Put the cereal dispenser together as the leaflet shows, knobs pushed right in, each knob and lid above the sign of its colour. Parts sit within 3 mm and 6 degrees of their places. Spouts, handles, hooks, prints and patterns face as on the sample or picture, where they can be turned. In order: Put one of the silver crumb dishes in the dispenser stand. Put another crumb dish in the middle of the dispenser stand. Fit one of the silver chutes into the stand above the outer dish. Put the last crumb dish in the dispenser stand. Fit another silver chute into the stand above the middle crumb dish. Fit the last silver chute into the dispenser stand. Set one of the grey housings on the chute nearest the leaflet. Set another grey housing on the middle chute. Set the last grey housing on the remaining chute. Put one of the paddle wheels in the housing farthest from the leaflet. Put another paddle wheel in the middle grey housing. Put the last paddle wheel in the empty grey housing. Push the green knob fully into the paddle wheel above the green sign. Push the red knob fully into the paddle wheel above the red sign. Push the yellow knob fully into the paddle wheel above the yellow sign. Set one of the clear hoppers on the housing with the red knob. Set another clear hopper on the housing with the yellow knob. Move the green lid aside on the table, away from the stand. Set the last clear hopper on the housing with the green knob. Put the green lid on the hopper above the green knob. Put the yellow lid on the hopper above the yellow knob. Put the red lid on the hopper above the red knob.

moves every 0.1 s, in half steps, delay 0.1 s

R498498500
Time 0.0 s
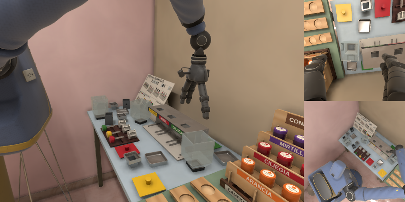C518 R547564439500600500474500596153t500408677i515590678m485590678e500447345

R498498499
R499496494 B499501501
R501496487500502500500 B499503503
R504496483 B499504505
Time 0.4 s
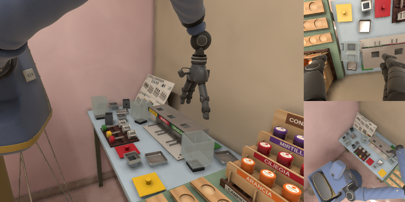C518 R547564438500600500474500596153t500408677i515590678m485590678e500447344

R505498478500502500500 B498505506
R507498469500504500500 B497506507
R507496463500504498500 B497507509
R510496458500504498500 B496508510
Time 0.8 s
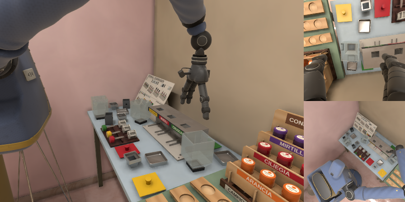C518 R548564438500600501474499597153t500408677i515590678m485590678e500448344

R511496456498504500500e493502471 B495509511
R514496449498504500500e490502468 B495510513
R515496445500506500500e490506461 B495511514
R515500438500506500500 B495513514
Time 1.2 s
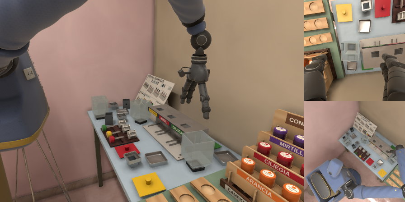C518 R548564438500600500474500596153t500408677i515590678m485590678e497448345

R515496436500506498500 B495513515
R516496434498506499500 B494513516
R517496430498508500500 B493514517
R519496427500508500500e485510450 B493515518
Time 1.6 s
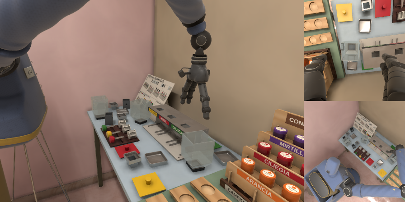C518 R548564438500600500474500596153t500408677i515590678m485590678e495450346

R519496427500508500500e483508451 B493515518
R518498425498506499500e486512452 B493515518
R519498423498506499500e485514450 B493515519
R519496423500508500500e485514450 B493515519
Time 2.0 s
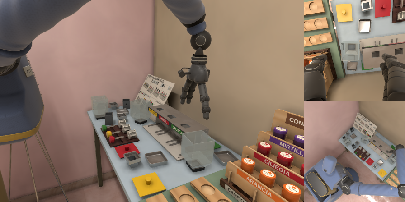C518 R547564438500600500474500596153t500408677i515590678m485590678e491452348

R519498423500508500500e485516450 B493515518
R519496423500508500500e486516452 B493515518
R518496425498508499500e485514456 B493515518
R517496428498508499500e488516460 B494515518
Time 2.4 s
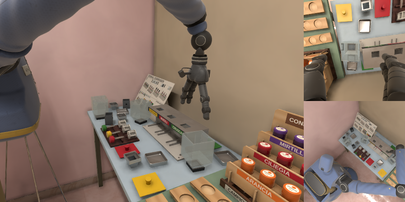C518 R548564438500600501474499597153t500408677i515590678m485590678e487454349

R518496432498506500500e488516460 B494514517
R518496433500506500500e488516460 B494513516
R516498434500506498500e486514462 B494513516
R515496436500506498500 B494513515
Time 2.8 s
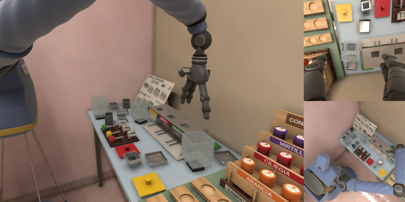C518 R548564438500600501474499597153t500408677i515590678m485590678e483457352

R514496443498506500500 B495512514
R512496449498506500500 B495510513
R511498454 B495509512
R509498454500504498500 B496509511
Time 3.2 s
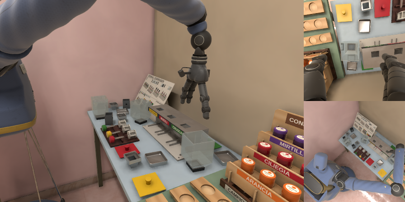C518 R547564438500600500474500597153t500408677i515590678m485590678e480459355

R509496461500504498500e493508479 B497508509
R507494469500504500500e498504490 B497507508
R506496474e498506490 B497506507
R503498479 B498504505
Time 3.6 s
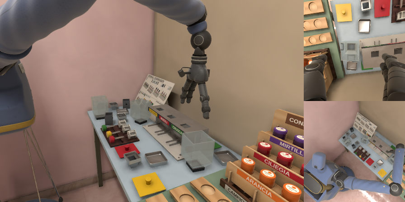C518 R547564439500600501474499597153t500408677i515590678m485590678e478461356

R502496485500502498500 B499503504
R502496491
hold
R496496499
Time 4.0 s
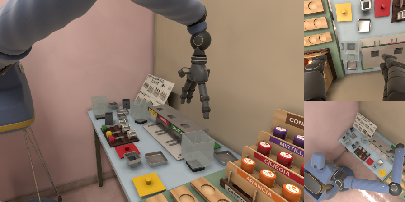C518 R548564439500600501474500597153t500408677i515590678m485590678e477462357

hold
R496496501
hold
hold
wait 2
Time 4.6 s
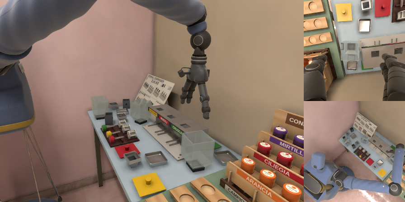C518 R548564438501600500474500597153t500408677i515590678m485590678e477462357

Re504500501
R496498501
Re507492502
Re507488502
Re509484502
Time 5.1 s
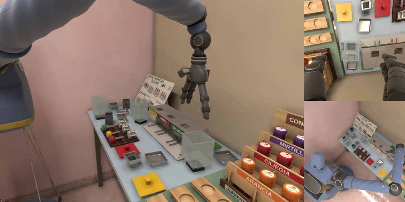C518 R547564438500600500474500597153t500408677i515590678m485590678e477461357

Re508486500
Re508482500
Re509480502
Re509478502
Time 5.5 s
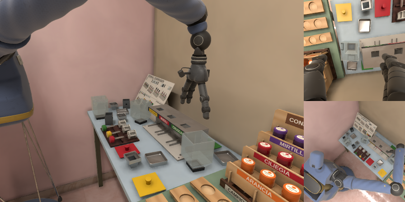C518 R547564438500600500474500597153t500408677i515590678m485590678e478456357

Re509480502
Re509480502
Re509480504
Re507482504
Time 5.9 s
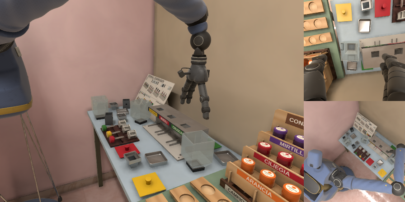C518 R547564438500600500474500597153t500408677i515590678m485590678e480450357

Re507486502
Re507488502
R498494499e505490503
Re505494503
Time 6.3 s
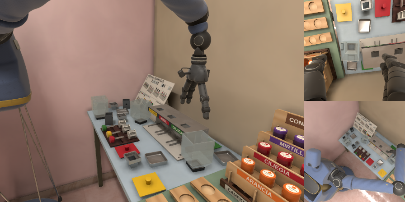C518 R548564438500600500474500597153t500408677i515590678m485590678e481446357

R496494501
hold
hold
hold
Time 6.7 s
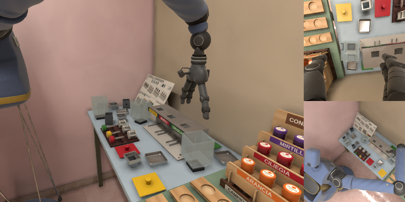C518 R547564438500600500474500597153t500408677i515590678m485590678e481445357

hold
R482496503t500502500i500498500m500498500e499516490
R466500505t500511500i500489500m500489500e498534478
R448524505501498498500t500512500i500488500m500488500
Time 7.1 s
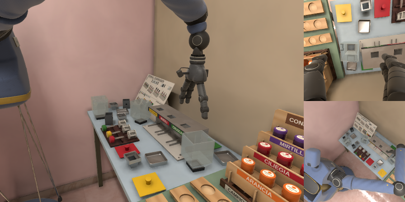C518 R545564439501600501474500597153t500410677i515588678m485588678e481446356

R436550506501496496500t500510499i500489499m500489499e496550470
R430566508t500508499i500490499m500490499e496556470
R430574508501498498500t500507500i500489500m500489500e498554478
R430576508501496498500t500506500i500488500m500488500e497540480
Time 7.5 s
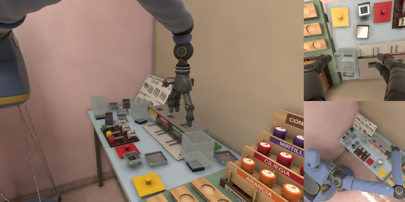C518 R532576440503600501472500596126t500424676i515572678m485572678e480455350

R428576508503496497500t500506500i500490500m500490500
R430578508503498497500t500507500i500495500m500495500
R431580505501498498500t500508500i500497500m500497500
R434582507501496498500t500499500i500497500m500497500e507530504
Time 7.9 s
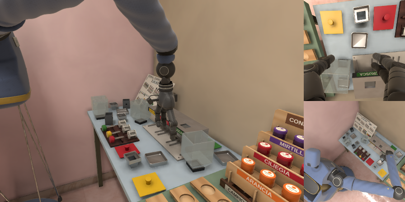C518 R518594441506600502470500595108t500432677i515562678m485562678e480464347

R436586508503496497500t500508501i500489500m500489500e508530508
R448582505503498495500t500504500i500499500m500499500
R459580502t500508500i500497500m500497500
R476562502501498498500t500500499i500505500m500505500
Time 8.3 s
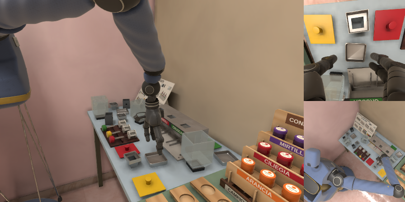C518 R506613443508600502468501595096t500438677i515557678m485557678e482470349

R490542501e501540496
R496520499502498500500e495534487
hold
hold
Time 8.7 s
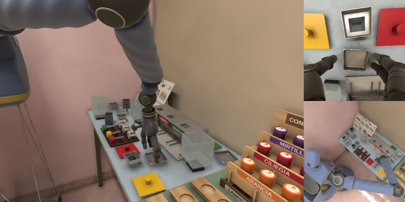C518 R504622443509600503467500594100t500438676i515560678m485560678e484477350

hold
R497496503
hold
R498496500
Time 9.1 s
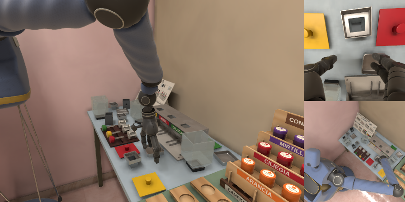C518 R503622443509600503467500594100t500438676i515560678m485560678e483477350

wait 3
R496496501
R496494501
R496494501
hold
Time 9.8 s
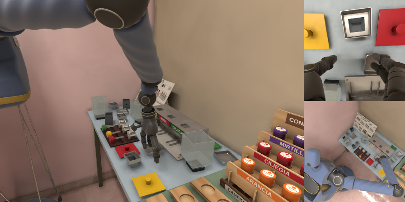C518 R503621443509600503467500594100t500438676i515560678m485560678e483477350

hold
R497486511e500510498
R496472524e500516498
R492466548e510522516
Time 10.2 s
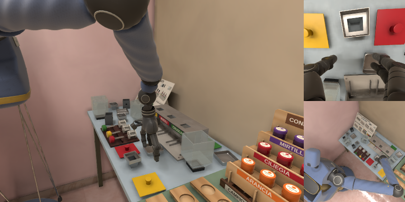C518 R503619444509600503467500594100t500438676i515560678m485560678e483478350

R491466568e523512542
R489490579
R489516577
R491526554
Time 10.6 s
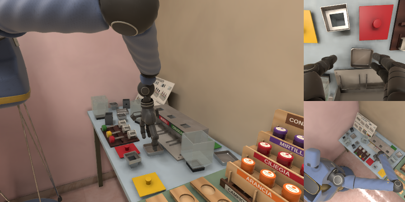C518 R501616459509600503467500594100t500438676i515560678m485560678e488480359

R495524530
R497512511
hold
hold
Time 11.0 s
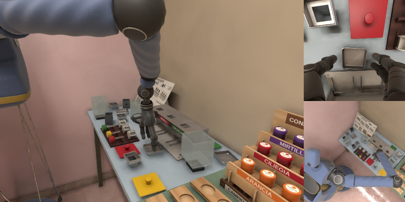C518 R501621465509600503467500594100t500438676i515560678m485560678e492483368

hold
hold
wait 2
R498506499
R500516500
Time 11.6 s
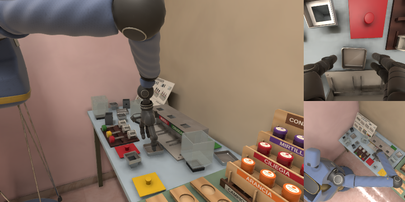C518 R501621465509600503467500594100t500438676i515560678m485560678e492483368

R500526500e504508509
R500530500500500498500e503514512
R500526500e502516508
R498520500
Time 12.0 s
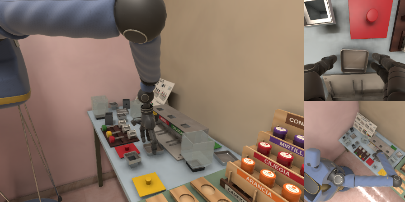C518 R501626465509600503467500594100t500438676i515560678m485560678e493485370

R496510499
hold
hold
hold
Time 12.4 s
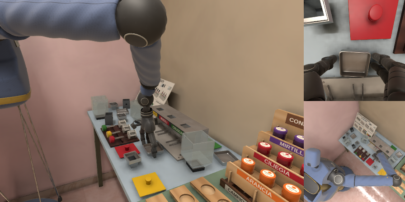C518 R501630464509600503467500594100t500438676i515560678m485560678e493486370

hold
Rt500507500i500495500m500492500
Rm500490500
Ri500495500m500495500
Rt500501500i500495500m500496500
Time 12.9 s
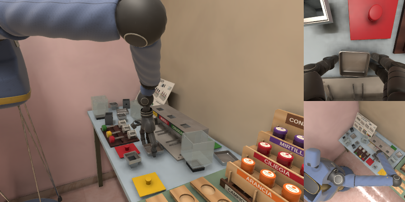C518 R501630465509600503467500594089t500443676i515556678m485553678e493486370

Rt500496500i500495500m500499500
Rt500500501i500498500m500497500
Rt500509500i500493500m500492500
Rt500520499i500486499m500484499
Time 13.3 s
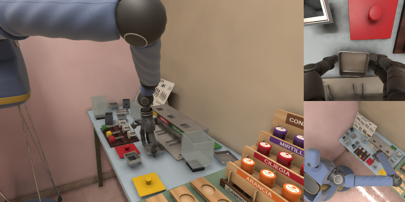C518 R501630465509600503467500594088t500442677i515552678m485552678e493486370

Rt500521497i500484498m500483498
Rt500522497i500483498m500481497
Rm500482498
Rt500519498i500485498m500483498
Rt500518499i500486499m500484499
R498488499t500516499i500488499m500486499
R496474493
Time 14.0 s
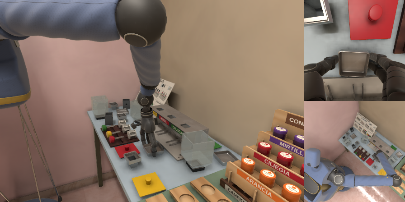C518 R501630465509600503467500594083t500445677i515550678m485550678e493486370

R495462472
R490454443
R487464419
R486488405e451496407
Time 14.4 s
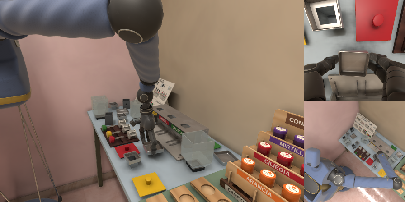C518 R501623458510599503467500594084t500445677i515550678m485550678e489483361

R488516412e454514417
R492534436e462536440
R493538463
R496528484
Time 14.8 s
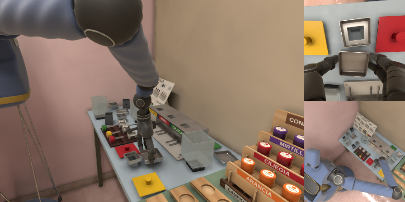C518 R499625440509599503467500594084t500445677i515550678m485550678e480486344

R497514497
hold
hold
hold
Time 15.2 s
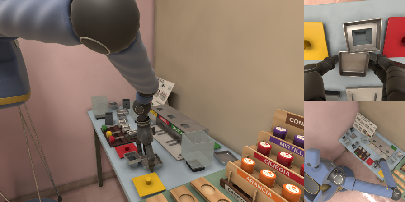C518 R498630438509600503467500594084t500445677i515550678m485550678e479489343

hold
Rt500508500i500494500m500493500
Rt500499500i500499500m500499500
Rt500499500i500501500m500501500
R498498500t500498500i500503500m500503500
Rt500497500i500504500m500504500
Rt500495500i500507500m500507500
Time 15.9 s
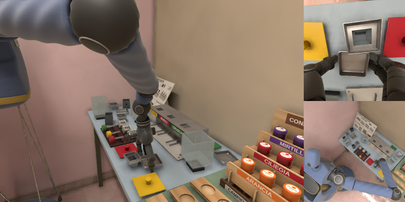C518 R498630438509600503467500594089t500442677i515553678m485553678e479489343

Rt500497500
Rt500499500
Rt500501500
hold
Rt500501500
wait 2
R498486500
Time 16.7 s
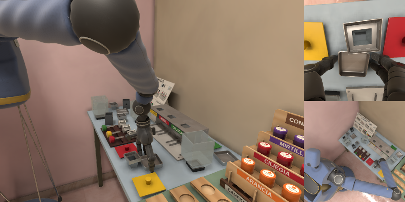C518 R498630438509600503467500594097t500439677i515559678m485559678e479489343

R498474500
R496462501501500498500
R496456501501500496500t500499500i500502500m500502500
R496466501500500494500
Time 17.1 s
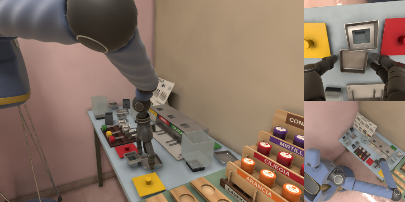C518 R498625438510599504467500594097t500439677i515559678m485559678e478487341

R496480501502500493500i500501500
hold
hold
hold
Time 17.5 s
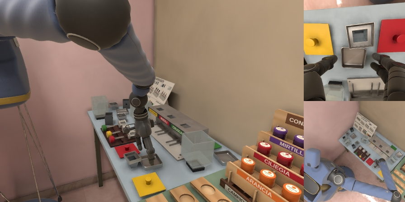C518 R498621438514599505467500594099t500439677i515560678m485560678e476487338

hold
hold
R498504499
R499516496500502500500
R499528496
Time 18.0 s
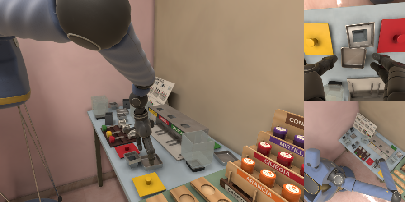C518 R498621438514599505467500594099t500439677i515560678m485560678e476487338

R500532498e506506507
R498528500
R498518500
R496508499
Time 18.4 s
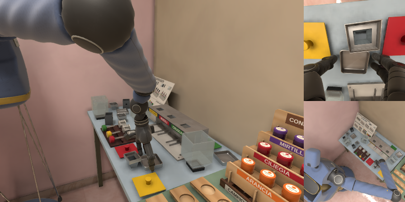C518 R498628437514599505468500595099t500439677i515560678m485560678e477488340

hold
hold
hold
hold
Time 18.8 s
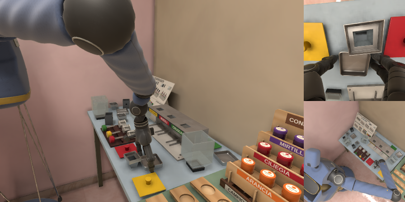C518 R498630437514599505468500595099t500439677i515560678m485560678e477489340

R498498500t500505500i500495500m500492500
Rm500490500
Ri500495500m500495500
Rt500502500i500495500m500496500
Rt500497500i500495500m500500499
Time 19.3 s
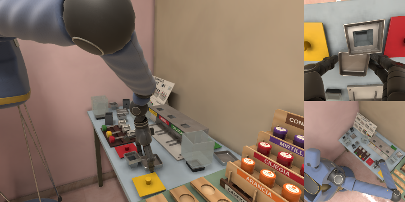C518 R498630437514599505468500595089t500443677i515555678m485553678e477489340

Rt500501500i500497500m500497500
Rt500510500i500493500m500491500
Rt500521499i500486499m500483499
Rt500521498i500485498m500483498
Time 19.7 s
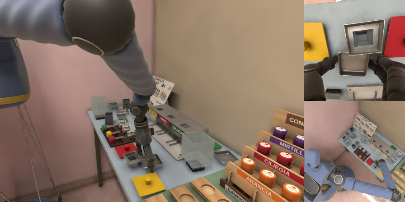C518 R498630437514599505468500595085t500444677i515551678m485551678e477489340

Rt500522497i500483498m500481498
Ri500484498
Rt500520498m500482498
Rt500518498i500486498m500483498
R501488504t500517499i500487499m500485499
R504476509t500516499
R519466524500496500500
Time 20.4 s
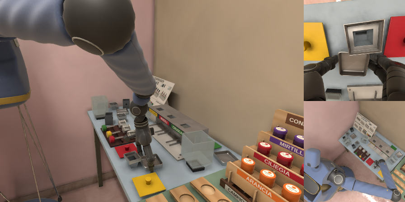C518 R498630437514599505468500595083t500445677i515550678m485550678e477489340

R538464544500492500500
R553468561500492498500m500485498e535484555
R560474565498490499500
R560480559500490500500
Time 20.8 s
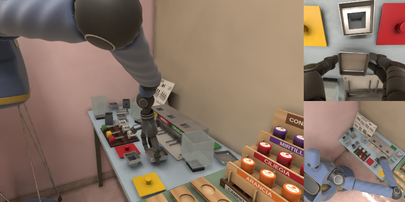C518 R506623446514599506463500593083t500444677i515550678m485550678e482486347

R555492546500492500500
R548500533500494498500
R537504524500494498500
R522504513
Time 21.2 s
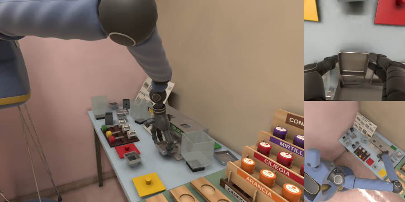C518 R519621456513599506458500591083t500444677i515550678m485550678e488485358

R508500506
hold
hold
hold
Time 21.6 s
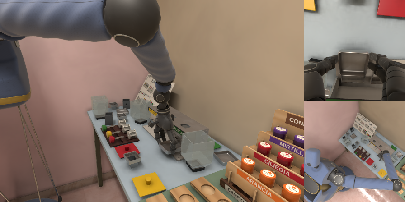C518 R522622458513599506456500590083t500444677i515550678m485550678e489486360

R498496500502500500500
hold
hold
hold
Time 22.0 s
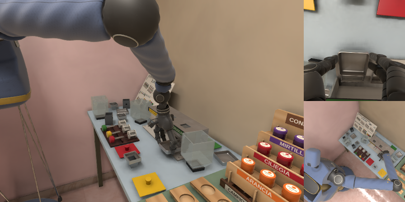C518 R522622458513599507456500590083t500444677i515550678m485550678e488486360

R505502503
R510508508500500498500
R511514510501500498500e506506515
R506514507501500498500e504504509
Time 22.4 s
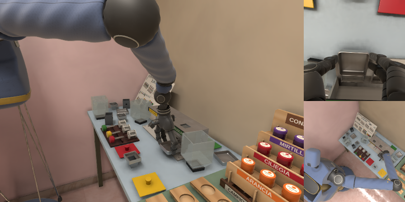C518 R524624459514599507456500590083t500444677i515550678m485550678e489486361

R501512504
R498512500
hold
hold
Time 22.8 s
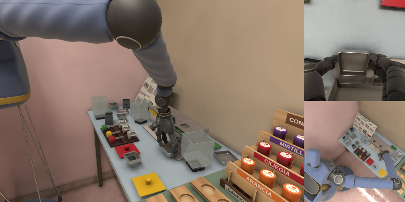C518 R525627460515599507456500590083t500444677i515550678m485550678e490487363

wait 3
Rt500509500i500494500m500493500
R498498500t500501500i500499500m500499500
Rt500499500i500501500m500501500
Rt500497500i500503500m500503500
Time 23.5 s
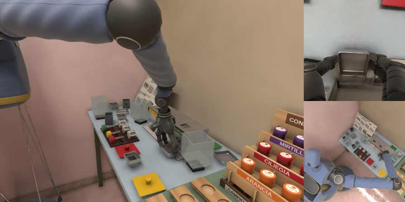C518 R525627460515599507456500590086t500443677i515551678m485551678e490487363

Rt500497500i500504500m500504500
Rt500495500i500507500m500507500
Rt500497500
R496496501t500500499
Rt500501500m500501500
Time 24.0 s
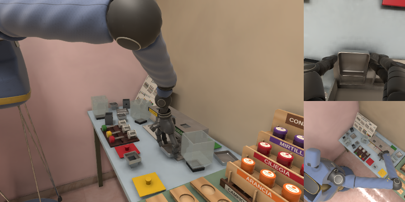C518 R525628460515599507456500590097t500438677i515557678m485557678e490488363

Rt500501500
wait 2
R486496493499500502500
R474496486
R460496479497500505500
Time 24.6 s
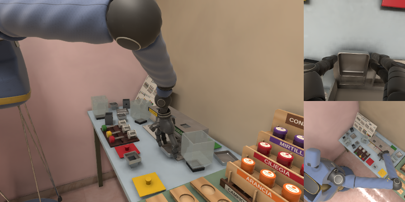C518 R524628459514599507456500590097t500440677i515559678m485558678e490487362

R450494474496500507500t500504500i500496500m500496500
R455494476496500507500t500512500i500488500m500488500
R466496482i500488500m500488500e495494487
Rt500509500i500488500m500488500e499494494
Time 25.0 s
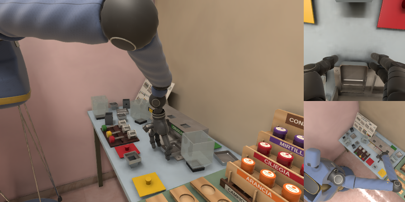C518 R515627454510599505456500590088t500444677i515554678m485554678e488488358

R493498498t500511500i500488500m500488500
Rt500511500i500488500m500488500
Rt500512500i500488500m500488500
Rt500512500i500488500m500488500
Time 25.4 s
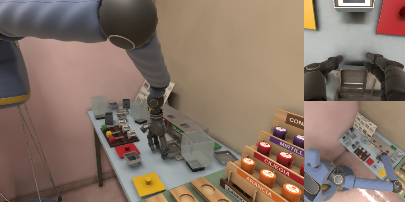C518 R513627453509599504456500590059t500458677i515539678m485539678e487487357

Rt500512500i500488500m500488500
Rt500512500i500489500m500489500
R498496500t500504499i500497499m500497499
R503496503t500502500i500498500m500498500
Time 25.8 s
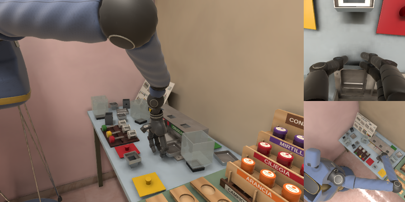C518 R513627453509599504456500590030t500473677i515525678m485525678e487487358

R517496510t500503499i500497499m500497499
R529496517t500511497i500491498m500491498
R540496521501500498500t500500501i500501500m500499500
R543496522t500505499i500496499m500496499
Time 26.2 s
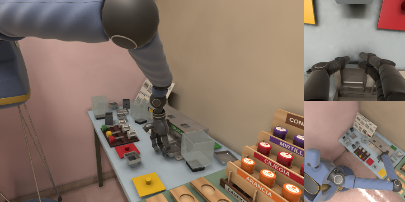C518 R516627455509599504456500590020t500478675i515521677m485521677e489487360

R540498521501500496500t500497501i500502501m500503501
R531498517t500498501i500501501
R521496511501500498500
R512496507501500498500
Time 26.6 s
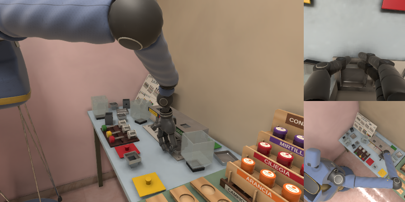C518 R525627459511599505456500590019t500479676i515520677m485520677e491488365

R503496505
hold
hold
R486488495e498490490
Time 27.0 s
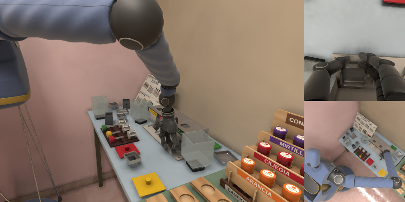C518 R527627460512599506456500590022t500477677i515521678m485521678e491488365

R475472492500496500500t500496500i500505500m500505501
R472442495500488500500t500487500i500513500m500513500
R475416500500480500500t500480500i500520500m500520500
R478400504500474500500t500475500i500525500m500525500
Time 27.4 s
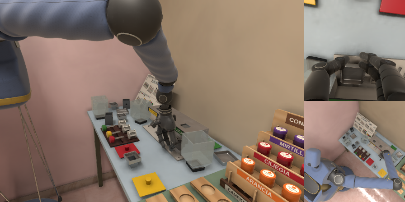C518 R524621459512599507452500588031t500472677i515526678m485526678e489484361

R485396506499470502500t500474500i500527500m500527500e488462476
R512402505499466502500t500481500i500520500m500520500e494460491
R539412500499464502500e495464495
R567432495498464500500
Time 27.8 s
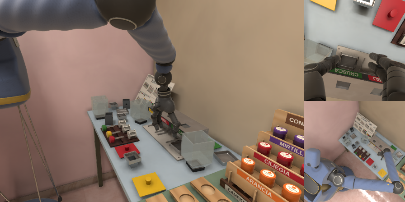C518 R522600460510599509434500575091t500443677i515556678m485556679e486476356

R589448492498464500500
R601464491498466500500
R603478490498470500500
R605482490498470499500e523486550
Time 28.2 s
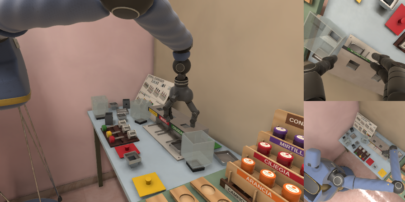C518 R540589459506599511416499554098t500439677i515560678m485560678e487471358

R606486487498470499500e525486556
R606490487500472498500e526494561
R606498485499470496500e525500566
R605508483499468496500
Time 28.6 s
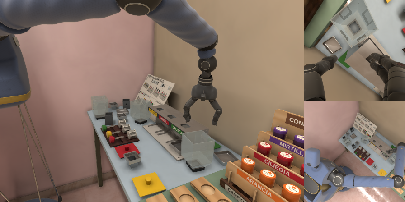C518 R561586456502599511407498536099t500439677i515560678m485560678e492469369

R598522479499468496500
R587544476499466496500
R569566472497464497500
R546582470497468497500e519568565
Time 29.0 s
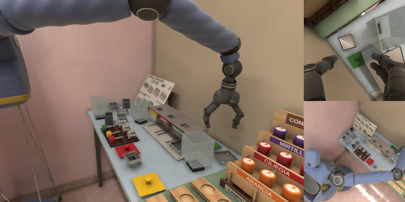C518 R584590452500599511401499513099t500439677i515560678m485560678e497471386

R526588471499472496500
R511588472499476496500
R507576480499480496500
R503560489500484498500
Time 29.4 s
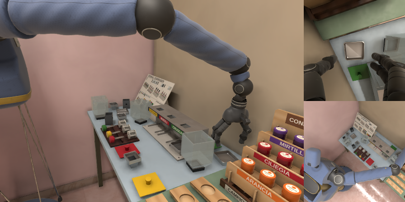C518 R594611446498599510401499487099t500439677i515560678m485560678e500483396

R500542494500488498500
R498520499
hold
hold
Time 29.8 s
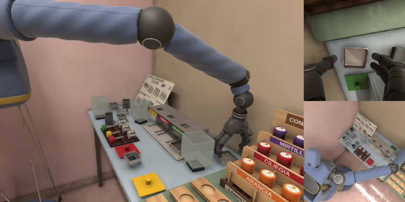C518 R595621444497599510403499477099t500439677i515560678m485560678e500489400

hold
hold
R494514501
R492530500
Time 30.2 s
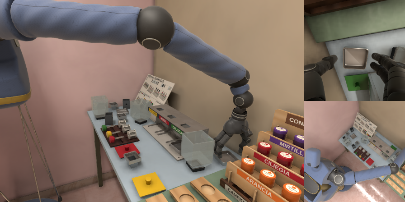C518 R595621444498599510403500478099t500439677i515560678m485560678e500489400

R494536500
R495532497
R496518499
hold
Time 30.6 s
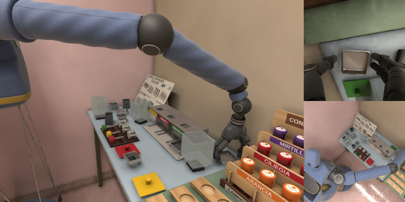C518 R594629444497599510403500478099t500439677i515560678m485560678e500494402

hold
hold
hold
Rt500505500i500496500m500496500
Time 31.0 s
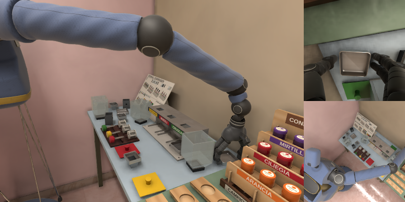C518 R594630444498599510403500478099t500439677i515560678m485560678e500494402

Rt500506500i500495500m500490500
Rm500495500
Ri500495500m500495500
Rt500496500i500495500m500500499
Rt500499500i500498500m500498500
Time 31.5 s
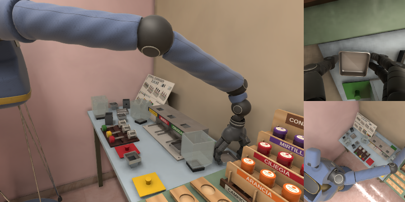C518 R594630444498599510403500478088t500444677i515555678m485554678e500495402

Rt500509500i500493500m500492500
Rt500519498i500487499m500485499
Rt500521497i500484498m500483498
Rt500521497i500483498m500482498
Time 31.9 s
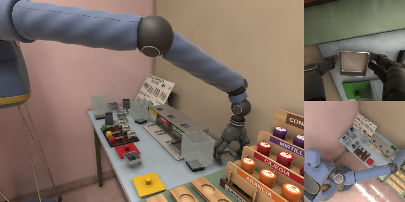C518 R594630444498599510403500478084t500445677i515551678m485551678e500495402

hold
Rt500519498i500484498m500483498
Rt500518498i500485498m500484498
Rt500517499i500486499m500485499
Rt500516499i500487499
R496494499m500486499
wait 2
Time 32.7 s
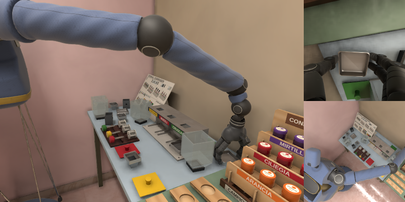C518 R594630444498599510403500478084t500445677i515551678m485550678e500494402

hold
R496478501
R494458501498504500500
R496430507498510500500
R497406513500516500500
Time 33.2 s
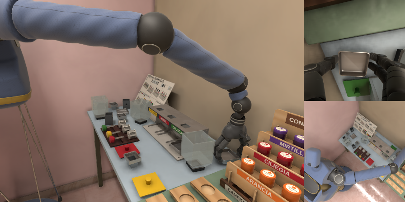C518 R594626444498600509402500479084t500445677i515551678m485551678e500492400

R496392517500520500500
R492390517500522500500
R479392522500526502500e496450484
R462398522500528502500
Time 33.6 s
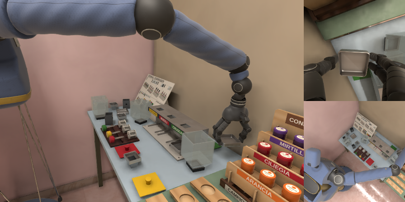C518 R594604447500600510400501493084t500445677i515551678m485550678e499480393

R438414524500528500500
R415436524500530502500
R399458524500530502500
R390476524499526502500
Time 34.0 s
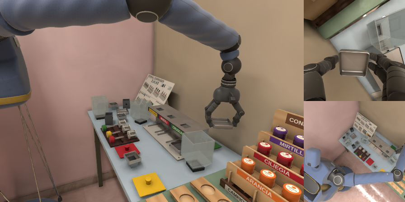C518 R581586452502599510401501515084t500445677i515551678m485551678e495471379

R386490523501524504500e481500449
R388498522501524504500
R386502521500522502500
R385502519500522502500
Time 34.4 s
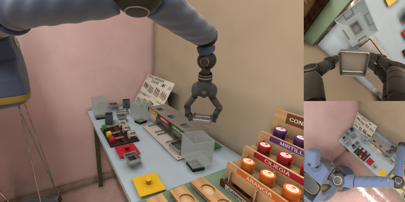C518 R558583457504599509406501534084t500445677i515551678m485550678e490470366

R385502519501522504500
R383504520501522504500
R386506521500522502500e492504485
R387508525500524502500
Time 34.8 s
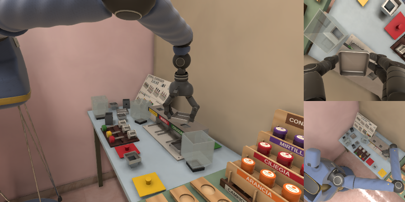C518 R534584460506599508413501550084t500445677i515551678m485551678e487472358

R392516530501526504500
R397528534501528504500
R412548543500528502500
R430564551500528502500e527526557
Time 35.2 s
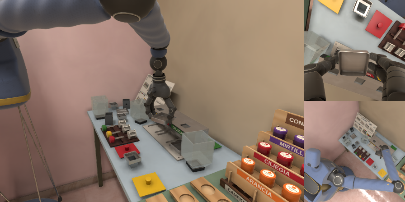C518 R511588466507599507425500566084t500445677i515551678m485551678e487474358

R460580554500528502500e530532569
R485586553500524502500e530538569
R500584549500522502500e524546562
R514572546502520500500e519538557
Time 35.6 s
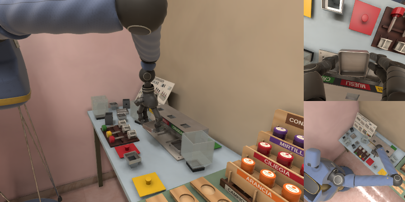C518 R502605478508600505440500580084t500445677i515551678m485550678e494480373

R523562540501518498500
R530542536501516498500
R532526529502512500500
R530514519500508500500
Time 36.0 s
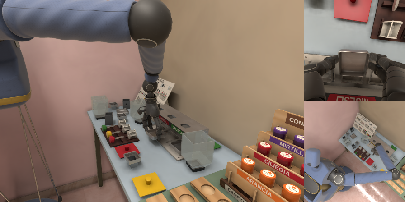C518 R507620487508600504452500588084t500445677i515551678m485551678e498488386

R517502510500504498500
hold
R498496499
hold
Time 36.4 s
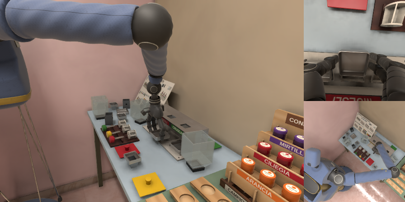C518 R511622490509600504456500590084t500445677i515551678m485550678e498489390

hold
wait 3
R498498500
hold
hold
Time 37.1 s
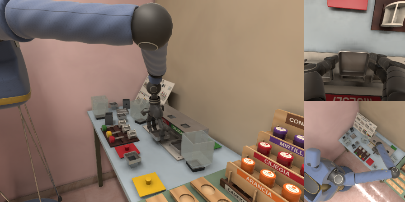C518 R511622490509600504456500590084t500445677i515551678m485550678e498489389

R498496500
hold
R499496502
R503502505501500498500
R508508508
R508512508501502498500
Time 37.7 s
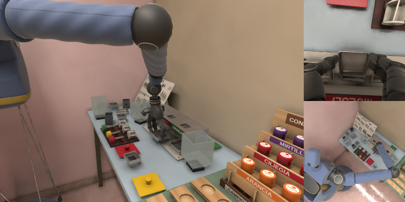C518 R512623490510599504456500590084t500445677i515551678m485550678e499490390

R506514507
R501514504
R499510502
R498504500
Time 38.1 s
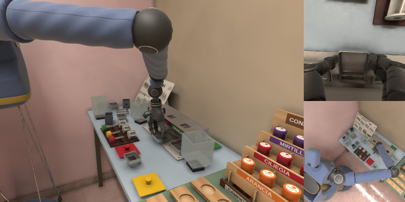C518 R513627491510599505457500590084t500445677i515551678m485550678e499492391

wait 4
Rt500508500i500493500m500493500
Rt500501500i500499500m500499500
Rt500499500i500502500m500501500
Rt500498500i500503500m500503500
Rt500497500i500504500m500504500
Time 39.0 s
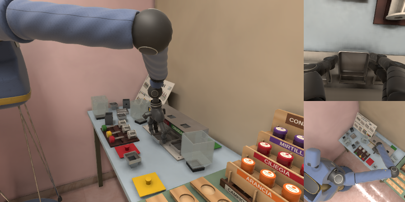C518 R514627491510599505457500590087t500443677i515552678m485552678e499492391

Rt500495500i500506500m500507500
Rt500497500
Rt500499500m500503500
Rt500501500m500501500
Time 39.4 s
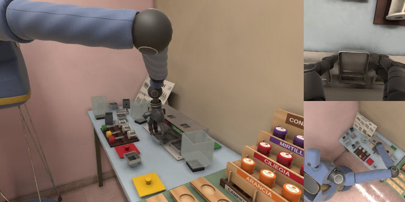C518 R514627491510599505456500590097t500439677i515558678m485558678e499492391

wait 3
R484496494e499496496
R469496485
R451496469499500502500
R444496452
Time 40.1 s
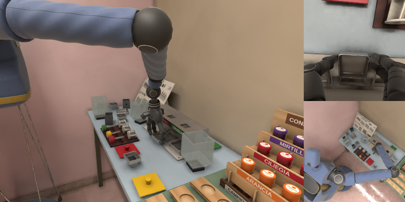C518 R511627490511599505456500590097t500440677i515558678m485558678e498491390

R477496434
R515498430e482494437
R541498459500500500500
R551498497501500498500m500492501
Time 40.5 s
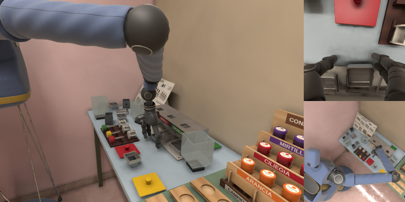C518 R506627477509599504456500590100t500440677i515558678m485566678e495491378

R544498518
R534496518501500498500m500499500
R522494513501500496500
R515496509
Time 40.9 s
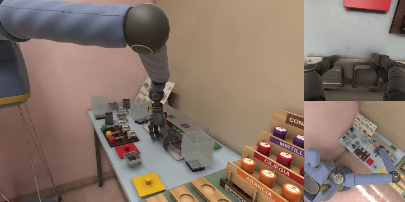C518 R515627478510599506456499590096t500440677i515558678m485558678e496491379

hold
R500496502
hold
hold
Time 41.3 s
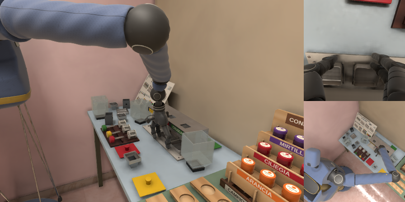C518 R518627480512599506456500590096t500440677i515558678m485558678e496491380

R486492493m500501500
R472482480t500504500i500496500m500496500e493490473
R457470459500500502500t500510500i500495500m500490500e485484458
R446460444499498504500i500495500m500495500
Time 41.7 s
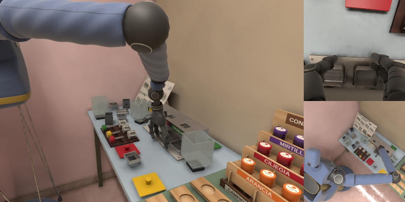C518 R514625477512599506456500590093t500442677i515557678m485557678e495490377

R441456430497498505500t500502500i500495500m500495500
R439456425497498505500t500502500i500495500m500497500
R437454423496498507500i500499500m500498500
R437456423496498507500t500509499i500495500m500494500e462484425
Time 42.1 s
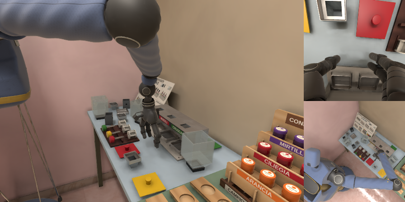C518 R501616461509600505454500589080t500448677i515551678m485550678e489486361

R437460423496498507500t500503500i500497500m500498500e460484424
R434466420496496507500t500509499i500491499m500492499e452492424
R437484423496496507500t500497500i500501500m500501500
R445502429496498507500i500502500
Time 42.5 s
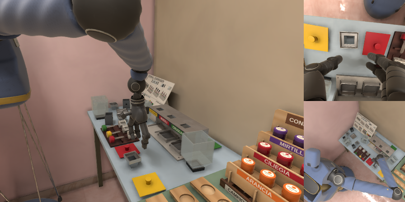C518 R488608444504600503452500588067t500455676i515545678m485545678e480483344

R463518454
R482524480497498503500m500502500
R493516496
R496504501
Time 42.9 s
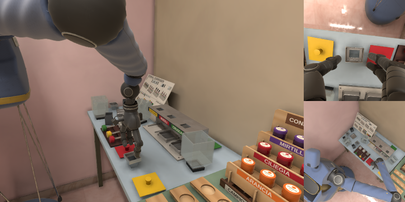C518 R482613435501600501451500587075t500451676i515548678m485548678e474485336

hold
hold
hold
hold
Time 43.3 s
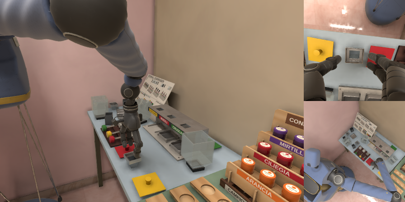C518 R481613435501600500451500587075t500451676i515548678m485548678e474485336

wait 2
R498506500
R500516500
R500526502
R499532502
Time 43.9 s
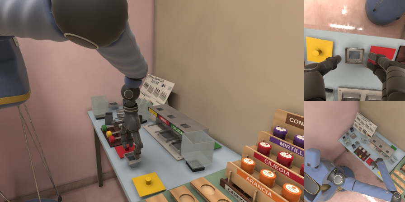C518 R482615435501600500451500587076t500451676i515548678m485548678e475486337

R498530500
R498520500
R496508501e500500502
Re499496496
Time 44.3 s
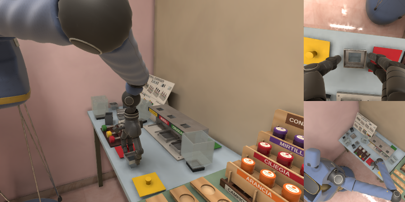C518 R482622435501600500451500587076t500451676i515548678m485548678e476488339

hold
hold
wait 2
Rt500505500i500495500m500495500
hold
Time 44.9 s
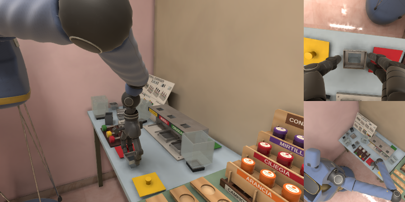C518 R482622435501600500451500587076t500451676i515548678m485548678e476488339

Rt500505500i500495500m500495500
Rt500505500i500495500m500495500
Rt500505500i500495500m500495500
Rt500501500i500499500m500499500
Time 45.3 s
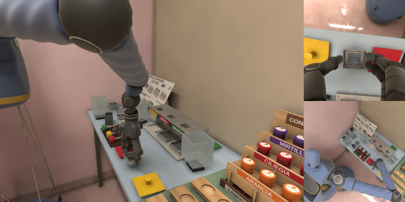C518 R482622435501600500451500587064t500456676i515543678m485543678e476488339

Rt500507499i500495499m500495499
Rt500515497i500489498m500489498
Rt500521495i500485497m500484497
hold
Rt500520496i500484498m500483497
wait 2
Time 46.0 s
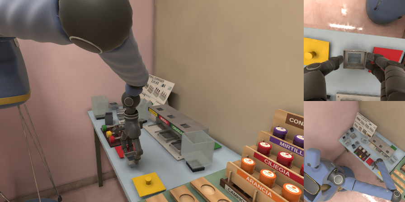C518 R482622435501600500451500587061t500459676i515541678m485541678e476488339

R503480503i500484497
R510462508
R529446517
R549434529500502500500
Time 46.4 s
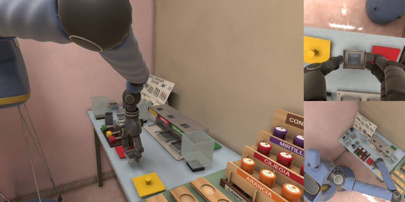C518 R483618436501600501451500587061t500458676i515541678m485541678e476487338

R563428536
R570426540e520468530
R572428541498502500500
R575430543
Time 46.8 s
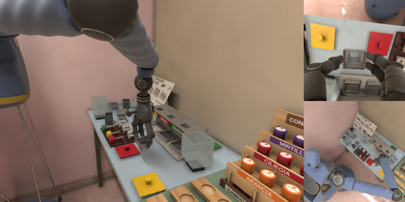C518 R496604443501600501452499588061t500458676i515541678m485541678e479481343

R577434542500502498500
R577436544500502498500e524474545
R579442544e527472551
R584446547500502498500e528460561
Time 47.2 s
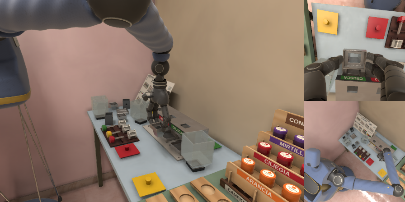C518 R513590452500600501453500588061t500458676i515541678m485541678e485475353

R587458550e529438571
R589470549500502498500e529448581
R587482548500504498500e529472579
R577500542e524492570
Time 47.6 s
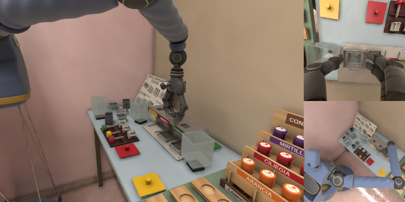C518 R533581463500600501455500589061t500458676i515541678m485541678e491464368

R553512528
R529518515
R508512506
hold
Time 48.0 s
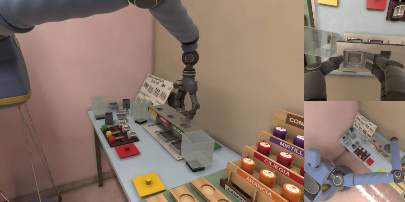C518 R546583470500600500456500590061t500458676i515541678m485541678e495464380

hold
hold
hold
hold
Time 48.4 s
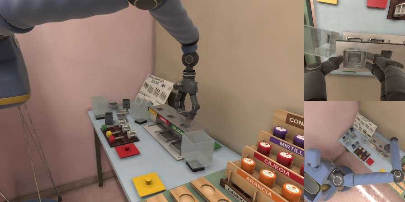C518 R546584470501600500456500590061t500458676i515541678m485541678e495464380

R498510500
R498522499
R496530499
R496532501502500500500
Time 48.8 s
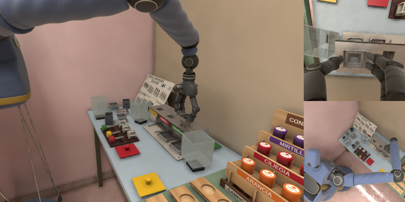C518 R546588470501600500456500590061t500458676i515541678m485541678e495465380

R496528501
R498522500
R498518500
R498514499
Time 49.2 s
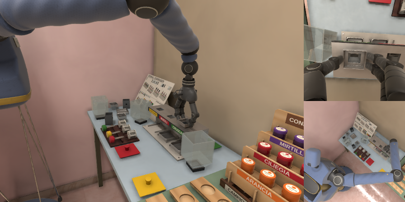C518 R546594470501600501456499590061t500458676i515541678m485541678e496469380

R498506500
R496500501
hold
hold
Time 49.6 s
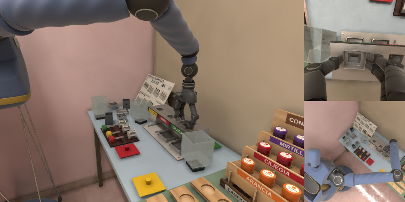C518 R546596470501600501456499590061t500458676i515541678m485541678e496470381

hold
Rt500510498i500492499m500492499
Rt500499500i500499500m500499500
Rt500498500i500501500m500501500
Rt500498500i500503500m500503500
Rt500497500i500504500m500504500
Rt500496500i500505500m500505500
Ri500503500m500503500
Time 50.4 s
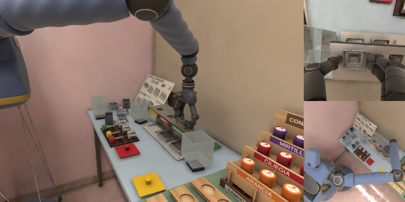C518 R546596470501600501456499590067t500455676i515544678m485544678e496470381

Ri500503500
Ri500501500
hold
hold
R496480501e501492506
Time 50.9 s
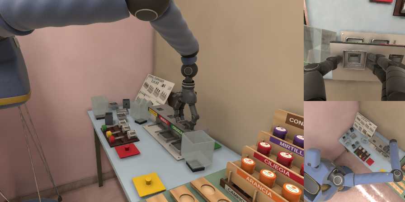C518 R546596470501600501456499590073t500452676i515547678m485547678e496470381

R493462506t500496500i500504500m500504500e499480504
R483444521500498500500t500487500i500512500m500513500
R469436539498494500500t500481500i500519500m500520500
R458438560500492500500
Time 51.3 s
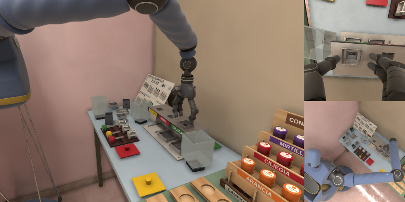C518 R543588473501600501455499589088t500444676i515554678m485554678e495466381

R447452574500492500500t500491500
R442468579498492500500e512484555
R439478584498492500500e513482567
R437486586500492502500i500501500
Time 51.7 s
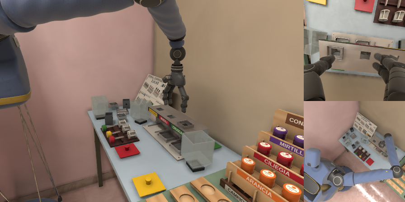C518 R532579489501600501449500586112t500432677i515566678m485567678e497461389

R437492584500492502500
R439494584500492500500
R439494586500492500500e508496572
R435494587500490500500e506494579
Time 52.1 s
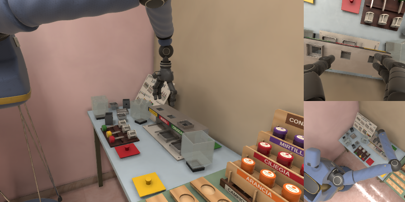C518 R519577507501600501444500583113t500431677i515567678m485567678e499460404

R435494587500490500500e501480584
R437496584500492502500e496470588
R437496586502492501500e495480584
R437498584502492500500e496498580
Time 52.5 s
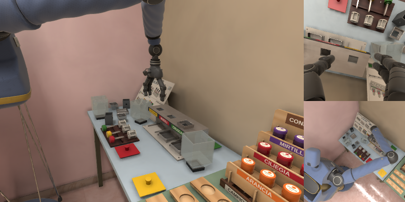C518 R506577527501600500439500579113t500431677i515567678m485567678e499454423

R439500584500492500500e495508584
R439504584500492500500e493512584
R439510584502492500500e490516583
R445524574502492500500e490522575
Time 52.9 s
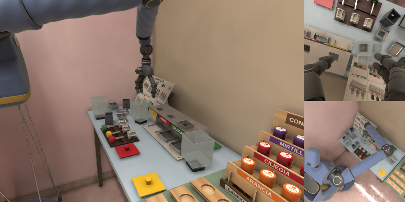C518 R492578545501600500434500575113t500431677i515567678m485567678e497454441

R453538559500492500500e491530568
R472540536e495530545
R487532516502498500500
R495516503502498501500
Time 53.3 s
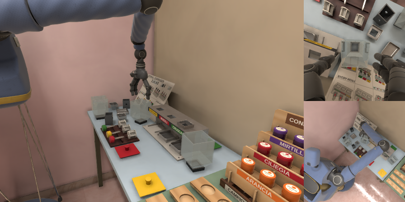C518 R485586556501600500431501572113t500431677i515567678m485567678e495458456

hold
hold
hold
R498498500
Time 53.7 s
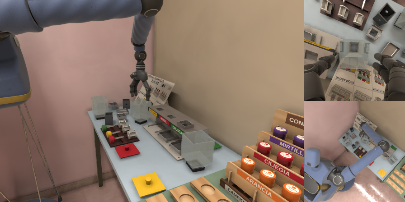C518 R484588556500600501430500571113t500431677i515567678m485567678e495460456

hold
hold
hold
R498508500
R498520500500500498500
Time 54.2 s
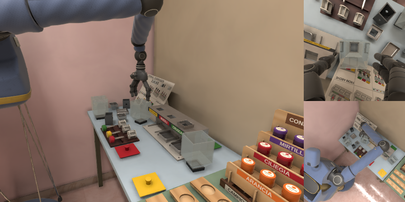C518 R485588556500600501430499571113t500431677i515567678m485567678e495460456

R498532499
R498540499
R498536499
R498524500
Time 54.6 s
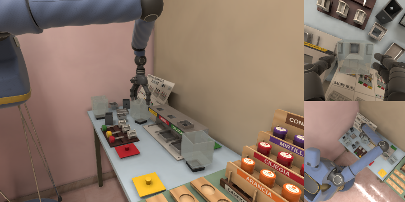C518 R485596556501600500430500571113t500431677i515567678m485567678e495465457

R496510501
hold
hold
hold
R498498500
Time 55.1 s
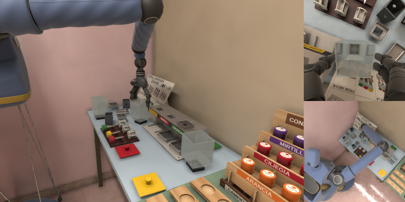C518 R485598556501600501430500571112t500432677i515567678m485567678e496467458

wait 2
Rt500508500i500492500m500492500
Rt500502500i500498500m500499500
Rt500508501i500494501m500494501
Rt500515500i500489500m500489500
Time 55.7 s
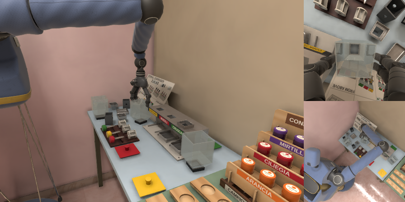C518 R485599556501600501430500572105t500436677i515563678m485563678e496467458

Rt500501500i500495500m500496500
Ri500498500m500499500
Rt500507500i500493500m500494500
Rt500518500i500488500m500488500
Rt500520499i500486500m500487500
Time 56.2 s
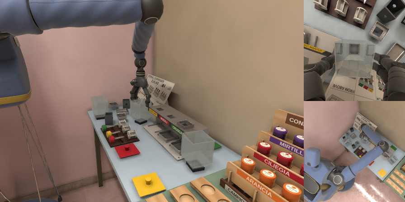C518 R485599556501600501430500571100t500438677i515560678m485560678e496467458

Rt500522498i500483499m500483499
Ri500482499
Rm500482499
hold
R497490503
R496478507e496490509
R494478516e494488516
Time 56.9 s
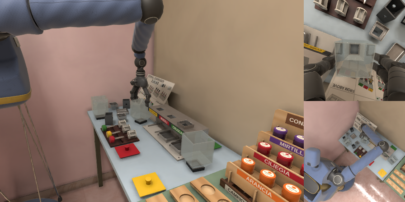C518 R485598556501600501430500572097t500440677i515559678m485559678e496467458

R490492525
R491508523
R495514514
R497510503
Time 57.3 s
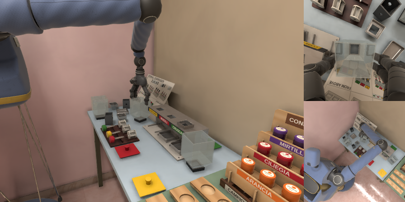C518 R484597561501600501430500572097t500440677i515559678m485559678e494466462

R498502499
hold
hold
hold
Rt500511500i500491500m500492500
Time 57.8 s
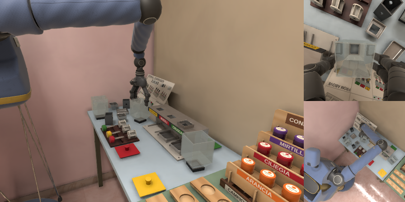C518 R484599561501600501430500571097t500440677i515559678m485559678e494467463

Rt500500501i500500501m500500501
Rt500499500i500502500m500501500
Rt500498500i500503500m500503500
Rt500497500i500503500m500503500
Rt500494500i500505500m500505500
Rt500496500i500503500
Rm500502500
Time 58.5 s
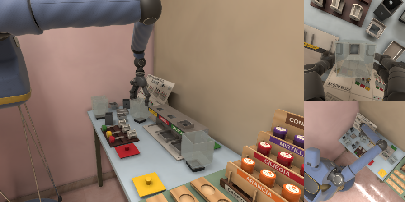C518 R484599561501600501430500571106t500435677i515564678m485564678e494467463

hold
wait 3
R498482500
R496462501500498500500t500505500i500497500m500497500
R493440504500490500500i500496500m500496500
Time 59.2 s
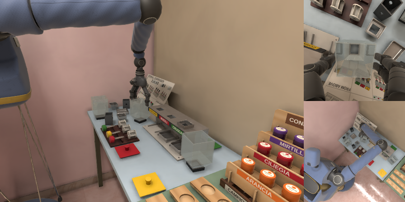C518 R484598561501600501430500571110t500433677i515565678m485566678e494467462

R487432507500482500500i500496500m500496500e492454502
R470448526501474498500t500499500i500500499m500501500
R448474546501466498500t500504500i500497500m500497500
R436494556501464498500t500500499i500499500
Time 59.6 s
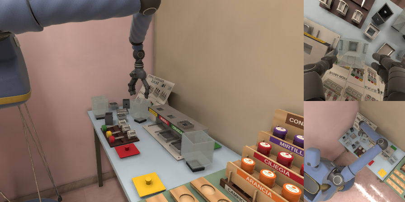C518 R481585563502600502421500562102t500437677i515561678m485562678e493458463

R433502561502464500500t500504500i500495500m500495500
R434510558502464500500t500512500i500489500m500490500e476502560
R437518553504462499500t500499500i500501500m500500499e476504558
R442528548504462499500t500496500i500504500m500503500
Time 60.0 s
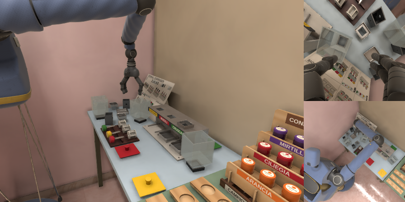C518 R467586576502600503408500538092t500442677i515556678m485557678e487457476

R449540544504464499500
R457552540504464499500i500502500
R459564535504464499500
R464574530504462501500
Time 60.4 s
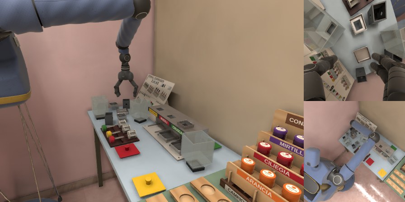C518 R456595586501600506401500510099t500439677i515560678m485560678e482461487

R470576526504464501500e485548537
R472574521504466499500e486544533
R478568518504470499500e488542526
R486552510504476501500e493534514
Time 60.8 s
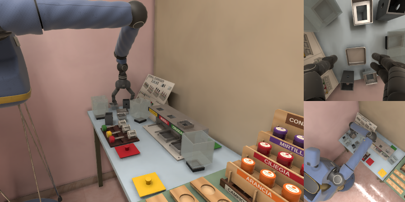C518 R449612592499600508402500482099t500439677i515560678m485560678e479471496

R493534504502484500500
R496516501502492500500
hold
hold
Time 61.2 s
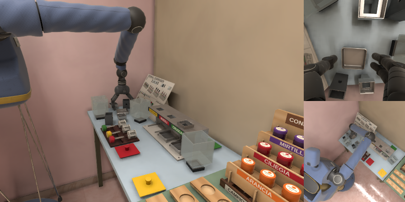C518 R447621593497600509405500470099t500439677i515560678m485560678e477475499

hold
hold
R500514500
R502530501
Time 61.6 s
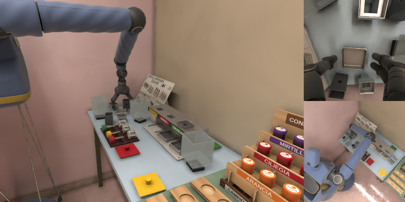C518 R447621593497600509405500470099t500439677i515560678m485560678e477476499

R500538502
R500534500
R498520499
hold
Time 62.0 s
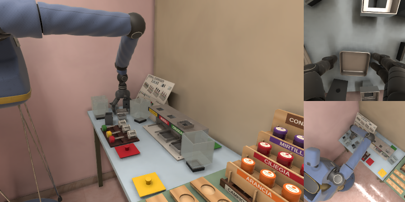C518 R448629593497600509405500470099t500439677i515560678m485560678e477481500

hold
hold
hold
Rt500506500i500495500m500492500
Rm500490500
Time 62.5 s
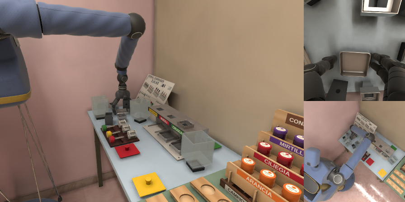C518 R448629594497600509405500470099t500439677i515560678m485560678e477482500

Ri500495500m500496500
Ri500495500m500496500
Rt500496500i500495500m500500499
Rt500499500i500498500m500498500
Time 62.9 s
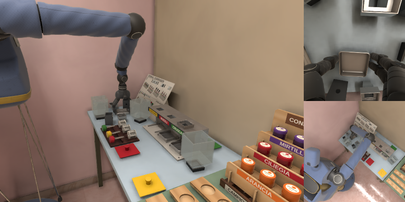C518 R448629594497600509405500470088t500443677i515554678m485553678e477482500

Rt500509500i500493500m500493500
Rt500520498i500486499m500485499
Rt500521497i500484498m500483498
Rt500522498i500483498m500482498
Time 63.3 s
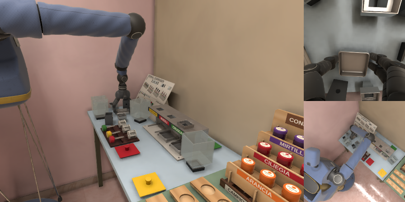C518 R448629594497600509405500470084t500445677i515551678m485551678e477482500

Rt500521498m500481498
Rt500519498i500484498m500483498
Rt500518498i500485498
R498490499500502500500t500517499i500486499m500485499
R497474497500504500500
R498452486500508500500t500516499i500487499e509468485
R500430469500516500500t500517499
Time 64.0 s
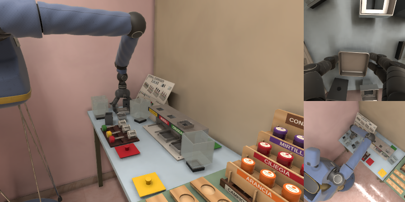C518 R448626593497600510404500472083t500445677i515550678m485550678e477481499

R503416456500524500500i500486499
R503410448498528500500
R505408445498528500500e525448444
R505410445498530500500t500518498m500485498e522446443
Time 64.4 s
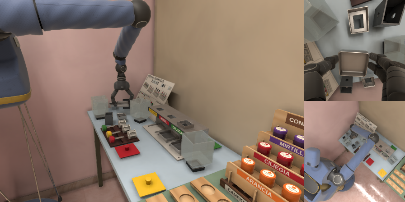C518 R449608583499599510401500490083t500445677i515550678m485550678e483469488

R505412439498532500500e523448436
R509420430498532500500e523456430
R513432420498534500500e525464421
R517446411498536500500e526472415
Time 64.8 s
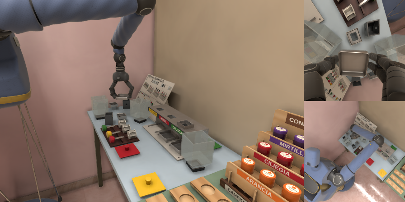C518 R451592571502599510401501510083t500445677i515550678m485550678e488457474

R521464404498536500500e525484411
R524484401498534500500e524496409
R526504400498532500500e524510409
R531518403498530500500e524518407
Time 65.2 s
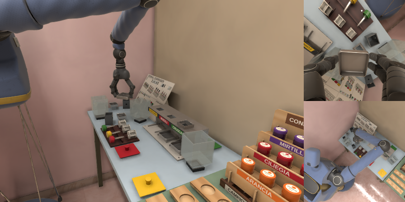C518 R457584547504599510408500539083t500445676i515550678m485550678e494453454

R537532410498530500500e520528416
R543544417498532500500e517536421
R548554430498534500500e515542430
R553564441498534500500e512548443
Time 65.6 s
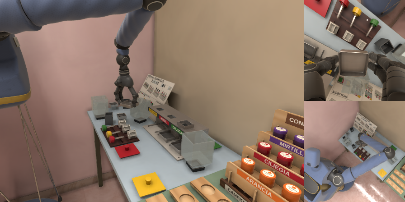C518 R466592528506600508420500560083t500445676i515550678m485550678e499458435

R557570455500532500500e510552452
R558574467500530498500e508554467
R558570475500528498500e506554476
R556562486500526498500e505548486
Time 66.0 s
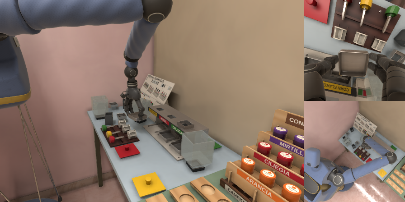C518 R479609519507600506437500577083t500445676i515550678m485550678e501468425

R554552492500524498500e503538489
R549542500501520498500e501530498
R545528507501516498500
R536514511500514498500
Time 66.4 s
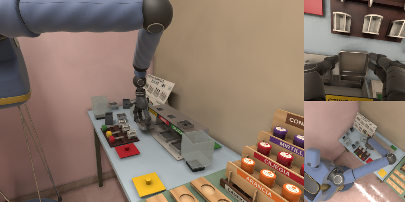C518 R492620517508600505451500587083t500445676i515550678m485550678e502477424

R521506511500510500500
R508500506
R500496502501500498500
hold
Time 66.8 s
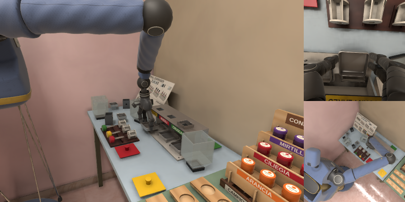C518 R496622519508600504456500590083t500445676i515550678m485550678e502479425

hold
hold
R501502506500500498500
R507506511
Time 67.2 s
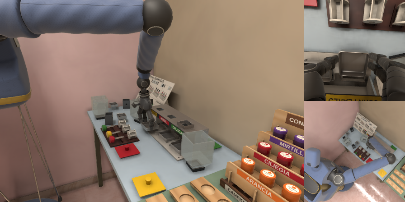C518 R496622519509599504456500590083t500445676i515550678m485550678e502479425

R507512511499500496500
R504514509
R501514504
R498510500502500500500
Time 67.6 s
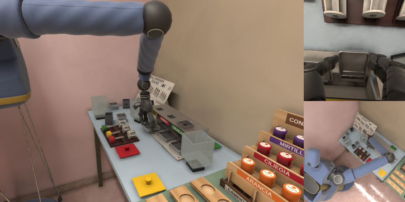C518 R498625522511599504456501590083t500445676i515550678m485550678e502481428

R498504499
hold
hold
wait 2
R498498500t500509500i500493500m500493500
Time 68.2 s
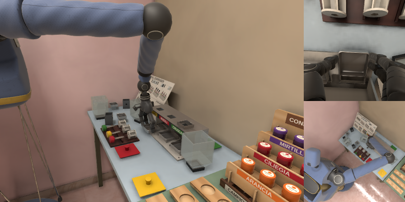C518 R498627521511599505456501590083t500445676i515550678m485550678e502482428

Rt500499500i500499500m500499500
Rt500499500i500501500m500501500
Rt500498500i500503500m500503500
Rt500497500i500504500m500504500
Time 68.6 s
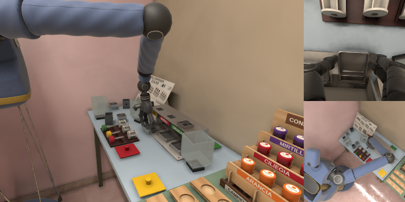C518 R498627521511599505456500590087t500442676i515551678m485551678e502482428

Rt500496500i500507500m500507500
Rt500497500
Rt500499500
Rt500501500
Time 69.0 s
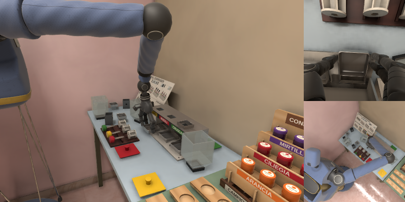C518 R498627521511599505456501590097t500439677i515558678m485558678e502482428

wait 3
R484496494
R469496483e502500491
R453496469499498502500e501500481
R447496454e502502467
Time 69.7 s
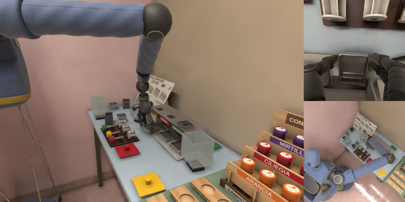C518 R495627520511599505456501590097t500440677i515559678m485558678e502482427

R475498436500500502500e501502440
R516498432e500500428
R542498460500500500500m500494500e499498457
R549498498500500498500
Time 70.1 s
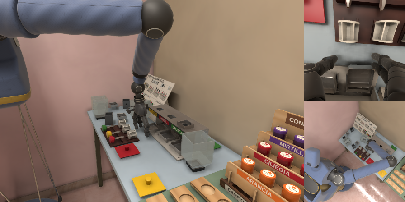C518 R491627507510599505455500589098t500440677i515559678m485562678e502481415

R541498516500500498500m500499500
R532498519501500498500
R522496513
R514496507501500496500
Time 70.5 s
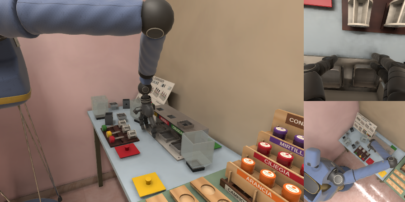C518 R500627509510599505455500589097t500440677i515559678m485559678e502481415

R507496504
hold
hold
hold
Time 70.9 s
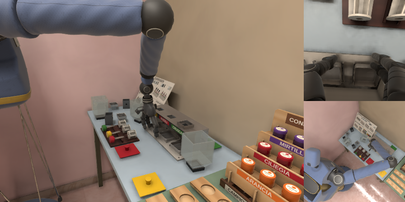C518 R503627510512599506455500589097t500440677i515559678m485559678e502481415

R483490496500502500500
R466480494t500504500i500496500m500496500
R445462502499502502500t500505500i500497500e500480506
R427448514499504502500t500505500i500496500m500496500e500474516
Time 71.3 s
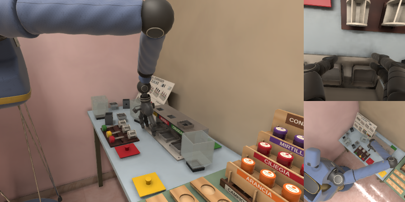C518 R498624509512599506456500590093t500442677i515557678m485557678e502480414

R417440523499504502500t500501500i500497500m500497500e499472529
R410438529497504505500t500502500i500495500m500495500
R410444535495504505500t500504500i500495500m500495500
R412446545497504505500i500495500m500495500
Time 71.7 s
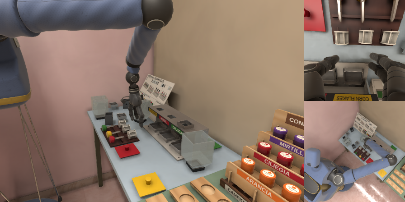C518 R480612514510599504458500591085t500445677i515553678m485552678e501474420

R411456556497506505500t500501500i500499500m500499500e494482580
R415466565497506505500t500509500i500493500m500493500e492484589
R423478578497504505500t500503500i500499500m500499500e489496594
R432490588498504507500t500507500i500494500m500494500e484506599
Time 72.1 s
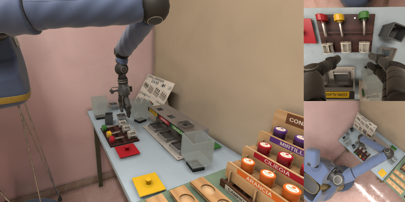C518 R462603527507600502462500593074t500451677i515547678m485547678e500469437

R448502596498504507500t500498500i500502500m500502500e480514600
R466512602499504504500e479522594
R479524596499504504500e480532582
R490532583499504504500i500501500e480534569
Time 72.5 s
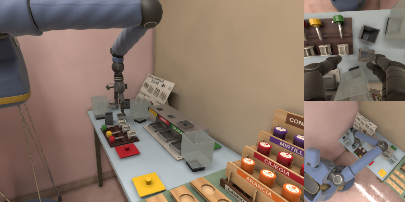C518 R452605545503600500465501594073t500452677i515547678m485547678e495471460

R497534552500504502500
R498532523
R498518507
R498504500
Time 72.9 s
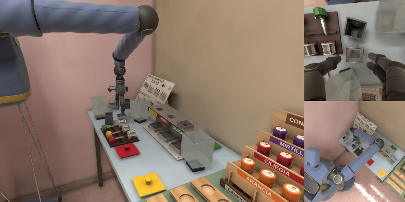C518 R451613558501600499467501594075t500451677i515548678m485548678e492478471

hold
hold
hold
R498506500500502500500
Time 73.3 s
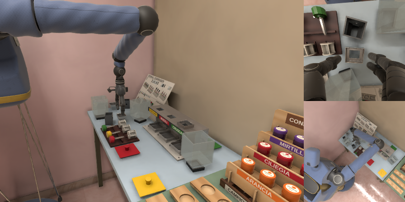C518 R451613558501600500467500594075t500451677i515548678m485548678e492478472

R498516500
R498528499
R498532499
R496528501
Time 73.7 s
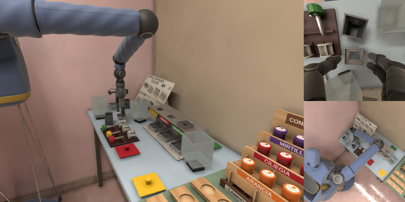C518 R451618558501600500468501595075t500451677i515548678m485548678e492481472

R496520501
R498508500
R498500500
hold
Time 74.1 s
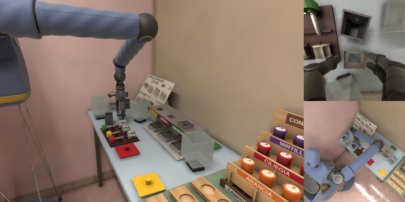C518 R451622558501600500468500595075t500451677i515548678m485548678e491485472

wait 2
Rt500505500i500495500m500495500
hold
Rt500505500i500495500m500495500
Rt500505500i500495500m500495500
Rt500505500i500495500m500495500
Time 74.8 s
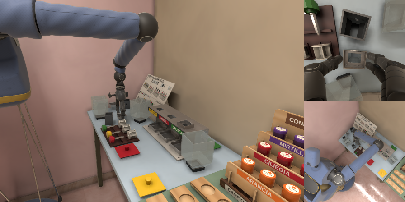C518 R451622558501600500468500595067t500455677i515544678m485544678e492485472

Rt500503500i500498500m500498500
Rt500510498i500493499m500493499
Rt500518496i500487498m500487498
Rt500520495i500485497m500485497
Rt500521495i500483497m500483497
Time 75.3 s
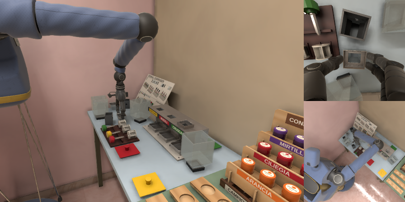C518 R451622558501600500468500595061t500458676i515542678m485542678e492485472

hold
hold
R499482496
R502464491e507476486
R510444475e514458465
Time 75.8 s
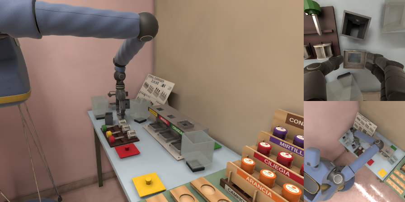C518 R451619557501600500468500595061t500459676i515541678m485542678e492484472

R517430454500498500500e517454446
R524420442500496500500e520446431
R525422436498496500500e518448425
R533420434498496500500e517446415
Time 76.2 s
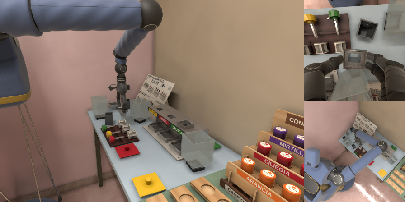C518 R456604547502600501466500594061t500459676i515541678m485541678e495473461

R538428432e515452412
R551436433498496500500e512456408
R559446433498496500500e508462409
R568456433498496500500
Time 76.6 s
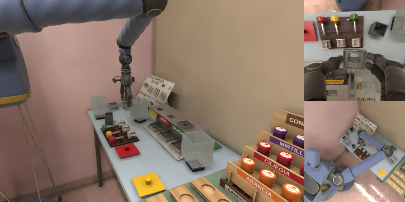C518 R466590532501600501463500593061t500459676i515541678m485541678e499462441

R576462435
R580472440498498500500
R587478443500496500500e497488424
R588484447
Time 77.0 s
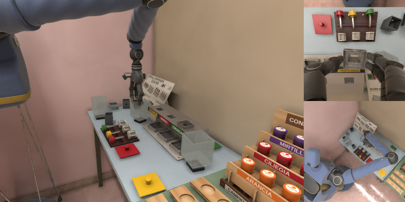C518 R484583518500600501461500592061t500459676i515541678m485541678e499457421

R593484451500498498500
R592488456498496499500
R595490461498496499500e497500466
R597494467500496498500e497500474
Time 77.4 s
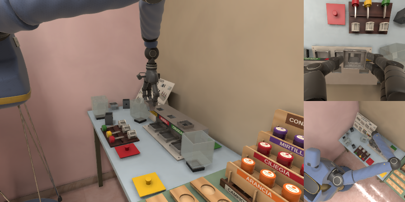C518 R502581509500600501459500591061t500459676i515541678m485541678e499456408

R594498472e498500486
R587502476500498498500
R575504479500498498500
R551512483500498498500
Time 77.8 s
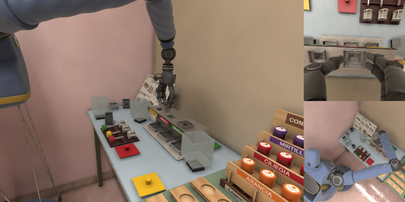C518 R525581501500600500457500590061t500459676i515541678m485541678e498456404

R529514491
R510510498
hold
hold
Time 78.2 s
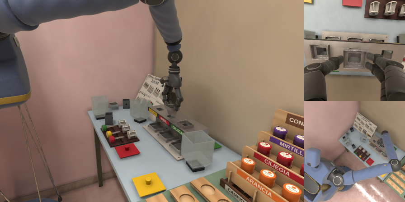C518 R531584499500600500456500590061t500459676i515541678m485541678e499458404

hold
hold
R496510501501498498500
R496522501
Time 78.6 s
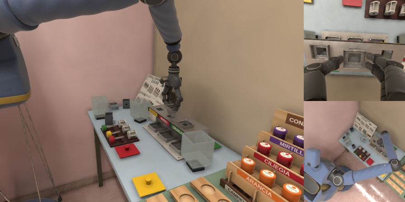C518 R531584500501600500456500590061t500459676i515541678m485541678e499458404

R494530501
R495530503500500498500
R496528501
R496522501e503514503
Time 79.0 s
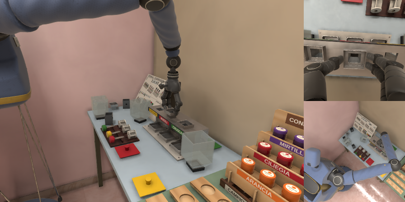C518 R531592500502600500455500589061t500459676i515541678m485541678e499462404

R496518501e502508508
R496514501e502510508
R496508501
R498500500
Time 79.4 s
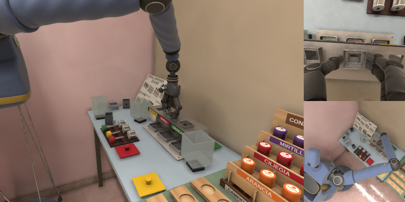C518 R531596500502600500455501590060t500459676i515541678m485541678e500463406

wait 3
Rt500510499i500491499m500492499
Rt500499500i500499500m500499500
Rt500499500i500502500m500502500
Rt500498500i500503500m500503500
Rt500497500i500504500m500504500
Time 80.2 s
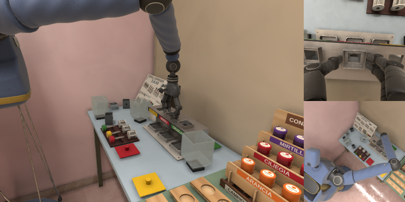C518 R531596500502600501455500589064t500456677i515542678m485542678e500464406

Rt500496500i500504500m500504500
Ri500504500
Ri500504500
hold
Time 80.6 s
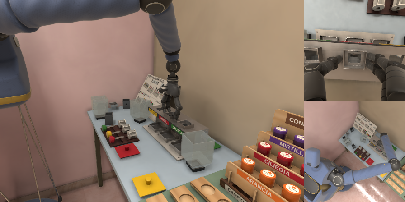C518 R531596500502600501455500589071t500453677i515546678m485546678e500464406

Ri500501500
hold
Ri500499500
hold
R496488501
R496472501
R492456508500494500500t500502500i500499500m500498500
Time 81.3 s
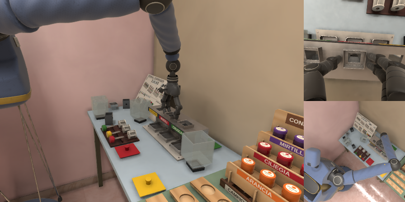C518 R531595500502600501455500589073t500452677i515547678m485547678e500463405

R479442522500486500500t500508499i500494499m500494499
R459446543500478500500t500503500i500497500m500497500
R440466565500474500500t500499500i500499500m500500501e500478549
R431482577500472500500m500502501e501482570
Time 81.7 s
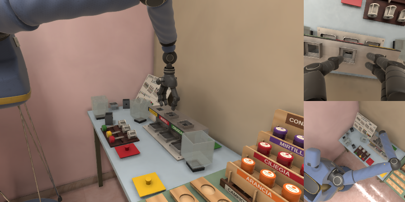C518 R525585507502600501445500583065t500457676i515544678m485543678e499458407

R426488581498472500500m500501500
R426490581500472500500
R427490578500472502500e498496573
R427490578500474502500e495494578
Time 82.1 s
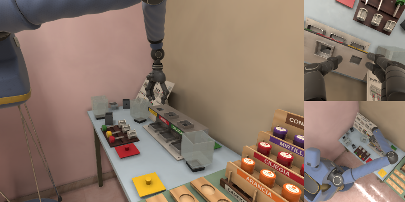C518 R509583524502600501428501569068t500454676i515544678m485545678e499455422

R426490583500474500500e493494578
R426492581500472500500e491498579
R428492580500472500500e488498582
R428492580500474502500e485498580
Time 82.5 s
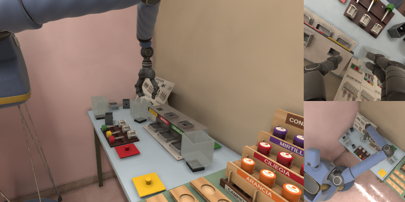C518 R494581542501600501415501553068t500454676i515544678m485545678e497452439

R426490581500474502500e482498583
R428490580502474500500e480498582
R426492581502472500500e476498583
R425496579500472500500e472502586
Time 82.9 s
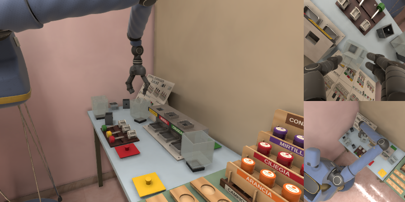C518 R478580559501600501406500535068t500454676i515544678m485545678e493450458

R425500579500472500500e469508588
R430506580500472500500e467510587
R429512578500472500500e463514588
R429518578502472500500e460516587
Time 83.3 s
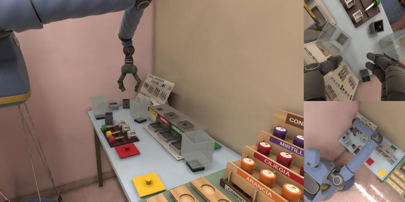C518 R462581577500600501401500514068t500454676i515544678m485545678e485450477

R429526576502472500500e458522585
R431534576500472500500e455528584
R432542573500474500500e453534582
R435546570502474500500e452536578
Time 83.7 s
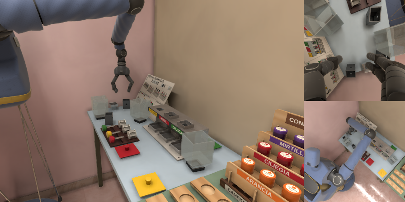C518 R447588594500600500400500492068t500454676i515544678m485545678e475454497

R437552568502472500500e449542577
R440552565502474500500e447540574
R446550561502476500500
R450550556502476500500
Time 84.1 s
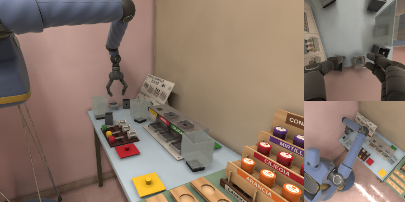C518 R434599608500600500404500473068t500454676i515544678m485545678e463462514

R455550549502478500500
R464546536502482500500
R478538520502486500500
R490524509502490500500
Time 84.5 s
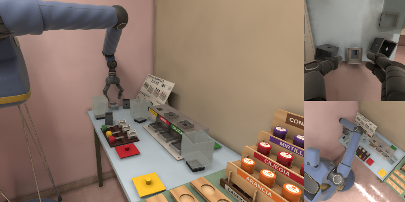C518 R426610618500600500409500458068t500454676i515544678m485545678e453470525

hold
R500498498
hold
hold
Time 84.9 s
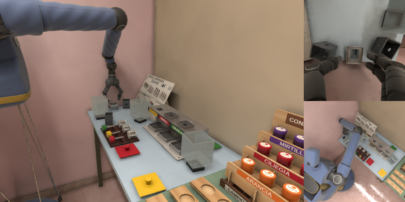C518 R425613619500600501410500455068t500454676i515544678m485545678e452472527

hold
R498506499
R500516498
R500528498e500540502
R500534498e506552499
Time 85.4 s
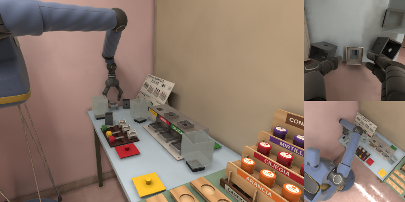C518 R425615618500600501410500455068t500454676i515544678m485545678e452473527

R498530499e504548499
R498518500e499528502
R498510499
hold
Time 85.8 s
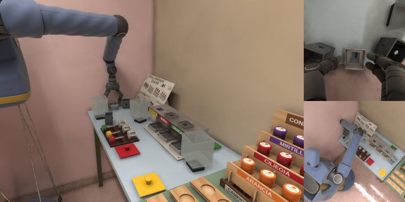C518 R425621618500600501410500456068t500454676i515544678m485545678e453482526

hold
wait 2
Rt500508500i500495500m500495500
Rt500510500
Rt500505500m500495500
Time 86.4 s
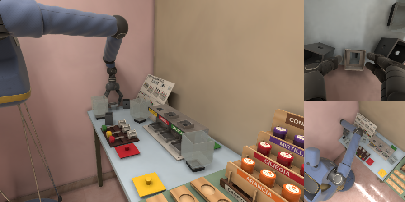C518 R425622618500600501410500456066t500455676i515544678m485544678e453482526

Rt500504500i500495500m500495500
Rt500499500m500495500
Ri500501500m500499500
Rt500508498i500496499m500495499
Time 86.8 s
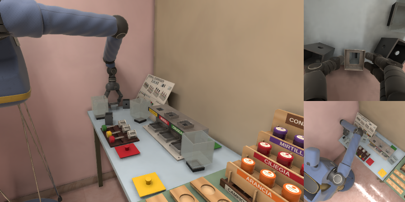C518 R425622618500600501410500456056t500460677i515539678m485538678e453482526

Rt500517496i500491498m500490498
Rt500522495i500485497m500485497
Rt500519495
Rt500519495i500484497m500483496
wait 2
R501482496
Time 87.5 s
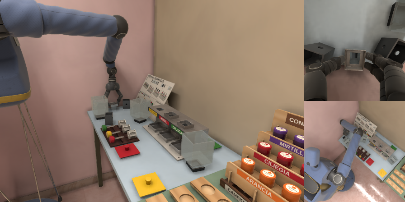C518 R425622618500600501410500456053t500463676i515538678m485538678e453482526

R506464492
R521444478
R538430461
R549420450
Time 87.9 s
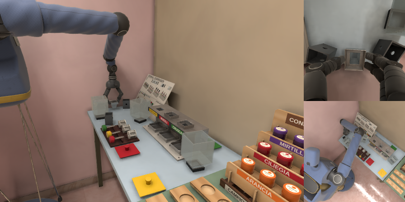C518 R428615616500600501410500455053t500463676i515538678m485538678e456477523

R552418445e544438445
R554420445e543440442
R554422445e540446440
R558426444e539448436
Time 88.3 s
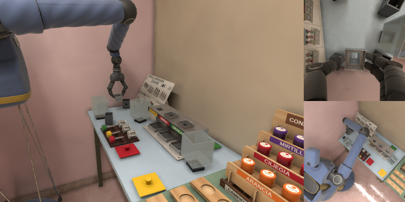C518 R439598605500600502411501455053t500463676i515538678m485538678e467463510

R559432440e537452435
R564440436e536456431
R568448433
R571458430
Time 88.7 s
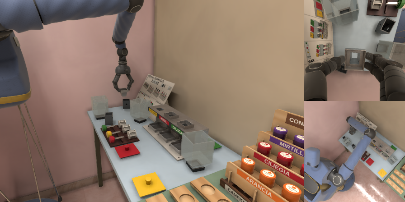C518 R453584592500600502410501455053t500463676i515538678m485538678e476451495

R570466428
R572478426e531482428
R572484426e527484429
R574488427
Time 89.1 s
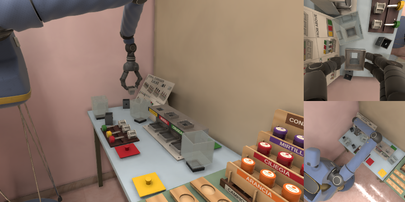C518 R469577576500600501411500455053t500463676i515538678m485538678e484445476

R574494425
R576496425
R576500425e521502431
R574502425e518500433
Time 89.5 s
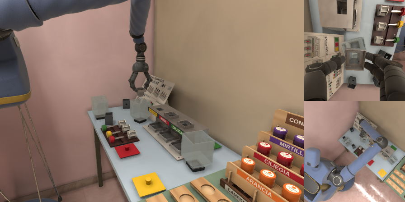C518 R486575559500600501411500455053t500463676i515538678m485538678e490443459

R572506426e517504436
R572510426e515510438
R570514428
R564516436e519538444
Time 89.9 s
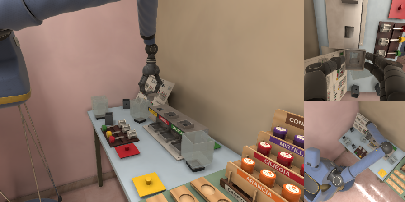C518 R503577543499600501411500455053t500463676i515538678m485538678e494443444

R555520442e519548446
R538522461
R519520479
R504512493
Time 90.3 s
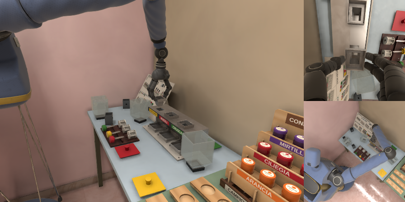C518 R516582531499600501410500455053t500463676i515538678m485538678e497450432

hold
hold
hold
hold
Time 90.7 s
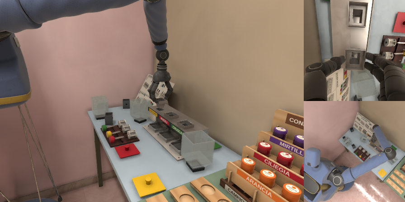C518 R517584530500600501410500455053t500463676i515538678m485538678e498451432

R498510500
R496522501
R496530501
R498532500500500502500
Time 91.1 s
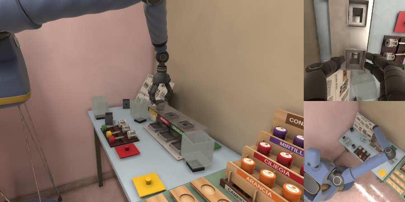C518 R517588530500600501410500455053t500463676i515538678m485538678e498453433

R496530501
R496522501
R496516501
R496514499
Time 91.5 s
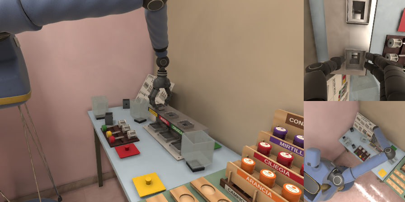C518 R517594530499600501410499455053t500463676i515538678m485538678e499457434

R498508499
hold
R498498500
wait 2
Rt500510498i500492499m500492499
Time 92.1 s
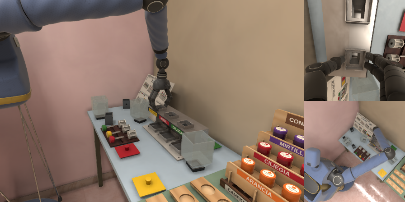C518 R517596530499600501410499455053t500463676i515538678m485538678e499459434

Rt500499500i500499500m500499500
Rt500498500i500501500m500501500
Rt500498500i500503500m500503500
Rt500497500i500504500m500504500
Rt500497500i500504500m500504500
Rt500496500i500502500m500502500
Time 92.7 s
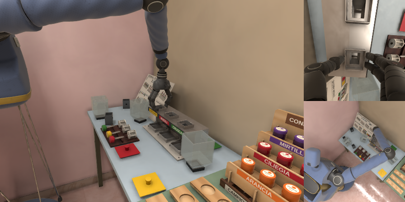C518 R517596530499600501410499455059t500460676i515541678m485541678e499459434

hold
hold
hold
R495482503t500499500
R490466511t500498501i500502501m500502500e496482509
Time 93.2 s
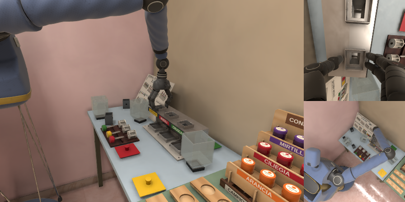C518 R517596530499600501410499455064t500456676i515543678m485543678e499459434

R477456533500504498500
R461454556500506500500t500498500i500501500
R448458573498506500500
R443462583500506500500e486490574
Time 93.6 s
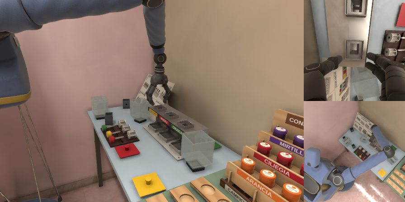C518 R512588536499600501409500458068t500454677i515545679m485544678e498454438

R441470585500508500500e483492579
R440476588500508500500
R440488588500508500500
R440498590500508500500
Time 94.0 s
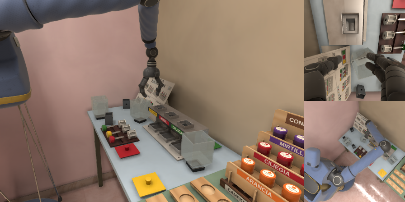C518 R500582555499600501407499463069t500454676i515544678m485545678e494452454

R440506588500508500500e475518587
R440514588500508498500
R439520586501508498500
R439524586502508500500
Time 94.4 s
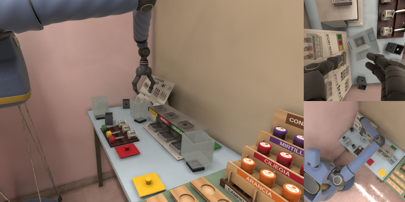C518 R487583574499600500405499469069t500454676i515544678m485545678e488455473

R443526585502506500500
R443526585502506500500e458534587
R441528585500508500500e452534589
R439528586501508498500e450536585
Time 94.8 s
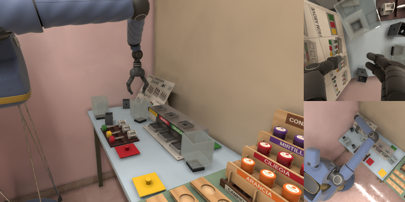C518 R475590593499600501404499474069t500454676i515544678m485545678e480462492

R441530585501508498500
R443532583502508500500
R445530582502506500500
R448532577501506498500
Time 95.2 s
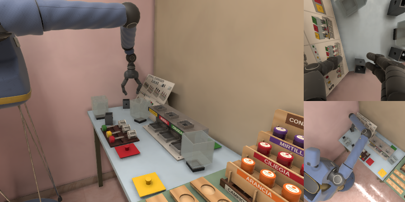C518 R462597612499600500402499480069t500454676i515544678m485545678e468470510

R451534568501506498500
R459536556502506500500
R473534538502506500500
R486530518
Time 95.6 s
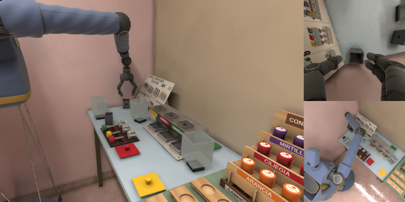C518 R452605627500600500401500485069t500454676i515544678m485545678e455479524

R495516505
hold
hold
hold
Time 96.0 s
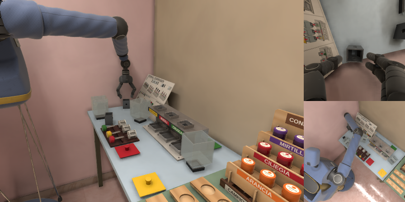C518 R450609630500600501401500486069t500454676i515544678m485545678e452483527

hold
R498506499
R499518496
R499530496e488520511
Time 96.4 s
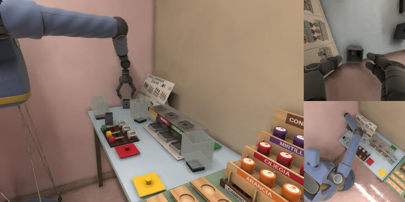C518 R450610629500600501401500486069t500454676i515544678m485545678e452484527

R500536498e487524514
R498532499500502498500e486528510
R495526497
R500506500
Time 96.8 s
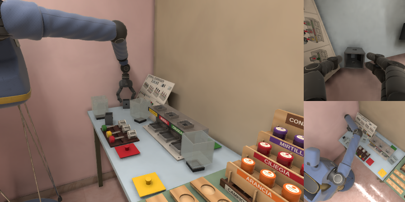C518 R450618629500600500401500487069t500454676i515544678m485545678e451488528

hold
hold
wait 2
Rt500508500i500495500m500495500
Rt500510500
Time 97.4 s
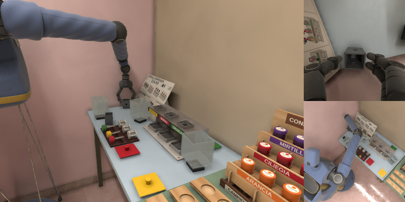C518 R450619629500600501401500487068t500454676i515544678m485545678e451489528

Rt500505500i500495500m500495500
Rt500504500i500495500m500495500
Rt500500501i500495500m500495500
Rt500503500i500498500m500498500
Rt500511497i500493498m500493498
Rt500519494i500488497m500488497
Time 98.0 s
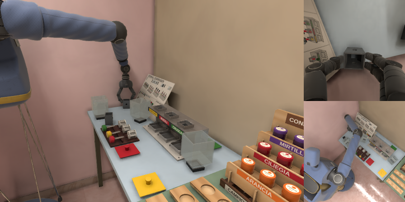C518 R450619629500600501401500487056t500461677i515538678m485539678e451489528

Rt500521494i500486497m500485497
Rt500520495i500484497m500484497
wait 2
R501482496
R504464491500504500500
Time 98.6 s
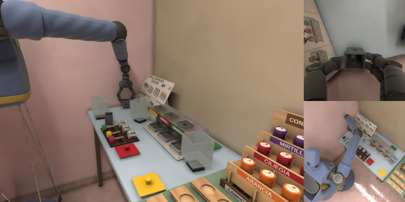C518 R450619629500600501401500487053t500463676i515538678m485538678e451489528

R514446476500510500500
R523434459500518500500
R534424446500524500500
R535420442500526502500
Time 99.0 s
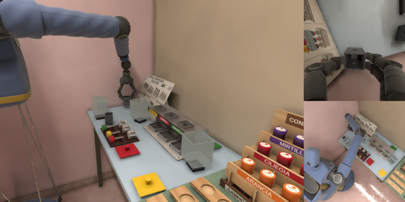C518 R454609624501600501400501494053t500463676i515538678m485538678e458482522

R536420439499526502500e548454444
R538422439498526500500
R540424438498528500500e539444443
R541430434498528500500e535440442
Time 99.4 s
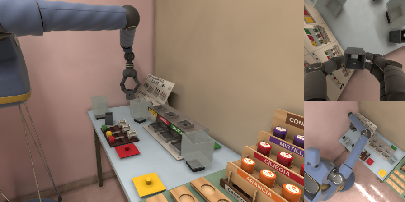C518 R462592611501600502401501514053t500463676i515538678m485538678e470471507

R544434429498528500500e536450437
R547442426499528502500e538464430
R551450423499528502500e532458432
R551460419498528500500e526454433
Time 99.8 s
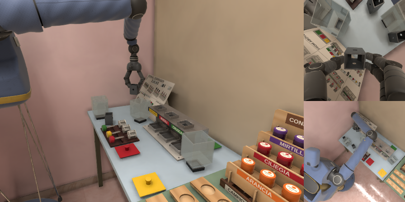C518 R472578596501600502406500535053t500463676i515538678m485538678e480458491

R551466419498528500500e529466427
R551472417498528500500e532486424
R552480414498526500500e532498424
R554484414498526500500e531500418
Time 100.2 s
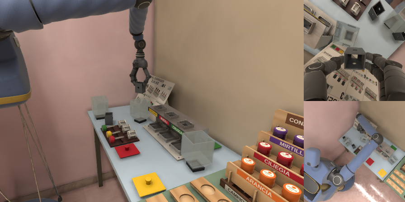C518 R484571578501600501416500554053t500463676i515538678m485538678e487450474

R556490413500526500500e529504418
R554492414500528500500e525506419
R554498412498528500500e521508422
R554502414498526500500
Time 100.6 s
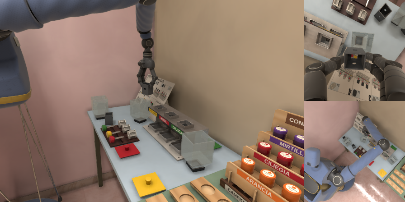C518 R497569559501600501429500570053t500463676i515538678m485538678e493450454

R553508416500526498500
R550514419500526498500
R545518427498524500500e511518439
R539518436498522500500e508516450
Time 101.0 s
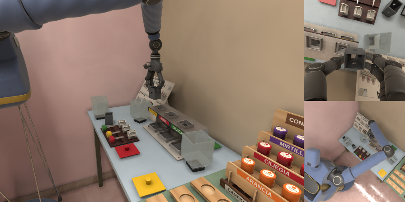C518 R509571540501600501444500583053t500463676i515538678m485538678e498453436

R525520459498518499500e507520469
R512520476500512498500e505520486
R502512493
hold
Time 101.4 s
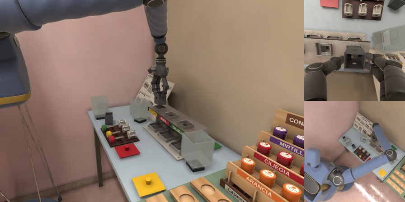C518 R516576530501600500456500590053t500463676i515538678m485538678e499456428

hold
hold
hold
R498508499
R497518497
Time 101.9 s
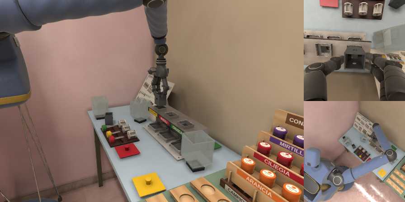C518 R516577530501600500456500590053t500463676i515538678m485538678e499456428

R498522499500500502500
R498520500
R496518501
R496514499
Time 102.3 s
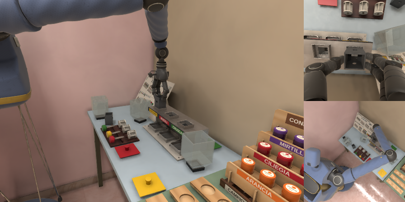C518 R516582529500600501456500590053t500463676i515538678m485538678e500459428

R496508499
hold
R498500500
hold
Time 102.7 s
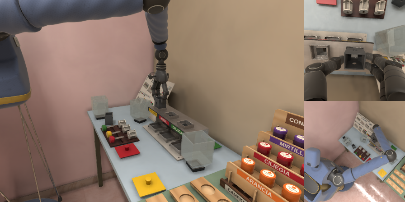C518 R516584529501600501456500590053t500463676i515538678m485538678e500461428

hold
Rt500515497i500488498m500488498
Rt500505499i500496499m500496499
Rt500499500i500501500m500501500
Rt500498500i500502500m500502500
Rt500497500i500503500m500503500
Rt500496500i500504500m500504500
hold
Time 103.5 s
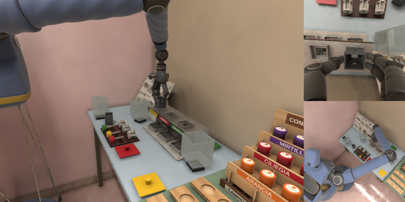C518 R516584529500600501456500590059t500460676i515541678m485541678e500461428

Rt500497500i500502500m500501500
Rt500498500
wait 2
R496480501t500499500
R495460503t500500501
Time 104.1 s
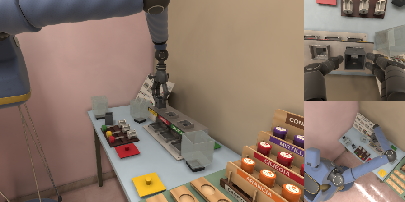C518 R516584529500600501456500590064t500456676i515543678m485543678e500461428

R480438511500496500500t500505500i500496500m500496500e494466508
R462426520498488499500t500502500i500498500m500498500
R440426538498480499500t500507499i500494500m500494500e484440535
R422444549498476500500t500499500i500499500m500499500e480436551
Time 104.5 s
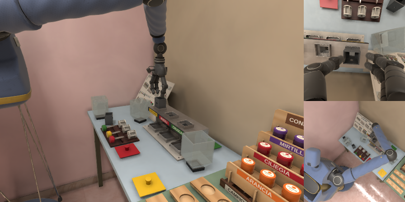C518 R514575531501600501454500589061t500458677i515542678m485541678e498454429

R411466556500474500500m500501500e483456554
R406484559500474500500i500502500m500502500e488482557
R405498557499474502500e490498565
R406504559500474502500e488502567
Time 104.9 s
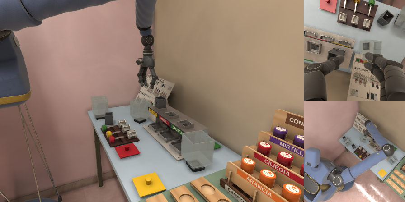C518 R494565543501600500436501577059t500459676i515540678m485540678e494443441

R406506559500476502500e486504567
R402508560500476500500e483504572
R404510560500476500500e482508575
R403510558500474500500e480510575
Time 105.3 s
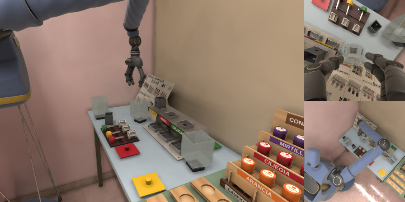C518 R474566556501600500423501564060t500458676i515541678m485540678e491442456

R405510557500474502500e476508574
R406510559500476502500e474510575
R406512559502476500500e470512578
R406512559502476500500e466510579
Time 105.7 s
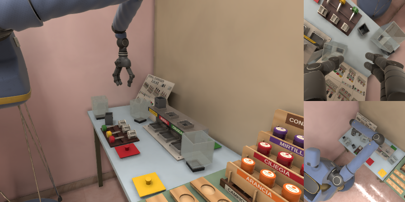C518 R453569569500600500412500548060t500458676i515541678m485540678e485443474

R405516557500474502500e463514580
R407520557500474500500e460516578
R409528556500474500500e458524579
R411538556500472500500e454526580
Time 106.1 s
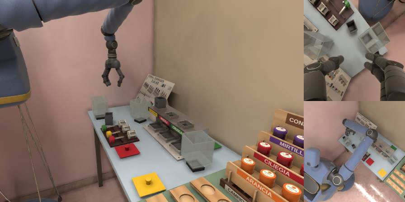C518 R433573582501600500405501530060t500458676i515541678m485540678e476445492

R420552549502472500500
R425566544502472500500
R441578536502474501500
R452586529502476501500e477576547
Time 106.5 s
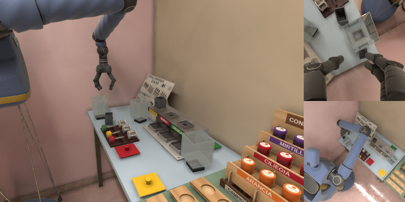C518 R415585593501600500400501509060t500458676i515541678m485540678e465452509

R464582522502480500500e481572538
R470576518502482500500
R480558511502484500500
R489540505502490500500
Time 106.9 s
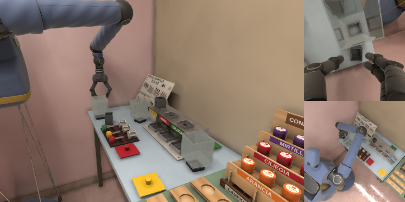C518 R407603598500600500400500493060t500458676i515541678m485540678e460466519

R496520501502494500500
R498506499500498500500
hold
hold
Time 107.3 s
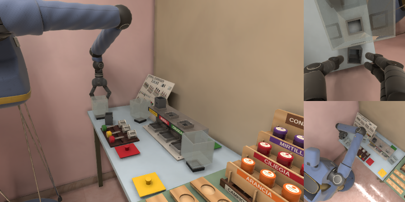C518 R405609599500600501401500488060t500458676i515541678m485540678e458470520

hold
R498508499
R498520499
R498530500
R499534502
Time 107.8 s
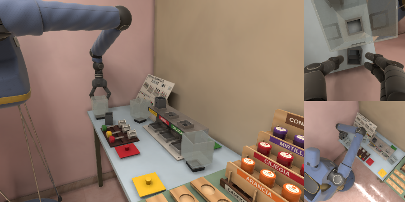C518 R405611599500600501401500488060t500458676i515541678m485540678e458472521

R498532500500498500500
R498524499e495516505
R500510498
hold
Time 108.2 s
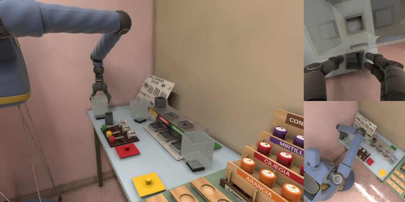C518 R405619599500600500401500487060t500458676i515541678m485540678e457477522

hold
R498498500
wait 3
Rt500505500i500492500m500495500
Ri500490500
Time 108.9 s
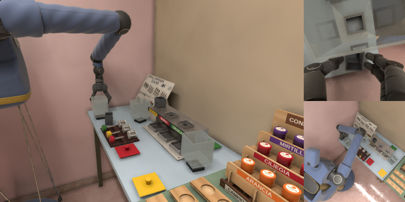C518 R405619599500600500401500487060t500458676i515541678m485540678e457477522

Rt500505500i500495500m500495500
Rt500505500i500496500m500495500
Rt500499500i500500501m500495500
Rt500503499i500497499m500498499
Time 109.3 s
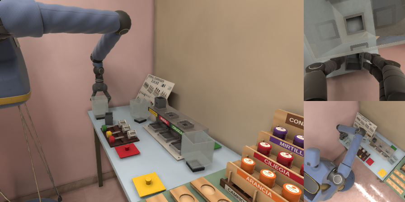C518 R405619599500600500401500487049t500463677i515534678m485535678e457477522

Rt500511497i500491497m500493498
Rt500519495i500486496m500488497
Rt500520495i500486497m500487497
Rt500520495i500485497m500486497
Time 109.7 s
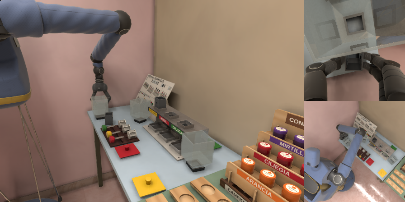C518 R405619599500600500401500487046t500465676i515532678m485533678e457477522

Ri500484496
hold
Rm500485496
R498490500
R500474500
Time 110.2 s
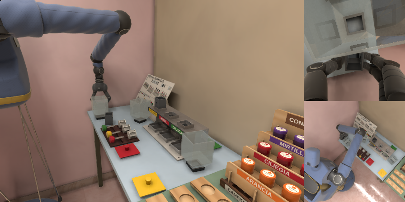C518 R405619599500600500401500487045t500466676i515532678m485533678e457477522

R507450502
R514424507500498500500
R519406510500496500500e505434486
R524398512500496500500
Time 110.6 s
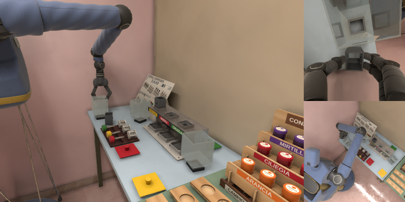C518 R408606600500600501401500486045t500466676i515532678m485533678e459470520

R526396514500496500500
R530396511498496500500
R536400503498494500500
R546404494500494498500e510434466
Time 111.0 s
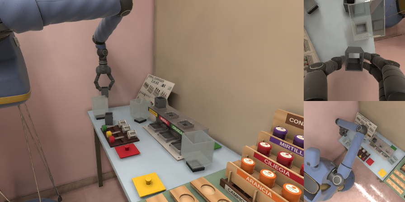C518 R414584603500600501402500482045t500466676i515532678m485533678e460454515

R557412481500494500500e517434454
R562422468500494500500e525446446
R572436457500496500500e534460438
R580448449498496500500e537466433
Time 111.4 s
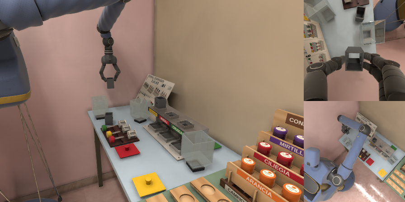C518 R428566597500600501402500478045t500466676i515532678m485533678e465440505

R578462441498496500500e538474430
R579470437500496498500e539478426
R581476436500496498500e536482425
R580478434498494500500e533484426
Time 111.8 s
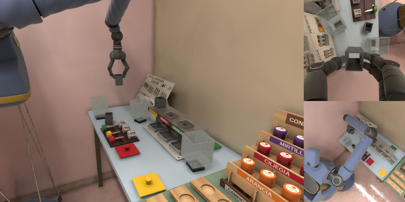C518 R446558584500600501403501475045t500466676i515532678m485533678e473433488

R579476437498494500500
R579476437
R580476434500496498500
R580476434500496498500e521486429
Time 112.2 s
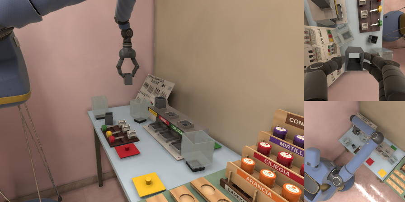C518 R464554570500600501404500472045t500466676i515532678m485533678e481429471

R580476434498496500500e518486432
R579476437498496500500e516488432
R580478434500496498500e514492433
R578482433500496498500e514496433
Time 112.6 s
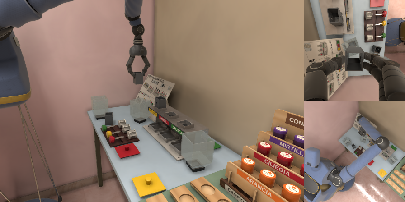C518 R482549556499600501405500468045t500466676i515532678m485533678e485426454

R577486431500494498500e512498435
R577492431e511502439
R574504427498496500500e512510441
R570514426500494500500e514516441
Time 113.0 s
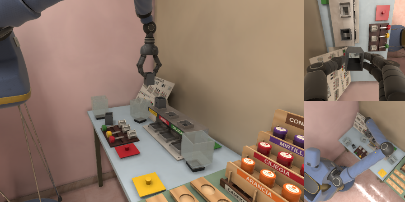C518 R500548540500600501406500465045t500466676i515532678m485533678e488424438

R565524423500494498500e514520441
R563532422500496498500e516528442
R557542424500496498500e525558438
R551550425500496498500e526566440
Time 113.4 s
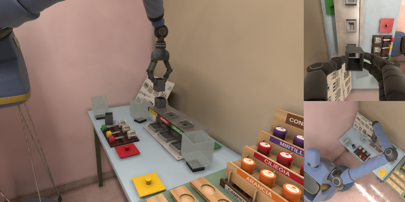C518 R515554523500600501408500461045t500466676i515532678m485533678e491428425

R544556429500496500500e516550450
R541554434500496498500e511540456
R535548444500496498500e515558455
R532546446500496498500e516564457
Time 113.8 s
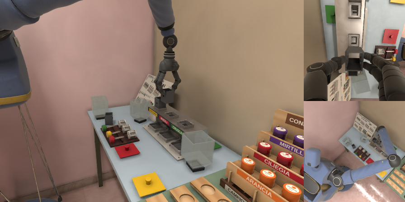C518 R526567508500600501409500458045t500466676i515532678m485533678e494439412

R526544456e510544473
R514536474500498500500
R503522489
hold
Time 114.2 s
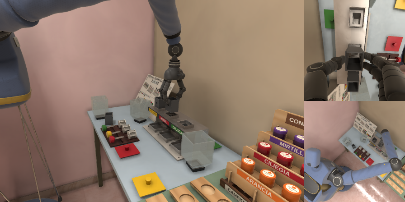C518 R531576500499600501410500456045t500466676i515532678m485533678e497448405

hold
R496496501500500498500
hold
hold
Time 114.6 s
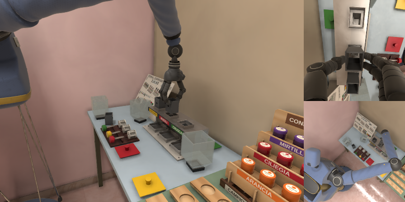C518 R531577500500600501410500456045t500466676i515532678m485533678e497449405

R498496500
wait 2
R496506501
R496516501498502500500
R496522501
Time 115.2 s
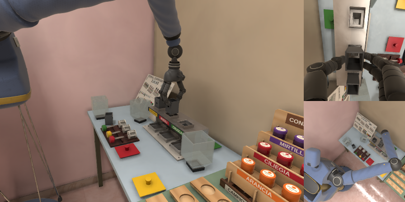C518 R531578500500600500410500456045t500466676i515532678m485533678e497449405

R498520500
R498516499
R496514499e506526500
Re506526499
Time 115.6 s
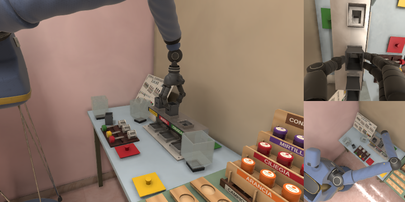C518 R531583500500600500410500457045t500466676i515532678m485533678e498452406

hold
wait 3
R498498500t500510497i500492498m500492498
Rt500499500i500499500m500499500
Rt500498500i500501500m500501500
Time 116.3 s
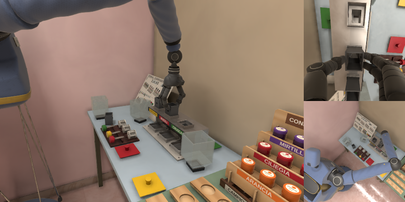C518 R531584500500600500410500457045t500466676i515532678m485533678e498454406

Rt500498500i500503500m500503500
Rt500497500i500504500m500504500
Rt500497500i500504500m500504500
Ri500504500
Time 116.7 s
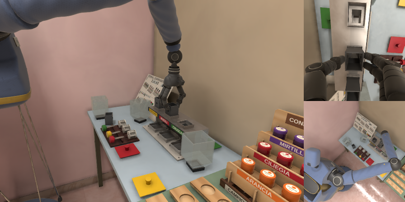C518 R531584500500600500410500457051t500462676i515535678m485536678e498454406

hold
hold
Rt500499500
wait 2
R496480501
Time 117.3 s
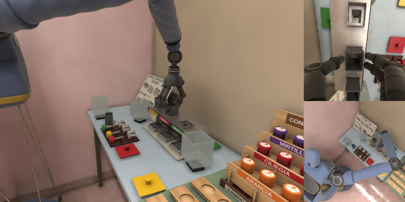C518 R531584500500600500410500457057t500460676i515539678m485539678e498454406

R493462506t500498500i500502500m500502500
R479446524500502500500
R464440544498504500500
R447452567498506500500e498476550
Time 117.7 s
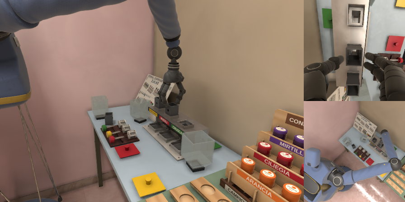C518 R529578502500600500410500457059t500458676i515540678m485540678e498451406

R433470579500506500500e499482562
R423482578500508500500
R415488571500508500500
R411496562500508500500
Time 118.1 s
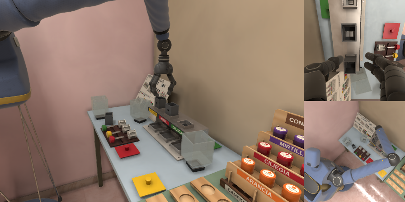C518 R516570518500600500407500462060t500458676i515541678m485540678e497447418

R405504557500506500500e501506551
R402510554500506502500e499508554
R402512552500508502500e501514551
R400518546502508500500e499518554
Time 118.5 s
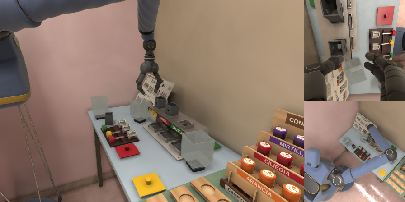C518 R496571530500600500406500467060t500458676i515541678m485540678e497447429

R399526540502506500500e499522554
R400534536500506502500e501530551
R401538534500508502500e498536558
R402546529500508502500e498538556
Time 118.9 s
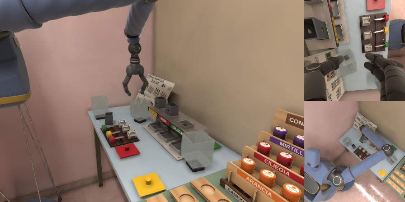C518 R475577540501600500404501472060t500458676i515541678m485540678e496451442

R403550525500508500500e496540559
R408552521502508500500e495542555
R410556519502506501500
R415558515500506502500
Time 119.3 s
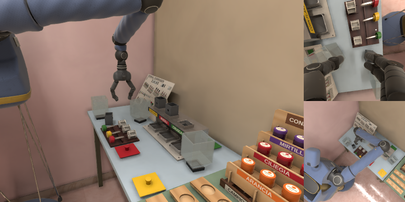C518 R454588545501600500402501479060t500458676i515541678m485540678e495458456

R421554514500506500500
R427552513500506500500
R437552512500506500500
R459544508
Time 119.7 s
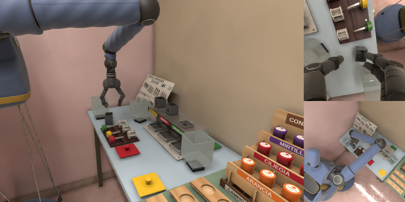C518 R437601548500600500401500483060t500458676i515541678m485540678e492469469

R478534504502502500500e499528511
R492518500e502514500
R496504499e501504498
hold
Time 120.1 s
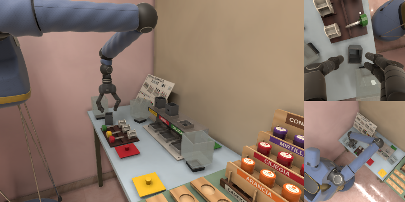C518 R431609549501600501401501485060t500458676i515541678m485540678e491475474

hold
hold
hold
R498508500
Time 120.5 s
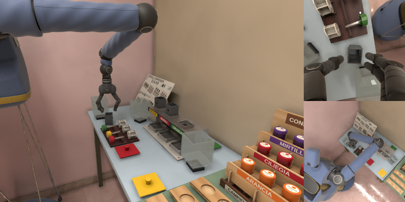C518 R431609549501600501401501485060t500458676i515541678m485540678e491475474

R496518501
R496528501
R496534501
R496532501
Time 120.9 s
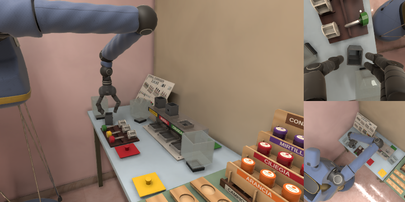C518 R431613549501600501401501485060t500458676i515541678m485540678e491478475

R498522500500502500500
R498510500
R498502500500500500500
hold
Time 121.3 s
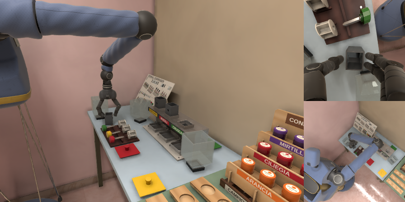C518 R431619550500600501401500486060t500458676i515541678m485540678e490483475

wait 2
Rt500508500i500492500m500495500
Rt500510500i500490500
Rt500504500i500495500
Rm500495500
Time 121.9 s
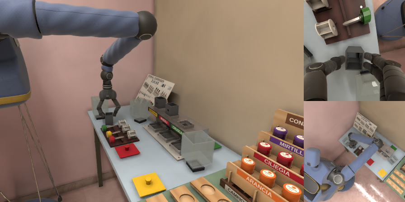C518 R431619550500600501401500486049t500465676i515535678m485537678e490483475

hold
Rm500495500
Rt500504499i500497499m500498499
Rt500512497i500491498m500493498
Rt500520495i500486497m500488497
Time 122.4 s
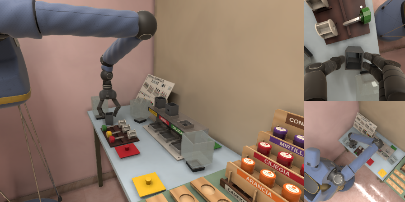C518 R431619550500600501401500486049t500463676i515534678m485533678e490483475

Rt500519495i500485497m500486497
Rt500519495m500485497
Ri500484496
Rm500485496
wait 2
R497482497
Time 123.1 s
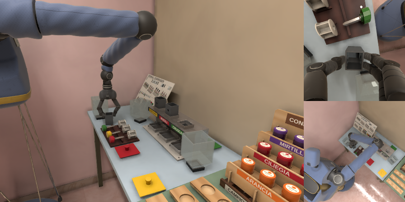C518 R431619550500600501401500486045t500466676i515533678m485533678e490483475

R497462488
R498442469500498500500e509456471
R500426452500496500500
R511420437500494500500
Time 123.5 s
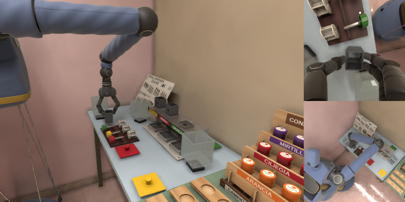C518 R431612546500600501401501485045t500466676i515533678m485533678e492477472

R525424430498492500500
R545438427498492500500e523452403
R563450430498494500500e522458391
R576460433498494500500e518468386
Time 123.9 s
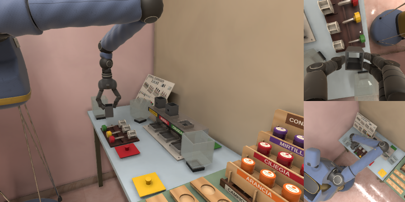C518 R437596532500600501402501480045t500466676i515533678m485533678e496465454

R580468434498494500500e513480387
R581470438500494500500e506480393
R583474437500494500500e502486394
R586474439498494499500e500488397
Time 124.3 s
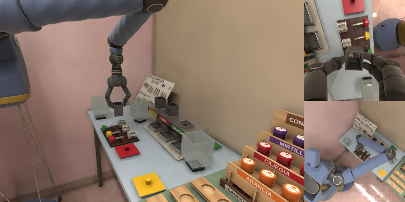C518 R455589517500600501403500475045t500466676i515533678m485533678e499459429

R586474439498496499500e496490402
R584476441500496498500e492490405
R586474441500494498500e489490410
R586474439500494498500e486494415
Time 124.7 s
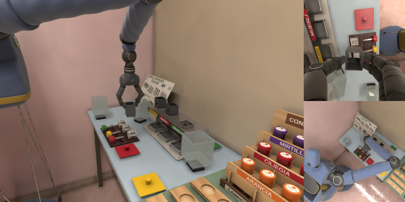C518 R475584504500600501404500472045t500466676i515533678m485533678e499456407

R586474441500494498500e486496419
R586474439500494498500e484498428
R586476441498494500500e485498432
R588476442498494499500e485500442
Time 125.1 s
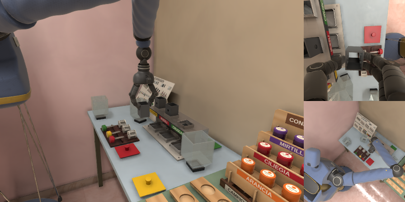C518 R494579490500600501406500467045t500466676i515533678m485533678e495454389

R589476446500494498500e486500452
R592478450500494498500e488500462
R593482453500496498500e492500475
R598484465500496498500
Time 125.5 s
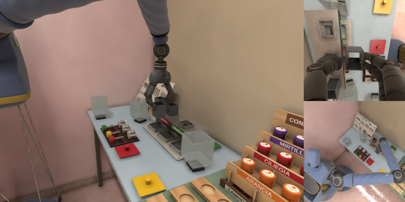C518 R515575478499600501407499462045t500466676i515533678m485533678e492454378

R598490473500494498500
R596496482499494496500
R586504488499496496500
R559512495500496498500
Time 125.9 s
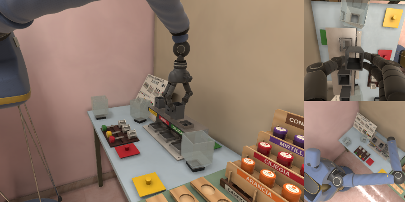C518 R537573471499600501409500459045t500466676i515533678m485533678e492454377

R531516498500496498500e508504523
R509510502e506506515
Re504508507
R496498499
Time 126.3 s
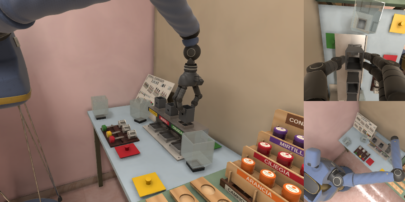C518 R546576470499600501410500456045t500466676i515533678m485533678e494454381

hold
hold
hold
hold
R496506501498502499500
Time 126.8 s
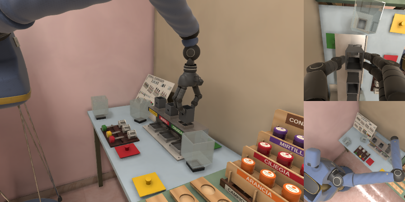C518 R546577470500600501410500456045t500466676i515533678m485533678e494455381

R494516501
R494520501498502500500
R498518500
R498516500
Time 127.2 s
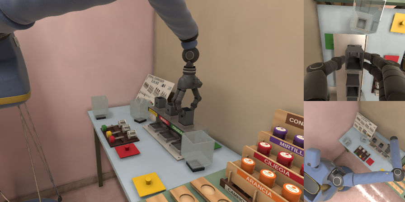C518 R545580470500600499409500458045t500466676i515533678m485533678e494456382

R496514501
R496508501
hold
hold
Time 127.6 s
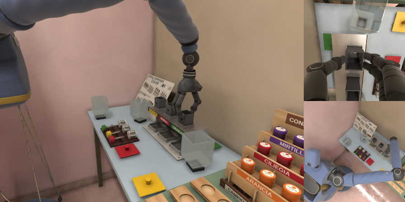C518 R546584470500600499409499458045t500466676i515533678m485533678e495458383

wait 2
Rt500509498i500492498m500493498
Rt500499500i500499500m500499500
Rt500499500i500501500m500501500
Rt500498500i500503500m500503500
Rt500497500i500504500m500504500
Rt500497500
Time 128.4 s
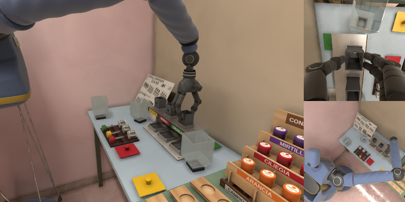C518 R546584470500600499409500458050t500463676i515535678m485536678e495458383

Ri500503500
Rm500502500
Rt500499500
Ri500501500
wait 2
R496480501
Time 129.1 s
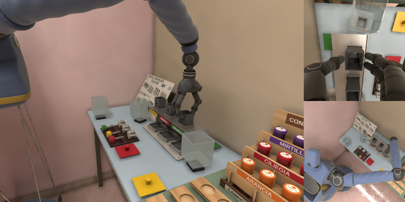C518 R546584470500600499409500458056t500460676i515539678m485539678e495458383

R494460501e496480501
R479440507500498500500
R460432514500496500500t500503500i500497500m500496500
R434458525500494500500t500504500m500497500
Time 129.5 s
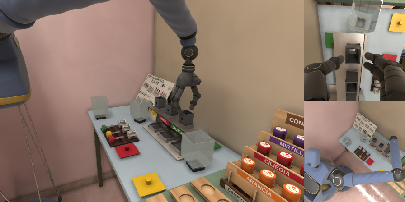C518 R543575471500600500410500457056t500460676i515539678m485539678e494454382

R411496533500492500500t500502500
R402526535498490500500t500505499i500496499m500496499
R404538535500490502500t500512497i500490498m500491498e508516516
R406542536500492502500t500502500i500498500m500498500e509514518
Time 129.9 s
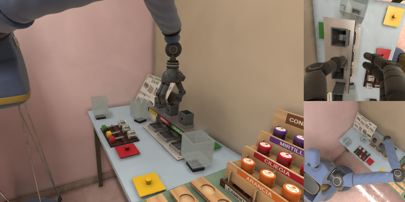C518 R524575478501600499413500451047t500465675i515534677m485534677e493453381

R406544534500492502500t500496502i500503501m500503501e510516524
R406546534500492502500t500493502
R408546534502490500500m500503501
R408548534502490501500
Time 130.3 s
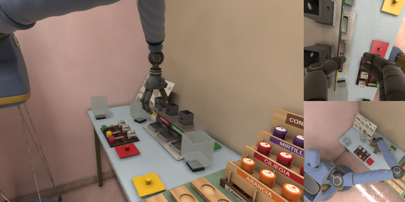C518 R507584485500600499416500446047t500465676i515534678m485534678e495456387

R411550533500492502500
R413554531500492502500e514532548
R419558531502492500500e513532550
R434566523502492500500e512540540
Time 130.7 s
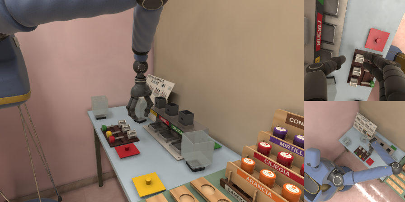C518 R486598493500600500420500440050t500464676i515535678m485536678e498462397

R449570517502492501500e510548532
R471556509502494501500e506540523
R486540503
R496518501500498500500
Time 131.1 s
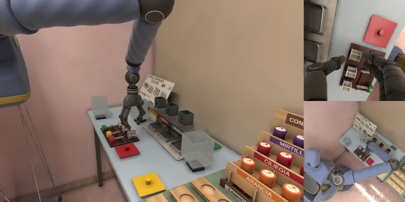C518 R477612496500600500423500436050t500464676i515535678m485536678e501470406

hold
hold
hold
hold
R498512500
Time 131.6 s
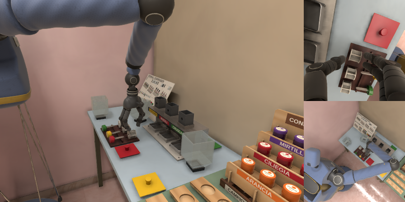C518 R477613496500600500423500436050t500464676i515535678m485536678e501471407

R496526501e502542491
R496530499e501556481
R498528499
R498516499
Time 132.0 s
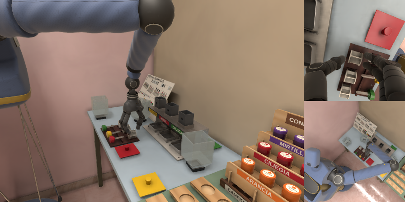C518 R477619496500600500423500436050t500464676i515535678m485536678e501478406

hold
hold
hold
hold
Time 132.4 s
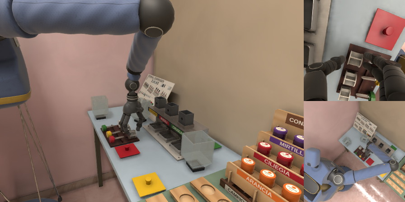C518 R477621496500600500423500436050t500464676i515535678m485536678e501480406

Rt500508500i500492500m500491500
Rt500501500i500499500m500499500
R498498500t500504499i500496499m500496499
Rt500505500i500495500m500495500
Rt500504500i500496500m500495500
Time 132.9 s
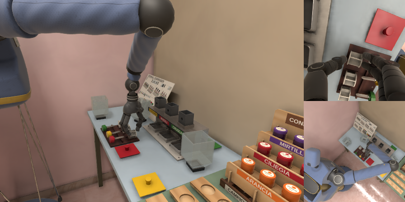C518 R477621496500600500423500436043t500467676i515532678m485532678e501480406

Rt500504500i500496500m500496500
Rt500500501i500501500m500499500
Rt500503499i500498500m500497499
Rt500507498i500496499m500494498
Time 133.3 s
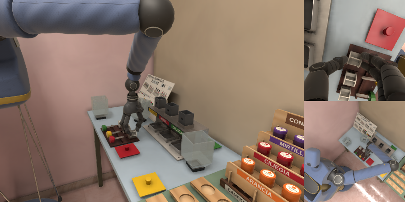C518 R477621496500600500423500436036t500470677i515528678m485529678e501480406

Rt500509497i500494498m500493498
Rm500493498
Ri500497499m500491498
Ri500498500
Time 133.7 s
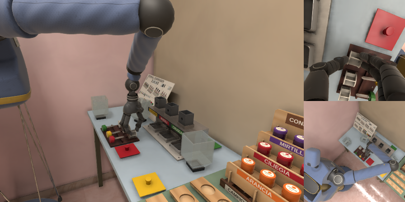C518 R477621496500600500423500436031t500473676i515522676m485529678e501480406

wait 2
R500480500
R506460499
R523438492
R538422486500500502500
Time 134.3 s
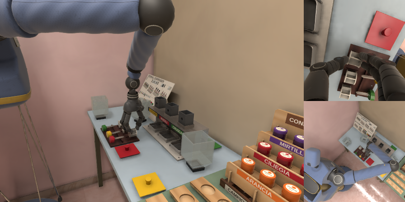C518 R478617495500600500423500436030t500473676i515521676m485529678e501478405

R551412481499500502500e490450451
R558412477499500502500e487450458
R564412477497500503500e487454458
R568412476e486458462
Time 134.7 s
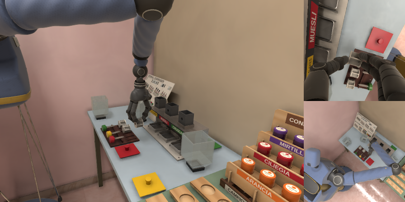C518 R487602492499600500423499436030t500473676i515521676m485529678e499468394

R570418474499500502500e486466462
R574420473499500502500e487470466
R576426472e488470478
R580430473496500501500
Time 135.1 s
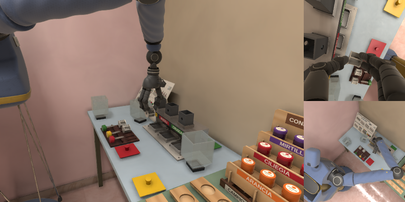C518 R502584486496600500423497436030t500473676i515521676m485529678e496459385

R583436470
R585442470498500500500e492464500
R592452466498502500500e492456510
R594464464496502501500e496468517
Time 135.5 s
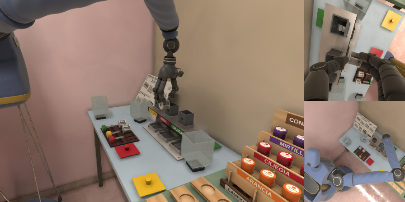C518 R521569480495600498423495436030t500473676i515521676m485529678e493452382

R594482464
R585500468498500500500
R558514477
R530520488
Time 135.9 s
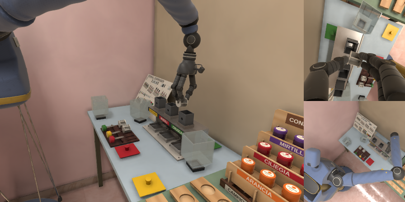C518 R544564471492600497423492436030t500473676i515521676m485529678e493448386

R508512498
R498502500
hold
hold
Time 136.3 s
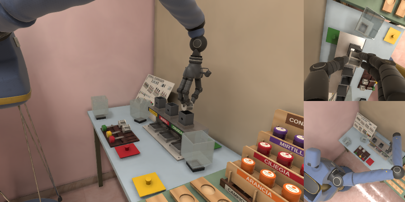C518 R548567470492600497423492437030t500473676i515521676m485529678e494450387

Rm500489497
hold
hold
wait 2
R499500502496496507500
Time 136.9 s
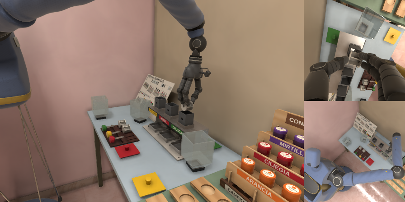C518 R548567470493600497423492437030t500473676i515521676m485529678e494450387

R500506502493492512500
R499510504494494510500
R499508502
R500502498
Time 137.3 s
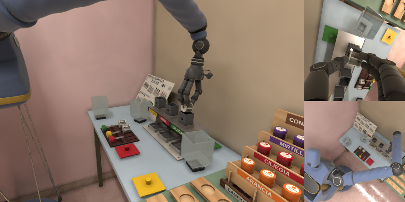C518 R548570470486599493426485434030t500473676i515521676m485529678e495450394

R500500498
R498502500500500498500
R496506501501500496500
R494510500504500491500
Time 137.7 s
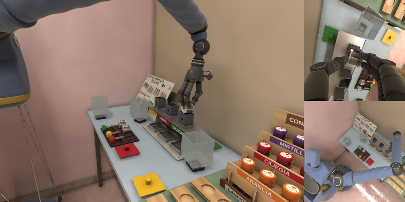C518 R549571470487599493426486434030t500473676i515521676m485529678e496451394

R489514497505500488500
R488516495505500488500
R489514497505500488500e494508469
R492512500504500493500
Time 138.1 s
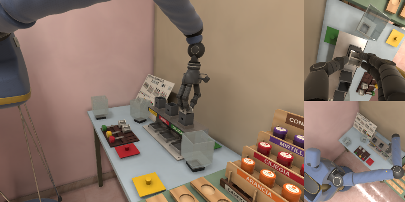C518 R548575469495600496425494434030t500473676i515521676m485529678e495453388

R494510501
R498508500
R498506500
hold
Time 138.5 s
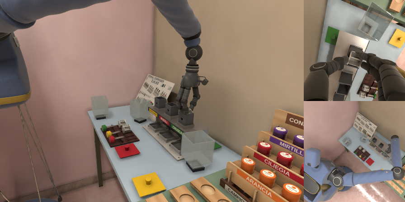C518 R547577469497600498425496434030t500473676i515521676m485529678e494453385

R496498499
hold
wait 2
Rt500503499m500495499
Rt500501500m500499500
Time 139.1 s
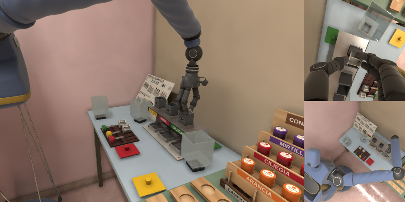C518 R547578469497600498425496434030t500473676i515521676m485529678e494454385

Rt500498500i500502500m500501500
Rt500497500i500503500m500503500
Rt500496500i500505500m500504500
Rt500495500i500508501m500504500
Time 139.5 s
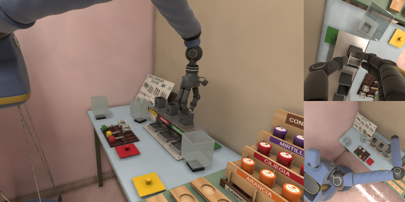C518 R547578469497600498425496434035t500470676i515523676m485532678e494454385

Ri500508501m500502499
Ri500507501
Rt500498501
Ri500503501
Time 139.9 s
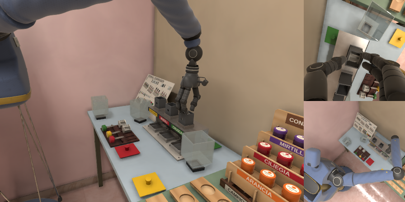C518 R547578469497600498425496434045t500466676i515531677m485534678e494454385

hold
hold
R491482504
R478470512t500499500i500502500m500501501
R453466526
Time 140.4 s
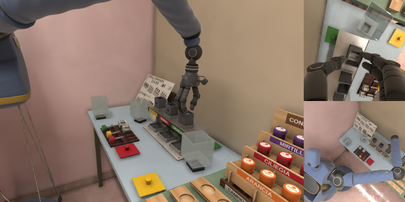C518 R546576470497600498425496434047t500464677i515534678m485534678e494453385

R427468539
R409474548501500498500e500490506
R404482551e501490512
R400492554e504498517
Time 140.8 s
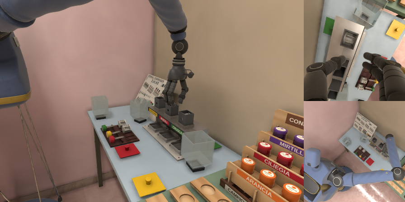C518 R530570478499600498425498434049t500464677i515535678m485535678e493450384

R402504554500502502500e507502529
R404516551
R402522554
R406530551502500501500
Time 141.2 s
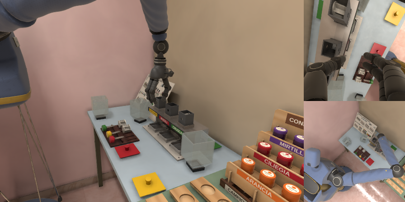C518 R509573490499600498425498434049t500464677i515535678m485535678e495449390

R408538550502500500500e514520546
R412548545502502500500e513522552
R415556547e514530556
R420564543e515542558
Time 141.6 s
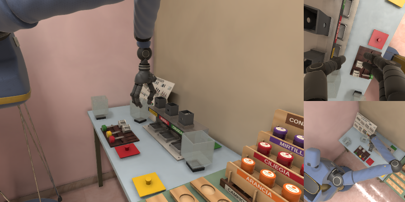C518 R490582500500600499424499435049t500464677i515535678m485535678e497453401

R426570540e514546556
R432572534502502500500e512550555
R438572532e510552555
R445570528e509552545
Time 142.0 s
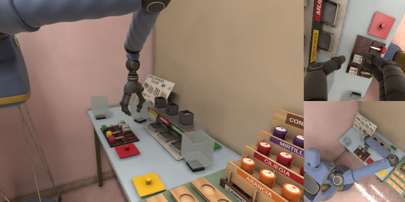C518 R475598509500600499424500436049t500464677i515535678m485535678e500461416

R455564524502500500500e506548540
R469552514502500500500
R483536506
R492518502
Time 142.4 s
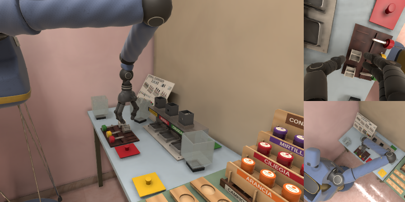C518 R467612513500600500424500436049t500464677i515535678m485535678e501471426

R496504501
hold
hold
hold
R498512500
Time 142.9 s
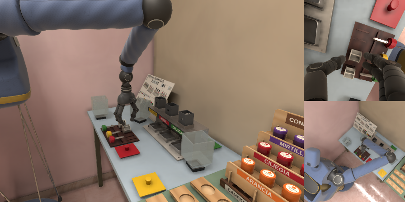C518 R466613513500600501424500436049t500464677i515535678m485535678e501473427

R498526500
R498532500
R498530500
R498518500
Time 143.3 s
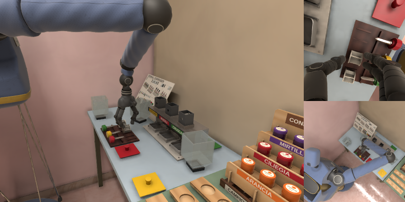C518 R466618514500600500424500436049t500464677i515535678m485535678e501477428

hold
hold
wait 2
Rt500506500i500492500m500491500
Ri500489500m500489500
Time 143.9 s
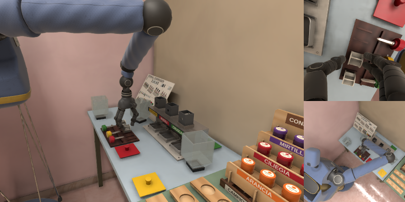C518 R467621514500600501424500436049t500464677i515535678m485535679e502479428

Rt500506500i500494500m500494500
Rt500506500i500495500m500495500
Rt500503499i500499500m500497499
Rt500505498i500497499m500494498
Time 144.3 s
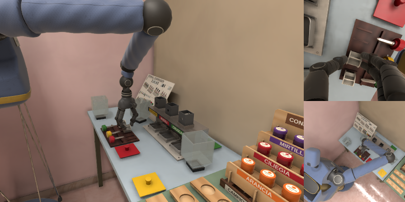C518 R467621514500600501424500436035t500470677i515527678m485528679e501479428

Rt500508497i500494498m500491497
Rt500509497
Ri500494498m500491497
hold
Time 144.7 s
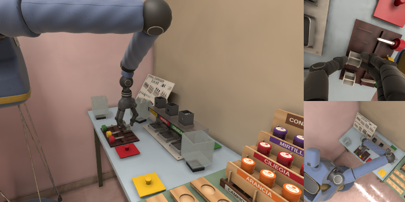C518 R467621514500600501424500436034t500471676i515526678m485527678e501479428

hold
R498480499m500491498e500488492
R502460500e499472490
R512436497e498460478
R524418496e498448468
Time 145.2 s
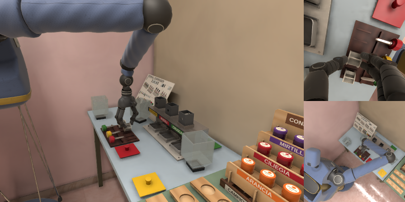C518 R467617513500600501424500436034t500471676i515526678m485527678e501476427

R539408492499500502500e495444458
R553406491e494446452
R565414488497500503500e492452454
R573420486497498503500e492456459
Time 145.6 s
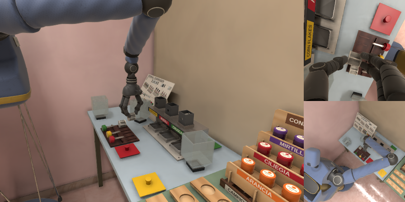C518 R475598512499600501424500436034t500471676i515526678m485527678e500463418

R578426484e491460463
R580430484499500502500e491466465
R582430483e491468471
R580432484499500502500
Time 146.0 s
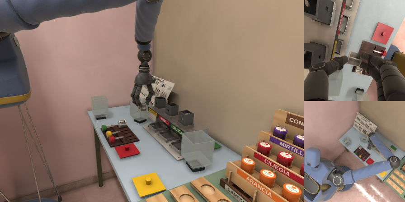C518 R493582508497600499424497435034t500471676i515526678m485527679e498454409

R582432483
R586434482496500501500
R586440482496500501500
R589448484
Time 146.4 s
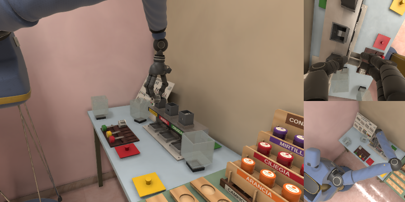C518 R512568504494600498424495435034t500471676i515526678m485527679e496447405

R584474483498500500500e498490517
R575504485498500500500
R549524490498500500500
R521530495
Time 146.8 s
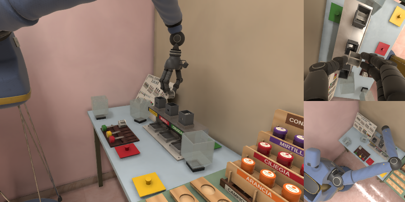C518 R528562501492600497424493435034t500471676i515526678m485527679e496445407

R502518500
hold
hold
hold
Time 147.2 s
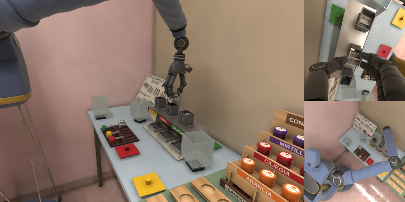C518 R533567500492600497424492435034t500471676i515526678m485527679e497447408

R498498500
hold
hold
hold
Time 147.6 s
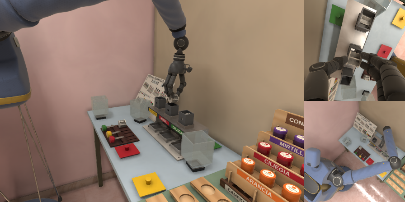C518 R533567500492600497424492435034t500471676i515526678m485527679e497447408

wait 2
R496500499496496507500
R496506499493492512500
R496510501
R498508499499498502500
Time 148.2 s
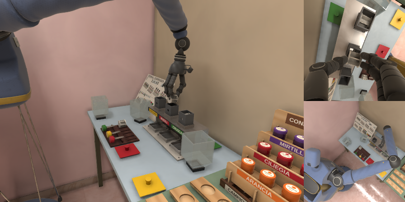C518 R533568499488599494427487433034t500471676i515526678m485527679e497448412

R500502498
R500500502
R499502502501500498500
R496506501501500496500
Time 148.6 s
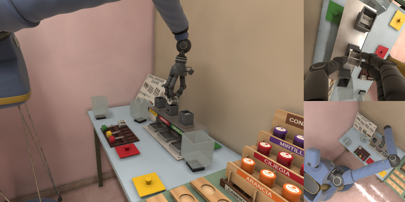C518 R534570499487599493428486433034t500471676i515526678m485527679e497449413

R493510498504500493500
R491514496505500488500
R488516495507502488500
R489516497507500488500
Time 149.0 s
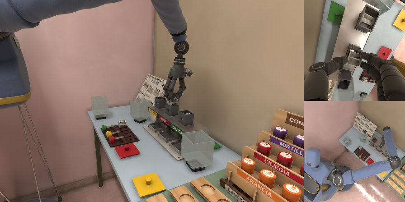C518 R533573499492600496427491432034t500471676i515526678m485527679e497450409

R491514498504500493500
R494510501
R497508503
R498506500
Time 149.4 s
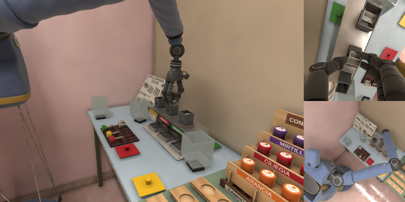C518 R532577499497600499426497432032t500471676i515523677m485527679e498452405

hold
hold
hold
R496496501t500507498m500489496
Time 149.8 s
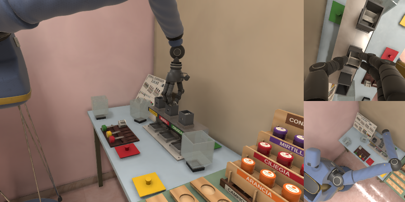C518 R532578498497600499426497432031t500471676i515521676m485527679e498453404

hold
hold
hold
Rt500504499m500495499
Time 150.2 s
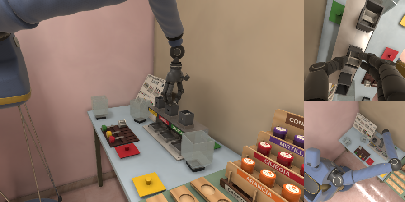C518 R532578499497600499426497432031t500471676i515521676m485527678e498453404

Rt500499500m500500501
Rt500498500i500502500m500501500
Rt500497500i500503500m500502500
Rt500496500i500505500m500503499
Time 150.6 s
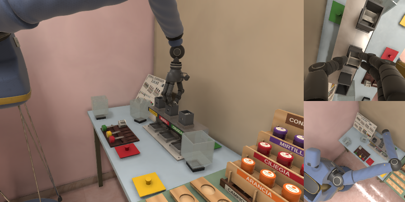C518 R532578499497600499426497432034t500469676i515521676m485529679e498453404

Rt500495500i500509501m500505500
Rt500498500i500509501
Rt500499500i500507501
Ri500504501m500501499
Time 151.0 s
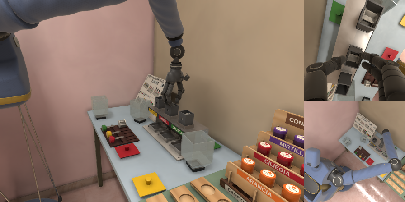C518 R532578499497600499426497432044t500465676i515530677m485533679e498453404

hold
Ri500502501
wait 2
R493484504
R482472509t500498500i500502500m500502500e497484505
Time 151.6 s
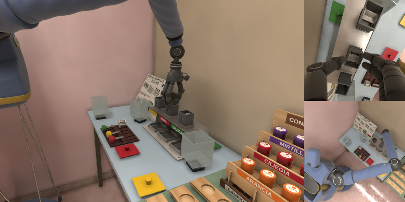C518 R532578499497600499426497432046t500465676i515534678m485534678e498453404

R457466519
R431468528
R414474536500502500500
R408482542
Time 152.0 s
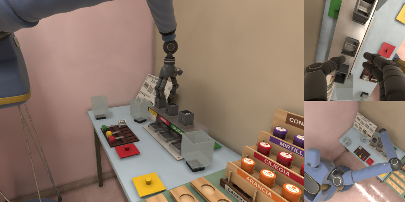C518 R521571503498600499426498433050t500463676i515535678m485535678e497449405

R406494543e503498526
R403504541500502500500e503500534
R405516541e506508538
R407524540e507516542
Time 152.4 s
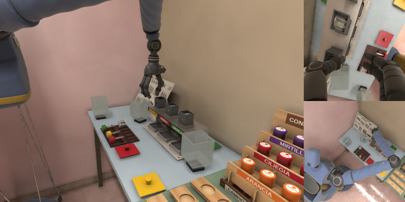C518 R501571512499600499425498434050t500463676i515535678m485536678e497447411

R411532539502500500500e507522544
R412542537e508530547
R418552535500502500500e509538551
R422560534e508542556
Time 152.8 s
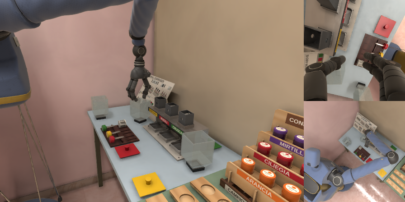C518 R484578520499600500425500434050t500463676i515535678m485536678e498451421

R430564532e507546552
R433570528502502500500e504550555
R438572524
R444568523
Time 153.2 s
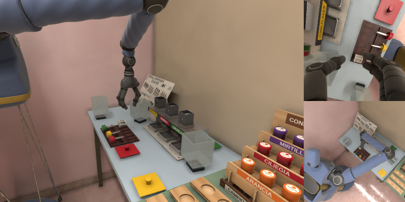C518 R467595527500600500424500435050t500463676i515535678m485536678e499460435

R454566520502500500500
R461560516
R474548511e500536523
R486534503
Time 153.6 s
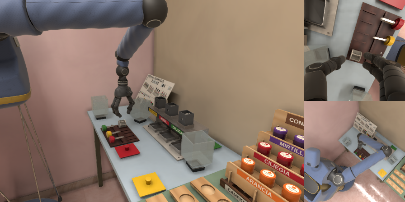C518 R458610531500600500424500435050t500463676i515535678m485536678e499471445

R494516501
hold
hold
hold
hold
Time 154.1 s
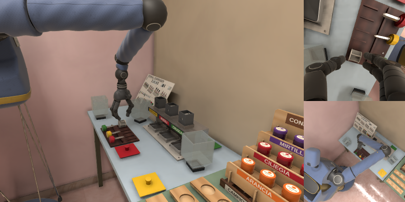C518 R457613532500600501424500435050t500463676i515535678m485536678e499474447

R498512500500502500500
R498528500
R496534499
R498528500
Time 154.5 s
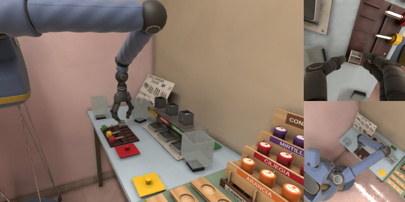C518 R457618531500600501423500436050t500463676i515535678m485536678e499477448

R498516500
hold
hold
hold
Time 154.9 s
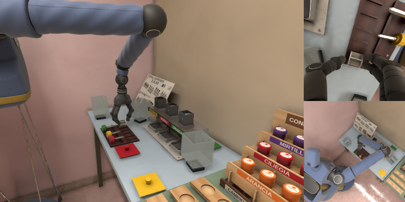C518 R457621531500600501423500436050t500463676i515535678m485536678e499480448

hold
Rt500508500i500491500m500492500
Rt500501500i500499500m500500501
Rt500504499i500497499m500497499
Rt500504500i500495500m500495500
Rt500504500i500495500m500495500
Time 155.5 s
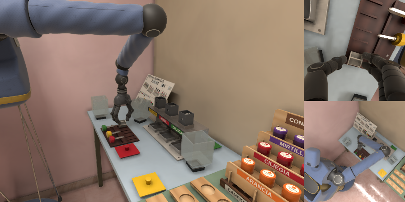C518 R457621531500600501423500436044t500467676i515532678m485533678e499480448

Rt500503501
Rt500499500i500499500m500501500
Rt500503499i500498499m500498499
Rt500506498i500496499m500495499
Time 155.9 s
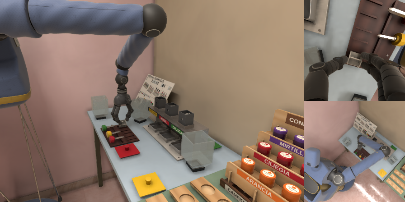C518 R457621531500600501423500436037t500470676i515527678m485530678e499480448

Rt500508498i500494499m500493499
Rm500493498
Rt500507498i500496499m500492498
Ri500497499m500491498
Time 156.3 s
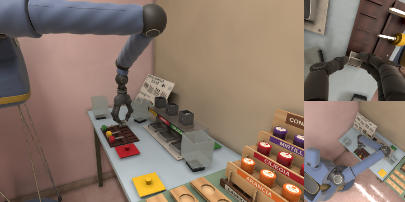C518 R457621531500600501423500436030t500473676i515521677m485529678e499480448

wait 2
R498482500
R500462500e499474496
R506436500
R515416500
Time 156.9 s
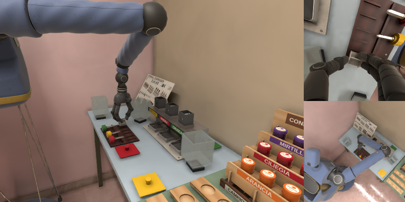C518 R457617531500600501423500436029t500473675i515520676m485529678e499477448

R522402498499500502500
R529398499e496432470
R541402500497500503500
R556408500497500503500
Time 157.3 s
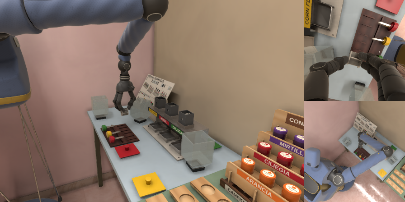C518 R462598531499600501423500436029t500473675i515520676m485529678e499464441

R568418499497500503500
R576424497
R580430496499500502500
R584436499499500502500e493464481
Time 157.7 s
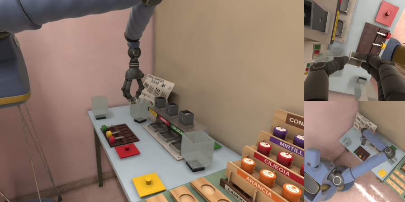C518 R477579531497600499424497436029t500473675i515520676m485529678e498453433

R586440499
R588442498498500500500
R592448495498500500500
R594458495498500500500
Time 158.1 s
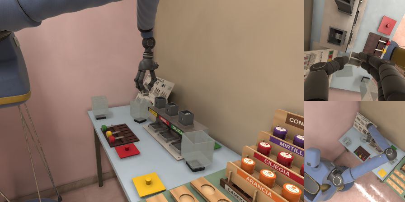C518 R496566530494600498424495436029t500473675i515520676m485529678e496445429

R586484497498500500500
R574508498498500500500
R545526499498500500500e504518522
R518530499e503516518
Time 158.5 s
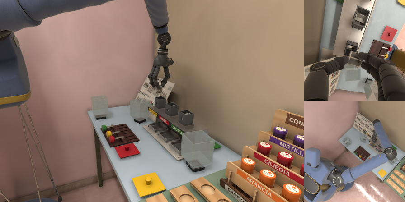C518 R516563529492600497424492436029t500473675i515520676m485529678e496445431

R500518502t500506499m500490497
hold
hold
hold
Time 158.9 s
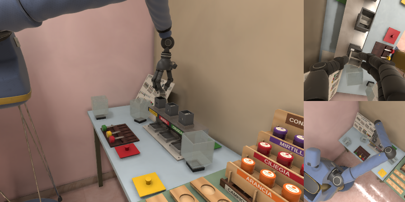C518 R518567529492600497424492436029t500473676i515520676m485529678e496446432

hold
hold
hold
R500502500497496505500
R500508500496492509500
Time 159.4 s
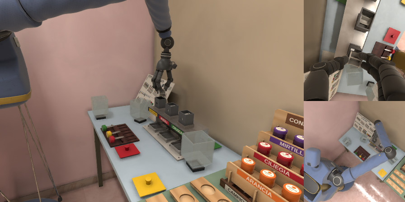C518 R518567529492600497424492436029t500473676i515520676m485529678e496446432

R500510502496494507500
R499508502
R499502502
R500500502
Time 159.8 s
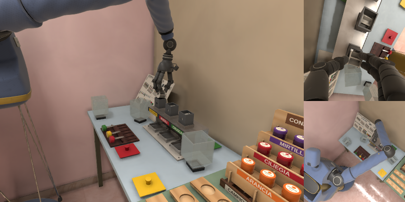C518 R519570529488599494427486433029t500473676i515520676m485529678e496448437

R500502500501500498500
R496506499503500495500
R493510498504500493500
R489514497505500488500
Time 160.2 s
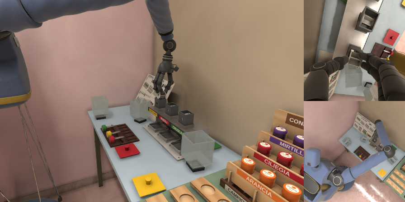C518 R519571529489599495427488433029t500473676i515520676m485529678e497449436

R489518497507500488500
R489516497505500488500
R491514498504500493500
R494512500
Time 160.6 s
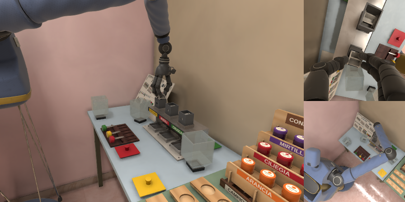C518 R518575529498600499426497433029t500473676i515520676m485529678e497450431

R498510500
R498506500
hold
hold
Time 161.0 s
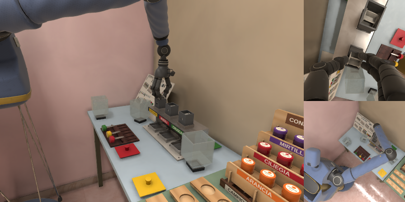C518 R518578529499600500426499433029t500473676i515520676m485529678e498452430

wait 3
Rt500503499m500495499
Rt500501500m500499500
Rt500498500i500502500m500501500
Rt500497500i500503500m500503500
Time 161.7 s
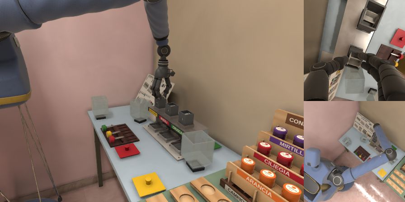C518 R518578529499600500426499433030t500472676i515519676m485530678e498452430

Rt500496500i500505500m500504500
Rt500495500i500509501m500505500
Ri500510501m500502500
Rt500497500i500508502
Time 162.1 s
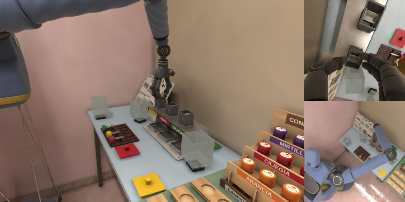C518 R518578529499600500426499433037t500469676i515523676m485533678e498452430

Ri500506501
Ri500505501
Ri500505501m500499500
hold
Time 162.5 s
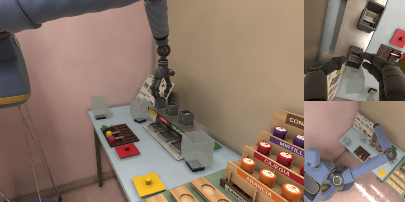C518 R518578529499600500426499433046t500465676i515532677m485535678e498452430

Ri500504501
hold
Ri500504502
hold
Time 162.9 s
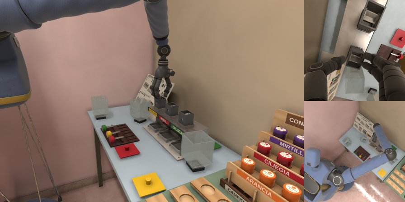C518 R518578529499600500426499433047t500465676i515534678m485534678e498452430

R494492500500502500500
R487478499500504500500i500502501
R470464497500512500500i500498499
R445460494500524498500i500497499
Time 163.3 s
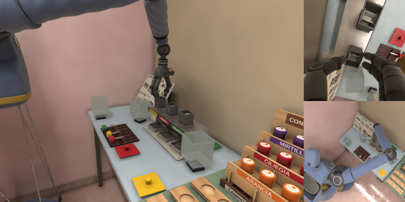C518 R517576528498600499425498434048t500465676i515537679m485534678e498451429

R423474491500534498500e499492482
R415498491500538500500
R413516489500538502500
R413526489500538502500
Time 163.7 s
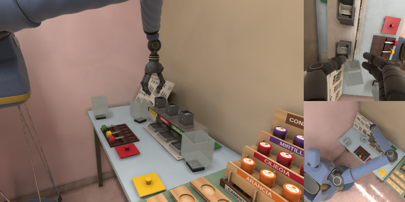C518 R502571527500600500412500453047t500465676i515534678m485534678e498449425

R413532489500538500500
R411532490500538500500e505528505
R410534488499538502500e505524505
R410534488499538502500
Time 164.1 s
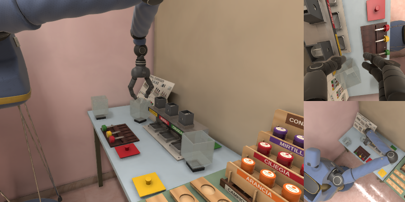C518 R484579524500600501402500480047t500465676i515534678m485534678e499455424

R410536488500538500500
R411536490500538500500
R413536489500538500500e504534524
R412538487500538500500e502534531
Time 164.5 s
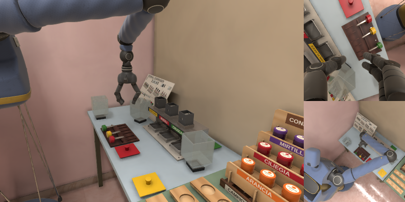C518 R465587521500600501400500509047t500465676i515534678m485534678e500462428

R413538489500538500500e502538532
R415540489500538502500e502542531
R419544490500538502500
R423550489498538500500
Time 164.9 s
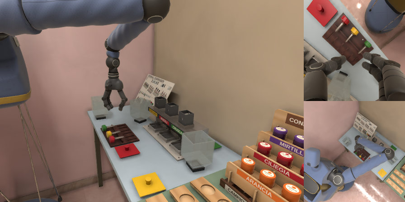C518 R446596519501600501407500538047t500465676i515534678m485534678e500469436

R429556489498538500500
R443562494500536500500
R462556495500530500500e499550521
R481544497500522500500
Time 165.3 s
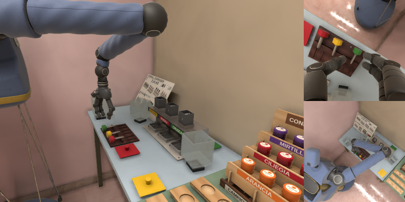C518 R432609517501600500422501562047t500465676i515534678m485534678e499481446

R491526498500512500500
hold
hold
hold
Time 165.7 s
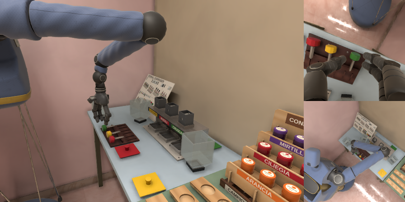C518 R429615516501600500429501570047t500465676i515534678m485534678e499486448

hold
hold
R499510502
R499524502
R496536501
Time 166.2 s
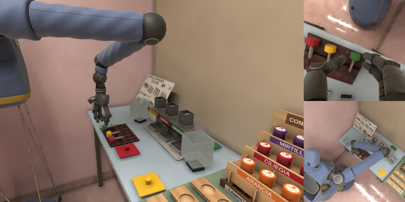C518 R429617516501600500429501570047t500465676i515534678m485534678e499487448

R496540501502502500500
R498536500
R498526499
R498514499
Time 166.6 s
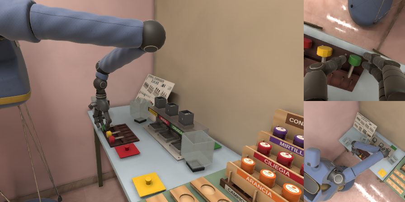C518 R429626516501600500429500571047t500465676i515534678m485534678e498494448

hold
hold
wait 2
Rt500508500i500491500m500491500
Rt500501500i500498500m500498500
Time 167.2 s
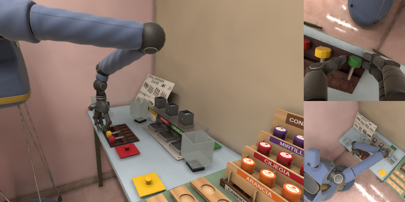C518 R429627516501600501429500571046t500465676i515534678m485534678e498496448

Rt500507498i500494498m500494498
Rt500505500i500494500m500494500
Rt500504501i500495500m500495500
Rt500497501i500496501m500502501
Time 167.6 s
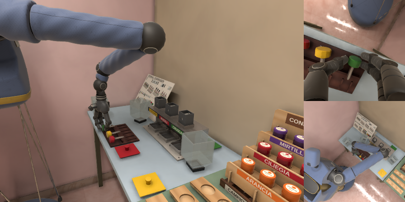C518 R429627516501600501429500571033t500472676i515526678m485528678e498496448

Rt500503499i500498499m500497499
Rt500511496i500494497m500491497
Rt500517494i500490496m500486496
Ri500491497m500485496
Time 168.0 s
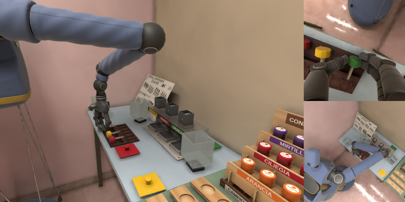C518 R429627516501600501429500571028t500474676i515521676m485528678e498496448

Rt500514495i500493498m500483495
Rt500513496m500481494
hold
hold
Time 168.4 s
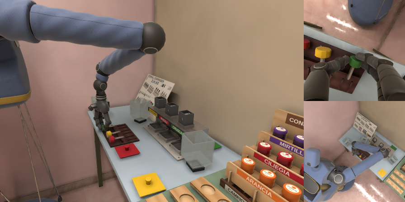C518 R429627516501600501429500571022t500476675i515513674m485529679e498496448

R500480498e500482498
R507462494
R528448479
R550442460
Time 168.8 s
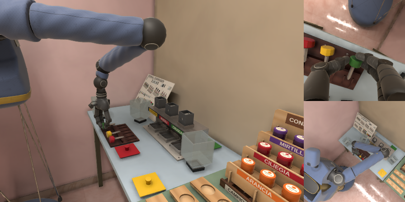C518 R431622515501600501429500571022t500476675i515512674m485529679e499492447

R566440450500502502500
R573440446e509450382
R576444443499502502500e503454382
R576450443499502502500e497458383
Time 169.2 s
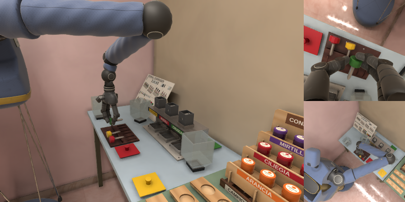C518 R446609504500600501430499571022t500476675i515512674m485529679e502482426

R578456441e492464380
R582462440500502500500e486476382
R585466437500504502500e480484388
R585470437e477488392
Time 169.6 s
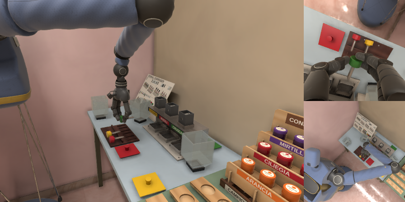C518 R464600491498600502431497572022t500476675i515512674m485529679e500474400

R585474437e475488403
R583476436500502500500e472494408
R585474437e472494414
R585478437498502500500e473500428
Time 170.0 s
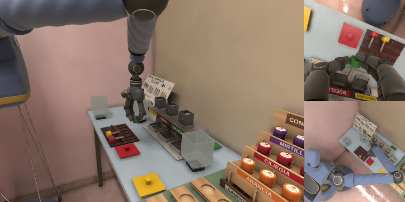C518 R484595476497600502432496574022t500476675i515512674m485529679e495471377

R582478440498502500500t500512496i500499500m500480493e475498434
R581478444500502500500e476498446
R578478449500502500500e480496454
R573480455500502500500e484500469
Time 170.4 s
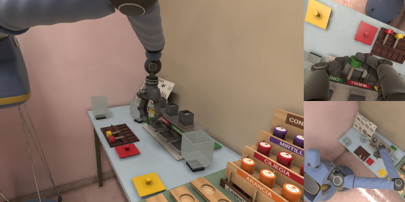C518 R502591463495600503433495574022t500476675i515512674m485529678e489470363

R569484464500502500500e491498480
R563486473
R553488491
R536496503
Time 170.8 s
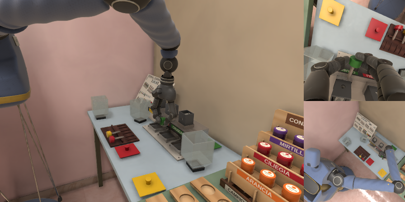C518 R518588456494600503434494575022t500476675i515511674m485529678e487469357

R518496508500502498500
hold
hold
hold
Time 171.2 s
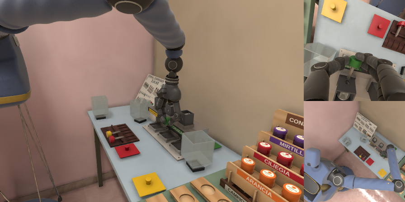C518 R521588457494600503435494576022t500476675i515511674m485529678e488469359

hold
R498496500
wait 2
R502498501504498501500
R507498502508494500500
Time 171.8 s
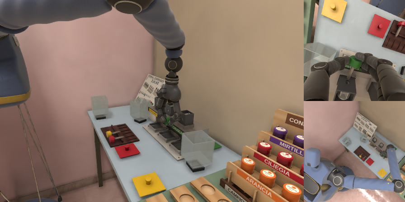C518 R522588457495600503435494576022t500476675i515511674m485529678e488469359

R513498503508494500500
R516498506506496500500
R517498510504498501500
R518498512
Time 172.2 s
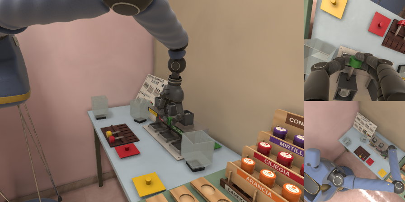C518 R525588458494599508432490573022t500476675i515511674m485529678e487470357

R515496511
R510496508
R510496506
R510496506
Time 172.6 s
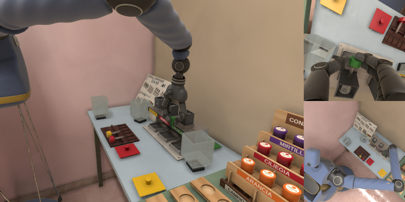C518 R528588460493599509432489573022t500476675i515511674m485528678e488470360

R510496508
R508496506e505498513
R503496503e502494508
R500496502e501496504
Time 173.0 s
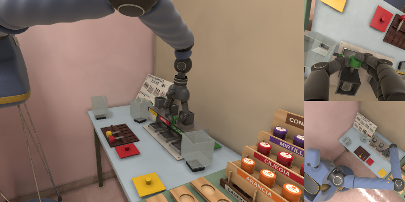C518 R531588461493599509432489573022t500476675i515511674m485529678e489470362

R498496500e502506501
Re503506503
Rt500512497m500479493
hold
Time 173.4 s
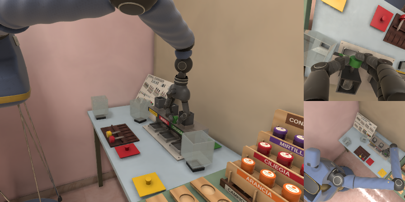C518 R531588461493599509432489573022t500476675i515511674m485529678e489469362

hold
hold
R501496504t500509497i500502501m500483494
R505496505t500508498i500503502m500484495
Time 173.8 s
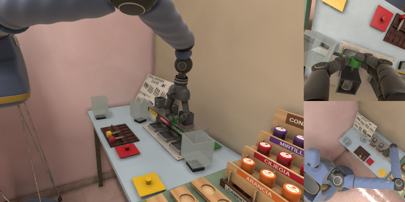C518 R531588461493599509432489573022t500476676i515511674m485528678e489469362

R508496506
R510496506t500508498i500502501
R510496506t500507497i500502500m500486495
R510496506t500506498i500502500m500487496
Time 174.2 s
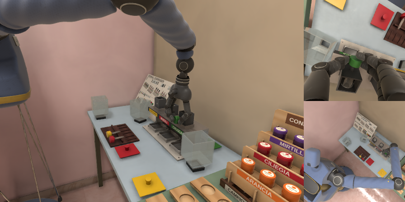C518 R533588462493599509432489572024t500475677i515514675m485528678e490469364

R510496508i500502500
R510496508t500509497i500499500m500485495
R508496506t500512496i500498499m500483494
R505496505497500497500i500497499m500482494
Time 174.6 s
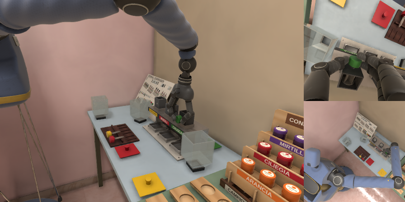C518 R536588464493599509432489573025t500474677i515516675m485527678e491469366

R499500502491500488500t500513496i500497499
R492500502485500481500
R492500502488500486500
hold
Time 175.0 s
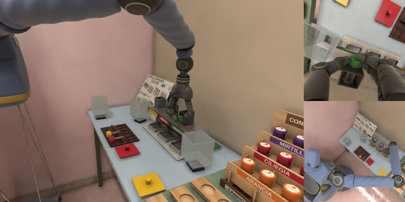C518 R537589464501600503432498573023t500475676i515513674m485528678e492468369

Rt500511497i500501500m500483495
hold
Rt500510497i500501501m500484496
Ri500501501
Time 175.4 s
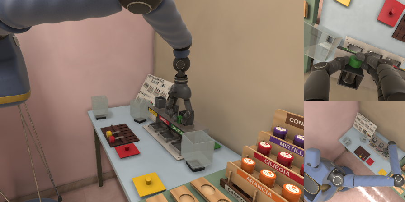C518 R536589464503600501432501573023t500475676i515513674m485528678e492468370

Rt500509497
Rt500508497i500501500m500485495
Rt500506498i500501500m500489497
Rt500502499m500496499
Rt500499500m500501500
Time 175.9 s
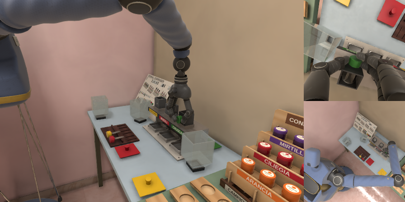C518 R536589464503600501432501573025t500474676i515515675m485528678e492468370

Rt500498500i500502500m500502500
Rt500497500i500503500m500503500
Rt500496500i500505500m500504500
Rt500491500i500515502m500508500
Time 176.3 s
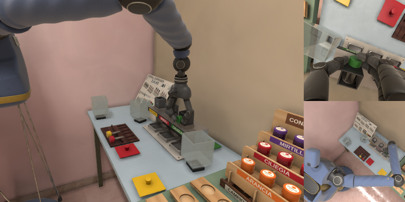C518 R536589464503600501432501573030t500472676i515517675m485531678e492468370

Rt500490500i500515502m500505500
Rt500491500i500512502m500501500
Rt500496500i500506501
Rt500501500i500503501
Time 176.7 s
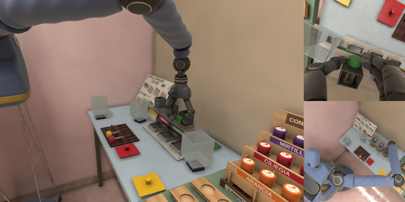C518 R537589464503600501432501573050t500461676i515532677m485536678e492468370

Rt500503500
hold
Ri500501500
hold
R498494500
R494480500e497490497
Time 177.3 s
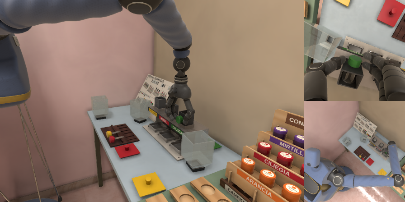C518 R536589464503600501431501573048t500464676i515534678m485535678e492468370

R487464499i500499500m500499500
R466448503t500504499i500497499m500496499
R444442508500500502500t500501500i500499500m500499500
R419464513502500501500
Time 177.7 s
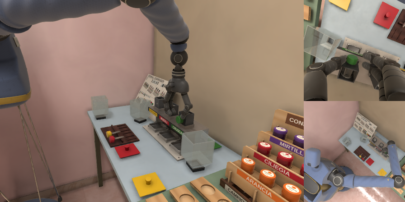C518 R532581464503600501431501573045t500466676i515533678m485533678e491465368

R404492518503502503500e494504483
R398516520e499506496
R396524522503500503500
R396530522503500503500
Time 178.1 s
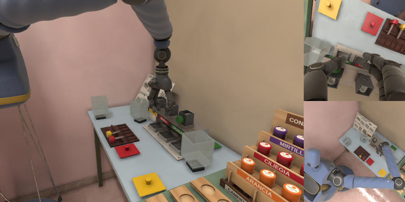C518 R512580468502600503432499573046t500465676i515533678m485534678e489464365

R398530520503500505500
R398532520503500505500
R398532520e508516515
R400532521503502503500e510514516
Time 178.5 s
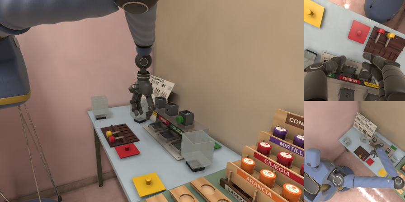C518 R490587473500600505432496573046t500465676i515533678m485534678e490468366

R400534521503502503500e511524520
R400536521505500503500e511526526
R402540519503500505500e513528526
R406544518503500505500e514530530
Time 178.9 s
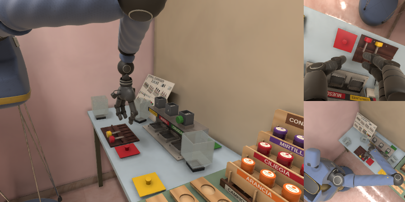C518 R468596477498600508433493574046t500465676i515533678m485534678e493472373

R412552518505500503500
R427560514
R445562512503502503500
R467556506
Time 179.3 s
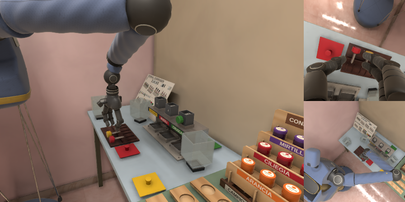C518 R451608481496599509433491574046t500465676i515533678m485534678e497479383

R486538502502500501500
R493518498
hold
R498496500
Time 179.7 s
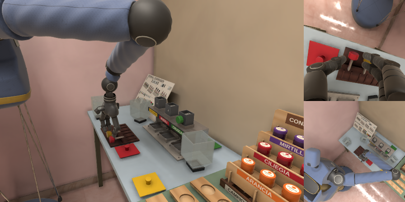C518 R448616481495599511434489574046t500465676i515533678m485534678e497487385

hold
hold
R498498500
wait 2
R498510500e500502498
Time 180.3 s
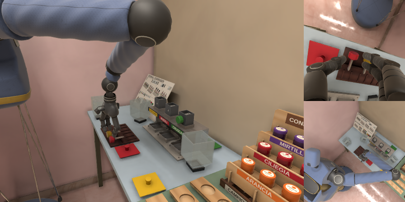C518 R448616481495599511434489574046t500465676i515533678m485534678e497487385

R498522499
R498534499
R496540501
R496536501502498500500
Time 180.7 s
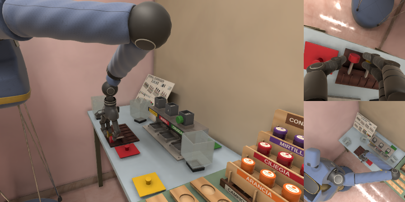C518 R448622481495599510434489574046t500465676i515533678m485534678e498489386

R498526499
R498512500
hold
hold
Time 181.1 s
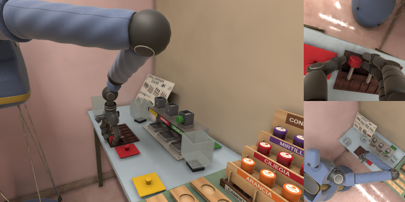C518 R448627481495599511433488573046t500465676i515533678m485534678e497493386

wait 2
Rt500508500i500492500m500491500
Rt500502500i500498500m500498500
Rt500508498i500494498m500493498
Rt500505500i500495500m500494500
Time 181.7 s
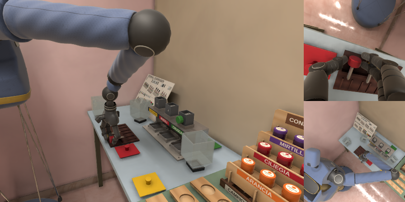C518 R448627481495599511433488573038t500469676i515529678m485529678e497493386

Rt500504500i500496500m500495500
Rt500497501i500497501m500501500
Rt500503499m500496498
Rt500510497i500494498m500491497
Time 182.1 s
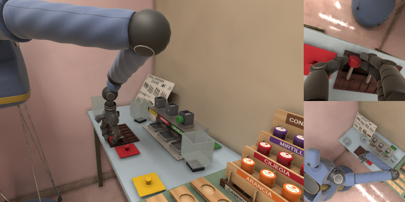C518 R448627481495599511433488573033t500471677i515525678m485528678e497493386

Rt500518494i500490496m500487496
Ri500490496m500486496
Rt500515495i500493498m500483496
Rm500481495
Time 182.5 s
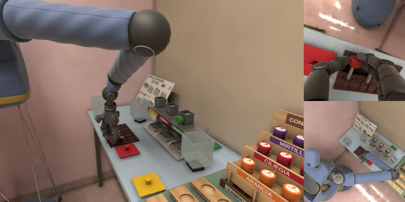C518 R448627481495599511433488573024t500476675i515515674m485529678e497493386

Ri500498500
Rt500513496m500479494
hold
R500488500
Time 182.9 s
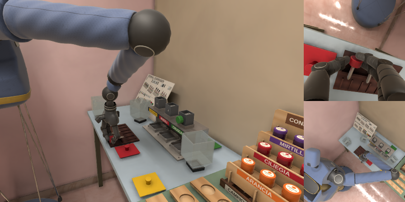C518 R448627481495599511433488573022t500477675i515512674m485529679e497493386

R502474500t500512496m500480494
R517456502t500511496i500501500m500482495e497468482
R544440503i500501501e493454473
R567432504499502502500t500510497i500502501e492452459
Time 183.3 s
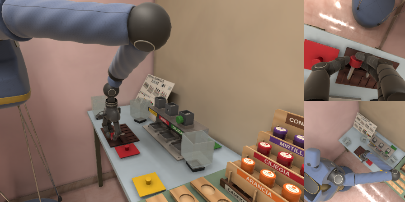C518 R451620481495599512433488573022t500477676i515513674m485530679e497490384

R582432504e487458458
R588434504500500502500t500509497e486460462
R588438504500500502500e488464468
R590438506500500502500t500509497i500501500m500484496e489468474
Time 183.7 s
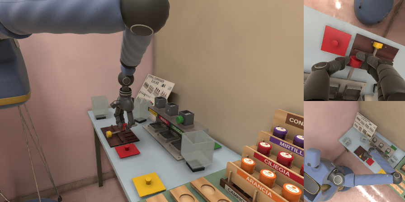C518 R467608481493599511434487574023t500476676i515514675m485529679e495480376

R592440505499500502500e493470481
R588448506499500502500e496474493
R584450507t500508497i500501500
R575458510500502500500
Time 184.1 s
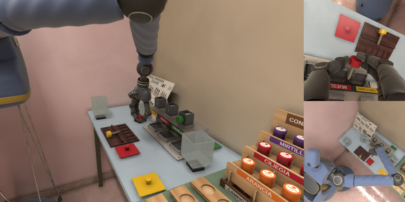C518 R490594483491599512434485574024t500476676i515515675m485529679e493473372

R567464512
R557474514500500500500t500510497m500483495
R543486516t500511497i500499500
R526494512500500500500e505492519
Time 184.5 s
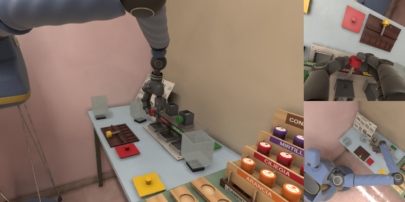C518 R504588485489599512435484574024t500475676i515515675m485529679e494470374

R510496506e502496508
hold
Rt500509497i500501500m500485496
Rm500486496
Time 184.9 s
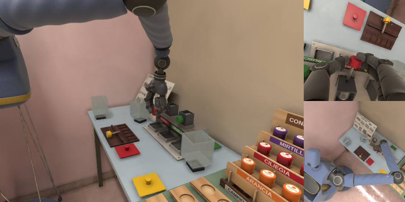C518 R507588487489599512435484574024t500476676i515514675m485529679e494469376

Rt500508498i500502501
hold
Rm500485496
Rt500508497m500487496
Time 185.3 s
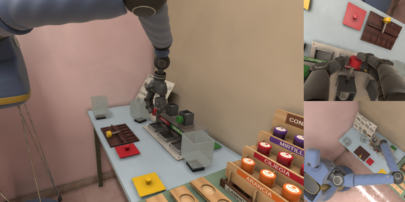C518 R507588487489599512435484574025t500475677i515516676m485528679e494469376

R500496500500500498500t500507498i500501501m500488497
R505498503499498494500t500506498i500502501
R510498506498496492500
R513498509499496494500m500489497
R517496510t500506498i500501500
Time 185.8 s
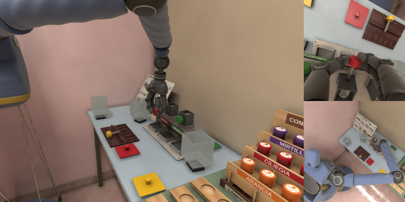C518 R509588487493599511433487573026t500475677i515518677m485528679e495468377

R517496510500500498500m500488497
R515496509
R510496506t500507498m500487497
R510496506i500499499m500487496
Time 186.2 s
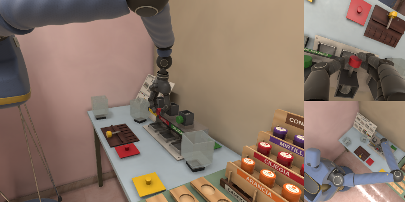C518 R513588489494599511433488573027t500474677i515518677m485528679e495468380

R510498506t500508497
R510498506
R508496506m500487496
R505496505t500510497i500498500m500485496
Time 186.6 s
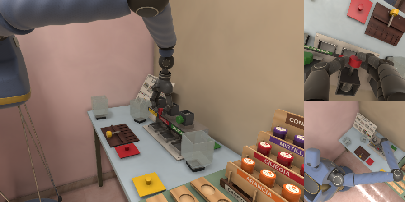C518 R516588490494599511433488573026t500475676i515517676m485528679e496468382

Rt500511496i500497499m500484495
Rt500512496
hold
Rt500511497
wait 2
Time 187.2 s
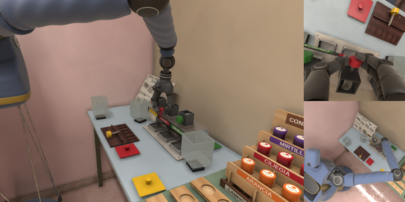C518 R516588491494599511433488573024t500475676i515515675m485528679e496468382

R501496504t500510497i500501501m500486496
R505496505t500509497
R510496506t500508498i500502501m500487497
R510496508
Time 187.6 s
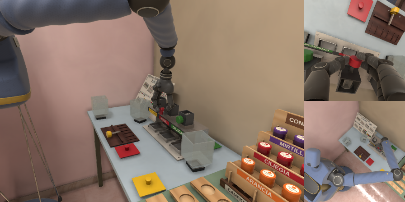C518 R517588491494599511433488573025t500475676i515515676m485528679e496468383

R510496508t500507498m500488497e503496512
R510498506t500506498i500502501
R510496506t500505498m500489497
R508496506i500502500
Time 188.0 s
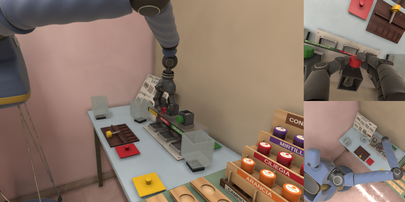C518 R520588493494599511433488573026t500475677i515517676m485528679e497467385

R508496508i500502500
R506498507500500498500t500506498i500501500m500488497
R501498504496500491500t500509497i500498499m500486496
R492500502490500484500t500511497i500496499m500484496
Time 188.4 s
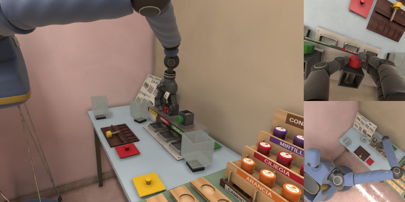C518 R522588494494599510432488573027t500474676i515519677m485528679e497467387

R492498500493500487500t500512496i500496499m500484495
R496498501497500495500
R498498499t500510497m500485496
Rt500509497i500501500m500486496
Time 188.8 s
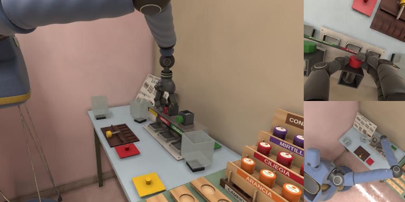C518 R522588494502600506432497573024t500475676i515515676m485528679e498466390

Rt500508497m500487496
Rt500507498i500502501
hold
Rt500508498i500501500m500486496
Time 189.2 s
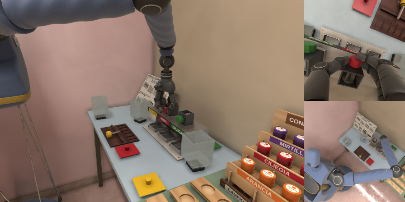C518 R522589494502600506432497573025t500475676i515516676m485528679e498466390

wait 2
Rt500504499m500494498
Rt500500499m500499500
Rt500499500i500502501m500501500
Rt500497500i500503501m500503500
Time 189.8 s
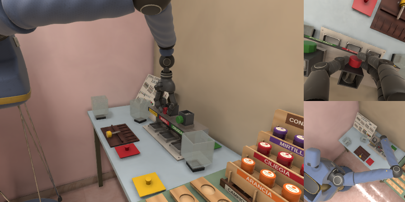C518 R522588494502600506432497573027t500474677i515517676m485529679e498466390

Rt500496500i500505501m500504500
Rt500492500i500512501m500507500
Rt500493500i500513501m500505499
Ri500511501m500502499
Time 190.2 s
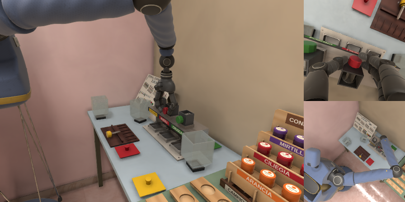C518 R522589494502600506432497573037t500469677i515522677m485533679e498466390

hold
Rm500499500
Ri500502500
hold
hold
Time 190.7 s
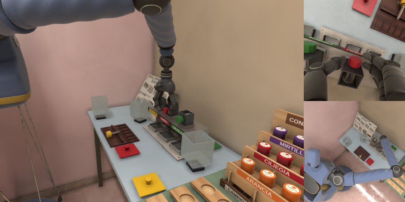C518 R522589494502600506432497573048t500464677i515534678m485535678e498466390

R494482500
R487464499t500501500m500499500
R467446498i500499500
R444442498498498500500e493472489
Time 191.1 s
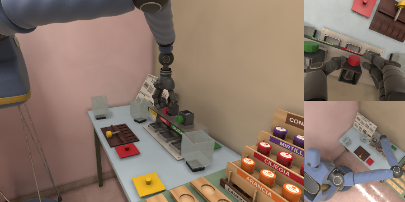C518 R520584494502600506432497573047t500464677i515534678m485534678e497465389

R420468502e497484495
R402504504496498501500e502500508
R396528504
R398536505499498502500
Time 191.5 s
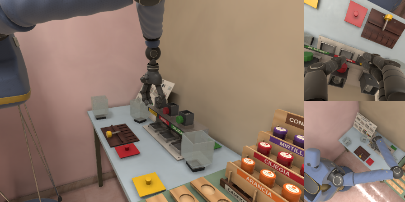C518 R505579494502600505431498572046t500465677i515533678m485534678e496461388

R398540505499498502500
R400542505498498500500e509522529
R400544505498496500500e509522537
R402544504e509528535
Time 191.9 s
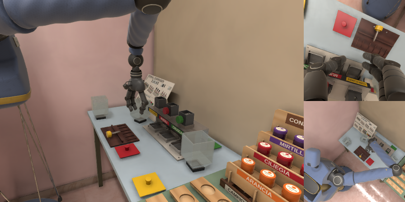C518 R480590495502600503430499571046t500465677i515533678m485534678e498465393

R402544504499498502500e510532539
R402546502e509538545
R404546504498498500500e509540553
R404548504498498500500e509542558
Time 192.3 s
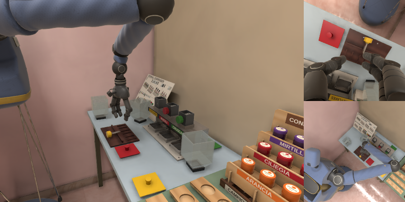C518 R460600495502600502429500570046t500465677i515533678m485534678e500471404

R412550504498498500500e507542558
R426550502498498500500
R453544502499498502500
R480536501
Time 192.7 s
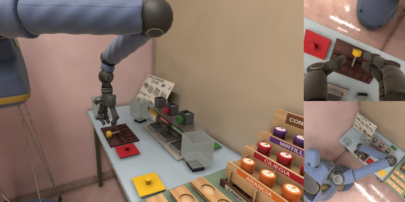C518 R442612496501600500428501569046t500465677i515533678m485534678e502480419

R494518500
R498504499
hold
hold
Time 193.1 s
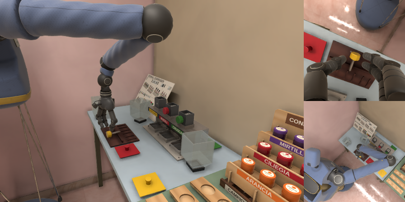C518 R441616496500600500427500569046t500465677i515533678m485534678e502484421

hold
R498510500
R498522500
R498534500
R496540501e499526502
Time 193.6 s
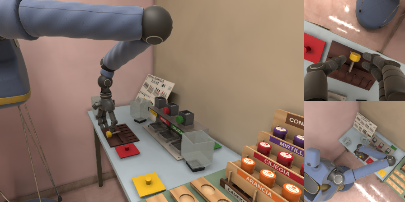C518 R441618496500600500427500569046t500465677i515533678m485534678e502487421

R496536499
R498524500
R496514499
hold
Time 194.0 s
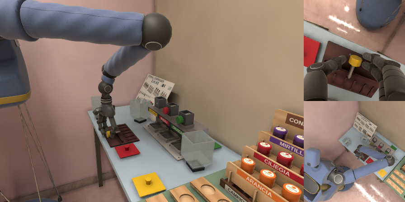C518 R441625496500600500427500569046t500465677i515533678m485534678e502492422

hold
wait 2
Rt500509500i500492500m500491500
Rt500502500i500499500m500498500
Rt500508498i500494499m500494498
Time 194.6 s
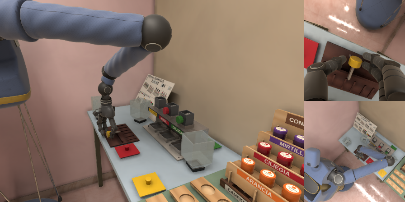C518 R441627496500600500427500569043t500467677i515532678m485532678e502492422

Rt500514496i500489498m500489497
Rt500518494i500485496m500485496
Ri500489497
Rt500513496i500493498m500482495
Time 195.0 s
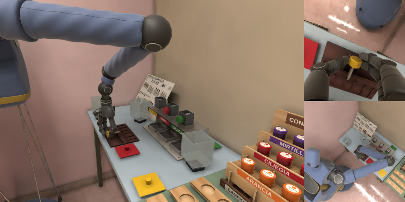C518 R441627496500600500427500569027t500476675i515521676m485529678e501492422

Rm500481495
Rm500480495
Rt500512496i500498500m500479494
hold
R499490502
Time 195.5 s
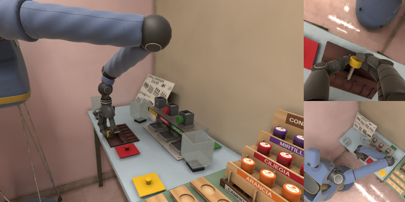C518 R441627496500600500427500569022t500477675i515514674m485530679e501492422

R501474504
R514456507
R535442514500502502500
R555434521503504503500
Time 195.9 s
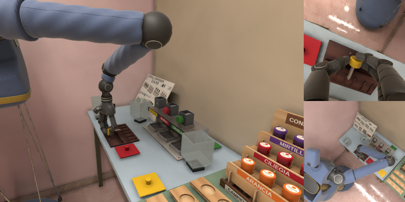C518 R443622497500600500427500569022t500477675i515513674m485530679e502489421

R569432526503504503500e498450453
R576432530503504503500e498446459
R578436532503504503500
R578440532503504503500
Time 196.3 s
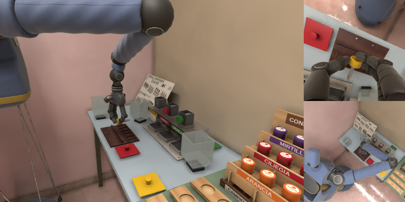C518 R457608502498600503429496571022t500477675i515513674m485530679e502478412

R578442532503504505500
R578444530503504503500e496472483
R573450529503504503500e497472486
R567458528502504501500e498480492
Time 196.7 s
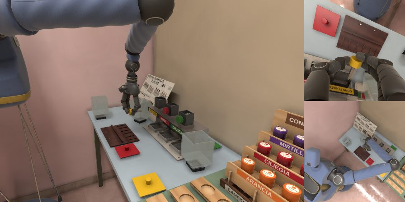C518 R475595509494600505432492573022t500477675i515513674m485530679e501471407

R563466527502504501500e500488498
R552476524502504501500e500496502
R540486519e501498504
R522494513
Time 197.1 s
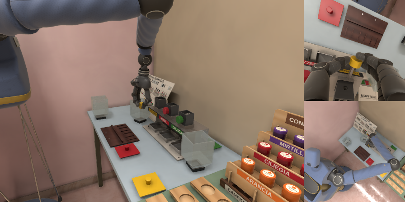C518 R489588515492599507434489574022t500477675i515513674m485530679e500467407

R508496506
hold
R496498499502500500500t500512497m500478493
hold
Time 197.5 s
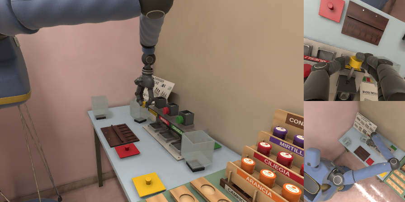C518 R492588516492599507434489575022t500477675i515513674m485530679e500467408

hold
Rt500511496i500501500m500481494
Rt500510497i500502501m500482495
Rt500508497i500503501m500483495
R499496502498500499500i500503501m500484495
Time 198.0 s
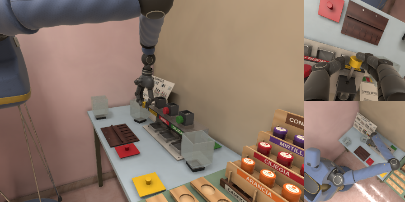C518 R492588516492599508434488575023t500476676i515514674m485529679e500467407

R501496504495498495500t500507498
R503498505492496492500t500508498m500483495
R503498505487496491500t500510497i500499500m500482494
R506496507489496490500
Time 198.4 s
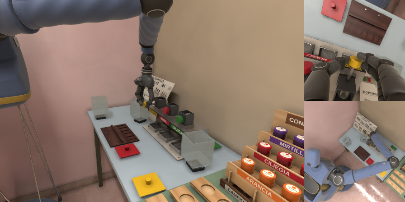C518 R493588517495600504433494574025t500475677i515516675m485528678e501466411

R513496509494498493500m500482495
R517496510
R517496508
R514498507t500510497i500501500m500484495
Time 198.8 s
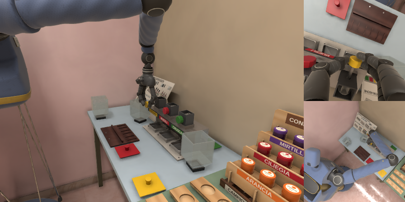C518 R496588518499600500432499573024t500475676i515515675m485528678e501464418

R512498507t500509497m500485495
R508496508i500501501m500485496
R508496506i500501501m500484496
R510498506m500484495
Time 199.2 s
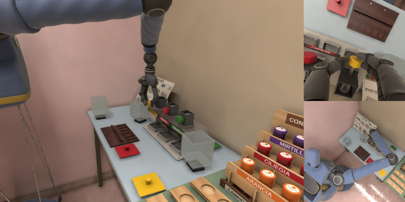C518 R499588520499600500432500573025t500475676i515516675m485528678e501464419

R508498506e500500508
R505496505t500508498m500486496e500496506
R500496502i500501500
Rt500507498
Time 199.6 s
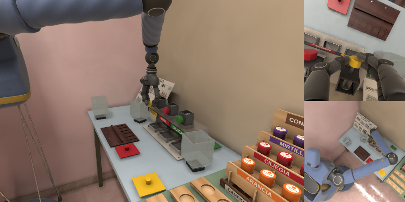C518 R501588521499600500432500573025t500475677i515516676m485528679e500463421

hold
Rt500507498i500501500
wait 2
R501496504
R506496507t500508498i500499500m500485496
R510496506
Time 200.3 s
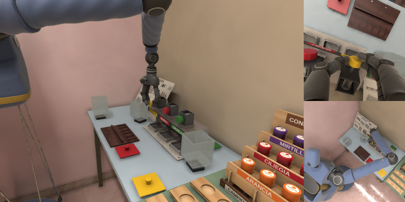C518 R502588521499600500432500573026t500475677i515518676m485528679e500463421

R510498506
R510498506m500487496
R508496506t500508497i500501500
R510496508t500507498
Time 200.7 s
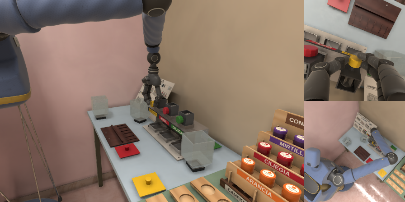C518 R504588522499600500432500573026t500474677i515517676m485528679e500464422

R510496508t500506498i500502501m500488497
R508498506t500507498i500501500m500487496
R505498505t500508498m500486496
R500500502500500494500i500499500
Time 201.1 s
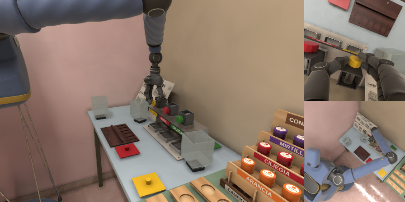C518 R507588524499600500432500573027t500474677i515518676m485528678e500464423

R494502500501500489500i500499500
R493502498
R498500499501500498500t500508497
R498498500
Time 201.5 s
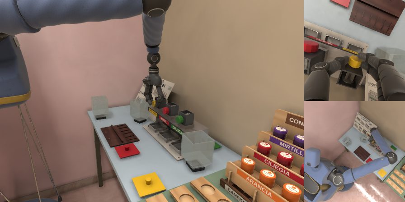C518 R507588524503600500432502573026t500474677i515517676m485528678e500464423

Rt500507498i500501500m500488496
Rm500486496
Rt500509498i500499500m500485496
Rt500510497i500498499
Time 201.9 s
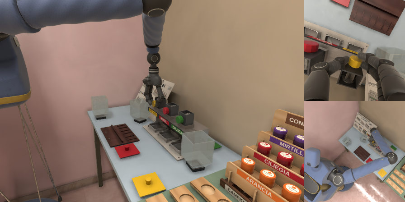C518 R507588524503600501432502573026t500474677i515518676m485528678e501464423

Rm500485495
Rt500507498i500499500m500488497
Rt500502499i500501500m500496499
Rt500499500i500502501m500501500
Rt500498500i500503501m500502500
Rt500497500i500505501m500503500
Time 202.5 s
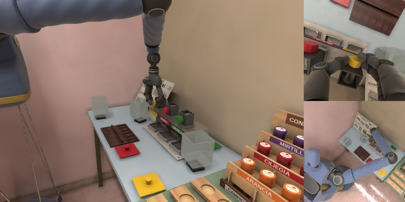C518 R507588524503600501432502573027t500474677i515517676m485529679e500464423

Rt500496500i500505500m500504500
Rt500491500i500513501m500508500
Rt500493500i500512501m500504500
Ri500510501m500501499
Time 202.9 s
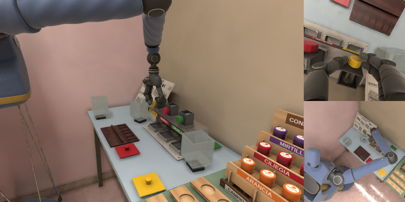C518 R507589524503600501432502573038t500468677i515524677m485534679e501464423

hold
hold
hold
R494480500
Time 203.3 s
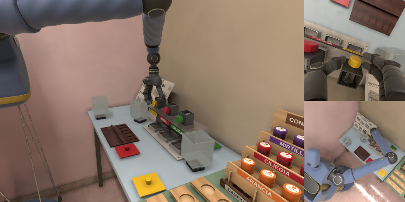C518 R507588524503600501432502573048t500464677i515533678m485535678e500464423

R484462500t500496499i500505500m500504500
R458450505t500488499i500513500m500512500e496474501
R431448513t500480500i500521500m500520500e492454517
R410456527498498500500t500476500i500525500m500525500e489446538
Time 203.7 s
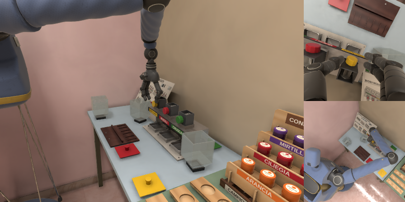C518 R501581524504600501432502573063t500456676i515541678m485542678e500460422

R405470541499498502500t500479500i500522500m500522500e489462554
R415486563e492488572
R433500583499498502500e492506591
R465514596m500502500e490518599
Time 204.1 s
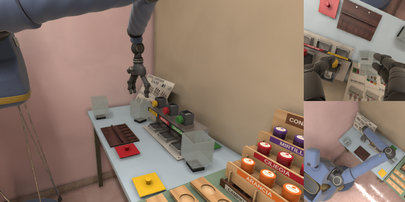C518 R484576533503600501431502572109t500434677i515565678m485565678e497451434

R491524601e488526598
R512532594500498502500e488530583
R522534579e489532569
R519534551502500501500e493530545
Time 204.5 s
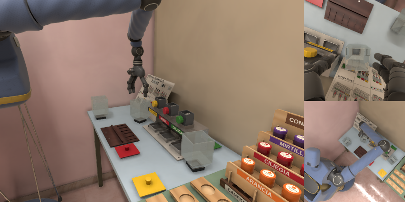C518 R481582556501600499430502571112t500432677i515567678m485567678e494455455

R508532523e499528521
R501518504e501518506
R500504500e502512500
hold
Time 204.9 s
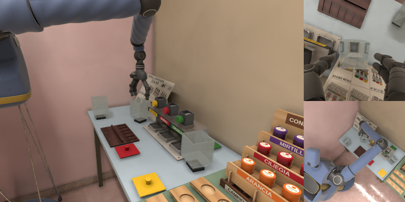C518 R483588561501600500430501571112t500432677i515567678m485567678e493460462

hold
hold
R498508499
R498520499500498500500
R498532499
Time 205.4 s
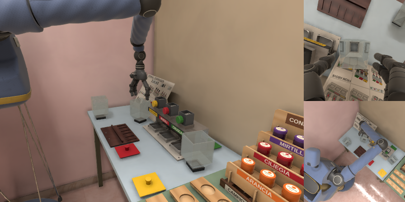C518 R483588561501600500430500571112t500432677i515567678m485567678e493461462

R498536499
R498532499
R496522501
R496512501
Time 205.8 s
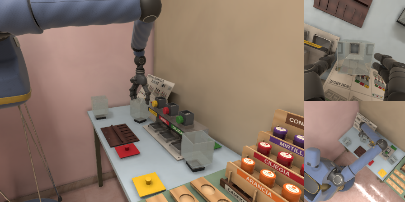C518 R484596561501600500429500571112t500432677i515567678m485567678e494466463

hold
hold
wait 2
Rt500506500i500491500m500492500
Ri500489500m500489500
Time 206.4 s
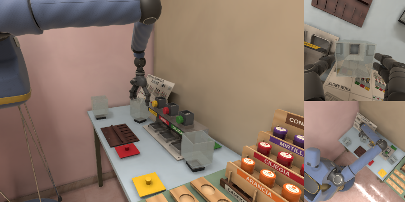C518 R484598561501600500429500571112t500432676i515566678m485567678e494467463

Ri500495500m500495500
Ri500501500m500495500
Rt500505500i500495500m500496500
Rt500513501i500487500m500489500
Rt500520500i500482500m500484500
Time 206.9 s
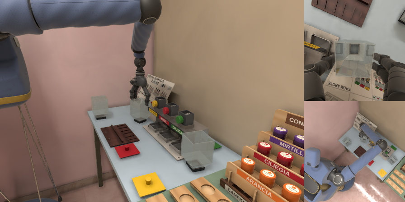C518 R484598561501600500429500571100t500437676i515559678m485559678e494467463

Ri500484500
Rt500522499i500481499m500482499
Ri500482499
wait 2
R495482497500498500500
R495462495500496500500t500520499i500483499m500484499e500478492
R490434486500488500500e499456482
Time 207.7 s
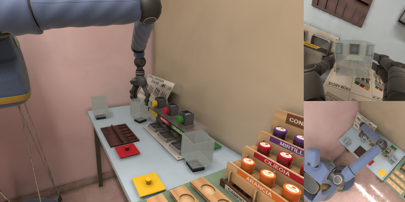C518 R483597561501600500429500570097t500438677i515557678m485557678e494466462

R483414475500478500500e499442471
R480400470500474500500e498436461
R479396466500472500500i500484499e496434460
R485398458498468500500t500519499e496434452
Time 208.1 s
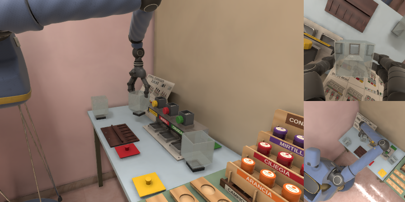C518 R481580556501600501420500560097t500438677i515557678m485557678e494454456

R496402452498466500500m500485499e494438446
R510408442498466500500e495444433
R522416434498466500500e494446427
R534426429498466500500
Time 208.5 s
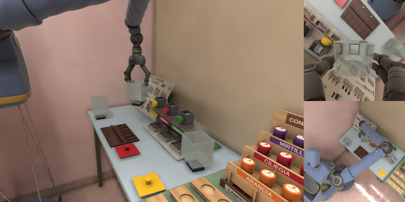C518 R480560545501600501408501539097t500438677i515557678m485557678e493439442

R543436425498466500500
R552444421498468500500
R556450422498470500500e492476420
R558456421498470500500e489478426
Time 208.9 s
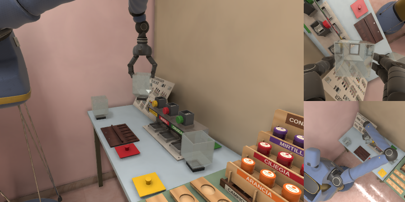C518 R490546529501600501401501514097t500438677i515557678m485557678e492431423

R561458423498470500500e490484428
R566460425498470499500e491490434
R570466428498468499500e491494442
R579476437498466499500e492498454
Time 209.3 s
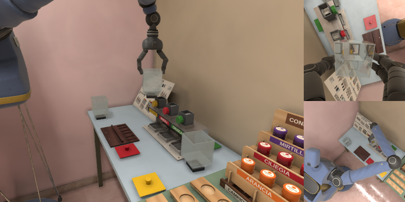C518 R504538512500600501400500490097t500438677i515557678m485557678e490427406

R586488447500468498500e495502472
R585506470500470498500e503508497
R578522490500472498500e509514520
R554530501498478499500
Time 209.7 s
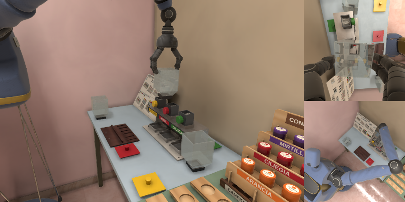C518 R523536500499600501406500466097t500438677i515557678m485557678e488427399

R527528501500486498500t500518499i500485499m500486499
R506514500
hold
R494496501500500498500t500518500i500486500
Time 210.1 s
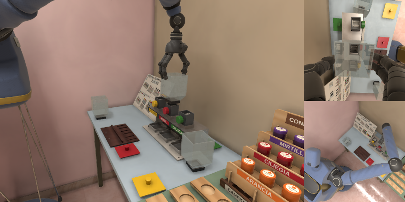C518 R531542500499600500410499456097t500438676i515557678m485557678e490429402

R497496503t500517500m500487500
hold
hold
hold
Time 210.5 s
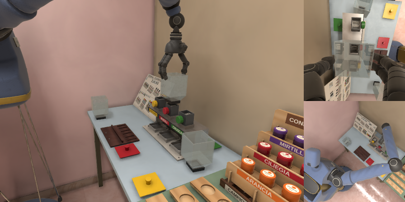C518 R531542500500600500410500456097t500438676i515557678m485557678e490429402

Rt500519499i500485499m500486499
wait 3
R494496501
Rt500517500
hold
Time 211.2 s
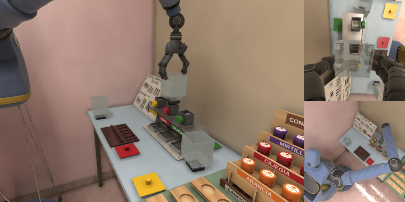C518 R531542500500600500410500456097t500438676i515557678m485557678e490429402

hold
R494504500500500498500i500486500m500487500
R492514500
R492518500501498498500
R496516499
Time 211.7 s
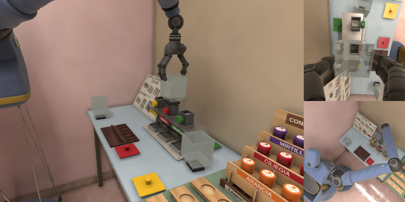C518 R530544500501600500410501456097t500438676i515557678m485557678e490430402

R498514499t500519499i500485499m500486499
R496512501
R496506501
hold
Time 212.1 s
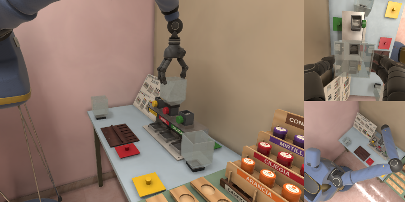C518 R530548500501600501411502455097t500438676i515557678m485557678e491432401

R496498501
Rt500518500i500486499
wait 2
Rt500509500i500493500m500493500
Rt500501500i500500501m500500501
Rt500499500i500501500m500501500
Rt500497500i500502500m500502500
Rt500496500i500503500m500503500
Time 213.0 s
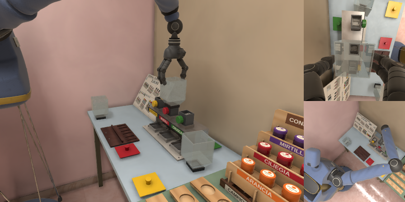C518 R530548500501600501411502455101t500436676i515559678m485559678e491432401

Rt500495500i500507500m500506500
Rt500498500i500506500
hold
Ri500501500
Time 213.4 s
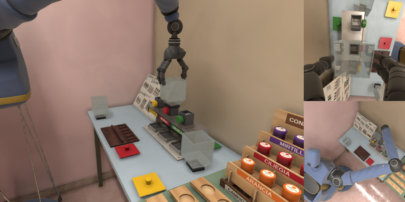C518 R530549500501600501411502455111t500432676i515565678m485565678e491433401

Rt500501501
hold
Rt500501500
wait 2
R496480501
R493460504t500498500i500502500m500502500
R475442515500494500500e490470509
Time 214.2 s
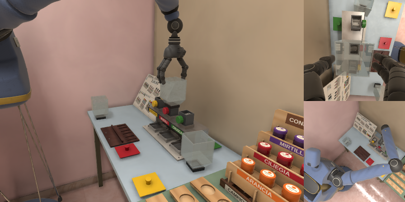C518 R530547500501600501411502455109t500433676i515565678m485565678e491432401

R453434526498484500500
R428450541498476500500
R412476553500472500500
R405502557500470500500e500490539
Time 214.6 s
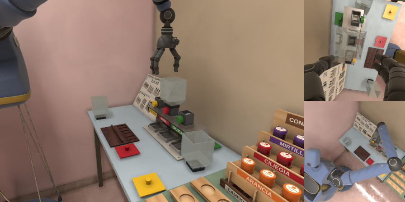C518 R521536505501600501416502446113t500432677i515567678m485566678e488424404

R405518557500468502500e501494545
R405526557500468502500
R407528555500470502500
R407532555500470502500
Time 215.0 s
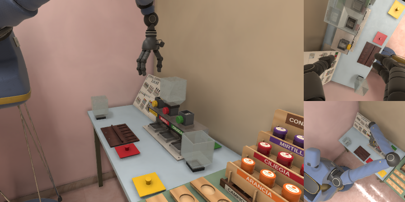C518 R498540519502600501433501425113t500432677i515567678m485566678e488422413

R409534554500468502500e503508561
R409534554500470502500e502506564
R409532554500470502500e501510568
R409534554500470502500e500514572
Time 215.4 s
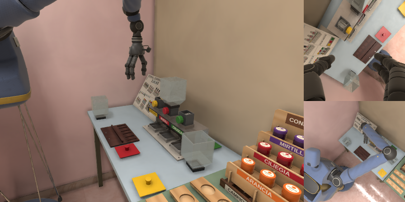C518 R479547531501600500452501412113t500432677i515567678m485566678e488423428

R409536554502470501500
R409534556502470500500
R409534554500470500500
R409534554500470502500e486516584
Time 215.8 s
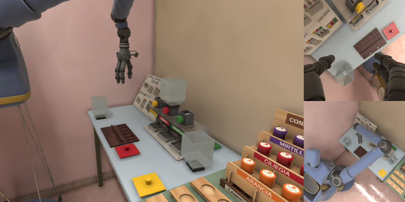C518 R459556543501600501474501403113t500432677i515567678m485566678e487425445

R409534554500470502500e483516585
R409534554500470502500e481520585
R409536554502470501500e479524586
R411538554502470500500e475526589
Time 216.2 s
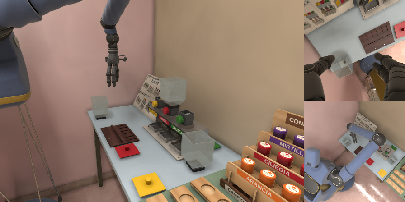C518 R440564555500600500497500400113t500432677i515567678m485566678e482428466

R412542553500470500500e471530590
R414546551500470502500e467534589
R416550550500468502500
R426554544502470500500
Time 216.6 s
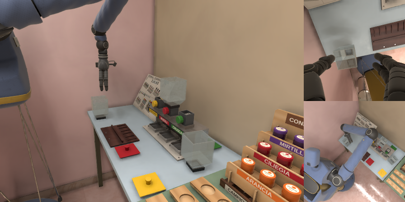C518 R421574567499600500520500402113t500432677i515567678m485566678e475434486

R439558536502474500500
R462550522502480501500
R484538508500488502500
R494520501500494500500
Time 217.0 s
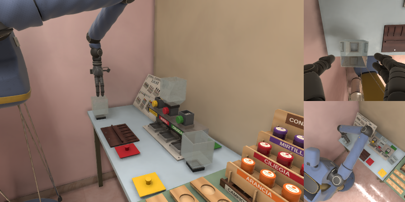C518 R410586573499600500537500407113t500432677i515567678m485566678e468442501

hold
hold
hold
hold
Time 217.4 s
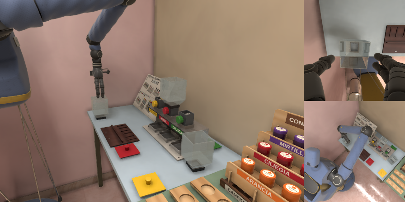C518 R410588573499600500539500408113t500432677i515567678m485566678e468444502

hold
hold
hold
R498500500
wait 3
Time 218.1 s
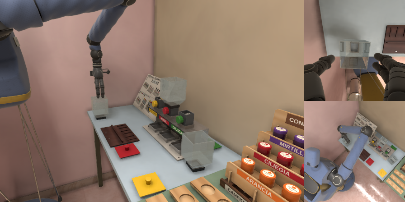C518 R410588573499600500539500408113t500432677i515567678m485566678e468444502

R498508500
R498520500
R498534500502498500500e502524508
R498540500e501526510
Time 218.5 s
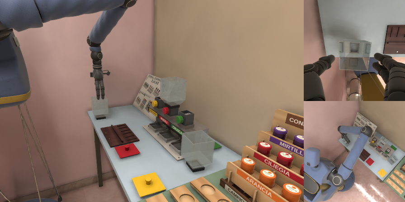C518 R410591574499600500539500408113t500432677i515567678m485566678e468446503

R498534499
R496524499
R496512499
R498502500
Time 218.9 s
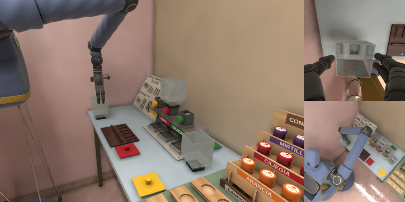C518 R410598573499600501540501408113t500432677i515567678m485566678e468450505

R498498500
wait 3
Rt500506500i500492500m500492500
Ri500489500m500489500
Rm500496500
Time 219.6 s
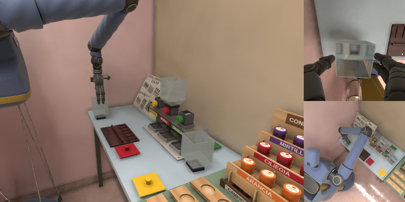C518 R410598573499600501540501408106t500435677i515563678m485563678e468451505

hold
Ri500498500m500497500
Rt500510501i500492500m500490500
Rt500518500i500486499m500484499
Rt500520500i500485500
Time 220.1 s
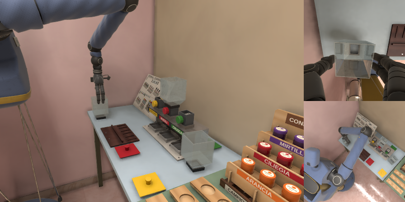C518 R410598573499600501540501408099t500437677i515558678m485558678e468451505

Rt500523499i500482499m500482499
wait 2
Rt500522499
hold
R500490500t500520499i500484499m500484499
R504476499500504500500
R518456491500510500500
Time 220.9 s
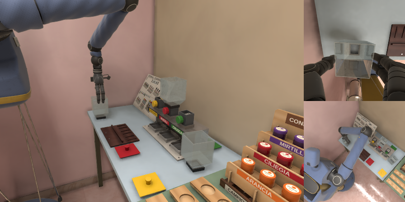C518 R410597573499600501539501408097t500438677i515557678m485557678e468450505

R543438481498520500500t500519499
R563430473498528500500
R575432469500532500500
R580436465500534498500e534462421
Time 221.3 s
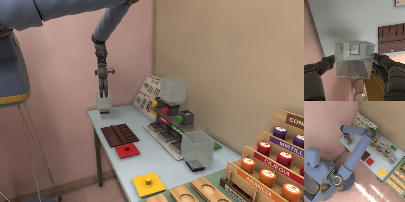C518 R421584569499600501523501403097t500438677i515557678m485557678e474443494

R582438465498536499500e530464422
R580440467498534500500e526468423
R584442466500534500500
R586442464500534498500t500518500i500485500m500485500
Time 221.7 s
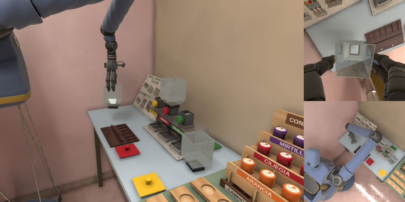C518 R440572561499600501497501400097t500438677i515557678m485557678e481435476

R586442464498534499500
R584442466498534499500
R584442466500536500500t500519499m500485499e513480429
R584442464500536500500e509478432
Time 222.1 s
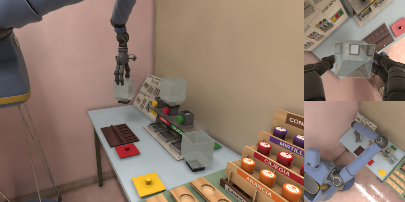C518 R460559553500600501471501404097t500438677i515557678m485557678e485430459

R583442462498534499500t500521499i500484499m500484499
R586442466500534498500
R584444466500534498500
R586444464498534499500
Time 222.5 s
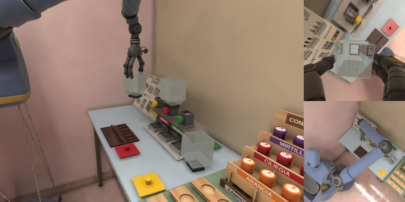C518 R479548545499600501446501416097t500438677i515557678m485557678e487425443

R588446463498534499500e499488457
R588454463500536498500e500492461
R591458462500536498500e501496465
R590478463500536498500e507508471
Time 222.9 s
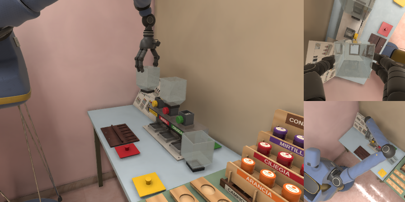C518 R499537537500600501426500433097t500438677i515557678m485557678e487422433

R584508464500534498500t500519499e512522481
R563528473500528498500
R533532485500520498500
R509520496500512498500
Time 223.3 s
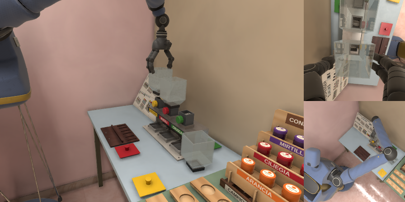C518 R516540530499600501412500452097t500438677i515557678m485557678e489426427

R498506500
hold
hold
hold
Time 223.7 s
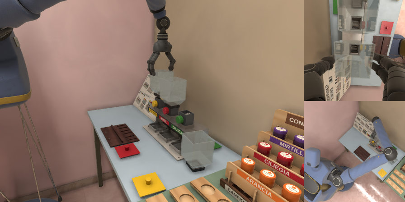C518 R516542530500600501410500455097t500438676i515557678m485557678e490428427

hold
R494506500500500498500
R491514498501500496500
R493518498
R496516499
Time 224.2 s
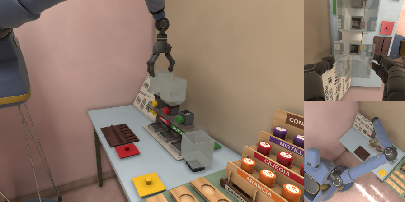C518 R516544529502600501411502455097t500438676i515557678m485557678e491429426

R496514499
R496512501
R496506501
hold
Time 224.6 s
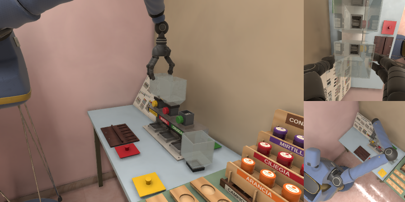C518 R516548529502600501411502455097t500438676i515557678m485557678e492431426

Rt500518499i500485499m500485499
hold
Rt500518500i500486500m500486500
Rt500518500i500487500
Rt500517500m500487500
hold
Rt500513500i500490500m500490500
Rt500504500i500497500m500497500
Rt500499500i500501500m500501500
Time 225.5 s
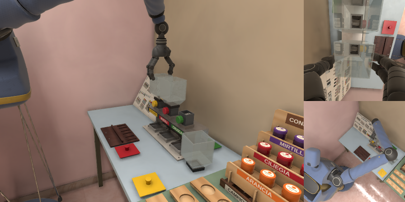C518 R516548529502600501411502455097t500437676i515557678m485557678e492431426

Rt500498500i500502500m500502500
Rt500497500i500503500m500503500
Rt500496500i500504500m500504500
Rt500496500i500506500m500506500
Rt500499500
hold
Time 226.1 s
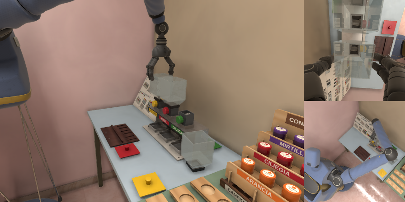C518 R516549529502600501411502455110t500431676i515563678m485563678e492431426

hold
Rt500501501
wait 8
R496480499
R499462496500498500500
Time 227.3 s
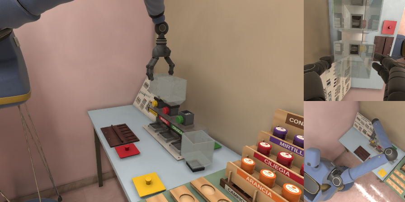C518 R516548529502600501411502455110t500433677i515565678m485565678e492431426

R510440483500492500500
R524430465498484500500t500504500i500496500m500496500e486464477
R542440446496476501500t500512500i500488500m500488500e486468470
R556460436496468499500e490480468
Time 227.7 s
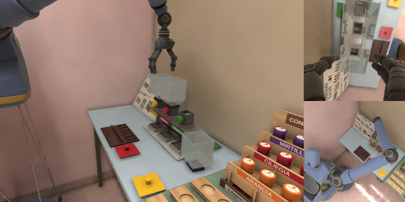C518 R520536524501600501415502447106t500435677i515563678m485563678e490425422

R566478436498464499500t500508500i500488500m500488500e494490469
R567488438498464499500t500505500i500488500m500488500e495494474
R564492442498464499500t500504500i500488500m500488500
R562494445497462497500t500506500i500488500m500488500
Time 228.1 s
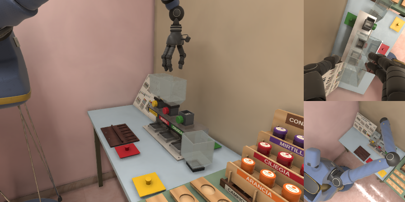C518 R535532510501600499432501427079t500446677i515547678m485547678e487421414

R564496444497462497500t500510500i500488500m500488500
R564498444499464496500t500511500i500488500m500488500
R565502446499462496500t500512500i500489500m500489500e501502489
R563506447500462498500t500512500i500495500m500494500e504508493
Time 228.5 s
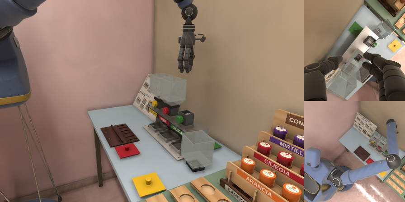C518 R550532497503600499456501410054t500457677i515533678m485533678e487421409

R560516452500462498500i500499500m500499500e514532488
R558532454499464496500t500505499i500495499m500495499e520546489
R556550461499464496500t500504500i500498500m500499500e524558490
R550564469499462496500t500506498i500496499m500496499e527566493
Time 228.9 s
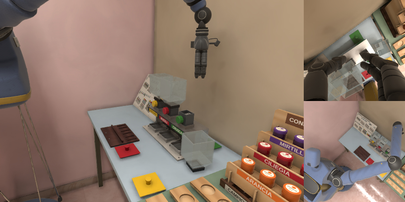C518 R564538487504600500483501401039t500467677i515528678m485528678e489426406

R541582475499464496500t500513497i500492498m500492498e528576495
R533592483501468498500t500501500i500501500m500501500e526580497
R524600490501474498500e527586499
R518602497501478496500e526586504
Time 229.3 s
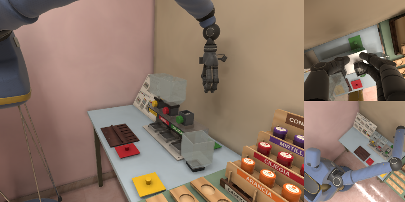C518 R573557482505600501509501400028t500474675i515524677m485524677e494440404

R513606501501478496500e524592506
R511606501501478498500e518588508
R511606501501480498500e515576519
R511604501501482498500e514576523
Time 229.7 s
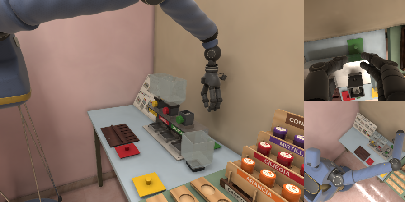C518 R577581481505600502525501403035t500470676i515528678m485528678e499457405

R507602504501486498500e513588517
R505604503501488498500
R500598502500492498500
R497584505502494500500
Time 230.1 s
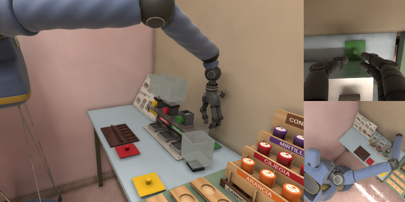C518 R580602481506600502535500406035t500470676i515528678m485528678e501473409

R497564503
R496542501
R497518503
R496502501500500498500
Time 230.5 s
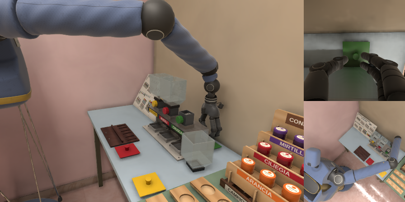C518 R580618482505600503537501407035t500470676i515528678m485528678e502482412

hold
hold
hold
R498506500
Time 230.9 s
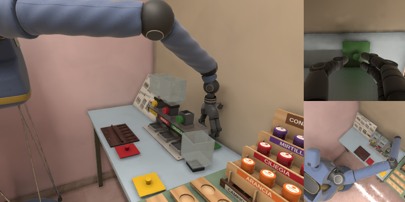C518 R580618482506600503537501407035t500470676i515528678m485528678e502482412

R498516499
R496526499
R496532499
R498530499
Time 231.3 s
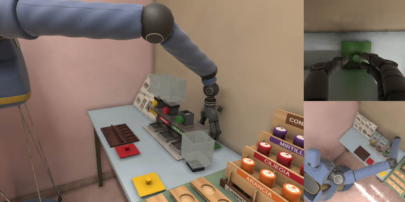C518 R580623482506600503537501407035t500470676i515528678m485528678e502485413

R498520500
R496508501
hold
R498496499
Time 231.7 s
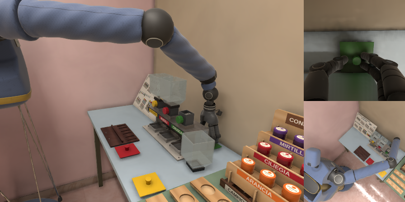C518 R580627482506600503537501407035t500470676i515528678m485528678e502488415

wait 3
Rt500508500i500492500m500492500
Rt500512500i500489500m500489500
Rt500512500i500489500m500488500
Rt500503499i500498499m500498499
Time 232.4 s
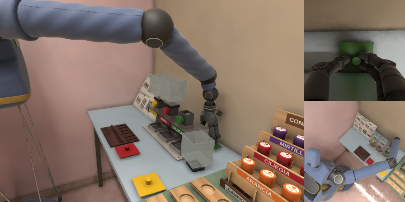C518 R580627482506600503537501407023t500477677i515522678m485522678e502488415

Rt500508496i500494497m500494497
Rt500516492i500488495m500488495
Rt500519492i500485495m500485495
hold
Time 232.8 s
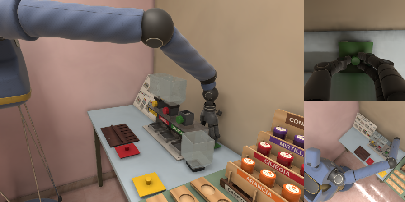C518 R580627482506600503537501407014t500482675i515518677m485518677e502488415

Rm500486495
hold
hold
R503484495
R511476487
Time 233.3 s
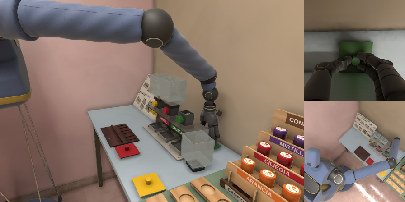C518 R580627482506600503537501407013t500482675i515517677m485518677e502488415

R520478466
R527486444
R532490430
R533492428
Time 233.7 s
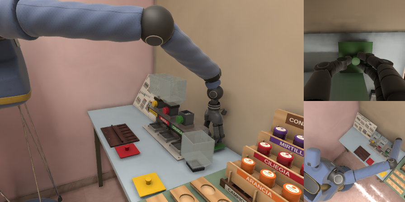C518 R584624474506600503537501407013t500482675i515517677m485518677e502487411

R532492430
R527494435
R511502448
R494510462
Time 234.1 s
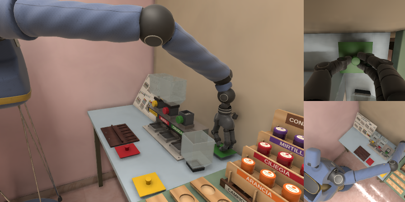C518 R592623459506600503537501407013t500482675i515517677m485518677e501487406

R490514478
R494514491
R496508499
hold
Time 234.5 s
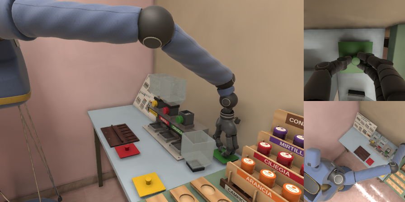C518 R591627454506600503537501407013t500482675i515517677m485518677e501489402

hold
hold
hold
Rt500513495i500490496m500489496
Rt500504499i500496499m500496499
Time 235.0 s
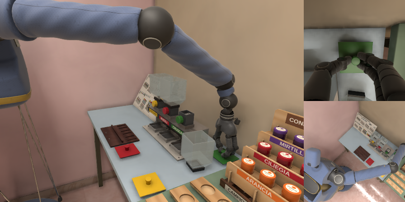C518 R591627454506600503537501407013t500482675i515517677m485518677e501489402

Rt500499500i500501500m500501500
Rt500498500i500502500m500502500
Rt500498499i500503500m500503500
Rt500497500i500504500m500504500
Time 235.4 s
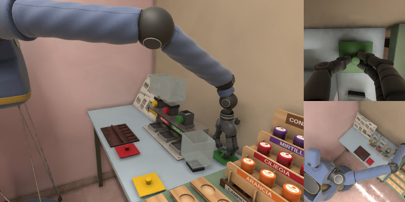C518 R591627454506600503537501407017t500480676i515519677m485519678e501489402

Rt500494500i500507500m500507500
hold
Rt500496501i500504501
hold
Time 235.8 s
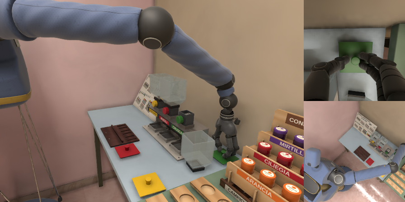C518 R591627454506600503537501407028t500474676i515525677m485525677e501489402

hold
Rt500499500
Rm500500501
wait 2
R496480499500502500500
R496462499500504500500t500496500i500504500m500504500
R491444496500512500500t500487500i500512500m500512500
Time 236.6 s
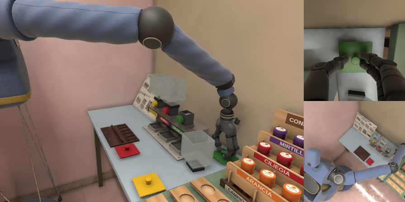C518 R591626454506600503537501407033t500472676i515527678m485527678e501488402

R486432493500522500500t500480500i500520500m500520500
R482434492500530502500t500475500i500525500m500525500
R480440493499534502500t500474500i500527500m500527500
R477446491499536502500t500479500i500522499m500522499
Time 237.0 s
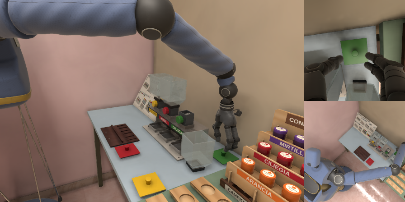C518 R589614452506600502522501403071t500452677i515545679m485545679e500481395

R477444491499536502500i500513499m500513499
R477446489500536502500
R475446492500536502500
R474448488499536504500
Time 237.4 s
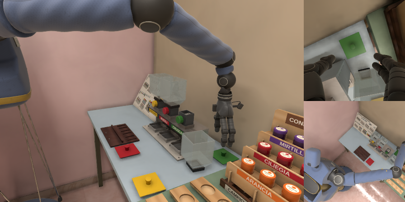C518 R585602450506600501495501400112t500432677i515566678m485566678e498477388

R473450490499534504500e495482489
R472452489500536502500
R470450487500536502500
R467452486500536502500
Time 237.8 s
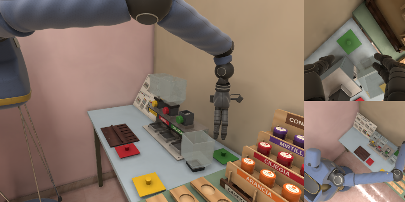C518 R579592447504600500468501405112t500432677i515566678m485567678e496472381

R465458484499536502500
R461460483501536504500e493484479
R458464482501536504500e490476476
R456470480500534502500e489486472
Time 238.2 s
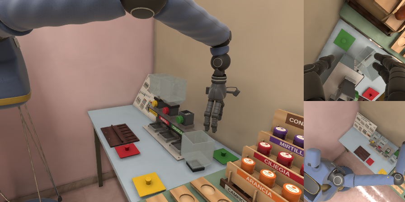C518 R572583444503600499443501418112t500432677i515566678m485567678e493469373

R456478480500534502500e488502468
R456488480500536502500e488510468
R455498478500536502500e485510465
R456508480500536502500
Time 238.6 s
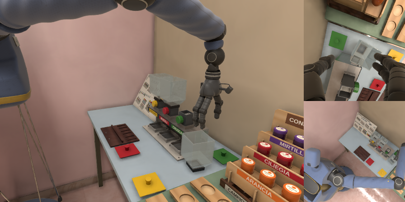C518 R563579439502600499423501436113t500432677i515566678m485567678e489467364

R458518482502536501500
R463526485502534501500
R472528487500530502500
R486524495500522502500
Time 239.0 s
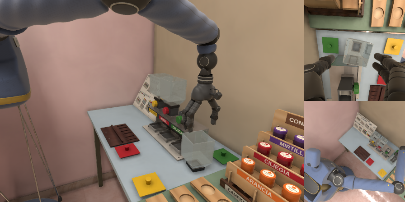C518 R555583435501600500409501459113t500432677i515566678m485567678e486470355

R494518500500514502500
R496506501
R496498501500502500500
hold
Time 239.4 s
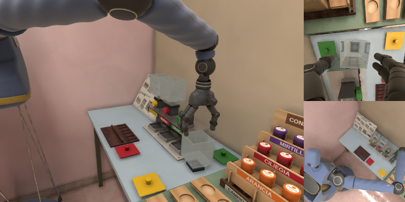C518 R553588434500600500404500471113t500432677i515566678m485567678e486472355

hold
hold
R498508499
R498520499
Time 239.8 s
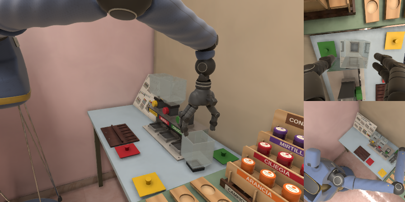C518 R553588434500600500404500471113t500432677i515566678m485567678e486472355

R498532499
R498538499
R498532499
R496524499e503510503
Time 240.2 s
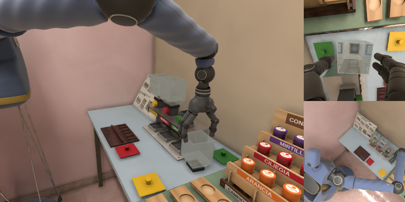C518 R553596434500600500404500471113t500432677i515566678m485567678e486475356

R496510501e503502505
hold
hold
hold
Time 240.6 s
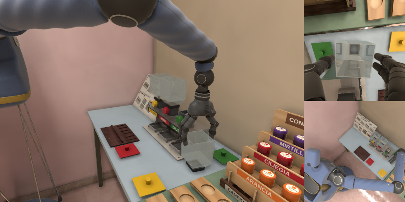C518 R553598434500600500404500471113t500432677i515566678m485567678e487476356

hold
Rt500506500i500491500m500491500
Ri500489500m500489500
Ri500495500m500495500
Rm500496500
Rt500505500i500495500m500495500
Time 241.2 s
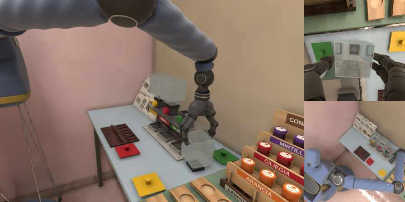C518 R553598434500600500404500471101t500436677i515559678m485559678e487476356

Rt500513500i500487500m500488500
Rt500520500i500482500m500484500
Ri500484500
Rt500523499i500482499m500482499
Ri500482499
hold
Rt500521499
hold
R498488500t500520499i500483499m500484499
R498472500t500519499i500484499
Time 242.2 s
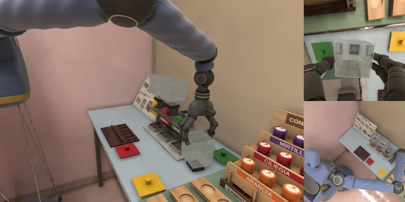C518 R553598434500600500404500471097t500438677i515557678m485557678e487476356

R498446500
R496418501502496500500
R496398501500494500500
R496388501500494500500e496464499
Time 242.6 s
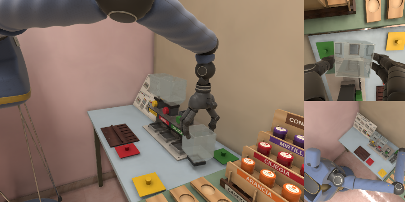C518 R553588434500600501405501470097t500438677i515557678m485557678e485473354

R498394507500494500500e497462503
R497404511498494500500e501466510
R495414514498494500500e505460519
R492412527498494500500e505440528
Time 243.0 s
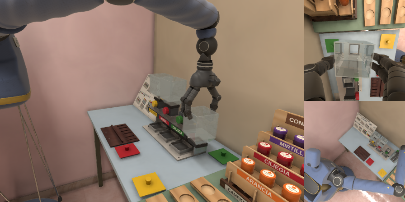C518 R553566435501600501406501465097t500438677i515557678m485557678e483465352

R489406538498494500500e503424534
R485406555498494500500t500518499i500485499m500485499e506422548
R482414568500492500500e508428556
R481426579500492500500e507422566
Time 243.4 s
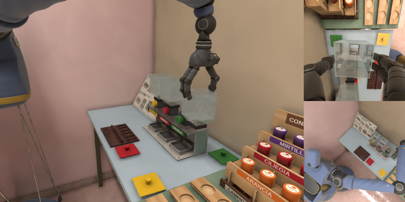C518 R551548443501600500408501461097t500437676i515557678m485557678e484450359

R479436588500492500500t500518500i500486499m500486499e507422577
R479466588500492500500t500517500e508436579
R480502584500494500500e514468571
R484524560500496500500e517498549
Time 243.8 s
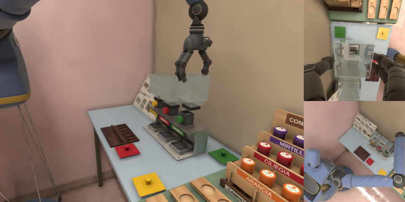C518 R547536461501600500410501455097t500437676i515557678m485557678e484433374

R491532529500496502500
R496522507t500516500i500487500m500488500
R496506501
hold
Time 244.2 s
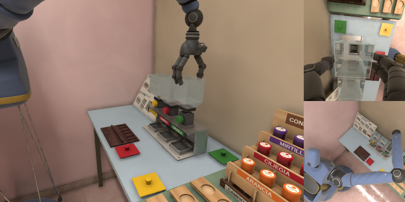C518 R546542470500600499412499453097t500437676i515556678m485557678e487433381

Rt500518500i500486499m500487499
Rm500486499
Rt500519500
Rt500518500
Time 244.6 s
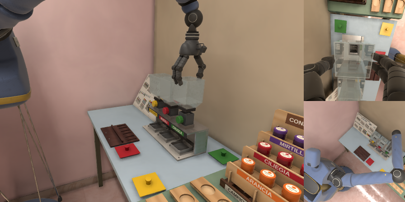C518 R545542470500600500412500453097t500437676i515557678m485557678e487433381

hold
Rt500517500
R494502500501500498500
R494512500
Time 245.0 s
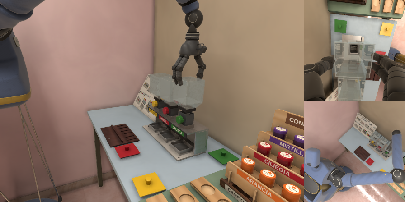C518 R546542470500600500412500453097t500437676i515557678m485557678e487433381

R495518497500500498500
R496518499500500498500
R496514501i500487499m500488499
R496512501t500516500
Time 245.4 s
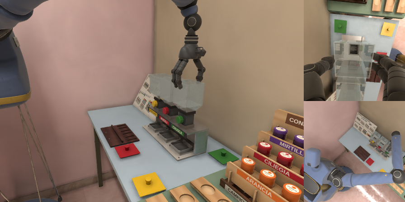C518 R545546469501600500412501453097t500437676i515556678m485556678e487435380

R496508501
Rm500488500
Ri500488500
hold
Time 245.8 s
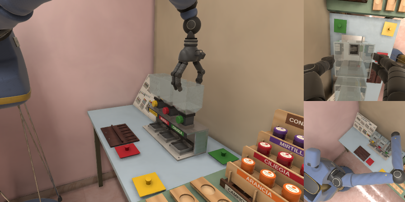C518 R545549470501600500412501453097t500437676i515557678m485557678e488436379

hold
Rt500510500i500492500m500492500
Rt500502500i500498500m500498500
Rt500499500i500501500m500501500
Rt500498500i500502500m500503500
Rt500497500i500503500m500504500
Rt500496500i500506500m500506500
Rt500496500i500507500m500506500
Rt500499500i500505500
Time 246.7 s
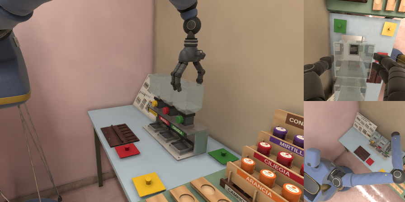C518 R545549469501600500412501453108t500432676i515562678m485562678e488437380

Rt500501500
Rt500502500
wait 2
R496480499
R497462497
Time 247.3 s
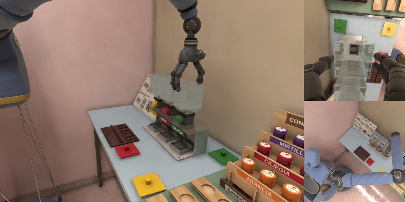C518 R545548469501600500412501453110t500433676i515565678m485565678e488437379

R499440480500498500500e486478485
R504428460t500504500i500495500m500495500
R526446442500498500500t500512500i500488500m500487500
R553478435500496500500i500488500
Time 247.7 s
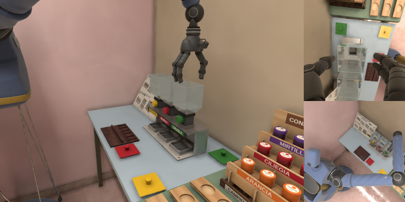C518 R547536463502600501412502452105t500435676i515563678m485563678e484432375

R575516446t500509500i500488500m500487500e511514510
R583544469498496500500t500505500i500488500m500488500e522520536
R573568486t500504500i500488500m500488500e528532544
R558584493500496498500t500505500i500488500m500488500e529544540
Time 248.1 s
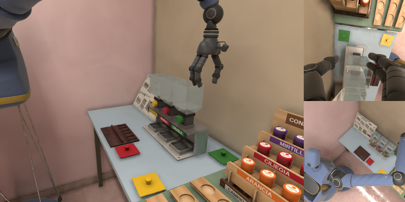C518 R563542453500600501414500449078t500446676i515547678m485546678e486434376

R547594496t500512500i500488500m500488500
R541598498500498498500t500512500i500488500m500488500
R537600501500496498500t500512500i500490500m500495500
R536602505t500512500i500495500m500495500
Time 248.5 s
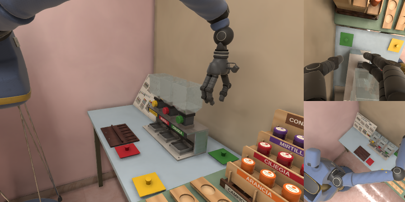C518 R574562452499600500415500448052t500458676i515533678m485532678e491443384

R536604505501496498500t500507500i500499500m500500501e526562547
R534602504t500503499i500496499m500494499e525564547
R532600504501496496500t500502500i500498500m500497500e523566548
R532600504t500504499i500497499m500497499e521574550
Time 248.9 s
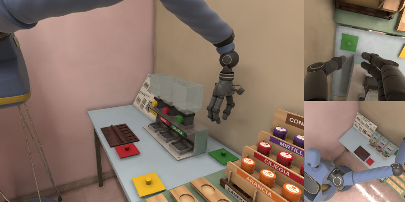C518 R583585453499600500416500445040t500466676i515528678m485529678e497455394

R532596504501498498500t500511497i500493498m500493498e520596546
R528590505500496498500t500500501i500500501m500499500e517610543
R523584502t500505499i500495499m500495499e514606538
R517576504501498498500t500497502i500504501m500504501e509594537
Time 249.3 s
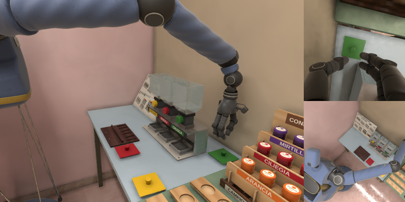C518 R590606454499600500418499443031t500472675i515525677m485525677e500473403

R511558501t500499501
R502538501i500504501m500504501
R499518502
R496504501
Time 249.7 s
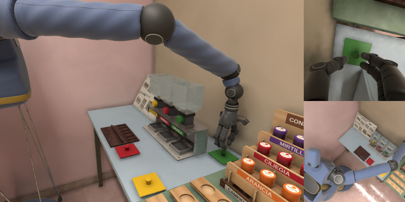C518 R593618454500600501418500443034t500471676i515528678m485528678e501486408

hold
hold
hold
R496506501
R496516501500498500500
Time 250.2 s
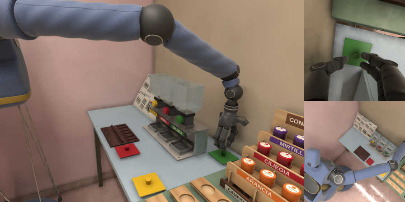C518 R593618454500600501418501443035t500471676i515528678m485528678e501486408

R496528501
R496534501
R496530499
R496520499
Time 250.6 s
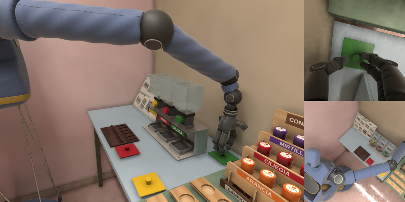C518 R593624454500600501419500442035t500471676i515528678m485528678e501490410

hold
hold
R498494499
hold
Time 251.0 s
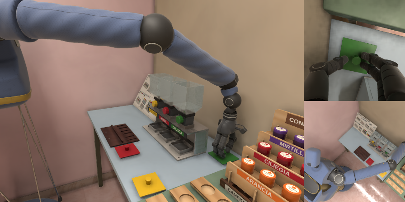C518 R593628454500600501419501442035t500471676i515528678m485528678e501492410

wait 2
Rt500508500i500492500m500492500
R496496501t500512500i500489500m500489500
Rt500512500i500488500m500488500
Rt500503499i500498499m500498499
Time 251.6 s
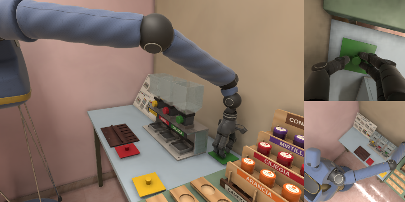C518 R593628454500600501419501442023t500477677i515522678m485522678e501492410

Rt500508496i500494497m500494497
Rt500516493i500488495m500489495
Rt500519492i500485495m500486495
hold
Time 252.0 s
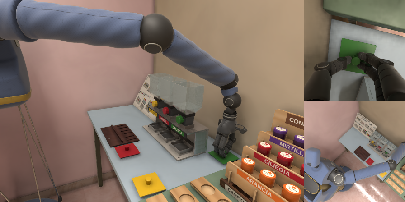C518 R593628454500600501419501442014t500482675i515518677m485518677e501493410

Rt500518492i500484494m500486495
hold
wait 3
R498486499e501504520
R496470499e501488520
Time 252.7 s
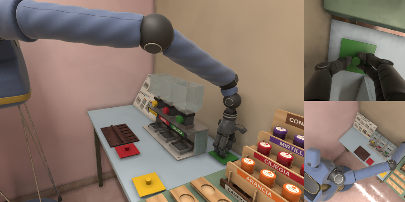C518 R593628454500600501419501442012t500483675i515518677m485517677e501493410

R496454501e501472520
R496446501e501464520
R496440501e501462518
R496438499e500462516
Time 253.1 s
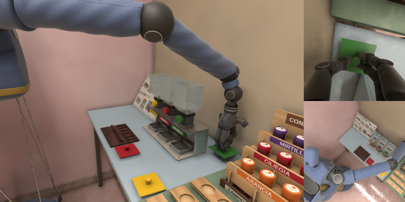C518 R593618454500600501419501442012t500483675i515518677m485517677e501484411

R496446499e501466518
R496456499e500474523
R496472501e502488522
hold
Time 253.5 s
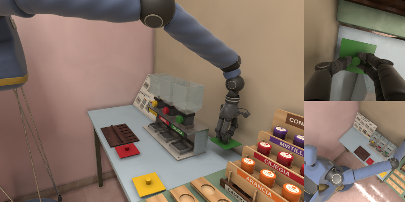C518 R593608454500600501419500442012t500483675i515518677m485517677e501473410

hold
hold
hold
hold
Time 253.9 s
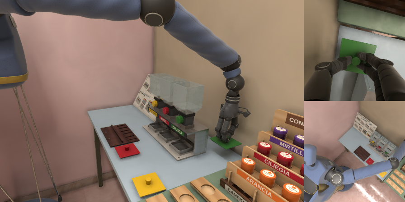C518 R593608454500600501419501442012t500483675i515518677m485517677e501472411

R496478499
R496458499
R496432499
R496410501
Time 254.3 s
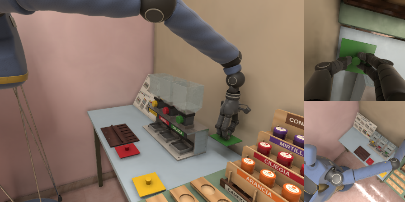C518 R593602454500600501419501442012t500483675i515518677m485517677e501469409

R496396501e500464494
R496390499498498500500e499468494
R496390499e499460502
R496388501
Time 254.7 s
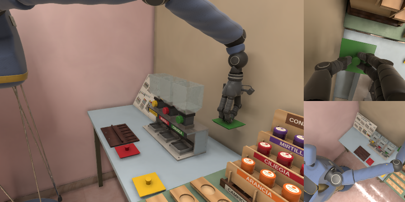C518 R593580454501600501419501441012t500483675i515518677m485517677e501458402

R498386500e497444513
R496388501500498502500e496444516
R492386502
R488388503
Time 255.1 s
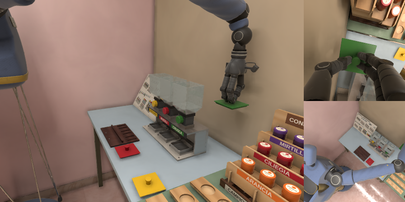C518 R593556454501600501420501440012t500483675i515518677m485517677e499445399

R475394508
R463396516498498500500
R442412523e487450489
R423432528e483444482
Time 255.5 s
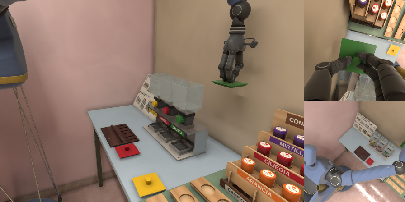C518 R587534456501600501420501440012t500483675i515518677m485517677e496433395

R407456532499498502500e481452476
R398480538e487476474
R397498541e491496471
R398508538e493504471
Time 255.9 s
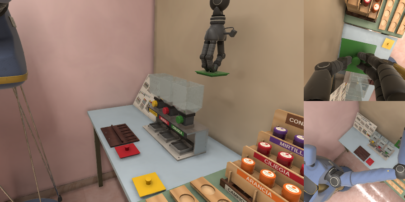C518 R567526463501600500421501439012t500483675i515518677m485517677e492422387

R402522537500498502500
R415532532
R443536521
R470530512
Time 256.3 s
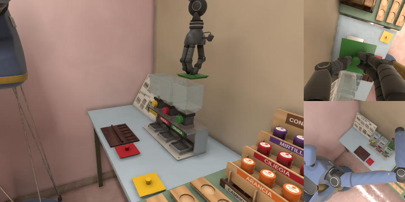C518 R548532470501600500421501438012t500483675i515518677m485517677e490423381

R487518505
hold
hold
hold
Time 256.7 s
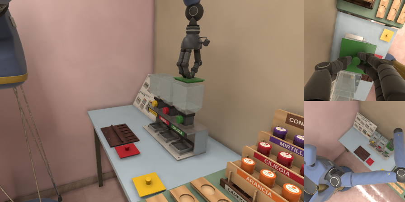C518 R546535471501600500421501438012t500483675i515518677m485517677e491425380

hold
hold
R498510499500502498500
R498522499499504496500
R495524497
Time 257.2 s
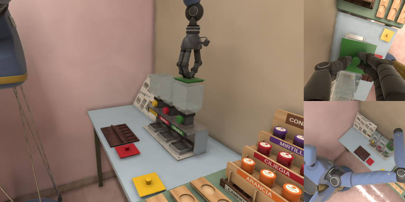C518 R546536471501600500421501439012t500483675i515518677m485517677e491426380

R496518499
R496508501
hold
hold
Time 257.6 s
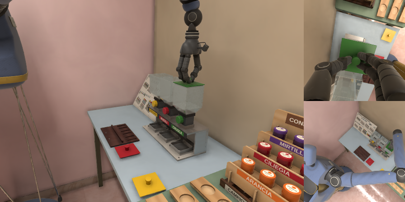C518 R546541471502600500420501440012t500483675i515518677m485516677e492428380

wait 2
Rt500509496i500492497m500494498
Rt500499500i500499500m500499500
Rt500498500i500501500m500501500
Rt500498500i500503500m500503500
Rt500497500i500504500m500504500
Ri500504500m500504500
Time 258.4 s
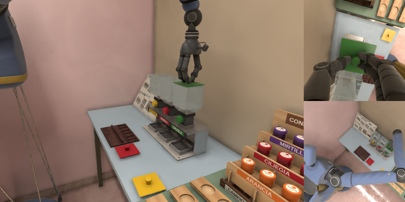C518 R546541471502600500420502440017t500480676i515519677m485518677e492428380

Rt500497500i500504500m500504500
hold
R498498500t500493501i500509501m500509501
R500500500501498504500t500493501i500510501
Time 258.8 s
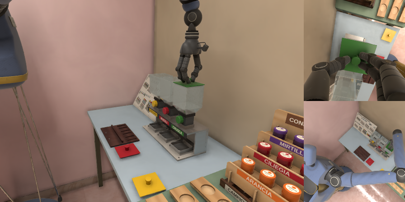C518 R546541471502600500420502440024t500477676i515523677m485522677e492428380

R498506500501496504500t500493500i500510501m500508501
R498514500t500495500i500508501m500506501e504506509
R496522499t500495501m500504501
R496528499t500495502
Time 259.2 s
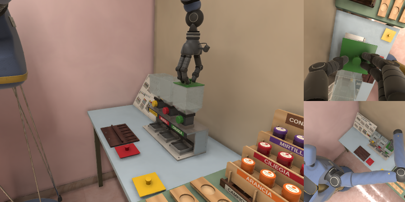C518 R547541471500600500421500438036t500472675i515530677m485529677e492428381

R496532499t500498501i500503501m500502501
Rt500504499i500498500m500497500
Rt500510498i500493500m500493500
Rt500516495i500488498m500488498
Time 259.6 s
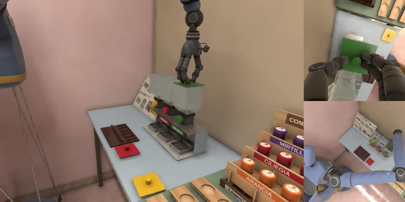C518 R547542471501600501421501438036t500472675i515530676m485529676e492428381

Rt500516495i500487498m500487498
Rt500508498i500491500m500492500
Rt500501502i500499502m500499502
Rt500498503i500501503m500502503
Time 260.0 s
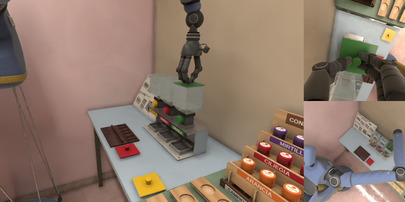C518 R547542471500600500421500438014t500484671i515521673m485519674e492428382

Rt500495503i500503503m500504503
R495518497t500498501i500501501m500502501
R495506497t500500499i500500499m500500499
R495488497t500499500i500502500m500502500
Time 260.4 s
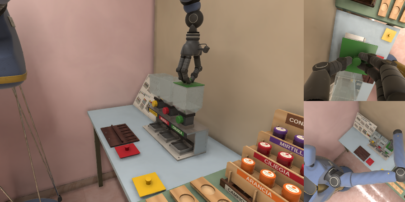C518 R547542471500600500421501438014t500483672i515521674m485519674e492429382

R496468499t500497500i500503500m500503500
R490446494t500497500i500504500m500504500
R480428485500500500500t500497500e487472483
R466434463t500497501i500499501m500500501
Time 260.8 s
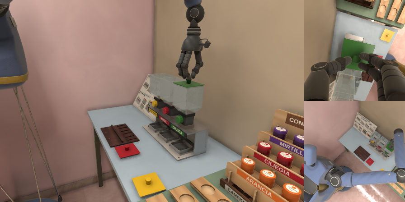C518 R546535470500600501421500438021t500480672i515524674m485522674e491426379

R451452438500502500500t500495503i500500503m500502503
R444484419t500494503i500501503m500503503
R441512414499504502500t500494503i500502502m500504502e467526409
R442536420499504502500i500502501m500503501
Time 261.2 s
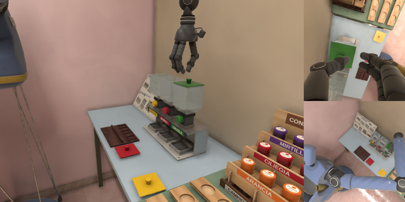C518 R536528455501600501420501439029t500474675i515526677m485525677e485425364

R447552429t500497501i500502501m500502501
R450566434498502500500
R454574440
R457578445500502500500e474548445
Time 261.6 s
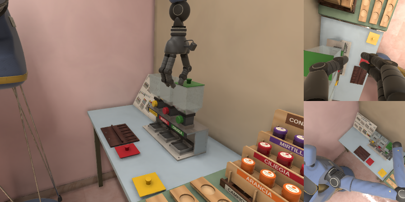C518 R526541440501600500419501441034t500471676i515528678m485528678e478434347

R458582447e472544447
R460582448500504500500
R462584450
R465586451500502500500
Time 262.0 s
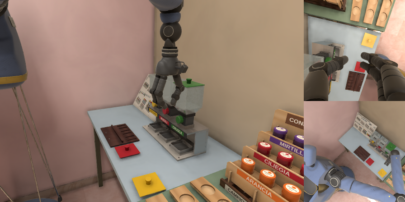C518 R517559428500600500418501443034t500471676i515528678m485528678e472444336

R466588455500502500500
R466588457e478536469
R467590459502504500500e479530472
R469590460
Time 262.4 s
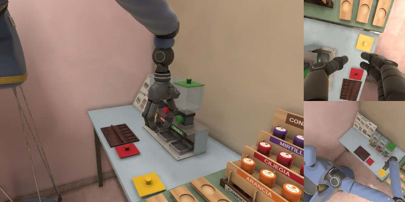C518 R511580418500600500417500444035t500471676i515528678m485528678e468453328

R470590462500502500500
R472588464500502500500
R475582467
R476578469501502498500
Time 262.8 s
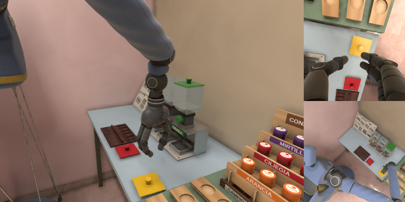C518 R505600409500600500416500446035t500471676i515528678m485528678e465459325

R479572474e503514503
R483560482e508508508
R489544490500502500500
R493526496
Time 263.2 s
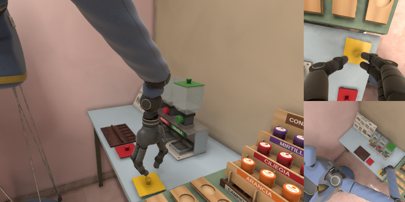C518 R501616404500600500416500446035t500471676i515528678m485528678e466462326

hold
hold
R498496500e492512492
hold
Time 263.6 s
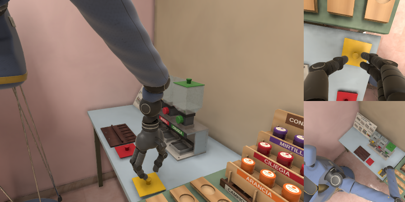C518 R501618404500600500415500447035t500471676i515528678m485528678e467463327

hold
hold
hold
hold
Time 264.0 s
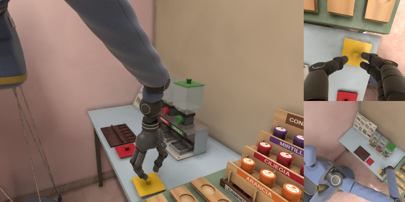C518 R501618404500600501415500447035t500471676i515528678m485528678e466465326

R499506502
R499518502e506512509
R500528502e506522509
R498534500e509520510
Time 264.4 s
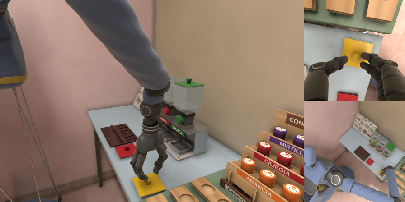C518 R501621404500600500415500447035t500471676i515528678m485528678e467466327

R499530502e509516510
R498522500e506516509
R496510501
hold
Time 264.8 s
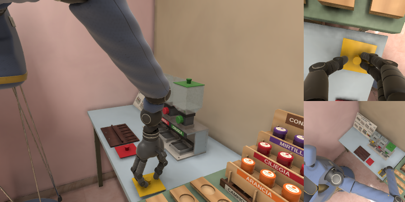C518 R502628404500600500415500447035t500471676i515528678m485528678e469469329

hold
hold
hold
Rt500507500i500492500m500492500
Rt500511500i500489500m500489500
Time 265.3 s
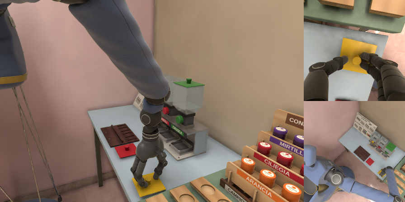C518 R502628405500600500415500447034t500471676i515528678m485527678e469470329

Rt500511500i500488500m500488500
Rt500501500i500498500m500498500
Rt500507497i500494498m500495498
Rt500515493i500489495m500489495
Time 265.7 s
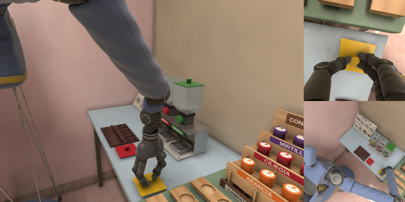C518 R502628405500600500415500447018t500479676i515519678m485518678e469470329

Rt500519492i500485494m500486494
hold
Rt500517493i500485494m500487495
Rt500517493
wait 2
R497480503
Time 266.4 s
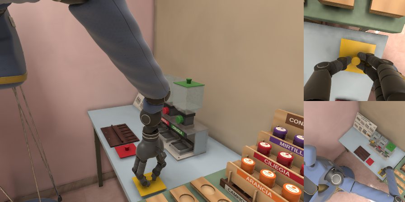C518 R502628405500600500415500447012t500482675i515517677m485516677e469470329

R494460510e482504480
R490436527e485502483
R486420543500498500500e497488495
R485406555e502484501
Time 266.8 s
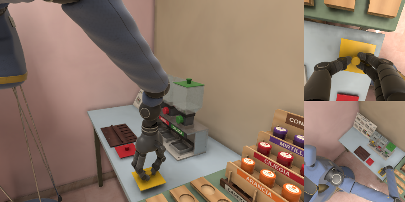C518 R501620407500600501415501447012t500482675i515517677m485516677e466470326

R482404560e508482506
R483404562e514482515
R483402562498498500500e520478520
R485404564e525478525
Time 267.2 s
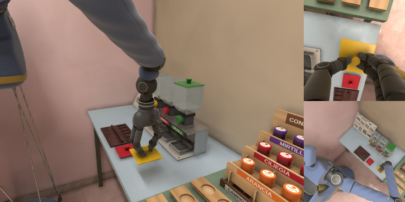C518 R497600419501600501416501446012t500482675i515517677m485516677e467466327

R486406567e526474530
R489410571499498502500
R493414570
R495422567e535462547
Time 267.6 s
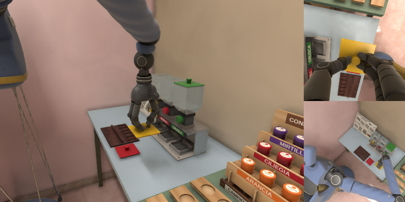C518 R495580433501600501416501445012t500482675i515517677m485516677e473460334

R498428565500498500500e531464550
R500432566e531464550
R502430572
R505422583
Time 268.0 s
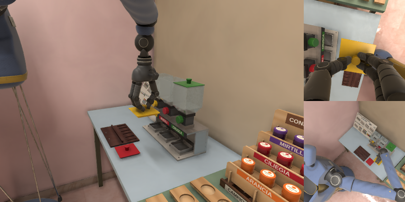C518 R495565448501600500417501444012t500482675i515517677m485516677e480452345

R505426585498498500500
R508426589e532454576
R510432586500498502500e523436575
R512436588e515408585
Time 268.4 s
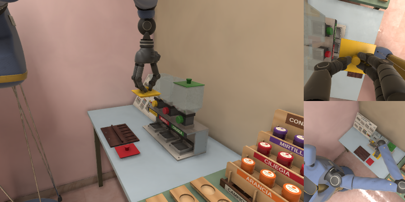C518 R496550464501600500417501444012t500482675i515517677m485516677e488443362

R515442591500498500500e510392595
R520448596e507404601
R527456598e509438599
R530466602e512468596
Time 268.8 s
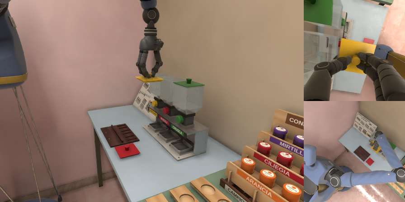C518 R501537486500600500418500443012t500482675i515517677m485516677e491421384

R534480603501498498500e514488595
R536488602e513494598
R535494598502498500500e510500596
R534496594e507504593
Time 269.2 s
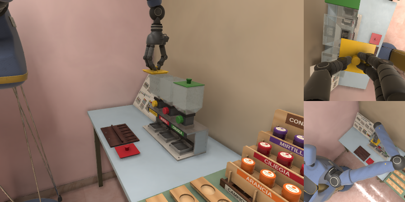C518 R509532509500600500419500442012t500482675i515517677m485516677e493415406

R530502585
R524508570501498498500
R516514547
R508516525
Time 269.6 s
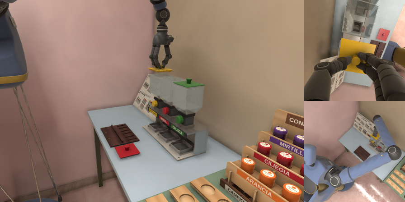C518 R516533528499600500419499441012t500482675i515517677m485516677e494416425

R502508508
hold
hold
hold
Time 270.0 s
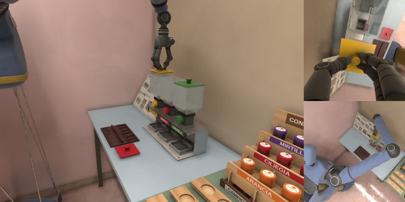C518 R517535531500600500419500441012t500482675i515517677m485516677e494418429

hold
R494508500500504498500
R493520498497508497500
R493522498
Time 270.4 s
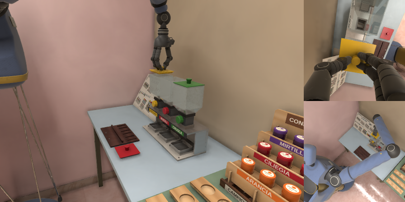C518 R517536531501600500419501442012t500482675i515517677m485516677e494418429

R496518499500502498500
R496510499
R496500499
hold
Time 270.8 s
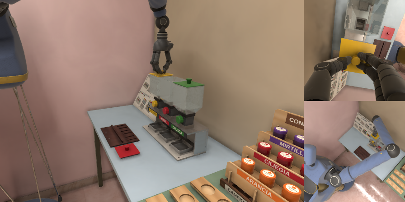C518 R517541530502600499417501444012t500482675i515517677m485516677e495420430

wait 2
Rt500509497i500492497m500494498
Rt500499500i500499500m500499500
Rt500499500i500501500m500501500
Rt500498500i500503500m500503500
Rt500497500i500504500m500504500
hold
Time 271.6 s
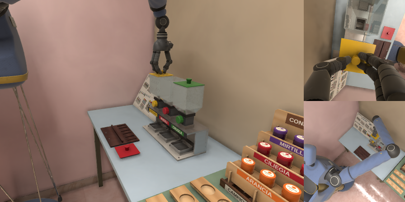C518 R517541530502600500417501444017t500480676i515520677m485518677e495420429

Ri500502500m500503500
hold
R498498500500498502500t500494500i500506500m500507500
R500500502500494502500t500493500i500506500m500507500
R500504502502494501500t500493501i500506501m500506501
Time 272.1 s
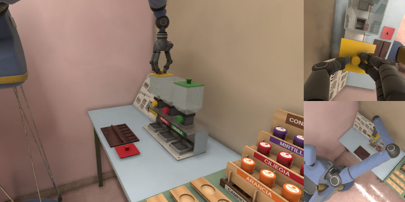C518 R517541530501600500418501443025t500476676i515523677m485523677e495421429

R498512500t500495501i500504501
R498520499500498500500i500504501m500503501
R498528499t500497501
R498532500t500497501i500505501m500504501e504516507
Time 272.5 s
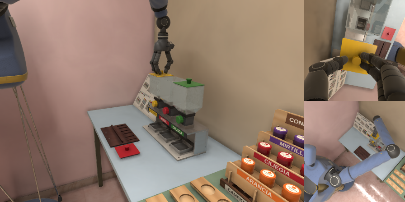C518 R517541531501600501419501441034t500471676i515527677m485527677e495421429

Rt500496502i500506502m500505502
R498532499
Rt500499501i500502502m500502502
Rt500503500i500499501m500499501
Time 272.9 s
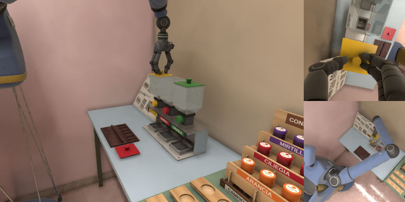C518 R517541531501600501419501441034t500471675i515528676m485528676e495421430

Rt500506499i500496500m500496500
hold
R495524497t500504499i500497500m500497500
R495508497t500498501i500502502m500502502
R495492497t500492503i500507503m500507503
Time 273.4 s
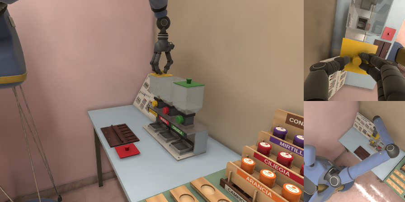C518 R517542531501600501419501441026t500476674i515524675m485524675e495421430

R496472499t500490503i500509503m500509503
R490450494t500491502i500508502m500508502
R481430484t500496500i500504500m500504500
R467436461t500503499i500497499m500497499e491468457
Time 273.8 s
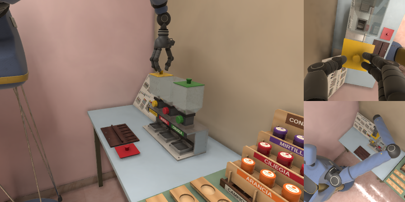C518 R517535530501600500419501441044t500466677i515532678m485532678e494418428

R453454436t500512498i500491498m500491498e493478432
R444482419t500501500i500499500m500499500e497496416
R441510416t500507498i500494499m500494499e500512418
R445536421499502502500t500498501i500501501m500501501e502524425
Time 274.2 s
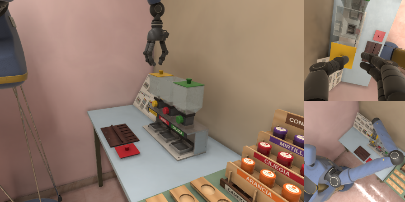C518 R507528515501600501419502441034t500471676i515528677m485528677e493413413

R449556428e505536437
R450568434e506542445
R454574442e508546450
R457578445e508548457
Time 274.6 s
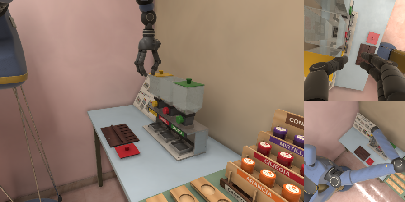C518 R497541500501600501419501441034t500471676i515528678m485528678e493419398

R459582444
R462582448
R462586450
R465586453e504552468
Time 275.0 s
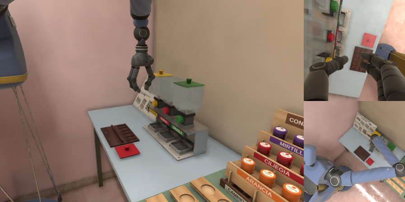C518 R489559488501600500419501441035t500471676i515528678m485528678e495429390

R465588453e503552472
R466588457e504554474
R467592459500502500500e504558476
R469592460e503558479
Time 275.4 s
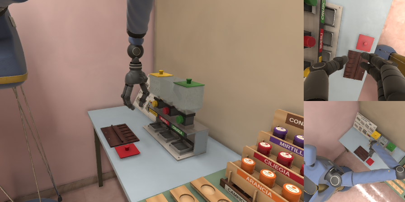C518 R482579478500600500419500441035t500471676i515528678m485528678e496440385

R472590462e501558481
R474588463e500558484
R475584467e499554482
R476578471
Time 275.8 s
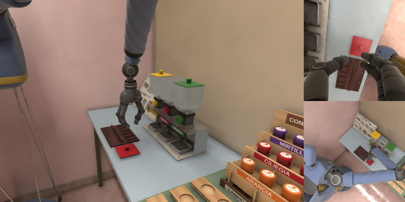C518 R477600469500600500419500442035t500471676i515528678m485528678e496452383

R479572474e494576467
R483562482e488588453
R491546488e489564466
R495526495
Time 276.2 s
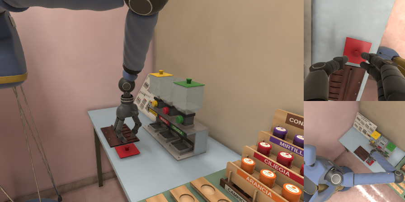C518 R473615464500600500418500442035t500471676i515528678m485528678e495468378

R496508501
hold
hold
hold
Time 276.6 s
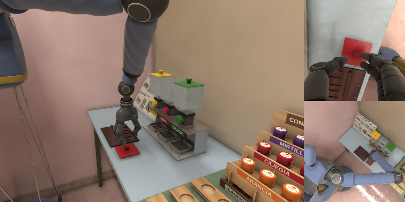C518 R473618464500600500419500442035t500471676i515528678m485528678e495472377

hold
hold
R499506502
R500518502502502500500
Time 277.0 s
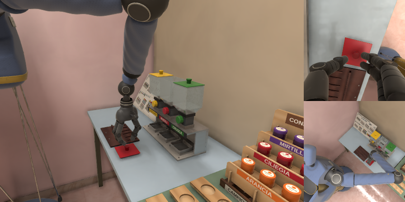C518 R473618464500600500419500442035t500471676i515528678m485528678e495472377

R500528502e494532491
R498534500e492544492
R498532499e493538496
R498522499
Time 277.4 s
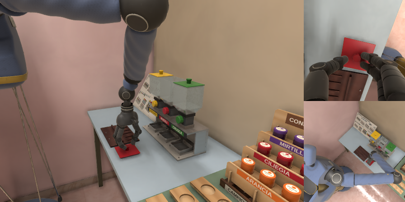C518 R474625464500600501418501443035t500471676i515528678m485528678e494478377

R496510501
hold
hold
hold
hold
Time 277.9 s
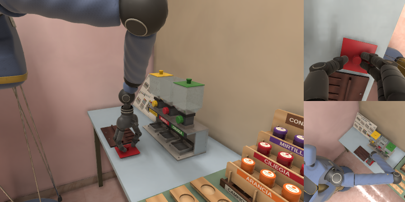C518 R473627464500600501418501443035t500471676i515528678m485528678e494480377

Rt500508500i500492500m500492500
Rt500512500i500488500m500488500
Rt500512500i500488500m500488500
Rt500505499i500496499m500496499
Rt500511495i500491496m500492496
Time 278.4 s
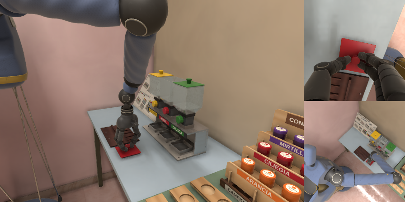C518 R474627464500600501418501443017t500480677i515519679m485519679e494480376

Rt500518491i500486494m500486494
Rt500519491i500485494m500485494
Rt500519492i500484494m500485495
hold
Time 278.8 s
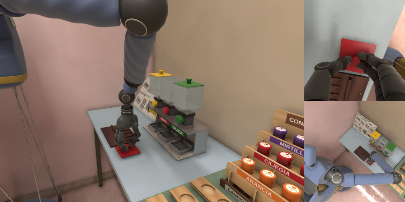C518 R474627464500600501418501443013t500482675i515518677m485517677e494480376

Rm500486495
hold
R498488500
R500472502
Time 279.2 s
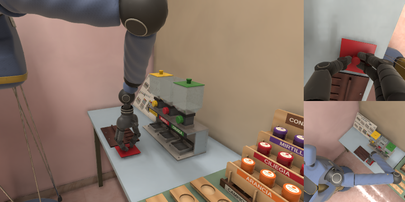C518 R474627464500600501418501443012t500482676i515518677m485516677e494480376

R505448505
R513422509
R518404512498500500500e501448487
R520396515
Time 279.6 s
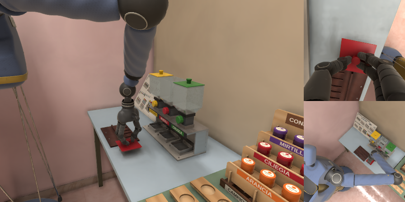C518 R475617465501600501418501443012t500482676i515518677m485516677e494475374

R523392517
R523392517
R523392517498498500500
R523392517e498446499
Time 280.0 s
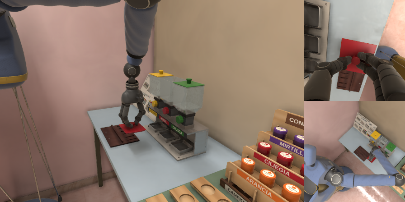C518 R481594468501600501418501443012t500482676i515518677m485516677e493464371

R523390519e498442499
R523392519e496448501
R528394520e496452501
R533394523e497454503
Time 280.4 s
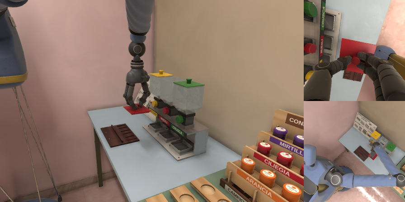C518 R486571472500600501419501442012t500482676i515518677m485516677e492452370

R537396526e498454509
R540402529e500458516
R548406533498498499500e503458526
R556412539e505458534
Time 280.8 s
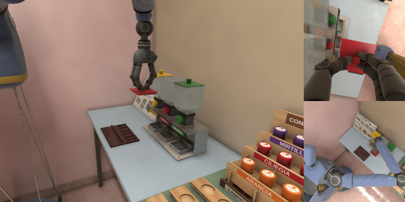C518 R494549477500600501419501442012t500482676i515518677m485516677e492441372

R563422544e504450540
R570432546500500500500e498424548
R577448551e494408564
R584464555e497424575
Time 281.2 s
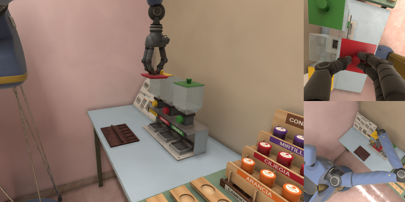C518 R508533486500600500419500441012t500482676i515518677m485516677e492428382

R584488553500498498500e507468575
R576514549e513502569
R559530537e516520554
R535532522e512522532
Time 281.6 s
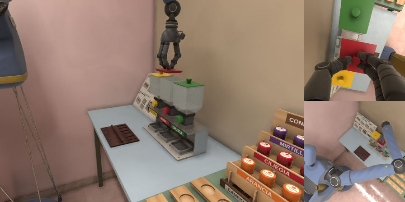C518 R527530498499600500420499440012t500482676i515518677m485516677e493418398

R513524509
R499510502
hold
hold
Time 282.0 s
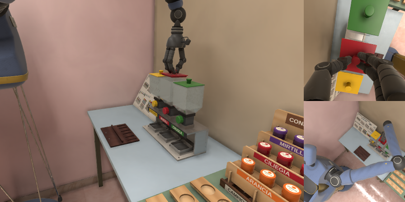C518 R532535501500600500420500440012t500482676i515518677m485516677e494420403

hold
hold
hold
hold
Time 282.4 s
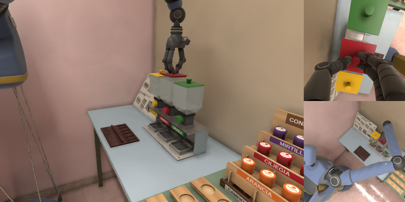C518 R532535501500600500420500440012t500482676i515518677m485516677e494420403

hold
R496502499501502498500
R493508498503504495500
R493512496504504493500
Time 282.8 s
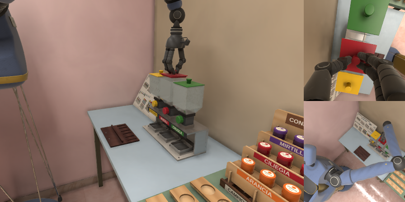C518 R532536501501600501419502441012t500482676i515518677m485516677e494421402

R493516496504504493500
R493516498503504495500
R496514501
hold
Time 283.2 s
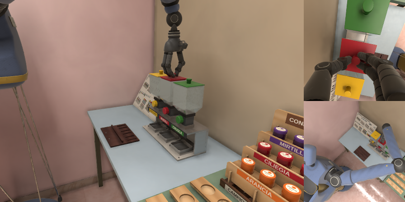C518 R531540500505600503418506444012t500483676i515518677m485516677e495423399

hold
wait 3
R496498501t500510496i500492497m500493497
Rt500501500i500499500m500499500
Rt500499500i500501500m500501500
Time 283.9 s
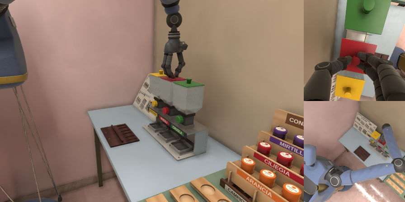C518 R531541500505600503418506444012t500482676i515518677m485516677e495424399

Rt500498500i500503500m500503500
Rt500497500i500504500m500504500
Rt500495500i500505500m500506500
Rt500495500i500506501m500507501
Rt500496500i500506501m500507501
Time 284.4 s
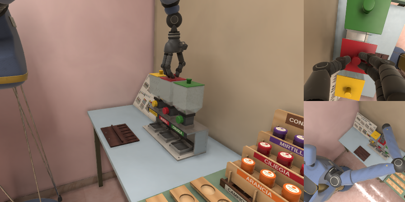C518 R531541500505600503418506444020t500478676i515521677m485520677e495424399

Ri500505501m500506501
Ri500504501
R498498500499498502500t500495501i500509501m500509501
R500502502497496505500i500509501
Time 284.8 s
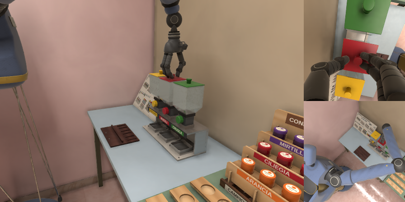C518 R531541500505600503418506443030t500474676i515526678m485527678e495424399

R499506504496494507500t500496500i500508500m500507500
R499514502497494505500
R498522500499496502500
R495530497i500501501m500500501
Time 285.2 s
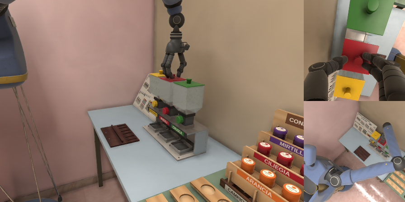C518 R532541501501600501420502440041t500469676i515532677m485532677e495424402

R493534498t500505499i500499500m500499500
Rt500513497i500493500m500493500
R495534497t500521494i500488498m500488498
Rt500520494i500487498m500487498
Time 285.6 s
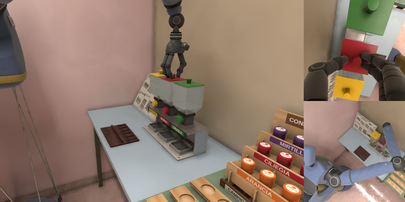C518 R532542501501600501420501440032t500474675i515528676m485528676e496425403

Rt500509497
Rt500503501i500497502m500497502
Rt500499503i500501503m500501503
Rt500496503i500503503m500503503
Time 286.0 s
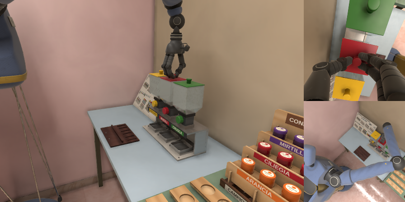C518 R532542501500600500420501440013t500485672i515520674m485520674e496425404

Rt500494503i500504503m500504503
R496522499t500497502i500502502m500502502
R498510499t500501500i500499500m500499500
R498496499t500499500i500502500m500502500e498492499
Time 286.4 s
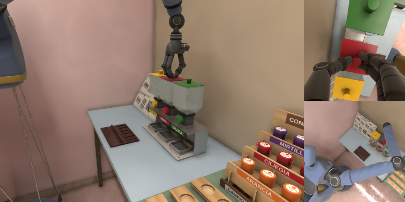C518 R532542501501600501420501440014t500484672i515520674m485520674e496425403

R496480499t500497500i500503500m500503500e496486501
R492460500t500496500i500504500m500504500
R490440501t500496500i500504500m500504500
R475438490t500489501i500509501m500509501
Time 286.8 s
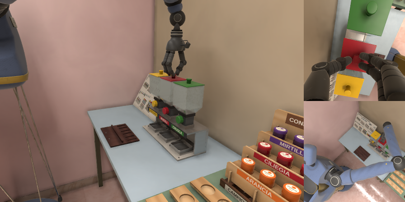C518 R532537501501600501420501440021t500481673i515524674m485524674e495422402

R448450476t500482503i500514503m500514503
R434462469t500483503
R432470468t500488502i500508502m500509502e486482460
R442478474t500494501i500504501e483468473
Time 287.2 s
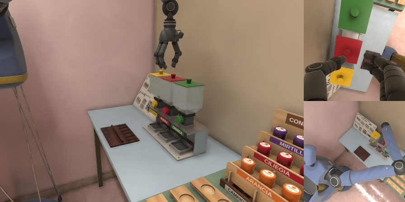C518 R522527495501600501420502440052t500463675i515537677m485537677e492418394

R456484482t500497501e486470485
R473492490t500498501
R489496497i500501500
hold
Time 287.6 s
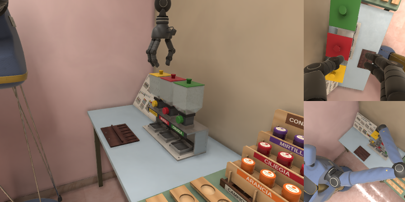C518 R514525492501600501420502440059t500458677i515539678m485540678e489412389

hold
hold
hold
hold
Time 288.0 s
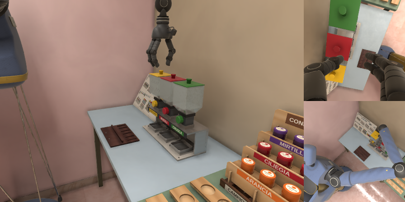C518 R514525492501600501420501440060t500458677i515540678m485540678e489412389

hold
R496498501
hold
hold
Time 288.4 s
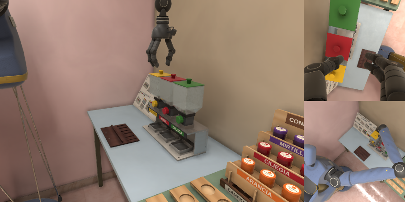C518 R514525492501600501420501440060t500458677i515540678m485540678e489412389

hold
hold
hold
hold
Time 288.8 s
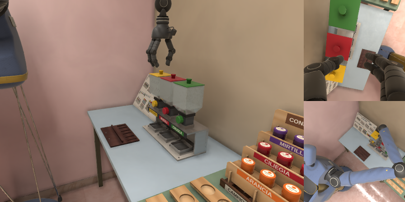C518 R514525492501600501420501440060t500458677i515540678m485540678e489412389

done
